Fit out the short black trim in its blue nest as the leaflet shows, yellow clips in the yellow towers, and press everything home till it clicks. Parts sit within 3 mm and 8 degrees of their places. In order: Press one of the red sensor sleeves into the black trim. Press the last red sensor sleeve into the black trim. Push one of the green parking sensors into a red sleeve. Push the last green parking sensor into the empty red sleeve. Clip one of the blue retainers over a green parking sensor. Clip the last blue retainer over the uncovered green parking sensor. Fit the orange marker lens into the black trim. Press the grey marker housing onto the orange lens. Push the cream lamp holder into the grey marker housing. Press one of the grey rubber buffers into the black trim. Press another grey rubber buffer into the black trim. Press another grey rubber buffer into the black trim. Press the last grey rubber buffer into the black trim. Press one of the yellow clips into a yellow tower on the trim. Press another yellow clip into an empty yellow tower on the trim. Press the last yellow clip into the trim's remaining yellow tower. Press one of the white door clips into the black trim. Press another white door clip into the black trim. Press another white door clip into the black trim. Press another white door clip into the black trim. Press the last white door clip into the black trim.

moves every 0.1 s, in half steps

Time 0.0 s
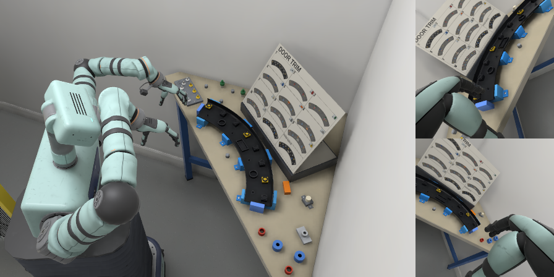C549 R459705425500600500600500505081t513490603i518589604m503590605e448664350 L457758521500600500400500495081t513510603i518411604m503410605e367734546

R498498497 L499496498
B504502506
B514506520
B527511537
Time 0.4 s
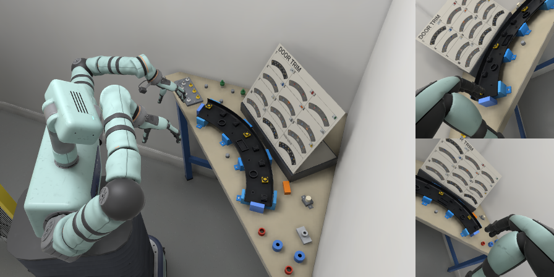C549 R461705430500600500600500510081t513490603i518589604m503590605e452664353 L455758525500600500400500490081t513510603i518411604m503410605e367734547

B536516550
B540519556
B539518554
R493494500 B533515546
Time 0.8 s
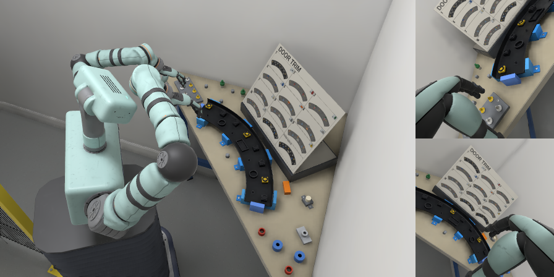C549 R476706455499600499597501526081t513490603i518589604m503590605e476664376 L454759548499600499403499474081t513510603i518411604m503410605e361734553

L487490491 B521510531
B508504513
L490490488
hold
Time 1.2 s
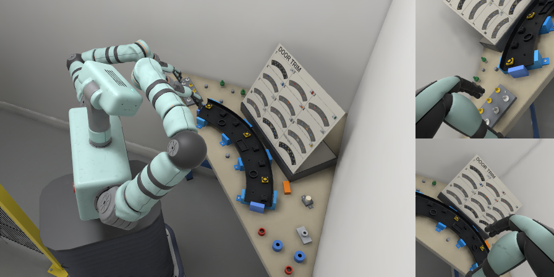C549 R475705459500600500596500529081t513490603i518589604m503590605e483663384 L450758552500600500404500471081t513510603i518411604m503410605e358734554

hold
hold
hold
hold
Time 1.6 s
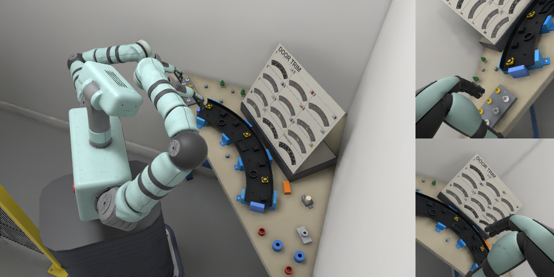C549 R477705461499600500596501529081t513490603i518589604m503590605e483664384 L452759553499600499404499471081t513510603i518411604m503410605e358734555

hold
hold
hold
hold
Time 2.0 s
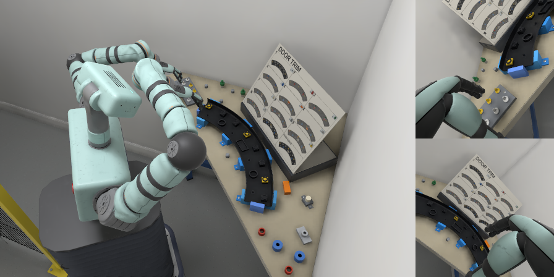C549 R476705460500600500596500529081t513490603i518589604m503590605e483664384 L451758552500600500404500471081t513510603i518411604m503410605e358734555

hold
Ri501500500m501500500
Ri502500500
Rm502500500
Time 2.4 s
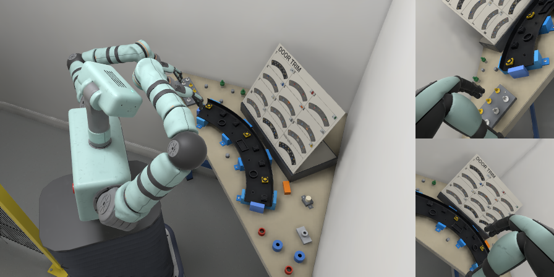C549 R476705460500600500596500529081t513490603i519589604m504590605e483664384 L451758552500600500404500471081t513510603i518411604m503410605e358734555

hold
hold
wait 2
R510514482t500503501i500494501m500497500
R525532465t500508501i500488501m500491500
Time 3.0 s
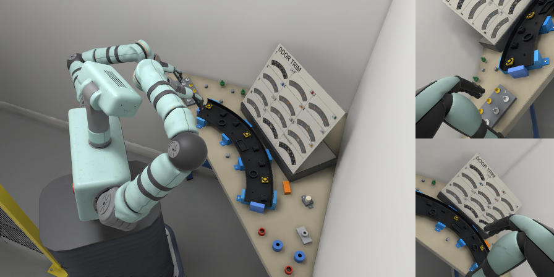C549 R477707459500600500596500529081t513490603i520587605m505589605e484665383 L451759552500600500404500471081t513510603i518411604m503410605e358734555

R543548449t500511501i500486501m500488500
R553558438t500512500i500488500m500488500
R557564433t500511500i500489500m500488500
R557566433t500511500i500489500m500488500
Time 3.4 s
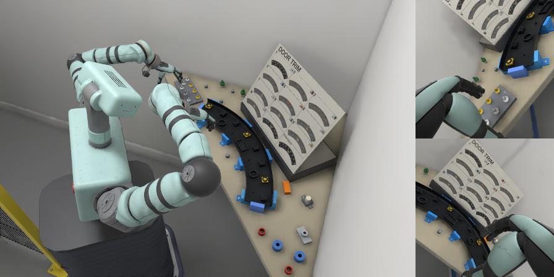C549 R489720446500600500596500529057t513504605i520571606m505575605e492673369 L451758552500600500404500471081t513510603i518411604m503410605e358734555

R555566434t500512500i500496500m500489500
R555564434t500505500i500496500m500495500
R555564434t500504500m500496500
R557564433t500499500i500499500m500499500
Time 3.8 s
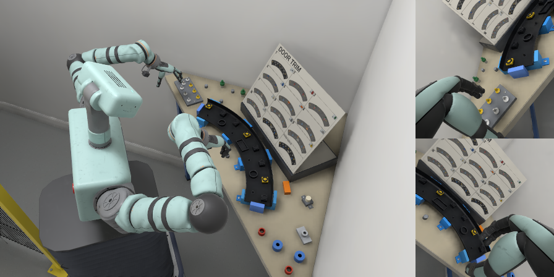C549 R501735432500600500596500530040t513513605i520565606m505565605e496685352 L451758552500600500404500471081t513510603i518411604m503410605e358734555

R557564433t500508499i500495499m500495499
R557564433t500501500i500499500m500499500
R557566433t500506499i500496499m500497499
R556566436t500499500i500501500m500501500
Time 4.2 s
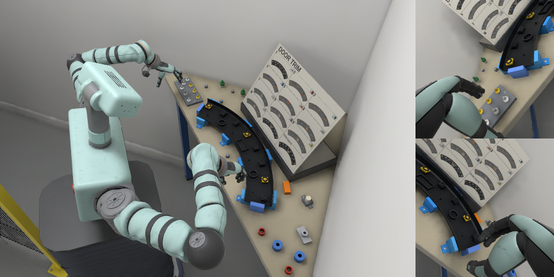C549 R515750418499600500596501530033t513516604i520562605m505562605e493696336 L451758552500600500404500471081t513510603i518411604m503410605e358734555

R556566436
R556566436
R556568436
R555568437
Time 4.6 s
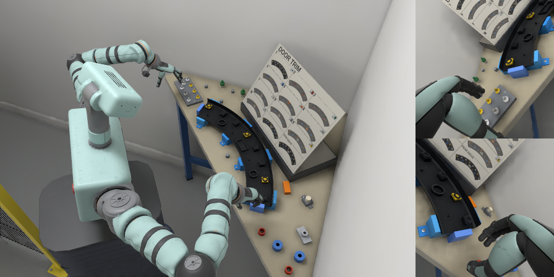C549 R528766404499600500596501529034t513516604i520562605m505563605e488704326 L451758552500600500404500471081t513510603i518411604m503410605e358734555

R549564443502500499500
R541556453
R527542468
R514526484
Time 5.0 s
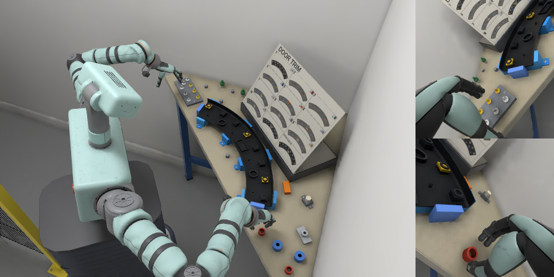C549 R537779393499600500595501530034t513516604i520563605m505563605e485710322 L451758552500600500404500471081t513510603i518411604m503410605e358734555

R503510493
hold
hold
R500498500
R500498500
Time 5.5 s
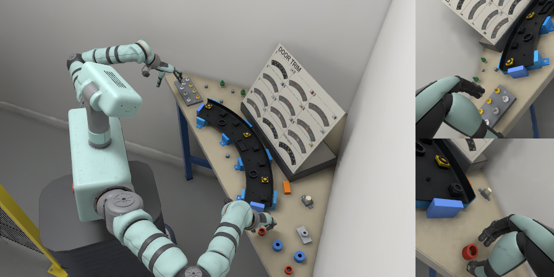C549 R538781392500600500596500530034t513516604i520563605m505563605e486710322 L451758552500600500404500471081t513510603i518411604m503410605e358734555

R503504501
R510516505
R510522505499498498500
R504522502
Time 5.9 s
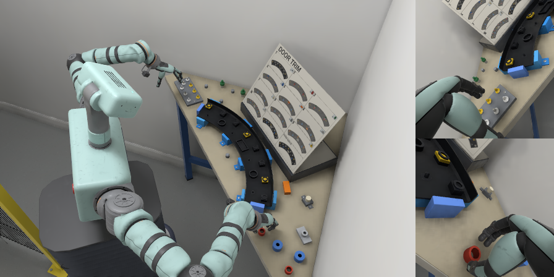C549 R540784393500600500595500530034t513516604i520563605m505563605e488712324 L451758552500600500404500471081t513510603i518411604m503410605e358734555

R498514501
R497504499
hold
hold
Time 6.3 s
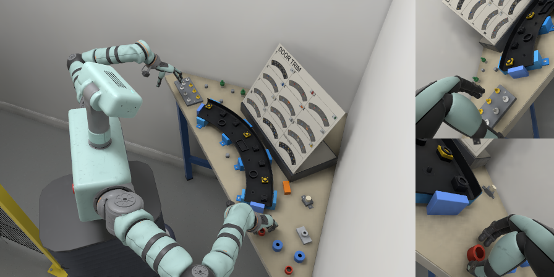C549 R540787394500600500595500530034t513516604i520563605m505563605e488713324 L451758552500600500404500471081t513510603i518411604m503410605e358734555

Rt500505500i500496500m500496500
hold
Ri500496500m500496500
Rt500504500i500496500m500496500
Rt500503500i500496500m500496500
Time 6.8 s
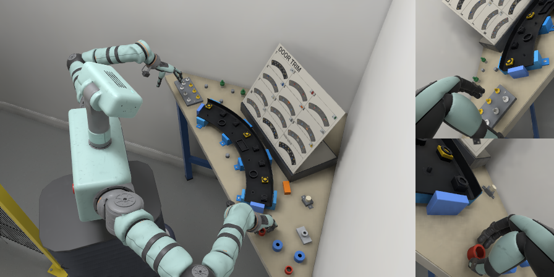C549 R540787394500600500595500530025t513521604i520558605m505558605e488713324 L451758552500600500404500471081t513510603i518411604m503410605e358734555

Rt500503500i500496500m500496500
Rt500504500i500496500m500496500
Rt500499500i500496500m500496500
Rt499500500i501500500m500499500
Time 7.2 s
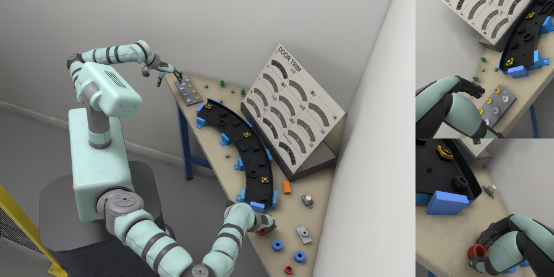C549 R540787394500600500595500530020t513522605i520554605m505555605e488713324 L451758552500600500404500471081t513510603i518411604m503410605e358734555

Rt500506498i500498499m500498499
Rt501514496i499497498m500497498
Rt502516495i499494498m500494497
Rt501514496
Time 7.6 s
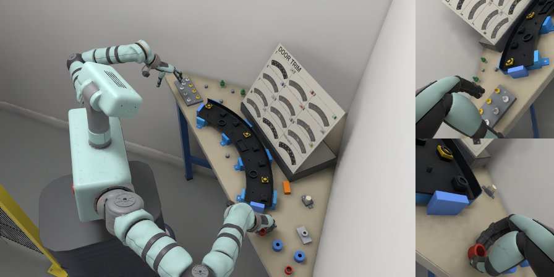C549 R540787394500600500595500530017t513524604i520554605m505555605e488713324 L451758552500600500404500471081t513510603i518411604m503410605e358734555

hold
Rt501512497i499493498
Rm499493498
hold
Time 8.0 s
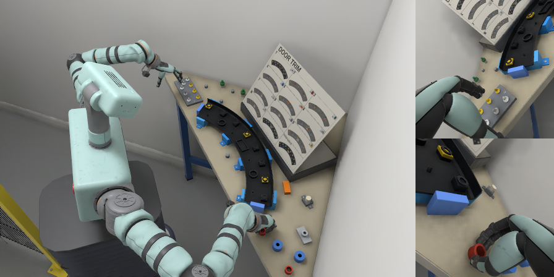C549 R540787394500600500595500530017t513524604i520553605m505554605e488713324 L451758552500600500404500471081t513510603i518411604m503410605e358734555

hold
hold
R499496498
R499494498
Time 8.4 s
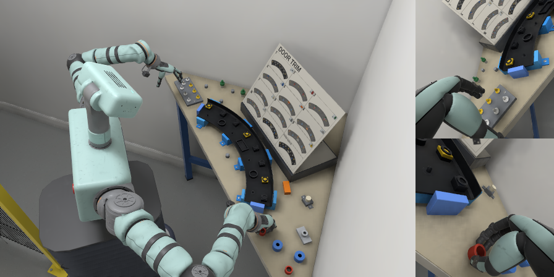C549 R540787393500600500595500530017t513524604i520553605m505554605e488713324 L451758552500600500404500471081t513510603i518411604m503410605e358734555

hold
hold
R497498499
R497494499
R497476499
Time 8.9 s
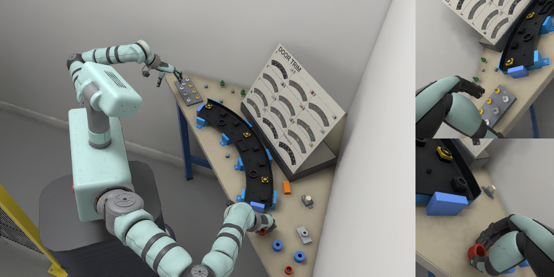C549 R540785393500600500595500530017t513524604i520553605m505554605e488713324 L451758552500600500404500471081t513510603i518411604m503410605e358734555

R498454504
R496442527501500502500
R496440553502500506500
R494454580502500506500e542486551
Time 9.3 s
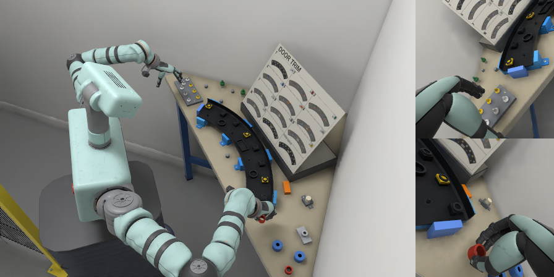C549 R539774402498600501595502530017t513524604i520553605m505554605e490709326 L451758552500600500404500471081t513510603i518411604m503410605e358734555

R494468599502500506500e555488572
R494478606502500506500
R491486605502500506500
R490492604502500506500
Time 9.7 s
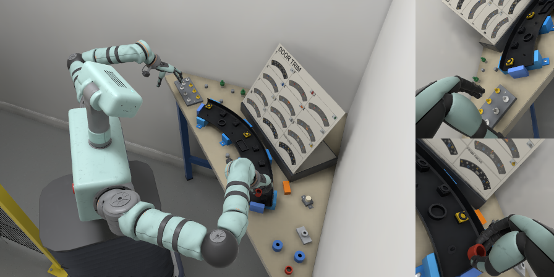C549 R537770426492600501595507530017t513524604i520553605m505554605e501708344 L451758552500600500404500471081t513510603i518411604m503410605e358734555

R490496604503500505500
R492504595502500503500
R494512580502500503500
R496514553
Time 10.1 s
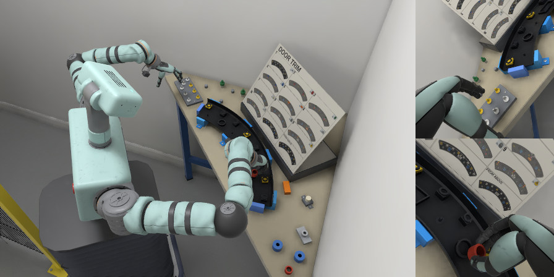C549 R536772446488599502595511530017t513524604i520553605m505554605e508710363 L451759552500600500404500471081t513510603i518411604m503410605e358734555

R497514525
R497508507
hold
hold
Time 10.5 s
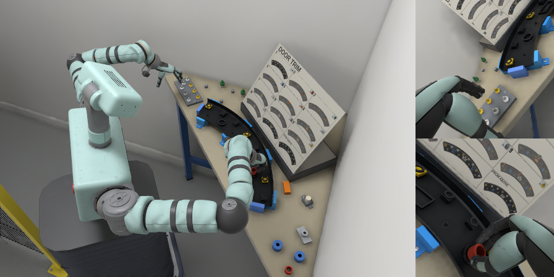C549 R536774448489599502595510530017t513524604i520553605m505554605e509711367 L451758552500600500404500471081t513510603i518411604m503410605e358734555

R499498498
hold
R499502498498500497500
R497506499496500493500
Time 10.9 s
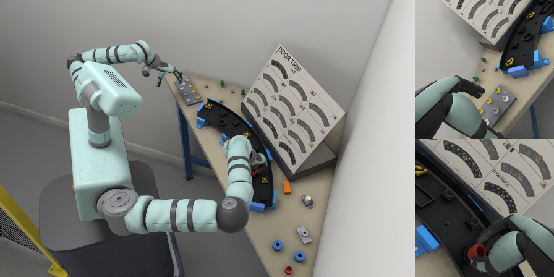C549 R536775448491600501595509530017t513524604i520553605m505554605e509711367 L451758552500600500404500471081t513510603i518411604m503410605e358734555

R497504499
R501502497
R504500495
hold
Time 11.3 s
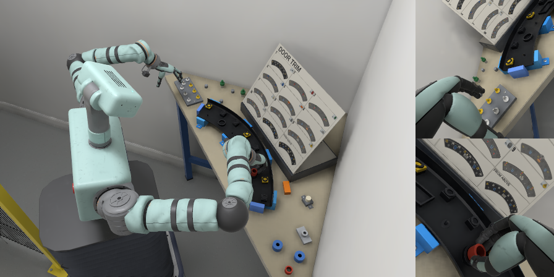C549 R536776448492600500595508530017t513524604i520553605m505554605e510712368 L451758552500600500404500471081t513510603i518411604m503410605e358734555

R499498498499500491500
R496500498498500485500
R493500497498500485500
R493500500497500488500
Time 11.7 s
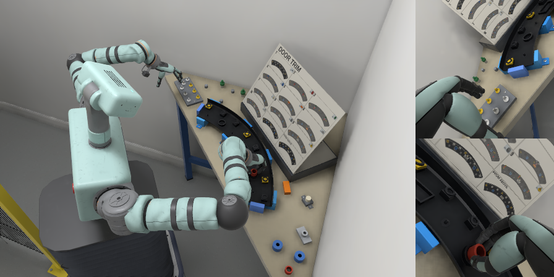C549 R536776448501600499595499530017t513524604i520553605m505554605e510711369 L451758552500600500404500471081t513510603i518411604m503410605e358734555

R494502499497500492500
R496506498
hold
R499502498
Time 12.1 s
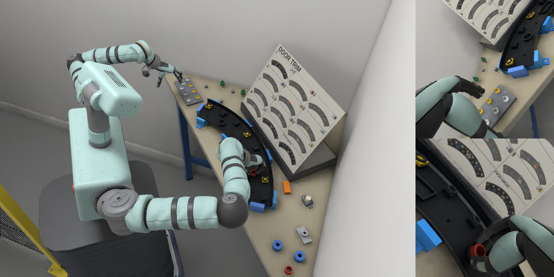C549 R536778448504600498595497530017t513524604i520553605m505554605e510711370 L451758552500600500404500471081t513510603i518411604m503410605e358734555

hold
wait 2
Rt501507498i499497499m500497498
Rt500501500i500499500m500499500
Rt500499500i500501500m500501500
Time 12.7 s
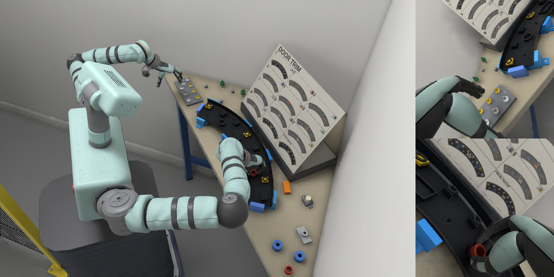C549 R536778448504600498595497530018t513524604i520553605m505554605e510711371 L451758552500600500404500471081t513510603i518411604m503410605e358734555

Rt500499500i500502500m500502500
Rt500498500i500503500m500502500
Rt500498500i500503500m500503500
Rt500497500i500503500m500503500
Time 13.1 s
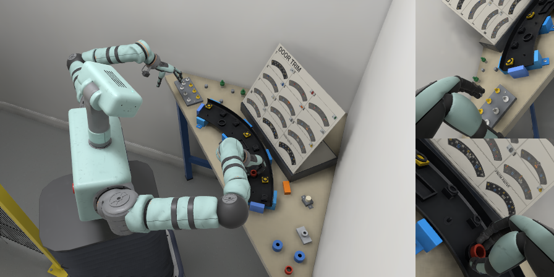C549 R536778448504600498595497530023t512521604i520556605m505557605e510711371 L451758552500600500404500471081t513510603i518411604m503410605e358734555

Ri500503500m500503500
Rt500498500i500503500
Rm500502500
R498488494t500499500
R500474486
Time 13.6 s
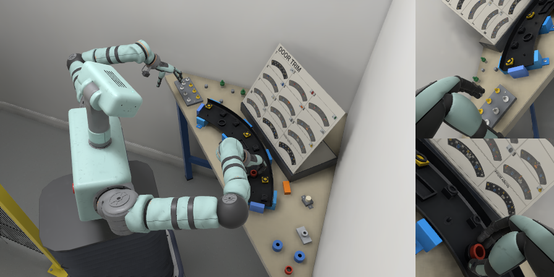C549 R536777448504600498595497530029t512519604i520560605m505561605e510711370 L451759552500600500404500471081t513510603i518411604m503410605e358734555

R507464462500502500500t500497500i500503500m501503500
R514466429501506502500
R520472404501506502500
R521480394501506502500
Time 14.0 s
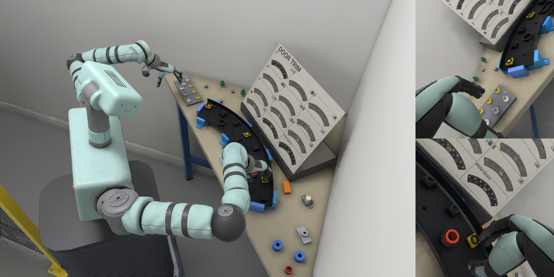C549 R539771434503600498596497527034t512517604i520563605m506563605e506706357 L451759552500600500404500471081t513510603i518411604m503410605e358734555

R522488393501506502500
R523492395501506502500
R522492396500506500500
R522496396498508501500
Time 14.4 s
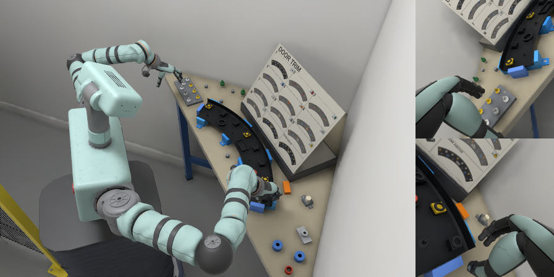C549 R544769411502600499597498523034t512516604i520563605m506563605e497706337 L451758552500600500404500471081t513510603i518411604m503410605e358734555

R523498395499508503500
R522502393501506502500
R522504393500506500500
R522506396500506500500
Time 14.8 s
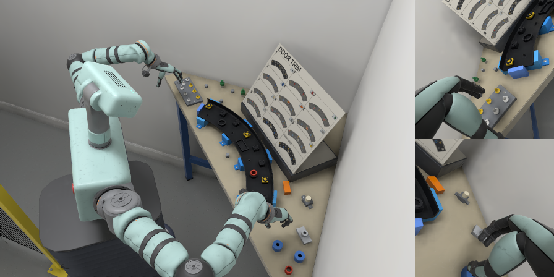C549 R549770387501600499598499518034t512516604i520563605m506563605e486706323 L451758552500600500404500471081t513510603i518411604m503410605e358734555

R522510396501506502500
R522514396501508502500
R520522404500508500500
R516530421500506500500
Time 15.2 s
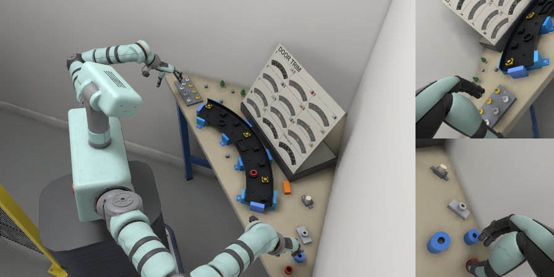C549 R554774365500600500599500513034t512516604i520563605m506563605e477707316 L451758552500600500404500471081t513510603i518411604m503410605e358734555

R511532446
R503528475498502501500
R498518494
R498506501
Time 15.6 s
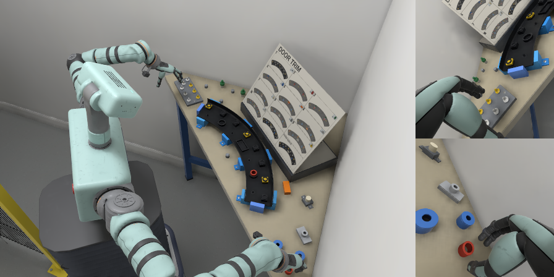C549 R556780358499600500599501511034t512516604i520563605m506563605e476708316 L451758552500600500404500471081t513510603i518411604m503410605e358734555

hold
hold
R507510507502508499500
R514524515502516499500
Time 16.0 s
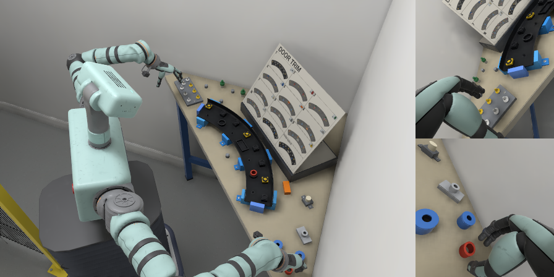C549 R557782359500600500600500508034t512516604i520563605m506563605e478709316 L451758552500600500404500471081t513510603i518411604m503410605e358734555

R509526511500514500500
R500522504500510500500
R498510501
R497500499
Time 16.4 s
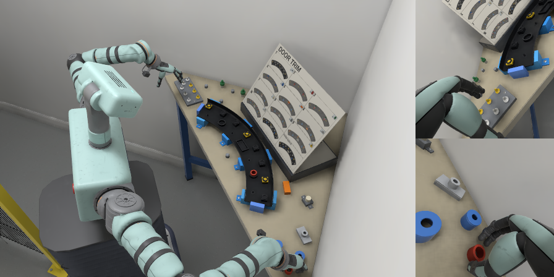C549 R558787360500600500600500500034t512516604i520563605m506563605e481711318 L451758552500600500404500471081t513510603i518411604m503410605e358734555

hold
Rt501503500i500498500m500497500
Rt501505500i500496500m500495500
hold
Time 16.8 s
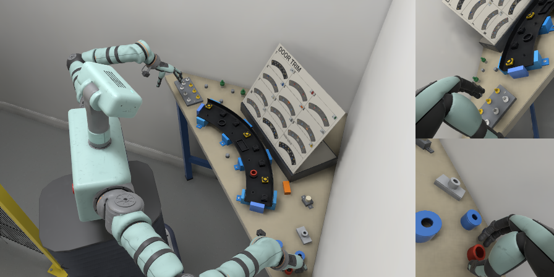C549 R558787360500600500600500500030t513518604i520561605m506561605e481711318 L451758552500600500404500471081t513510603i518411604m503410605e358734555

Rt500504500i500496500m500495500
Rt500503500i500496500m500495500
Rt500503500i500496500m500495500
Rt500503500i500496500m500495500
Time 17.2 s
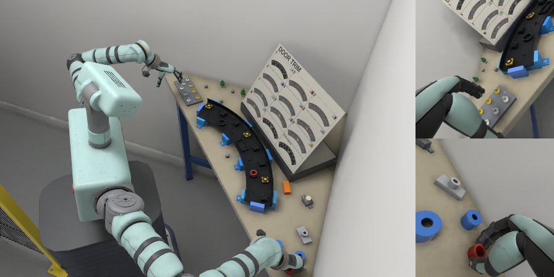C549 R558787360500600500600500500021t513522604i520556605m506556605e481711318 L451758552500600500404500471081t513510603i518411604m503410605e358734555

Rt500499500i500496500m499500500
Ri500496500
Ri499496500
Rt500504499i499500500m500497499
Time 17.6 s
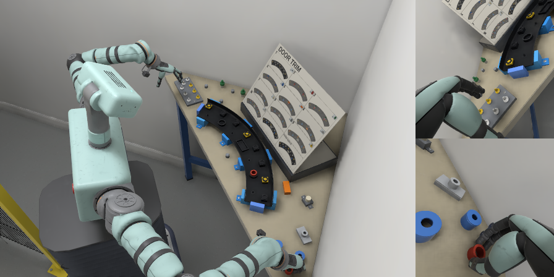C549 R558787360500600500600500500021t513521604i520553605m505555605e481711318 L451758552500600500404500471081t513510603i518411604m503410605e358734555

Rt501510498i499499499m500495498
Rt501509499m500496499
Ri500498499
Rt500508498i500496499m500495499
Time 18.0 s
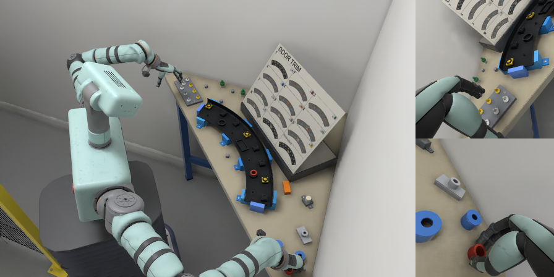C549 R558787360500600500600500500018t513523604i520554605m505554605e481711318 L451758552500600500404500471081t513510603i518411604m503410605e358734555

Rt500509498i499495499m500494498
hold
R499494498t500510498i499495499m500494498
R499474498
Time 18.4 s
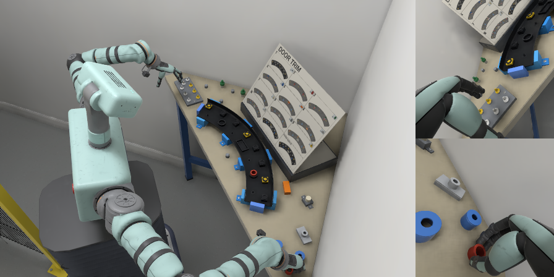C549 R558787360500600500600500500017t513523605i520553605m505553605e481711318 L451758552500600500404500471081t513510603i518411604m503410605e358734555

R497454502
R492446514500498500500
R487446532500494500500e499480506
R478456562499492503500
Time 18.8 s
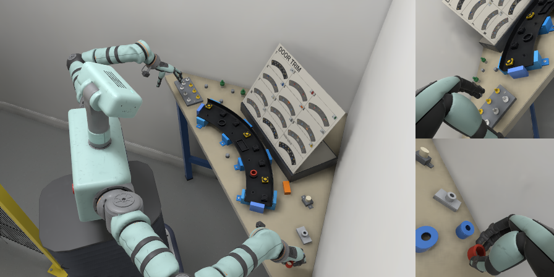C549 R557776364500600500600500502017t512523605i520553605m505553605e479707318 L451758552500600500404500471081t513510603i518411604m503410605e358734555

R471468589499490503500
R467478601501490502500t501511497
R465486601501488502500t501513496i499495498m500493497
R465486601501488502500t502514496i499494498m500492497
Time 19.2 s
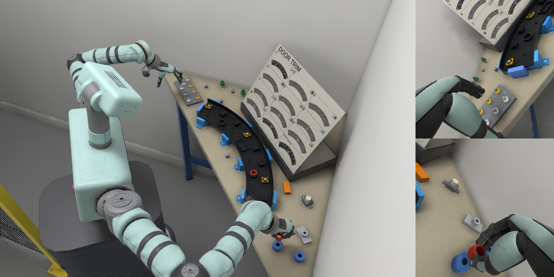C549 R550771385498600500599502511017t513524605i520553605m505553605e486706323 L451758552500600500404500471081t513510603i518411604m503410605e358734555

R465488601500488504500t502514495
R464490604500488504500e547494555
R464494604501488502500e547494563
R466494602501488502500
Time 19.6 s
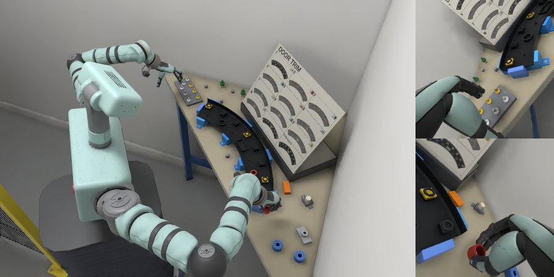C549 R542770408496600500598504519017t513524604i520553605m506553605e496705335 L451758552500600500404500471081t513510603i518411604m503410605e358734555

R466494602502488503500
R465494601502488503500
R465494601501488502500
R465496601501488502500
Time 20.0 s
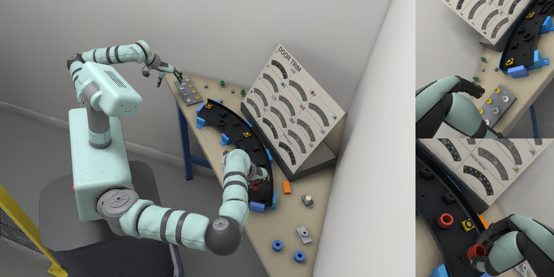C549 R535769431494600500596506528017t513524604i520553605m506553605e505705353 L451758552500600500404500471081t513510603i518411604m503410605e358734555

R465498601503488501500
R466498600503490501500
R466498600502490503500
R465498601502488503500
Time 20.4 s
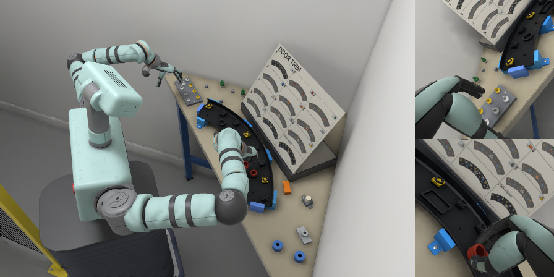C549 R527769455492600500593507536017t513524604i520553605m506553605e509706373 L451758552500600500404500471081t513510603i518411604m503410605e358734555

R464498599501488502500
R466500600503488501500
R466500600503488501500
R465502601503488501500
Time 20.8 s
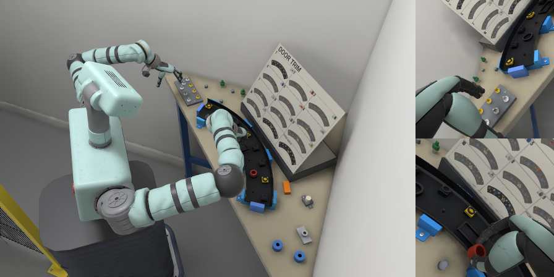C549 R519770478491600499589509544017t513524604i520553605m506553605e507708394 L451758552500600500404500471081t513510603i518411604m503410605e358734555

R465502601503488501500
R466502600504488502500
R467504597502488503500
R470508588503490501500
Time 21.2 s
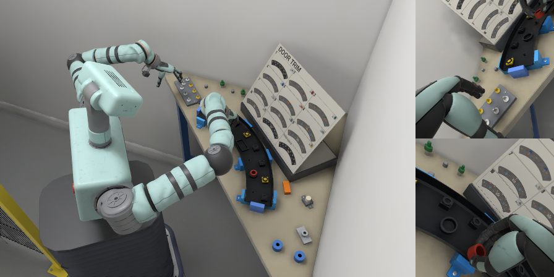C549 R512772501488599498584511552017t513524604i520553605m506553605e500712415 L451758552500600500404500471081t513510603i518411604m503410605e358734555

R475510575503492501500
R481510552503494501500
R489508528503496498500t500514496m499491496
R496502509
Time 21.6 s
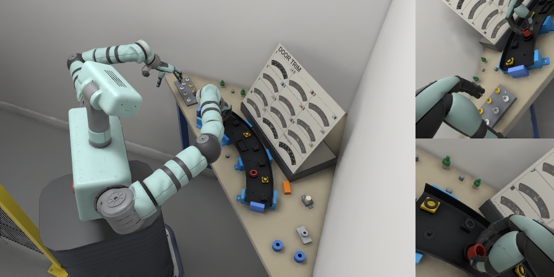C549 R507774514488599498582511556017t513524604i520553605m505553605e493716426 L451759552500600500404500471081t513510603i518411604m503410605e358734555

R500498500t500509498i500496499m499494497
Rm500494498
hold
hold
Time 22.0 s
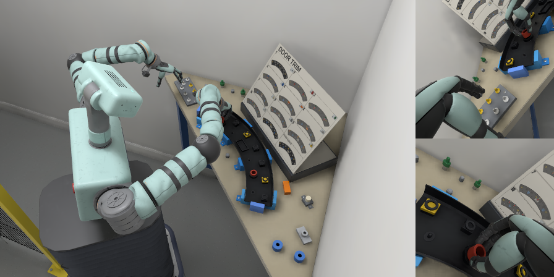C549 R507774514488599499582510557017t513523604i521553605m505553605e492717427 L451758552500600500404500471081t513510603i518411604m503410605e358734555

hold
R500496496
hold
hold
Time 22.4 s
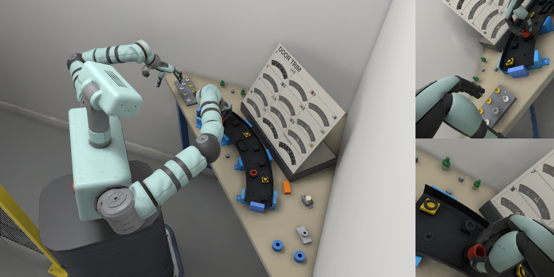C549 R507774514488599499582510557017t513523604i521553605m505553605e492717427 L451758552500600500404500471081t513510603i518411604m503410605e358734555

hold
R499502498501500497500
R499506498501500494500
R501504497
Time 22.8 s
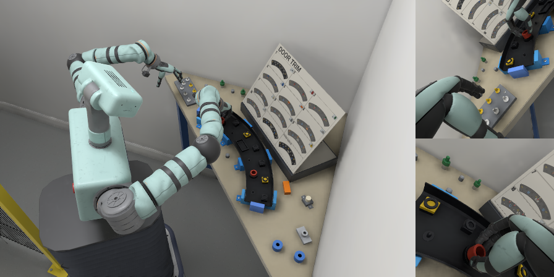C549 R508776514491600499582508557017t513523604i521553605m505553605e492717427 L451758552500600500404500471081t513510603i518411604m503410605e358734555

hold
R502498496
R503498498499500498500
R501498497500500493500e498508504
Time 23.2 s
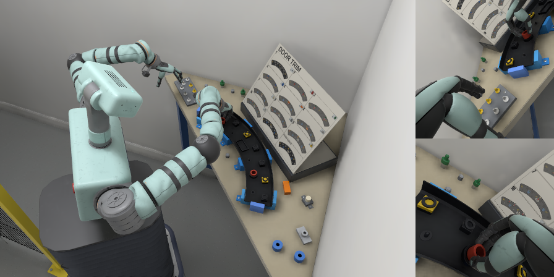C549 R509776514492600499582507557017t513523604i521552605m505553605e492717427 L451758552500600500404500471081t513510603i518411604m503410605e358734555

R495498496503500486500
R492498495502500485500
R493498497500500486500
R493504497501500490500
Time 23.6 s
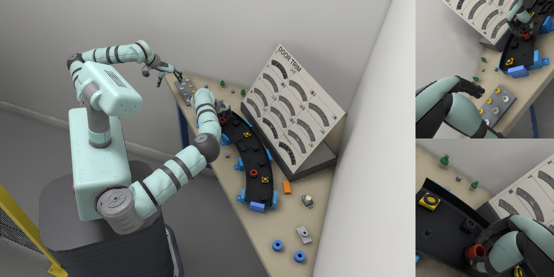C549 R508777514503600500582498557017t513523604i521552605m505553605e492717427 L451758552500600500404500471081t513510603i518411604m503410605e358734555

R495506496
R498504497500500500500
R498502497
hold
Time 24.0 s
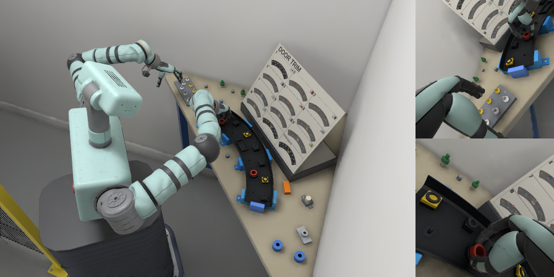C549 R508778514503600500582497557017t513523604i521553605m505553605e492717427 L451758552500600500404500471081t513510603i518411604m503410605e358734555

Rt501511497i499496499
Rt502512497m500493497
Rt501511497
Rt501512497i499495499
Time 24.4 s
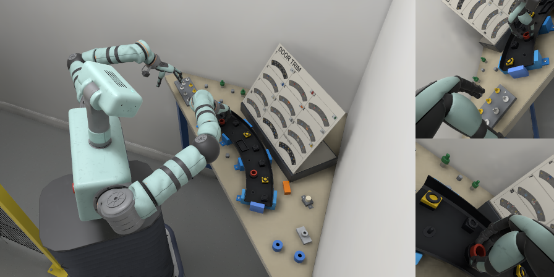C549 R508778514503600500582497557017t513523604i521553605m505553605e492717427 L451758552500600500404500471081t513510603i518411604m503410605e358734555

hold
Li501500500m501500500
Li502500500
Lm502500500
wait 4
Rt501509498i499497499m500495498
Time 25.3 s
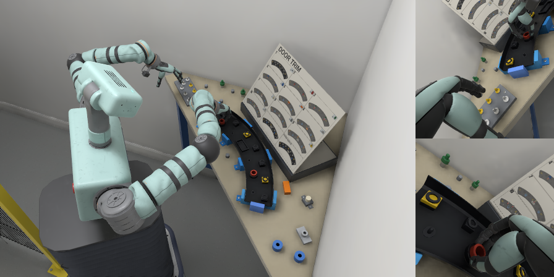C549 R508778514503600500582497557017t513523604i521552605m505553605e492717427 L451758552500600500404500471081t513510603i520411604m506411605e358734555

Rt500503499i500499499m500498499
Rt500499500i500501500m500501500
Rt500499500i500501500m500501500
Rt500498500i500502500m500502500
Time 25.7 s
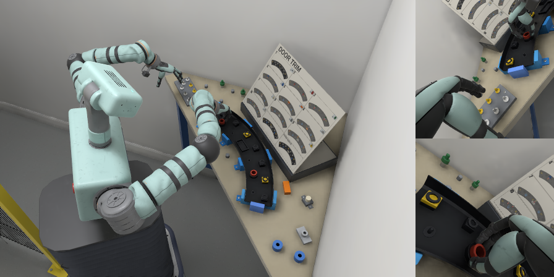C549 R507778514503600500582497557020t513522604i521553605m505554605e492717427 L451758552500600500404500471081t513510603i520411604m506411605e358734555

Rt500498500i500503500m500502500
Rt500495500i500507500m500506500
Rt500497500i500508500m500507500
Ri499506500m500507500
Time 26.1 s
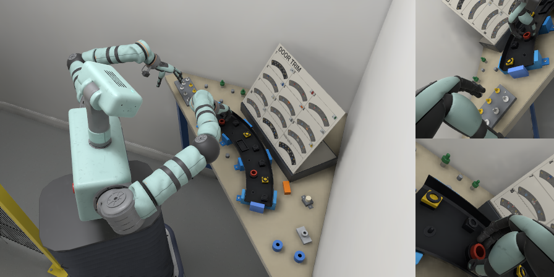C549 R507778514503600500582497557030t513518604i521560605m505560605e492717427 L451758552500600500404500471081t513510603i520411604m506411605e358734555

Ri499502500
R500494496m500500501 L501496497t500498501i500505501m500503500
R501484490i500499500m500498500 L519500500t500492501i500511501m500508500
R502474485500502500500m500498500 L533504503500498500500t500488501i500514501m500512500
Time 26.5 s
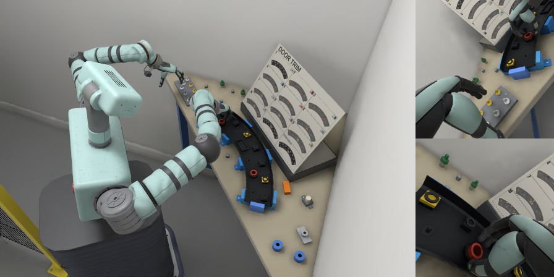C549 R508776513503600500582497556031t513518604i520561605m505561605e492716426 L454759553500600500404499471077t513507604i520419606m505416605e360733556

R502480489 L524502501t500488501i500512500m500512500e528506511
Li500511500m500512500e520538506
Lt500495499i500511500m500512500e515550502
R497494492t500497500i500503500m500503500 L502496499t500497498i500510500m500512500e523550502
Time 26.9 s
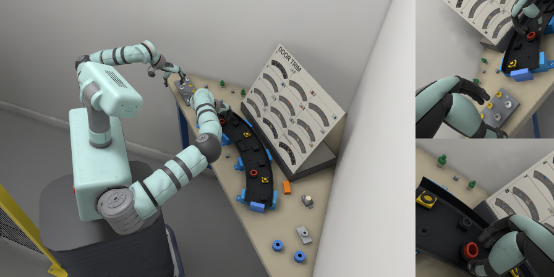C549 R508775512503600500583498556030t513518604i520561605m505561605e493715426 L456760553500600499405499470050t513495605i520434606m505431605e365738557

R508484460500506500500t500493500i500507500m500507500 L537502502t500493499i500505500m500505500e547514515
R521476421501512502500 L576510504500498500500t500490500i500503500m500505500
R528472399501514502500 L594510506500496500500t500497500i500503500
R529474394500514500500 L598510509502496499500t501485498i500509498m500510498e581448522
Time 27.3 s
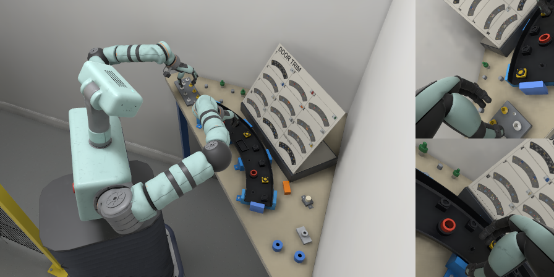C549 R513770495503600501587497549043t512511604i520567605m505567605e500708413 L473762555498600499405498468037t513488605i520439606m505437605e378733562

R525476394498514501500e532474416 L594510514502496496500t500498500i501500500m500501500e588478515
R523476395498514501500 L592508517502496496500t500493499i500501499m500503499e596518510
R525480394498514501500 L595510515501496497500t499502501i500495501m500496501e604550503
R527480393497514502500 L597510511501496497500e603558494
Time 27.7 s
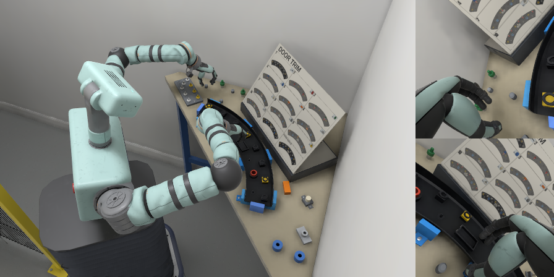C549 R519766472503600501592497540044t512511604i520568605m505568605e506703393 L494765559498600499406498465030t513482604i520439605m505439605e399734565

R527480393497514502500 L598512509501496497500
R527480393499516503500 L597512507502496496500m500499500
R527480393499514503500 L595514508502496496500
R526480391498514501500 L592516510
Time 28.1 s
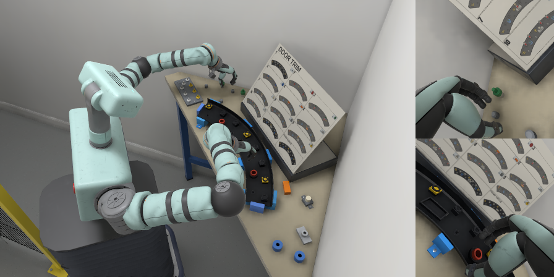C549 R525762449502600501595498530044t512511604i520568605m505568605e507698372 L516769561499600499407499463033t512484605i520438606m505438605e421743560

R526480391498516501500 L582518509502496499500
R525480394498514501500 L569520508
R525480394498514501500 L545518504502498496500
R527482393498514501500 L522516500
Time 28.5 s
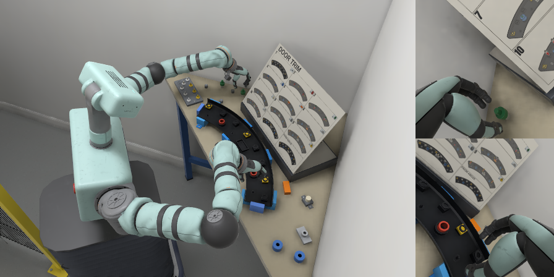C549 R531759426501600501598499519044t512511604i520568605m505568605e501696351 L530774563499600499408499461034t512484605i520438606m505438605e435746553

R525480394498514501500 L507508500
R525480394498514501500
R528482395498516501500
R526482396498516501500
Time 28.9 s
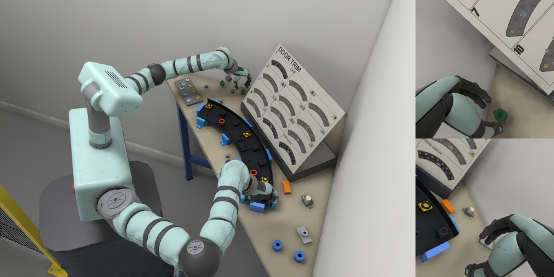C549 R537755403500600500600500508044t512511604i520568605m505568605e490697333 L530774563500600500408500461034t512484605i520438606m505438605e436746553

R526480396500514500500
R524480397500514500500
R524482407498512501500
R521484421498510501500 L497498499
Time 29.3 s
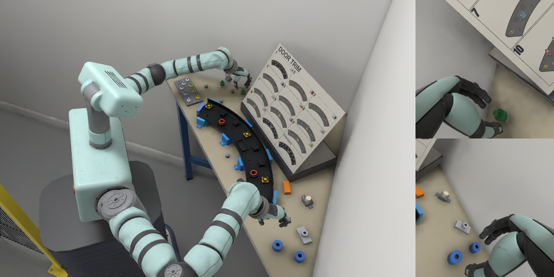C549 R543752381499600501600501498044t512511604i520568605m505568605e478699320 L530774563500600500408500461034t512484605i520438606m505438605e436747553

R513486442499508498500
R507490462499506498500
R504494481
hold
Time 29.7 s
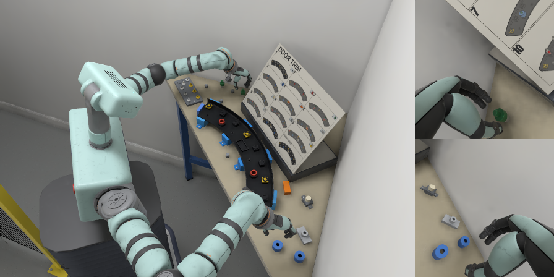C549 R545750374500600500600500495044t512511604i520568605m505568605e474700317 L530775563500600500408500461034t512484605i520438606m505438605e436747553

hold
hold
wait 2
R496496500 L497494499
R495496503 L496492500
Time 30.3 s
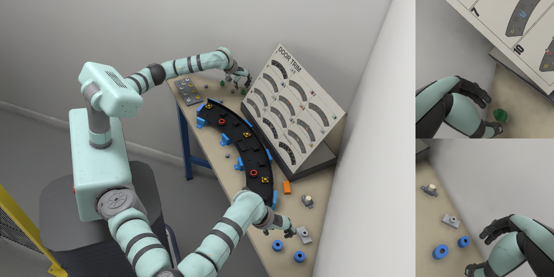C549 R545750374500600500600500495044t512511604i520568605m505568605e474700317 L530774563500600500408500461034t512484605i520438606m505438605e436747553

hold
R497498499
hold
L499498498
L507516503
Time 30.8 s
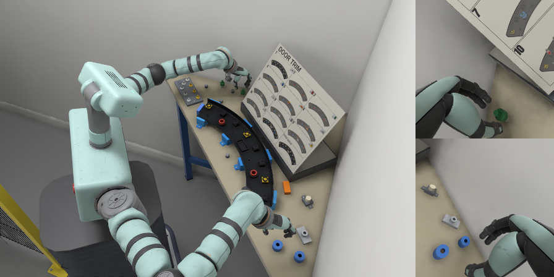C549 R545750374500600500600500495044t512511604i520568605m505568605e474700317 L531775563500600500408500461034t512484605i520438606m505438605e436746553

L514536510
L510544508
L504538502
L498522501
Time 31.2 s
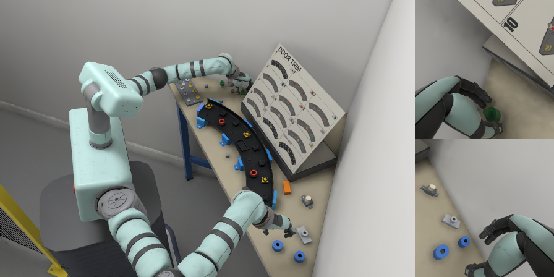C549 R545751374500600500600500495044t512511604i520568605m505568605e474700317 L533784565500600500408500461034t512484605i520438606m505438605e438750550

hold
L496498498
Lt500496500i500503500m500502500
Lt500493500i500506500m500505500
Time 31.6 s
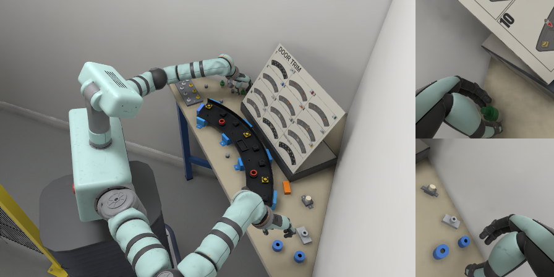C549 R545750374500600500600500495044t512511604i520568605m505568605e474700317 L533784565500600500408500461031t513482605i520439606m505439605e438751550

Li500506500
Lt500494500i500506500m500505500
Lt500494500i500506500m500505500
Lt500494500i500506500m500505500
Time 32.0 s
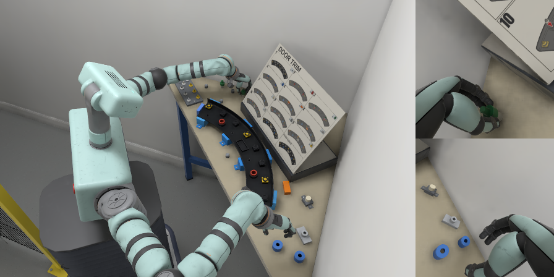C549 R545750374500600500600500495044t512511604i520568605m505568605e474700317 L533784565500600500408500461018t513476605i520446606m505445605e438751550

Lt500499499i500503499m500505500
Lt501494498i500503499m500502499
Lt501487496i499505498m500503498
Lt502482494i499507498m500505497
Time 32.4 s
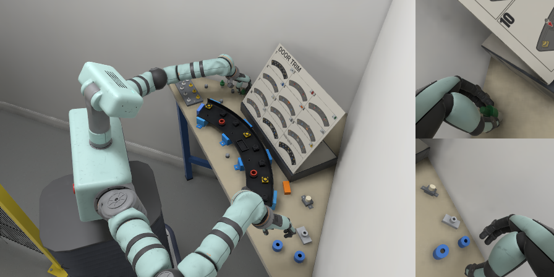C549 R545750374500600500600500495044t512511604i520568605m505568605e474700317 L533784565500600500408500461015t513475605i520447606m506446605e438751550

Li499508497
Lm499507497
hold
hold
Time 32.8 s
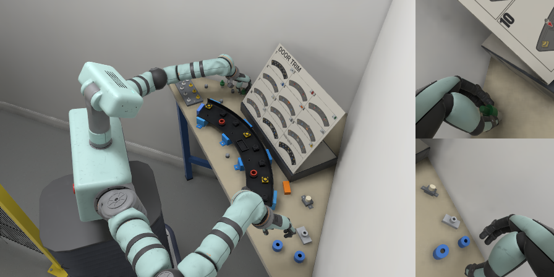C549 R545750374500600500600500495044t512511604i520568605m505568605e474700317 L533784565500600500408500461014t513473604i521447605m505446605e438751550

L498476501
L496456498
L488442481
L480436461
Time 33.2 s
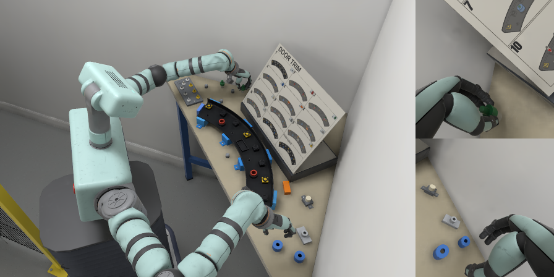C549 R545750374500600500600500495044t512511604i520568605m505568605e474700317 L531775562500600500408500461014t513473604i521447605m505446605e437748552

L469444439
L461456423
L456466416
L455472415
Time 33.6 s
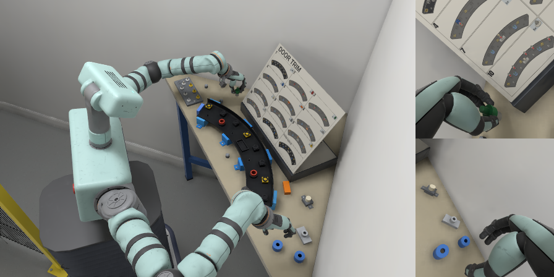C549 R545750374500600500600500495044t512511604i520568605m505568605e474700317 L523766545501600501408501461014t513473604i521447605m505446605e433745555

L454478413
L455486410
L455492410
L454496413
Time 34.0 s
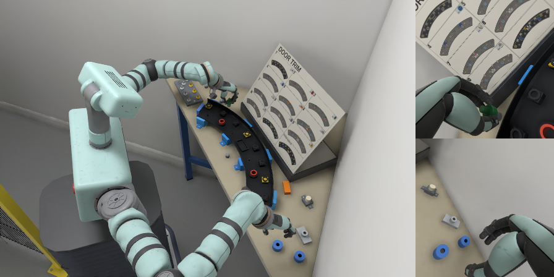C549 R545750374500600500600500495044t512511604i520568605m505568605e474700317 L514764526501600501408501461014t513473604i521447605m505446605e432743556

L459506421
L467516438
L480518461
L488516481
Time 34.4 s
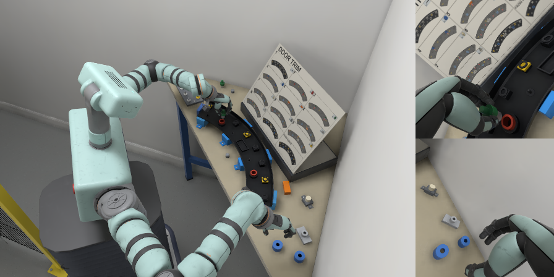C549 R545750374500600500600500495044t512511604i520568605m505568605e474700317 L508768514500600501408500461014t513473604i521447605m505446605e434744555

L494510494
hold
L497498499
L497496499t501486496i498509498
L497496499
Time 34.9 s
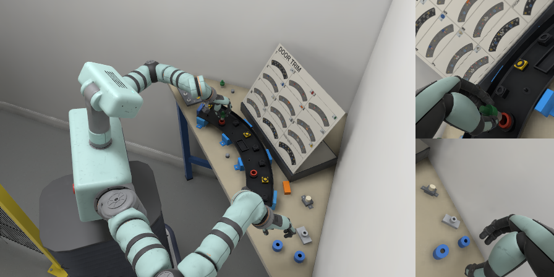C549 R545750374500600500600500495044t512511604i520568605m505568605e474700317 L508769514500600500408500461014t513473604i521447605m505446605e433744555

L494498499502500496500
L491500496505500492500
L492506498503500493500
L496510500
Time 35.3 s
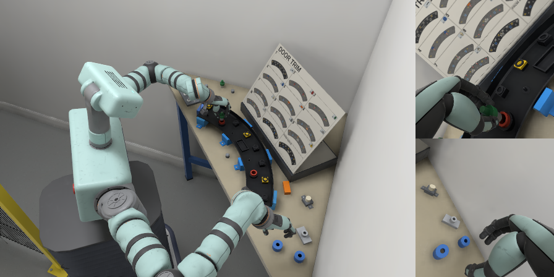C549 R545750374500600500600500495044t512511604i520568605m505568605e474700317 L507770513504600502408504461014t512474605i521448606m505446605e432746555

L497510499
L497508499
L497510499
L497512499
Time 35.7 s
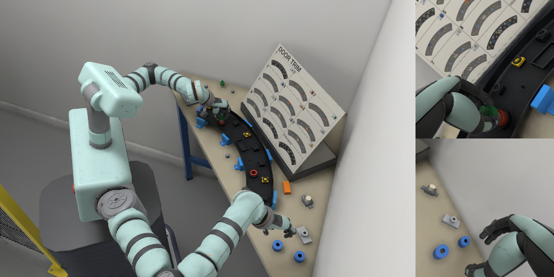C549 R545750374500600500600500495044t512511604i520568605m505568605e474700317 L507772513504600502408504461014t512474605i521448606m505446605e431747555

L498514501e498518494
L498512501e498518494
L497508499
hold
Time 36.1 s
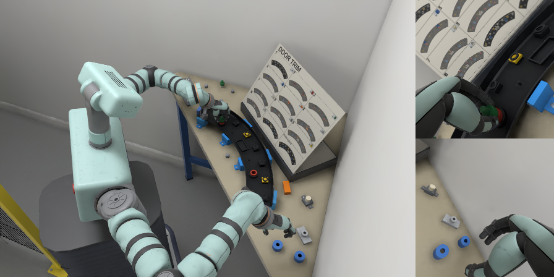C549 R545750374500600500600500495044t512511604i520568605m505568605e474700317 L507776513504600502408504461014t512474605i521448606m505446605e431750554

hold
L498498501
hold
hold
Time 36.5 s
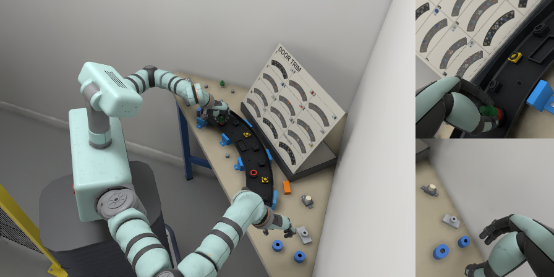C549 R545750374500600500600500495044t512511604i520568605m505568605e474700317 L507776514504600502408504461014t512474605i521448606m505446605e431750554

Lt502488497i498507498m500505499
Lt501496499i499502499m500502499
Lt500501500i500499500m500499500
Lt500501500
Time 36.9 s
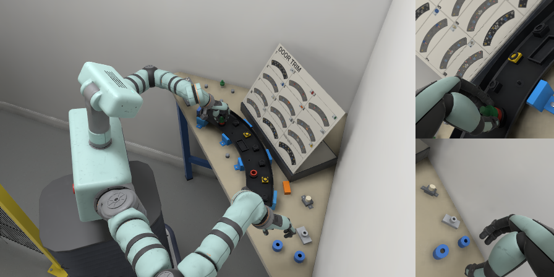C549 R545750374500600500600500495044t512511604i520568605m505568605e474700317 L507776514504600502408504461017t512475605i520447606m505445605e431750554

Lt500502500i500498500m500498500
Lt500502500i500498500m500497500
Lt500506500i500493500m500494500
Lt500504500i500494500
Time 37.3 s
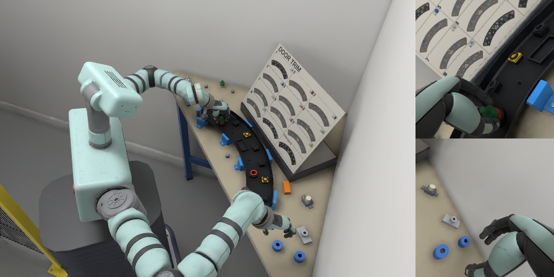C549 R545750374500600500600500495044t512511604i520568605m505568605e474700317 L507776514504600502408504461023t512478605i520444606m505442605e431750554

Li500496499m500498500
Lm500501500
L497494499
L497478499
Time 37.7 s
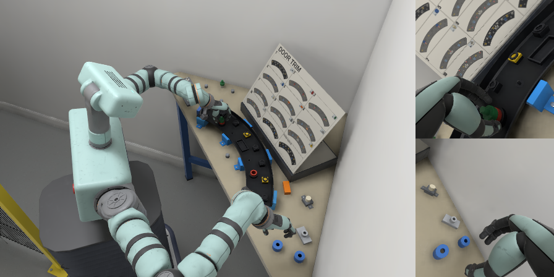C549 R545750374500600500600500495044t512511604i520568605m505568605e474700317 L507776513504600502408504461028t512481605i520440605m505440605e431750554

L498462504t501503499i500498500m501498500
L498462523
L498470546t500502500
L498484575499500503500
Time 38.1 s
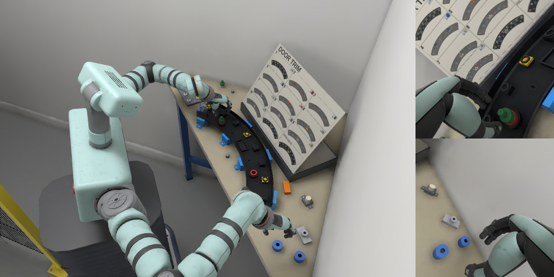C549 R545751374500600500600500495044t512511604i520568605m505568605e474700317 L507769519504600502408504461032t513483604i520438605m506438605e429745557

L498498598
L498506608
L498508608498500501500e454504513
L497508606
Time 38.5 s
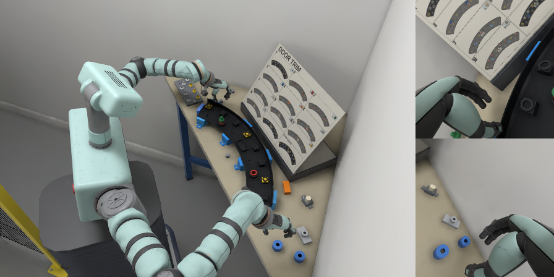C549 R545750374500600500600500495044t512511604i520568605m505568605e474700317 L507770541502600501408502461033t512483605i520438605m506438605e417744561

L498510605501498502500
L498512605501498502500
L497512604
L497508596501500502500
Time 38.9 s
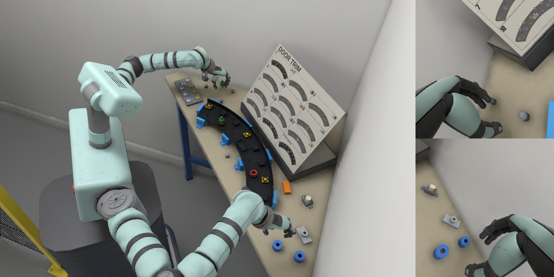C549 R545750374500600500600500495044t512511604i520568605m505568605e474700317 L507773565501600500408500461033t512483605i520438605m506438605e412744562

L498506582
L499504558
L499500532
L499498513
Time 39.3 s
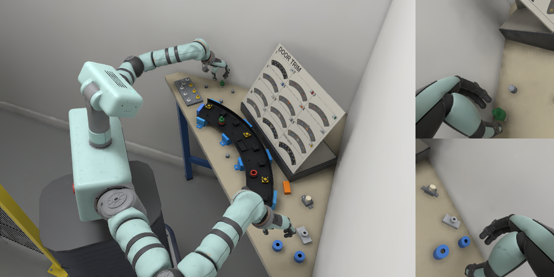C549 R545750374500600500600500495044t512511604i520568605m505568605e474700317 L506774579500600500408500461033t512483605i520438605m506438605e413744562

hold
hold
hold
L499496498
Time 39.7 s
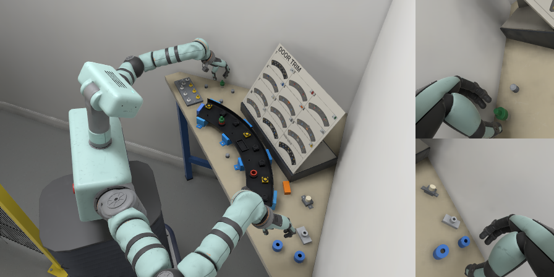C549 R545750374500600500600500495044t512511604i520568605m505568605e474700317 L506774580500600500408500461033t512483605i520438605m506438605e413744562

L504508500
L515528505
L516540506
L507540503
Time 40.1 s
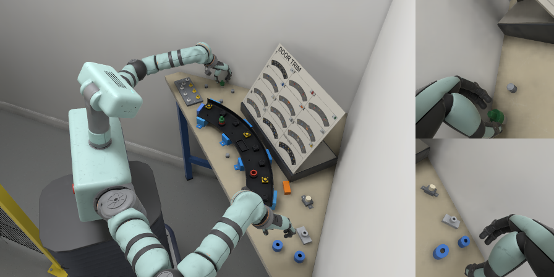C549 R545750374500600500600500495044t512511604i520568605m505568605e474700317 L509781580500600501408500461032t512483605i520438605m506440605e415747561

L499530503m499498501
L498514504498498501500m499497501
hold
Lm498497500
Lt500494500i500504501m499506500
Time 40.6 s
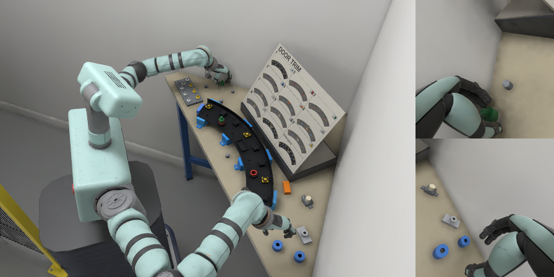C549 R545750374500600500600500495044t512511604i520568605m505568605e474700317 L509784580500600501408500461032t512483605i520438605m506439606e415749560

hold
Lt500494500i500505500
Lt500495500i500507500m500506500
Lt500496500i500507500m500506500
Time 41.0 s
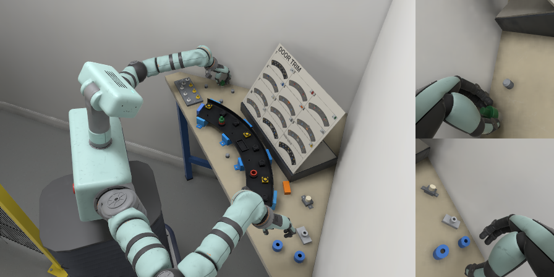C549 R545750374500600500600500495044t512511604i520568605m505568605e474700317 L509784581499600500408499461019t513477605i520445606m506446606e415749560

Lt500501500i500506500m500501500
Li499507499
Lt500500499i499507499
Lt501494499i499502500m500504499
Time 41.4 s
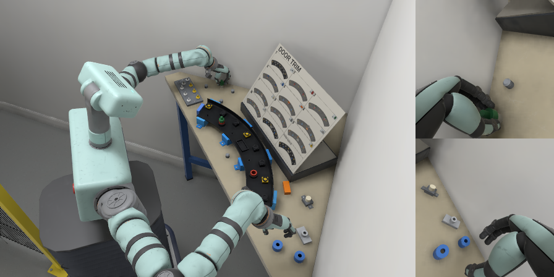C549 R545750374500600500600500495044t512511604i520568605m505568605e474700317 L509784581499600500408499460017t512479605i520452605m506446606e415749560

Lt501489497i500501499m499506498
Lt501489498m499505498
Lt500490498i500502499m500505498
Lt500489498i499503499m500506498
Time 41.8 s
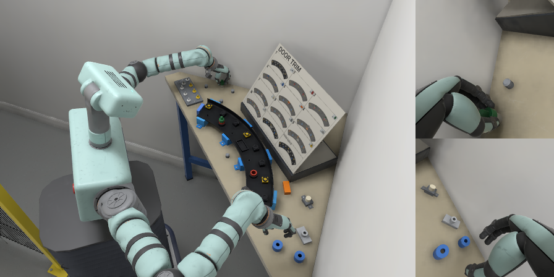C549 R545750374500600500600500495044t512511604i520568605m505568605e474700317 L509784581499600500408499460014t513476604i520451605m505447606e415749560

Lt500489497i499504499m500507497
hold
Lm500508497
Lt500490497
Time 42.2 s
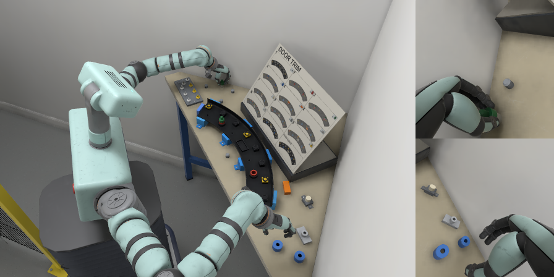C549 R545750374500600500600500495044t512511604i520568605m505568605e474700317 L509784581499600500408499460014t513475604i520451605m506447606e415749560

L497484499
L497462499
L499446491
L502440477500502500500
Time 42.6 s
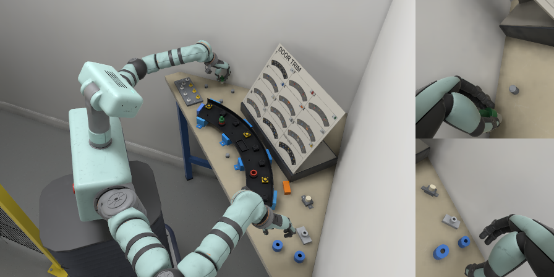C549 R545750374500600500600500495044t512511604i520568605m505568605e474700317 L509776579499600500408499461014t513476604i520451605m506447606e416746561

L509448451500504500500
L514460422500506500500
L518470401500508500500t500489497
L519478396499508498500t500487496m499509496
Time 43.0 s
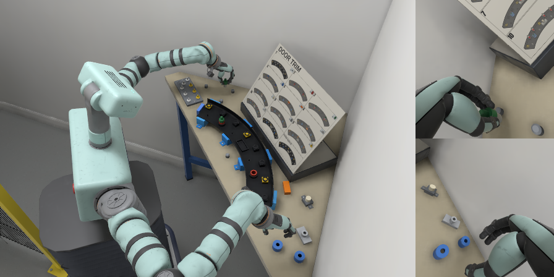C549 R545750374500600500600500495044t512511604i520568605m505568605e474700317 L513769562499600501406500465014t513476604i520451605m506447606e419743561

L518484394497506499500t500486496i499504499e538510485
L518486394498506501500t500485495i499505498m499510495e548512482
L521486394500508500500m499510496
L521490394500508500500
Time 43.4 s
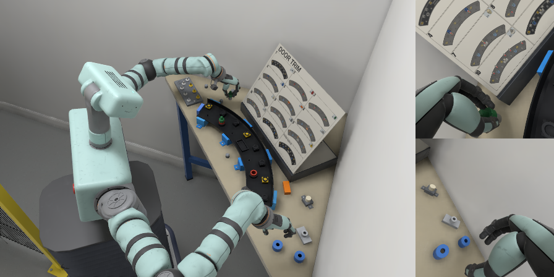C549 R545750374500600500600500495044t512511604i520568605m505568605e474700317 L518766538500600501405500470013t512475604i520452605m505447606e428744557

L518490394498508501500
L518492394498508501500
L519492396499506498500
L519492396499506498500
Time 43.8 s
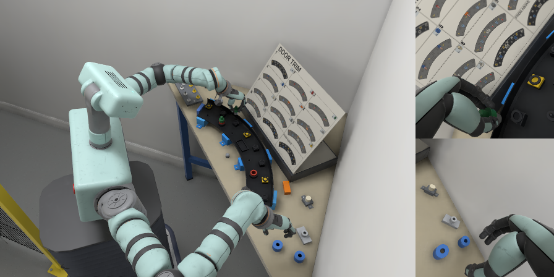C549 R545750374500600500600500495044t512511604i520568605m505568605e474700317 L523765514500600501403500475013t512475604i520452605m505447606e440745551

L518494394498508501500
L518496394498508501500
L519496396499506498500e558506439
L517496397499506498500e556506436
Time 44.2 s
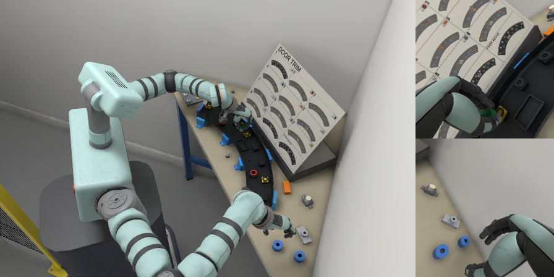C549 R545750374500600500600500495044t512511604i520568605m505568605e474700317 L528765491499600500402499480013t512475604i520452605m505447606e454744539

L516498395500508500500e554502432
L517500397500508500500
L517500397499506498500
L517502397499506498500
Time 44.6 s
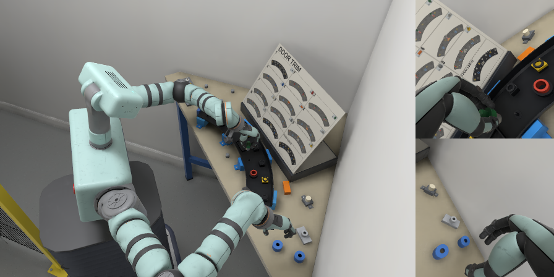C549 R545751374500600500600500495044t512511604i520568605m505568605e474700317 L532766467499600501401499485013t512475604i520452605m505447606e466744523

L516504402499508498500
L513506413
L510508434499504498500
L505510459499504498500t500486496i499503499m500511495
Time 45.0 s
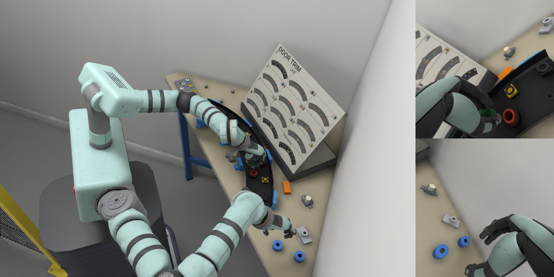C549 R545751374500600500600500495044t512511604i520568605m505568605e474700317 L536768450499600501401499489013t512475604i520452605m505447606e472743508

L502508480
Lt499488497m500510496
Lt499490497i500501499m500508496
hold
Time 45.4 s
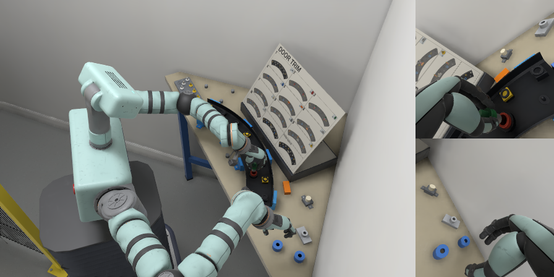C549 R545750374500600500600500495044t512511604i520568605m505568605e474700317 L536769448500600500401500489014t512476604i520452605m506447605e472743506

Li500501500
hold
hold
hold
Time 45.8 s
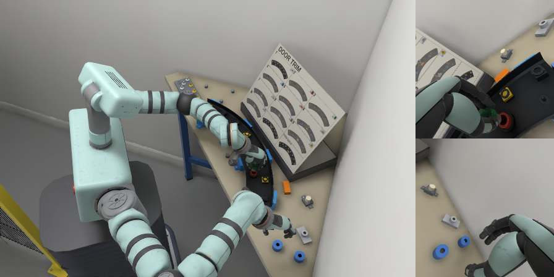C549 R545751374500600500600500495044t512511604i520568605m505568605e474700317 L536769448500600500401500489014t512475604i520451605m506447605e472743506

L498498504
hold
L497496502
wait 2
L496498498501500497500
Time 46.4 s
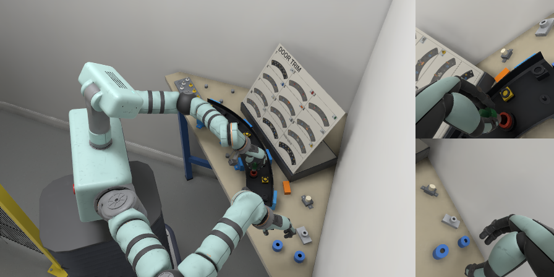C549 R545751374500600500600500495044t512511604i520568605m505568605e474700317 L536769448500600500401500489014t512475604i520451605m506447605e472743506

L496500493502500496500
L494504494
L494508499
L497508502
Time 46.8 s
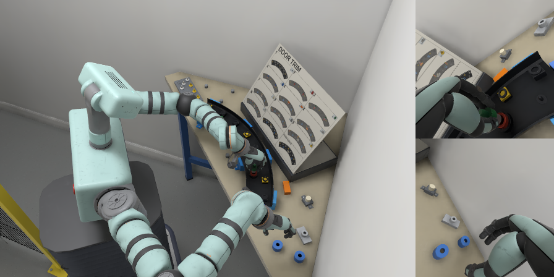C549 R545751374500600500600500495044t512511604i520568605m505568605e474700317 L536771447501600501401501489014t512475604i520451605m506447605e472744506

L498506501
L498508501
L496512500
L496514500
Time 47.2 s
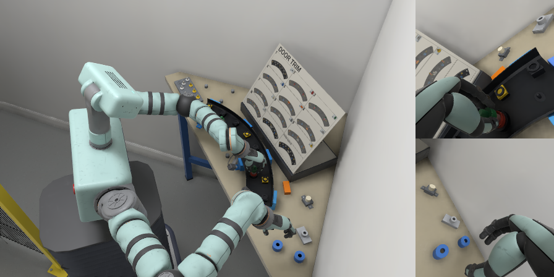C549 R545751374500600500600500495044t512511604i520568605m505568605e474700317 L536773447501600502401501489014t512475604i520451605m506447605e472746506

L497512502t501490497m499509496
L497506502
L498502501
hold
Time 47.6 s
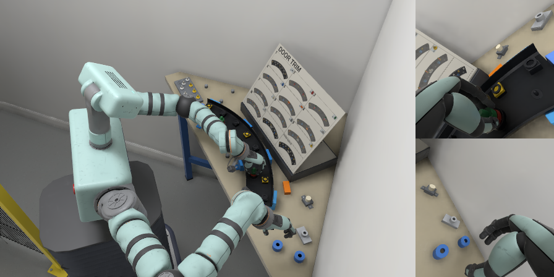C549 R545750374500600500600500495044t512511604i520568605m505568605e474700317 L536776447501600501401501489014t512475604i520451605m505447605e471747506

hold
hold
Lt500495499i500501500m500505499
Lt499500500i500501500m500501500
Lt500501500i500499500m500499500
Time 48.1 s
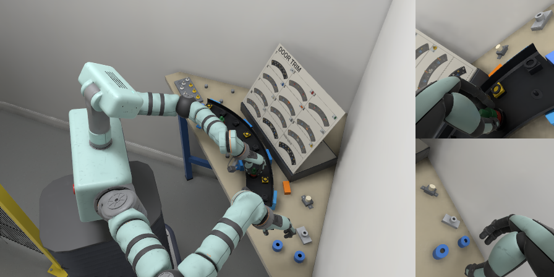C549 R545750374500600500600500495044t512511604i520568605m505568605e474700317 L536776447501600501401501489015t512477604i520451605m505446606e471747506

Lt500501500i500498500m500498500
Lt500502500i500497500m500498500
Lt500503500i500496500m500497500
Lt500505500i500491500m500495500
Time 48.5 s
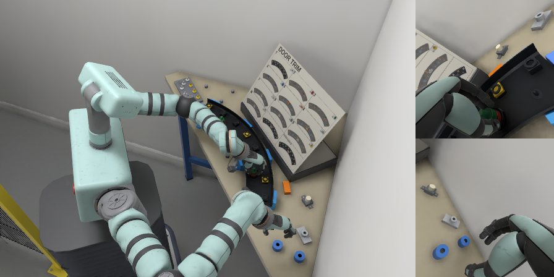C549 R545751374500600500600500495044t512511604i520568605m505568605e474700317 L536776447501600501401501489021t512479604i520448605m505443606e471747506

Lt501503500m500497500
Lt501501500
hold
R499508506 L497486502
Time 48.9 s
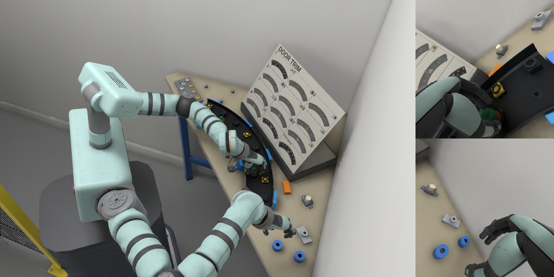C549 R545751374500600500600500495044t512511604i520568605m505568605e474700317 L536776447501600501401501489028t513481604i520441605m505441606e471747506

R502530511500498500500 L497470502
R505556516500496500500 L490460511500498500500t500505500i500495500m500495500
R511580521500496500500 L481460529500494500500t500507500i500493500m500493500
R511588524500494500500e543518527 L468466554500490500500
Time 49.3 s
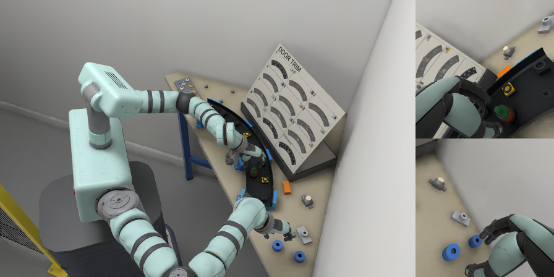C549 R547766378499600500600501498044t512511604i520568605m505568605e479702319 L533768451502600501401502486037t513486604i520435605m505436606e471744508

R507584522e540520526 L453472575500486500500
R502564515501496497500e529516519 L444478588500484500500
R500540507e520516513 L442480591501484502500
R498520504500498500500 L442482591499484503500
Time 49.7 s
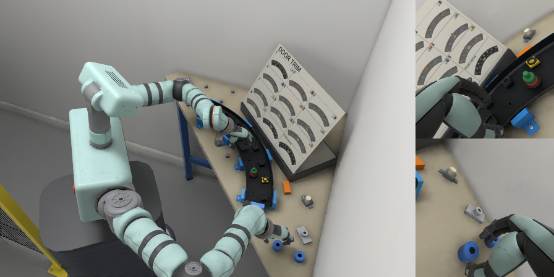C549 R548779380500600500600500500044t512511604i520568605m505568605e485705323 L522763470502600501403502475041t513488604i520434605m505434606e465743525

L444484590499482503500
L444486590502482503500
L445484592501484502500
L443486593499484503500e437484569
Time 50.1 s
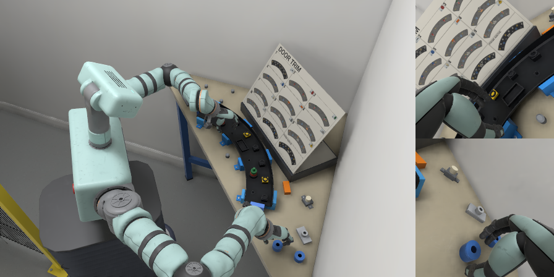C549 R548780380500600500600500501044t512511604i520568605m505568605e485706323 L510761490502600501407502463041t513488604i520434605m505434606e453738542

L442486591499482503500e433484562
L444486590499482503500e426480559
R497496499 L444486590501484502500e418480554
L442488591501484502500e413480546
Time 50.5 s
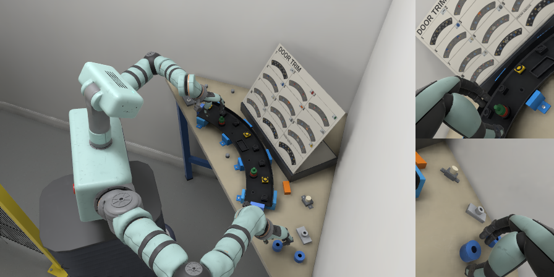C549 R548780380500600500600500501044t512511604i520568605m505568605e485706323 L497758510501600501413502452041t513488604i520434605m505434606e436734556

L443488593499482503500e407478540
L443488593499482503500e403474533
L444488590501484502500e400470528
L444486590501484502500e396462519
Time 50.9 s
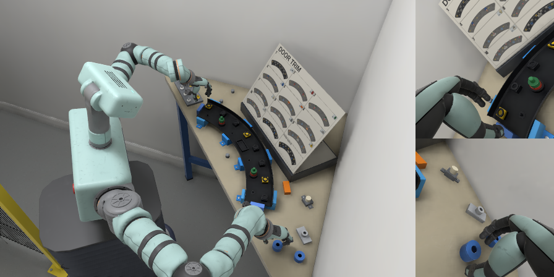C549 R548780380499600500600501501044t512511604i520568605m505568605e485706323 L485756530501600500419500441041t513488604i520434605m505434606e413728564

L444486590501482502500
L448486583501484502500
L456490566500488500500
L463490554500490500500e434390466
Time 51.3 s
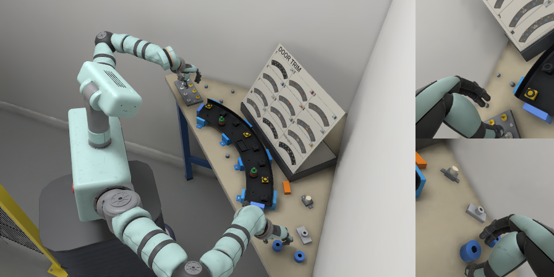C549 R548779380500600500600500501044t512511604i520568605m505568605e485706323 L475754547500600500426500432041t513488604i520434605m505434606e391714563

L465492553501490502500e452334431
L458488567501488502500
L447480581499484498500
L448482578499484498500
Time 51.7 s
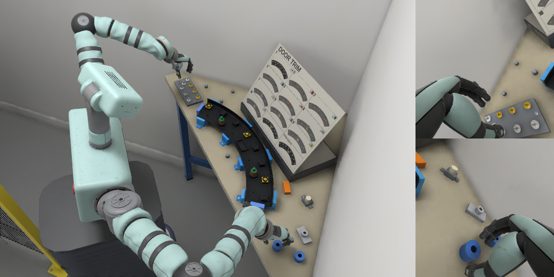C549 R548780380500600500600500500044t512511604i520568605m505568605e485706323 L466752562500600500433500425041t513488604i520434605m505434606e380683547

L456486568500488500500
L469492548500492500500
L481494529500494500500
L490494511
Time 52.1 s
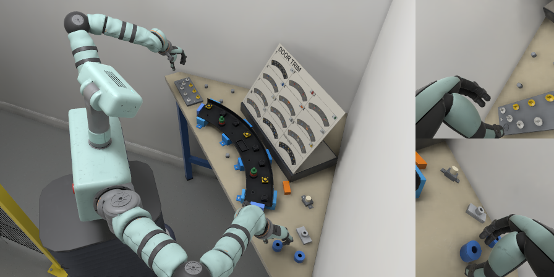C549 R548779380500600500600500500044t512511604i520568605m505568605e486706323 L460750572500600499438500422041t513488604i520434605m505434606e376680543

hold
hold
L497498499
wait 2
L499498498
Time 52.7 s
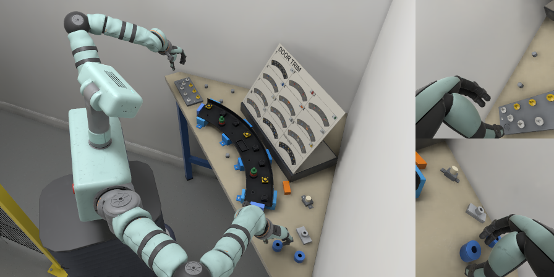C549 R548779380500600500600500500044t512511604i520568605m505568605e485706323 L460750572500600500438500422041t513488604i520434605m505434606e376679543

L498498497
hold
hold
R500500500
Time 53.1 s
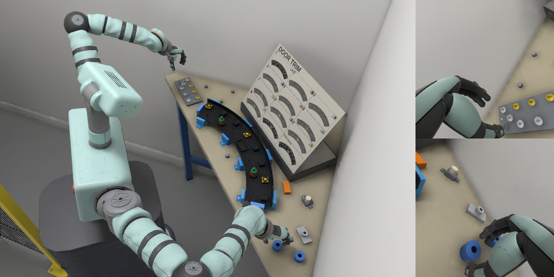C549 R548780380500600500600500500044t512511604i520568605m505568605e485706323 L460750572500600500438500422041t513488604i520434605m505434606e376679543

R510512501
R519524500
R514528500
R503524498
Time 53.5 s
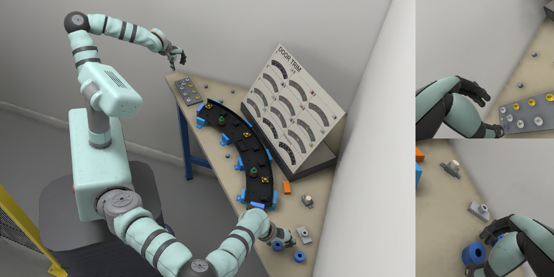C549 R551785381499600500600501500044t512511604i520568605m505568605e488708325 L460751572500600500438500422041t513488604i520434605m505434606e376679543

R499512498
hold
hold
Rt500504500i500497500m500497500
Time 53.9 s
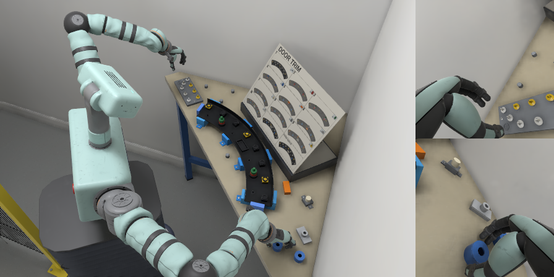C549 R551786380500600500600500501044t512511604i520568605m505568605e489709325 L460750572500600500438500422041t513488604i520434605m505434606e376679542

R497498499t500506500i500495500m500495500
Rt500506500m500495500
Rt500505500i500495500m500495500
Rt500504500i500496500m500495500
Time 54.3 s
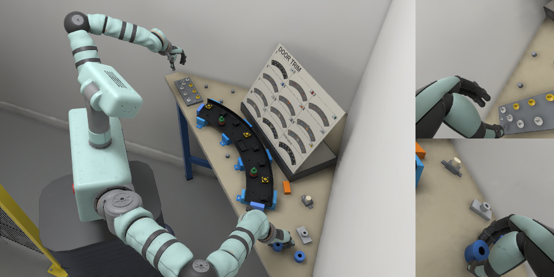C549 R551786380500600500600500500032t513517604i520562605m505562605e489709325 L460750572500600500438500422041t513488604i520434605m505434606e376679543

Rt500504500i500496500m500495500
Rt500504500i500496500m500495500
Rt500499500m500501500
Rt500502499i500501500m500499499
Rt501509498i499499499m500496498
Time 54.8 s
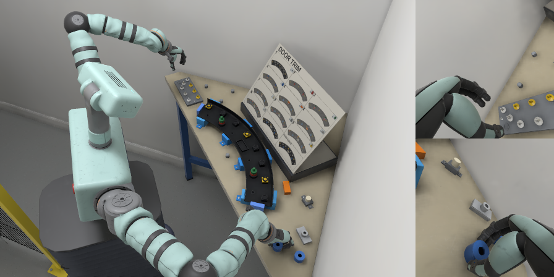C549 R551786380500600500600500500029t513517605i520559605m505560605e489709325 L460750572500600500438500422041t513488604i520434605m505434606e376679542

Rt501513497i499497499m500494498
Rt501511498
Ri500496500
hold
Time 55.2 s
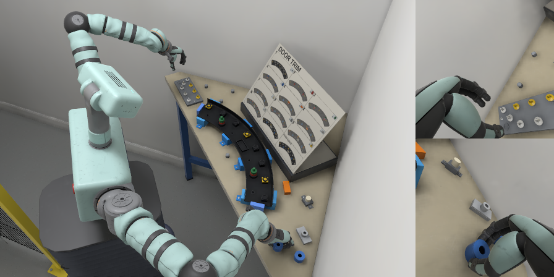C549 R551786380500600500600500501027t513520604i520559605m505559605e489709325 L460750572500600500438500422041t513488604i520434605m505434606e376679542

Rt500509498
hold
hold
R497476502
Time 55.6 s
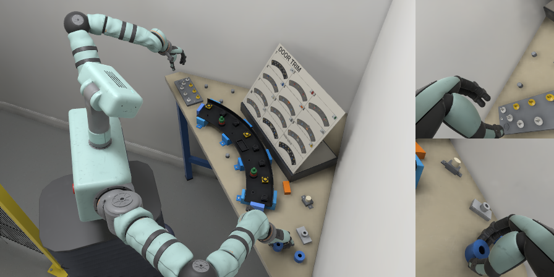C549 R551786380500600500600500501027t513520604i520559605m505559605e489709325 L460750572500600500438500422041t513488604i520434605m505434606e376679542

R496454512500498500500
R490442540500492500500
R483438570500490500500
R479444589500488500500e530476543
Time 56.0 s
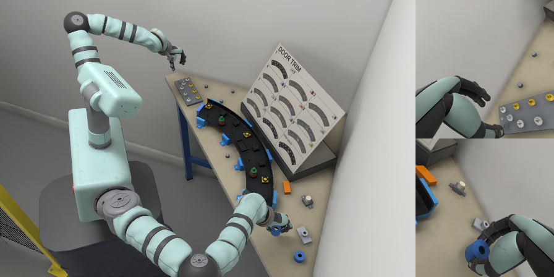C549 R549774392500600500600500506027t513520604i520559605m505559605e489705328 L460750572500600500438500422041t513488604i520434605m505434606e376679542

R477454598500488500500t500510498i499495499m500494499
R475462602500488500500t500511498m500493499
R476466603500486500500t500512497m500493498
R476468603502486499500t500514496i499494498m500492497
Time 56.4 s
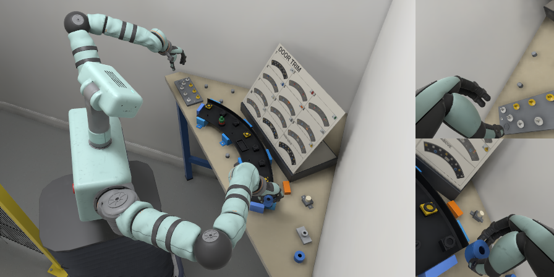C549 R544766415500600499599500516026t513520604i520559605m506559606e497701340 L460751572500600500438500422041t513488604i520434605m505434606e376679543

R473474603502488499500
R474478604500488500500t501513497
R476484603501488502500
R476494593503488501500
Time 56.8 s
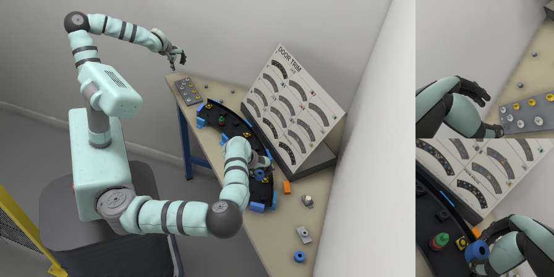C549 R538762438499600499597501525026t513520604i520558605m506559605e504699358 L460751572500600500438500422041t513488604i520434605m505434606e376679542

R479502579502490499500
R486510552502492499500
R492514524
R495510508502498499500t501512497i500496499m499494498
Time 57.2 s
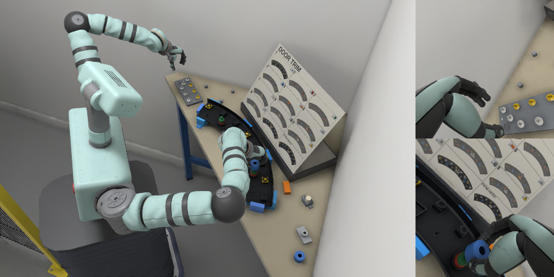C549 R536765449500600500595500530026t513520604i520558605m506559605e507701369 L460751572500600499438500422041t513488604i520434605m505434606e376679542

Rt500509498i500497500m499495499
hold
hold
Rm500494498
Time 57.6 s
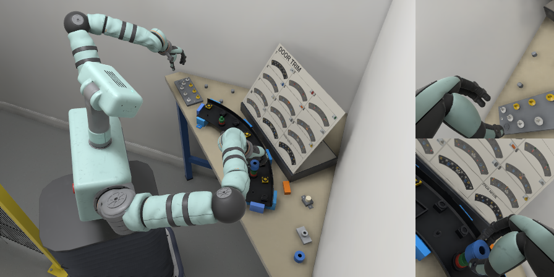C549 R536766449500600500595500530027t513520604i520559605m505559606e507701369 L460751572500600499438500422041t513488604i520434605m505434606e376679542

R500496496
R501496494
hold
R500498496
hold
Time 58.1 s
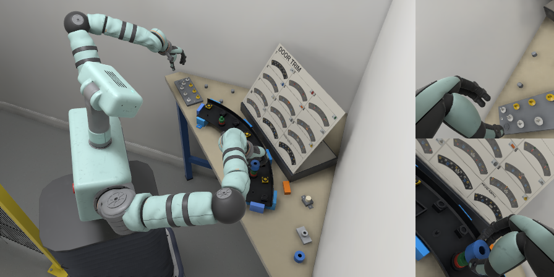C549 R536766448500600500595500530027t513520604i520559605m505559605e507701369 L460751572500600499438500422041t513488604i520434605m505434606e376679542

hold
R496504498502500499500
R495512496502500496500
R497514495502500496500
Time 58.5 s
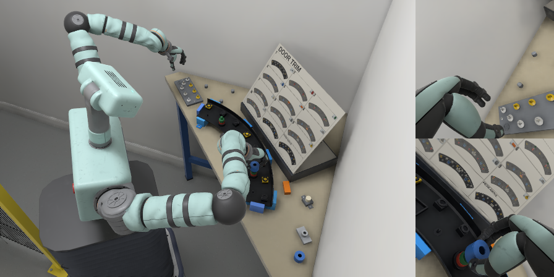C549 R536768448502600501595498530027t513520604i520559605m505559605e507702369 L460751572500600499438500422041t513488604i520434605m505434606e376679542

R498514497
R499516498
R499516498
R498510497
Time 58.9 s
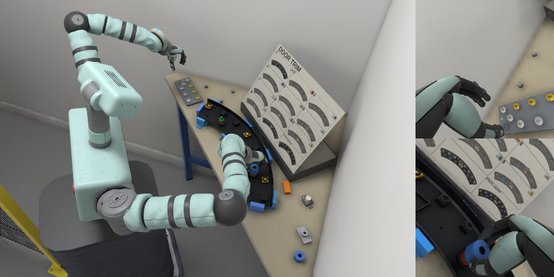C549 R536772448502600501595498530027t513520604i520559605m505559605e508704369 L460751572500600499438500422041t513488604i520434605m505434606e376679542

R498506497
R499508498
R499508498
R499508498
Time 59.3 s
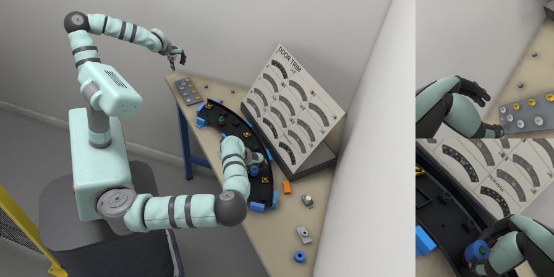C549 R536774448502600501595498530027t513520604i520559605m505559605e508706369 L460751572500600499438500422041t513488604i520434605m505434606e376679542

R498510497
R498508497
R499506498
R499504498t501510498i499496499
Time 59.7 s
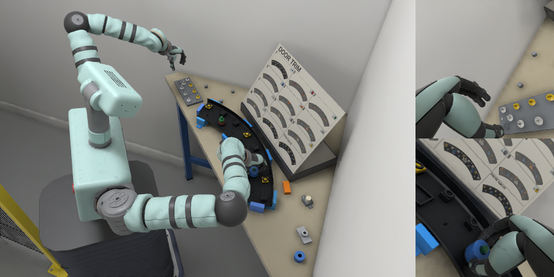C549 R536776448502600502595498530027t512520604i520559605m505559605e509707370 L460750572500600500438500422041t513488604i520434605m505434606e376679542

Rt501511498i499495499m500493498
R500500496t501513498i499494499
R500496496t501514497m500492498
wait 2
Rt501508498i500496499m500495498
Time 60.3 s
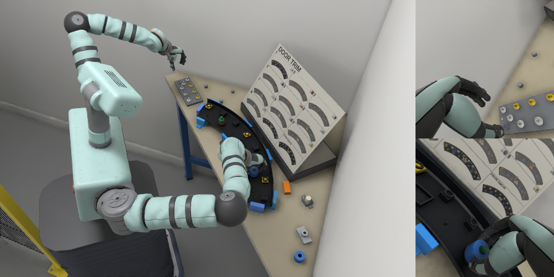C549 R536776448502600501595498530027t513519604i520559605m505559605e509707369 L460751572500600499438500422041t513488604i520434605m505434606e376679543

Rt500503500i500499500m500498500
Rt500499500i500501500m500501500
Rt500499500i500501500m500501500
Rt500499500i500502500m500502500
Rt500498500i500503500m500502500
Rt500495500i500505500m500505500
hold
Rt500497500
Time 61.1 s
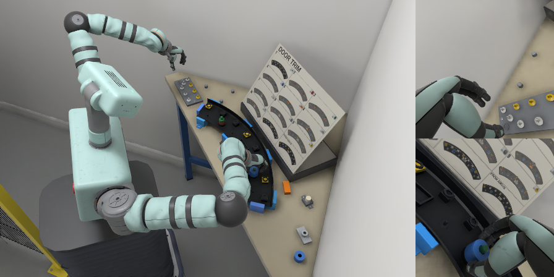C549 R536776448502600501595498530037t513514605i520564605m505564606e509707369 L460751572500600499438500422041t513488604i520434605m505434606e376679542

hold
R499494498
R500482496
R503472486t500498500i500502500m500502500
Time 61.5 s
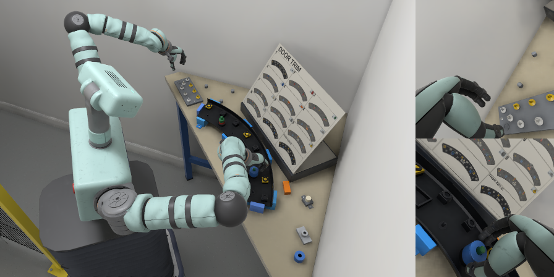C549 R536773447502600501595498530039t513513605i520565605m505566606e508706369 L460751572500600499438500422041t513488604i520434605m505434606e376679542

R513474456500502500500
R525480425t500498500i500502500
R534490405501504502500
R536496396
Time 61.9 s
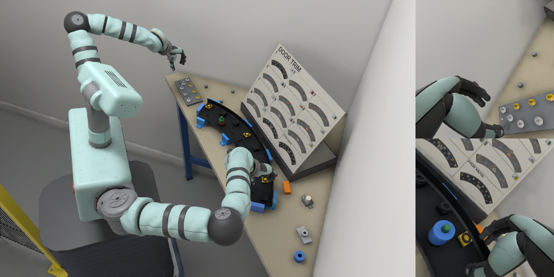C549 R542770431501600502596498528043t513512605i520567605m505567606e505704356 L460750572500600499438500422041t513488604i520434605m505434606e376679542

R536500396498504501500
R537502398
R537504398498504501500
R539506397498504501500
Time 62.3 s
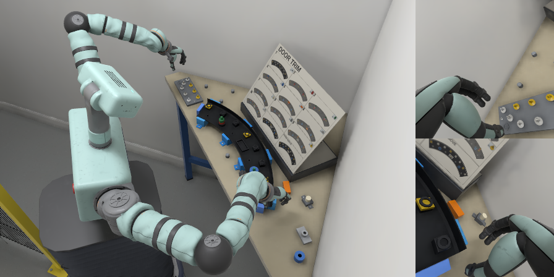C549 R551772408501600501597499525043t513511605i520567605m505567606e498705339 L460751572500600499438500422041t513488604i520434605m505434606e376679542

R537508398498504501500
R536508396500504500500e469504458
R537510398500504500500e470500464
R535514402498504501500
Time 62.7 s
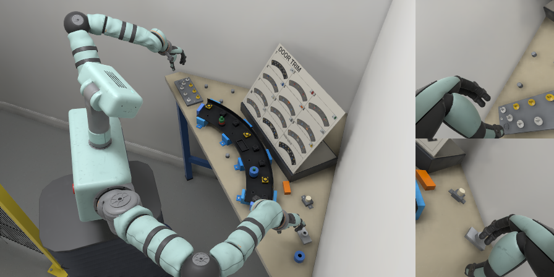C549 R560774385500600501597500523043t513511605i520567605m505567606e490706328 L460750572500600500438500422041t513488604i520434605m505434606e376679542

R530516410497504499500
R527518423
R519516448500502500500
R510512470
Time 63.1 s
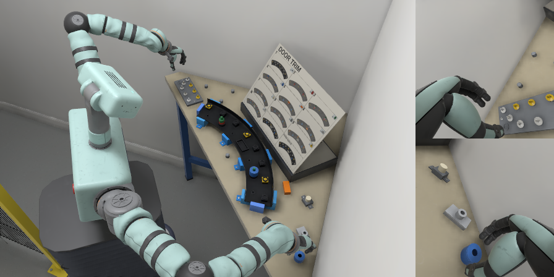C549 R565779371499600500598501521043t513511605i520567605m505567606e487708324 L460750572500600500438500422041t513488604i520434605m505434606e376679542

R503506486499502498500
hold
hold
hold
hold
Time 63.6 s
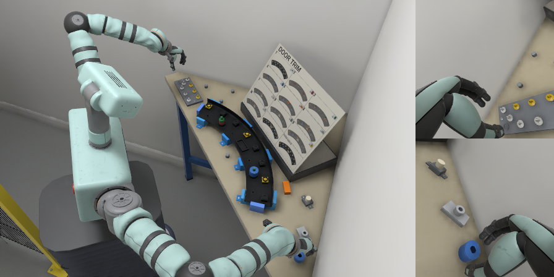C549 R565779370500600500598500520043t513511605i520567605m505567606e487708324 L460750572500600500438500422041t513488604i520434605m505434606e376679542

R497498502
R498496504
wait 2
R497498499
hold
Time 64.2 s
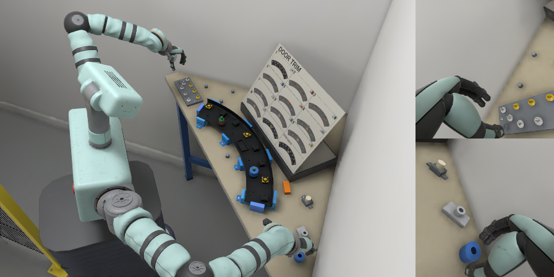C549 R565779370500600500598500520043t513511605i520567605m505567606e487708324 L460750572500600500438500422041t513488604i520434605m505434606e376679542

R503506501
R514520503
R514528503
R506526501
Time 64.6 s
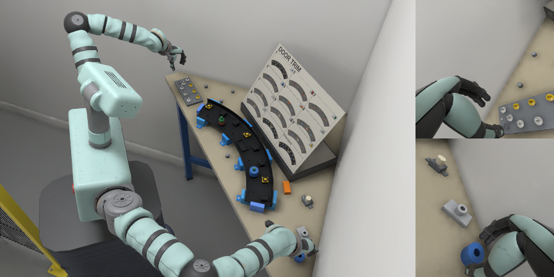C549 R568784371500600500598500520043t513511605i520567605m505567606e490710326 L460750572500600500438500422041t513488604i520434605m505434606e376679542

R500518500
R497506499
hold
hold
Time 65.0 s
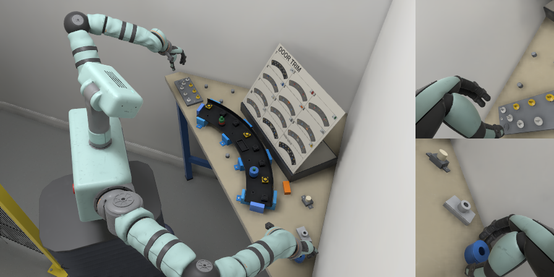C549 R568786371500600500598500520043t513511605i520567605m505567606e490712326 L460750572500600500438500422041t513488604i520434605m505434606e376679542

Rt500506500i500495500m500494500
hold
Ri500495500m500494500
Rt500505500i500494500m500494500
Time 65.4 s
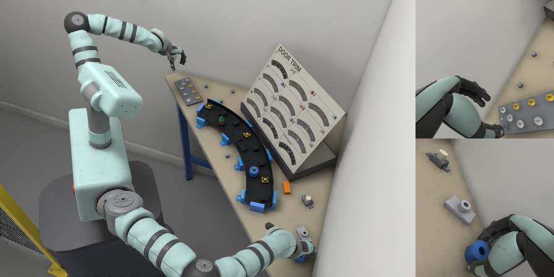C549 R568787371500600500598500520032t513517605i520562605m505561606e490712326 L460750572500600500438500422041t513488604i520434605m505434606e376679542

Rt500504500i500495500m500494500
Rt500504500i500494500m500494500
Rt500502499i500499499m500498499
Rt500508498i499497499m500497498
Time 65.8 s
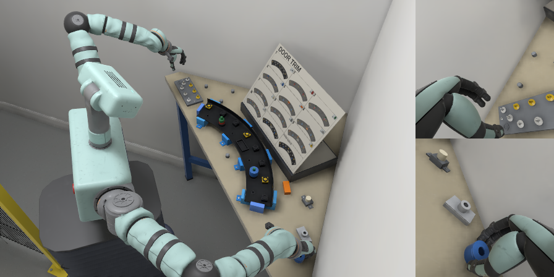C549 R568786371500600500598500520028t513517605i520558605m505558606e490712326 L460750572500600500438500422041t513488604i520434605m505434606e376679542

Rt501514497i499495499m500495498
Rt501517496i499493498m500493497
Rt501515496
Rt501515496i499492498m500492497
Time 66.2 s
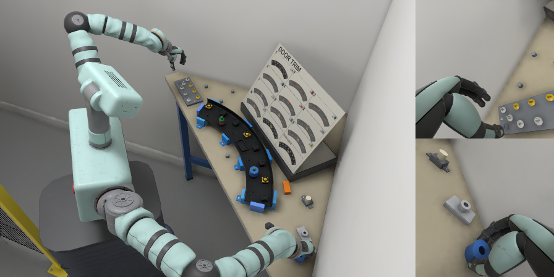C549 R568786371500600500598500520026t513519604i520558605m506558605e490712326 L460750572500600500438500422041t513488604i520434605m505434606e376679542

hold
hold
R499474498
R498450501
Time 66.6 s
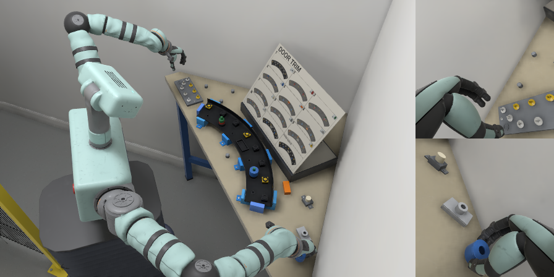C549 R568783371500600500598500520026t513519604i520558605m506558605e490711326 L460750572500600500438500422041t513488604i520434605m505434606e376679542

R494436506
R492432514500498500500
R480442543501496502500
R467456575501494502500
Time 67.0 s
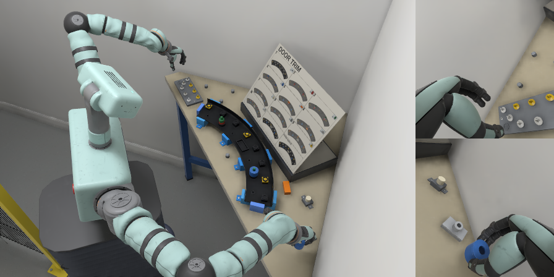C549 R565770378500600500598500522026t513519604i520558605m506558605e488706326 L460750572500600500438500422041t513488604i520434605m505434606e376679542

R461468591500492500500
R457476596500492500500e524482534
R455480597500492500500
R455482597500492500500
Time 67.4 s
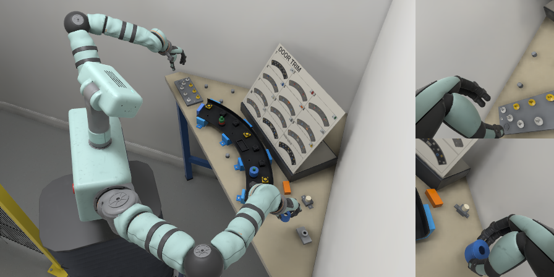C549 R556766400500600500596500528026t513519604i520558605m506558605e492702332 L460750572500600500438500422041t513488604i520434605m505434606e376679543

R457484596500492500500
R458484598501492502500
R458486598501492502500
R456488599500492500500
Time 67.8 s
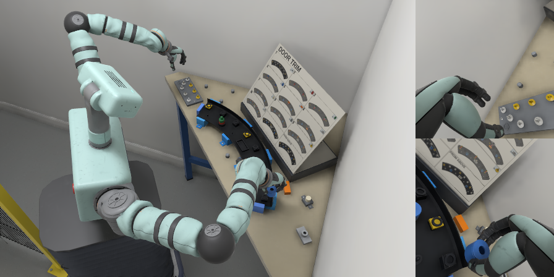C549 R547763422500600500594500534026t513519604i520558605m506558605e499700344 L460751572500600500438500422041t513488604i520434605m505434606e376679543

R455490597502492499500
R457490596502490499500
R457490596501490502500
R457490596501492502500
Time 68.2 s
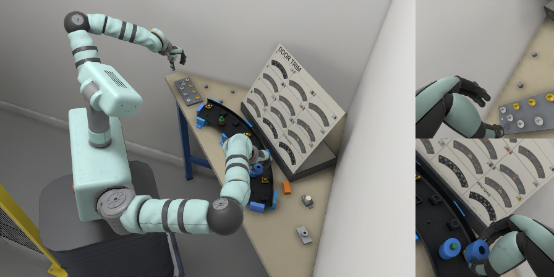C549 R537761444499600500592501540026t513519604i520558605m506558605e505699360 L460751572500600500438500422041t513488604i520434605m505434606e376679543

R457492596502492499500
R457492596502492499500
R457494596502492499500
R457494596502492499500
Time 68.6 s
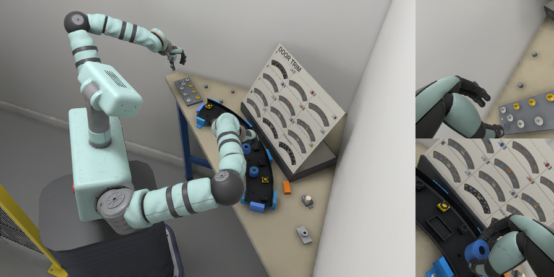C549 R528761466500600500589500545026t513519604i520558605m506558605e507698380 L460751572500600500438500422041t513488604i520434605m505434606e376679542

R457496596500492500500
R457496596502492499500
R457498596502492499500
R459500595502492499500
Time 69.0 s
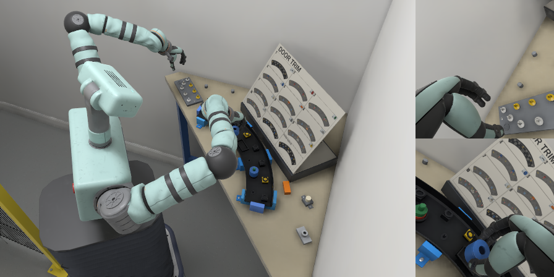C549 R518761489500600499586501551026t513519604i520558605m506558605e503699401 L460751572500600500438500422041t513488604i520434605m505434606e376679542

R458502593503492501500
R458504593503492501500
R462508586502492499500
R470510571503494498500
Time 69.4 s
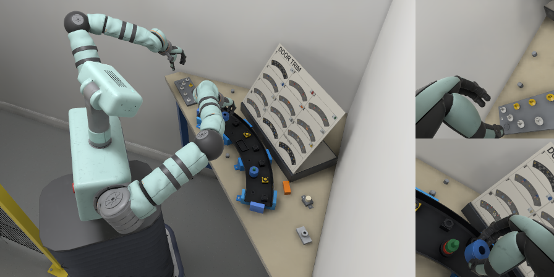C549 R510763509499600499583501555026t513519604i520558605m506558605e495704420 L460751572500600500438500422041t513488604i520434605m505434606e376679542

R478512547503496498500
R489514524502496499500 L500496496
R497506507
hold
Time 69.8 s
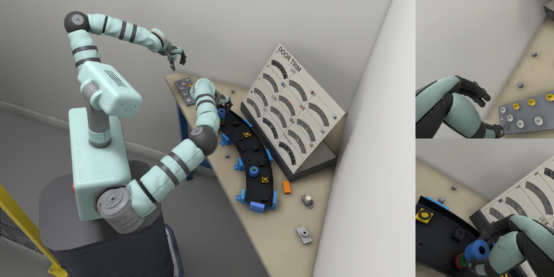C549 R507765515500600500582501557026t513519604i520558605m506558605e490707427 L460751572500600500438500422041t513488604i520434605m505434606e376679542

hold
hold
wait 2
R500498496
R500498493
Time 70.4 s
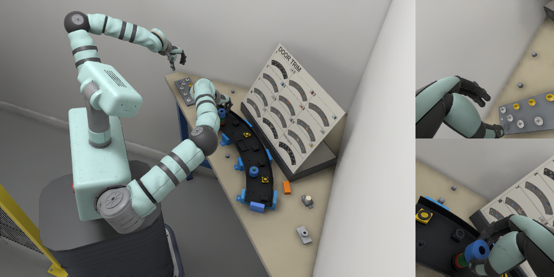C549 R507765514500600500582500557026t513519604i520558605m506558605e491707427 L460751572500600499438500422041t513488604i520434605m505434606e376679543

hold
hold
hold
R498504497
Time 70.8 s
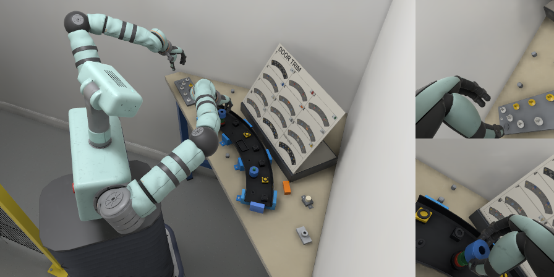C549 R508766514500600500582500557026t513519604i520558605m506558605e491707426 L460751572500600499438500422041t513488604i520434605m505434606e376679543

R500512496
R500514496
R498514497
R499514498
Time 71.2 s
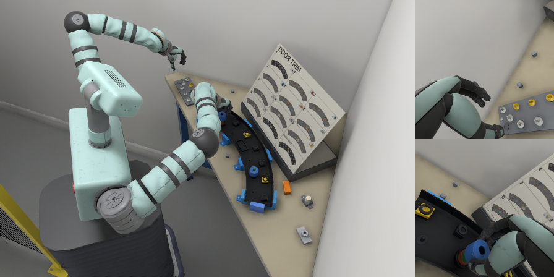C549 R508770514500600500582500557026t513519604i520558605m506558605e491709426 L460751572500600499438500422041t513488604i520434605m505434606e376679543

R499512498
R498510497
R498508497t502515497m499492498
R498508497
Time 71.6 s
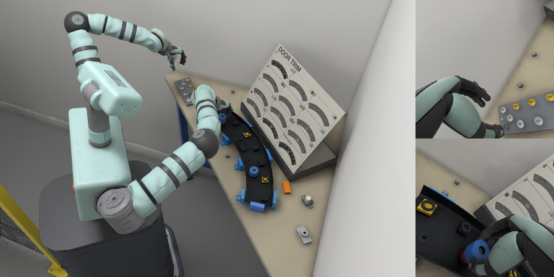C549 R508773514500600500582500557026t513519604i520558605m505558605e491711427 L460751572500600499438500422041t513488604i520434605m505434606e376679543

R498508497
R498508497
R499508498
R499506498
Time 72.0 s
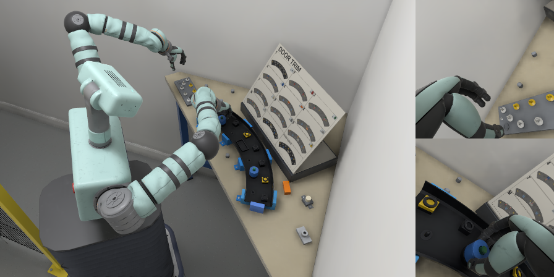C549 R508775514500600500582500557026t514519605i520558605m505557605e491713427 L460751572500600499438500422041t513488604i520434605m505434606e376679543

R498506497
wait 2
R498498497
R498496497
hold
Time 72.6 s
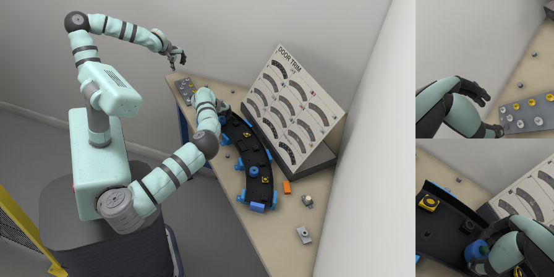C549 R508776514500600500582500557026t514519605i520558605m505558606e491713427 L460751572500600499438500422041t513488604i520434605m505434606e376679543

hold
Rt500508498i500496499m500496499
Rt500499500i500499500m500499500
Ri500501500m500501500
Rt500499500i500502500m500502500
Rt500499500i500503500m500502500
Rt500498500i500503500m500503500
Rt500495500i500505500m500506500
Rt499496500i500503500
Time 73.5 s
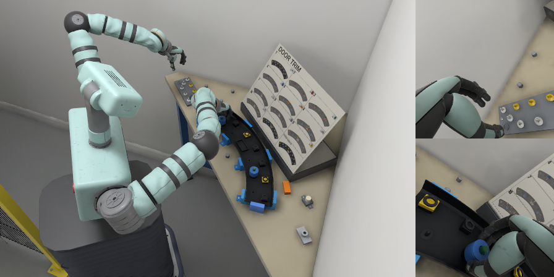C549 R508776514500600500582500557037t513515605i521564605m505563606e491713427 L460751572500600499438500422041t513488604i520434605m505434606e376679543

Rt499498500
hold
R500488496
R503474493
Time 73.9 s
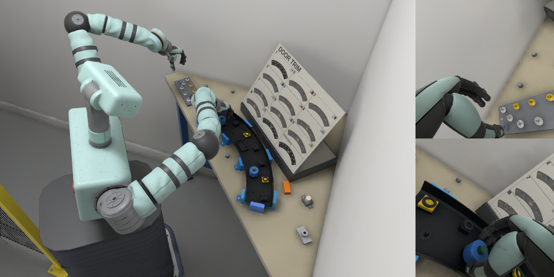C549 R508774514500600500582500557039t513513605i521565605m505566606e491712427 L460751572500600499438500422041t513488604i520434605m505434606e376679543

R515468476500504500500t500501500i499499500m500499500
R534472445500510500500
R550478423500514500500
R560484412500516500500e541488431
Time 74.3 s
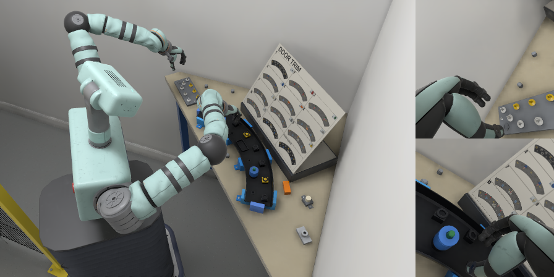C549 R517769501500600501586500550038t513514605i520564605m505565606e497707418 L460751572500600499438500422041t513488604i520434605m505434606e376679543

R562488408500516500500
R562490408498516501500
R563494410498516501500
R561496409498516501500
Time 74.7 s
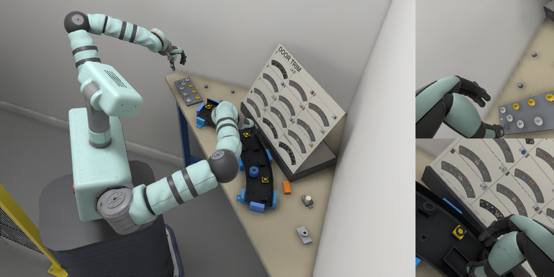C549 R531768482500600501592500540037t513514605i520564605m505565606e504704401 L460751572500600499438500422041t513488604i520434605m505434606e376679542

R561496409500516500500
R562496408500516500500
R562498408498516501500
R563500410497516499500
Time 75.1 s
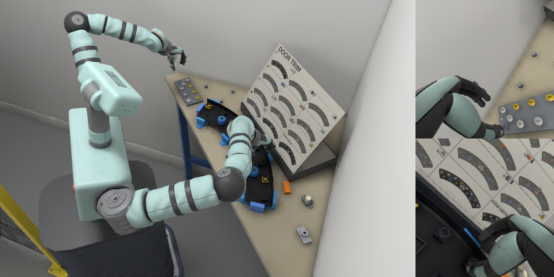C549 R545768462500600501596500528037t513514605i520564605m505565606e508703385 L460751572500600499438500422041t513488604i520434605m505434606e376679542

R562502411499516498500
R560502412500516500500
R557506414498516501500
R552508422499514498500
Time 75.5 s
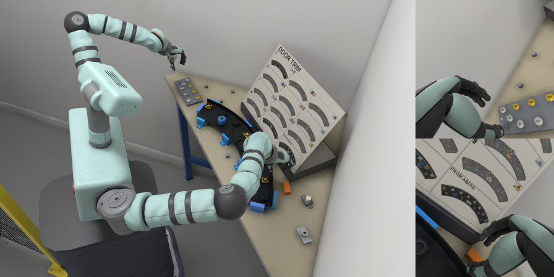C549 R559770443500600500599500516037t513514605i520564605m505565606e508704373 L460751572500600499438500422041t513488604i520434605m505434606e376679543

R541510441499510498500
R524512463500508500500
R512508481
R502502492
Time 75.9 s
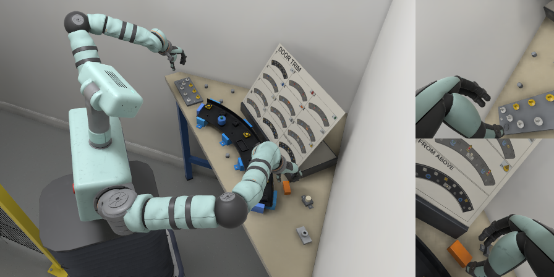C549 R564772436500600500599500512037t513514605i520564605m505565606e508706368 L460751572500600499438500422041t513488604i520434605m505434606e376679543

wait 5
R497496499
hold
hold
R499498498
hold
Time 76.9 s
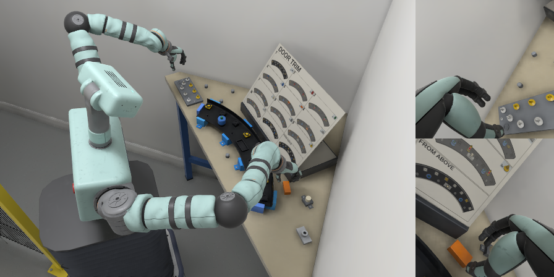C549 R564772436500600500599500512037t513514605i520564605m505565606e508706368 L460751572500600499438500422041t513488604i520434605m505434606e376679542

R503508501
R509524504
R513542506
R512556504
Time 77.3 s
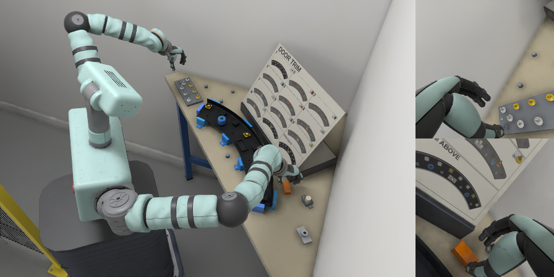C549 R566780437500600500599500512037t513514605i520564605m505565606e510710371 L460751572500600499438500422041t513488604i520434605m505434606e376679543

R506554501
R500536500
R499518498
hold
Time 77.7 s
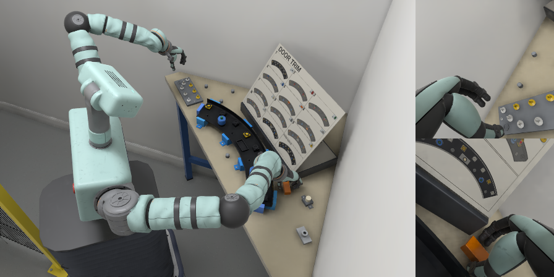C549 R567787438500600500599500512037t513514605i520564605m505565606e511716373 L460751572500600500438500422041t513488604i520434605m505434606e376679542

hold
hold
Rt500505500i500495500m500494500
hold
Rt500505500i500495500m500494499
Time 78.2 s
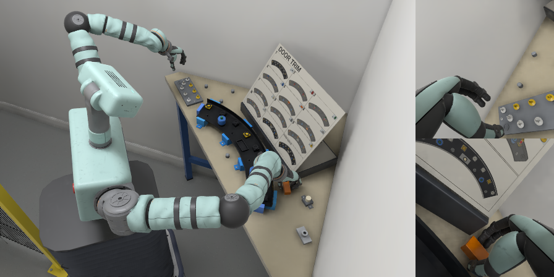C549 R567787438500600500599500512029t513518605i520560605m505560606e511716373 L460751572500600499438500422041t513488604i520434605m505434606e376679542

Rt500505500i500495500m500494499
Rt500505500i500495500m500494500
Rt500505500i500495500
Rt500505500i500495500m500495500
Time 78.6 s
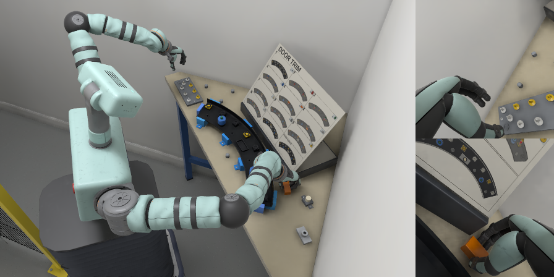C549 R567787438500600500599500512020t513522605i520555606m505554606e511716373 L460751572500600499438500422041t513488604i520434605m505434606e376679542

Rt500503499i500499499m500499499
Rt500509497i500496498m500497498
R498498497t501515495i499494498m500494497
Rt501516495i499493498m500493497
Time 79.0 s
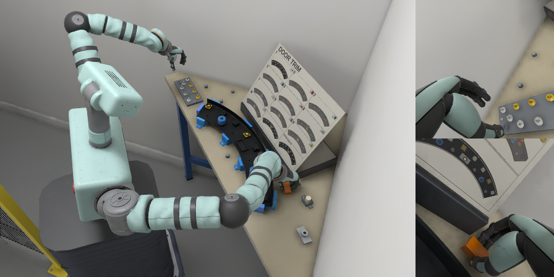C549 R567787438500600500599500512018t513523604i520555605m505554605e511716373 L460751572500600499438500422041t513488604i520434605m505434606e376679542

hold
Ri499492498
Rm500492497
hold
R499484498
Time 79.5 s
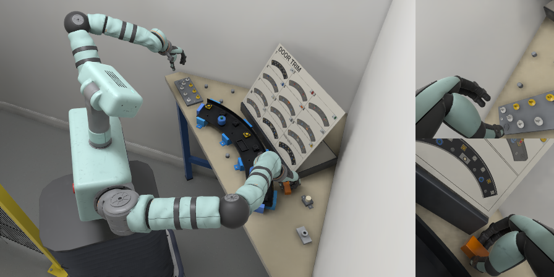C549 R567787438500600500599500512018t513524604i520554605m506554605e511716373 L460751572500600499438500422041t513488604i520434605m505434606e376679542

R499460498
R496440500
R490428504498498501500
R476432522497492502500
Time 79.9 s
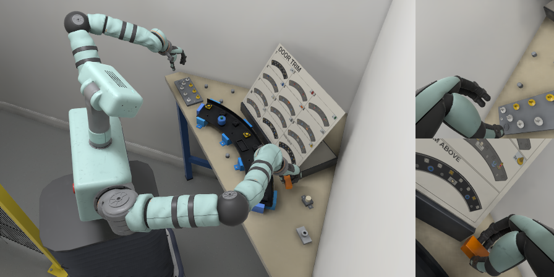C549 R566776438500600500599500512018t513524604i520554605m506554605e509709372 L460751572500600500438500422041t513488604i520434605m505434606e376679542

R454448551498488504500
R437468573498486504500
R430482580496484505500
R427492582496484505500t502514496e497498559
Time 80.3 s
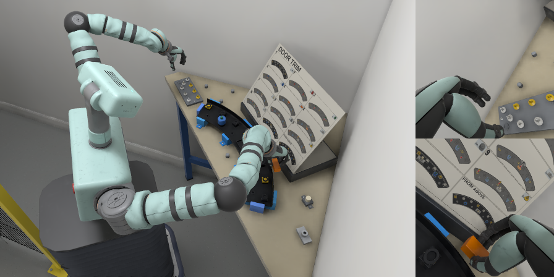C549 R554768453497600497597503523018t513524604i520554605m506554605e508703380 L460751572500600500438500422041t513488604i520434605m505434606e376679543

R427500582496484505500e496508562
R429504578496484505500
R429508578498486504500
R431514575498486504500
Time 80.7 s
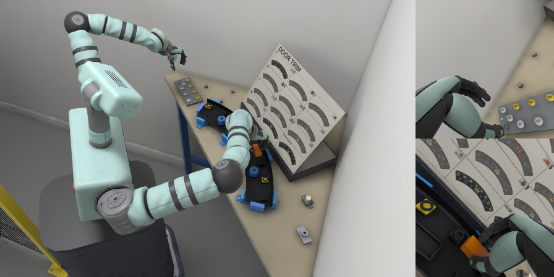C549 R538770471494600493594508534018t513523604i520554605m506554605e506704395 L460751572500600500438500422041t513488604i520434605m505434606e376679542

R439518568498486504500
R454518551498490504500
R473516529499494503500
R486512511501496502500
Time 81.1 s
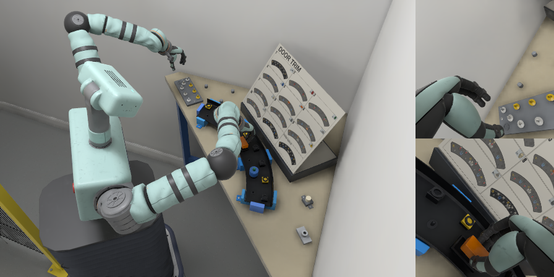C549 R528774483492599490591511541018t513523604i520554605m506553605e504707406 L460751572500600499438500422041t513488604i520434605m505434606e376679542

hold
hold
hold
hold
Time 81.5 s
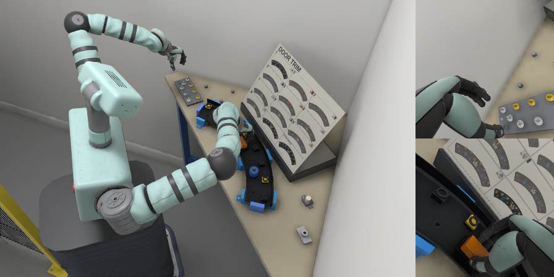C549 R527775484492599491590511542018t513523604i520554605m506553605e504708406 L460751572500600500438500422041t513488604i520434605m505434606e376679542

R502502496503496501500
R504506495504492502500
R503504498
hold
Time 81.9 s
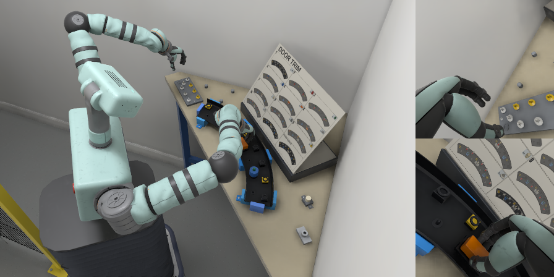C549 R528777484491599492589512545018t513523604i520554605m506553605e504709405 L460751572500600500438500422041t513488604i520434605m505434606e376679542

R499498503
hold
R499498498504500495500
R497500495511500491500
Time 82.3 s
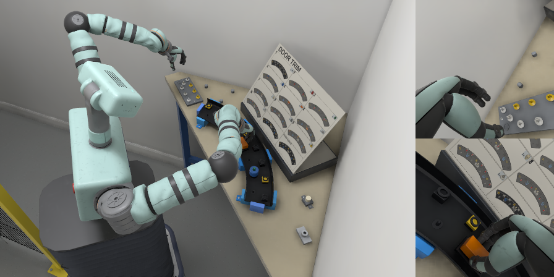C549 R528777484494600494589508545018t513523604i520554605m506553605e504709405 L460751572500600499438500422041t513488604i520434605m505434606e376679542

R496502493512500490500
R496502493511500491500
R496502493508500495500
R497504495
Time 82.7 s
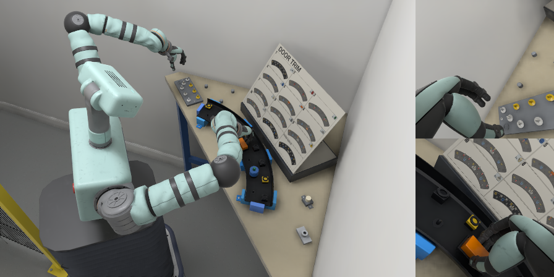C549 R528778484499600501589500545018t513523604i520554605m506553605e506710401 L460751572500600499438500422041t513488604i520434605m505434606e376679542

R498502497
R498502497
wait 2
R499496498500500500500
hold
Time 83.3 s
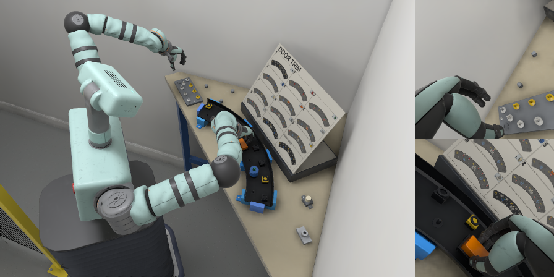C549 R528778484500600501589500545018t514523604i520554605m506553605e506710401 L460751572500600499438500422041t513488604i520434605m505434606e376679542

hold
R498498497
Rt501509498i499496499m499496499
Rt500501500i500499500m500499500
Rt500499500i500501500m500501500
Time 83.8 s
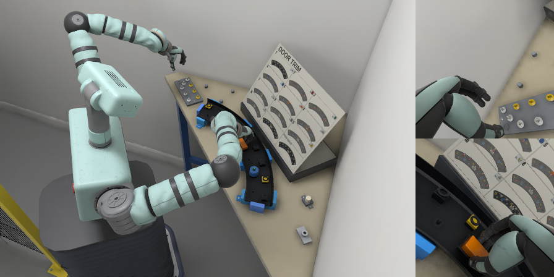C549 R528778484500600501589500545020t513522605i520555605m505553605e506710401 L460751572500600499438500422041t513488604i520434605m505434606e376679542

Rt500499500i500502500m500502500
Rt500499500i500502500m500503500
Rt500498500i500503500m500503500
Rt500497500i500503500m500504501
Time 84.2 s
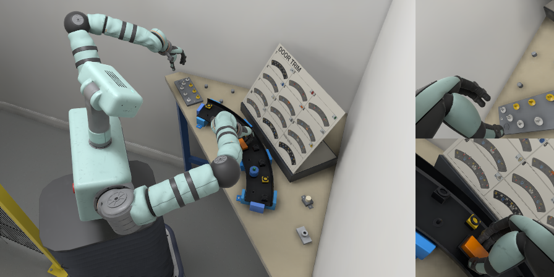C549 R528779484499600501589500545024t513520605i520557605m506556605e506710401 L460751572500600499438500422041t513488604i520434605m505434606e376679542

Rm500504500
Rt500499500i500502500m500503500
hold
R498488497
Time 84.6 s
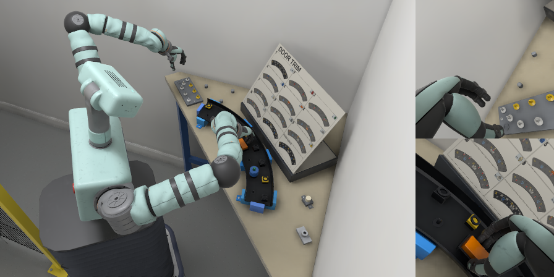C549 R528778484499600501589500545029t513518605i520560605m506560605e506710401 L460751572500600499438500422041t513488604i520434605m505434606e376679542

R498470497
R502456489t499496500i500504500m500504500
R513452465t499493500i500507500m500507500
R525456439498502501500m500507500
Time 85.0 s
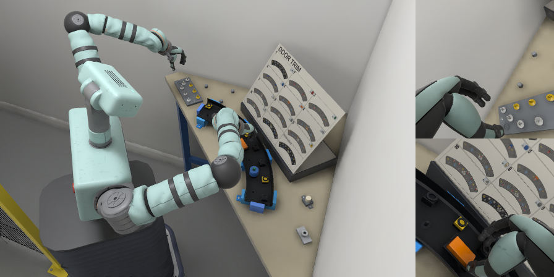C549 R530770479500600501589500545038t513514605i520565605m506564605e506705397 L460751572500600499438500422041t513488604i520434605m505434606e376679542

R537468417498504501500t500496500
R545480403500506500500
R546490397
R546496397498504501500
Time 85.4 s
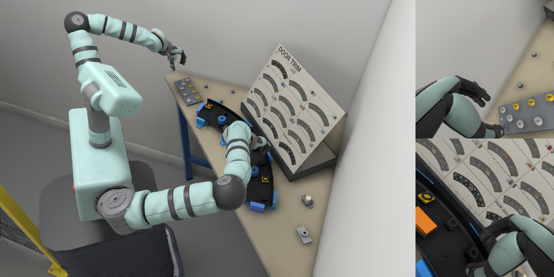C549 R540766458500600501591500542043t513512605i520567605m506567605e508701378 L460751572500600499438500422041t513488604i520434605m505434606e376679542

R546498397498504501500
R544500398499504498500
R545502400499506498500
R547504399498506501500
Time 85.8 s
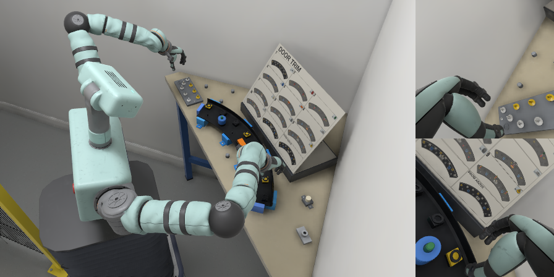C549 R551767436500600501592500539043t513512605i520567605m506567605e506702360 L460751572500600499438500422041t513488604i520434605m505434606e376679542

R546506397498504501500
R544510398500504500500
R545512400500504500500
R545514400500506500500
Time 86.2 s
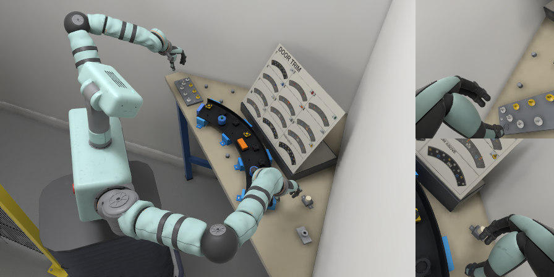C549 R561770413499600501593500536043t513512605i520567605m506567605e501704345 L460751572500600499438500422041t513488604i520434605m505434606e376679542

R545516400
R543520404499504498500
R538524414499504498500
R529526434499504498500
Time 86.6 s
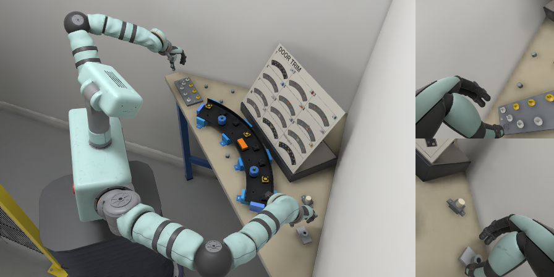C549 R571775393500600501594500533043t513512605i520567605m506567605e497708337 L460750572500600500438500422041t513488604i520434605m505434606e376679542

R518522458
R509516480500502500500
R501506494
R497500499
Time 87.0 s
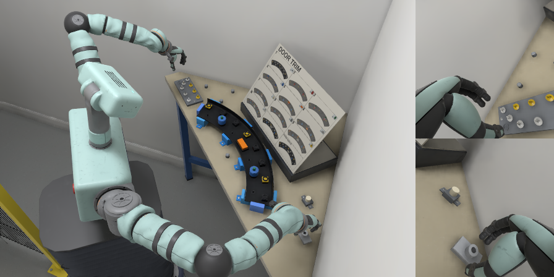C549 R573779389500600501595500532043t513512605i520567605m506567605e497711336 L460751572500600500438500422041t513488604i520434605m505434606e376679542

hold
hold
R508518502
R516538506
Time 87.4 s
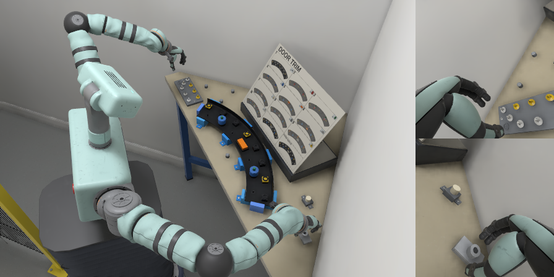C549 R574782390500600500595500532043t513512605i520567605m506567605e498712337 L460750572500600500438500422041t513488604i520434605m505434606e376679542

R512540504
R503534501
R497518499
R497502499
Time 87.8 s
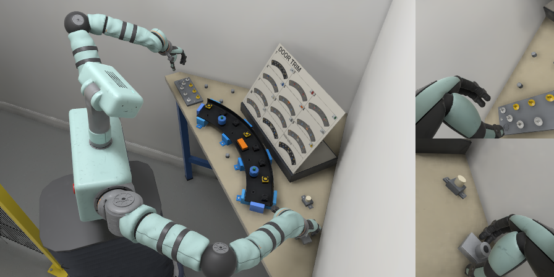C549 R575789390500600500595500532043t513512605i520567605m506567605e500716339 L460750572500600500438500422041t513488604i520434605m505434606e376679542

hold
Rt500504500i500497500m500497500
Rt500507500i500495500m500495500
Ri500495500
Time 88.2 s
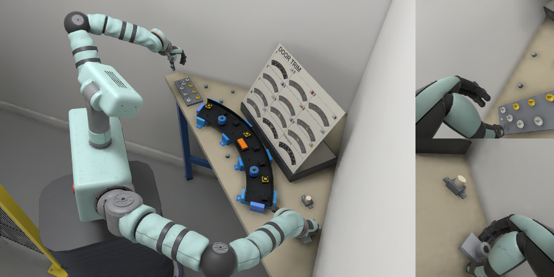C549 R575789390500600500595500532035t513516605i520563605m506564605e500716339 L460751572500600500438500422041t513488604i520434605m505434606e376679542

Rt500505500i500495500m500495500
Rt500505500i500495500m500495500
Rt500505500i500495500m500495500
Rt500500499i500497500m500495500
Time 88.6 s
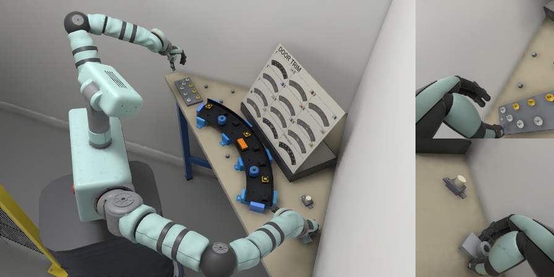C549 R575788390500600500595500532027t513519605i520559606m506559605e500716339 L460750572500600500438500422041t513488604i520434605m505434606e376679542

Rt500504499m500499500
Rt501510498i499496499m500497499
Rt501517496i499494498m499496498
Rt501517496i499493498m499494498
Ri499492498m500493498
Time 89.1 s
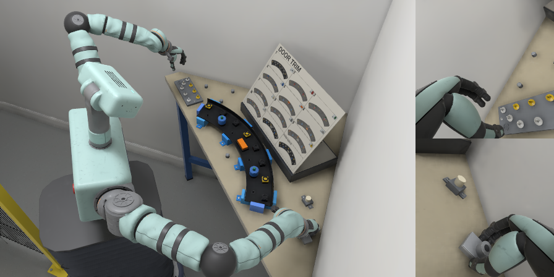C549 R575788390500600500595500532025t513521604i520559605m505559605e500716339 L460751572500600500438500422041t513488604i520434605m505434606e376679542

Ri499491498
hold
hold
R497476499
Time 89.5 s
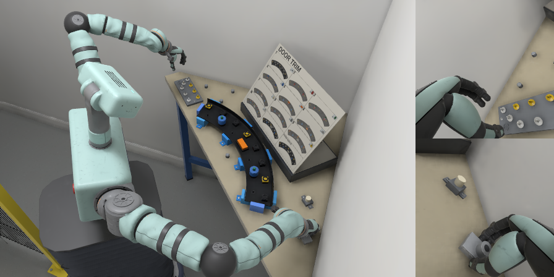C549 R575788390500600500595500532025t512521604i520558605m506559605e500716339 L460751572500600500438500422041t513488604i520434605m505434606e376679542

R496454500
R492442510
R486438526498500501500
R472448553497498502500
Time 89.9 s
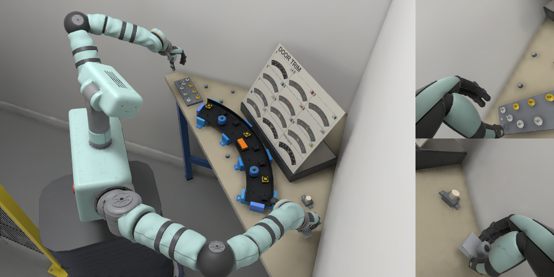C549 R574777393500600500595500532025t512521604i520558605m506559605e499710338 L460750571500600500438500422041t513488604i520434605m505434606e376679542

R460460578
R454470588498498501500
R453478589498498504500e518476548
R453482589498498504500
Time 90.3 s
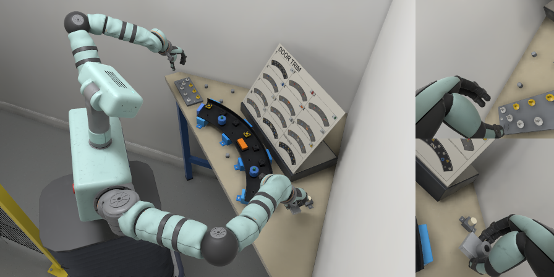C549 R564771412498600498594502534025t512521604i520558605m506559605e502705346 L460751572500600500438500422041t513488604i520434605m505434606e376679543

R452484592
R452488592499498503500
R451488591498498504500
R451490591497496502500
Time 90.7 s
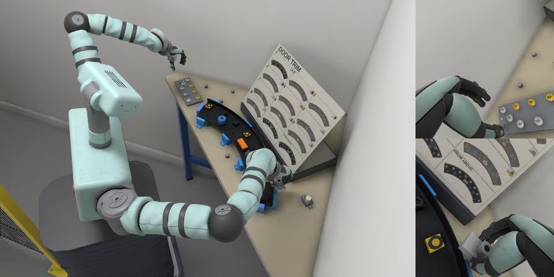C549 R554768432496600496594505535025t512521604i520558605m506559605e506702359 L460751572500600500438500422041t513488604i520434605m505434606e376679543

R452492592
R452494592499498503500
R453496589499498503500
R453496589498498501500
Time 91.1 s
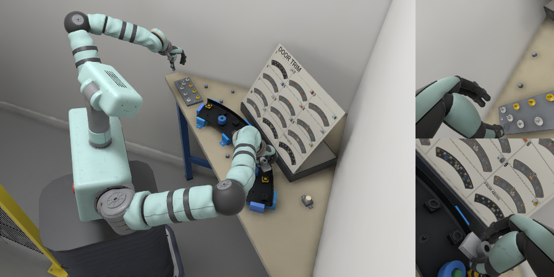C549 R543768453495600494593507536025t512521604i520558605m506559605e508701377 L460751572500600500438500422041t513488604i520434605m505434606e376679542

R453500589498498501500
R453504589499498503500
R453506587499498503500
R458510579
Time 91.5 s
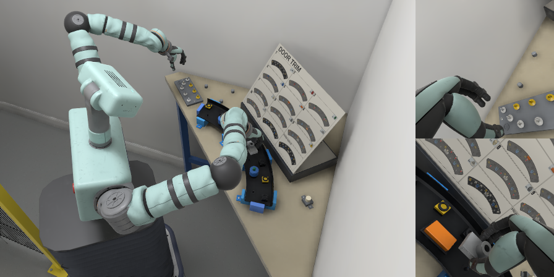C549 R533769474493599492592510537025t512521604i520558605m506559605e505702396 L460751572500600500438500422041t513488604i520434605m505434606e376679542

R465514565500498500500t503515496m499492497
R476516541
R487516517
R495508503
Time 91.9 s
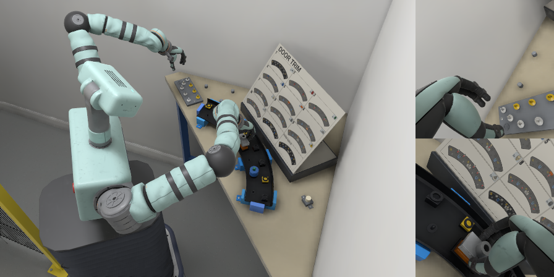C549 R528773484493599492592510538025t514521605i520558605m505558605e503705407 L460751572500600499438500422041t513488604i520434605m505434606e376679542

hold
R499498498
hold
R499498498500498500500t500516496m500494498
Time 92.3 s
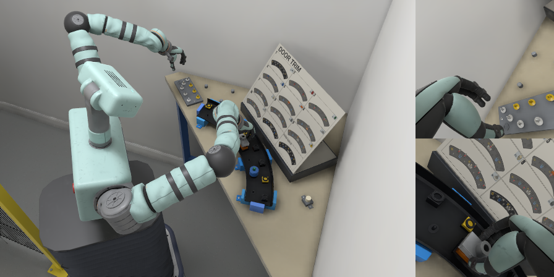C549 R528774485493599492592510538025t514521605i520558605m505558605e503706407 L460751572500600499438500422041t513488604i520434605m505434606e376679542

R501500497501494502500
R502502496504492502500
R501506497503494501500
R501506497
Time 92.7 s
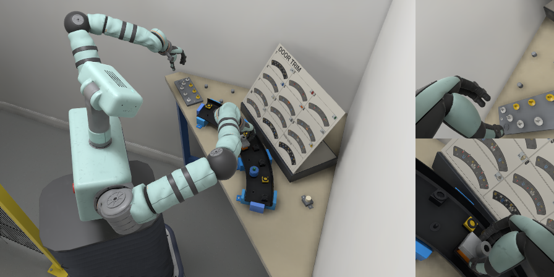C549 R528775485492599493590510543025t513521605i520558605m506558605e504707406 L460751572500600500438500422041t513488604i520434605m505434606e376679542

R498502497
R496498493
R496498490
R497498492
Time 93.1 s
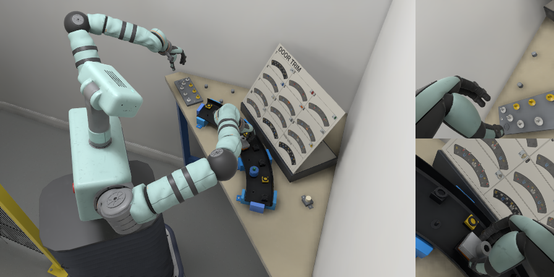C549 R528776484492599493590510543025t513521605i520558605m506558605e504707405 L460751572500600499438500422041t513488604i520434605m505434606e376679542

R497500495505500497500
R497500495509500492500
R497502495511500491500
R497502495511500491500
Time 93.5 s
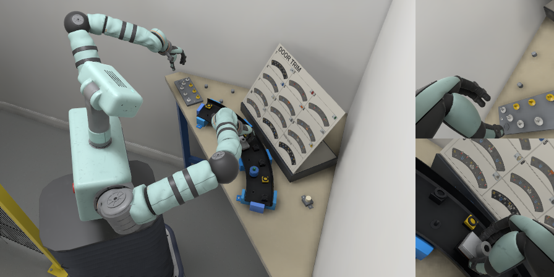C549 R528777484498600500590502543025t513521605i520558605m506558605e505707403 L460751572500600499438500422041t513488604i520434605m505434606e376679542

R498504497
R499504498
R498506501
R499506498
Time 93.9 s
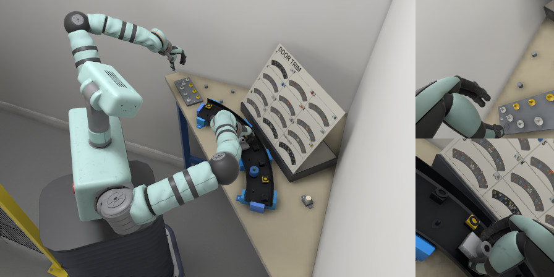C549 R528778484499600501590500543025t513521605i520558605m506558605e505708402 L460751572500600500438500422041t513488604i520434605m505434606e376679542

hold
hold
R499500498
R499498498
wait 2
Rt500512497i500494499m500495499
Rt500504500i500498500m500498500
Rt500499500i500501500m500501500
Rt500499500i500501500m500501500
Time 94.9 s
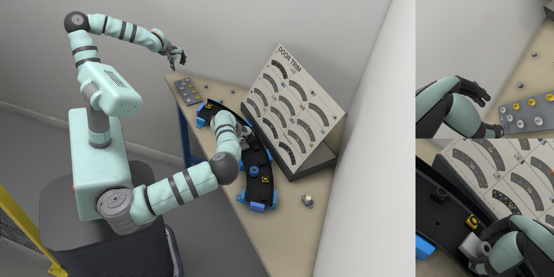C549 R528778484499600501590500543027t513519605i520559606m506559605e505708402 L460751572500600499438500422041t513488604i520434605m505434606e376679543

Rt500499500i500502500m500502500
Rt500498500i500503500m500503500
Rt500496500i500504500m500504500
Rm500502500
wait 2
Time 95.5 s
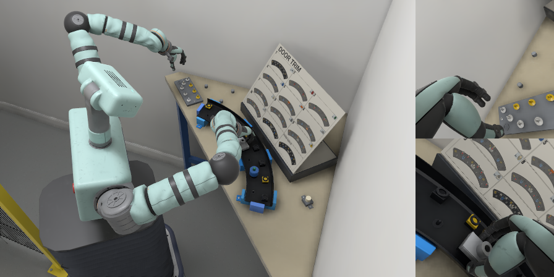C549 R528778484499600501590500543036t513515605i520564606m506563605e505708402 L460751572500600499438500422041t513488604i520434605m505434606e376679542

R501494497m500501500
R499478498
R500462496t500503500i500497500m500498501
R510458482t500506499m500498500
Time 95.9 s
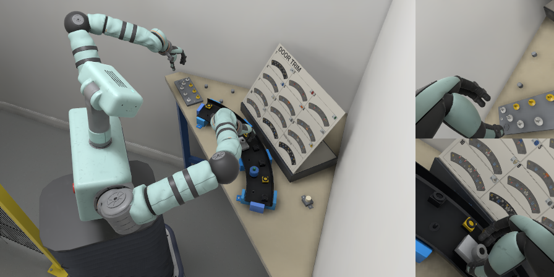C549 R528774484499600501590500543036t513515605i520563606m506563605e505706402 L460751572500600499438500422041t513488604i520434605m505434606e376679542

R523462466t500503500
R544468446m500499500
R560474431500502500500
R563478424
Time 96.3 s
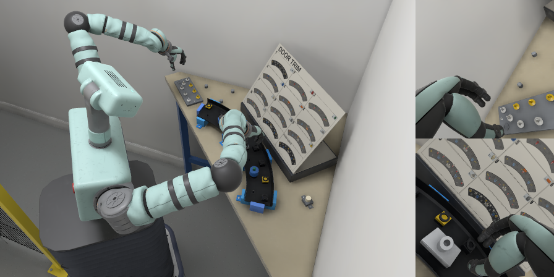C549 R537768473499600501590500543031t513518605i520561606m506561605e507702391 L460751572500600499438500422041t513488604i520434605m505434606e376679542

R565482423500502500500
R565484423
R563486424499502498500
R564490421
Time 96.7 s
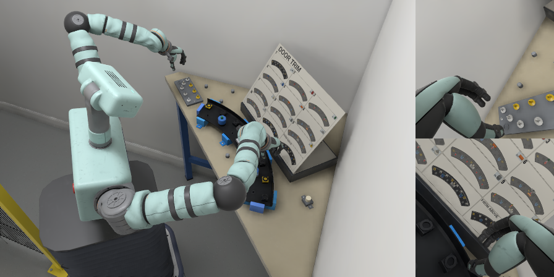C549 R552765456500600501591500542031t513518605i520561606m506561606e508702377 L460751572500600499438500422041t513488604i520434605m505434606e376679542

R565492420
R565494423500502500500
R565496423
R565500423
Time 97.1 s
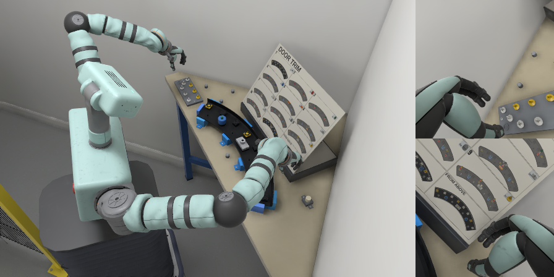C549 R567764439499600501591500541031t513518605i520561606m506561606e508704367 L460751572500600499438500422041t513488604i520434605m505434606e376679542

R563504424499502498500
R558516430
R548526441499502498500
R530540462
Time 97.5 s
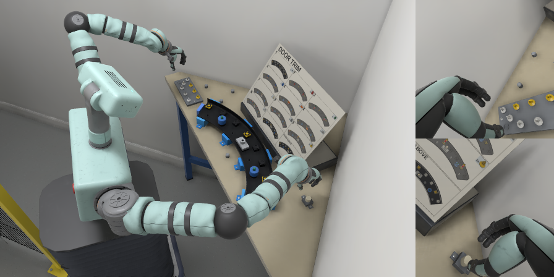C549 R580768424500600500592500540031t513518605i520561606m506561606e508710362 L460751572500600500438500422041t513488604i520434605m505434606e376679542

R511548484500502500500
R500540496
R497526499
R497512499
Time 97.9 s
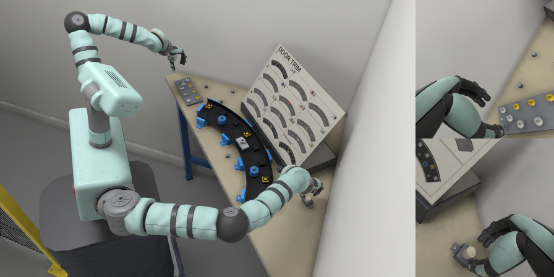C549 R582777422499600500592500539031t513518605i520561606m506561606e509715363 L460751572500600500438500422041t513488604i520434605m505434606e376679542

hold
hold
hold
R506512501
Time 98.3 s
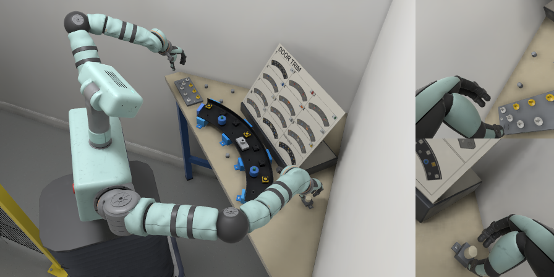C549 R582778423500600500592500539031t513518605i520561606m506561606e509715363 L460751572500600500438500422041t513488604i520434605m505434606e376679542

R510528505
R507530503
R502522499
R497512499
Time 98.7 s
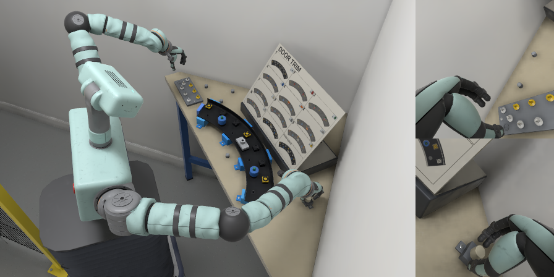C549 R584785423499600500592501539031t513518605i520561606m506561606e510719365 L460751572500600499438500422041t513488604i520434605m505434606e376679542

hold
hold
Rt500504500i500497500m500497500
Rt500506500i500494500m500494500
Rt500506500
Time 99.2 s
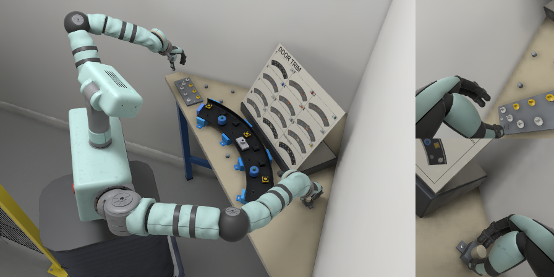C549 R584785423500600500592500539025t513521605i520558606m506559606e510720366 L460751572500600500438500422041t513488604i520434605m505434606e376679542

Rt500506500i500494500m500494500
Rt500505500i500494500m500494500
Rt500501500i500494500m500494500
Ri500494500m500494500
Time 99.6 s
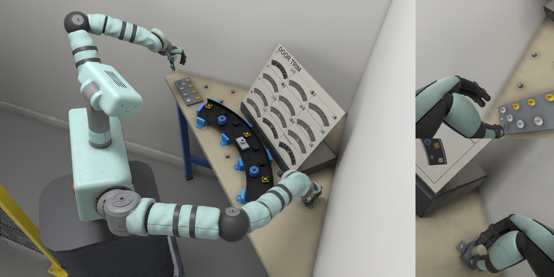C549 R584785423500600500592500539015t513525605i520551606m506552606e510720366 L460751572500600500438500422041t513488604i520434605m505434606e376679542

Rt500505499i500498499m500498499
Rt501513497i499497499m499497498
Rt502519495i499496498m499495497
Rt502518494i499494498m499493497
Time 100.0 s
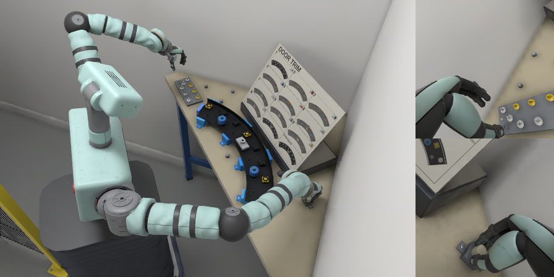C549 R584785423500600500592500539012t513526605i520550606m505551606e510720366 L460751572500600499438500422041t513488604i520434605m505434606e376679542

Rt501512496i499495498m500494497
hold
hold
hold
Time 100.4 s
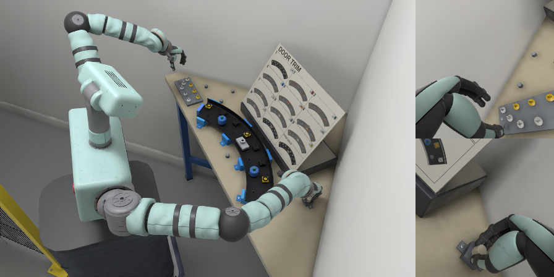C549 R584785423500600500592500539012t513526605i520550605m505551605e510720366 L460751572500600500438500422041t513488604i520434605m505434606e376679542

R499472498
R499446498
R494430499t500513496
R490424504500498500500t500512497
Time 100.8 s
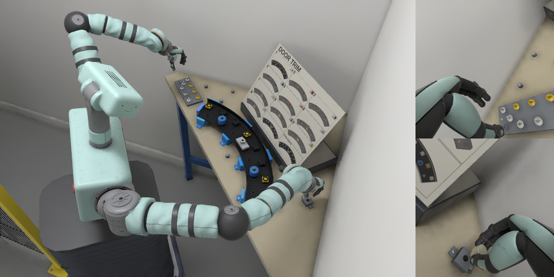C549 R584775424500600500592500539012t513526605i520550605m505551605e509715364 L460751572500600500438500422041t513488604i520434605m505434606e376679542

R472434527498498501500
R450452551498498504500
R436468567499496506500t501513496
R428480577499496506500t501514495i499494498m500493497
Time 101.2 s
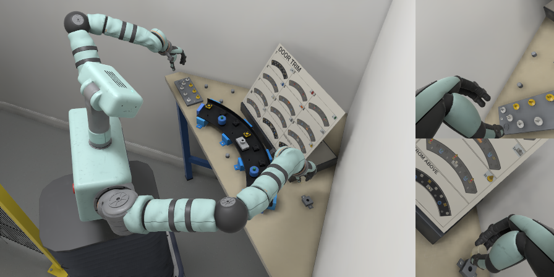C549 R574764434498600499591502541012t513526605i520550605m505551605e508707367 L460751572500600500438500422041t513488604i520434605m505434606e376679542

R425488579498496504500t501516495
R425492576498496504500i499493498m499492497
R425494576499496506500
R426496578499496506500
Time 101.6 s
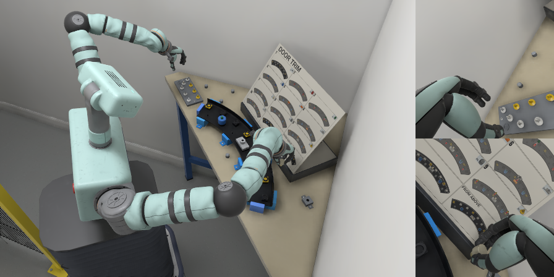C549 R558763451495600497590506544011t512527605i521550605m505552606e508702376 L460751572500600500438500422041t513488604i520434605m505434606e376679542

R426500578499496506500
R425502576499496506500
R425504576499496506500
R427504575498496504500
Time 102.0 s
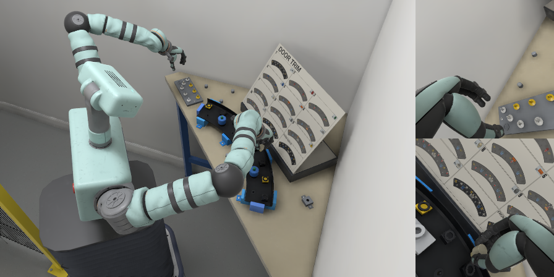C549 R541764469491599495588510546011t512527605i521550605m505552606e506700389 L460751572500600500438500422041t513488604i520434605m505434606e376679542

R434506568498496504500
R442508558
R459508540499498503500
R476506522
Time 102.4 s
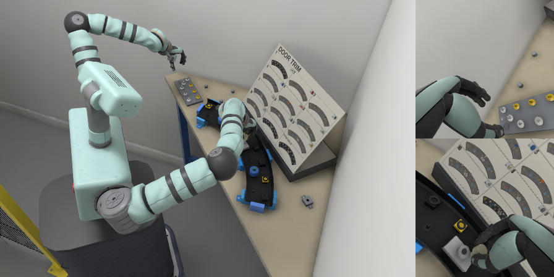C549 R529766483489599493587513547011t512527605i521550605m505552606e503701402 L460751572500600499438500422041t513488604i520434605m505434606e376679542

R488502508
hold
hold
hold
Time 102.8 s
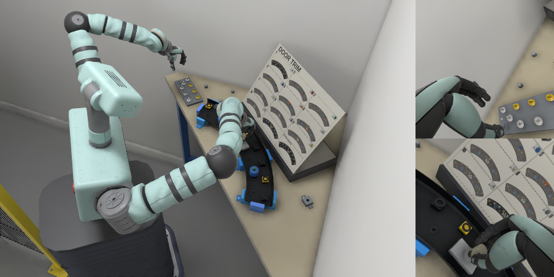C549 R528767484489599493587513548011t512527605i521550605m505552606e503701403 L460751572500600500438500422041t513488604i520434605m505434606e376679542

R499502498502500499500
R499508498503500498500
R499506498
R501502497t502515495i498492497m500491496
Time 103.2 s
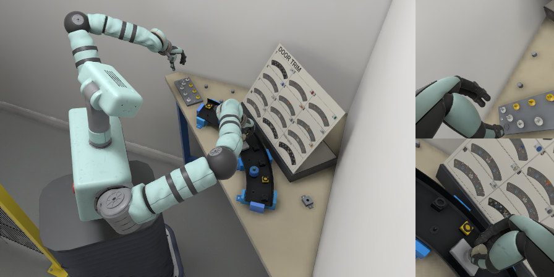C549 R528769484490599495587512548011t512527605i521550605m505552606e503702403 L460751572500600499438500422041t513488604i520434605m505434606e376679542

R501500497
R502498499501500497500
R499498498505500492500
R495498496509500487500t502511497i498495498m501494497
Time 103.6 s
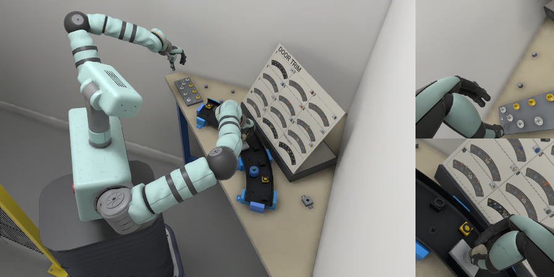C549 R528769484493600497587507548011t512527605i520549605m505551605e504702403 L460751572500600499438500422041t513488604i520434605m505434606e376679542

R494498494508500486500
R494500494506500487500t502513496i498494498m500493497
R495506496505500492500t501512497i499495499m499494498
R496512498i499495498
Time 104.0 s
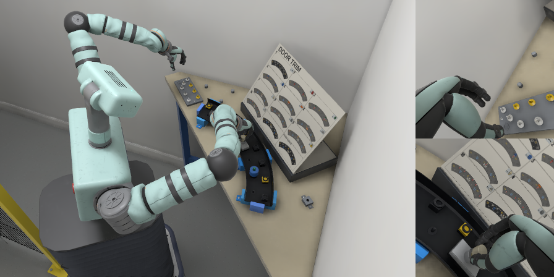C549 R527770484501600501588498548012t513526605i519550605m505551605e504701401 L460751572500600499438500422041t513488604i520434605m505434606e376679543

R498516497t501513496i499494498
R498514497t501514495i499493497m500493497
R498512497t501516495m500492497
hold
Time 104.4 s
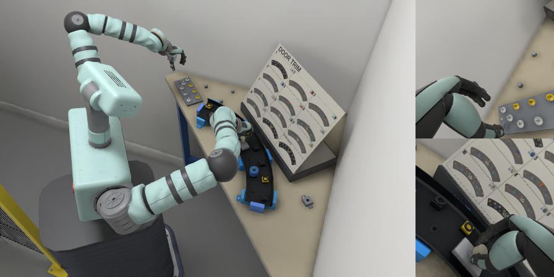C549 R527772484501600501588498548011t513527605i520550605m505551605e504703401 L460751572500600499438500422041t513488604i520434605m505434606e376679543

R498500497
R498496497i499493498
hold
hold
Rt500510497i499495499m500495498
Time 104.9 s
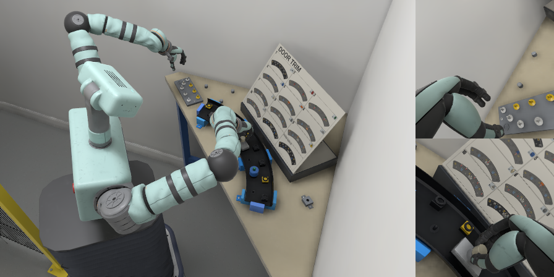C549 R527771484501600501588499548012t513527605i520550606m505552606e504702401 L460751572500600499438500422041t513488604i520434605m505434606e376679542

Rt500503499i500498499m500498499
R499498498t500499500i500501500m500501500
Rt500499500m500501500
Rt500498500i500502500m500502500
Rt500498500i500503500m500502500
Rt500495500i500506500m500506500
Rm500505500
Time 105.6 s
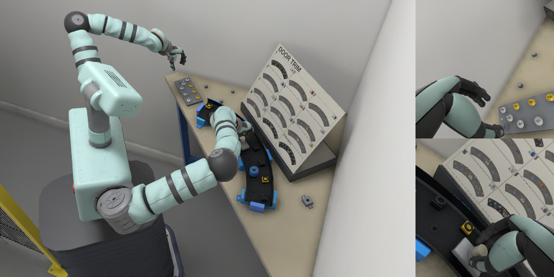C549 R527772484501600501588499548022t513522605i520555605m505557606e504702401 L460751572500600499438500422041t513488604i520434605m505434606e376679542

Rt500497500m500503500
hold
R498494497 L501498497t500496500i500503500m500504500
R500482496i500501500 L513506491500504500500t500494500i500505500m500506500
R500470488500502500500t500499500i500502500m500501500 L533516484500510500500i500505500
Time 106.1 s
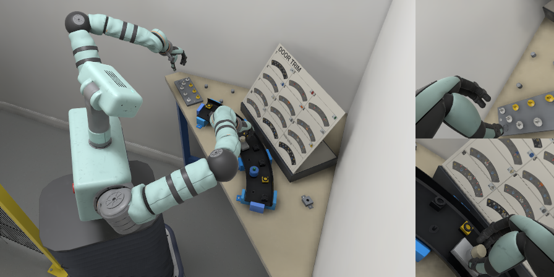C549 R527770484501600501588499548025t513520605i520558605m505558606e504702401 L461751571500600499437499423036t513485604i520436605m505437606e377680544

R505466459500506500500t500493500i500507500m500507500e506486468 L554528477500516500500t500495500i500505500m500504500
R510468430500510500500 L572538471500522500500t500496500i500502500m500503499
R514474410500514500500 L580540466502524499500t500499500i500502500m500501500
R515478400498516501500 L581538467501522497500t500497499i500502499m500502499e561670570
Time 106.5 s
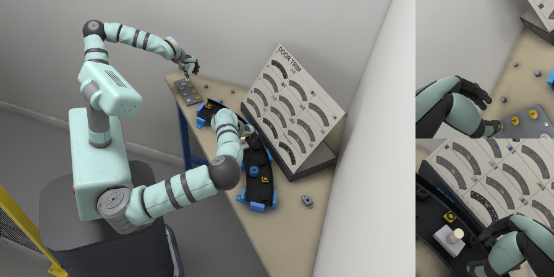C549 R530764471501600501591498542038t513514605i520564605m505565606e505696389 L476760566499600499426499433027t513480605i520440605m505441605e386702559

R514480396498514501500 L579538468501522497500t500501500i500501500m500499500e571656545
R514480396498514501500 L582540465502526499500t500501500
R514482396498516501500 L581544463502526499500t500501500m500499500
R514484396498516501500 L576546466502524499500
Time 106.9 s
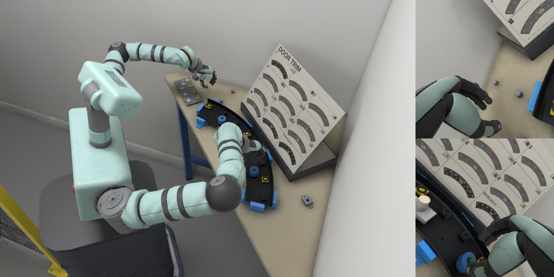C549 R533760449501600501595498531039t513513605i520565605m505565606e504692370 L495769559499600499415499448027t513481604i520441605m505441605e402730565

R514484396498514501500 L561548473502520499500
R514484396498514501500 L545546478501518497500
R514484396498516501500 L525534487501512497500
R514486396498516501500 L508522495502508499500
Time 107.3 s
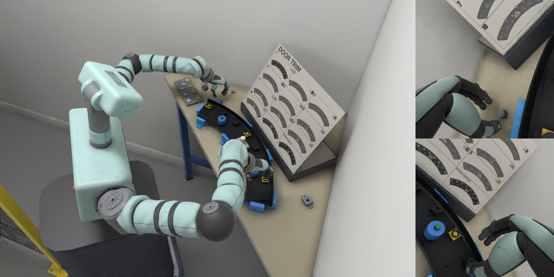C549 R537757426501600501598499521039t513513605i520565605m505565606e498691350 L505780555499600499409499459027t513480604i520441605m505441605e411741563

R514486396498514501500 L501510497
R514484396498514501500
R514484396498516501500
R515486398498516501500
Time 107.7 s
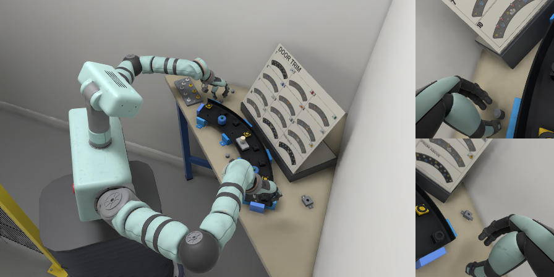C549 R540754403500600501600499509039t513513605i520565605m505565606e488692333 L506781555499600500408499461027t513480604i520441605m505441605e412742562

R515486400498514501500
R513484402498514501500
R512484411500514500500
R509486425500512500500
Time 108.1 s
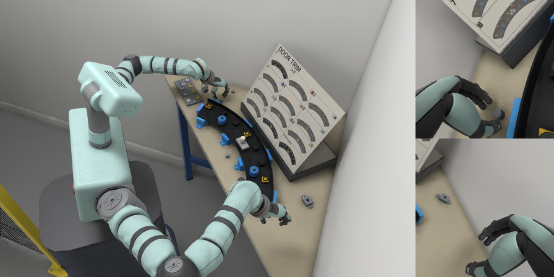C549 R544752382500600501600500499039t513513605i520565605m505565606e478696321 L506781554499600500408499461027t513480604i520441605m505441605e412742562

R506490446498508501500
R504494469497504499500
R501496487
R498496497
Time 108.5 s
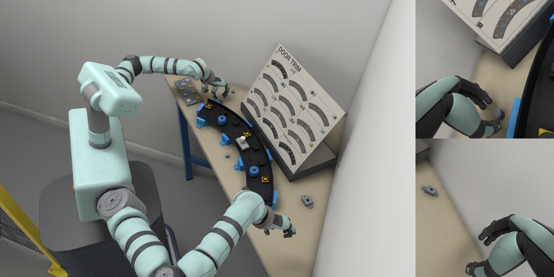C549 R545751374500600500600500495039t513513605i520565605m505565606e474697318 L506781555499600500408499461027t513480604i520441605m505441605e412742562

R497496499
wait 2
L499498498
L503506501
L509520504
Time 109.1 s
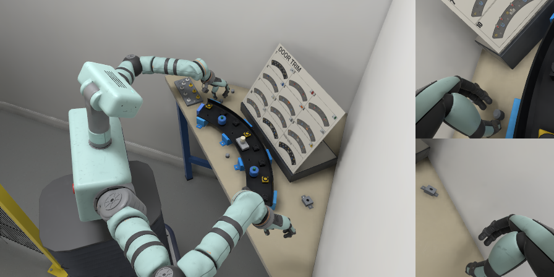C549 R545750374500600500600500495039t513513605i520565605m505565606e474697318 L506782555499600500408499461027t513480604i520441605m505441605e412743562

L509526504
L504524502
L498516501
L497504499
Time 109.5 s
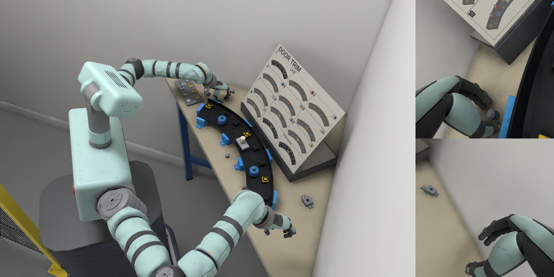C549 R545751374500600500600500495039t513513605i520565605m505565606e474697318 L508788555499600500408499461027t513480604i520441605m505441605e413746561

hold
hold
Lt500496500i500505500m500504500
hold
Li500505500m500504500
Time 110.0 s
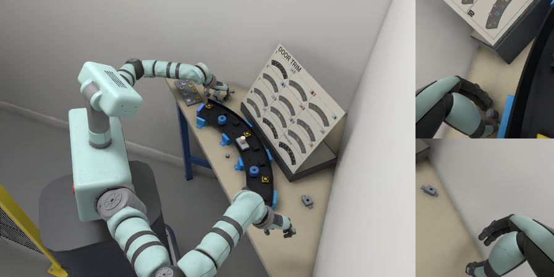C549 R545751374500600500600500495039t513513605i520565605m505565606e474697318 L508788555499600500408499461021t513478604i520444605m505443605e413746561

Lt500497500i500505500m500504500
Lt500497500i500505500m500504500
Lt500497500i500505500m500504500
Lt500497500i500506500m500505500
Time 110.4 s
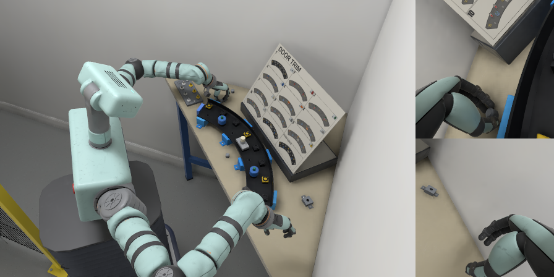C549 R545750374500600500600500495039t513513605i520565605m505565606e474697318 L508788555499600500408499461013t513475604i520450606m505448605e413746561

Lt500497500i500506500m500505500
Lt500501500i500501499m500505500
L497498499t500497499i499503499m500501499
Lt501491497i499504498m500502498
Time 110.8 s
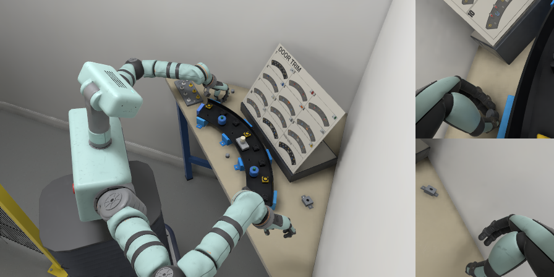C549 R545751374500600500600500495039t513513605i520565605m505565606e474697318 L508788555499600500408499461011t513476604i520453605m505452606e413746561

Lt501485496i498507498m500504498
Lt501489497i499505498m500504498
hold
Li499506498
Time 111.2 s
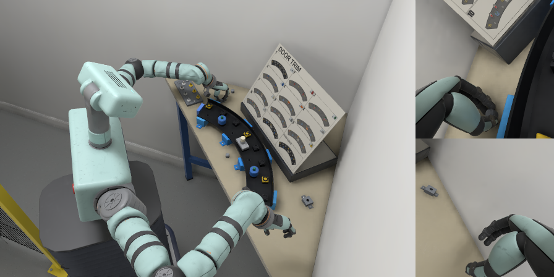C549 R545750374500600500600500495039t513513605i520565605m505565606e474697318 L508788555499600500408499461008t513473604i520453605m505451605e413746561

hold
Lt501490497m500505498
L499486498
L499464498t502489497
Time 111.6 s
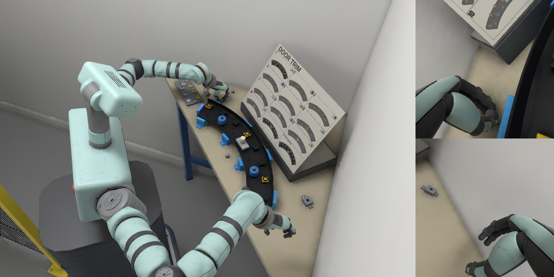C549 R545751374500600500600500495039t513513605i520565605m505565606e474697318 L508787555499600500408499461008t513473604i521454605m506451605e413746561

L499442498
L500430493
L505430471t502488496m499506497
L515442438
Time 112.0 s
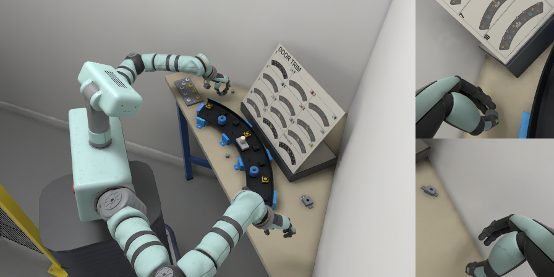C549 R545750374500600500600500495039t513513605i520565605m505565606e474697318 L508774552499600500408499461008t513473604i521454605m506451605e415739562

L523456414
L526466403t501487496i498507497m500507497
L527472400
L525476398
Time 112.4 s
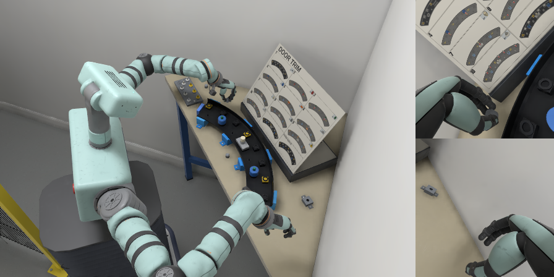C549 R545751374500600500600500495039t513513605i520565605m505565606e474697318 L515766532499600500408499460007t513472604i521454605m506451605e429738558

L525482398
L525484398
L525486398
L525490398
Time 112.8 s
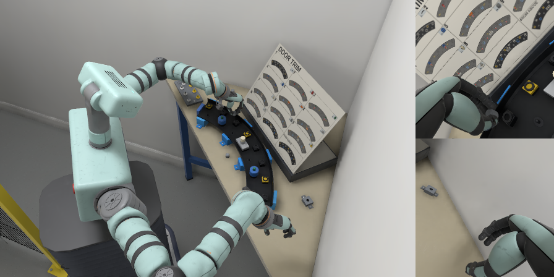C549 R545751374500600500600500495039t513513605i520565605m505565606e474697318 L521763509499600500408499460007t513472604i521454605m506451605e445737549

L525492398e570502439
L525494398
L525498398
L525502398
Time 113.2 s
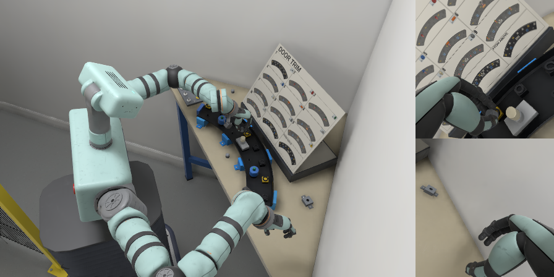C549 R545751374500600500600500495039t513513605i520565605m505565606e474698317 L527763486499600500408499460007t513472604i521454605m506451605e461736534

L523508402
L521518411
L515532434
L506546465
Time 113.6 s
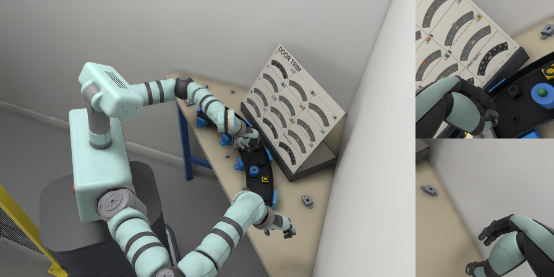C549 R545751374500600500600500495039t513513605i520565605m505565606e474697318 L533767467499600501408499460007t513472604i521454605m506451605e470737519

L501548490
L497536499
L497520502t503487496i498506498m499507497
L497508502
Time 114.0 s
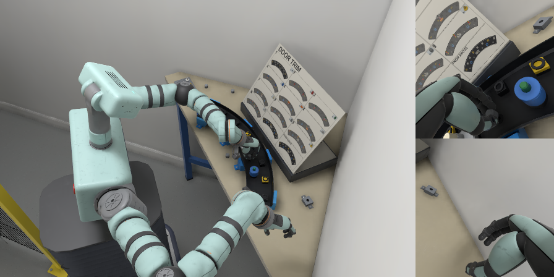C549 R545751374500600500600500495039t513513605i520565605m505565606e474697318 L533776465499600500408499461007t513472604i521454605m506451605e469742517

hold
hold
hold
hold
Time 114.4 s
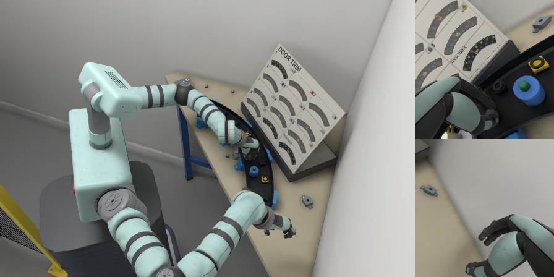C549 R545751374500600500600500495039t513513605i520565605m505565606e474697317 L533776465499600500408499461007t514472604i521453606m505451605e469742517

hold
L497494502
hold
Lt500487496
hold
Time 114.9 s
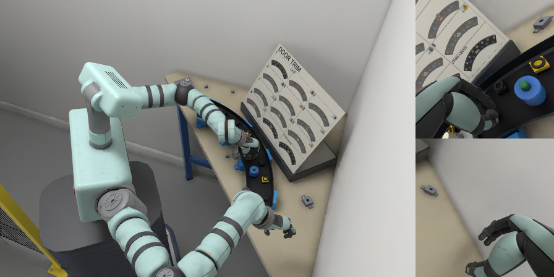C549 R545751374500600500600500495039t513513605i520565605m505565606e474697318 L533776465499600500408499461007t514472604i521453606m505451605e469742518

hold
L495500503498500489500
L493502504495500482500
L495504503495500489500
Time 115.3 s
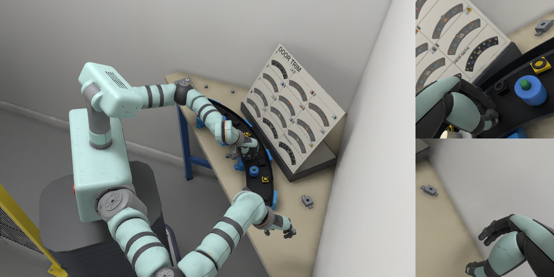C549 R545751374500600500600500495039t513513605i520565605m505565606e474697318 L533777466506600498408505461007t513472604i521454606m505451605e467744520

L497506502498500497500
L497508499
L497508499
L497508502
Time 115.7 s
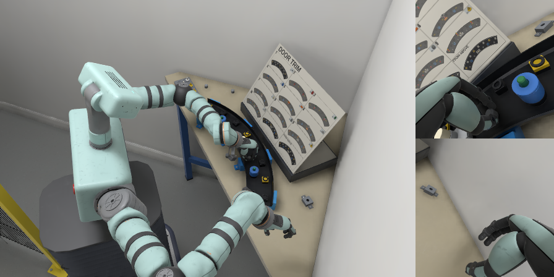C549 R545751374500600500600500495039t513513605i520565605m505565606e474698318 L533779466508600497408506461007t513472604i521454606m505451605e467745520

L497508502
hold
hold
L499500503
L498498504
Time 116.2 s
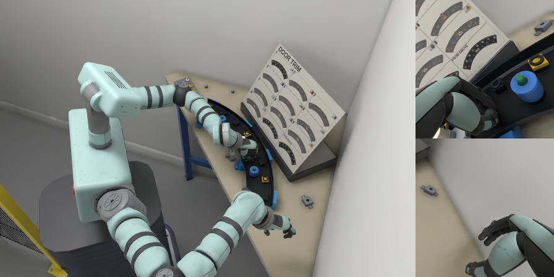C549 R545751374500600500600500495039t513513605i520565605m505565606e474697318 L533779466508600497408506461007t513472604i520454605m505451605e467746520

L497498502
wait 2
Lt500493498i499503499m500503499
Lt500501500i500501500m500501500
Li500499500m500499500
Lt500502500i500498500m500498500
Lt500502500i500498500m500498500
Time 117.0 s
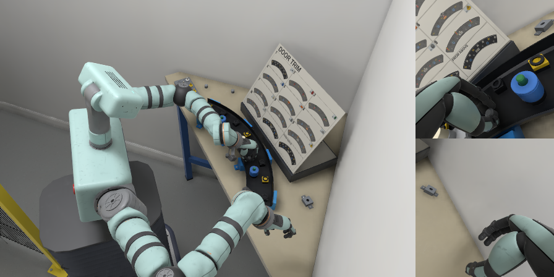C549 R545751374500600500600500495039t513513605i520565605m505565606e474697318 L533779466508600497408506461011t513475604i521452606m505449605e467746520

Lt500502500i500497500m500497500
Lt500505500i500490499m500494500
Lt500503500i499492499m500495500
Lt500501500i499494500
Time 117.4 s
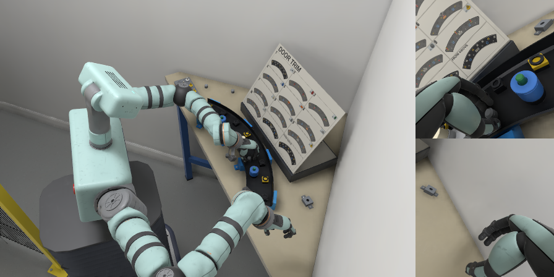C549 R545751374500600500600500495039t513513605i520565605m505565606e474698318 L533780466508600497408506461022t513478604i520444605m505444605e467746520

hold
L498490501500502500500
L498478501500504500500i500501500
L493472504500512500500t500503500i500498500m500497500
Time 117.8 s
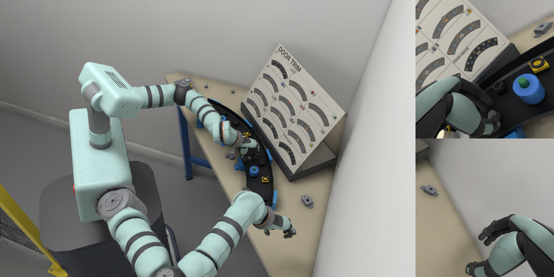C549 R545751374500600500600500495039t513513605i520565605m505565606e474698317 L533777466508600497407506463022t513478604i520443605m505443605e467745521

L488474508502524499500
L482480509503534501500
L479484511501536502500
L480488513501536502500
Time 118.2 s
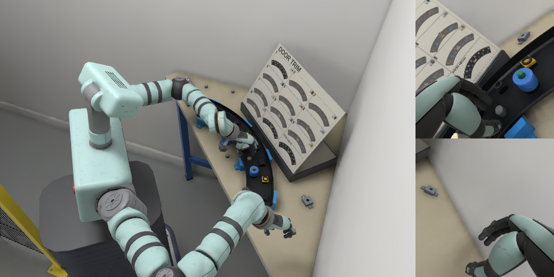C549 R545751374500600500600500495039t513513605i520565605m505565606e474697317 L529773468507600497401506488027t513481604i520441606m505441605e463744527

L477492512501534502500
L475494513501534502500
L475494513501536502500
L477496512501536502500
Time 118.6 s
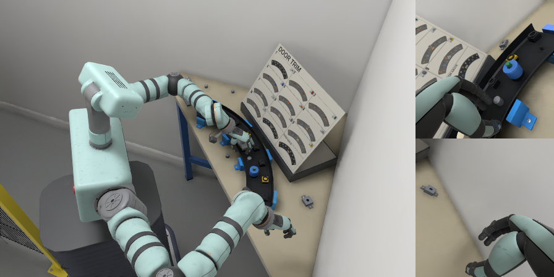C549 R545751374500600500600500495039t513513605i520565605m505565606e474698317 L524772470505600497401505515027t513481604i520441606m505441605e458744535

L477498512501534502500
L475500513501534502500
L475500513503536501500
L477502512503536501500
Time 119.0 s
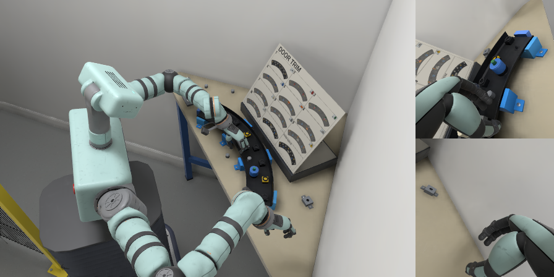C549 R545751374500600500600500495039t513513605i520565605m505565606e474698317 L520773473504600498409504541027t513481604i520441606m505441605e453745540

L478502514501536502500
L477504512501536502500
L479506511501534502500
L479510511501534502500
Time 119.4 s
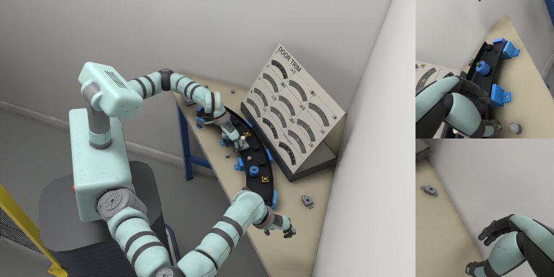C549 R545751374500600500600500495039t513513605i520565605m505565606e474698317 L515775475502600498423503564027t513481604i520441606m505441605e448746544

L480512510501536502500
L482512509501536502500
L484516508503534501500
L490518506503532501500
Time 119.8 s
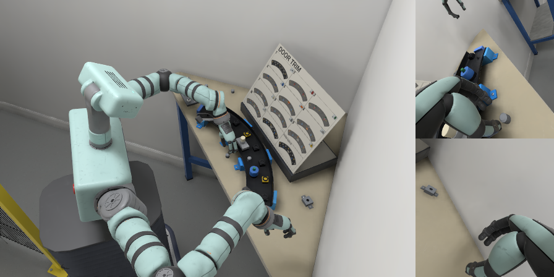C549 R545751374500600500600500495039t513513605i520565605m505565606e474698317 L512779477501600499444501583027t513481604i520441606m505441605e446748545

L492516503501530502500
L496510500501522502500
L497504502
hold
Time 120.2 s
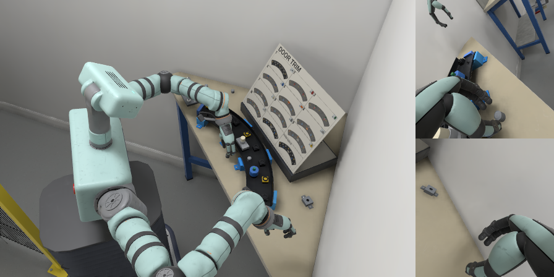C549 R545751374500600500600500495039t513513605i520565605m505565606e474698318 L511781477500600500455500589027t513481604i520441606m505441605e447750544

hold
hold
L502512496
L505528492
L503528493
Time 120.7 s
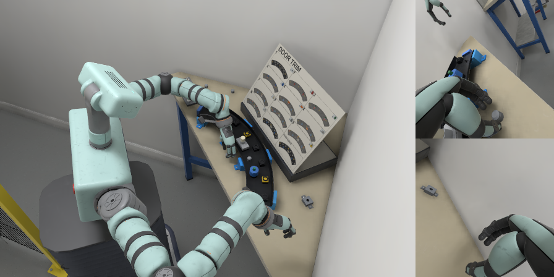C549 R545751374500600500600500495039t513513605i520565605m505565606e474698318 L512785477500600500455500589027t513481604i520441606m505441605e447752543

L499520498
L497510502
hold
hold
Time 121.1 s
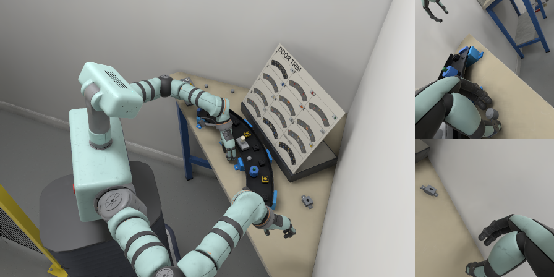C549 R545751374500600500600500495039t513513605i520565605m505565606e474698317 L512788476500600500454500589027t513481604i520441606m505441605e447754542

Lt500497500i500503500m500503500
Lt500495500i500506500m500505500
Lt500495500
L497498499t500495500i500506500m500505500
Lt500496500i500506500m500505500
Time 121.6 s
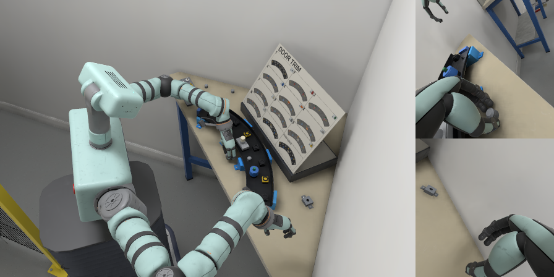C549 R545751374500600500600500495039t513513605i520565605m505565606e474698317 L512788476500600500454500589017t513476604i520447606m505446605e447754542

Lt500496500i500506500m500505500
Lt500496500i500506500m500505500
Lt500501500i500504500m500505500
L498496501t500496499i499503499m500501499
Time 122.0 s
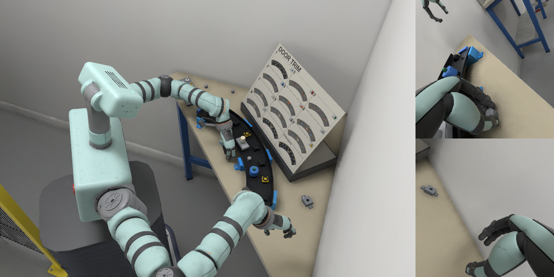C549 R545751374500600500600500495039t513513605i520565605m505565606e474698317 L512788476500600500454500589010t513474605i520452606m505450606e447754542

Lt501489497i499505498m500503498
Lt501483494i499506497m500504497
Lm500506497
Lt501485495i498508497m500508497
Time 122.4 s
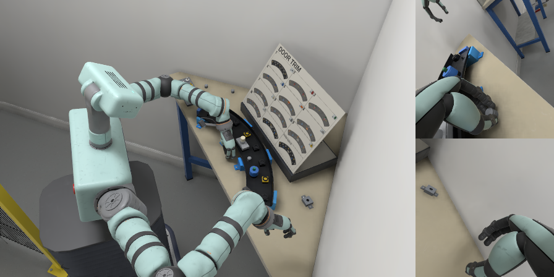C549 R545751374500600500600500495039t513513605i520565605m505565606e474698317 L512788476500600500454500589007t513471604i521452606m505450605e447754542

hold
hold
L497476499
L500452496e512480497
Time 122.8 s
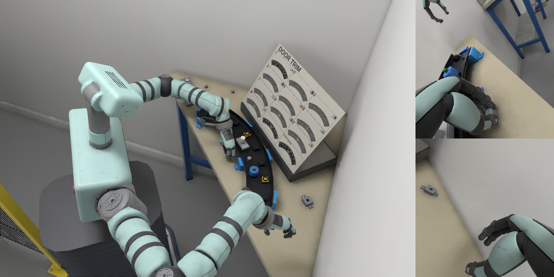C549 R545751374500600500600500495039t513513605i520565605m505565606e474698317 L512786476500600500454500589008t513472604i520453606m506450605e447753543

L509440477500502500500e530474483
L519438452500504500500
L530450429500504500500
L538462411500504500500
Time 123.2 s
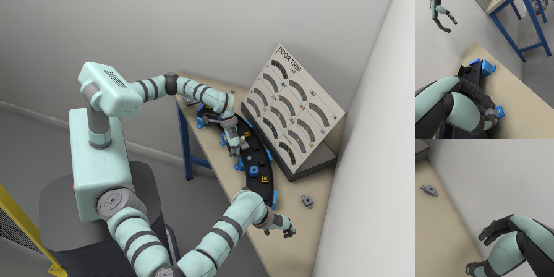C549 R545751374500600500600500495039t513513605i520565605m505565606e474697318 L517774466499600500457500590008t513472604i520453606m506450606e456746536

L541474405500506500500
L541482405499506498500
L540492403501504497500
L540500406501504497500
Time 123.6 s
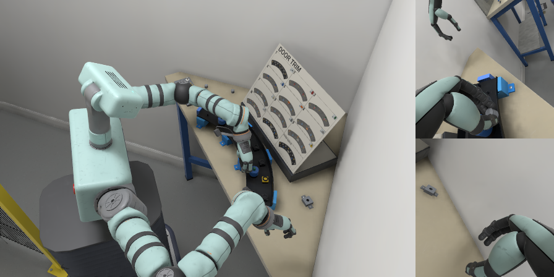C549 R545751374500600500600500495039t513513605i520565605m505565606e474697318 L527770445499600501460499592007t513472604i520453606m506450606e469742517

L535512416498504497500
L527520431498504497500
L518522458
L507520481
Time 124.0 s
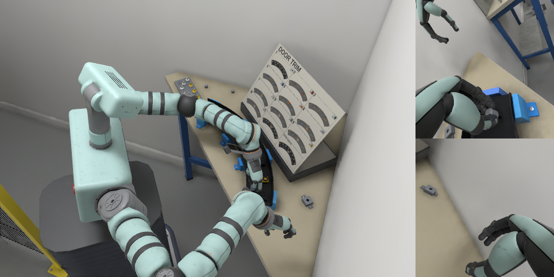C549 R545751374500600500600500495039t513513605i520565605m505565606e474697318 L534774430499600500463499593007t513472604i520453606m506450606e474741500

L500512496499500498500
Lt503486495m499508496
L498498501
hold
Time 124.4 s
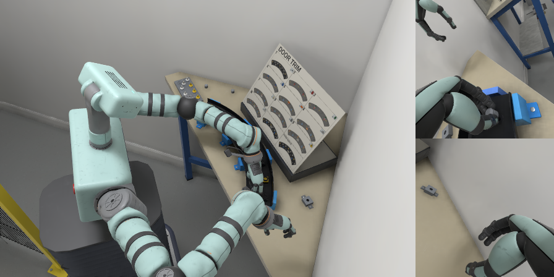C549 R545751374500600500600500495039t513513605i520565605m505565606e474697318 L534776429499600500463500593007t514472604i520453606m505451605e474743499

L497496502499500498500
L496498505493500493500
L495502508487500487500
L495504508490500492500
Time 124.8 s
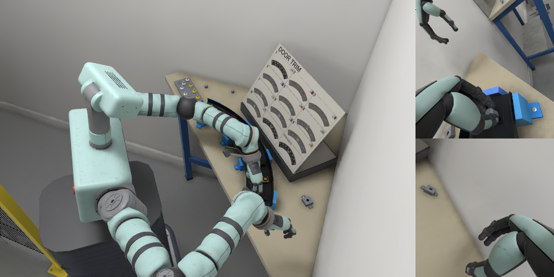C549 R545751374500600500600500495039t513513605i520565605m505565606e474697318 L534777429505600495464506593007t515472604i520453606m505451605e472746503

L496506505496500498500t500486496
L497506499
L497508499
L498508501
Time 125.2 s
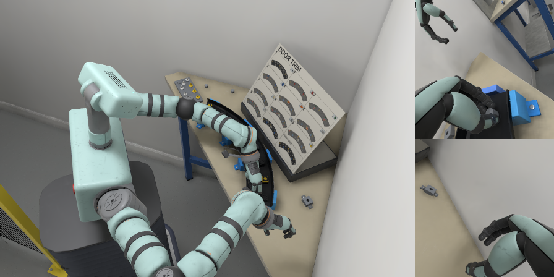C549 R545751374500600500600500495039t513513605i520565605m505565606e474697318 L534779429506600493464508593007t514472605i520453606m505451605e472748503

L498508501
L497506502
hold
L498500501t499485494m500506497
L498496501
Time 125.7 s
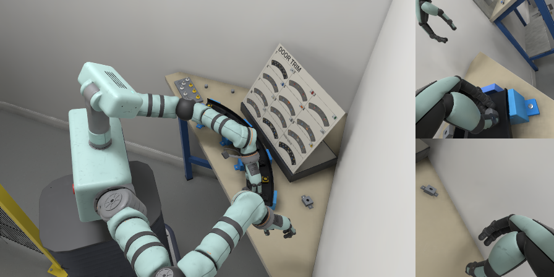C549 R545751374500600500600500495039t513513605i520565605m505565606e474697318 L534780429506600493464509593007t514472605i520453605m505452604e471748503

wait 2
Lt499489497i499506498m500505498
Lt500496499i500502499m500502499
Lt500501500i500499500m500499500
Lt500501500i500498500
Lt500501500i499498500m500498500
Lt500502500i500498500m500497500
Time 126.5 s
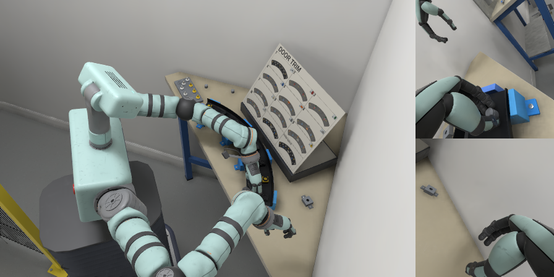C549 R545751374500600500600500495039t513513605i520565605m505565606e474697318 L534780429506600493464508593012t514475605i520451606m505450605e472748503

L497496502t500505500i500493500m500494500
Lt499506500i500492500
Lt499503500i500494500
Lt499500500
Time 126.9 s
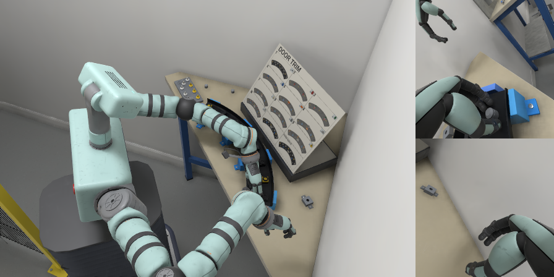C549 R545751374500600500600500495039t513513605i520565605m505565606e474697318 L534779430506600493464508593023t514479605i520443606m505444605e471748503

L497494502
L497474502
L496454505t500502500i500498500m500497501
L494446525500490500500
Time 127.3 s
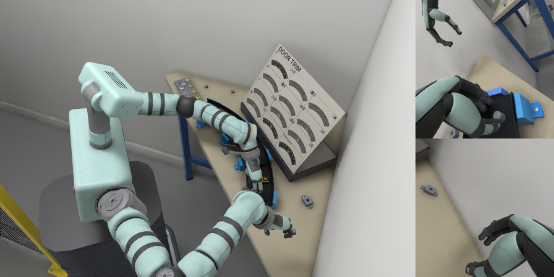C549 R545751374500600500600500495039t513513605i520565605m505565606e474697318 L534773431506600493462508592024t513479605i520442606m505443605e472745504

L492450550499480503500
L490460577499474503500m500499500
L489472602501468502500
L487480610501466502500
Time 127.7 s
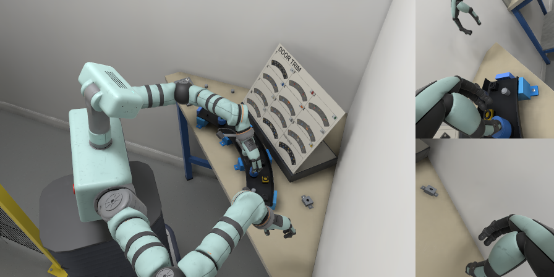C549 R545751374500600500600500495039t513513605i520565605m505565606e474697318 L532766449506600495443508582027t513480605i520441606m505441605e468742519

L485486611499466503500
L487488610499466503500
L488492612500464504500
L488494612500464504500
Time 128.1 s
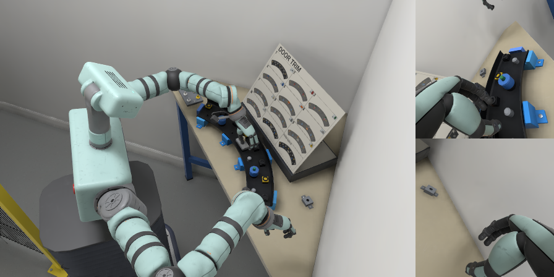C549 R545751374500600500600500495039t513513605i520565605m505565606e474697317 L529764474505600496423507563027t513481605i520441606m505441605e458740537

L488494612501466502500
L485496611502466503500
L487496610500466504500
L487498610499464503500
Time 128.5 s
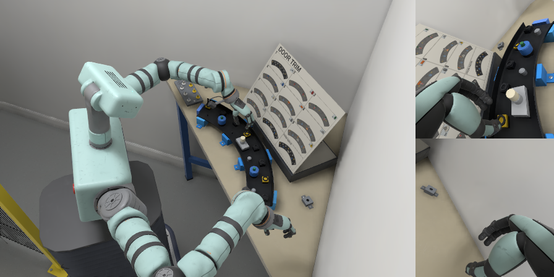C549 R545751374500600500600500495039t513513605i520565605m505565606e474697317 L527764498504600497409505541027t513481605i520441606m505441605e446737549

L487498610501464502500
L487500610502466503500
L487502610502466503500
L489502609501466502500e461498520
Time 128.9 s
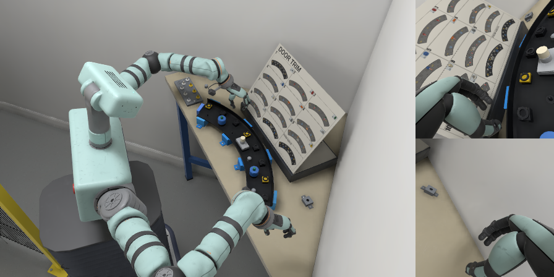C549 R545751374500600500600500495039t513513605i520565605m505565606e474697317 L524764523503600499401503515027t513481605i520441606m505441605e434734556

L489504609501466502500
L489504609501464502500
L486506608501464502500
L486510608501464502500
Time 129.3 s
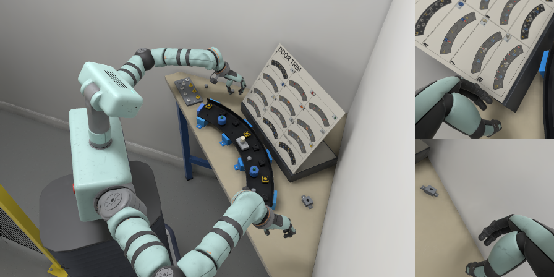C549 R545751374500600500600500495039t513513605i520565605m505565606e474697318 L522766548502600499401502487027t513481605i520441606m505441605e426733560

L488512607502466503500
L489520602502468503500
L490526589501470502500
L493538559503478501500
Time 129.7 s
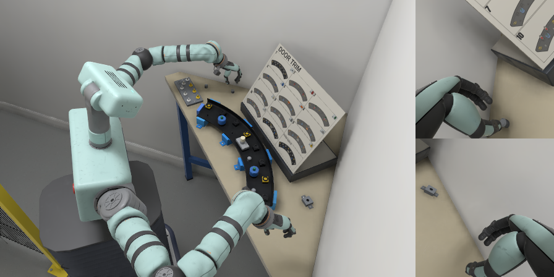C549 R545750374500600500600500495039t513513605i520565605m505565606e474697318 L520772569500600499407500465027t513481605i520441606m505441605e424733561

L496550527503486501500
L498544508
L498530501
L499514498
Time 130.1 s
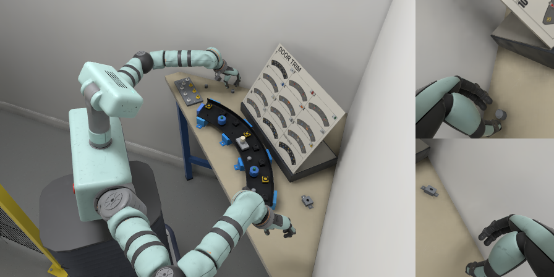C549 R545751374500600500600500495039t513513605i520565605m505565606e474697318 L520781571499600500408500461027t513481605i520441606m505441605e424737560

L498502497
hold
hold
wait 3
L500496496
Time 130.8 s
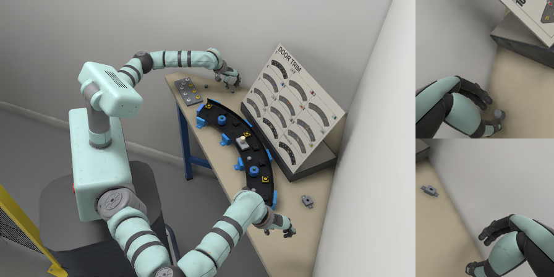C549 R545751374500600500600500495039t513513605i520565605m505565606e474697318 L520781571500600500408500461027t513481605i520441606m505441605e424737560

hold
hold
hold
L504512502
L509528506
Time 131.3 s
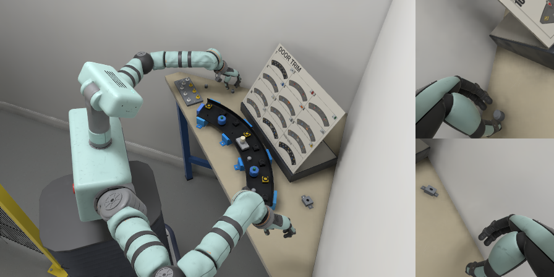C549 R545750374500600500600500495039t513513605i520565605m505565606e474697318 L520782571500600500408500461027t513481605i520441606m505441605e424738560

L506528506
L501522502
hold
L496500498
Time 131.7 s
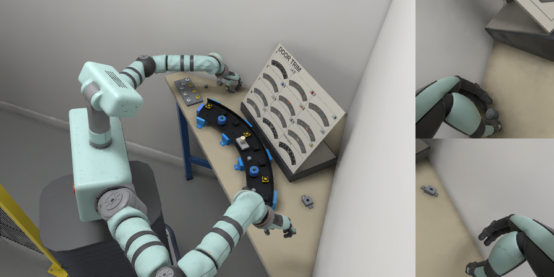C549 R545751374500600500600500495039t513513605i520565605m505565606e474697318 L521788572499600500408500461027t513481605i520441606m505441605e426741559

hold
Lt500497500i500504500m500503500
Lt500494500i500506500m500505500
Li500506500m500505500
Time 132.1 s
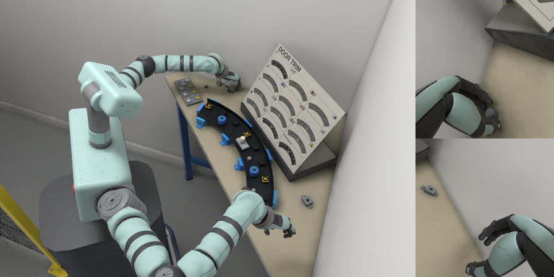C549 R545750374500600500600500495039t513513605i520565605m505565606e474697318 L521788572500600500408500461022t513478605i520444606m505443606e425741559

Lt500495500i500506500m500506500
Lt499495500i500506500m500506500
Li500506500m500506500
Li499507500m500506500
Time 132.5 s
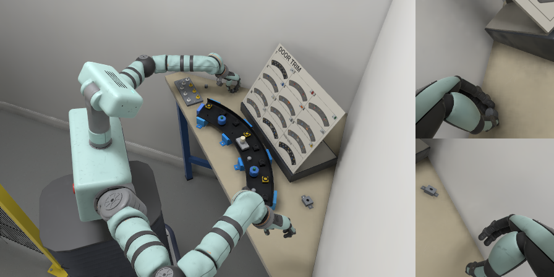C549 R545750374500600500600500495039t513513605i520565605m505565606e474697318 L521788572500600500408500461011t513474605i521451606m505450606e425741559

Lt500498499i499502499m500502499
Lt501491497i499504498m500503498
Lt502485495i499505497m500505496
Lt502482494i499507497m500507496
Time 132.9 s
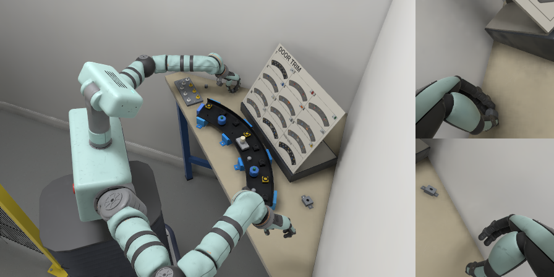C549 R545751374500600500600500495039t513513605i520565605m505565606e474697318 L521788572500600500408500461009t513473604i520452606m505451605e425741559

Lt502484495
Lt501487496i498506498m499506498
Lt500490497i498505498
hold
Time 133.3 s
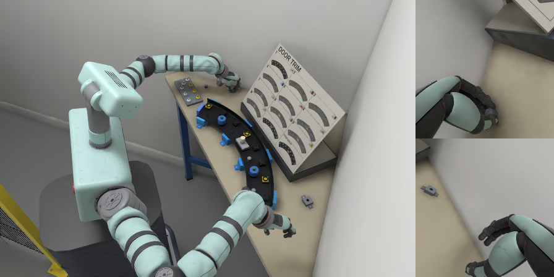C549 R545751374500600500600500495039t513513605i520565605m505565606e474697318 L521788572500600500408500461008t513472604i520452605m505450605e425741559

L497492499
L497476499m500505498
L500456496
L497444473
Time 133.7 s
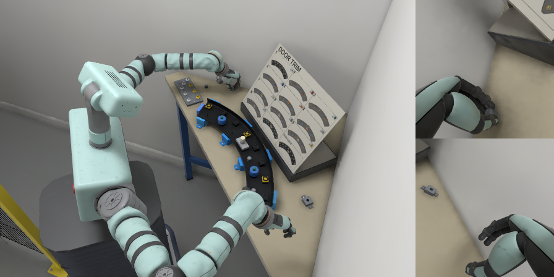C549 R545750374500600500600500495039t513513605i520565605m505565606e474697318 L521783571500600500408500461008t513472604i520452605m505451606e425739559

L496440448
L495448425t500489496m500506497
L495460406t500487496i499506498
L493470400t501486495m500507496
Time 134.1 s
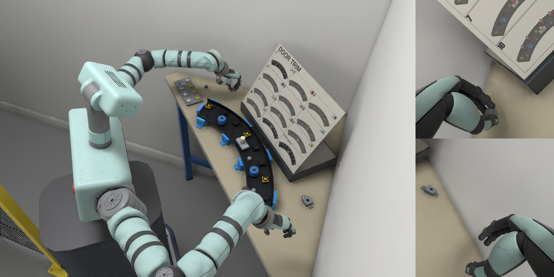C549 R545750374500600500600500495039t513513605i520565605m505565606e474697318 L521773556500600501408500461008t513472604i520452605m505451605e426734560

L493476396t501485495i498507498
L494482394
L494484394
L493490396
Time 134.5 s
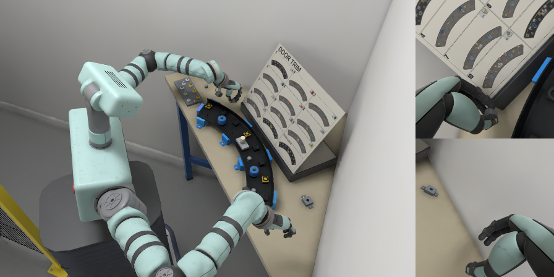C549 R545751374500600500600500495039t513513605i520565605m505565606e474697318 L520769533500600501408500461007t513471604i520452606m505450605e432733558

L492494394
L493500396
L494506397
L494518412
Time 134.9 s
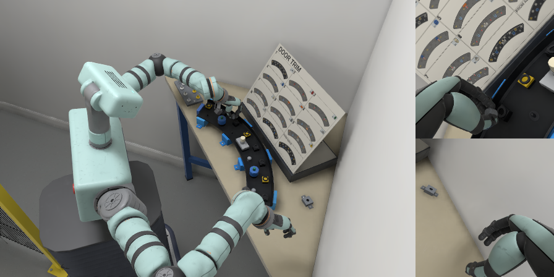C549 R545751374500600500600500495039t513513605i520565605m505565606e474697318 L519769510500600501408500461007t513471604i520452606m505450605e443734552

L495528432
L495528463
L495522489t499489496m500507497
L496514500t499490497i499506498m500506498
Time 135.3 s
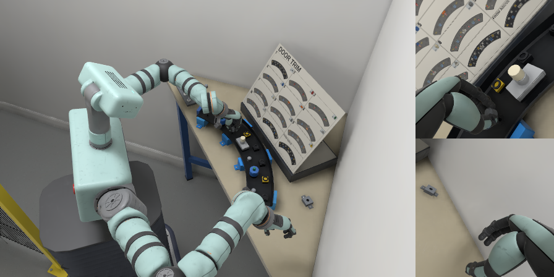C549 R545751374500600500600500495039t513513605i520565605m505565606e474697318 L518776500500600500408500461007t513471604i520452606m505450605e447738547

Lt499491497i499505498
hold
Lt500490497
hold
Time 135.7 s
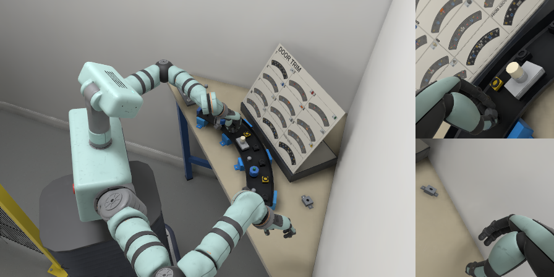C549 R545751374500600500600500495039t513513605i520565605m505565606e474697318 L518776500500600500408500461008t512472604i520453605m505450605e447738547

L497496499
L497498499503500501500
L496502498512500504500
L498506497515500505500
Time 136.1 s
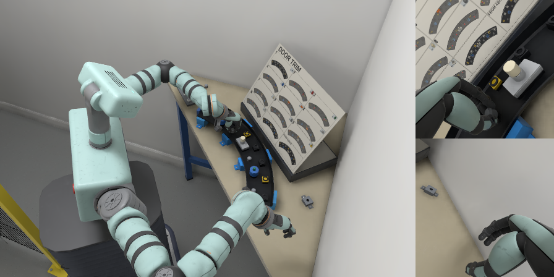C549 R545751374500600500600500495039t513513605i520565605m505565606e474697318 L518777500498600506408500461008t512472604i520453605m505450605e449738546

L499506498
L498506501
L497508502
L497508502t501488496i499505498
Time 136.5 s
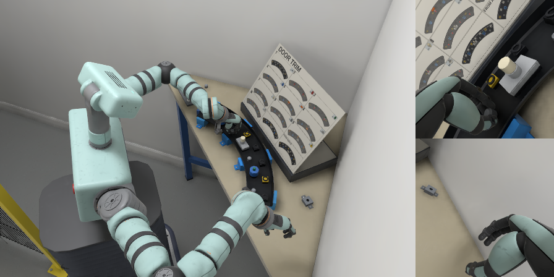C549 R545751374500600500600500495039t513513605i520565605m505565606e474697318 L518779500497600508408500461008t512472604i520453605m505450605e450738545

L498510501
L498508501
Lt502487496m500506497
L500500500t502486495i499505498m500507497
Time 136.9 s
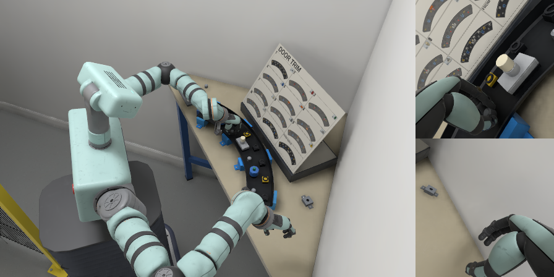C549 R545750374500600500600500495039t513513605i520565605m505565606e474697318 L518780500497600508408501461007t512472604i520454605m505451605e449739545

L500496500t502485495
hold
L498496501
hold
hold
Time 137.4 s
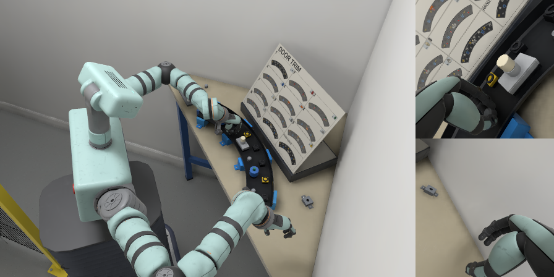C549 R545751374500600500600500495039t513513605i520565605m505565606e474697318 L518780500497600508408500461008t512472604i521453605m506450606e449739545

Lt501489497i499504499m500506498
Lt500496499i500501500m500502499
Lt500501500i500499500m500499500
Lt500501500m500499500
Lt500502500i500498500m500498500
Lt500502500i500497500m500498500
Lt500505500i500492500m500494500
hold
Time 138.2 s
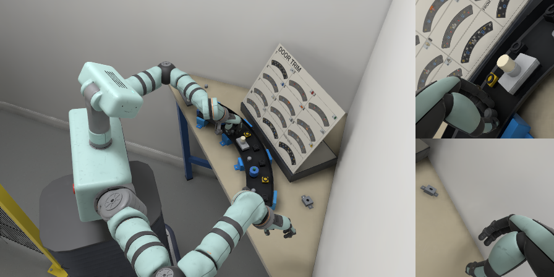C549 R545751374500600500600500495039t513513605i520565605m505565606e474697318 L518780500497600508408500461018t512477604i521447605m505445606e449739545

Lt501502500
hold
L497494499i499499500
L497474499
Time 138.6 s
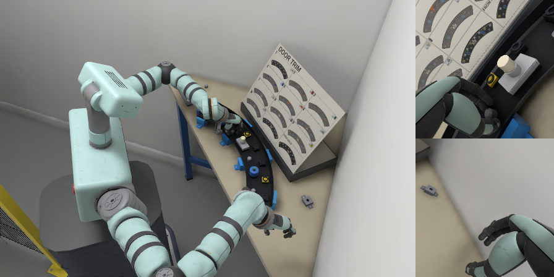C549 R545751374500600500600500495039t513513605i520565605m505565606e474697318 L518779500497600508408500461022t513478604i520444605m505443606e449739545

L497452502t500502500i500497500m500498499
L494440509t500503500i500497500
L490440521
L478456554497498499500m500499500
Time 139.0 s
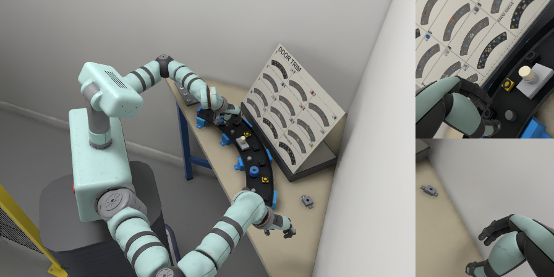C549 R545751374500600500600500495039t513513605i520565605m505565606e474697318 L517767504497600507408501461027t512480604i520441605m506441605e448732547

L468476587497496499500
L461492603497496499500
L460502604497496499500
L461508603497496499500
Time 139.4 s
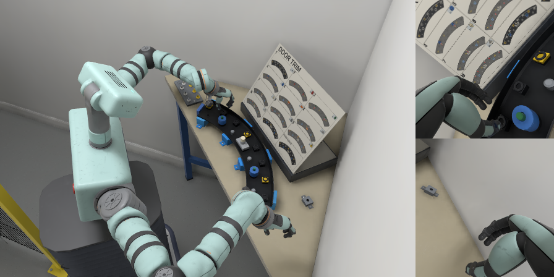C549 R545750374500600500600500495039t513513605i520565605m505565606e474697317 L508767526498600505409500458027t512481604i520441605m506441605e431729558

L463510602497496499500
L460512601499496498500
L460516601499496498500
L462518600497496499500
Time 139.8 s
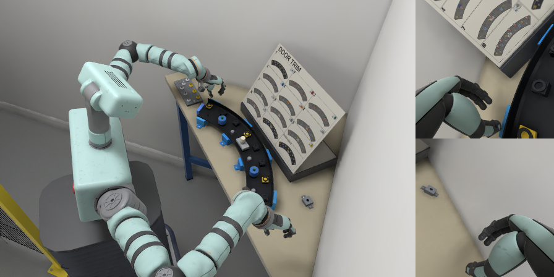C549 R545750374500600500600500495039t513513605i520565605m505565606e474697318 L500770548499600503410500456027t512481604i520441605m506441605e411726564

L462520600497496499500
L462524600499496498500
L462526597499496498500
L466526588499496498500
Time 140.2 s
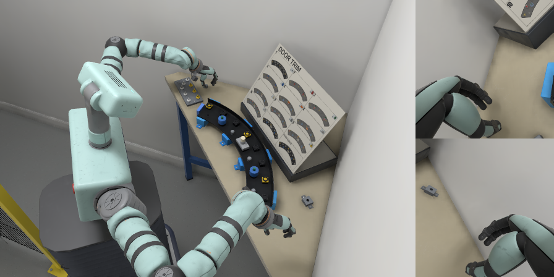C549 R545750374500600500600500495039t513513605i520565605m505565606e474697318 L492776570500600501412500453027t512481604i520441605m506441605e399721565

L471526573499496498500
L479522549
L488516526
L495508510
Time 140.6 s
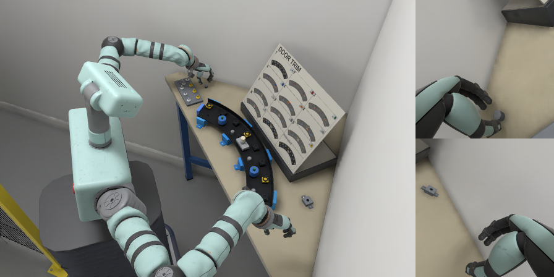C549 R545750374500600500600500495039t513513605i520565605m505565606e474697318 L489781580500600500412500452027t512481604i520441605m506441605e395720564

hold
hold
hold
L504510502
L508526505498500501500
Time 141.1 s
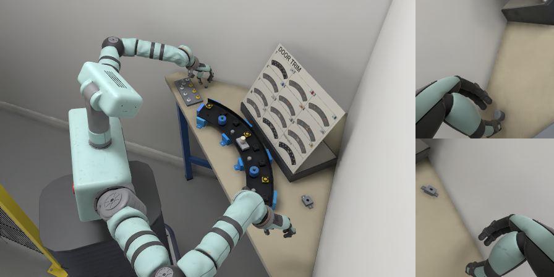C549 R545750374500600500600500495039t513513605i520565605m505565606e474697318 L489783580500600501412500452027t512481604i520441605m506441605e396722565

L507528503
L502520499
L497508499
L496500498
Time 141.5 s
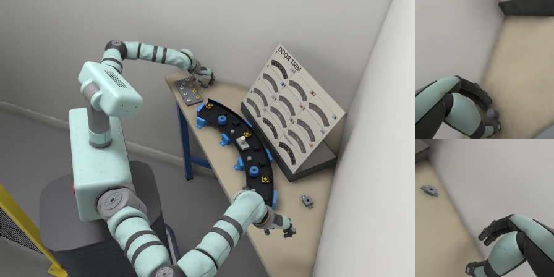C549 R545751374500600500600500495039t513513605i520565605m505565606e474697318 L490788581500600500412500452027t512481604i520441605m506441605e397725565

hold
Lt500497500i500502500m500502500
Lt500495500i500505500m500504500
Lt500495500m500504500
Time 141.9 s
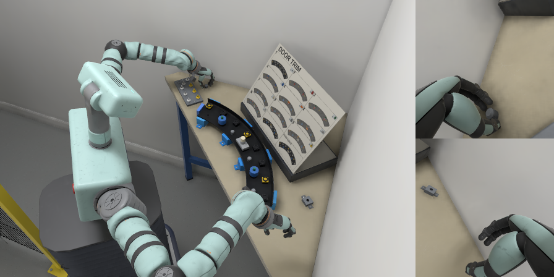C549 R545750374500600500600500495039t513513605i520565605m505565606e474697318 L490788581500600500412500452021t513478604i520444605m505443605e397725565

Lt500495500i500505500m500504500
Lt500496500i500505500m500504500
Lt500496500i500505500m500504500
Lt500496500i500505500m500505500
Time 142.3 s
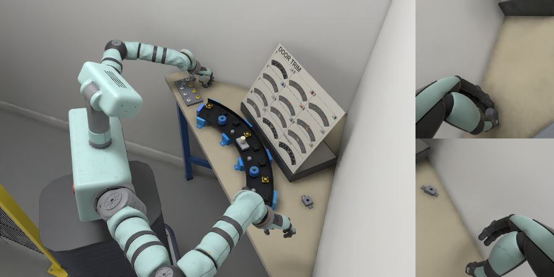C549 R545750374500600500600500495039t513513605i520565605m505565606e474697318 L490788581500600500412500452012t513473605i520449605m505448605e397725565

Lt500496500i500505500m500505500
Lt500499500i500501500m499500500
Lt501493498i499502499m500502499
Lt501487496i499505498m500504498
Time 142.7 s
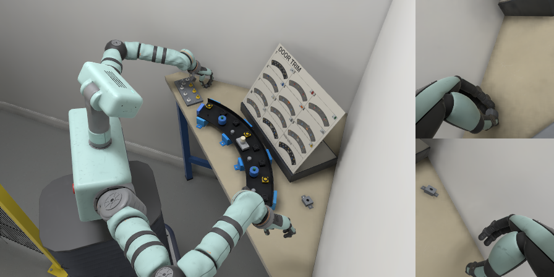C549 R545750374500600500600500495039t513513605i520565605m505565606e474697318 L490788581500600500412500452010t513472605i520451606m505449605e397725565

Lt502484494i498507497m500506497
Lt501486495
Lt501486495i498508497m499508497
hold
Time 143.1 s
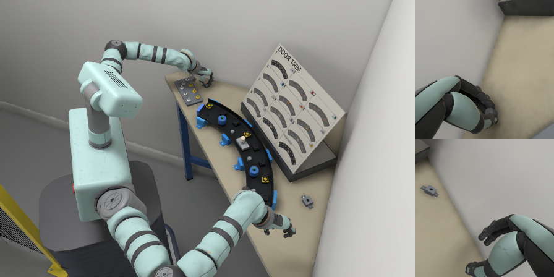C549 R545750374500600500600500495039t513513605i520565605m505565606e474697318 L490788581500600500412500452008t513470604i520451605m505449605e397725565

hold
L499476498
L499454498
L498438489502504499500
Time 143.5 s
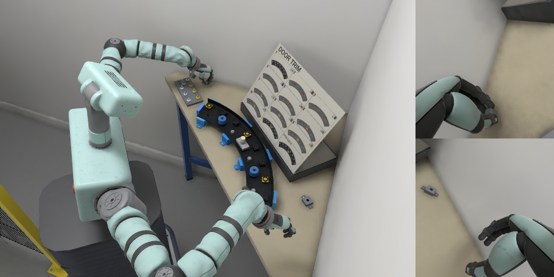C549 R545750374500600500600500495039t513513605i520565605m505565606e474697318 L490782581500600500412500452007t513470604i520451605m505450605e397723565

L499432472500508500500
L501442445500512500500
L502458418500518500500
L503470404500520500500
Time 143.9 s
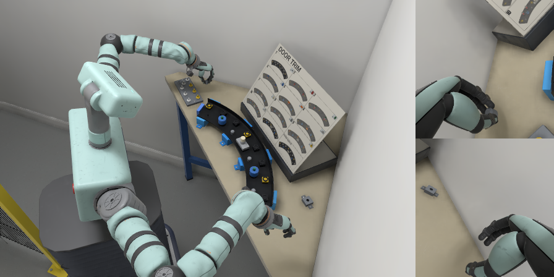C549 R545750374500600500600500495039t513513605i520565605m505565606e474697318 L491771567500600501407500462007t513470604i520451605m505450605e395717564

L503480401500520500500
L504490398498518501500
L504496398498518501500
L502502399498520501500
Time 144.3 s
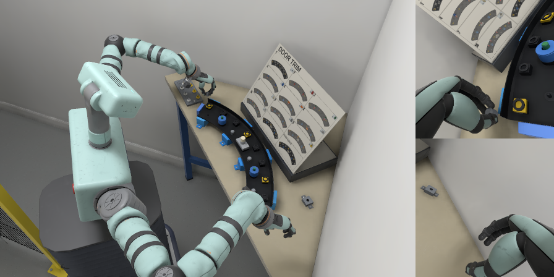C549 R545751374500600500600500495039t513513605i520565605m505565606e474697318 L492769544500600501403500476007t513470604i520451605m505450605e398719564

L503510401497520499500t500486495m500508496
L502518413499518498500
L501522431500514500500e535528499
L499522458498510501500
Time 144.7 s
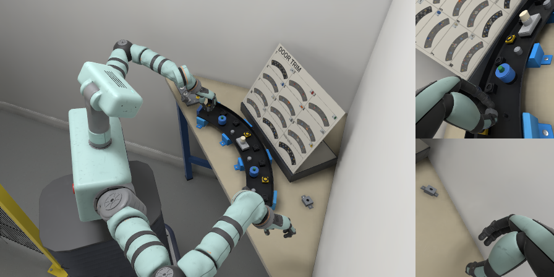C549 R545750374500600500600500495039t513513605i520565605m505565606e474697318 L493774527500600501401500488007t513470604i520451605m505450605e406725565

L500518481
L497512492
L497502499499502498500
hold
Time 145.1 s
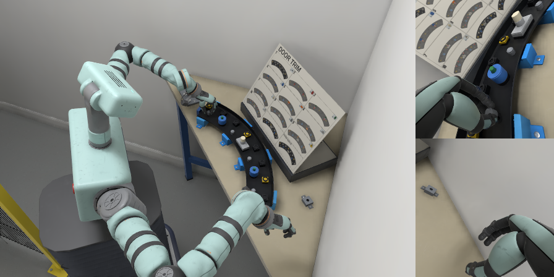C549 R545751374500600500600500495039t513513605i520565605m505565606e474697318 L493776526500600500401500490007t513470604i520451605m505450605e407727565

L497496499500500500500
Lt499486495
hold
hold
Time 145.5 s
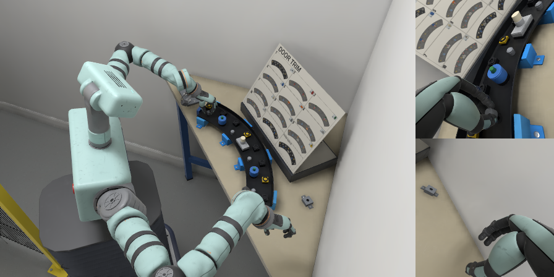C549 R545751374500600500600500495039t513513605i520565605m505565606e474697318 L493776525500600500401500489007t512470604i520451605m505450605e407727565

L497500499502500496500
L494502499503500493500
L494504499501500494500
L496504500
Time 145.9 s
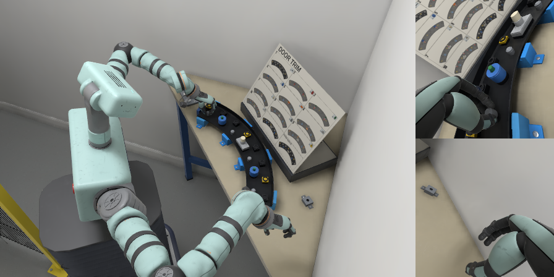C549 R545750374500600500600500495039t513513605i520565605m505565606e474697318 L492777525503600501401504489007t512470604i520452605m505449605e406728565

L497506499
L497508499
L497508499
L500508500
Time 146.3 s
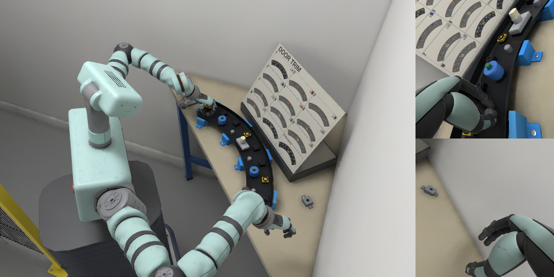C549 R545750374500600500600500495039t513513605i520565605m505565606e474697318 L492779525503600501401504489007t512471604i520452605m505450605e406729565

hold
L497502499
L497500499
L498496501
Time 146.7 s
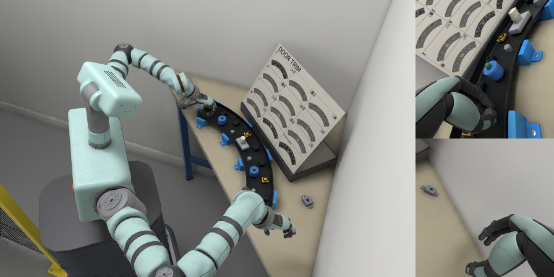C549 R545751374500600500600500495039t513513605i520565605m505565606e474697318 L492779525503600501401504489007t511471604i520452605m505450605e406729565

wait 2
Lt501489497i499505499m500506498
Lt500496499i500502499m500502499
Lt500501500i500499500m500499500
L499498498t500501500m500499500
Lt500502500i500498500m500498500
Lt500502500i500498500m500498500
Lt500505500i500494500m500495500
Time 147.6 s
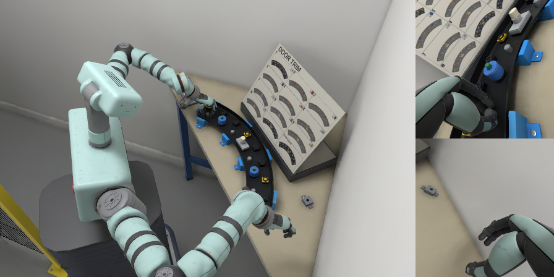C549 R545751374500600500600500495039t513513605i520565605m505565606e474697318 L492779525503600501401503489013t511474605i520449605m505447605e406729565

Lt501505500i500494500
Lt501503500m501498500
hold
L497494499
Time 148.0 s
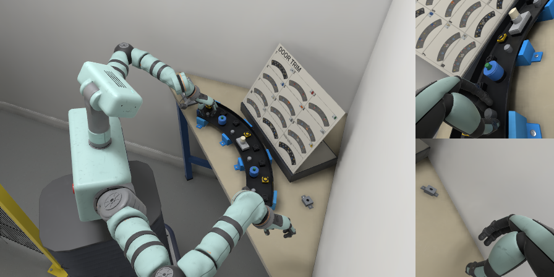C549 R545750374500600500600500495039t513513605i520565605m505565606e474697318 L492779525503600501401503489021t512478605i520444605m505444605e406729565

L496476500
L492456503500498500500t501502500i500498500m500497500
L477446505500496500500t501507500i500493500m500493500
L467444507500496500500m500493500
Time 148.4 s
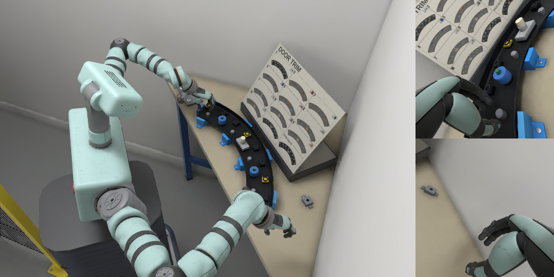C549 R545751374500600500600500495039t513513605i520565605m505565606e474697318 L489770526504600501401504488029t513481605i520440605m505439605e403723565

L469456508500496500500
L479472504i500498500
L489486502
hold
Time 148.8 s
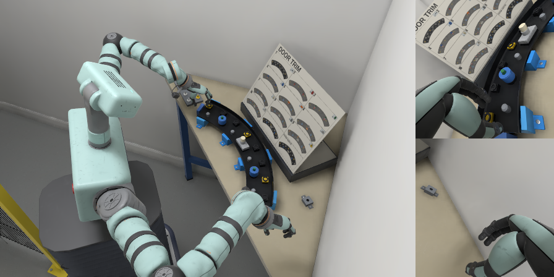C549 R545750374500600500600500495039t513513605i520565605m505565606e474697318 L485765527504600501401504486035t513484605i520437605m506436605e398716564

hold
hold
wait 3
L497498502
hold
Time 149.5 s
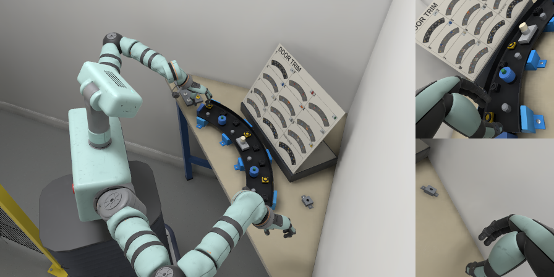C549 R545751374500600500600500495039t513513605i520565605m505565606e474697318 L485765527503600501401504486035t513484605i520437605m506436605e398716564

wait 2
Lt500501500i500498500m500501500
Lt500507501i499492502m499507497
Lt499516501i496483501m499521483
Lt500522499i496479499m499526466
Lt500520498i495483497m500518466
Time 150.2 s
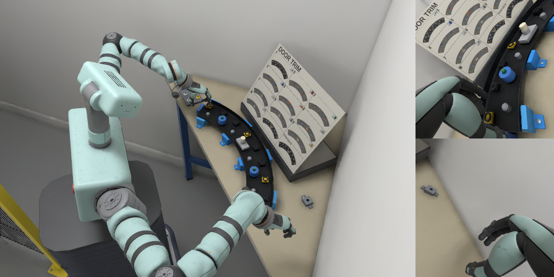C549 R545751374500600500600500495039t513513605i520565605m505565606e474697318 L485765527503600501401504486047t512498606i517420607m504457588e398716564

Li498490498m500507476
Li497496499m501500489
Lm501500495
hold
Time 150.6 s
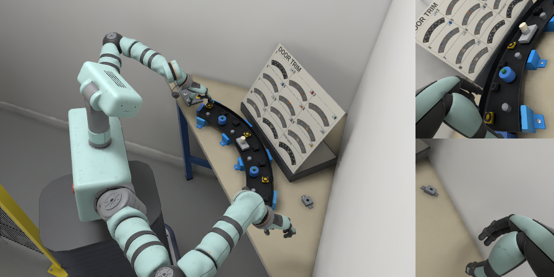C549 R545751374500600500600500495039t513513605i520565605m505565606e474697318 L485765527503600501401504486061t513510603i514411604m505463564e398716564

L498498501500498500500t500490501i499505501
L497500507t500485501i500510501m500500499
L494502513500496500500t500485501i500512501
L492504521501494502500t500488500i500509499
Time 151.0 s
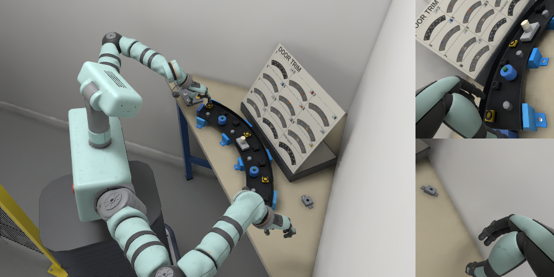C549 R545751374500600500600500495039t513513605i520565605m505565606e474697318 L485766529503600501401503484042t513498604i513422606m505463563e397715564

L492506531498494501500t500487500i500509499
L491508539498492501500t500486500i500510500
L489508542500490500500t500488500i500513500
L489508545501490502500t500491500i500512500
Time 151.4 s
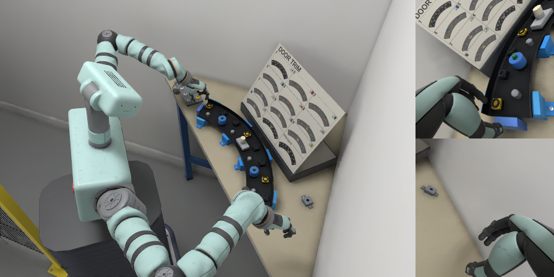C549 R545750374500600500600500495039t513513605i520565605m505565606e474697318 L483768537502600501402502478021t513483605i513434605m505463562e393712563

L489506545501490502500t500498500i500506500
L490506544498490501500t500497499i500505499m500500499
L490508544500490500500t499500500i500502500m499500500
L489510542500490500500t500500499i500501500m500500501
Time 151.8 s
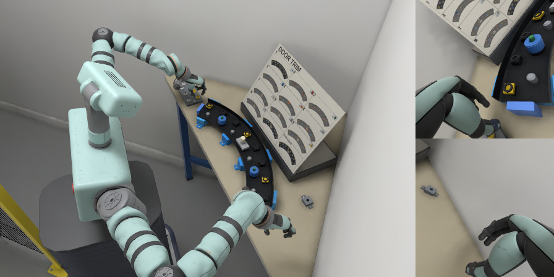C549 R545751374500600500600500495039t513513605i520565605m505565606e474697318 L481771547501600500404501471013t513479604i513442605m505463562e389708562

L488510541500490500500t500495499i500506499m500500499
L490510537501490502500t500499500i499501500m500500501
L492510531501492502500t500499500i500502500m500500499
L493512523500494500500t501494499i501506499m500500499
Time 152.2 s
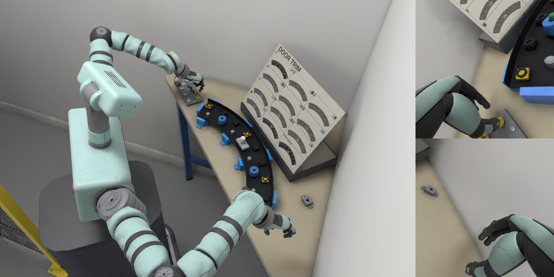C549 R545750374500600500600500495039t513513605i520565605m505565606e474697318 L480774556500600500407500464010t513477604i513444605m505463562e388707561

L495512518500494500500t500501500i501500500m500500501
L496510512t500496499i500505499m500500499
L497508507500496500500t499502501i499497501m500500501
L497506502t500498500i500502500
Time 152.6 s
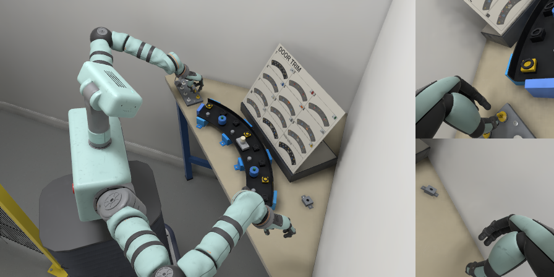C549 R545750374500600500600500495039t513513605i520565605m505565606e474697318 L479777559500600500408500461006t513474603i513448605m505463561e388708561

L497502499t501493499i501507498m500500498
Lt500501501i500498501m500500501
Li499496501m500500501
hold
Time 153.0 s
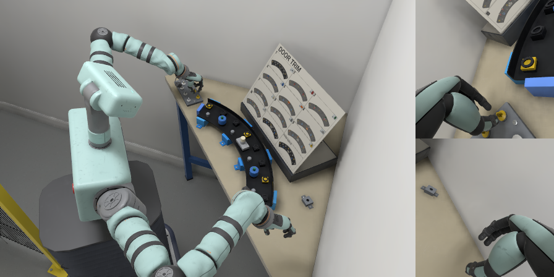C549 R545750374500600500600500495039t513513605i520565605m505565606e474697318 L479777559500600500408500461006t513474604i513447605m505464562e388708562

hold
L506514501
L509530504
L507530503
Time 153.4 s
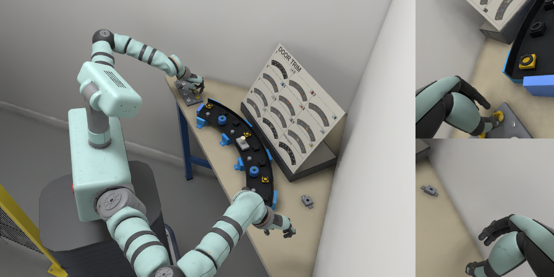C549 R545751374500600500600500495039t513513605i520565605m505565606e474697318 L480781559500600500408500461008t513476605i513445605m505463563e389712563

L501522502
L499510498
hold
hold
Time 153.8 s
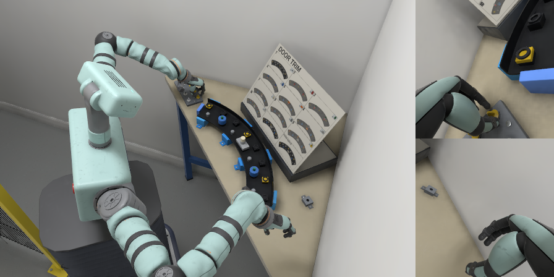C549 R545750374500600500600500495039t513513605i520565605m505565606e474697318 L481784560500600500408500461008t513476605i513445605m505463563e390714563

Lt500496500i500503500
Lt500494500i500505500
Lt500494500i501506500
Lt500494500i501506500
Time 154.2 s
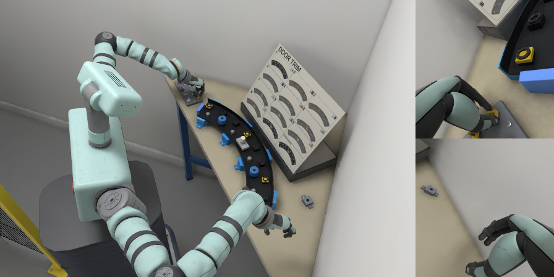C549 R545751374500600500600500495039t513513605i520565605m505565606e474697318 L481784560500600500408500461002t513471605i513449606m505463563e390714563

Lt500495500i501506500
Lt500499500i500504500
Lt501495498i501505498m500500499
L497498499t501493497i501506497m500500497
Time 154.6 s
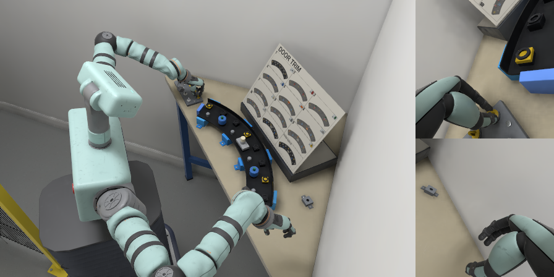C549 R545750374500600500600500495039t513513605i520565605m505565606e474697318 L481784560500600500408500461000t513470605i513453606m505463562e390714563

Lt500490497i501507497
Lt500491498m500500497
Lm500500497
Lt501492498i501508498
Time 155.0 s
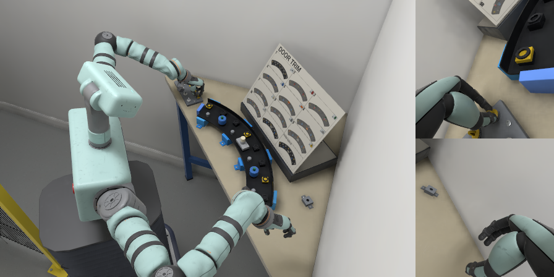C549 R545750374500600500600500495039t513513605i520565605m505565606e474697318 L481784560500600500408500461000t512468605i513452606m505463559e390714563

hold
L499494498m500500498
L501476494499504503500
L506454487498510504500
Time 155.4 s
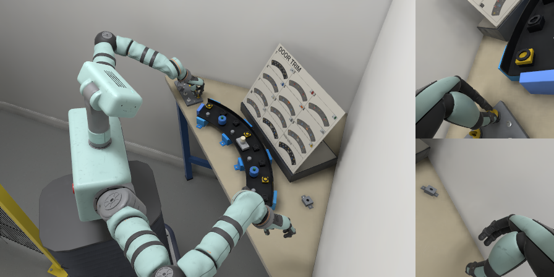C549 R545751374500600500600500495039t513513605i520565605m505565606e474697318 L481782559499600500408499462000t512468605i513452606m505463556e390713563

L519436467497516507500
L532430446498522511500
L541442431498524511500
L544460424498524511500
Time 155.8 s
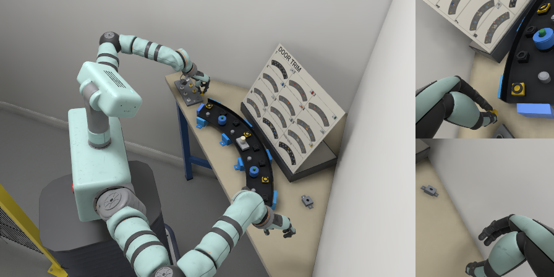C549 R545750374500600500600500495039t513513605i520565605m505565606e474697318 L487769548492600499403492476000t512468605i513452606m505463556e397716564

L539490435496522509500
L529516453497518507500
L513526475498510504500
L502522492
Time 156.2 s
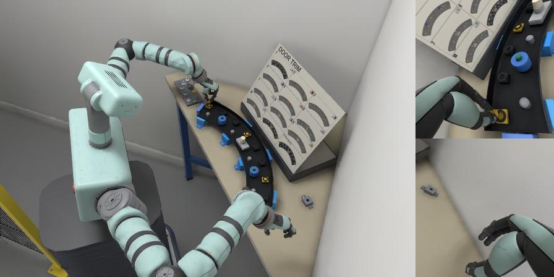C549 R545751374500600500600500495039t513513605i520565605m505565606e474697318 L494771538486599498402486489000t512468605i513452606m505463556e408724564

L496512498
hold
hold
hold
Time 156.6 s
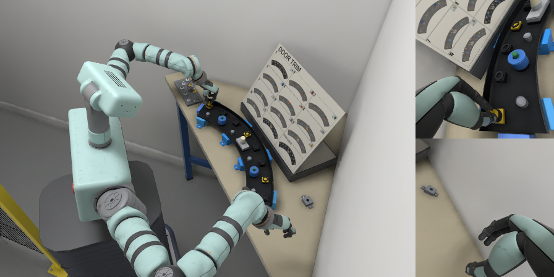C549 R545750374500600500600500495039t513513605i520565605m505565606e474697318 L494773538486599498402486489000t512468605i513452606m505463556e408725564

L497502502498500497500
L495506503496500493500
L496504500
L500500500
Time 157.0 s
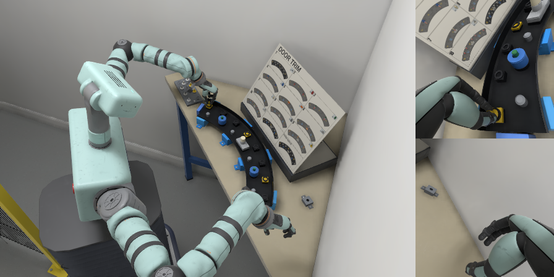C549 R545750374500600500600500495039t513513605i520565605m505565606e474697318 L494774538489599496401489490000t512468605i513452606m505463556e406725565

L504500500
L504500500499500498500
L497498499501500490500
L493498500501500483500
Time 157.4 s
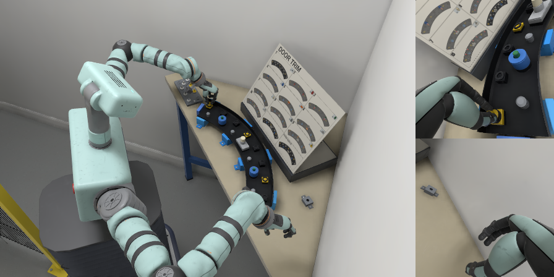C549 R545751374500600500600500495039t513513605i520565605m505565606e474697318 L494775538494600496401494490000t512469605i513453606m505463556e405725565

L493500500503500482500
L492500498502500485500
L494502499501500490500
L497506499
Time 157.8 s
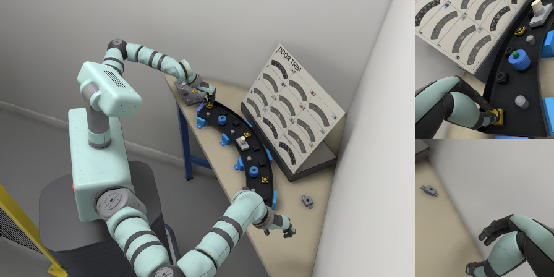C549 R545750374500600500600500495039t513513605i520565605m505565606e474697318 L494775538504600498401504490000t512468605i513453606m505463556e400724565

hold
L497502499
L497498499
L497496499
hold
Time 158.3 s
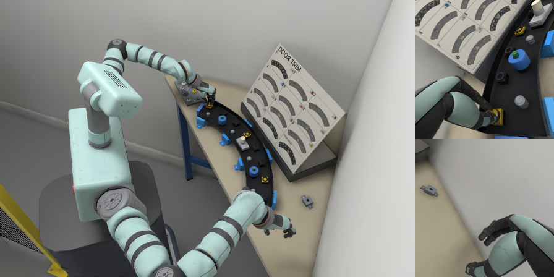C549 R545751374500600500600500495039t513513605i520565605m505565606e474697318 L494775538504600497401503490000t512468605i513452606m505463556e400724565

hold
Lt501496499i501504499
Lt499500500i500501500
Lt500501500i500499500
Lt500502500i500499500
Lt501502500i500498500
Lt500503500i499497500
Lt500504500i499496499m500500502
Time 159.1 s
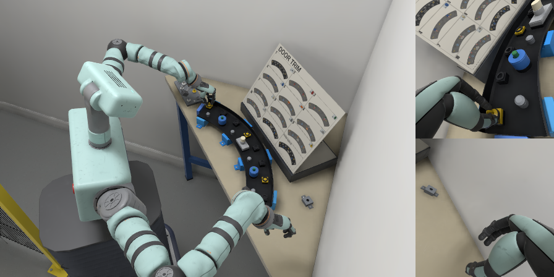C549 R545751374500600500600500495039t513513605i520565605m505565606e474697318 L494775538504600497401503490003t512472605i513449606m505463556e400724565

Lt500503499i500498499
hold
Lm500500502
L497488499
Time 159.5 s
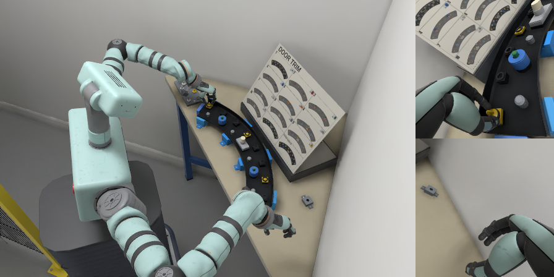C549 R545750374500600500600500495039t513513605i520565605m505565606e474697318 L494775538504600497401503490006t512474604i513448605m505463559e400724565

L498470501500498500500t501500500m500500502
L490464514500494500500t500502500i499498500m500500502
L477472534501488502500
L465488553501484502500t500502500i500498500m500500502
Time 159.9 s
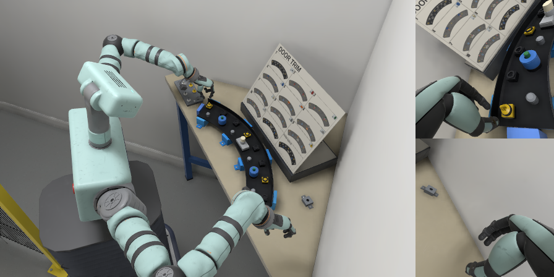C549 R545751374500600500600500495039t513513605i520565605m505565606e474697318 L490769543503600498401503483008t512475604i513446605m506463561e397719564

L456506568502482503500i500499500
L451518576502480503500
L452524578501480502500
L457524570502482503500
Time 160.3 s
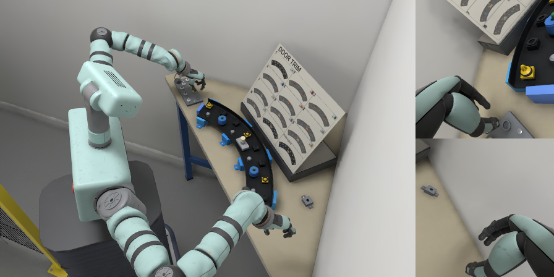C549 R545750374500600500600500495039t513513605i520565605m505565606e474697318 L480774560501600499405501469009t513476604i513445605m506463562e388708561

L462520560502484503500
L471514547501488502500
L479506530501492502500
L488500515
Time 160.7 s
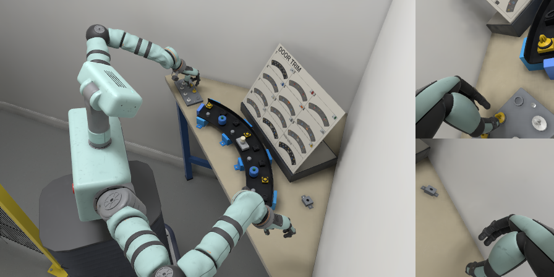C549 R545750374500600500600500495039t513513605i520565605m505565606e474697318 L475777569500600500408500461009t513476604i513445605m506463562e385704560

L493498504500498500500
hold
hold
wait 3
L501498497
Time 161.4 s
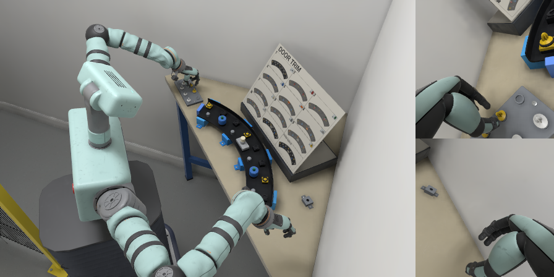C549 R545750374500600500600500495039t513513605i520565605m505565606e474697318 L474777569500600500408500461009t513476604i513445605m506463562e385703559

hold
hold
hold
L503512501
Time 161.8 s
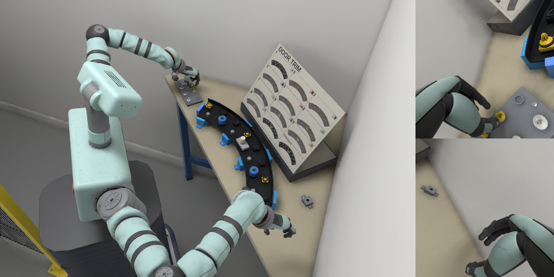C549 R545750374500600500600500495039t513513605i520565605m505565606e474697318 L475778569500600500408500461009t513476604i513445605m506463562e385704560

L508528505
L505528504
L500522500
L499512498
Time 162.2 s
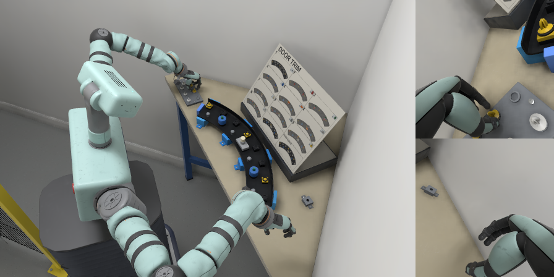C549 R545751374500600500600500495039t513513605i520565605m505565606e474697318 L476784570500600500408500461009t513476604i513445605m506463562e387709562

hold
hold
Lt500498500i500503500
Lt500496500i500505500
Lt500496500i500505500
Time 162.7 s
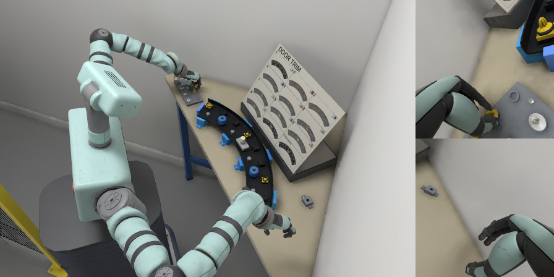C549 R545750374500600500600500495039t513513605i520565605m505565606e474697318 L476784570500600500408500461006t513474604i513447606m506463562e387710562

Lt500496500i501506500
Lt500496500i501506500
Lt500496500i501506500
Lt500499500
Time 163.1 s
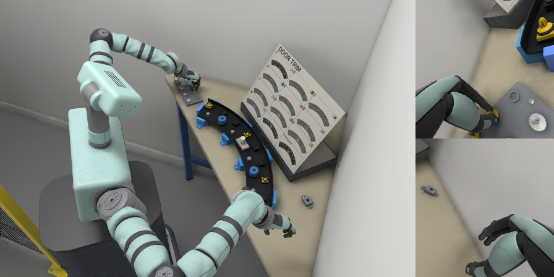C549 R545750374500600500600500495039t513513605i520565605m505565606e474697318 L476784570500600500408500461000t513471605i514453606m506463562e387710562

Lt501496499i501505498
Lt501495498i501506497m500500497
Lt501492498i501507498
Li501507498
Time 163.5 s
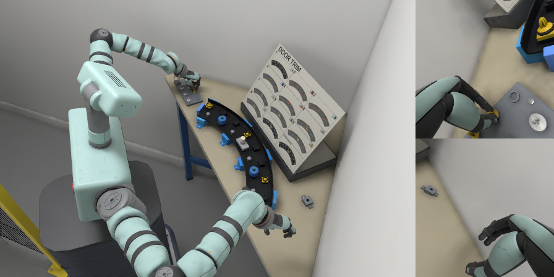C549 R545751374500600500600500495039t513513605i520565605m505565606e474697318 L476784570500600500408500461000t513470604i514454606m506463560e387710562

Li501508498m500500497
hold
L497494499
L497476499
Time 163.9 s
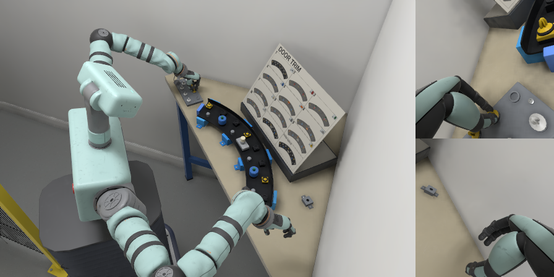C549 R545751374500600500600500495039t513513605i520565605m505565606e474697318 L476784570500600500408500461000t513470605i514454606m506463557e387709562

L499456498
L504444491501502502500
L512442478501506502500
L533452455499510503500
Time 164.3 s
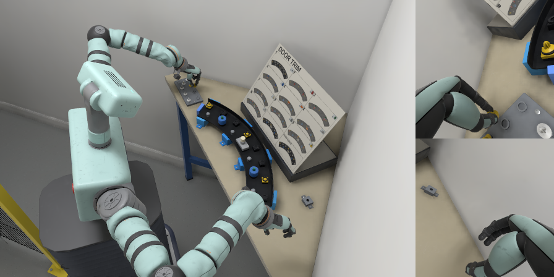C549 R545750374500600500600500495039t513513605i520565605m505565606e474697318 L478773568499600500407500463000t513470605i514454606m506463557e386705560

L551468432498514504500
L559480422500516504500e559570522
L561488421500516504500e572564516
L562492418499514503500e585562507
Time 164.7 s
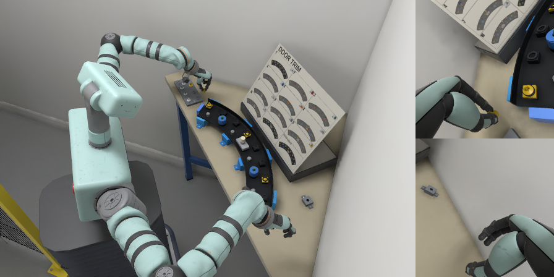C549 R545751374500600500600500495039t513513605i520565605m505565606e474697318 L490769552496600500404496473000t513470605i514454606m506463557e398718564

L561494416499514503500
L561496416498516504500
L559498417498516504500
L559500417499516503500
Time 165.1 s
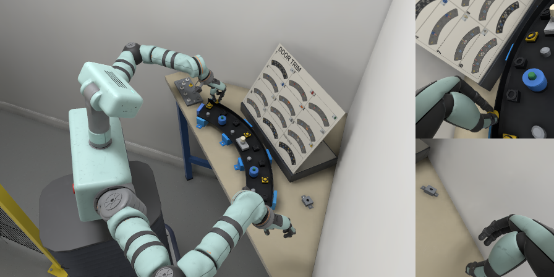C549 R545750374500600500600500495039t513513605i520565605m505565606e474697318 L505769533492600500401492485000t513470605i514454606m506463557e418729563

L560502419499516503500
L560502419499514503500
L560504419499514503500
L560504419499516503500
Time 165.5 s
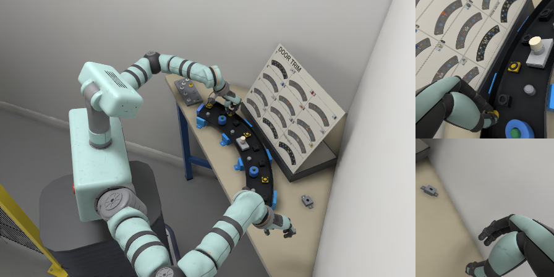C549 R545751374500600500600500495039t513513605i520565605m505565606e474697318 L519770515489599500401489496000t513470605i514454606m506463557e438734554

L558506420499516503500
L552508429499514503500
L543508442498510501500
L529508460499508498500
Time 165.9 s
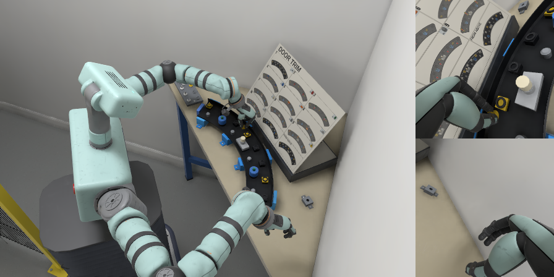C549 R545751374500600500600500495039t513513605i520565605m505565606e474697318 L531772499485599502401485507000t513470605i514454606m506463557e453736542

L515506479499504498500
L505504492499502498500
hold
hold
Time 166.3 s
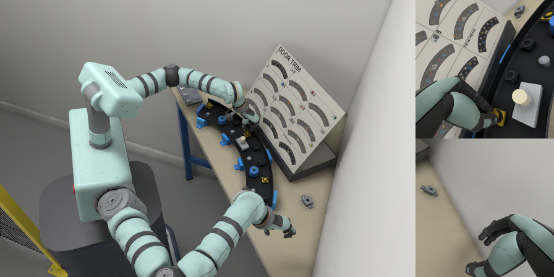C549 R545751374500600500600500495039t513513605i520565605m505565606e474697317 L533773496486599502401486510000t513470605i514454606m506463557e456737540

hold
hold
hold
L498496504
hold
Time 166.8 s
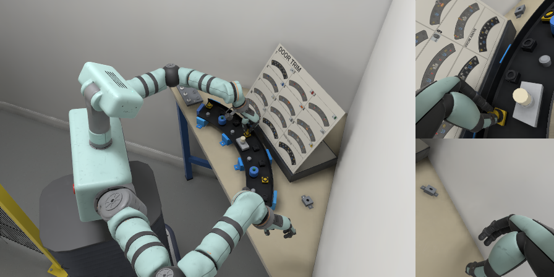C549 R545751374500600500600500495039t513513605i520565605m505565606e474697317 L533773497486599502401486509000t513470605i514454606m506463557e455737540

hold
hold
L496500500494500494500
L494504502491500489500
L497504502495500492500
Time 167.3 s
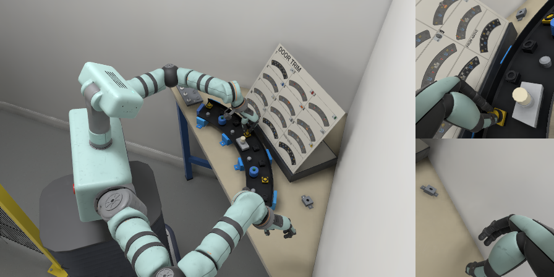C549 R545751374500600500600500495039t513513605i520565605m505565606e474697317 L533774496490600498401490510000t513470605i514454606m506463557e453739542

L500502500498500497500
L502500499
L502500499499500498500
L498498501499500491500
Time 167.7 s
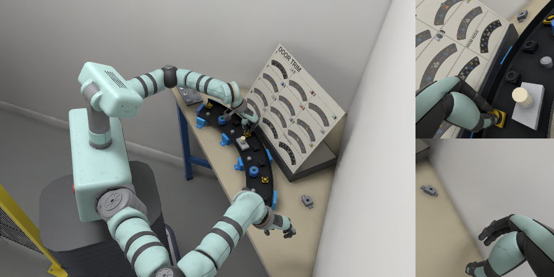C549 R545751374500600500600500495039t513513605i520565605m505565606e474697317 L534775496492600497401492510000t513470605i514454606m506463557e453740542

L494498502499500484500
L491498501498500482500
L492500503496500483500
L494504502498500489500
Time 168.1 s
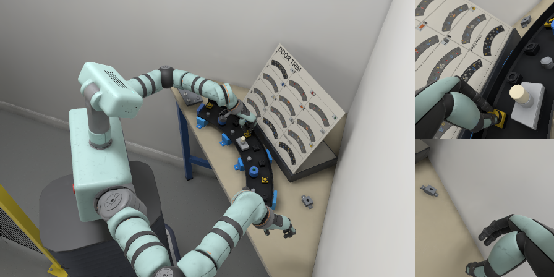C549 R545751374500600500600500495039t513513605i520565605m505565606e474697318 L533775496504600496401505510000t513470605i514454606m506463557e449744545

L496506500
hold
hold
L497500502
L497496502
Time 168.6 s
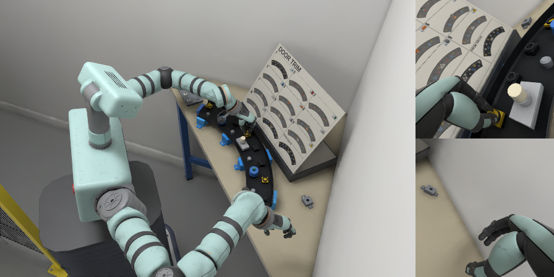C549 R545751374500600500600500495039t513513605i520565605m505565606e474697318 L533775496506600496401507510000t513470605i514454606m506463557e448744545

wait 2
Lt501495499i501506498m500500499
Lt500498500i500502500
Lt500501500i500499500m500500501
Lt500501500i500499500m500500501
Lt500502500i500499500
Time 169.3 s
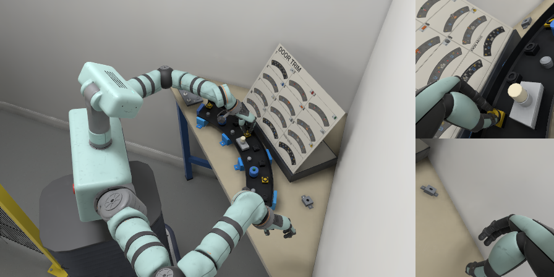C549 R545751374500600500600500495039t513513605i520565605m505565606e474697317 L533775496506600496401506510001t513471605i514452606m506463557e448744545

Lt500503500i500498500
Lt500505499i499494499m500500501
Lt500503499i499495499m500500503
Lt500500499m500500502
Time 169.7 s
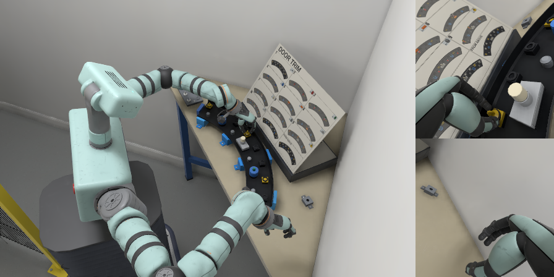C549 R545751374500600500600500495039t513513605i520565605m505565606e474697317 L533775497506600496401506510007t513475604i513448605m506463559e448744545

Lt500498500i500499500m500500502
L498494501m500500502
L497482502i500501500
L491470508500498500500t500503500i500498500m500500502
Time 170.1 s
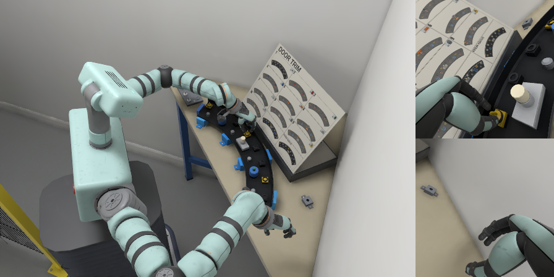C549 R545751374500600500600500495039t513513605i520565605m505565606e474697318 L533773497506600496401506509005t513473604i513448606m506463561e448743545

L472470534500494500500
L452478562501490502500
L440484576501486502500
L435488584499486503500
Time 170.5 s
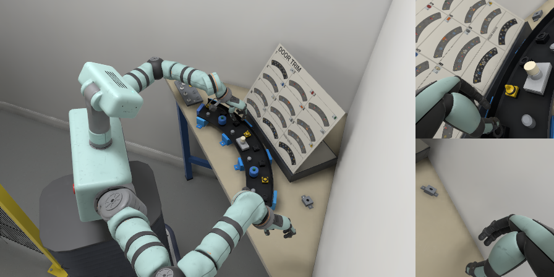C549 R545751374500600500600500495039t513513605i520565605m505565606e474697317 L522769511506600497400506501009t513476604i513446606m506463562e438739553

L433492585500486504500
L433496585502486503500
L434496587502486503500
L434498587500486504500
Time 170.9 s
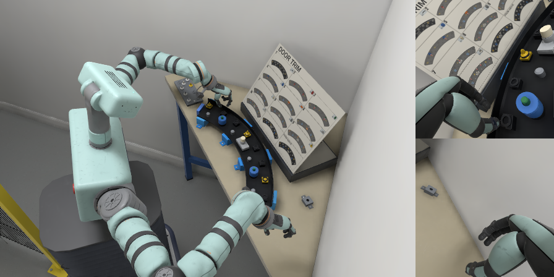C549 R545751374500600500600500495039t513513605i520565605m505565606e474697318 L508768530504600498401504490009t513476604i513445606m506463562e419733562

L433500585499484503500
L433500585501484502500
L433500585502486503500
L435502584500486504500
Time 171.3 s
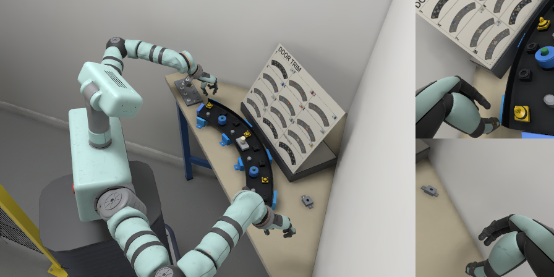C549 R545750374500600500600500495039t513513605i520565605m505565606e474697318 L493769549503600499402502479009t513476604i513445606m506463562e400722565

L437504583502486503500
L435506584501486502500
L435510584501486502500
L437512580502486503500
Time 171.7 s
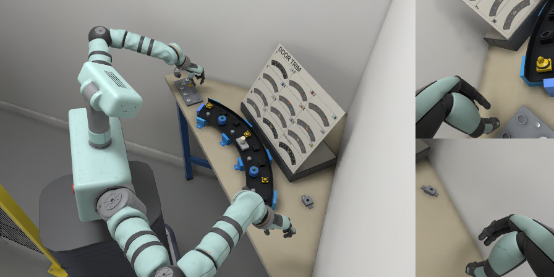C549 R545750374500600500600500495039t513513605i520565605m505565606e474697318 L479772568502600500405501469009t513476604i513445606m506463562e387706561

L443516574502486503500
L452520562501488502500
L468520539501492502500
L482516521501494502500
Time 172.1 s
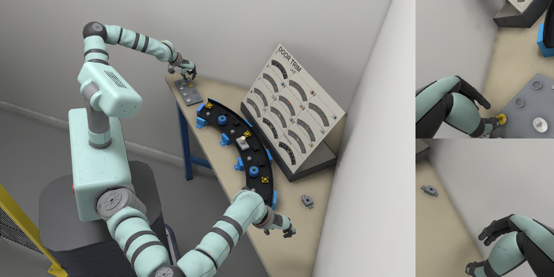C549 R545750374500600500600500495039t513513605i520565605m505565606e474697318 L470776579500600500408500461009t513476604i513445606m506463562e384699558

L491510508
L497500499500500500500
L498496497
hold
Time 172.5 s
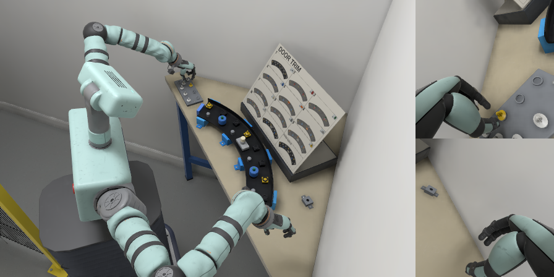C549 R545750374500600500600500495039t513513605i520565605m505565606e474697318 L470777580500600500408500461009t513476604i513445606m506463562e384700558

L499500498
L506512501
L509526504
L507528503
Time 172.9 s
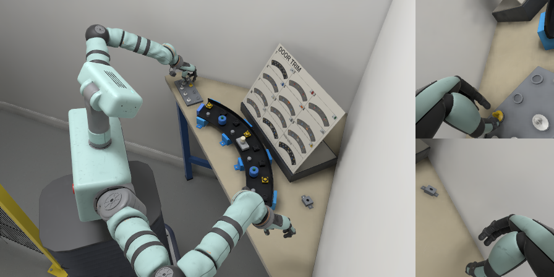C549 R545751374500600500600500495039t513513605i520565605m505565606e474697318 L471782580500600500408500461009t513476604i513445606m506463562e385703559

L501522502
L497510499
L498500497
hold
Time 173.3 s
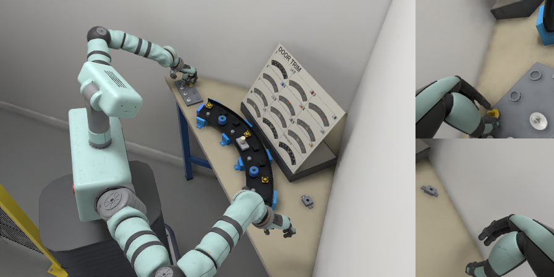C549 R545750374500600500600500495039t513513605i520565605m505565606e474697318 L472784580500600500408500461009t513476604i513445606m506463562e385706560

Lt500498500i500503500
Lt500496500i500506500
hold
Lt500496500i501506500
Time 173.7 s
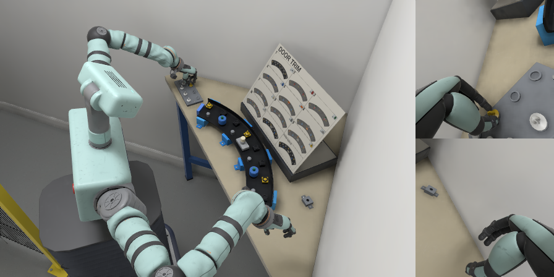C549 R545750374500600500600500495039t513513605i520565605m505565606e474697318 L472784580500600500408500461003t513473604i513451606m506463562e385706560

Lt500497500i501506500
Lt500497500i501506499
Lt500496500i500504499
Lt500498499i501505498
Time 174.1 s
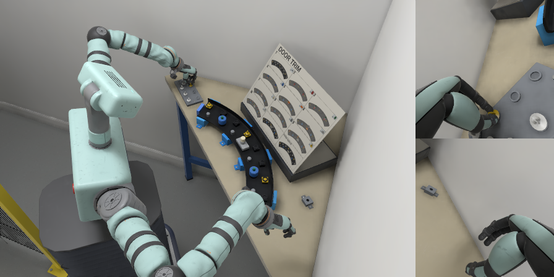C549 R545750374500600500600500495039t513513605i520565605m505565606e474697318 L472784580500600500408500461000t513471605i513454606m506463562e385706560

Lt500495498i501507498m500500498
Lm500500497
Lt501494498
Lm500500497
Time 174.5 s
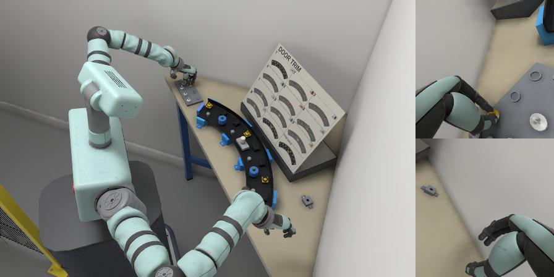C549 R545750374500600500600500495039t513513605i520565605m505565606e474697318 L472784580500600500408500461000t513471604i514455606m506463559e385706560

hold
hold
Lm500500498
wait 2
L498496497
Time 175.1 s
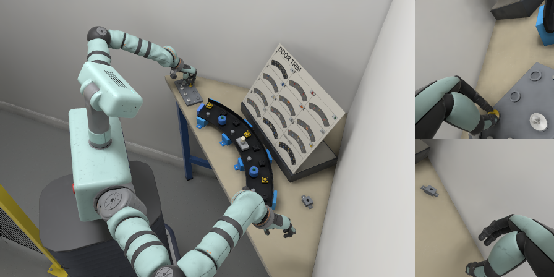C549 R545750374500600500600500495039t513513605i520565605m505565606e474697318 L472784580500600500408500461000t513471604i514454606m506463556e385706560

hold
hold
L498480497
L500462488
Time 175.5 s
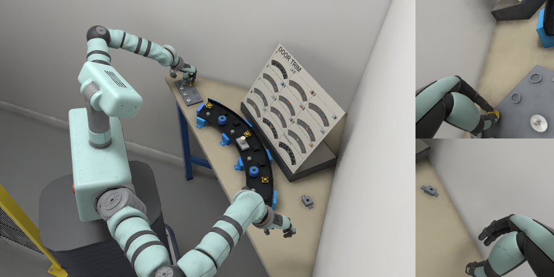C549 R545750374500600500600500495039t513513605i520565605m505565606e474697318 L472782580500600500408500461000t513471604i514455606m506463556e385705560

L510456456502500499500
L520458423501500497500
L527464409
L532472401501500497500
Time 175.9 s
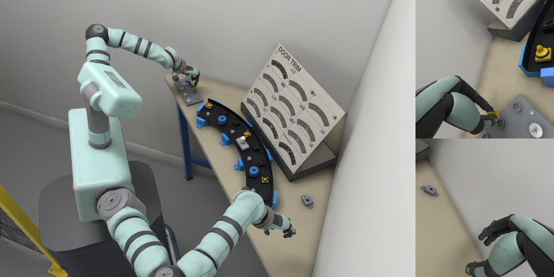C549 R545750374500600500600500495039t513513605i520565605m505565606e474697318 L477774563501600501408502461000t513471604i514455606m506463556e385703559

L535476399
L536478401501500497500
L536480401
L539482402501500497500
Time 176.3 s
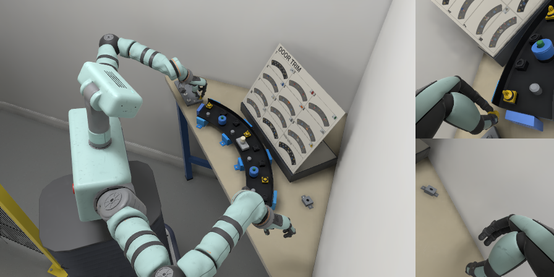C549 R545750374500600500600500495039t513513605i520565605m505565606e474697318 L486769541503600502408503460000t513471604i514455606m506463556e394717564

L541484400
L542486402501502497500
L543486404
L543486404501500497500
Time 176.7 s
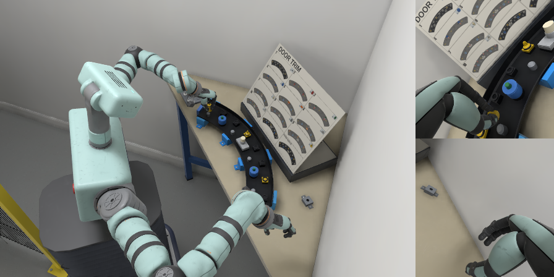C549 R545751374500600500600500495039t513513605i520565605m505565606e474697318 L496767519505600502408505461000t513471604i514455606m506463556e416732563

L545488403502500496500
L546488404
L547488406501500497500
L549490405
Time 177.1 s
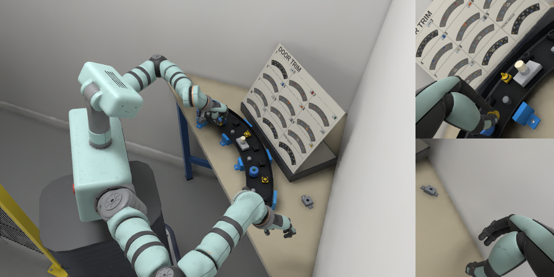C549 R545751374500600500600500495039t513513605i520565605m505565606e474697318 L507765498507600503408507461000t513471604i514455606m506463556e441735552

L550492407501500497500
L551492408500500496500
L551492408500500496500
L554494409
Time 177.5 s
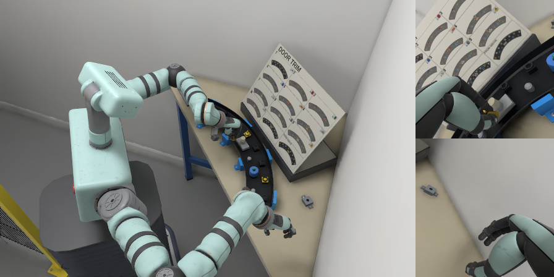C549 R545751374500600500600500495039t513513605i520565605m505565606e474697318 L520764477508600504409509460000t513471604i514455606m506463556e460734535

L555496411500502496500
L556496412501502494500e548510408
L558498416
L559502417500500496500
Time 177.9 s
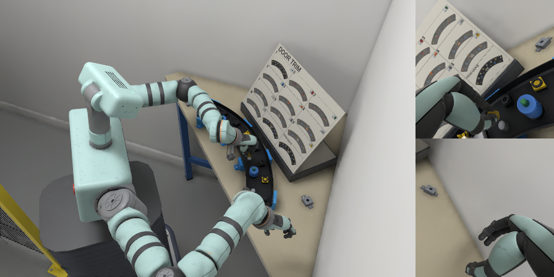C549 R545751374500600500600500495039t513513605i520565605m505565606e474697318 L533764457510599506409511461000t513471604i514455606m506463556e472734514

L560506419
L557512426498500494500
L543522444
L528532466
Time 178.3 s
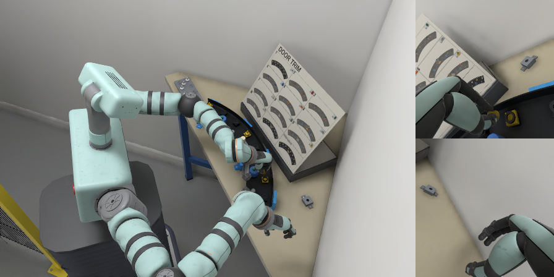C549 R545751374500600500600500495039t513513605i520565605m505565606e474697318 L545768442511599506409513461000t513471604i514455606m506463556e476734494

L513532487
L503526501
L499514506
hold
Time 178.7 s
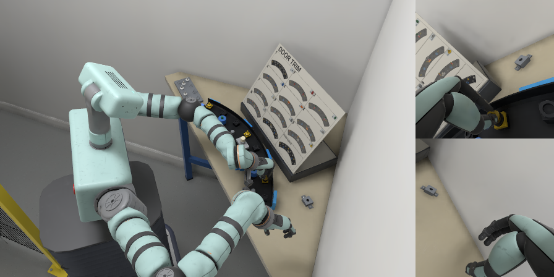C549 R545751374500600500600500495039t513513605i520565605m505565606e474697318 L546773441512599506409514461000t513471604i514455606m506463556e476737491

hold
hold
hold
L498498504
L497498507
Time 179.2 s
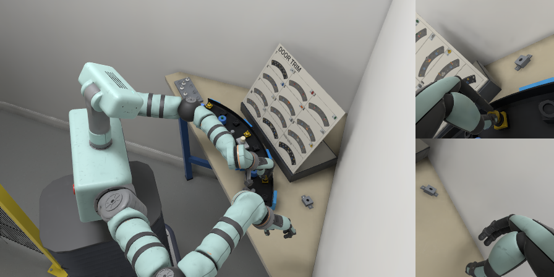C549 R545751374500600500600500495039t513513605i520565605m505565606e474697318 L546773441512599506409514461000t513471604i514455606m506463556e476737491

hold
hold
hold
L496498500500500493500
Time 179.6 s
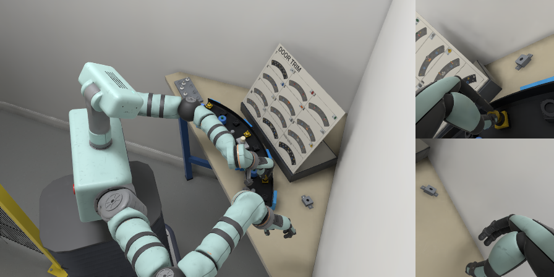C549 R545751374500600500600500495039t513513605i520565605m505565606e474697318 L546773441513599506409514461000t513471604i514455606m506463556e476737492

L496500500500500486500
L494500502500500488500
L493500500
L493500500
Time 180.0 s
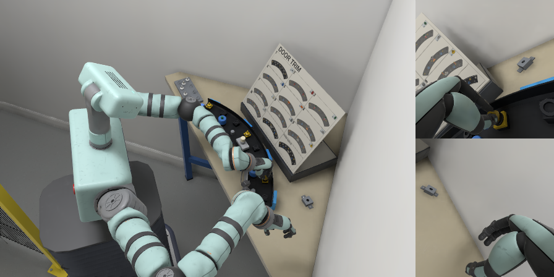C549 R545751374500600500600500495039t513513605i520565605m505565606e474697318 L546774441520598506410520461000t513471604i514455606m506463556e475739493

L492500498499500503500
L496498500496500509500
L501498502492500514500
L502498503491500515500
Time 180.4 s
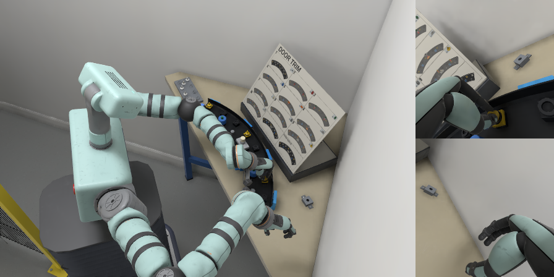C549 R545751374500600500600500495039t513513605i520565605m505565606e474697318 L546775441512599502409512460000t513471604i514455606m506463556e475738493

L502498503492500514500
L499500503
L499504503
hold
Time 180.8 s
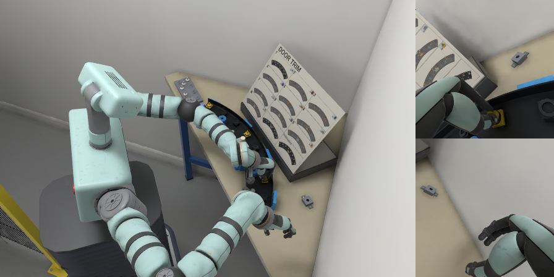C549 R545751374500600500600500495039t513513605i520565605m505565606e474697318 L546775441507600500408506460000t513471604i514455606m506463556e475738492

hold
L497498502500500500500
L497494502
hold
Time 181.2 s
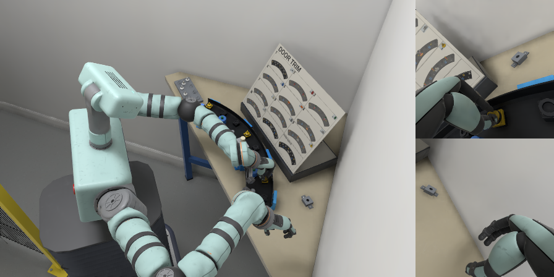C549 R545751374500600500600500495039t513513605i520565605m505565606e474697318 L546775441507600500408506460000t513471604i514455606m506463556e475738492

hold
Lt500496499i501505498
Lt500499500i500502500
Lt500501500i500499500
Lt500501500i500499500
Lt500502500i500498500
Lt500503500i500498500
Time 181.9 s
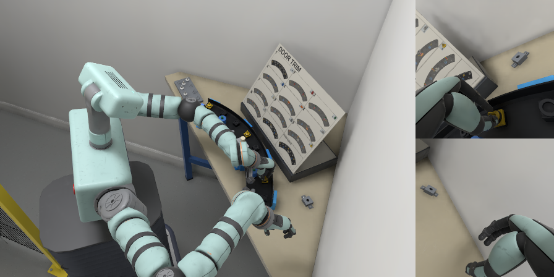C549 R545751374500600500600500495039t513513605i520565605m505565606e474697318 L546775441507600500408506460003t513473604i514453606m506463556e475738492

Li499497500
Lt500501500i499495500m500500502
Lt500499500m500500504
Lt500498500m500500504
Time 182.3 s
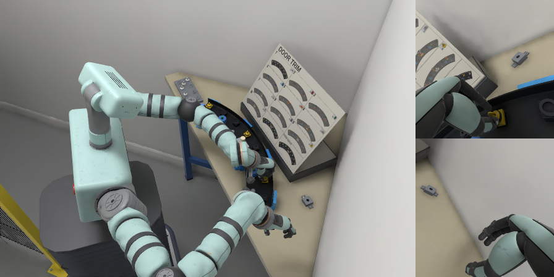C549 R545751374500600500600500495039t513513605i520565605m505565606e474697318 L546775441507600500408506460006t513475604i513449606m506463559e475738492

L498494501m500501503
L498476501i500500499m500500502
L494460506t500502500i500498499
L478458528t500503500m499500501e501478535
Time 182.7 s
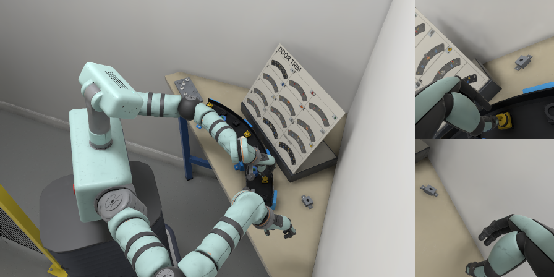C549 R545751374500600500600500495039t513513605i520565605m505565606e474697318 L545770442507600500409506460006t513474604i513448605m506463562e476736492

L461464551501500502500i500497500e495488563
L449474573e486502582
L440484585499500503500
L438492589
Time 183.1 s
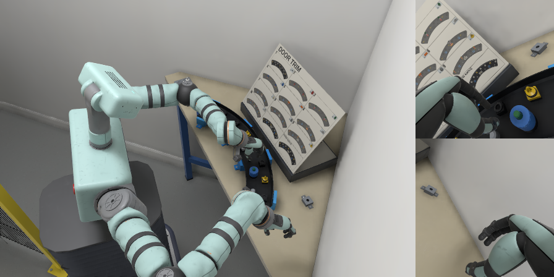C549 R545751374500600500600500495039t513513605i520565605m505565606e474697318 L534765459507600499408506460009t512476604i513446605m505464562e473735511

L438496589500500504500
L438498589
L438500589
L438500589500500504500
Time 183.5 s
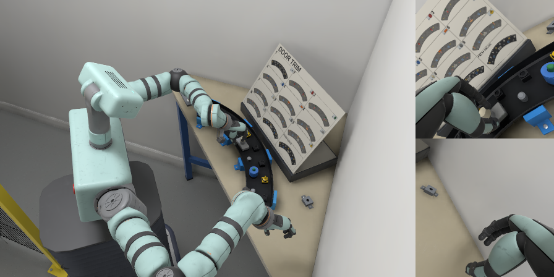C549 R545751374500600500600500495039t513513605i520565605m505565606e474697317 L521765478506600499408505461009t512476604i513446605m505464562e463736531

L437502590
L437504590
L438504589500500504500
L438506589
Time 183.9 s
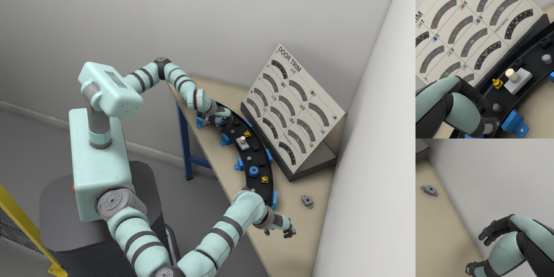C549 R545751374500600500600500495039t513513605i520565605m505565606e474697317 L507767498504600499408504461009t512476604i513446605m505464562e446736549

L438508589e404502558
L438508589e399498550
L438508589500500504500
L438508589
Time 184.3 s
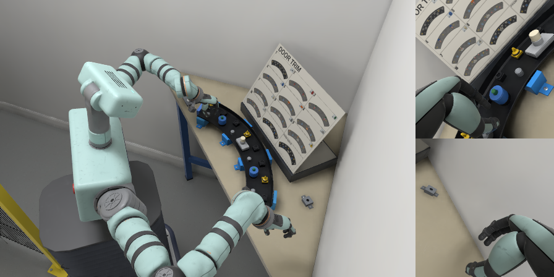C549 R545751374500600500600500495039t513513605i520565605m505565606e474697318 L494769517503600499408502461009t512476604i513446605m505464562e422734561

L439508586
L440510588501498502500
L440512588
L440512588501500502500
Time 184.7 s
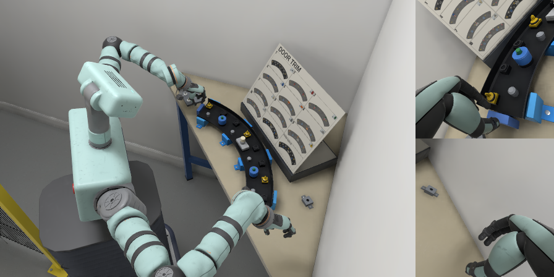C549 R545750374500600500600500495039t513513605i520565605m505565606e474697318 L481772537502600500408502460009t512476604i513446605m505464562e396721565

L439514584
L447514574499500503500
L457514563
L469512544
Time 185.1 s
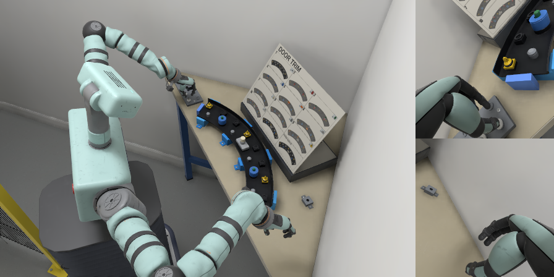C549 R545751374500600500600500495039t513513605i520565605m505565606e474697318 L470776552500600500408500461009t512476604i513446605m505464562e384698557

L480510525
L489506512
hold
hold
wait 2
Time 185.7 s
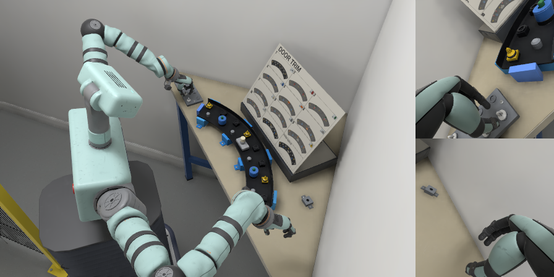C549 R545750374500600500600500495039t513513605i520565605m505565606e474697318 L468777555500600500408500461009t512476604i513446605m505464562e384695555

hold
L500498496
hold
hold
hold
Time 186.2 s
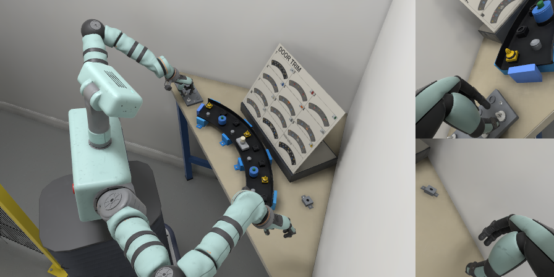C549 R545750374500600500600500495039t513513605i520565605m505565606e474697318 L469777554500600500408500461009t512476604i513446605m505464562e384695556

L506514501
L511528502
L507530503
L501522502
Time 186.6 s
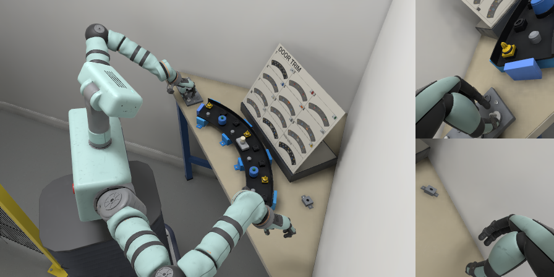C549 R545751374500600500600500495039t513513605i520565605m505565606e474697318 L471783555500600499408500461009t512476604i513446605m505464562e385702559

L497510499
hold
hold
Lt500498500i500502500
Lt500496500i500504500
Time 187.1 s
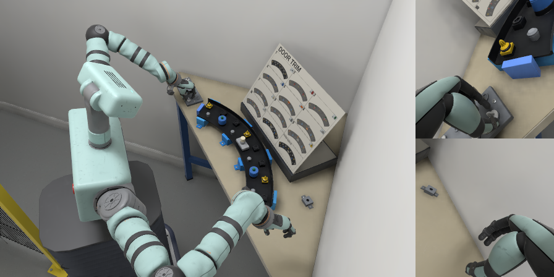C549 R545750374500600500600500495039t513513605i520565605m505565606e474697318 L470784555500600500408500461009t512476604i513446605m505464562e385704560

Lt500496500
Lt500496500i500504500
Lt500496500i500504500
Li500504500
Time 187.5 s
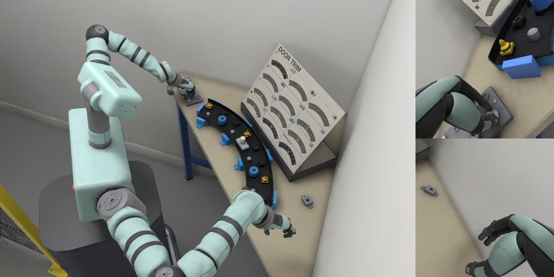C549 R545750374500600500600500495039t513513605i520565605m505565606e474697318 L470784555500600500408500461001t513471604i513450605m505464562e385704560

Lt500496500i500505500
Lt500499500i500503500
Lt501497499i501504499
Lt501495498i501505498m501500498
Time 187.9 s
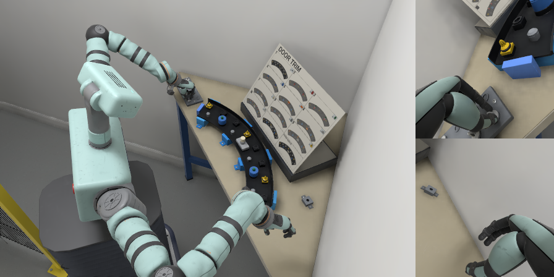C549 R545750374500600500600500495039t513513605i520565605m505565606e474697318 L470784555500600500408500461000t513470605i513453606m505464562e385704560

Lt500493498i501506498m501500497
hold
Lm500500497
Lt501494499i501506498m500500497
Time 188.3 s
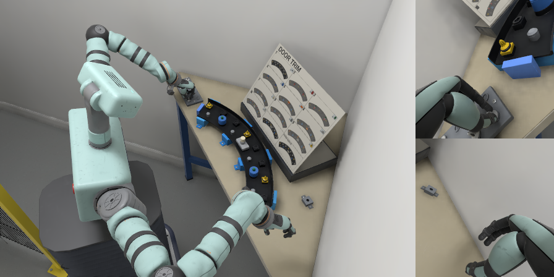C549 R545750374500600500600500495039t513513605i520565605m505565606e474697318 L470784555500600500408500461000t512469604i514453606m506464558e385704560

Lt501496499i501505498
L497494499
L497476499
L501452497500502500500
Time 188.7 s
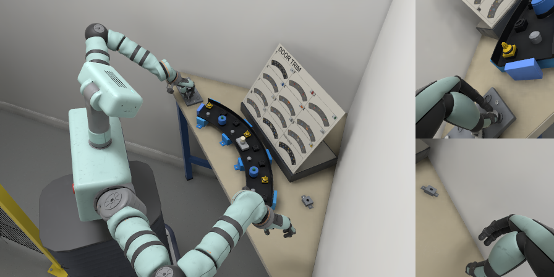C549 R545750374500600500600500495039t513513605i520565605m505565606e474697318 L470781555500600500408500461000t513470605i514453605m506464557e385702559

L510434489501508502500
L525430479500516504500
L550444463499526506500
L571460448498532508500e552624548
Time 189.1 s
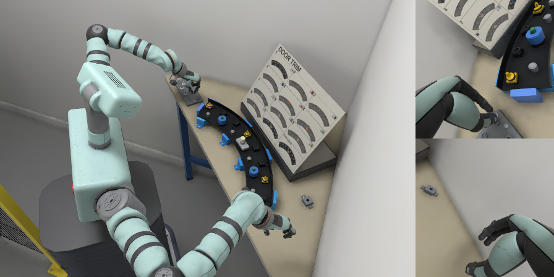C549 R545750374500600500600500495039t513513605i520565605m505565606e474697318 L479768549496600500403497475000t513469604i514454605m506464557e386703560

L581476441498532508500e588642541
Re502496503 L585488436500534507500
L586498434500534507500
L583502433500532507500
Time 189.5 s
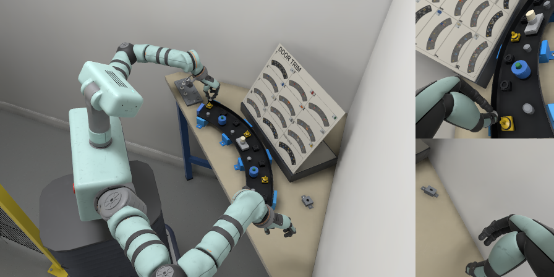C549 R545750374500600500600500495039t513513605i520565605m505565606e474697318 L498766535489599500401489501000t513469604i514454605m506464557e408729564

L570516439500530504500
L557526452500526504500
L535528473499518503500
L515524490500510500500t501494498
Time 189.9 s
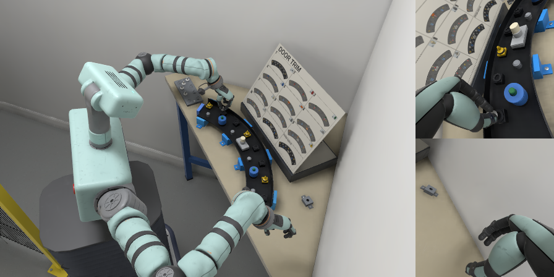C549 R545751374500600500600500495039t513513605i520565605m505565606e474697318 L509772526486599502403486519000t513469604i514454605m506464557e426738559

L502514499t501495499i500503500
hold
Li500504499
Li501505498m500500501
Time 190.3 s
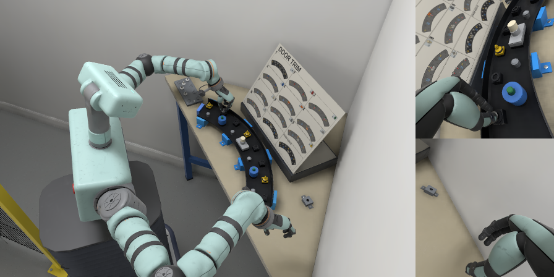C549 R545750374500600500600500495039t513513605i520565605m505565606e474697318 L509773526486599503403486519000t513468604i513454606m506464557e427739559

hold
hold
hold
L497496502
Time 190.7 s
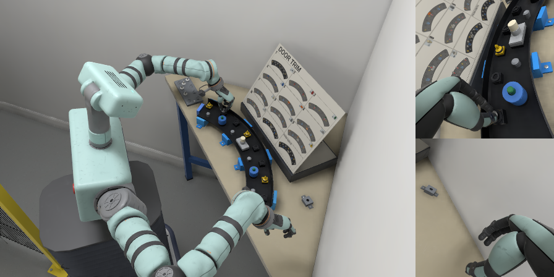C549 R545751374500600500600500495039t513513605i520565605m505565606e474697318 L510773526486599503403486519000t513469605i514454605m506464557e426739559

hold
hold
hold
L494498499492500491500
L493498500485500484500
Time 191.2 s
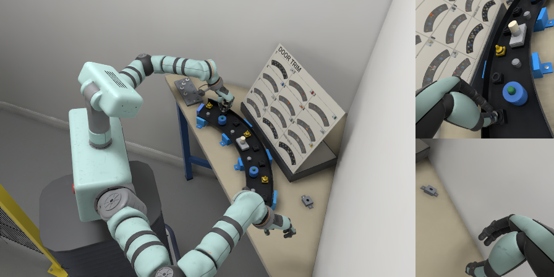C549 R545751374500600500600500495039t513513605i520565605m505565606e474697318 L509773526489599500402489519000t513469605i514454605m506464557e425740560

L494500502490500488500
L497504499
L501504497499500498500
L502502499
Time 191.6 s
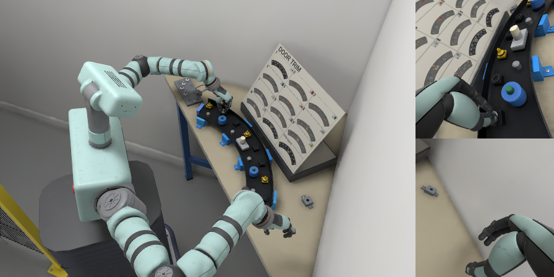C549 R545750374500600500600500495039t513513605i520565605m505565606e474697318 L509774526495600496402496520000t513469605i514454605m506464557e421742560

L502500499
L502498499499500498500
L498498501497500492500
L494498502498500485500
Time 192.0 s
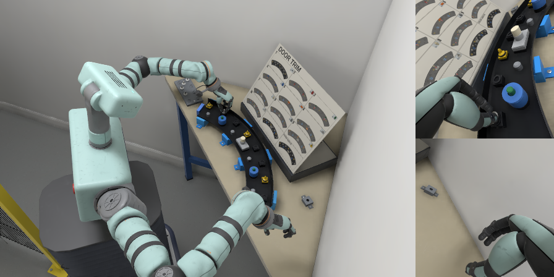C549 R545751374500600500600500495039t513513605i520565605m505565606e474697318 L510775526497600495402498520000t514469605i514454605m506464557e421743560

L493500500495500482500
L493500500496500483500
L494502502
L496506500
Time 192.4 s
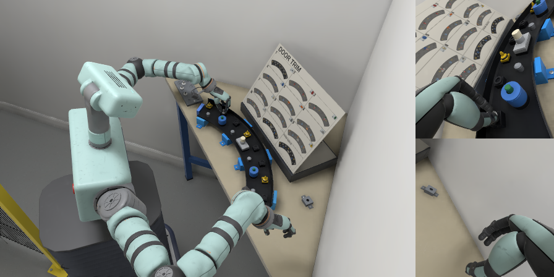C549 R545750374500600500600500495039t513513605i520565605m505565606e474697318 L509775526508599493402509520000t514469605i514454605m506464557e415745561

hold
hold
L498498501
L498496501
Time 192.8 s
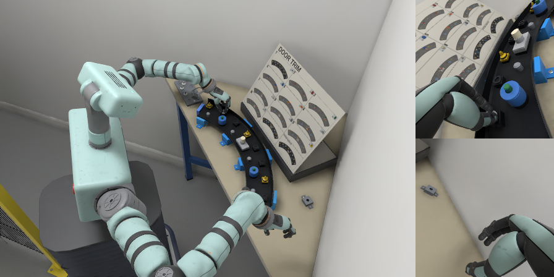C549 R545751374500600500600500495039t513513605i520565605m505565606e474697318 L509775526508599493402509520000t514468604i514454605m506464557e415745561

Lt499496498m500500499
L497496499499500498500t499495498i501505498
Lm500499499
Lt499496499i500504499
Lt500497499i500503499
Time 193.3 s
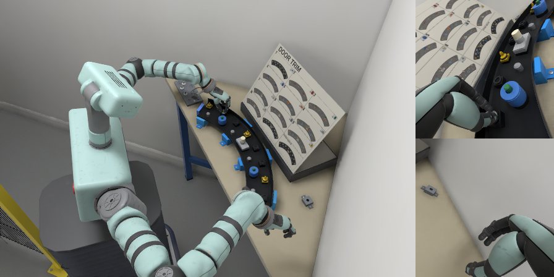C549 R545751374500600500600500495039t513513605i520565605m505565606e474697318 L509775526509599492402510520000t513469604i514453606m506463556e415745561

Lt500499500i500501500m500501500
Lt500501500i501500500
Li500499500
Lt500502500i500498500
Lt500503500i500497500
hold
Li500498500m500500501
Li499498500m500500502
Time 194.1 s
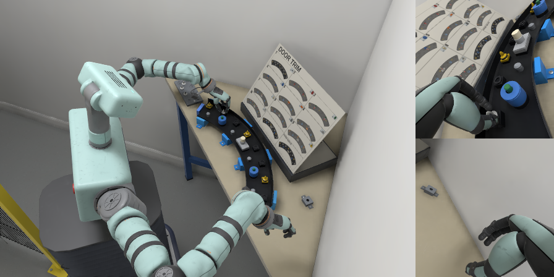C549 R545751374500600500600500495039t513513605i520565605m505565606e474697318 L509775526509599492402510520003t513472604i514449606m506464557e415745561

Lt500501500
L500494500m500500502
L498478501m500500502
L494462502500498500500t500503500i500498500
L480458513501490502500i500497500m500500502
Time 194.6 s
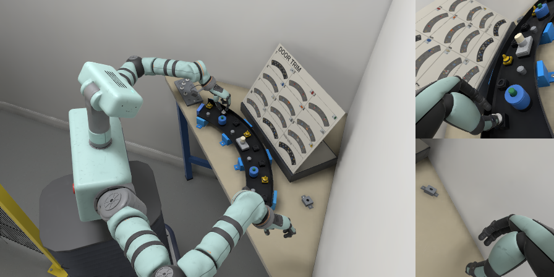C549 R545751374500600500600500495039t513513605i520565605m505565606e474697318 L509771526509599492402510519005t513473604i513448606m506464560e415743562

L463462531502482503500
L444480545502478503500m499500502
L431500558503476505500e427460511
L427512563502474506500e419456507
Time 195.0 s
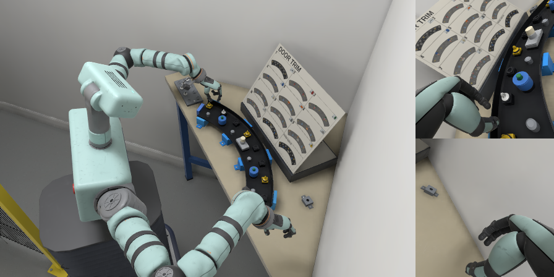C549 R545751374500600500600500495039t513513605i520565605m505565606e474697318 L497767536507600496400507503008t513475604i513446606m505464562e402733565

L425520564502472506500
L425522564502472506500
L427522563503472505500
L431522558503474505500e484332453
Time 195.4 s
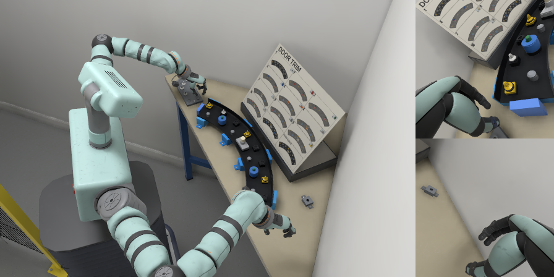C549 R545750374500600500600500495039t513513605i520565605m505565606e474697318 L481772550505600498402504481008t513475604i513445606m505464562e385713562

L433520552502476506500e513340442
L435514551502478506500
L442512546502480503500
L456506535502484503500
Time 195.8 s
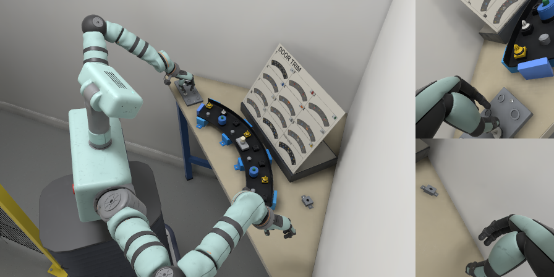C549 R545751374500600500600500495039t513513605i520565605m505565606e474697318 L468777562502600499406501465008t513475604i513445606m505464562e387688552

L472502523502490503500
L483500511
L494498502500498500500
hold
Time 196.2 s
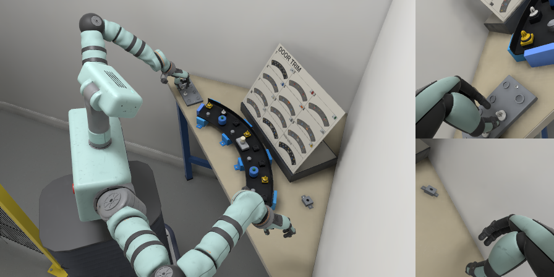C549 R545750374500600500600500495039t513513605i520565605m505565606e474697318 L464777565500600500408500461008t513475604i513445606m505464562e386686550

hold
hold
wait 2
L498498497
hold
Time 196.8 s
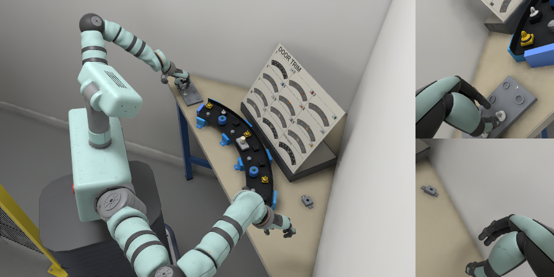C549 R545750374500600500600500495039t513513605i520565605m505565606e474697318 L464777565500600500408500461008t513475604i513445606m505464562e386686551

hold
L504514502
L508528505
L505528504
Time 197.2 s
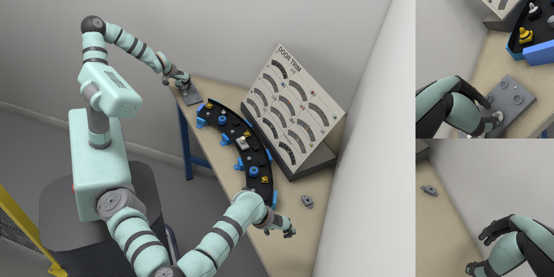C549 R545751374500600500600500495039t513513605i520565605m505565606e474697318 L465781565500600500408500461008t513475604i513445606m505464562e386691554

L503522501
L499512498
hold
hold
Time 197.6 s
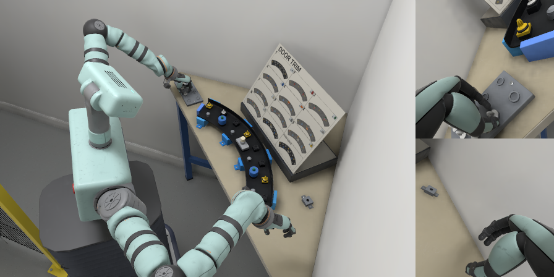C549 R545750374500600500600500495039t513513605i520565605m505565606e474697318 L466784565500600500408500461008t513475604i513445606m505464562e385695556

Lt500498500i500504500
Lt500495500i500506500
Li500506500
Lt499496500i500507500
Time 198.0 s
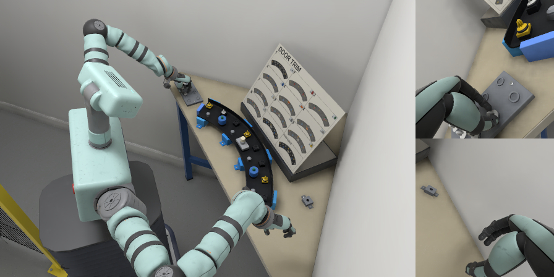C549 R545750374500600500600500495039t513513605i520565605m505565606e474697318 L466784565500600500408500461002t513472604i513450606m505464562e385695556

Lt500496500i501506500
Lt500496500i501507499
Lt500498499i501505498
Lt500495498i501507497m501500498
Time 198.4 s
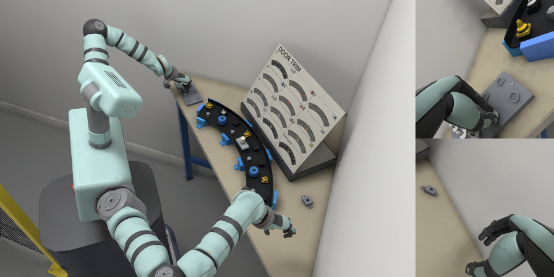C549 R545750374500600500600500495039t513513605i520565605m505565606e474697318 L466784565500600500408500461000t513471605i514454606m505464562e386695556

Lt501494498m501500497
Lt501494498i501503498
Lm500500497
hold
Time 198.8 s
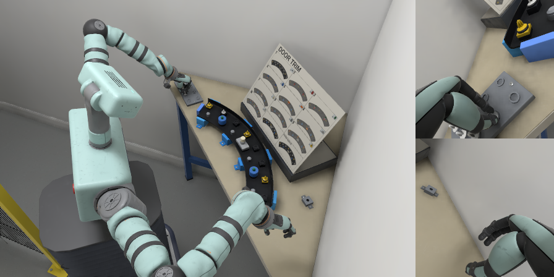C549 R545751374500600500600500495039t513513605i520565605m505565606e474697318 L466784565500600500408500461000t513472604i514456606m506464559e386695556

Li500502499m500500498
L496494498m500499499
L501480490501504502500
L508462476499510503500t500494499i500504499
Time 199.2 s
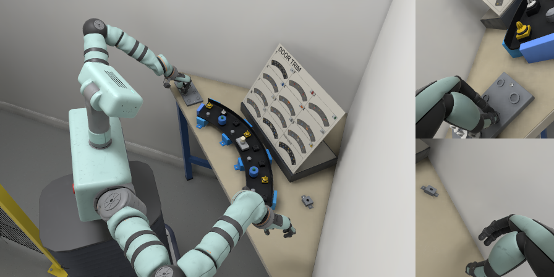C549 R545750374500600500600500495039t513513605i520565605m505565606e474697318 L466783565500600500408500462000t513469604i515459605m506463557e386694555

L525452446499518503500t500495500i500503499
L542452424500522504500
L542464428500522504500t500495499
L536474444499518503500e489644554
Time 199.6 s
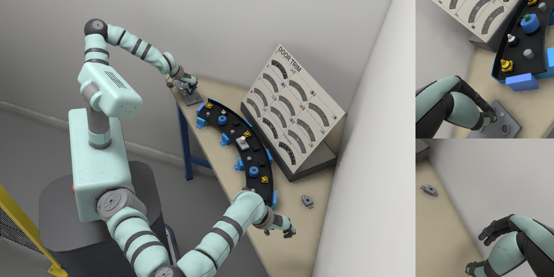C549 R545751374500600500600500495039t513513605i520565605m505565606e474697318 L474774551496600501403497476000t513468605i514459605m506463557e387698557

L532476454497514502500t501495498i501505498e505660549
Re503502501 L541476445498518504500t501494498m500500499e548630531
L559476429500524504500t501496499i501504499e589604517
L574474419500526504500e618582503
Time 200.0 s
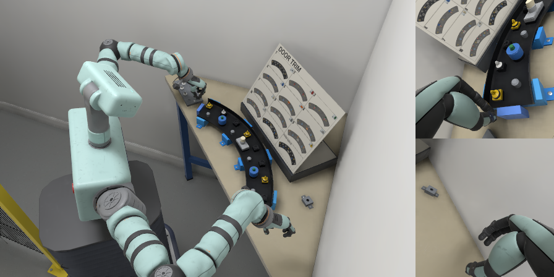C549 R545750374500600500600500495039t513513605i520565605m505565606e474697318 L484769538494600500401494490000t513467604i514458605m506463556e396727565

L580474421500526504500m500500501e624562490
L584478427500526504500t500497499
L586482434500526504500
L586490438499526503500
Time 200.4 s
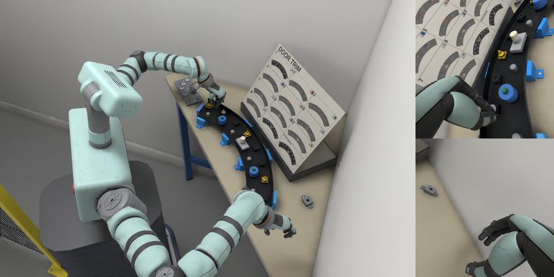C549 R545751374500600500600500495039t513513605i520565605m505565606e474697318 L504765522488599502401488511000t513467604i515458605m506463557e424737560

L590496445499526503500i500504499
L579512459501522502500
L558530475500516500500
L531536490499510498500i501503499
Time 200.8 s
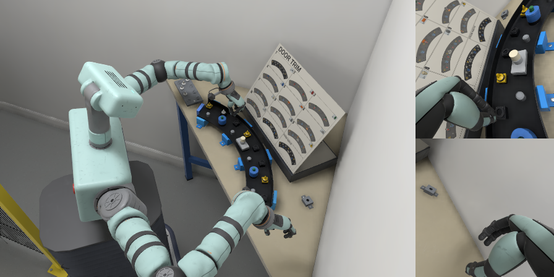C549 R545751374500600500600500495039t513513605i520565605m505565606e474697318 L521768512486599504405485528000t512468604i514459605m506463557e442741550

L509534499
L498522504i501502499
hold
Li500501499
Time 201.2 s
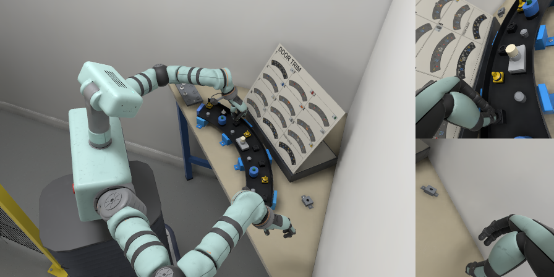C549 R545750374500600500600500495039t513513605i520565605m505565606e474697317 L522773512487599504405486529000t512468604i515460605m506463557e443745549

Lt500497499
Lm500501501
hold
hold
L498496504
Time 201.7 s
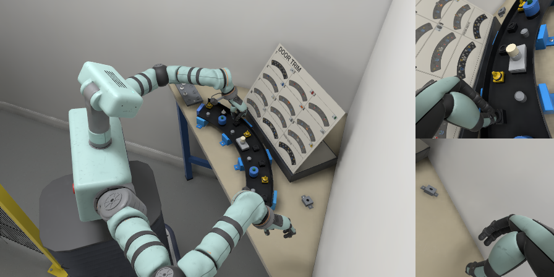C549 R545751374500600500600500495039t513513605i520565605m505565606e474697318 L522773512487599504405486529000t512469604i515460605m506464558e442745549

Li500499500
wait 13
Lt500497499
hold
hold
hold
hold
hold
hold
hold
hold
hold
hold
hold
Lt500497499
Lt500497498
hold
L497496502i501499500
L486486511500494500500t500500499i500496500
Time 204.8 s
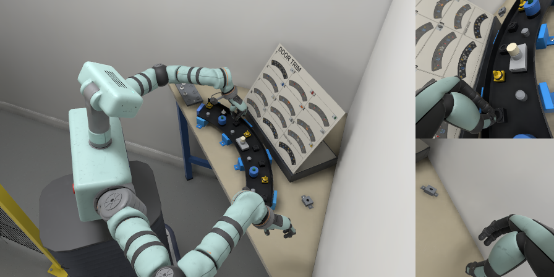C549 R545751374500600500600500495039t513513605i520565605m505565606e474697318 L522773513487599504405486528000t512469603i515460605m506464558e442745549

L470474524501488497500t500505500i500489502m500500502
L447474543500482496500t500510500i499481502m500500504e449490535
L427480563500476496500t500509501i498482501
L417488574500474496500i498491499
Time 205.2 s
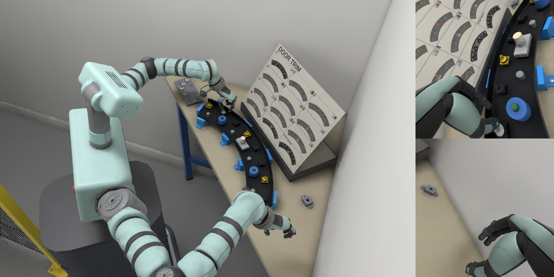C549 R545751374500600500600500495039t513513605i520565605m505565606e474697317 L510768524490599503401490513011t512477604i514444607m506464562e430741557

L415496575500474496500t500502501
L413502576500472496500i499501499
L415504575500472496500t501499500
L415506575501472497500e389450512
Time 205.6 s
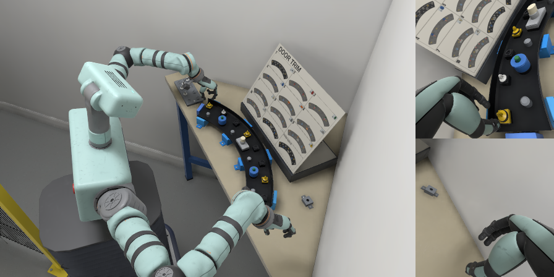C549 R545750374500600500600500495039t513513605i520565605m505565606e474697318 L491769540494600500400494492012t512478604i513444605m506464562e404733565

L415508575501472497500t500499500
L429510564501476497500t500499500
L445508547501482497500t500499500e450390477
L454508536501486497500e489332453
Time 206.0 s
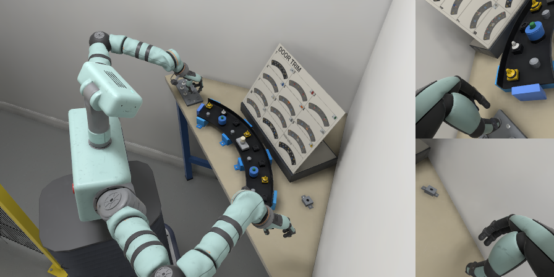C549 R545750374500600500600500495039t513513605i520565605m505565606e474697318 L477772553497600500403497476011t513477604i513444605m506464562e385713562

L454508536502486499500t500499500e513334439
L444508550501482497500
L440516550500480496500
L454518536500484496500
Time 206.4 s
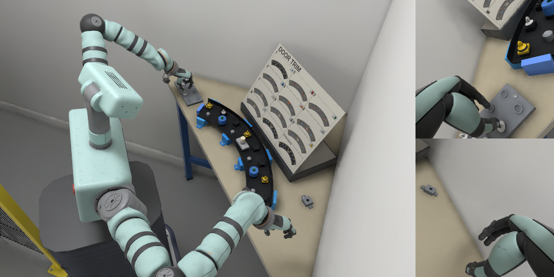C549 R545751374500600500600500495039t513513605i520565605m505565606e474697318 L466775563500600500407500463010t513477604i513444605m506464562e386687551

L473516522499492498500
L489508509500496500500
hold
hold
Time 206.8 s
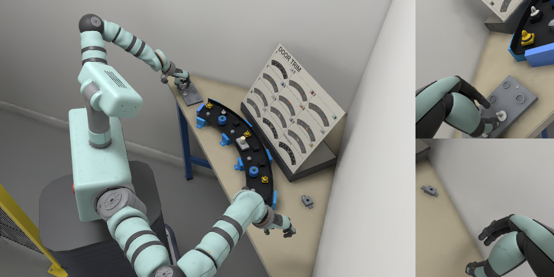C549 R545751374500600500600500495039t513513605i520565605m505565606e474697318 L464777565500600500408500461010t513476604i513444605m506464562e385687551

hold
hold
hold
hold
L498498497
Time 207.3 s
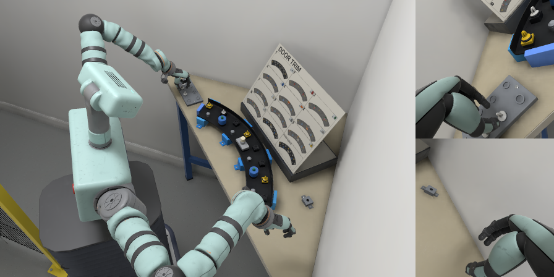C549 R545750374500600500600500495039t513513605i520565605m505565606e474697318 L464777565500600500408500461010t513476604i513444605m506464562e385687551

hold
hold
L497500499
L504514502
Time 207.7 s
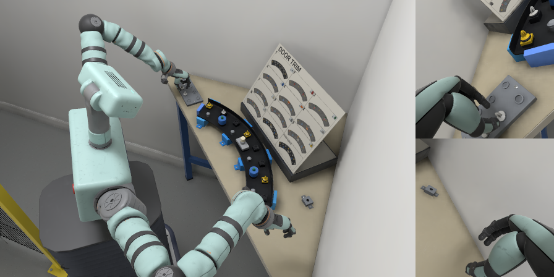C549 R545750374500600500600500495039t513513605i520565605m505565606e474697318 L464778565500600500408500461010t513476604i513444605m506464562e385687551

L508526505
L505528504
L500522500
L499510498
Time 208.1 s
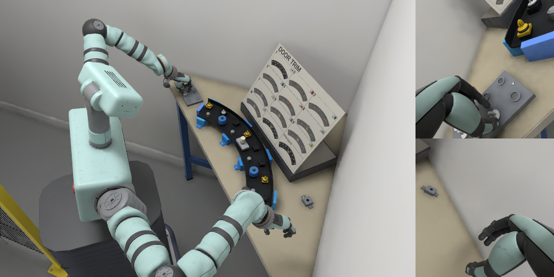C549 R545750374500600500600500495039t513513605i520565605m505565606e474697318 L466784565500600500408500461010t513476604i513444605m506464562e385695556

hold
hold
Lt500498500i500501500
L497498499t500496500i500503500
Lt500496500
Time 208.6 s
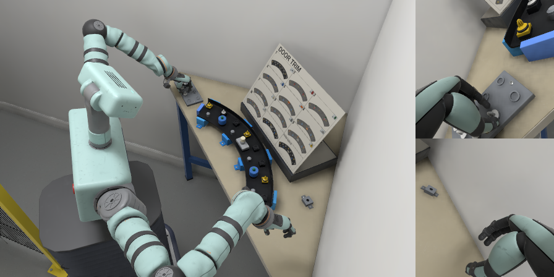C549 R545750374500600500600500495039t513513605i520565605m505565606e474697318 L466784565500600500408500461008t513475604i513445605m506464562e385696556

Lt500496500i500504500
Lt500496500i500504500
Lt500496500i500504500
Lt500496500i501504500
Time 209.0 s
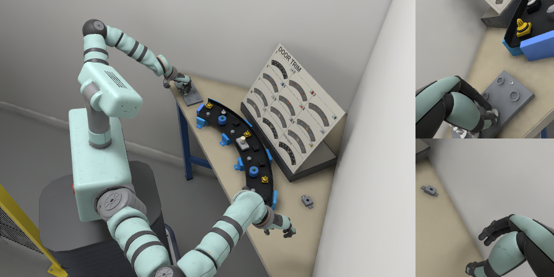C549 R545750374500600500600500495039t513513605i520565605m505565606e474697318 L466784565500600500408500461001t513470604i513449605m506464562e385696556

Lt500496500i501504500
Lt500499500i500501500
Lt500496498i500504498m500500499
Lm500500497
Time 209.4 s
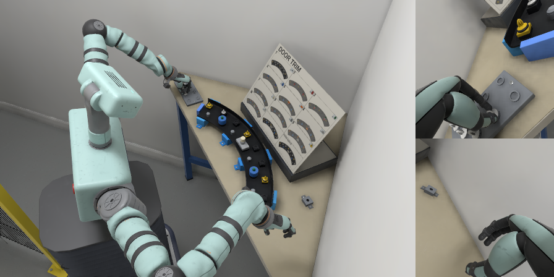C549 R545750374500600500600500495039t513513605i520565605m505565606e474697318 L466784565500600500408500461000t513469605i513451606m506464562e385695556

Lt500494498i501506498
Li501506499m500500497
Lm500500497
Lt501495499
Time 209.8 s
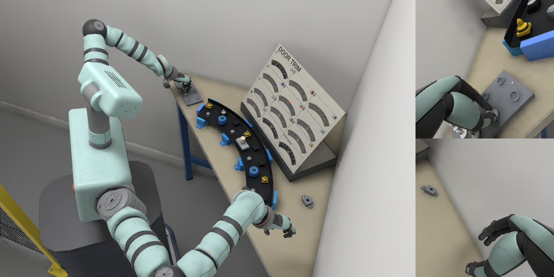C549 R545750374500600500600500495039t513513605i520565605m505565606e474697318 L466784565500600500408500461000t513468604i513452606m506464558e385696556

L498494497t501496499
L501482487501504502500
L509468473501508502500i501505499
L525460446499516503500
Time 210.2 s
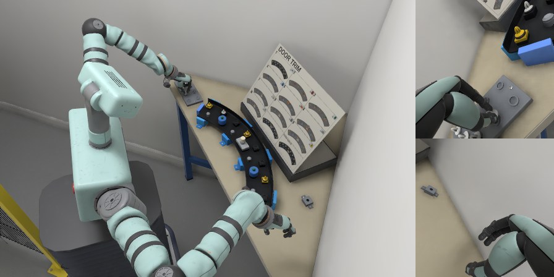C549 R545750374500600500600500495039t513513605i520565605m505565606e474697318 L467781563499600500407499463000t513469604i514452606m506464557e385693555

L543460423499524506500
L554462413499526506500
L558464416498526504500e524662553
L564468421498526504500
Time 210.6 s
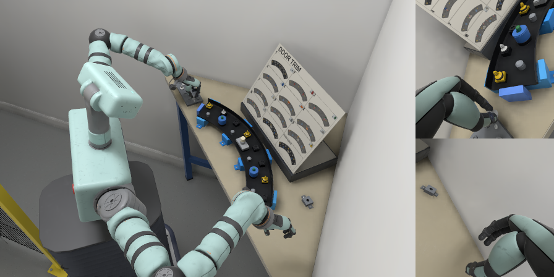C549 R545751374500600500600500495039t513513605i520565605m505565606e474697318 L478773545495600500402496481000t513469604i514452606m506464557e387714563

L570470420499526506500
L575472421502526506500
L580474425500528504500
L585478429500528504500
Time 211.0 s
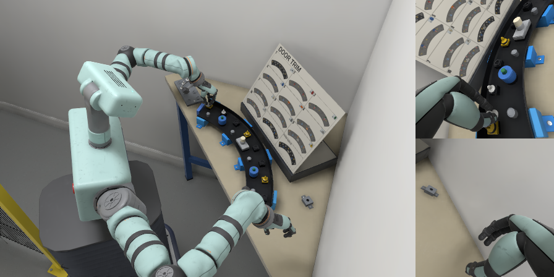C549 R545751374500600500600500495039t513513605i520565605m505565606e474697318 L496767528491600501400491502000t513469604i514452606m506464557e412734564

L587482435500526504500
L589488443499524503500
L588498451499524503500
L570516465501520502500t501494499i500505498
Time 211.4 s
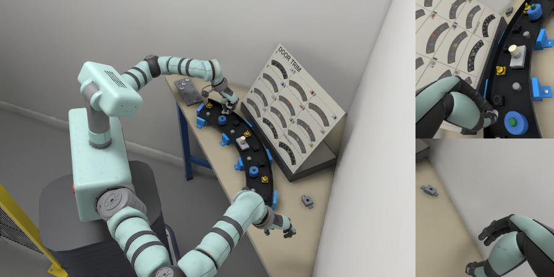C549 R545751374500600500600500495039t513513605i520565605m505565606e474697318 L516765515486599503404486522000t513469604i514452606m506464557e437738554

L546532480500514500500t501494498i500506497
L520534494m500499499e517532482
L502528503i501506498e500530493
L496516505499500498500t501495499i500505499
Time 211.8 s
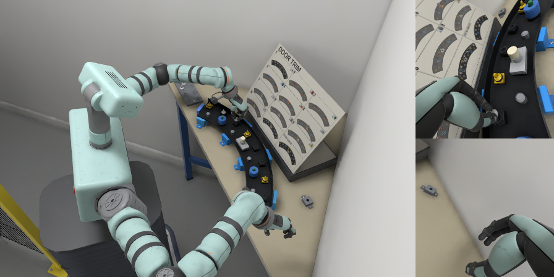C549 R545751374500600500600500495039t513513605i520565605m505565606e474697317 L522772512486599504405485529000t513468604i513452605m506463556e443744549

L498504504i500504499
Lm500500501
hold
hold
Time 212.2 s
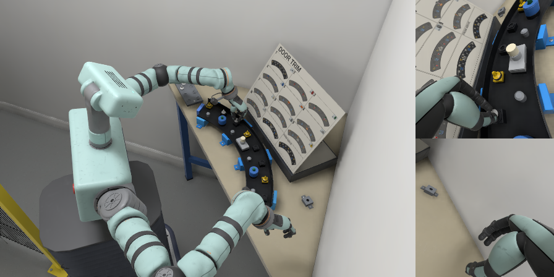C549 R545751374500600500600500495039t513513605i520565605m505565606e474697318 L522773512486599504405486529000t513468605i513452606m506463557e443745549

hold
L497496502
hold
hold
L498498501
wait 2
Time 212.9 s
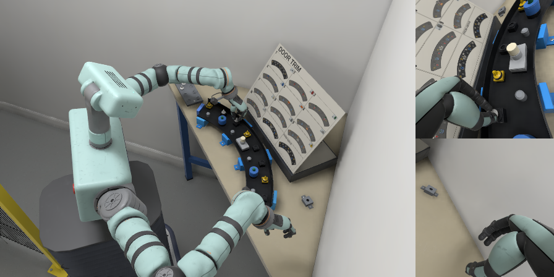C549 R545751374500600500600500495039t513513605i520565605m505565606e474697318 L522773512486599504405486529000t513468605i513452606m506463557e442745549

L496500500498500497500
L494502502496500493500
L496502500497500495500
L499502498
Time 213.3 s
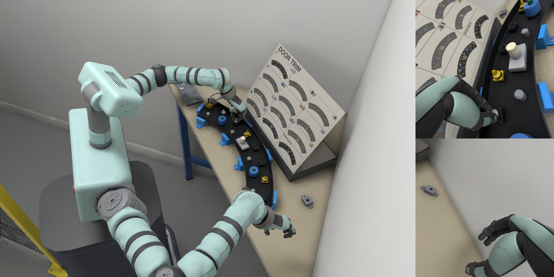C549 R545751374500600500600500495039t513513605i520565605m505565606e474697318 L522774512489599502405489529000t513468605i513452606m506463557e441746550

L502500499
L502498499499500498500
L500498500496500490500
L494498502495500484500
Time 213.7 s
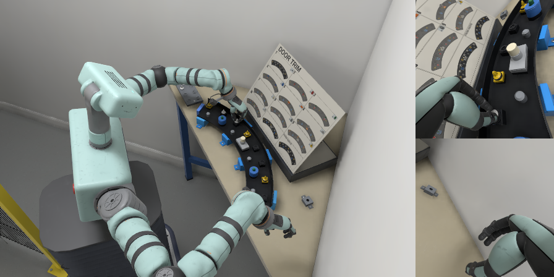C549 R545751374500600500600500495039t513513605i520565605m505565606e474697318 L523775512492600501405492529000t514468605i513452606m506463557e440747550

L492500503494500483500
L492500503495500484500
L494502502
L496504500
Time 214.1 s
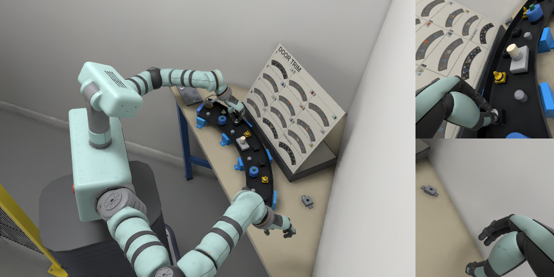C549 R545750374500600500600500495039t513513605i520565605m505565606e474697318 L522775512502600497404503529000t514468605i513452606m506463557e435751552

L497504499
L498502501500500500500
L497498502
L497496502
L498496501t499496498i501506498
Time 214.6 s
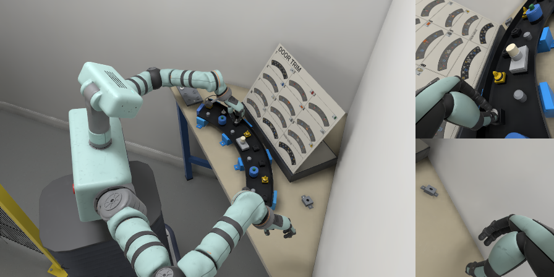C549 R545751374500600500600500495039t513513605i520565605m505565606e474697318 L522775512503600497404503529000t514468605i513451606m506463557e435751552

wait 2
Li501505499
Lt500496499i501503499
Lt500499500i500501500
Lt500501500i500499500
Lt500501500
Lt500502500i500498500
Lt500503500i499498500
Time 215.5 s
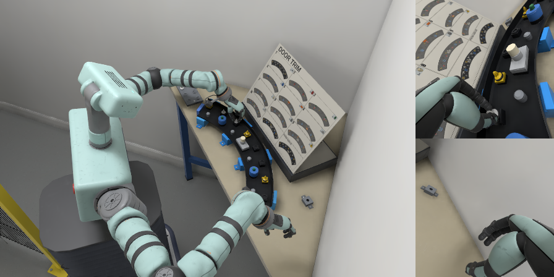C549 R545751374500600500600500495039t513513605i520565605m505565606e474697318 L522775512502600497404503529002t514470605i514450606m506463557e435751552

hold
Lm500500501
Lt499501500m500501503
Lm500501503
L497494499m500501503
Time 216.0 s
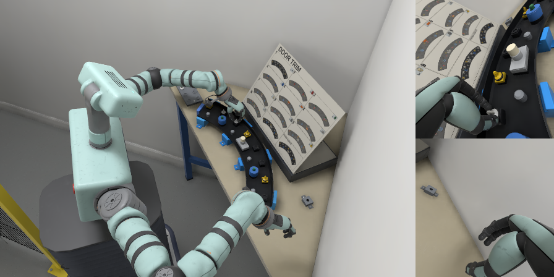C549 R545751374500600500600500495039t513513605i520565605m505565606e474697318 L522775513502600497404503529004t513473604i513449606m506463559e435751552

L496480500
L490466506500496500500t500502500i500498499m500500502
L469464529500488500500t500504500i500497499
L446468553500482500500t500503500
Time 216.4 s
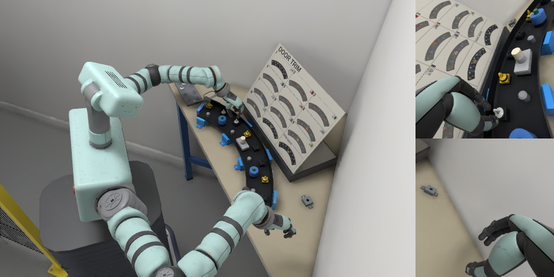C549 R545751374500600500600500495039t513513605i520565605m505565606e474697318 L519770515503600498403503525006t513474605i513448605m506464562e432747555

L431476567500480500500
L427484572501478502500
L426492573499478503500
L426496573499478503500e410466522
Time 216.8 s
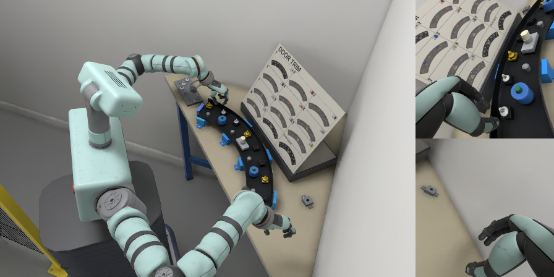C549 R545750374500600500600500495039t513513605i520565605m505565606e474697318 L504767531503600498400503509008t513476604i513446605m506464562e413740563

L426498573501476502500e408462516
L425502576502476503500e407450510
L425504576500478504500e413440501
Re505498504 L424504574499478503500e414430491
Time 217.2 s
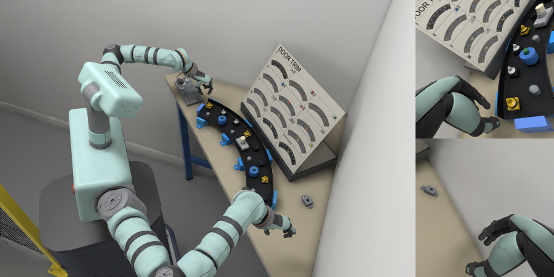C549 R545750374500600500600500495039t513513605i520565605m505565606e474697318 L488767547502600499400502492008t513476604i513446605m506464562e392728565

L425508572501476502500e421448484
Re504500502 L428510569501478502500e429500486
Re505500504 L427514572502478503500e432544486
L427518572502476503500e435552484
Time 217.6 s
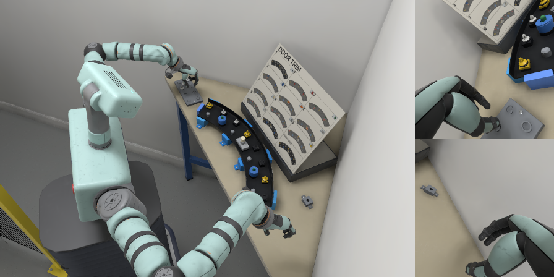C549 R545751374500600500600500495039t513513605i520565605m505565606e474697318 L472770563501600499403501475008t513476604i513446605m506464562e375728561

L435522565502478503500
L444526554502482503500
L462524534501488502500
L481518515501492502500
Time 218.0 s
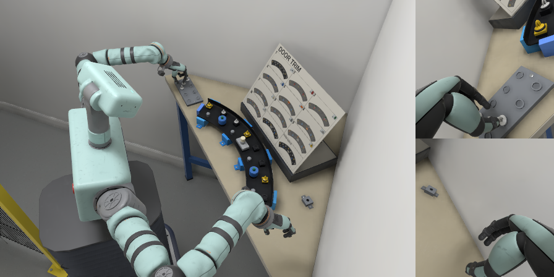C549 R545750374500600500600500495039t513513605i520565605m505565606e474697318 L460776574500600499407500462008t513476604i513446605m506464562e365736558

L493510504
hold
hold
L497496499
hold
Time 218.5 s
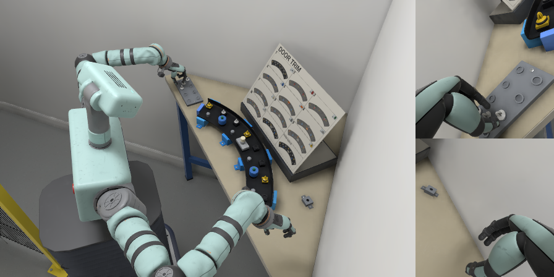C549 R545750374500600500600500495039t513513605i520565605m505565606e474697318 L459777575499600500408499461008t513476604i513446605m506464562e365736558

hold
L499496498
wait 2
L506512501
L511528502
L508528502
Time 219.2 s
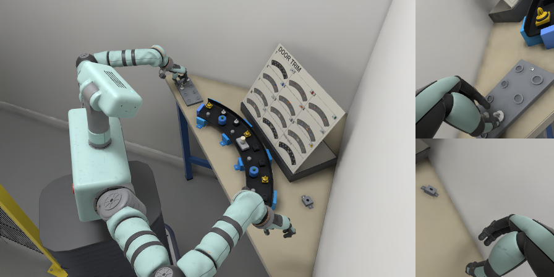C549 R545750374500600500600500495039t513513605i520565605m505565606e474697318 L461781576499600500408499461008t513476604i513446605m506464562e366737558

L503522501
L499512498
hold
hold
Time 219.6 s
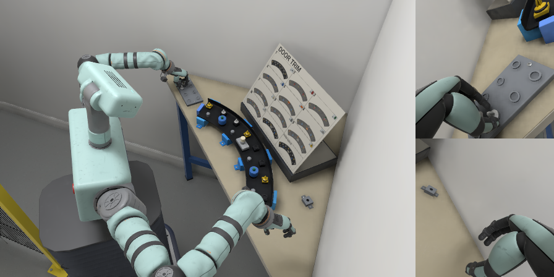C549 R545750374500600500600500495039t513513605i520565605m505565606e474697318 L462784576499600500408499461008t513476604i513446605m506464562e367739558

Lt500497500i500501500
Lt500495500i500503500
Lt500495500
Lt500495500i500503500
Lt500495500i501504500
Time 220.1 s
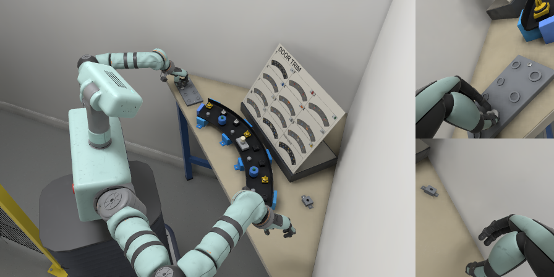C549 R545750374500600500600500495039t513513605i520565605m505565606e474697318 L462784576499600500408499461002t513471605i513448605m506464562e367739558

Lt500496500
Lt500495500i501504500
Lt500498499i500501500
Lt500495498i500504499m500500498
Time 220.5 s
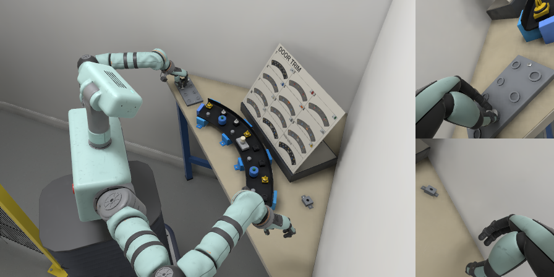C549 R545750374500600500600500495039t513513605i520565605m505565606e474697318 L462784576499600500408499461000t513468605i514450606m506464562e367739558

Li500504498m500500497
Lt500493498i500506498
Li501506498m500500497
hold
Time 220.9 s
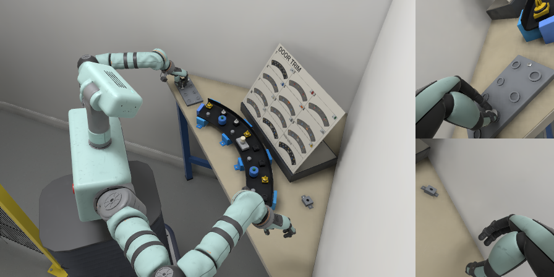C549 R545750374500600500600500495039t513513605i520565605m505565606e474697318 L462784576499600500408499461000t513468604i513451605m506464559e367739558

Lm500500497
hold
hold
L497496499e501522497
Re502494503 Le503544493
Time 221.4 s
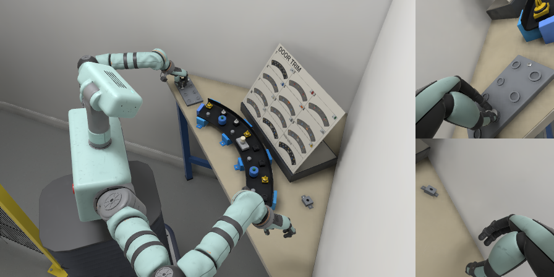C549 R545751374500600500600500495039t513513605i520565605m505565606e474697318 L461784576499600500408499461000t513467604i513451605m506463556e367741558

L499492498e503540493
L499472498502500499500t501496499i501504499e504508500
L501454497e506484506
L508442486500504500500i500504499m500500501
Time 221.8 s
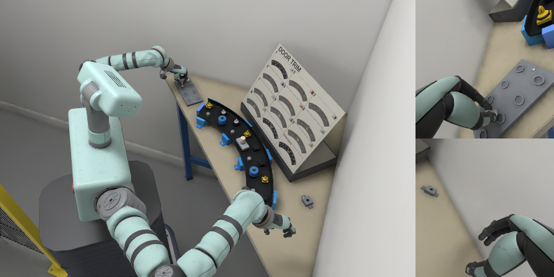C549 R545750374500600500600500495039t513513605i520565605m505565606e474697318 L462779576500600500408500461000t513468605i514451605m506463556e367744557

L519442471499508503500
L540450448499512503500
L558462427499514503500
L564472419499516503500
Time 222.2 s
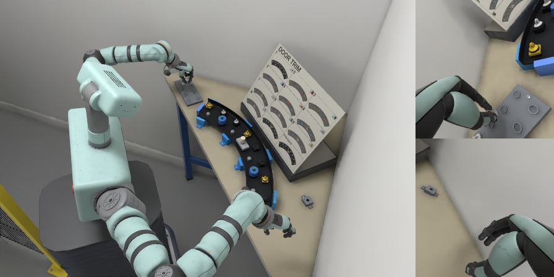C549 R545750374500600500600500495039t513513605i520565605m505565606e474697318 L470769565498600500405498469000t513468605i513451605m506463557e376732562

L565476416499518503500e575436517
L562480418498516501500e580476513
L562482418498516501500e587530511
L566484418498516501500t500495498i501505498
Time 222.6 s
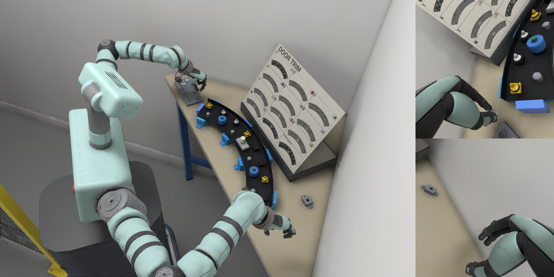C549 R545751374500600500600500495039t513513605i520565605m505565606e474697318 L485765547495600501402495480000t513468605i513451605m506463557e393726565

L567484415498518501500t500494498i501506498m500500499
L566490413499518503500
L567488415499518503500
L567490415498516501500
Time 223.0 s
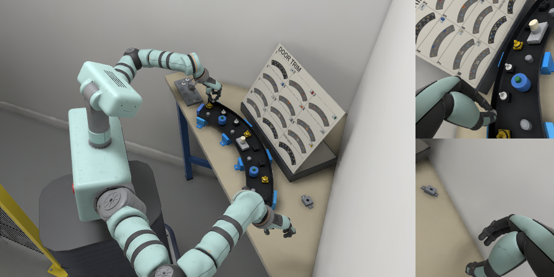C549 R545751374500600500600500495039t513513605i520565605m505565606e474697318 L500763529492600501401492494000t513467604i513452605m506463556e417735562

L564492414498516501500
L563494417498518501500e599524454
L563496417498518501500e594522447
L565498416499516503500e590514440
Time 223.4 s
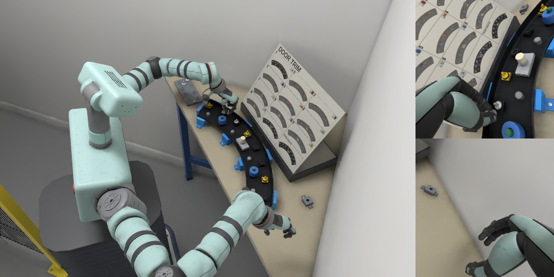C549 R545751374500600500600500495039t513513605i520565605m505565606e474697318 L515762510490599502401490507000t513467604i513452605m506463556e439739553

L566498418498516501500
L564502419498516501500
L563506420498516501500
L561512421498516501500
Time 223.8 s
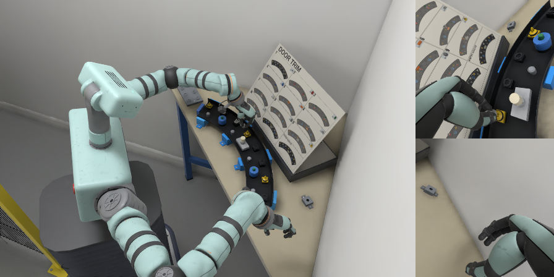C549 R545751374500600500600500495039t513513605i520565605m505565606e474697318 L530763491487599503403487519000t513467604i513452605m506463556e457739537

L558518427500514500500
L542530447499512498500
L525538468497508499500
L510536489
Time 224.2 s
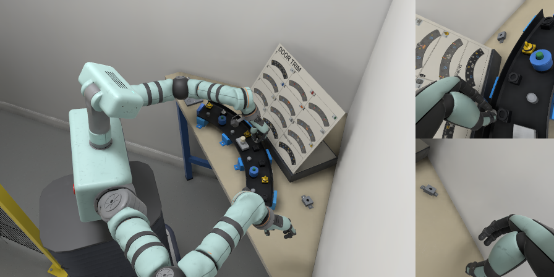C549 R545751374500600500600500495039t513513605i520565605m505565606e474697318 L540769479486599505405485529000t513467604i513452605m506463556e466741524

L500526500
L497512502t501495499i500504499
Lt501496499
hold
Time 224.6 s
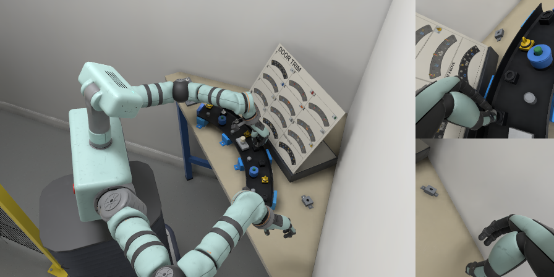C549 R545751374500600500600500495039t513513605i520565605m505565606e474697318 L541773478486599504405486529000t513467605i513451605m506463556e465744524

Lm499500501
hold
hold
L498498504
hold
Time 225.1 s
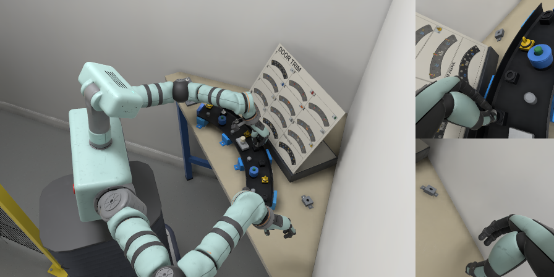C549 R545751374500600500600500495039t513513605i520565605m505565606e474697318 L541773479486599504405486529000t513467605i513451605m505463557e465744524

L497496502
hold
hold
L496498500499500498500
L491498501494500494500
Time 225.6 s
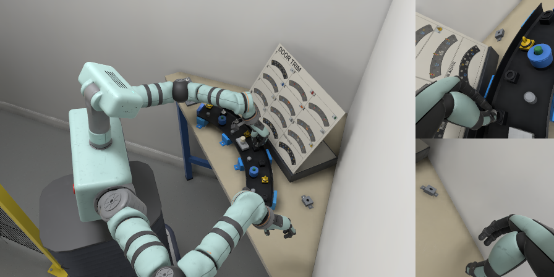C549 R545751374500600500600500495039t513513605i520565605m505565606e474697318 L541773479487599503405487529000t513467605i513451605m505463557e465744524

L489498502489500490500
L491500501493500493500
L494504502
L498502501
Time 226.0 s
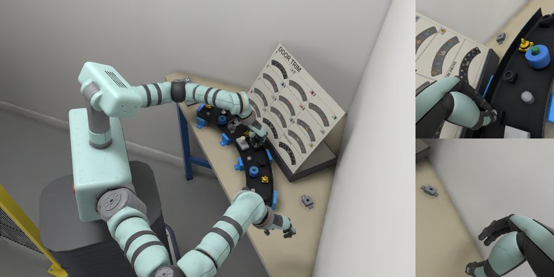C549 R545751374500600500600500495039t513513605i520565605m505565606e474697318 L540774479491600499405492529000t513467605i513451605m505463557e462747527

L500500500
L502500499
L502500499499500498500
L498498501496500490500
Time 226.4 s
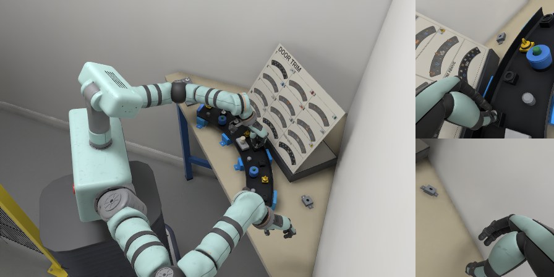C549 R545751374500600500600500495039t513513605i520565605m505565606e474697318 L540775478493600498405493529000t513468605i513452605m505463557e463747526

L493498504495500484500
L490498504494500483500
L492500503495500484500
L494504502
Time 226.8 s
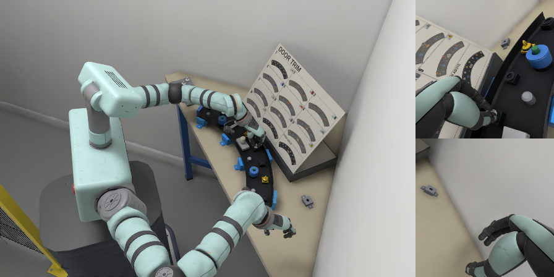C549 R545751374500600500600500495039t513513605i520565605m505565606e474697318 L540775478504600495404506529000t513467605i513452605m505464557e458752530

L496504500
L497504502500500500500
hold
L497498502
L497496502
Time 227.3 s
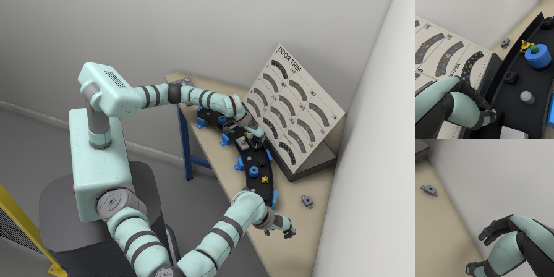C549 R545751374500600500600500495039t513513605i520565605m505565606e474697318 L540776478505600495405506529000t513467604i513451605m505463557e458753530

L497496502t499496499i501505499
Lt499495498i501506498m500500499
Lt499497499i501505499
hold
Lt500497499i500503499
Lt500499500i500501500
Lt500501500i500499500
Lt500501500
Lt500502500i500498500
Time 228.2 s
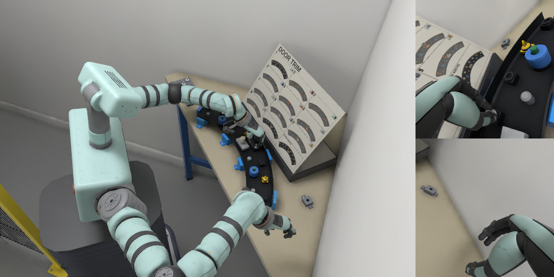C549 R545751374500600500600500495039t513513605i520565605m505565606e474697318 L539775478505600495405506529000t513468605i513450606m505463556e458753531

Lt500503500i500498500
Li500497500
Lt500503500m500500501
Lt500503500i499500500m500500502
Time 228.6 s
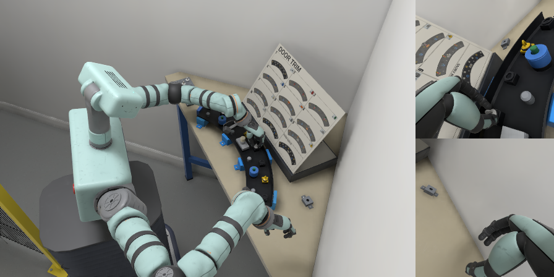C549 R545751374500600500600500495039t513513605i520565605m505565606e474697318 L539776479505600495404506529003t513471605i514447606m505464557e458753531

hold
L498492501m500500502
L498476501m500500502
L495458503t500502500i500499500
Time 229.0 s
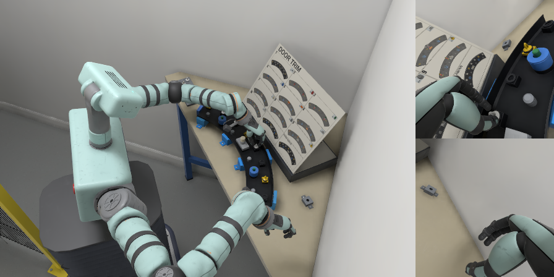C549 R545751374500600500600500495039t513513605i520565605m505565606e474697318 L540772479505600495404506529004t513473605i513448606m505464559e458751531

L487450513500496500500t500503500i500497500m500500502
L476454529500492500500m500500502
L459466555500490500500m500500502
L444480576501486502500m500500502e451498557
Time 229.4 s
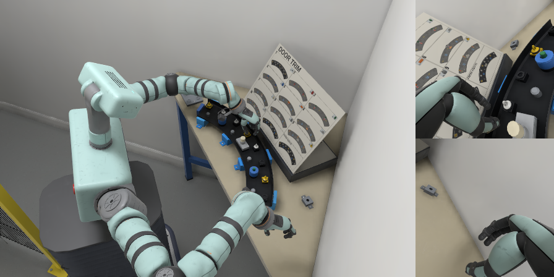C549 R545751374500600500600500495039t513513605i520565605m505565606e474697318 L533764487505600495403506523008t513476605i513446606m505464561e455747537

L435492584501484502500
L435498584501484502500
L435500584500484504500
L435502584500484504500
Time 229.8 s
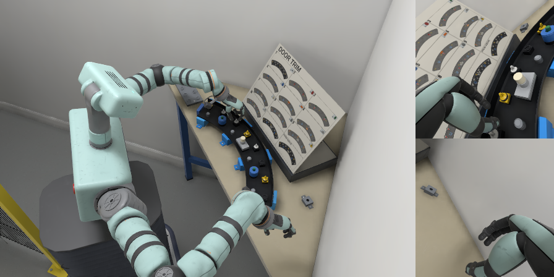C549 R545751374500600500600500495039t513513605i520565605m505565606e474697318 L519764506505600496401505510009t513476605i513445606m505464562e440746551

L438504585501486502500
L438506585501486502500e418492538
L437508583500484504500e417488534
L435508584500484504500e414480529
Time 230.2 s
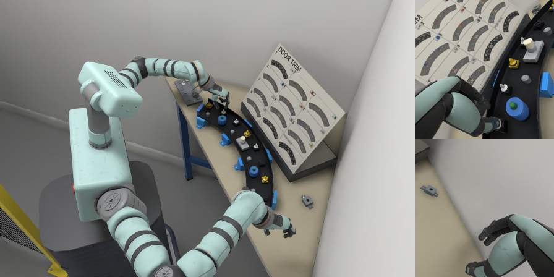C549 R545751374500600500600500495039t513513605i520565605m505565606e474697318 L505766524504600497400504499009t513476605i513445606m505464562e420743560

L435510584502484503500
L437508583501484502500
L437510583501484502500
L437510583502484503500
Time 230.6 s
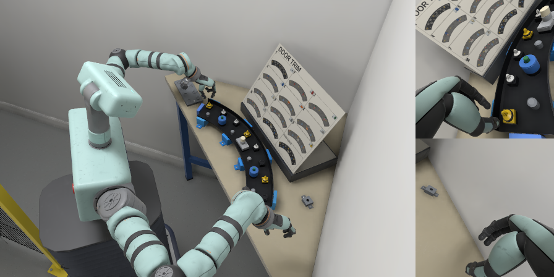C549 R545750374500600500600500495039t513513605i520565605m505565606e474697318 L491768543503600498401503487009t513476605i513445606m505464562e399736564

L437512583502484503500e423460499
L438512582502484503500e426466495
L438512582501484502500e435474491
L438512582501484502500e443502489
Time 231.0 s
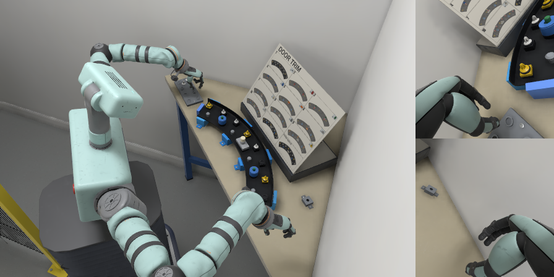C549 R545751374500600500600500495039t513513605i520565605m505565606e474697318 L478772561502600499403502475009t513476605i513445606m505464562e382728563

L436512581502484503500e442524487
L435516580502484503500e451532486
L442516573502484503500
L453514563501486502500
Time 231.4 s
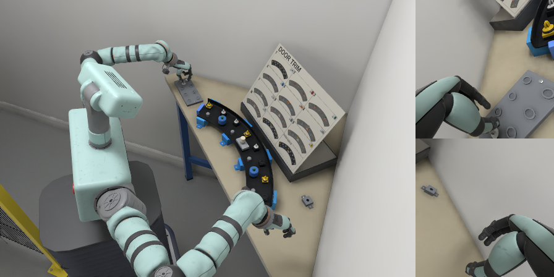C549 R545750374500600500600500495039t513513605i520565605m505565606e474697318 L465775578501600499407501464009t513476605i513445606m505464562e371734560

L466512543501490502500
L480508525
L489504509
hold
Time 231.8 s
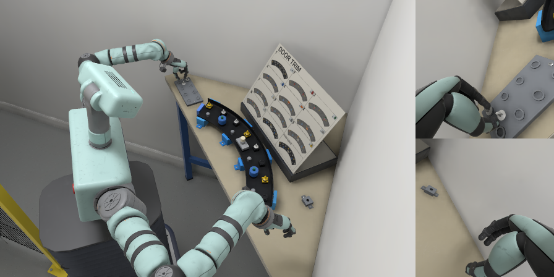C549 R545750374500600500600500495039t513513605i520565605m505565606e474697318 L461777583500600500408500461009t513476605i513445606m505464562e368737559

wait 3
L499496498
L501496497
L500496496
hold
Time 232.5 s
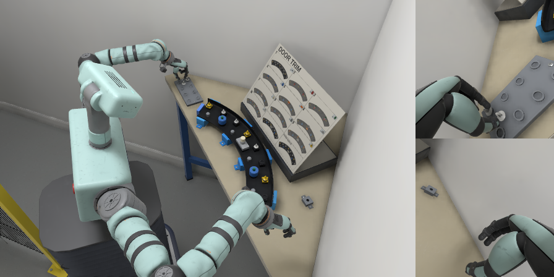C549 R545750374500600500600500495039t513513605i520565605m505565606e474697318 L461777583500600500408500461009t513476605i513445606m505464562e368737559

L499496498
hold
L500500500
L504514502
L509526504
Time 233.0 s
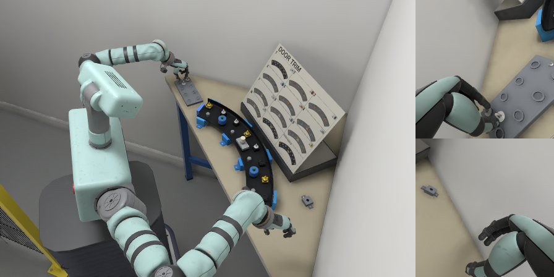C549 R545750374500600500600500495039t513513605i520565605m505565606e474697318 L462779583500600500408500461009t513476605i513445606m505464562e368737559

L507528503
L502522499
L499510498
hold
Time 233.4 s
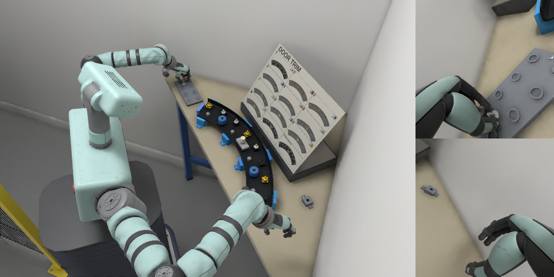C549 R545750374500600500600500495039t513513605i520565605m505565606e474697318 L463784584500600500408500461009t513476605i513445606m505464562e370740559

hold
Lt500497500i500505500
Lt500495500i500507500
Lt500495500i501507500
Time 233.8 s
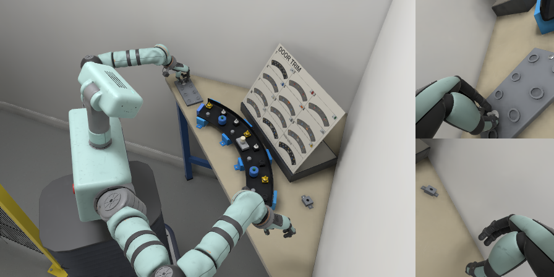C549 R545750374500600500600500495039t513513605i520565605m505565606e474697318 L463784584500600500408500461003t513473605i513450606m505464562e370740559

Lt500495500i501508500
Lt500495500i501507499
Lt500498500i500504499
Lt501495498i501506498m500500499
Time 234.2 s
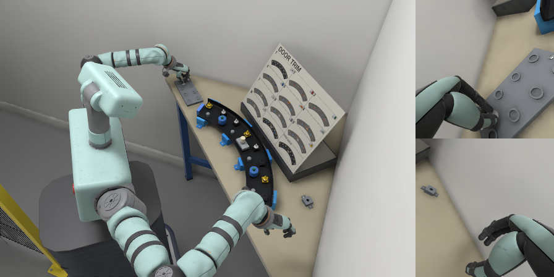C549 R545750374500600500600500495039t513513605i520565605m505565606e474697318 L463784584500600500408500461000t513471605i513454606m505464562e370740559

Lm500500497
Lt500493498i501507498
Lt500493498m500500497
Lm500500497
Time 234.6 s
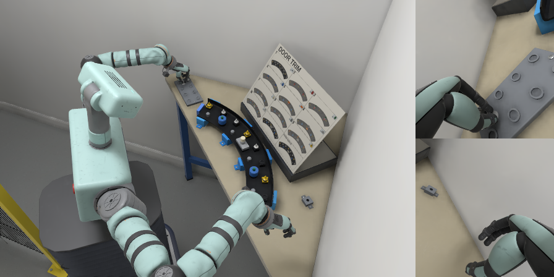C549 R545750374500600500600500495039t513513605i520565605m505565606e474697318 L463784584500600500408500461000t513470605i514455606m505464559e370740559

Li501507498
Lm500500498
L498496497t501493498
L501486487m500499499
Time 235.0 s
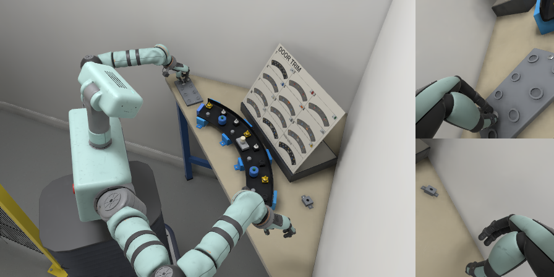C549 R545750374500600500600500495039t513513605i520565605m505565606e474697318 L463784583500600500408500461000t512470605i514455606m505464557e370740559

L509474473501504502500
L522466441501512502500
L533466415501516502500
L540470403499518503500e542464514
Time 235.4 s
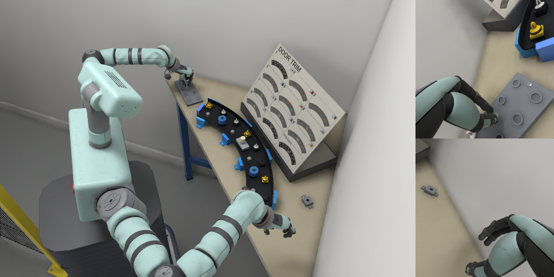C549 R545750374500600500600500495039t513513605i520565605m505565606e474697318 L469778569498600501405499470000t512470605i514455606m505463556e373734561

Re501496502 L545472400499520503500e552462514
Re501496502 L545474400499520503500e561462513
Re501496502 L546476402498520504500e568482514
L548478403497518502500e576516511
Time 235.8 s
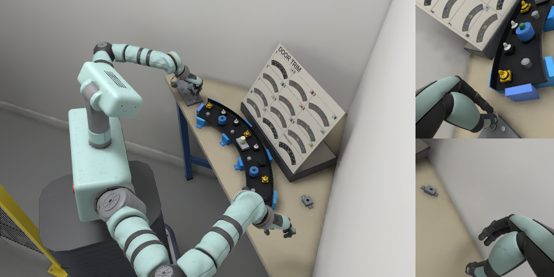C549 R545750374500600500600500495039t513513605i520565605m505565606e474696318 L480773547495600502401496484000t512470605i514455606m505463556e386727564

L551478401498518501500e590544507
L554478402498520501500e600552500
L555478404498520501500e606546492
L556480405499520503500e610540482
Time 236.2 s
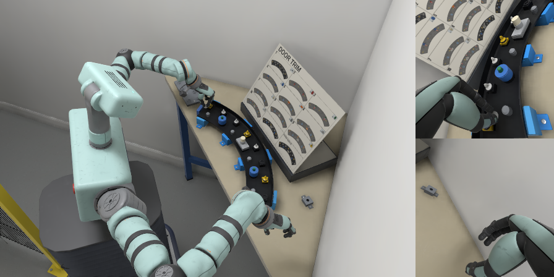C549 R545751374500600500600500495039t513513605i520565605m505565606e474696318 L492769526494600502400494498000t512470605i514455606m505463556e407736564

L556480405499520503500
L559480406498520501500
L560482407498518501500
L561484409499518503500
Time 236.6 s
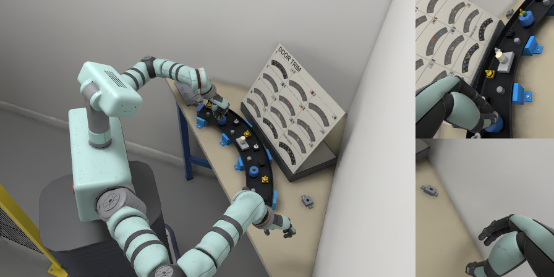C549 R545751374500600500600500495039t513513605i520565605m505565606e474696318 L506765506491600503401491513000t512470605i514455606m505463556e431740557

L562484411498518501500
L563486413498518501500e591510435
L564488414500520500500e584510427
L567488415500520500500e578504422
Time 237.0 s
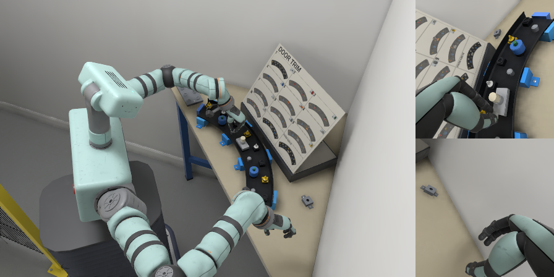C549 R545751374500600500600500495039t513513605i520565605m505565606e474696318 L521763486489599505405488528000t512470604i514455606m505463556e452741543

L568490417498518501500
L569494418498518501500
L570496420498518501500
L567504427497516499500
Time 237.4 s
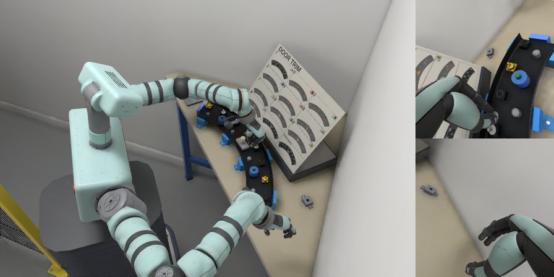C549 R545751374500600500600500495039t513513605i520565605m505565606e473696318 L537762467487599507410485541000t512470604i514455606m505463556e467738523

L560512438499514498500
L540530463499510498500
L519546485499506498500
L506542498
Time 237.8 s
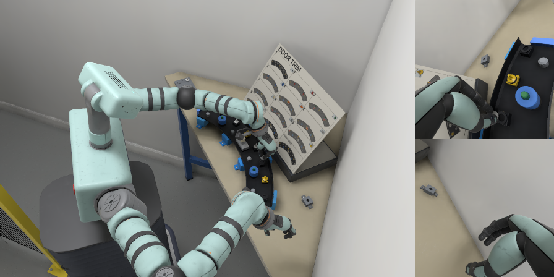C549 R545751374500600500600500495039t513513605i520565605m505565606e474696318 L545770459487599508413485547000t512470604i514455606m505463556e472739509

L499532503
L498516504
hold
L497498502499500498500
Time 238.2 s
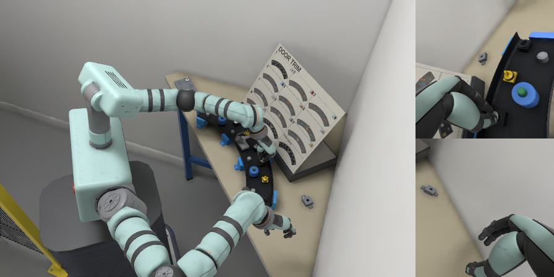C549 R545751374500600500600500495039t513513605i520565605m505565606e473696318 L545773459488599507413486547000t512470604i514455606m505463556e472742509

Lt502493498
hold
hold
hold
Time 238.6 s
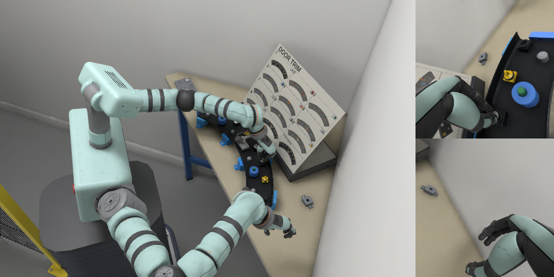C549 R545751374500600500600500495039t513513605i520565605m505565606e473696318 L545773460488599507413486547000t513470605i514455606m505463556e472742510

L497496502
L495496503
hold
hold
hold
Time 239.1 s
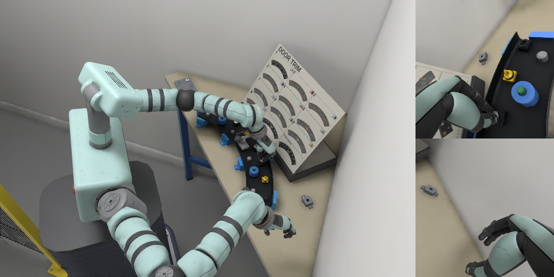C549 R545751374500600500600500495039t513513605i520565605m505565606e473696318 L545773460488599507413486547000t513470605i514455606m505463556e471742510

L497500502492500495500
L494502502485500491500
L494502502488500493500
L498500501
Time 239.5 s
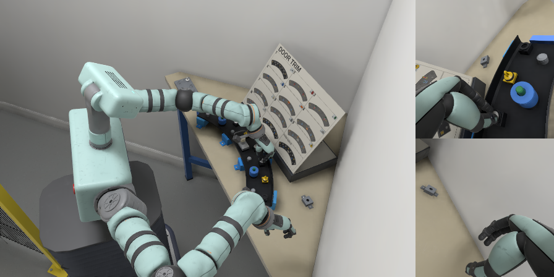C549 R545751374500600500600500495039t513513605i520565605m505565606e473696318 L545774460492600500413493548000t513470605i514455606m505463556e470746513

L502500499499500498500
L502500499
L498498501496500493500
L493496504491500487500
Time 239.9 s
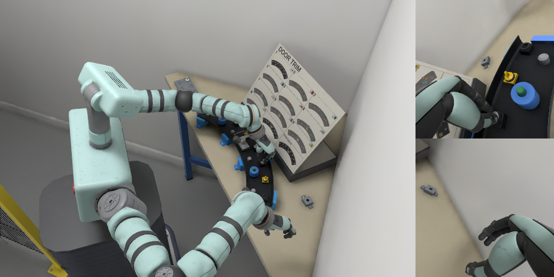C549 R545751374500600500600500495039t513513605i520565605m505565606e473696318 L545775459495600498412496548000t514470605i514455606m505463556e469747513

L492498505491500482500
L493500504492500484500
L494502502
L494506502
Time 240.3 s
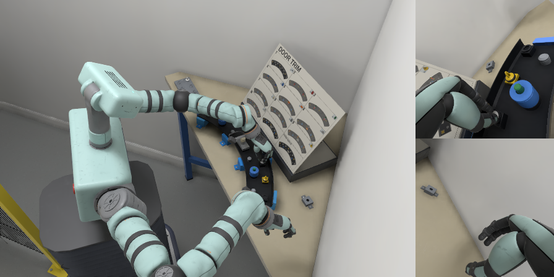C549 R545751374500600500600500495039t513513605i520565605m505565606e473696318 L545775460505600493413508548000t514470605i514455606m505463556e466752517

hold
hold
L497498502
L497494502
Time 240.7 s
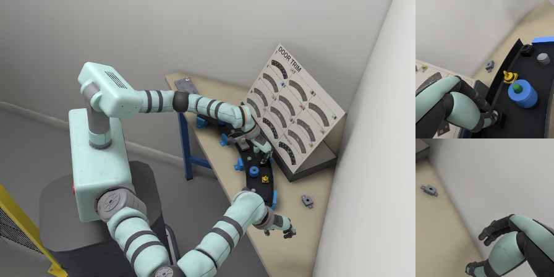C549 R545751374500600500600500495039t513513605i520565605m505565606e474696318 L545775460505600493413508548000t514469604i514454606m505463556e466752518

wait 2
Lt500496499i501506498
Lt500499500i500502500
Lt500501500i500499500
Lt500501500i500499500
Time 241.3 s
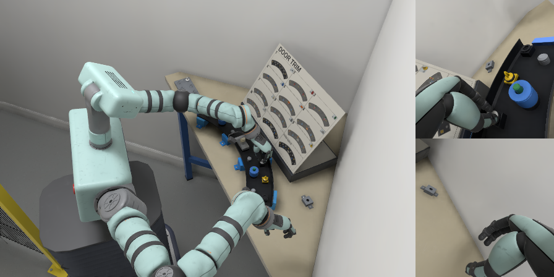C549 R545751374500600500600500495039t513513605i520565605m505565606e473696318 L545775460505600493413508548000t513471605i513453606m505463556e466752518

Lt500502500i500498500
Lt500502500i499498500
Lt500505500i499494500m500500501
Lt500503500m500500502
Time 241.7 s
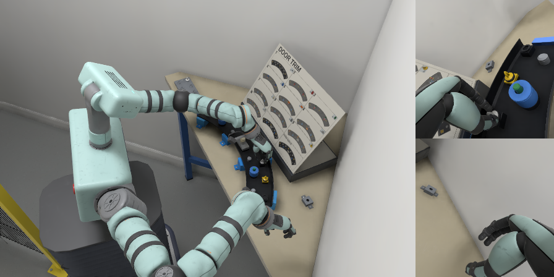C549 R545751374500600500600500495039t513513605i520565605m505565606e473696318 L545775460505600493413508548005t513474605i513450606m505463557e466752518

Lt500501500i500497499
Lt499499500m500500502
L498494501m500500502
L498474501
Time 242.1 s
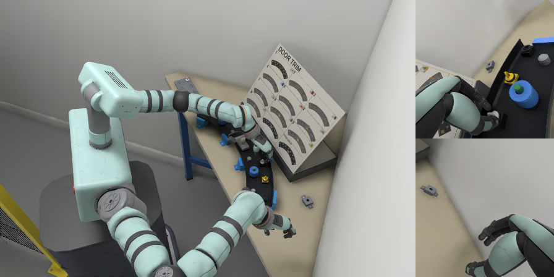C549 R545751374500600500600500495039t513513605i520565605m505565606e473696318 L545774460505600493413507548006t513474605i513448605m505463559e466752518

L496454505500498500500t500502500i500497500m500500502
L485450521500494500500
L473456539500492500500
L458470565500488500500m500500501
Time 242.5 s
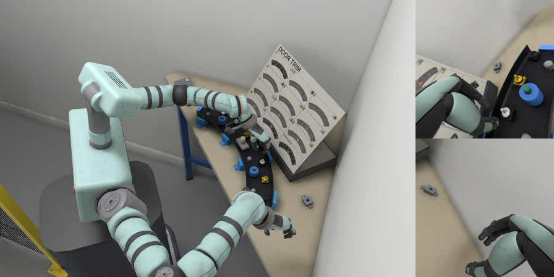C549 R545751374500600500600500495039t513513605i520565605m505565606e473696318 L541765466506600494410508544009t513476605i513445605m505463561e465747522

L446482587499482503500
L441492597499482503500m500501501
L441496597501482502500
L441500594502482503500e437504564
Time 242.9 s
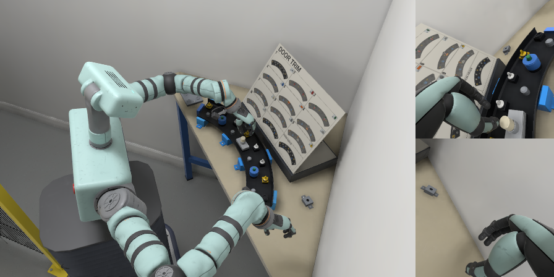C549 R545751374500600500600500495039t513513605i520565605m505565606e473696318 L528763487506600495405507530009t513476605i513445605m505463562e453747539

L441502594500482504500e433502559
L441504594500482504500e428498558
L440506595502482503500
L440506595502480503500
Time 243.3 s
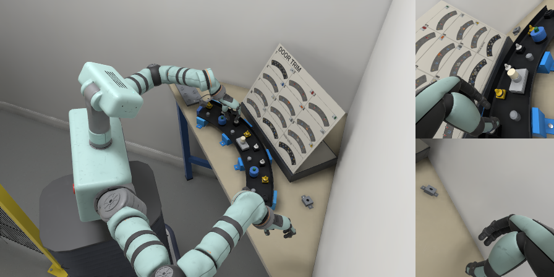C549 R545751374500600500600500495039t513513605i520565605m505565606e473696318 L516765507505600496402506517009t513476605i513445605m505463562e436747553

L442506596502480503500
L442508596500482504500
L441508594500482504500e413482531
L441508594501482502500e415480523
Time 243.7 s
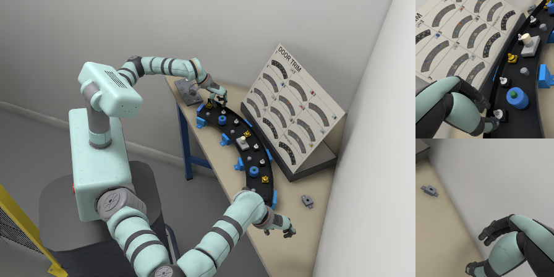C549 R545751374500600500600500495039t513513605i520565605m505565606e474696318 L503767528504600497400504503009t513476605i513445605m505463562e416743561

L441510594501480502500e412476518
L441510594502480503500e418472512
L441510594502482503500
L443510593502482503500
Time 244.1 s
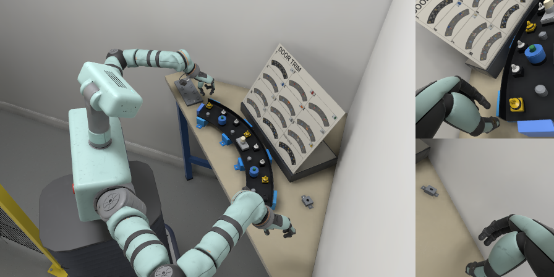C549 R545750374500600500600500495039t513513605i520565605m505565606e474696318 L490770549503600498401502488009t513476605i513445605m505463562e396736564

L443510593502482503500
L442512591501480502500e439480494
L442512591503480501500e442496492
L440514593504482502500e451506491
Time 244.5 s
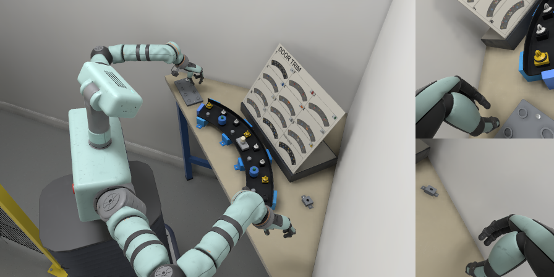C549 R545751374500600500600500495039t513513605i520565605m505565606e474696318 L478773570502600499403502474009t513476605i513445605m505463562e382731563

L442516591502482503500e463516490
Re504500502 L448514583502482503500e471516492
L452514571502484503500
L467512549501488502500
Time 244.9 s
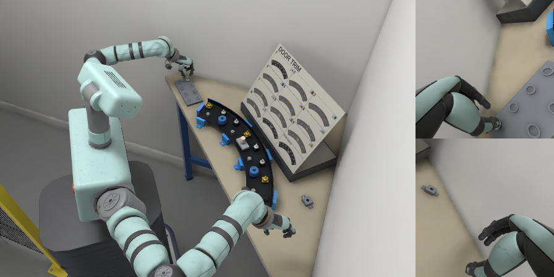C549 R545750374500600500600500495039t513513605i520565605m505565606e474697318 L467776587501600500407500463009t513476605i513445605m505463562e374735561

L481506529501492502500
L490504514
hold
hold
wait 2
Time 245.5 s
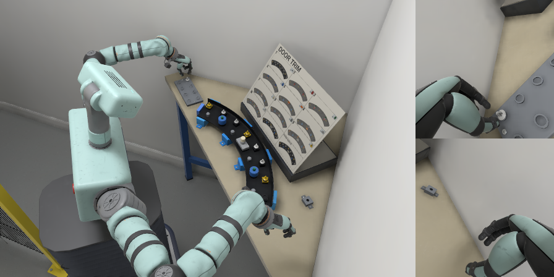C549 R545750374500600500600500495039t513513605i520565605m505565606e474697318 L465777590500600500408500461009t513476605i513445605m505463562e373736561

hold
L500496496
hold
hold
hold
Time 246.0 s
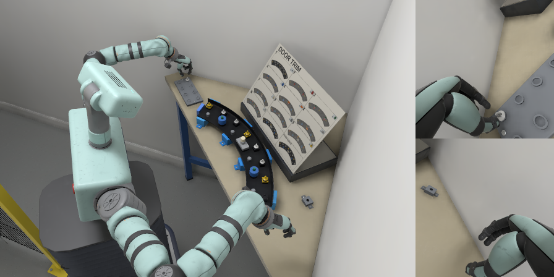C549 R545750374500600500600500495039t513513605i520565605m505565606e474697318 L466777590500600500408500461009t513476605i513445605m505463562e373735561

L506512501
L509528504
L507528503
L503522501
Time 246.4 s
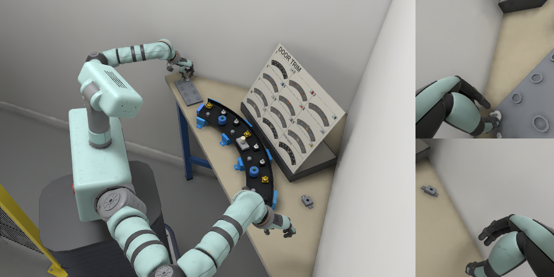C549 R545751374500600500600500495039t513513605i520565605m505565606e474697318 L467783591500600500408500461009t513476605i513445605m505463562e375738561

L499512498
hold
hold
Lt500497500i500502500
Lt500494500i500505500
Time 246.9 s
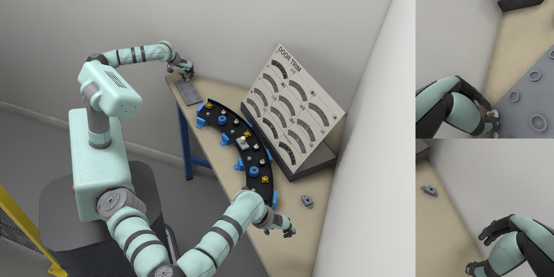C549 R545750374500600500600500495039t513513605i520565605m505565606e474697318 L467784590500600500408500461008t513475605i513446605m505463562e375739561

hold
Lt500495500i500505500
Lt500495500i500505500
Lt500495500i501505500
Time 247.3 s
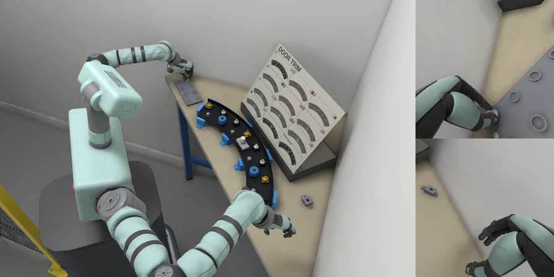C549 R545750374500600500600500495039t513513605i520565605m505565606e474697318 L467784590500600500408500461000t513470605i513451606m505463562e375739561

Lt500498499i500502499
Lt501494498i501506498m500500499
Lm500500497
Lt501493498i501507498
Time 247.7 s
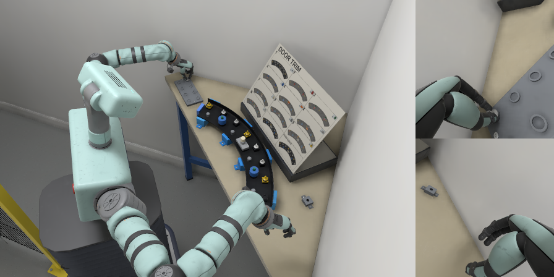C549 R545750374500600500600500495039t513513605i520565605m505565606e474697318 L467784590500600500408500461000t513469605i513452606m505463561e375739561

Lm500500497
Li501506498m500500497
hold
L497492499
L497474499
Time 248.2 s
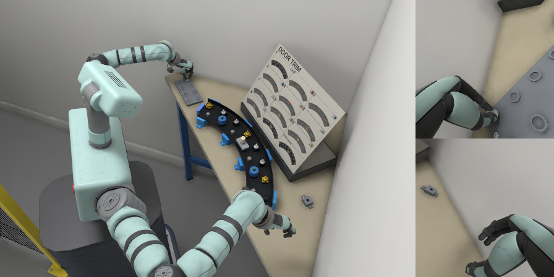C549 R545750374500600500600500495039t513513605i520565605m505565606e474697318 L467784591500600500408500461000t513469605i513452605m505463557e375739561

L500454496
L504444481
L512444464501500497500m500500499
L526456436
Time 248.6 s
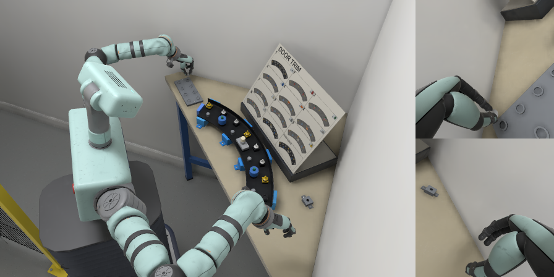C549 R545750374500600500600500495039t513513605i520565605m505565606e474697318 L469773587501600500408501460000t513469605i513452605m505463557e375732561

L537468413
L542476402501500497500e533458507
L543480397e545460507
L542482398e550472508
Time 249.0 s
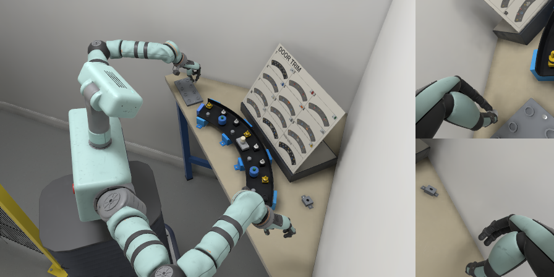C549 R545750374500600500600500495039t513513605i520565605m505565606e474697318 L479768566502600501408502460000t513469605i513452605m505463556e382723563

Re503502501 L541486400e559508510
L543488399500502496500e569548511
L544488398
L543488397501500497500
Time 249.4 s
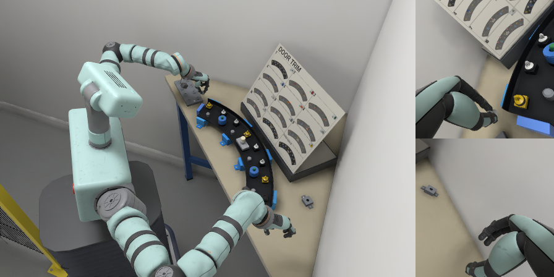C549 R545750374500600500600500495039t513513605i520565605m505565606e474697318 L488766544503600502408504460000t513469605i513452605m505463556e397729565

L543488397501500497500
L543490397
L543492397501502497500
L543492399500502496500
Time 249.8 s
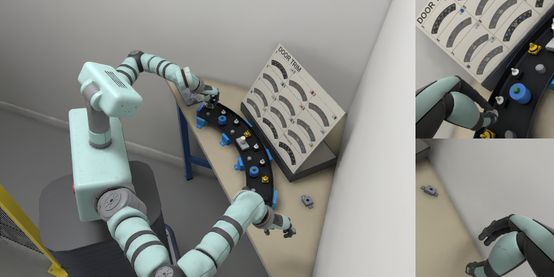C549 R545751374500600500600500495039t513513605i520565605m505565606e474697318 L499765521505600503408506461000t513469605i513452605m505463556e421737561

L543492399500500496500
L543494399e604516443
L541496400501500497500e598512435
L540496399e591506430
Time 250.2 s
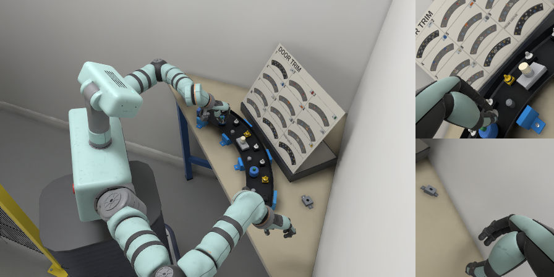C549 R545751374500600500600500495039t513513605i520565605m505565606e474697318 L509764499507600504408508461000t513469605i513452605m505463556e444740549

L541496400
L541496400500500496500
L541496400
L541498400
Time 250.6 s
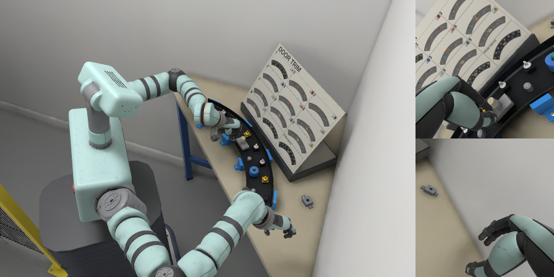C549 R545751374500600500600500495039t513513605i520565605m505565606e474697318 L519764476508600504409509460000t513469605i513452605m505463556e462738531

L542500402500502496500e552506407
L542500402e543508404
L540502403
L540502403500500496500
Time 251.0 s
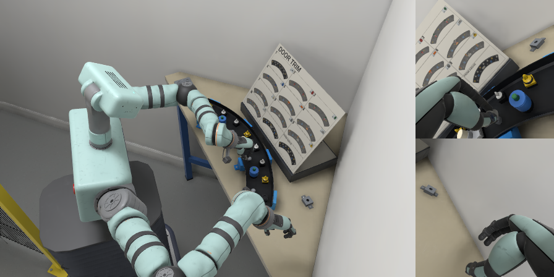C549 R545751374500600500600500495039t513513605i520565605m505565606e474697318 L529764454509599505409511461000t513469605i513453605m505463556e473737510

L540504403
L542508402
L541512405500500496500
L535516416e497484402
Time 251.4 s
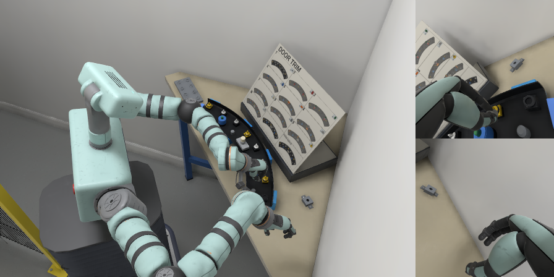C549 R545751374500600500600500495039t513513605i520565605m505565606e474697318 L539767432511599507409512460000t513469605i513453605m505463556e476735485

L528522432497502495500e494476421
L517524463e494484454
L506520491e496496483
L501510502
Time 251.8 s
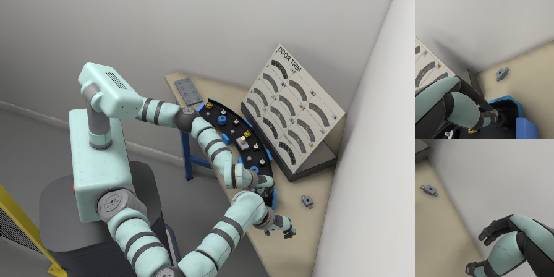C549 R545751374500600500600500495039t513513605i520565605m505565606e474697318 L544772421513599506409514461000t513469605i513453605m505463556e475731473

L498502504
hold
hold
hold
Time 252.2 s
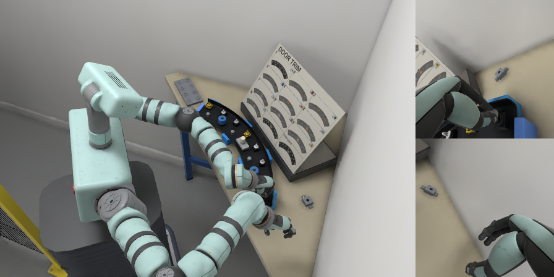C549 R545751374500600500600500495039t513513605i520565605m505565606e474697318 L544773422513599505409514461000t513469605i513453605m505463556e475732473

hold
L496496505
hold
L496496505
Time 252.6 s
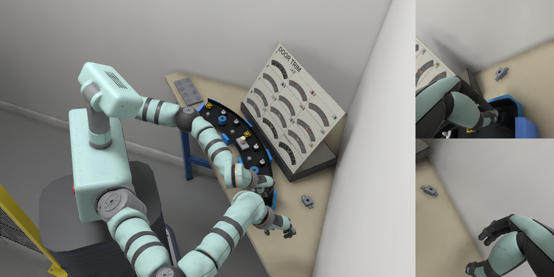C549 R545751374500600500600500495039t513513605i520565605m505565606e474697318 L544773422513599505409514461000t513469605i513453605m505463556e475732474

hold
hold
L494500499501500494500
L493506497501500490500e501498502
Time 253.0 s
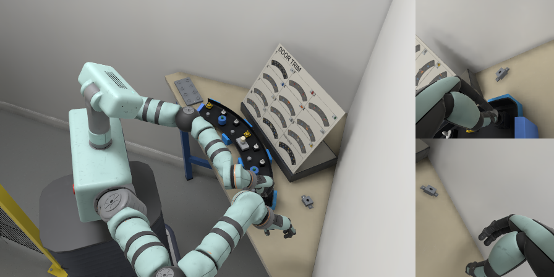C549 R545751374500600500600500495039t513513605i520565605m505565606e474697318 L543774422515599506409516461000t513469605i513453605m505463556e475732474

L493504500500500493500
L494500502e500490500
L493498500e500486496
L493498500e500488496
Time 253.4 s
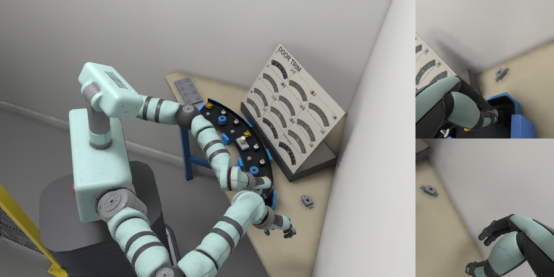C549 R545751374500600500600500495039t513513605i520565605m505565606e474697318 L543775421518598506410519461000t513469605i513452605m505463556e475730475

L497498502495500508500e500484496
L499498503494500516500e499482491
L500498504494500516500
L502500503492500514500e499490491
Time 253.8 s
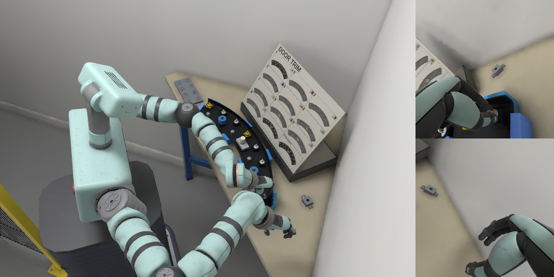C549 R545751374500600500600500495039t513513605i520565605m505565606e474697318 L543775422507600501408507460000t513469605i513452605m505463556e475727474

L502502503
L499502503499500503500
L498502504e498498494
hold
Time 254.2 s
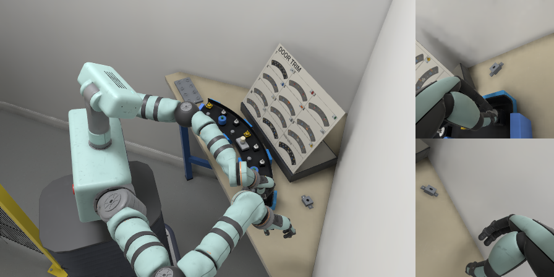C549 R545750374500600500600500495039t513513605i520565605m505565606e474697318 L543776422505600500408505460000t513469605i513453605m505463556e475725473

L499498503
L498496501e498494497
L497496502e500492496
hold
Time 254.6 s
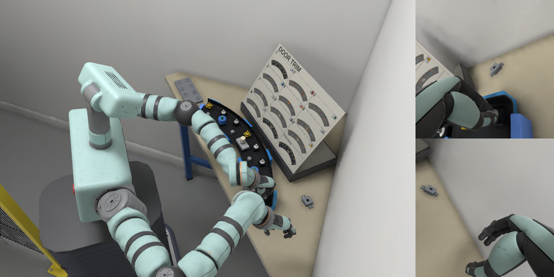C549 R545751374500600500600500495039t513513605i520565605m505565606e474697318 L543775422505600500408504460000t513469605i513453605m505463556e475723473

L497496502
hold
Lt501494498i501504499
Lt500498500i500501500
Lt500501500i500499500
Lt500502500
Lt500502500i500498500
Lt500503500i499498500
Lt500503500i499497500
Lm500500502
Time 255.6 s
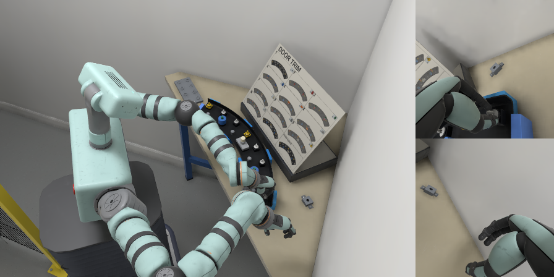C549 R545751374500600500600500495039t513513605i520565605m505565606e474697318 L544775422505600500408505460004t513473605i513449606m505463556e475723473

Lm500500504
Lm500500504
L497494502m500501503
L496478500m500500502
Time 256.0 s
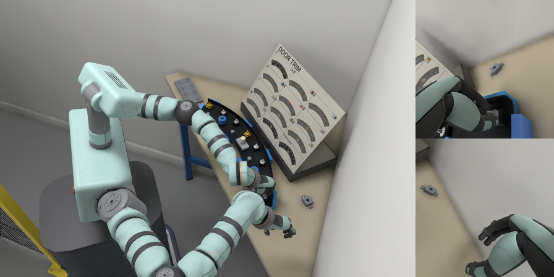C549 R545751374500600500600500495039t513513605i520565605m505565606e474697318 L543775422505600500408504460005t513474605i513448606m505464561e475723473

L490460504t500501500i500499500m500500502
L473442510499500503500t500507500i500493500
L455428515t500511500i500488500
L444424517500500504500
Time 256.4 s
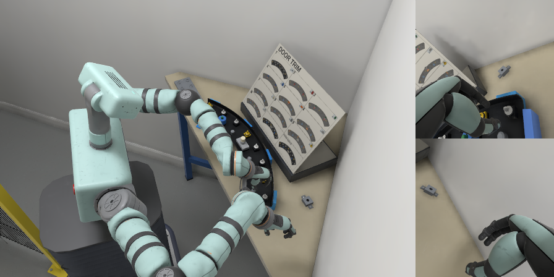C549 R545751374500600500600500495039t513513605i520565605m505565606e474697318 L537762424504600500408503461016t513481605i513440606m505464562e476716479

L439428520500500504500t500506499
L445438518500500504500
L455448515500500504500
L468462509500500504500t500501500
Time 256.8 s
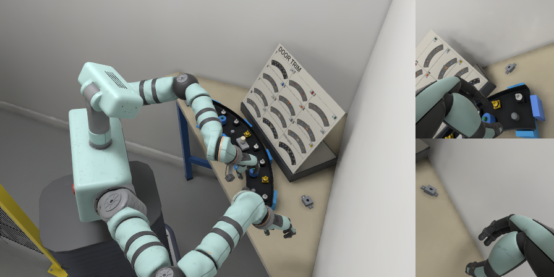C549 R545751374500600500600500495039t513513605i520565605m505565606e474697318 L526750427502600500408502461022t513485604i513436606m505464562e475705487

L480476506
L489488505
hold
hold
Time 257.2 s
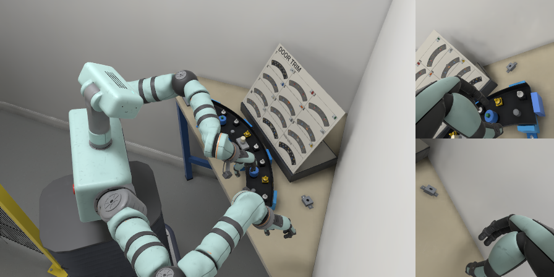C549 R545751374500600500600500495039t513513605i520565605m505565606e474697318 L525748428501600500408501461023t513485604i513436606m505464562e474703488

hold
hold
hold
hold
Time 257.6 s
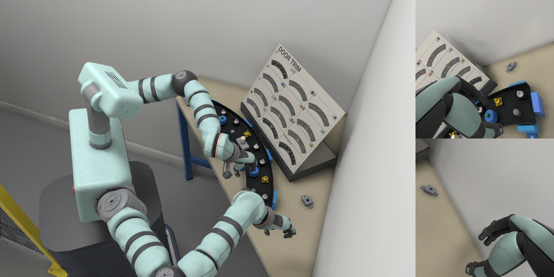C549 R545751374500600500600500495039t513513605i520565605m505565606e474697318 L525748427500600500408501461023t513485604i513436606m505464562e474703488

hold
hold
hold
hold
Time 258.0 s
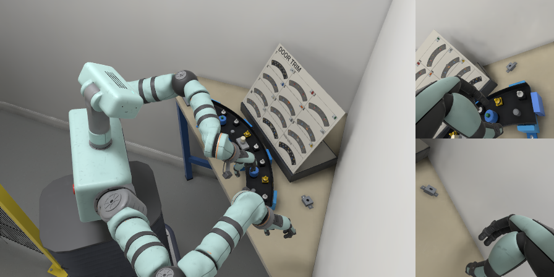C549 R545751374500600500600500495039t513513605i520565605m505565606e474697318 L525748427500600500408501461023t513485604i513436606m505464562e474703488

done
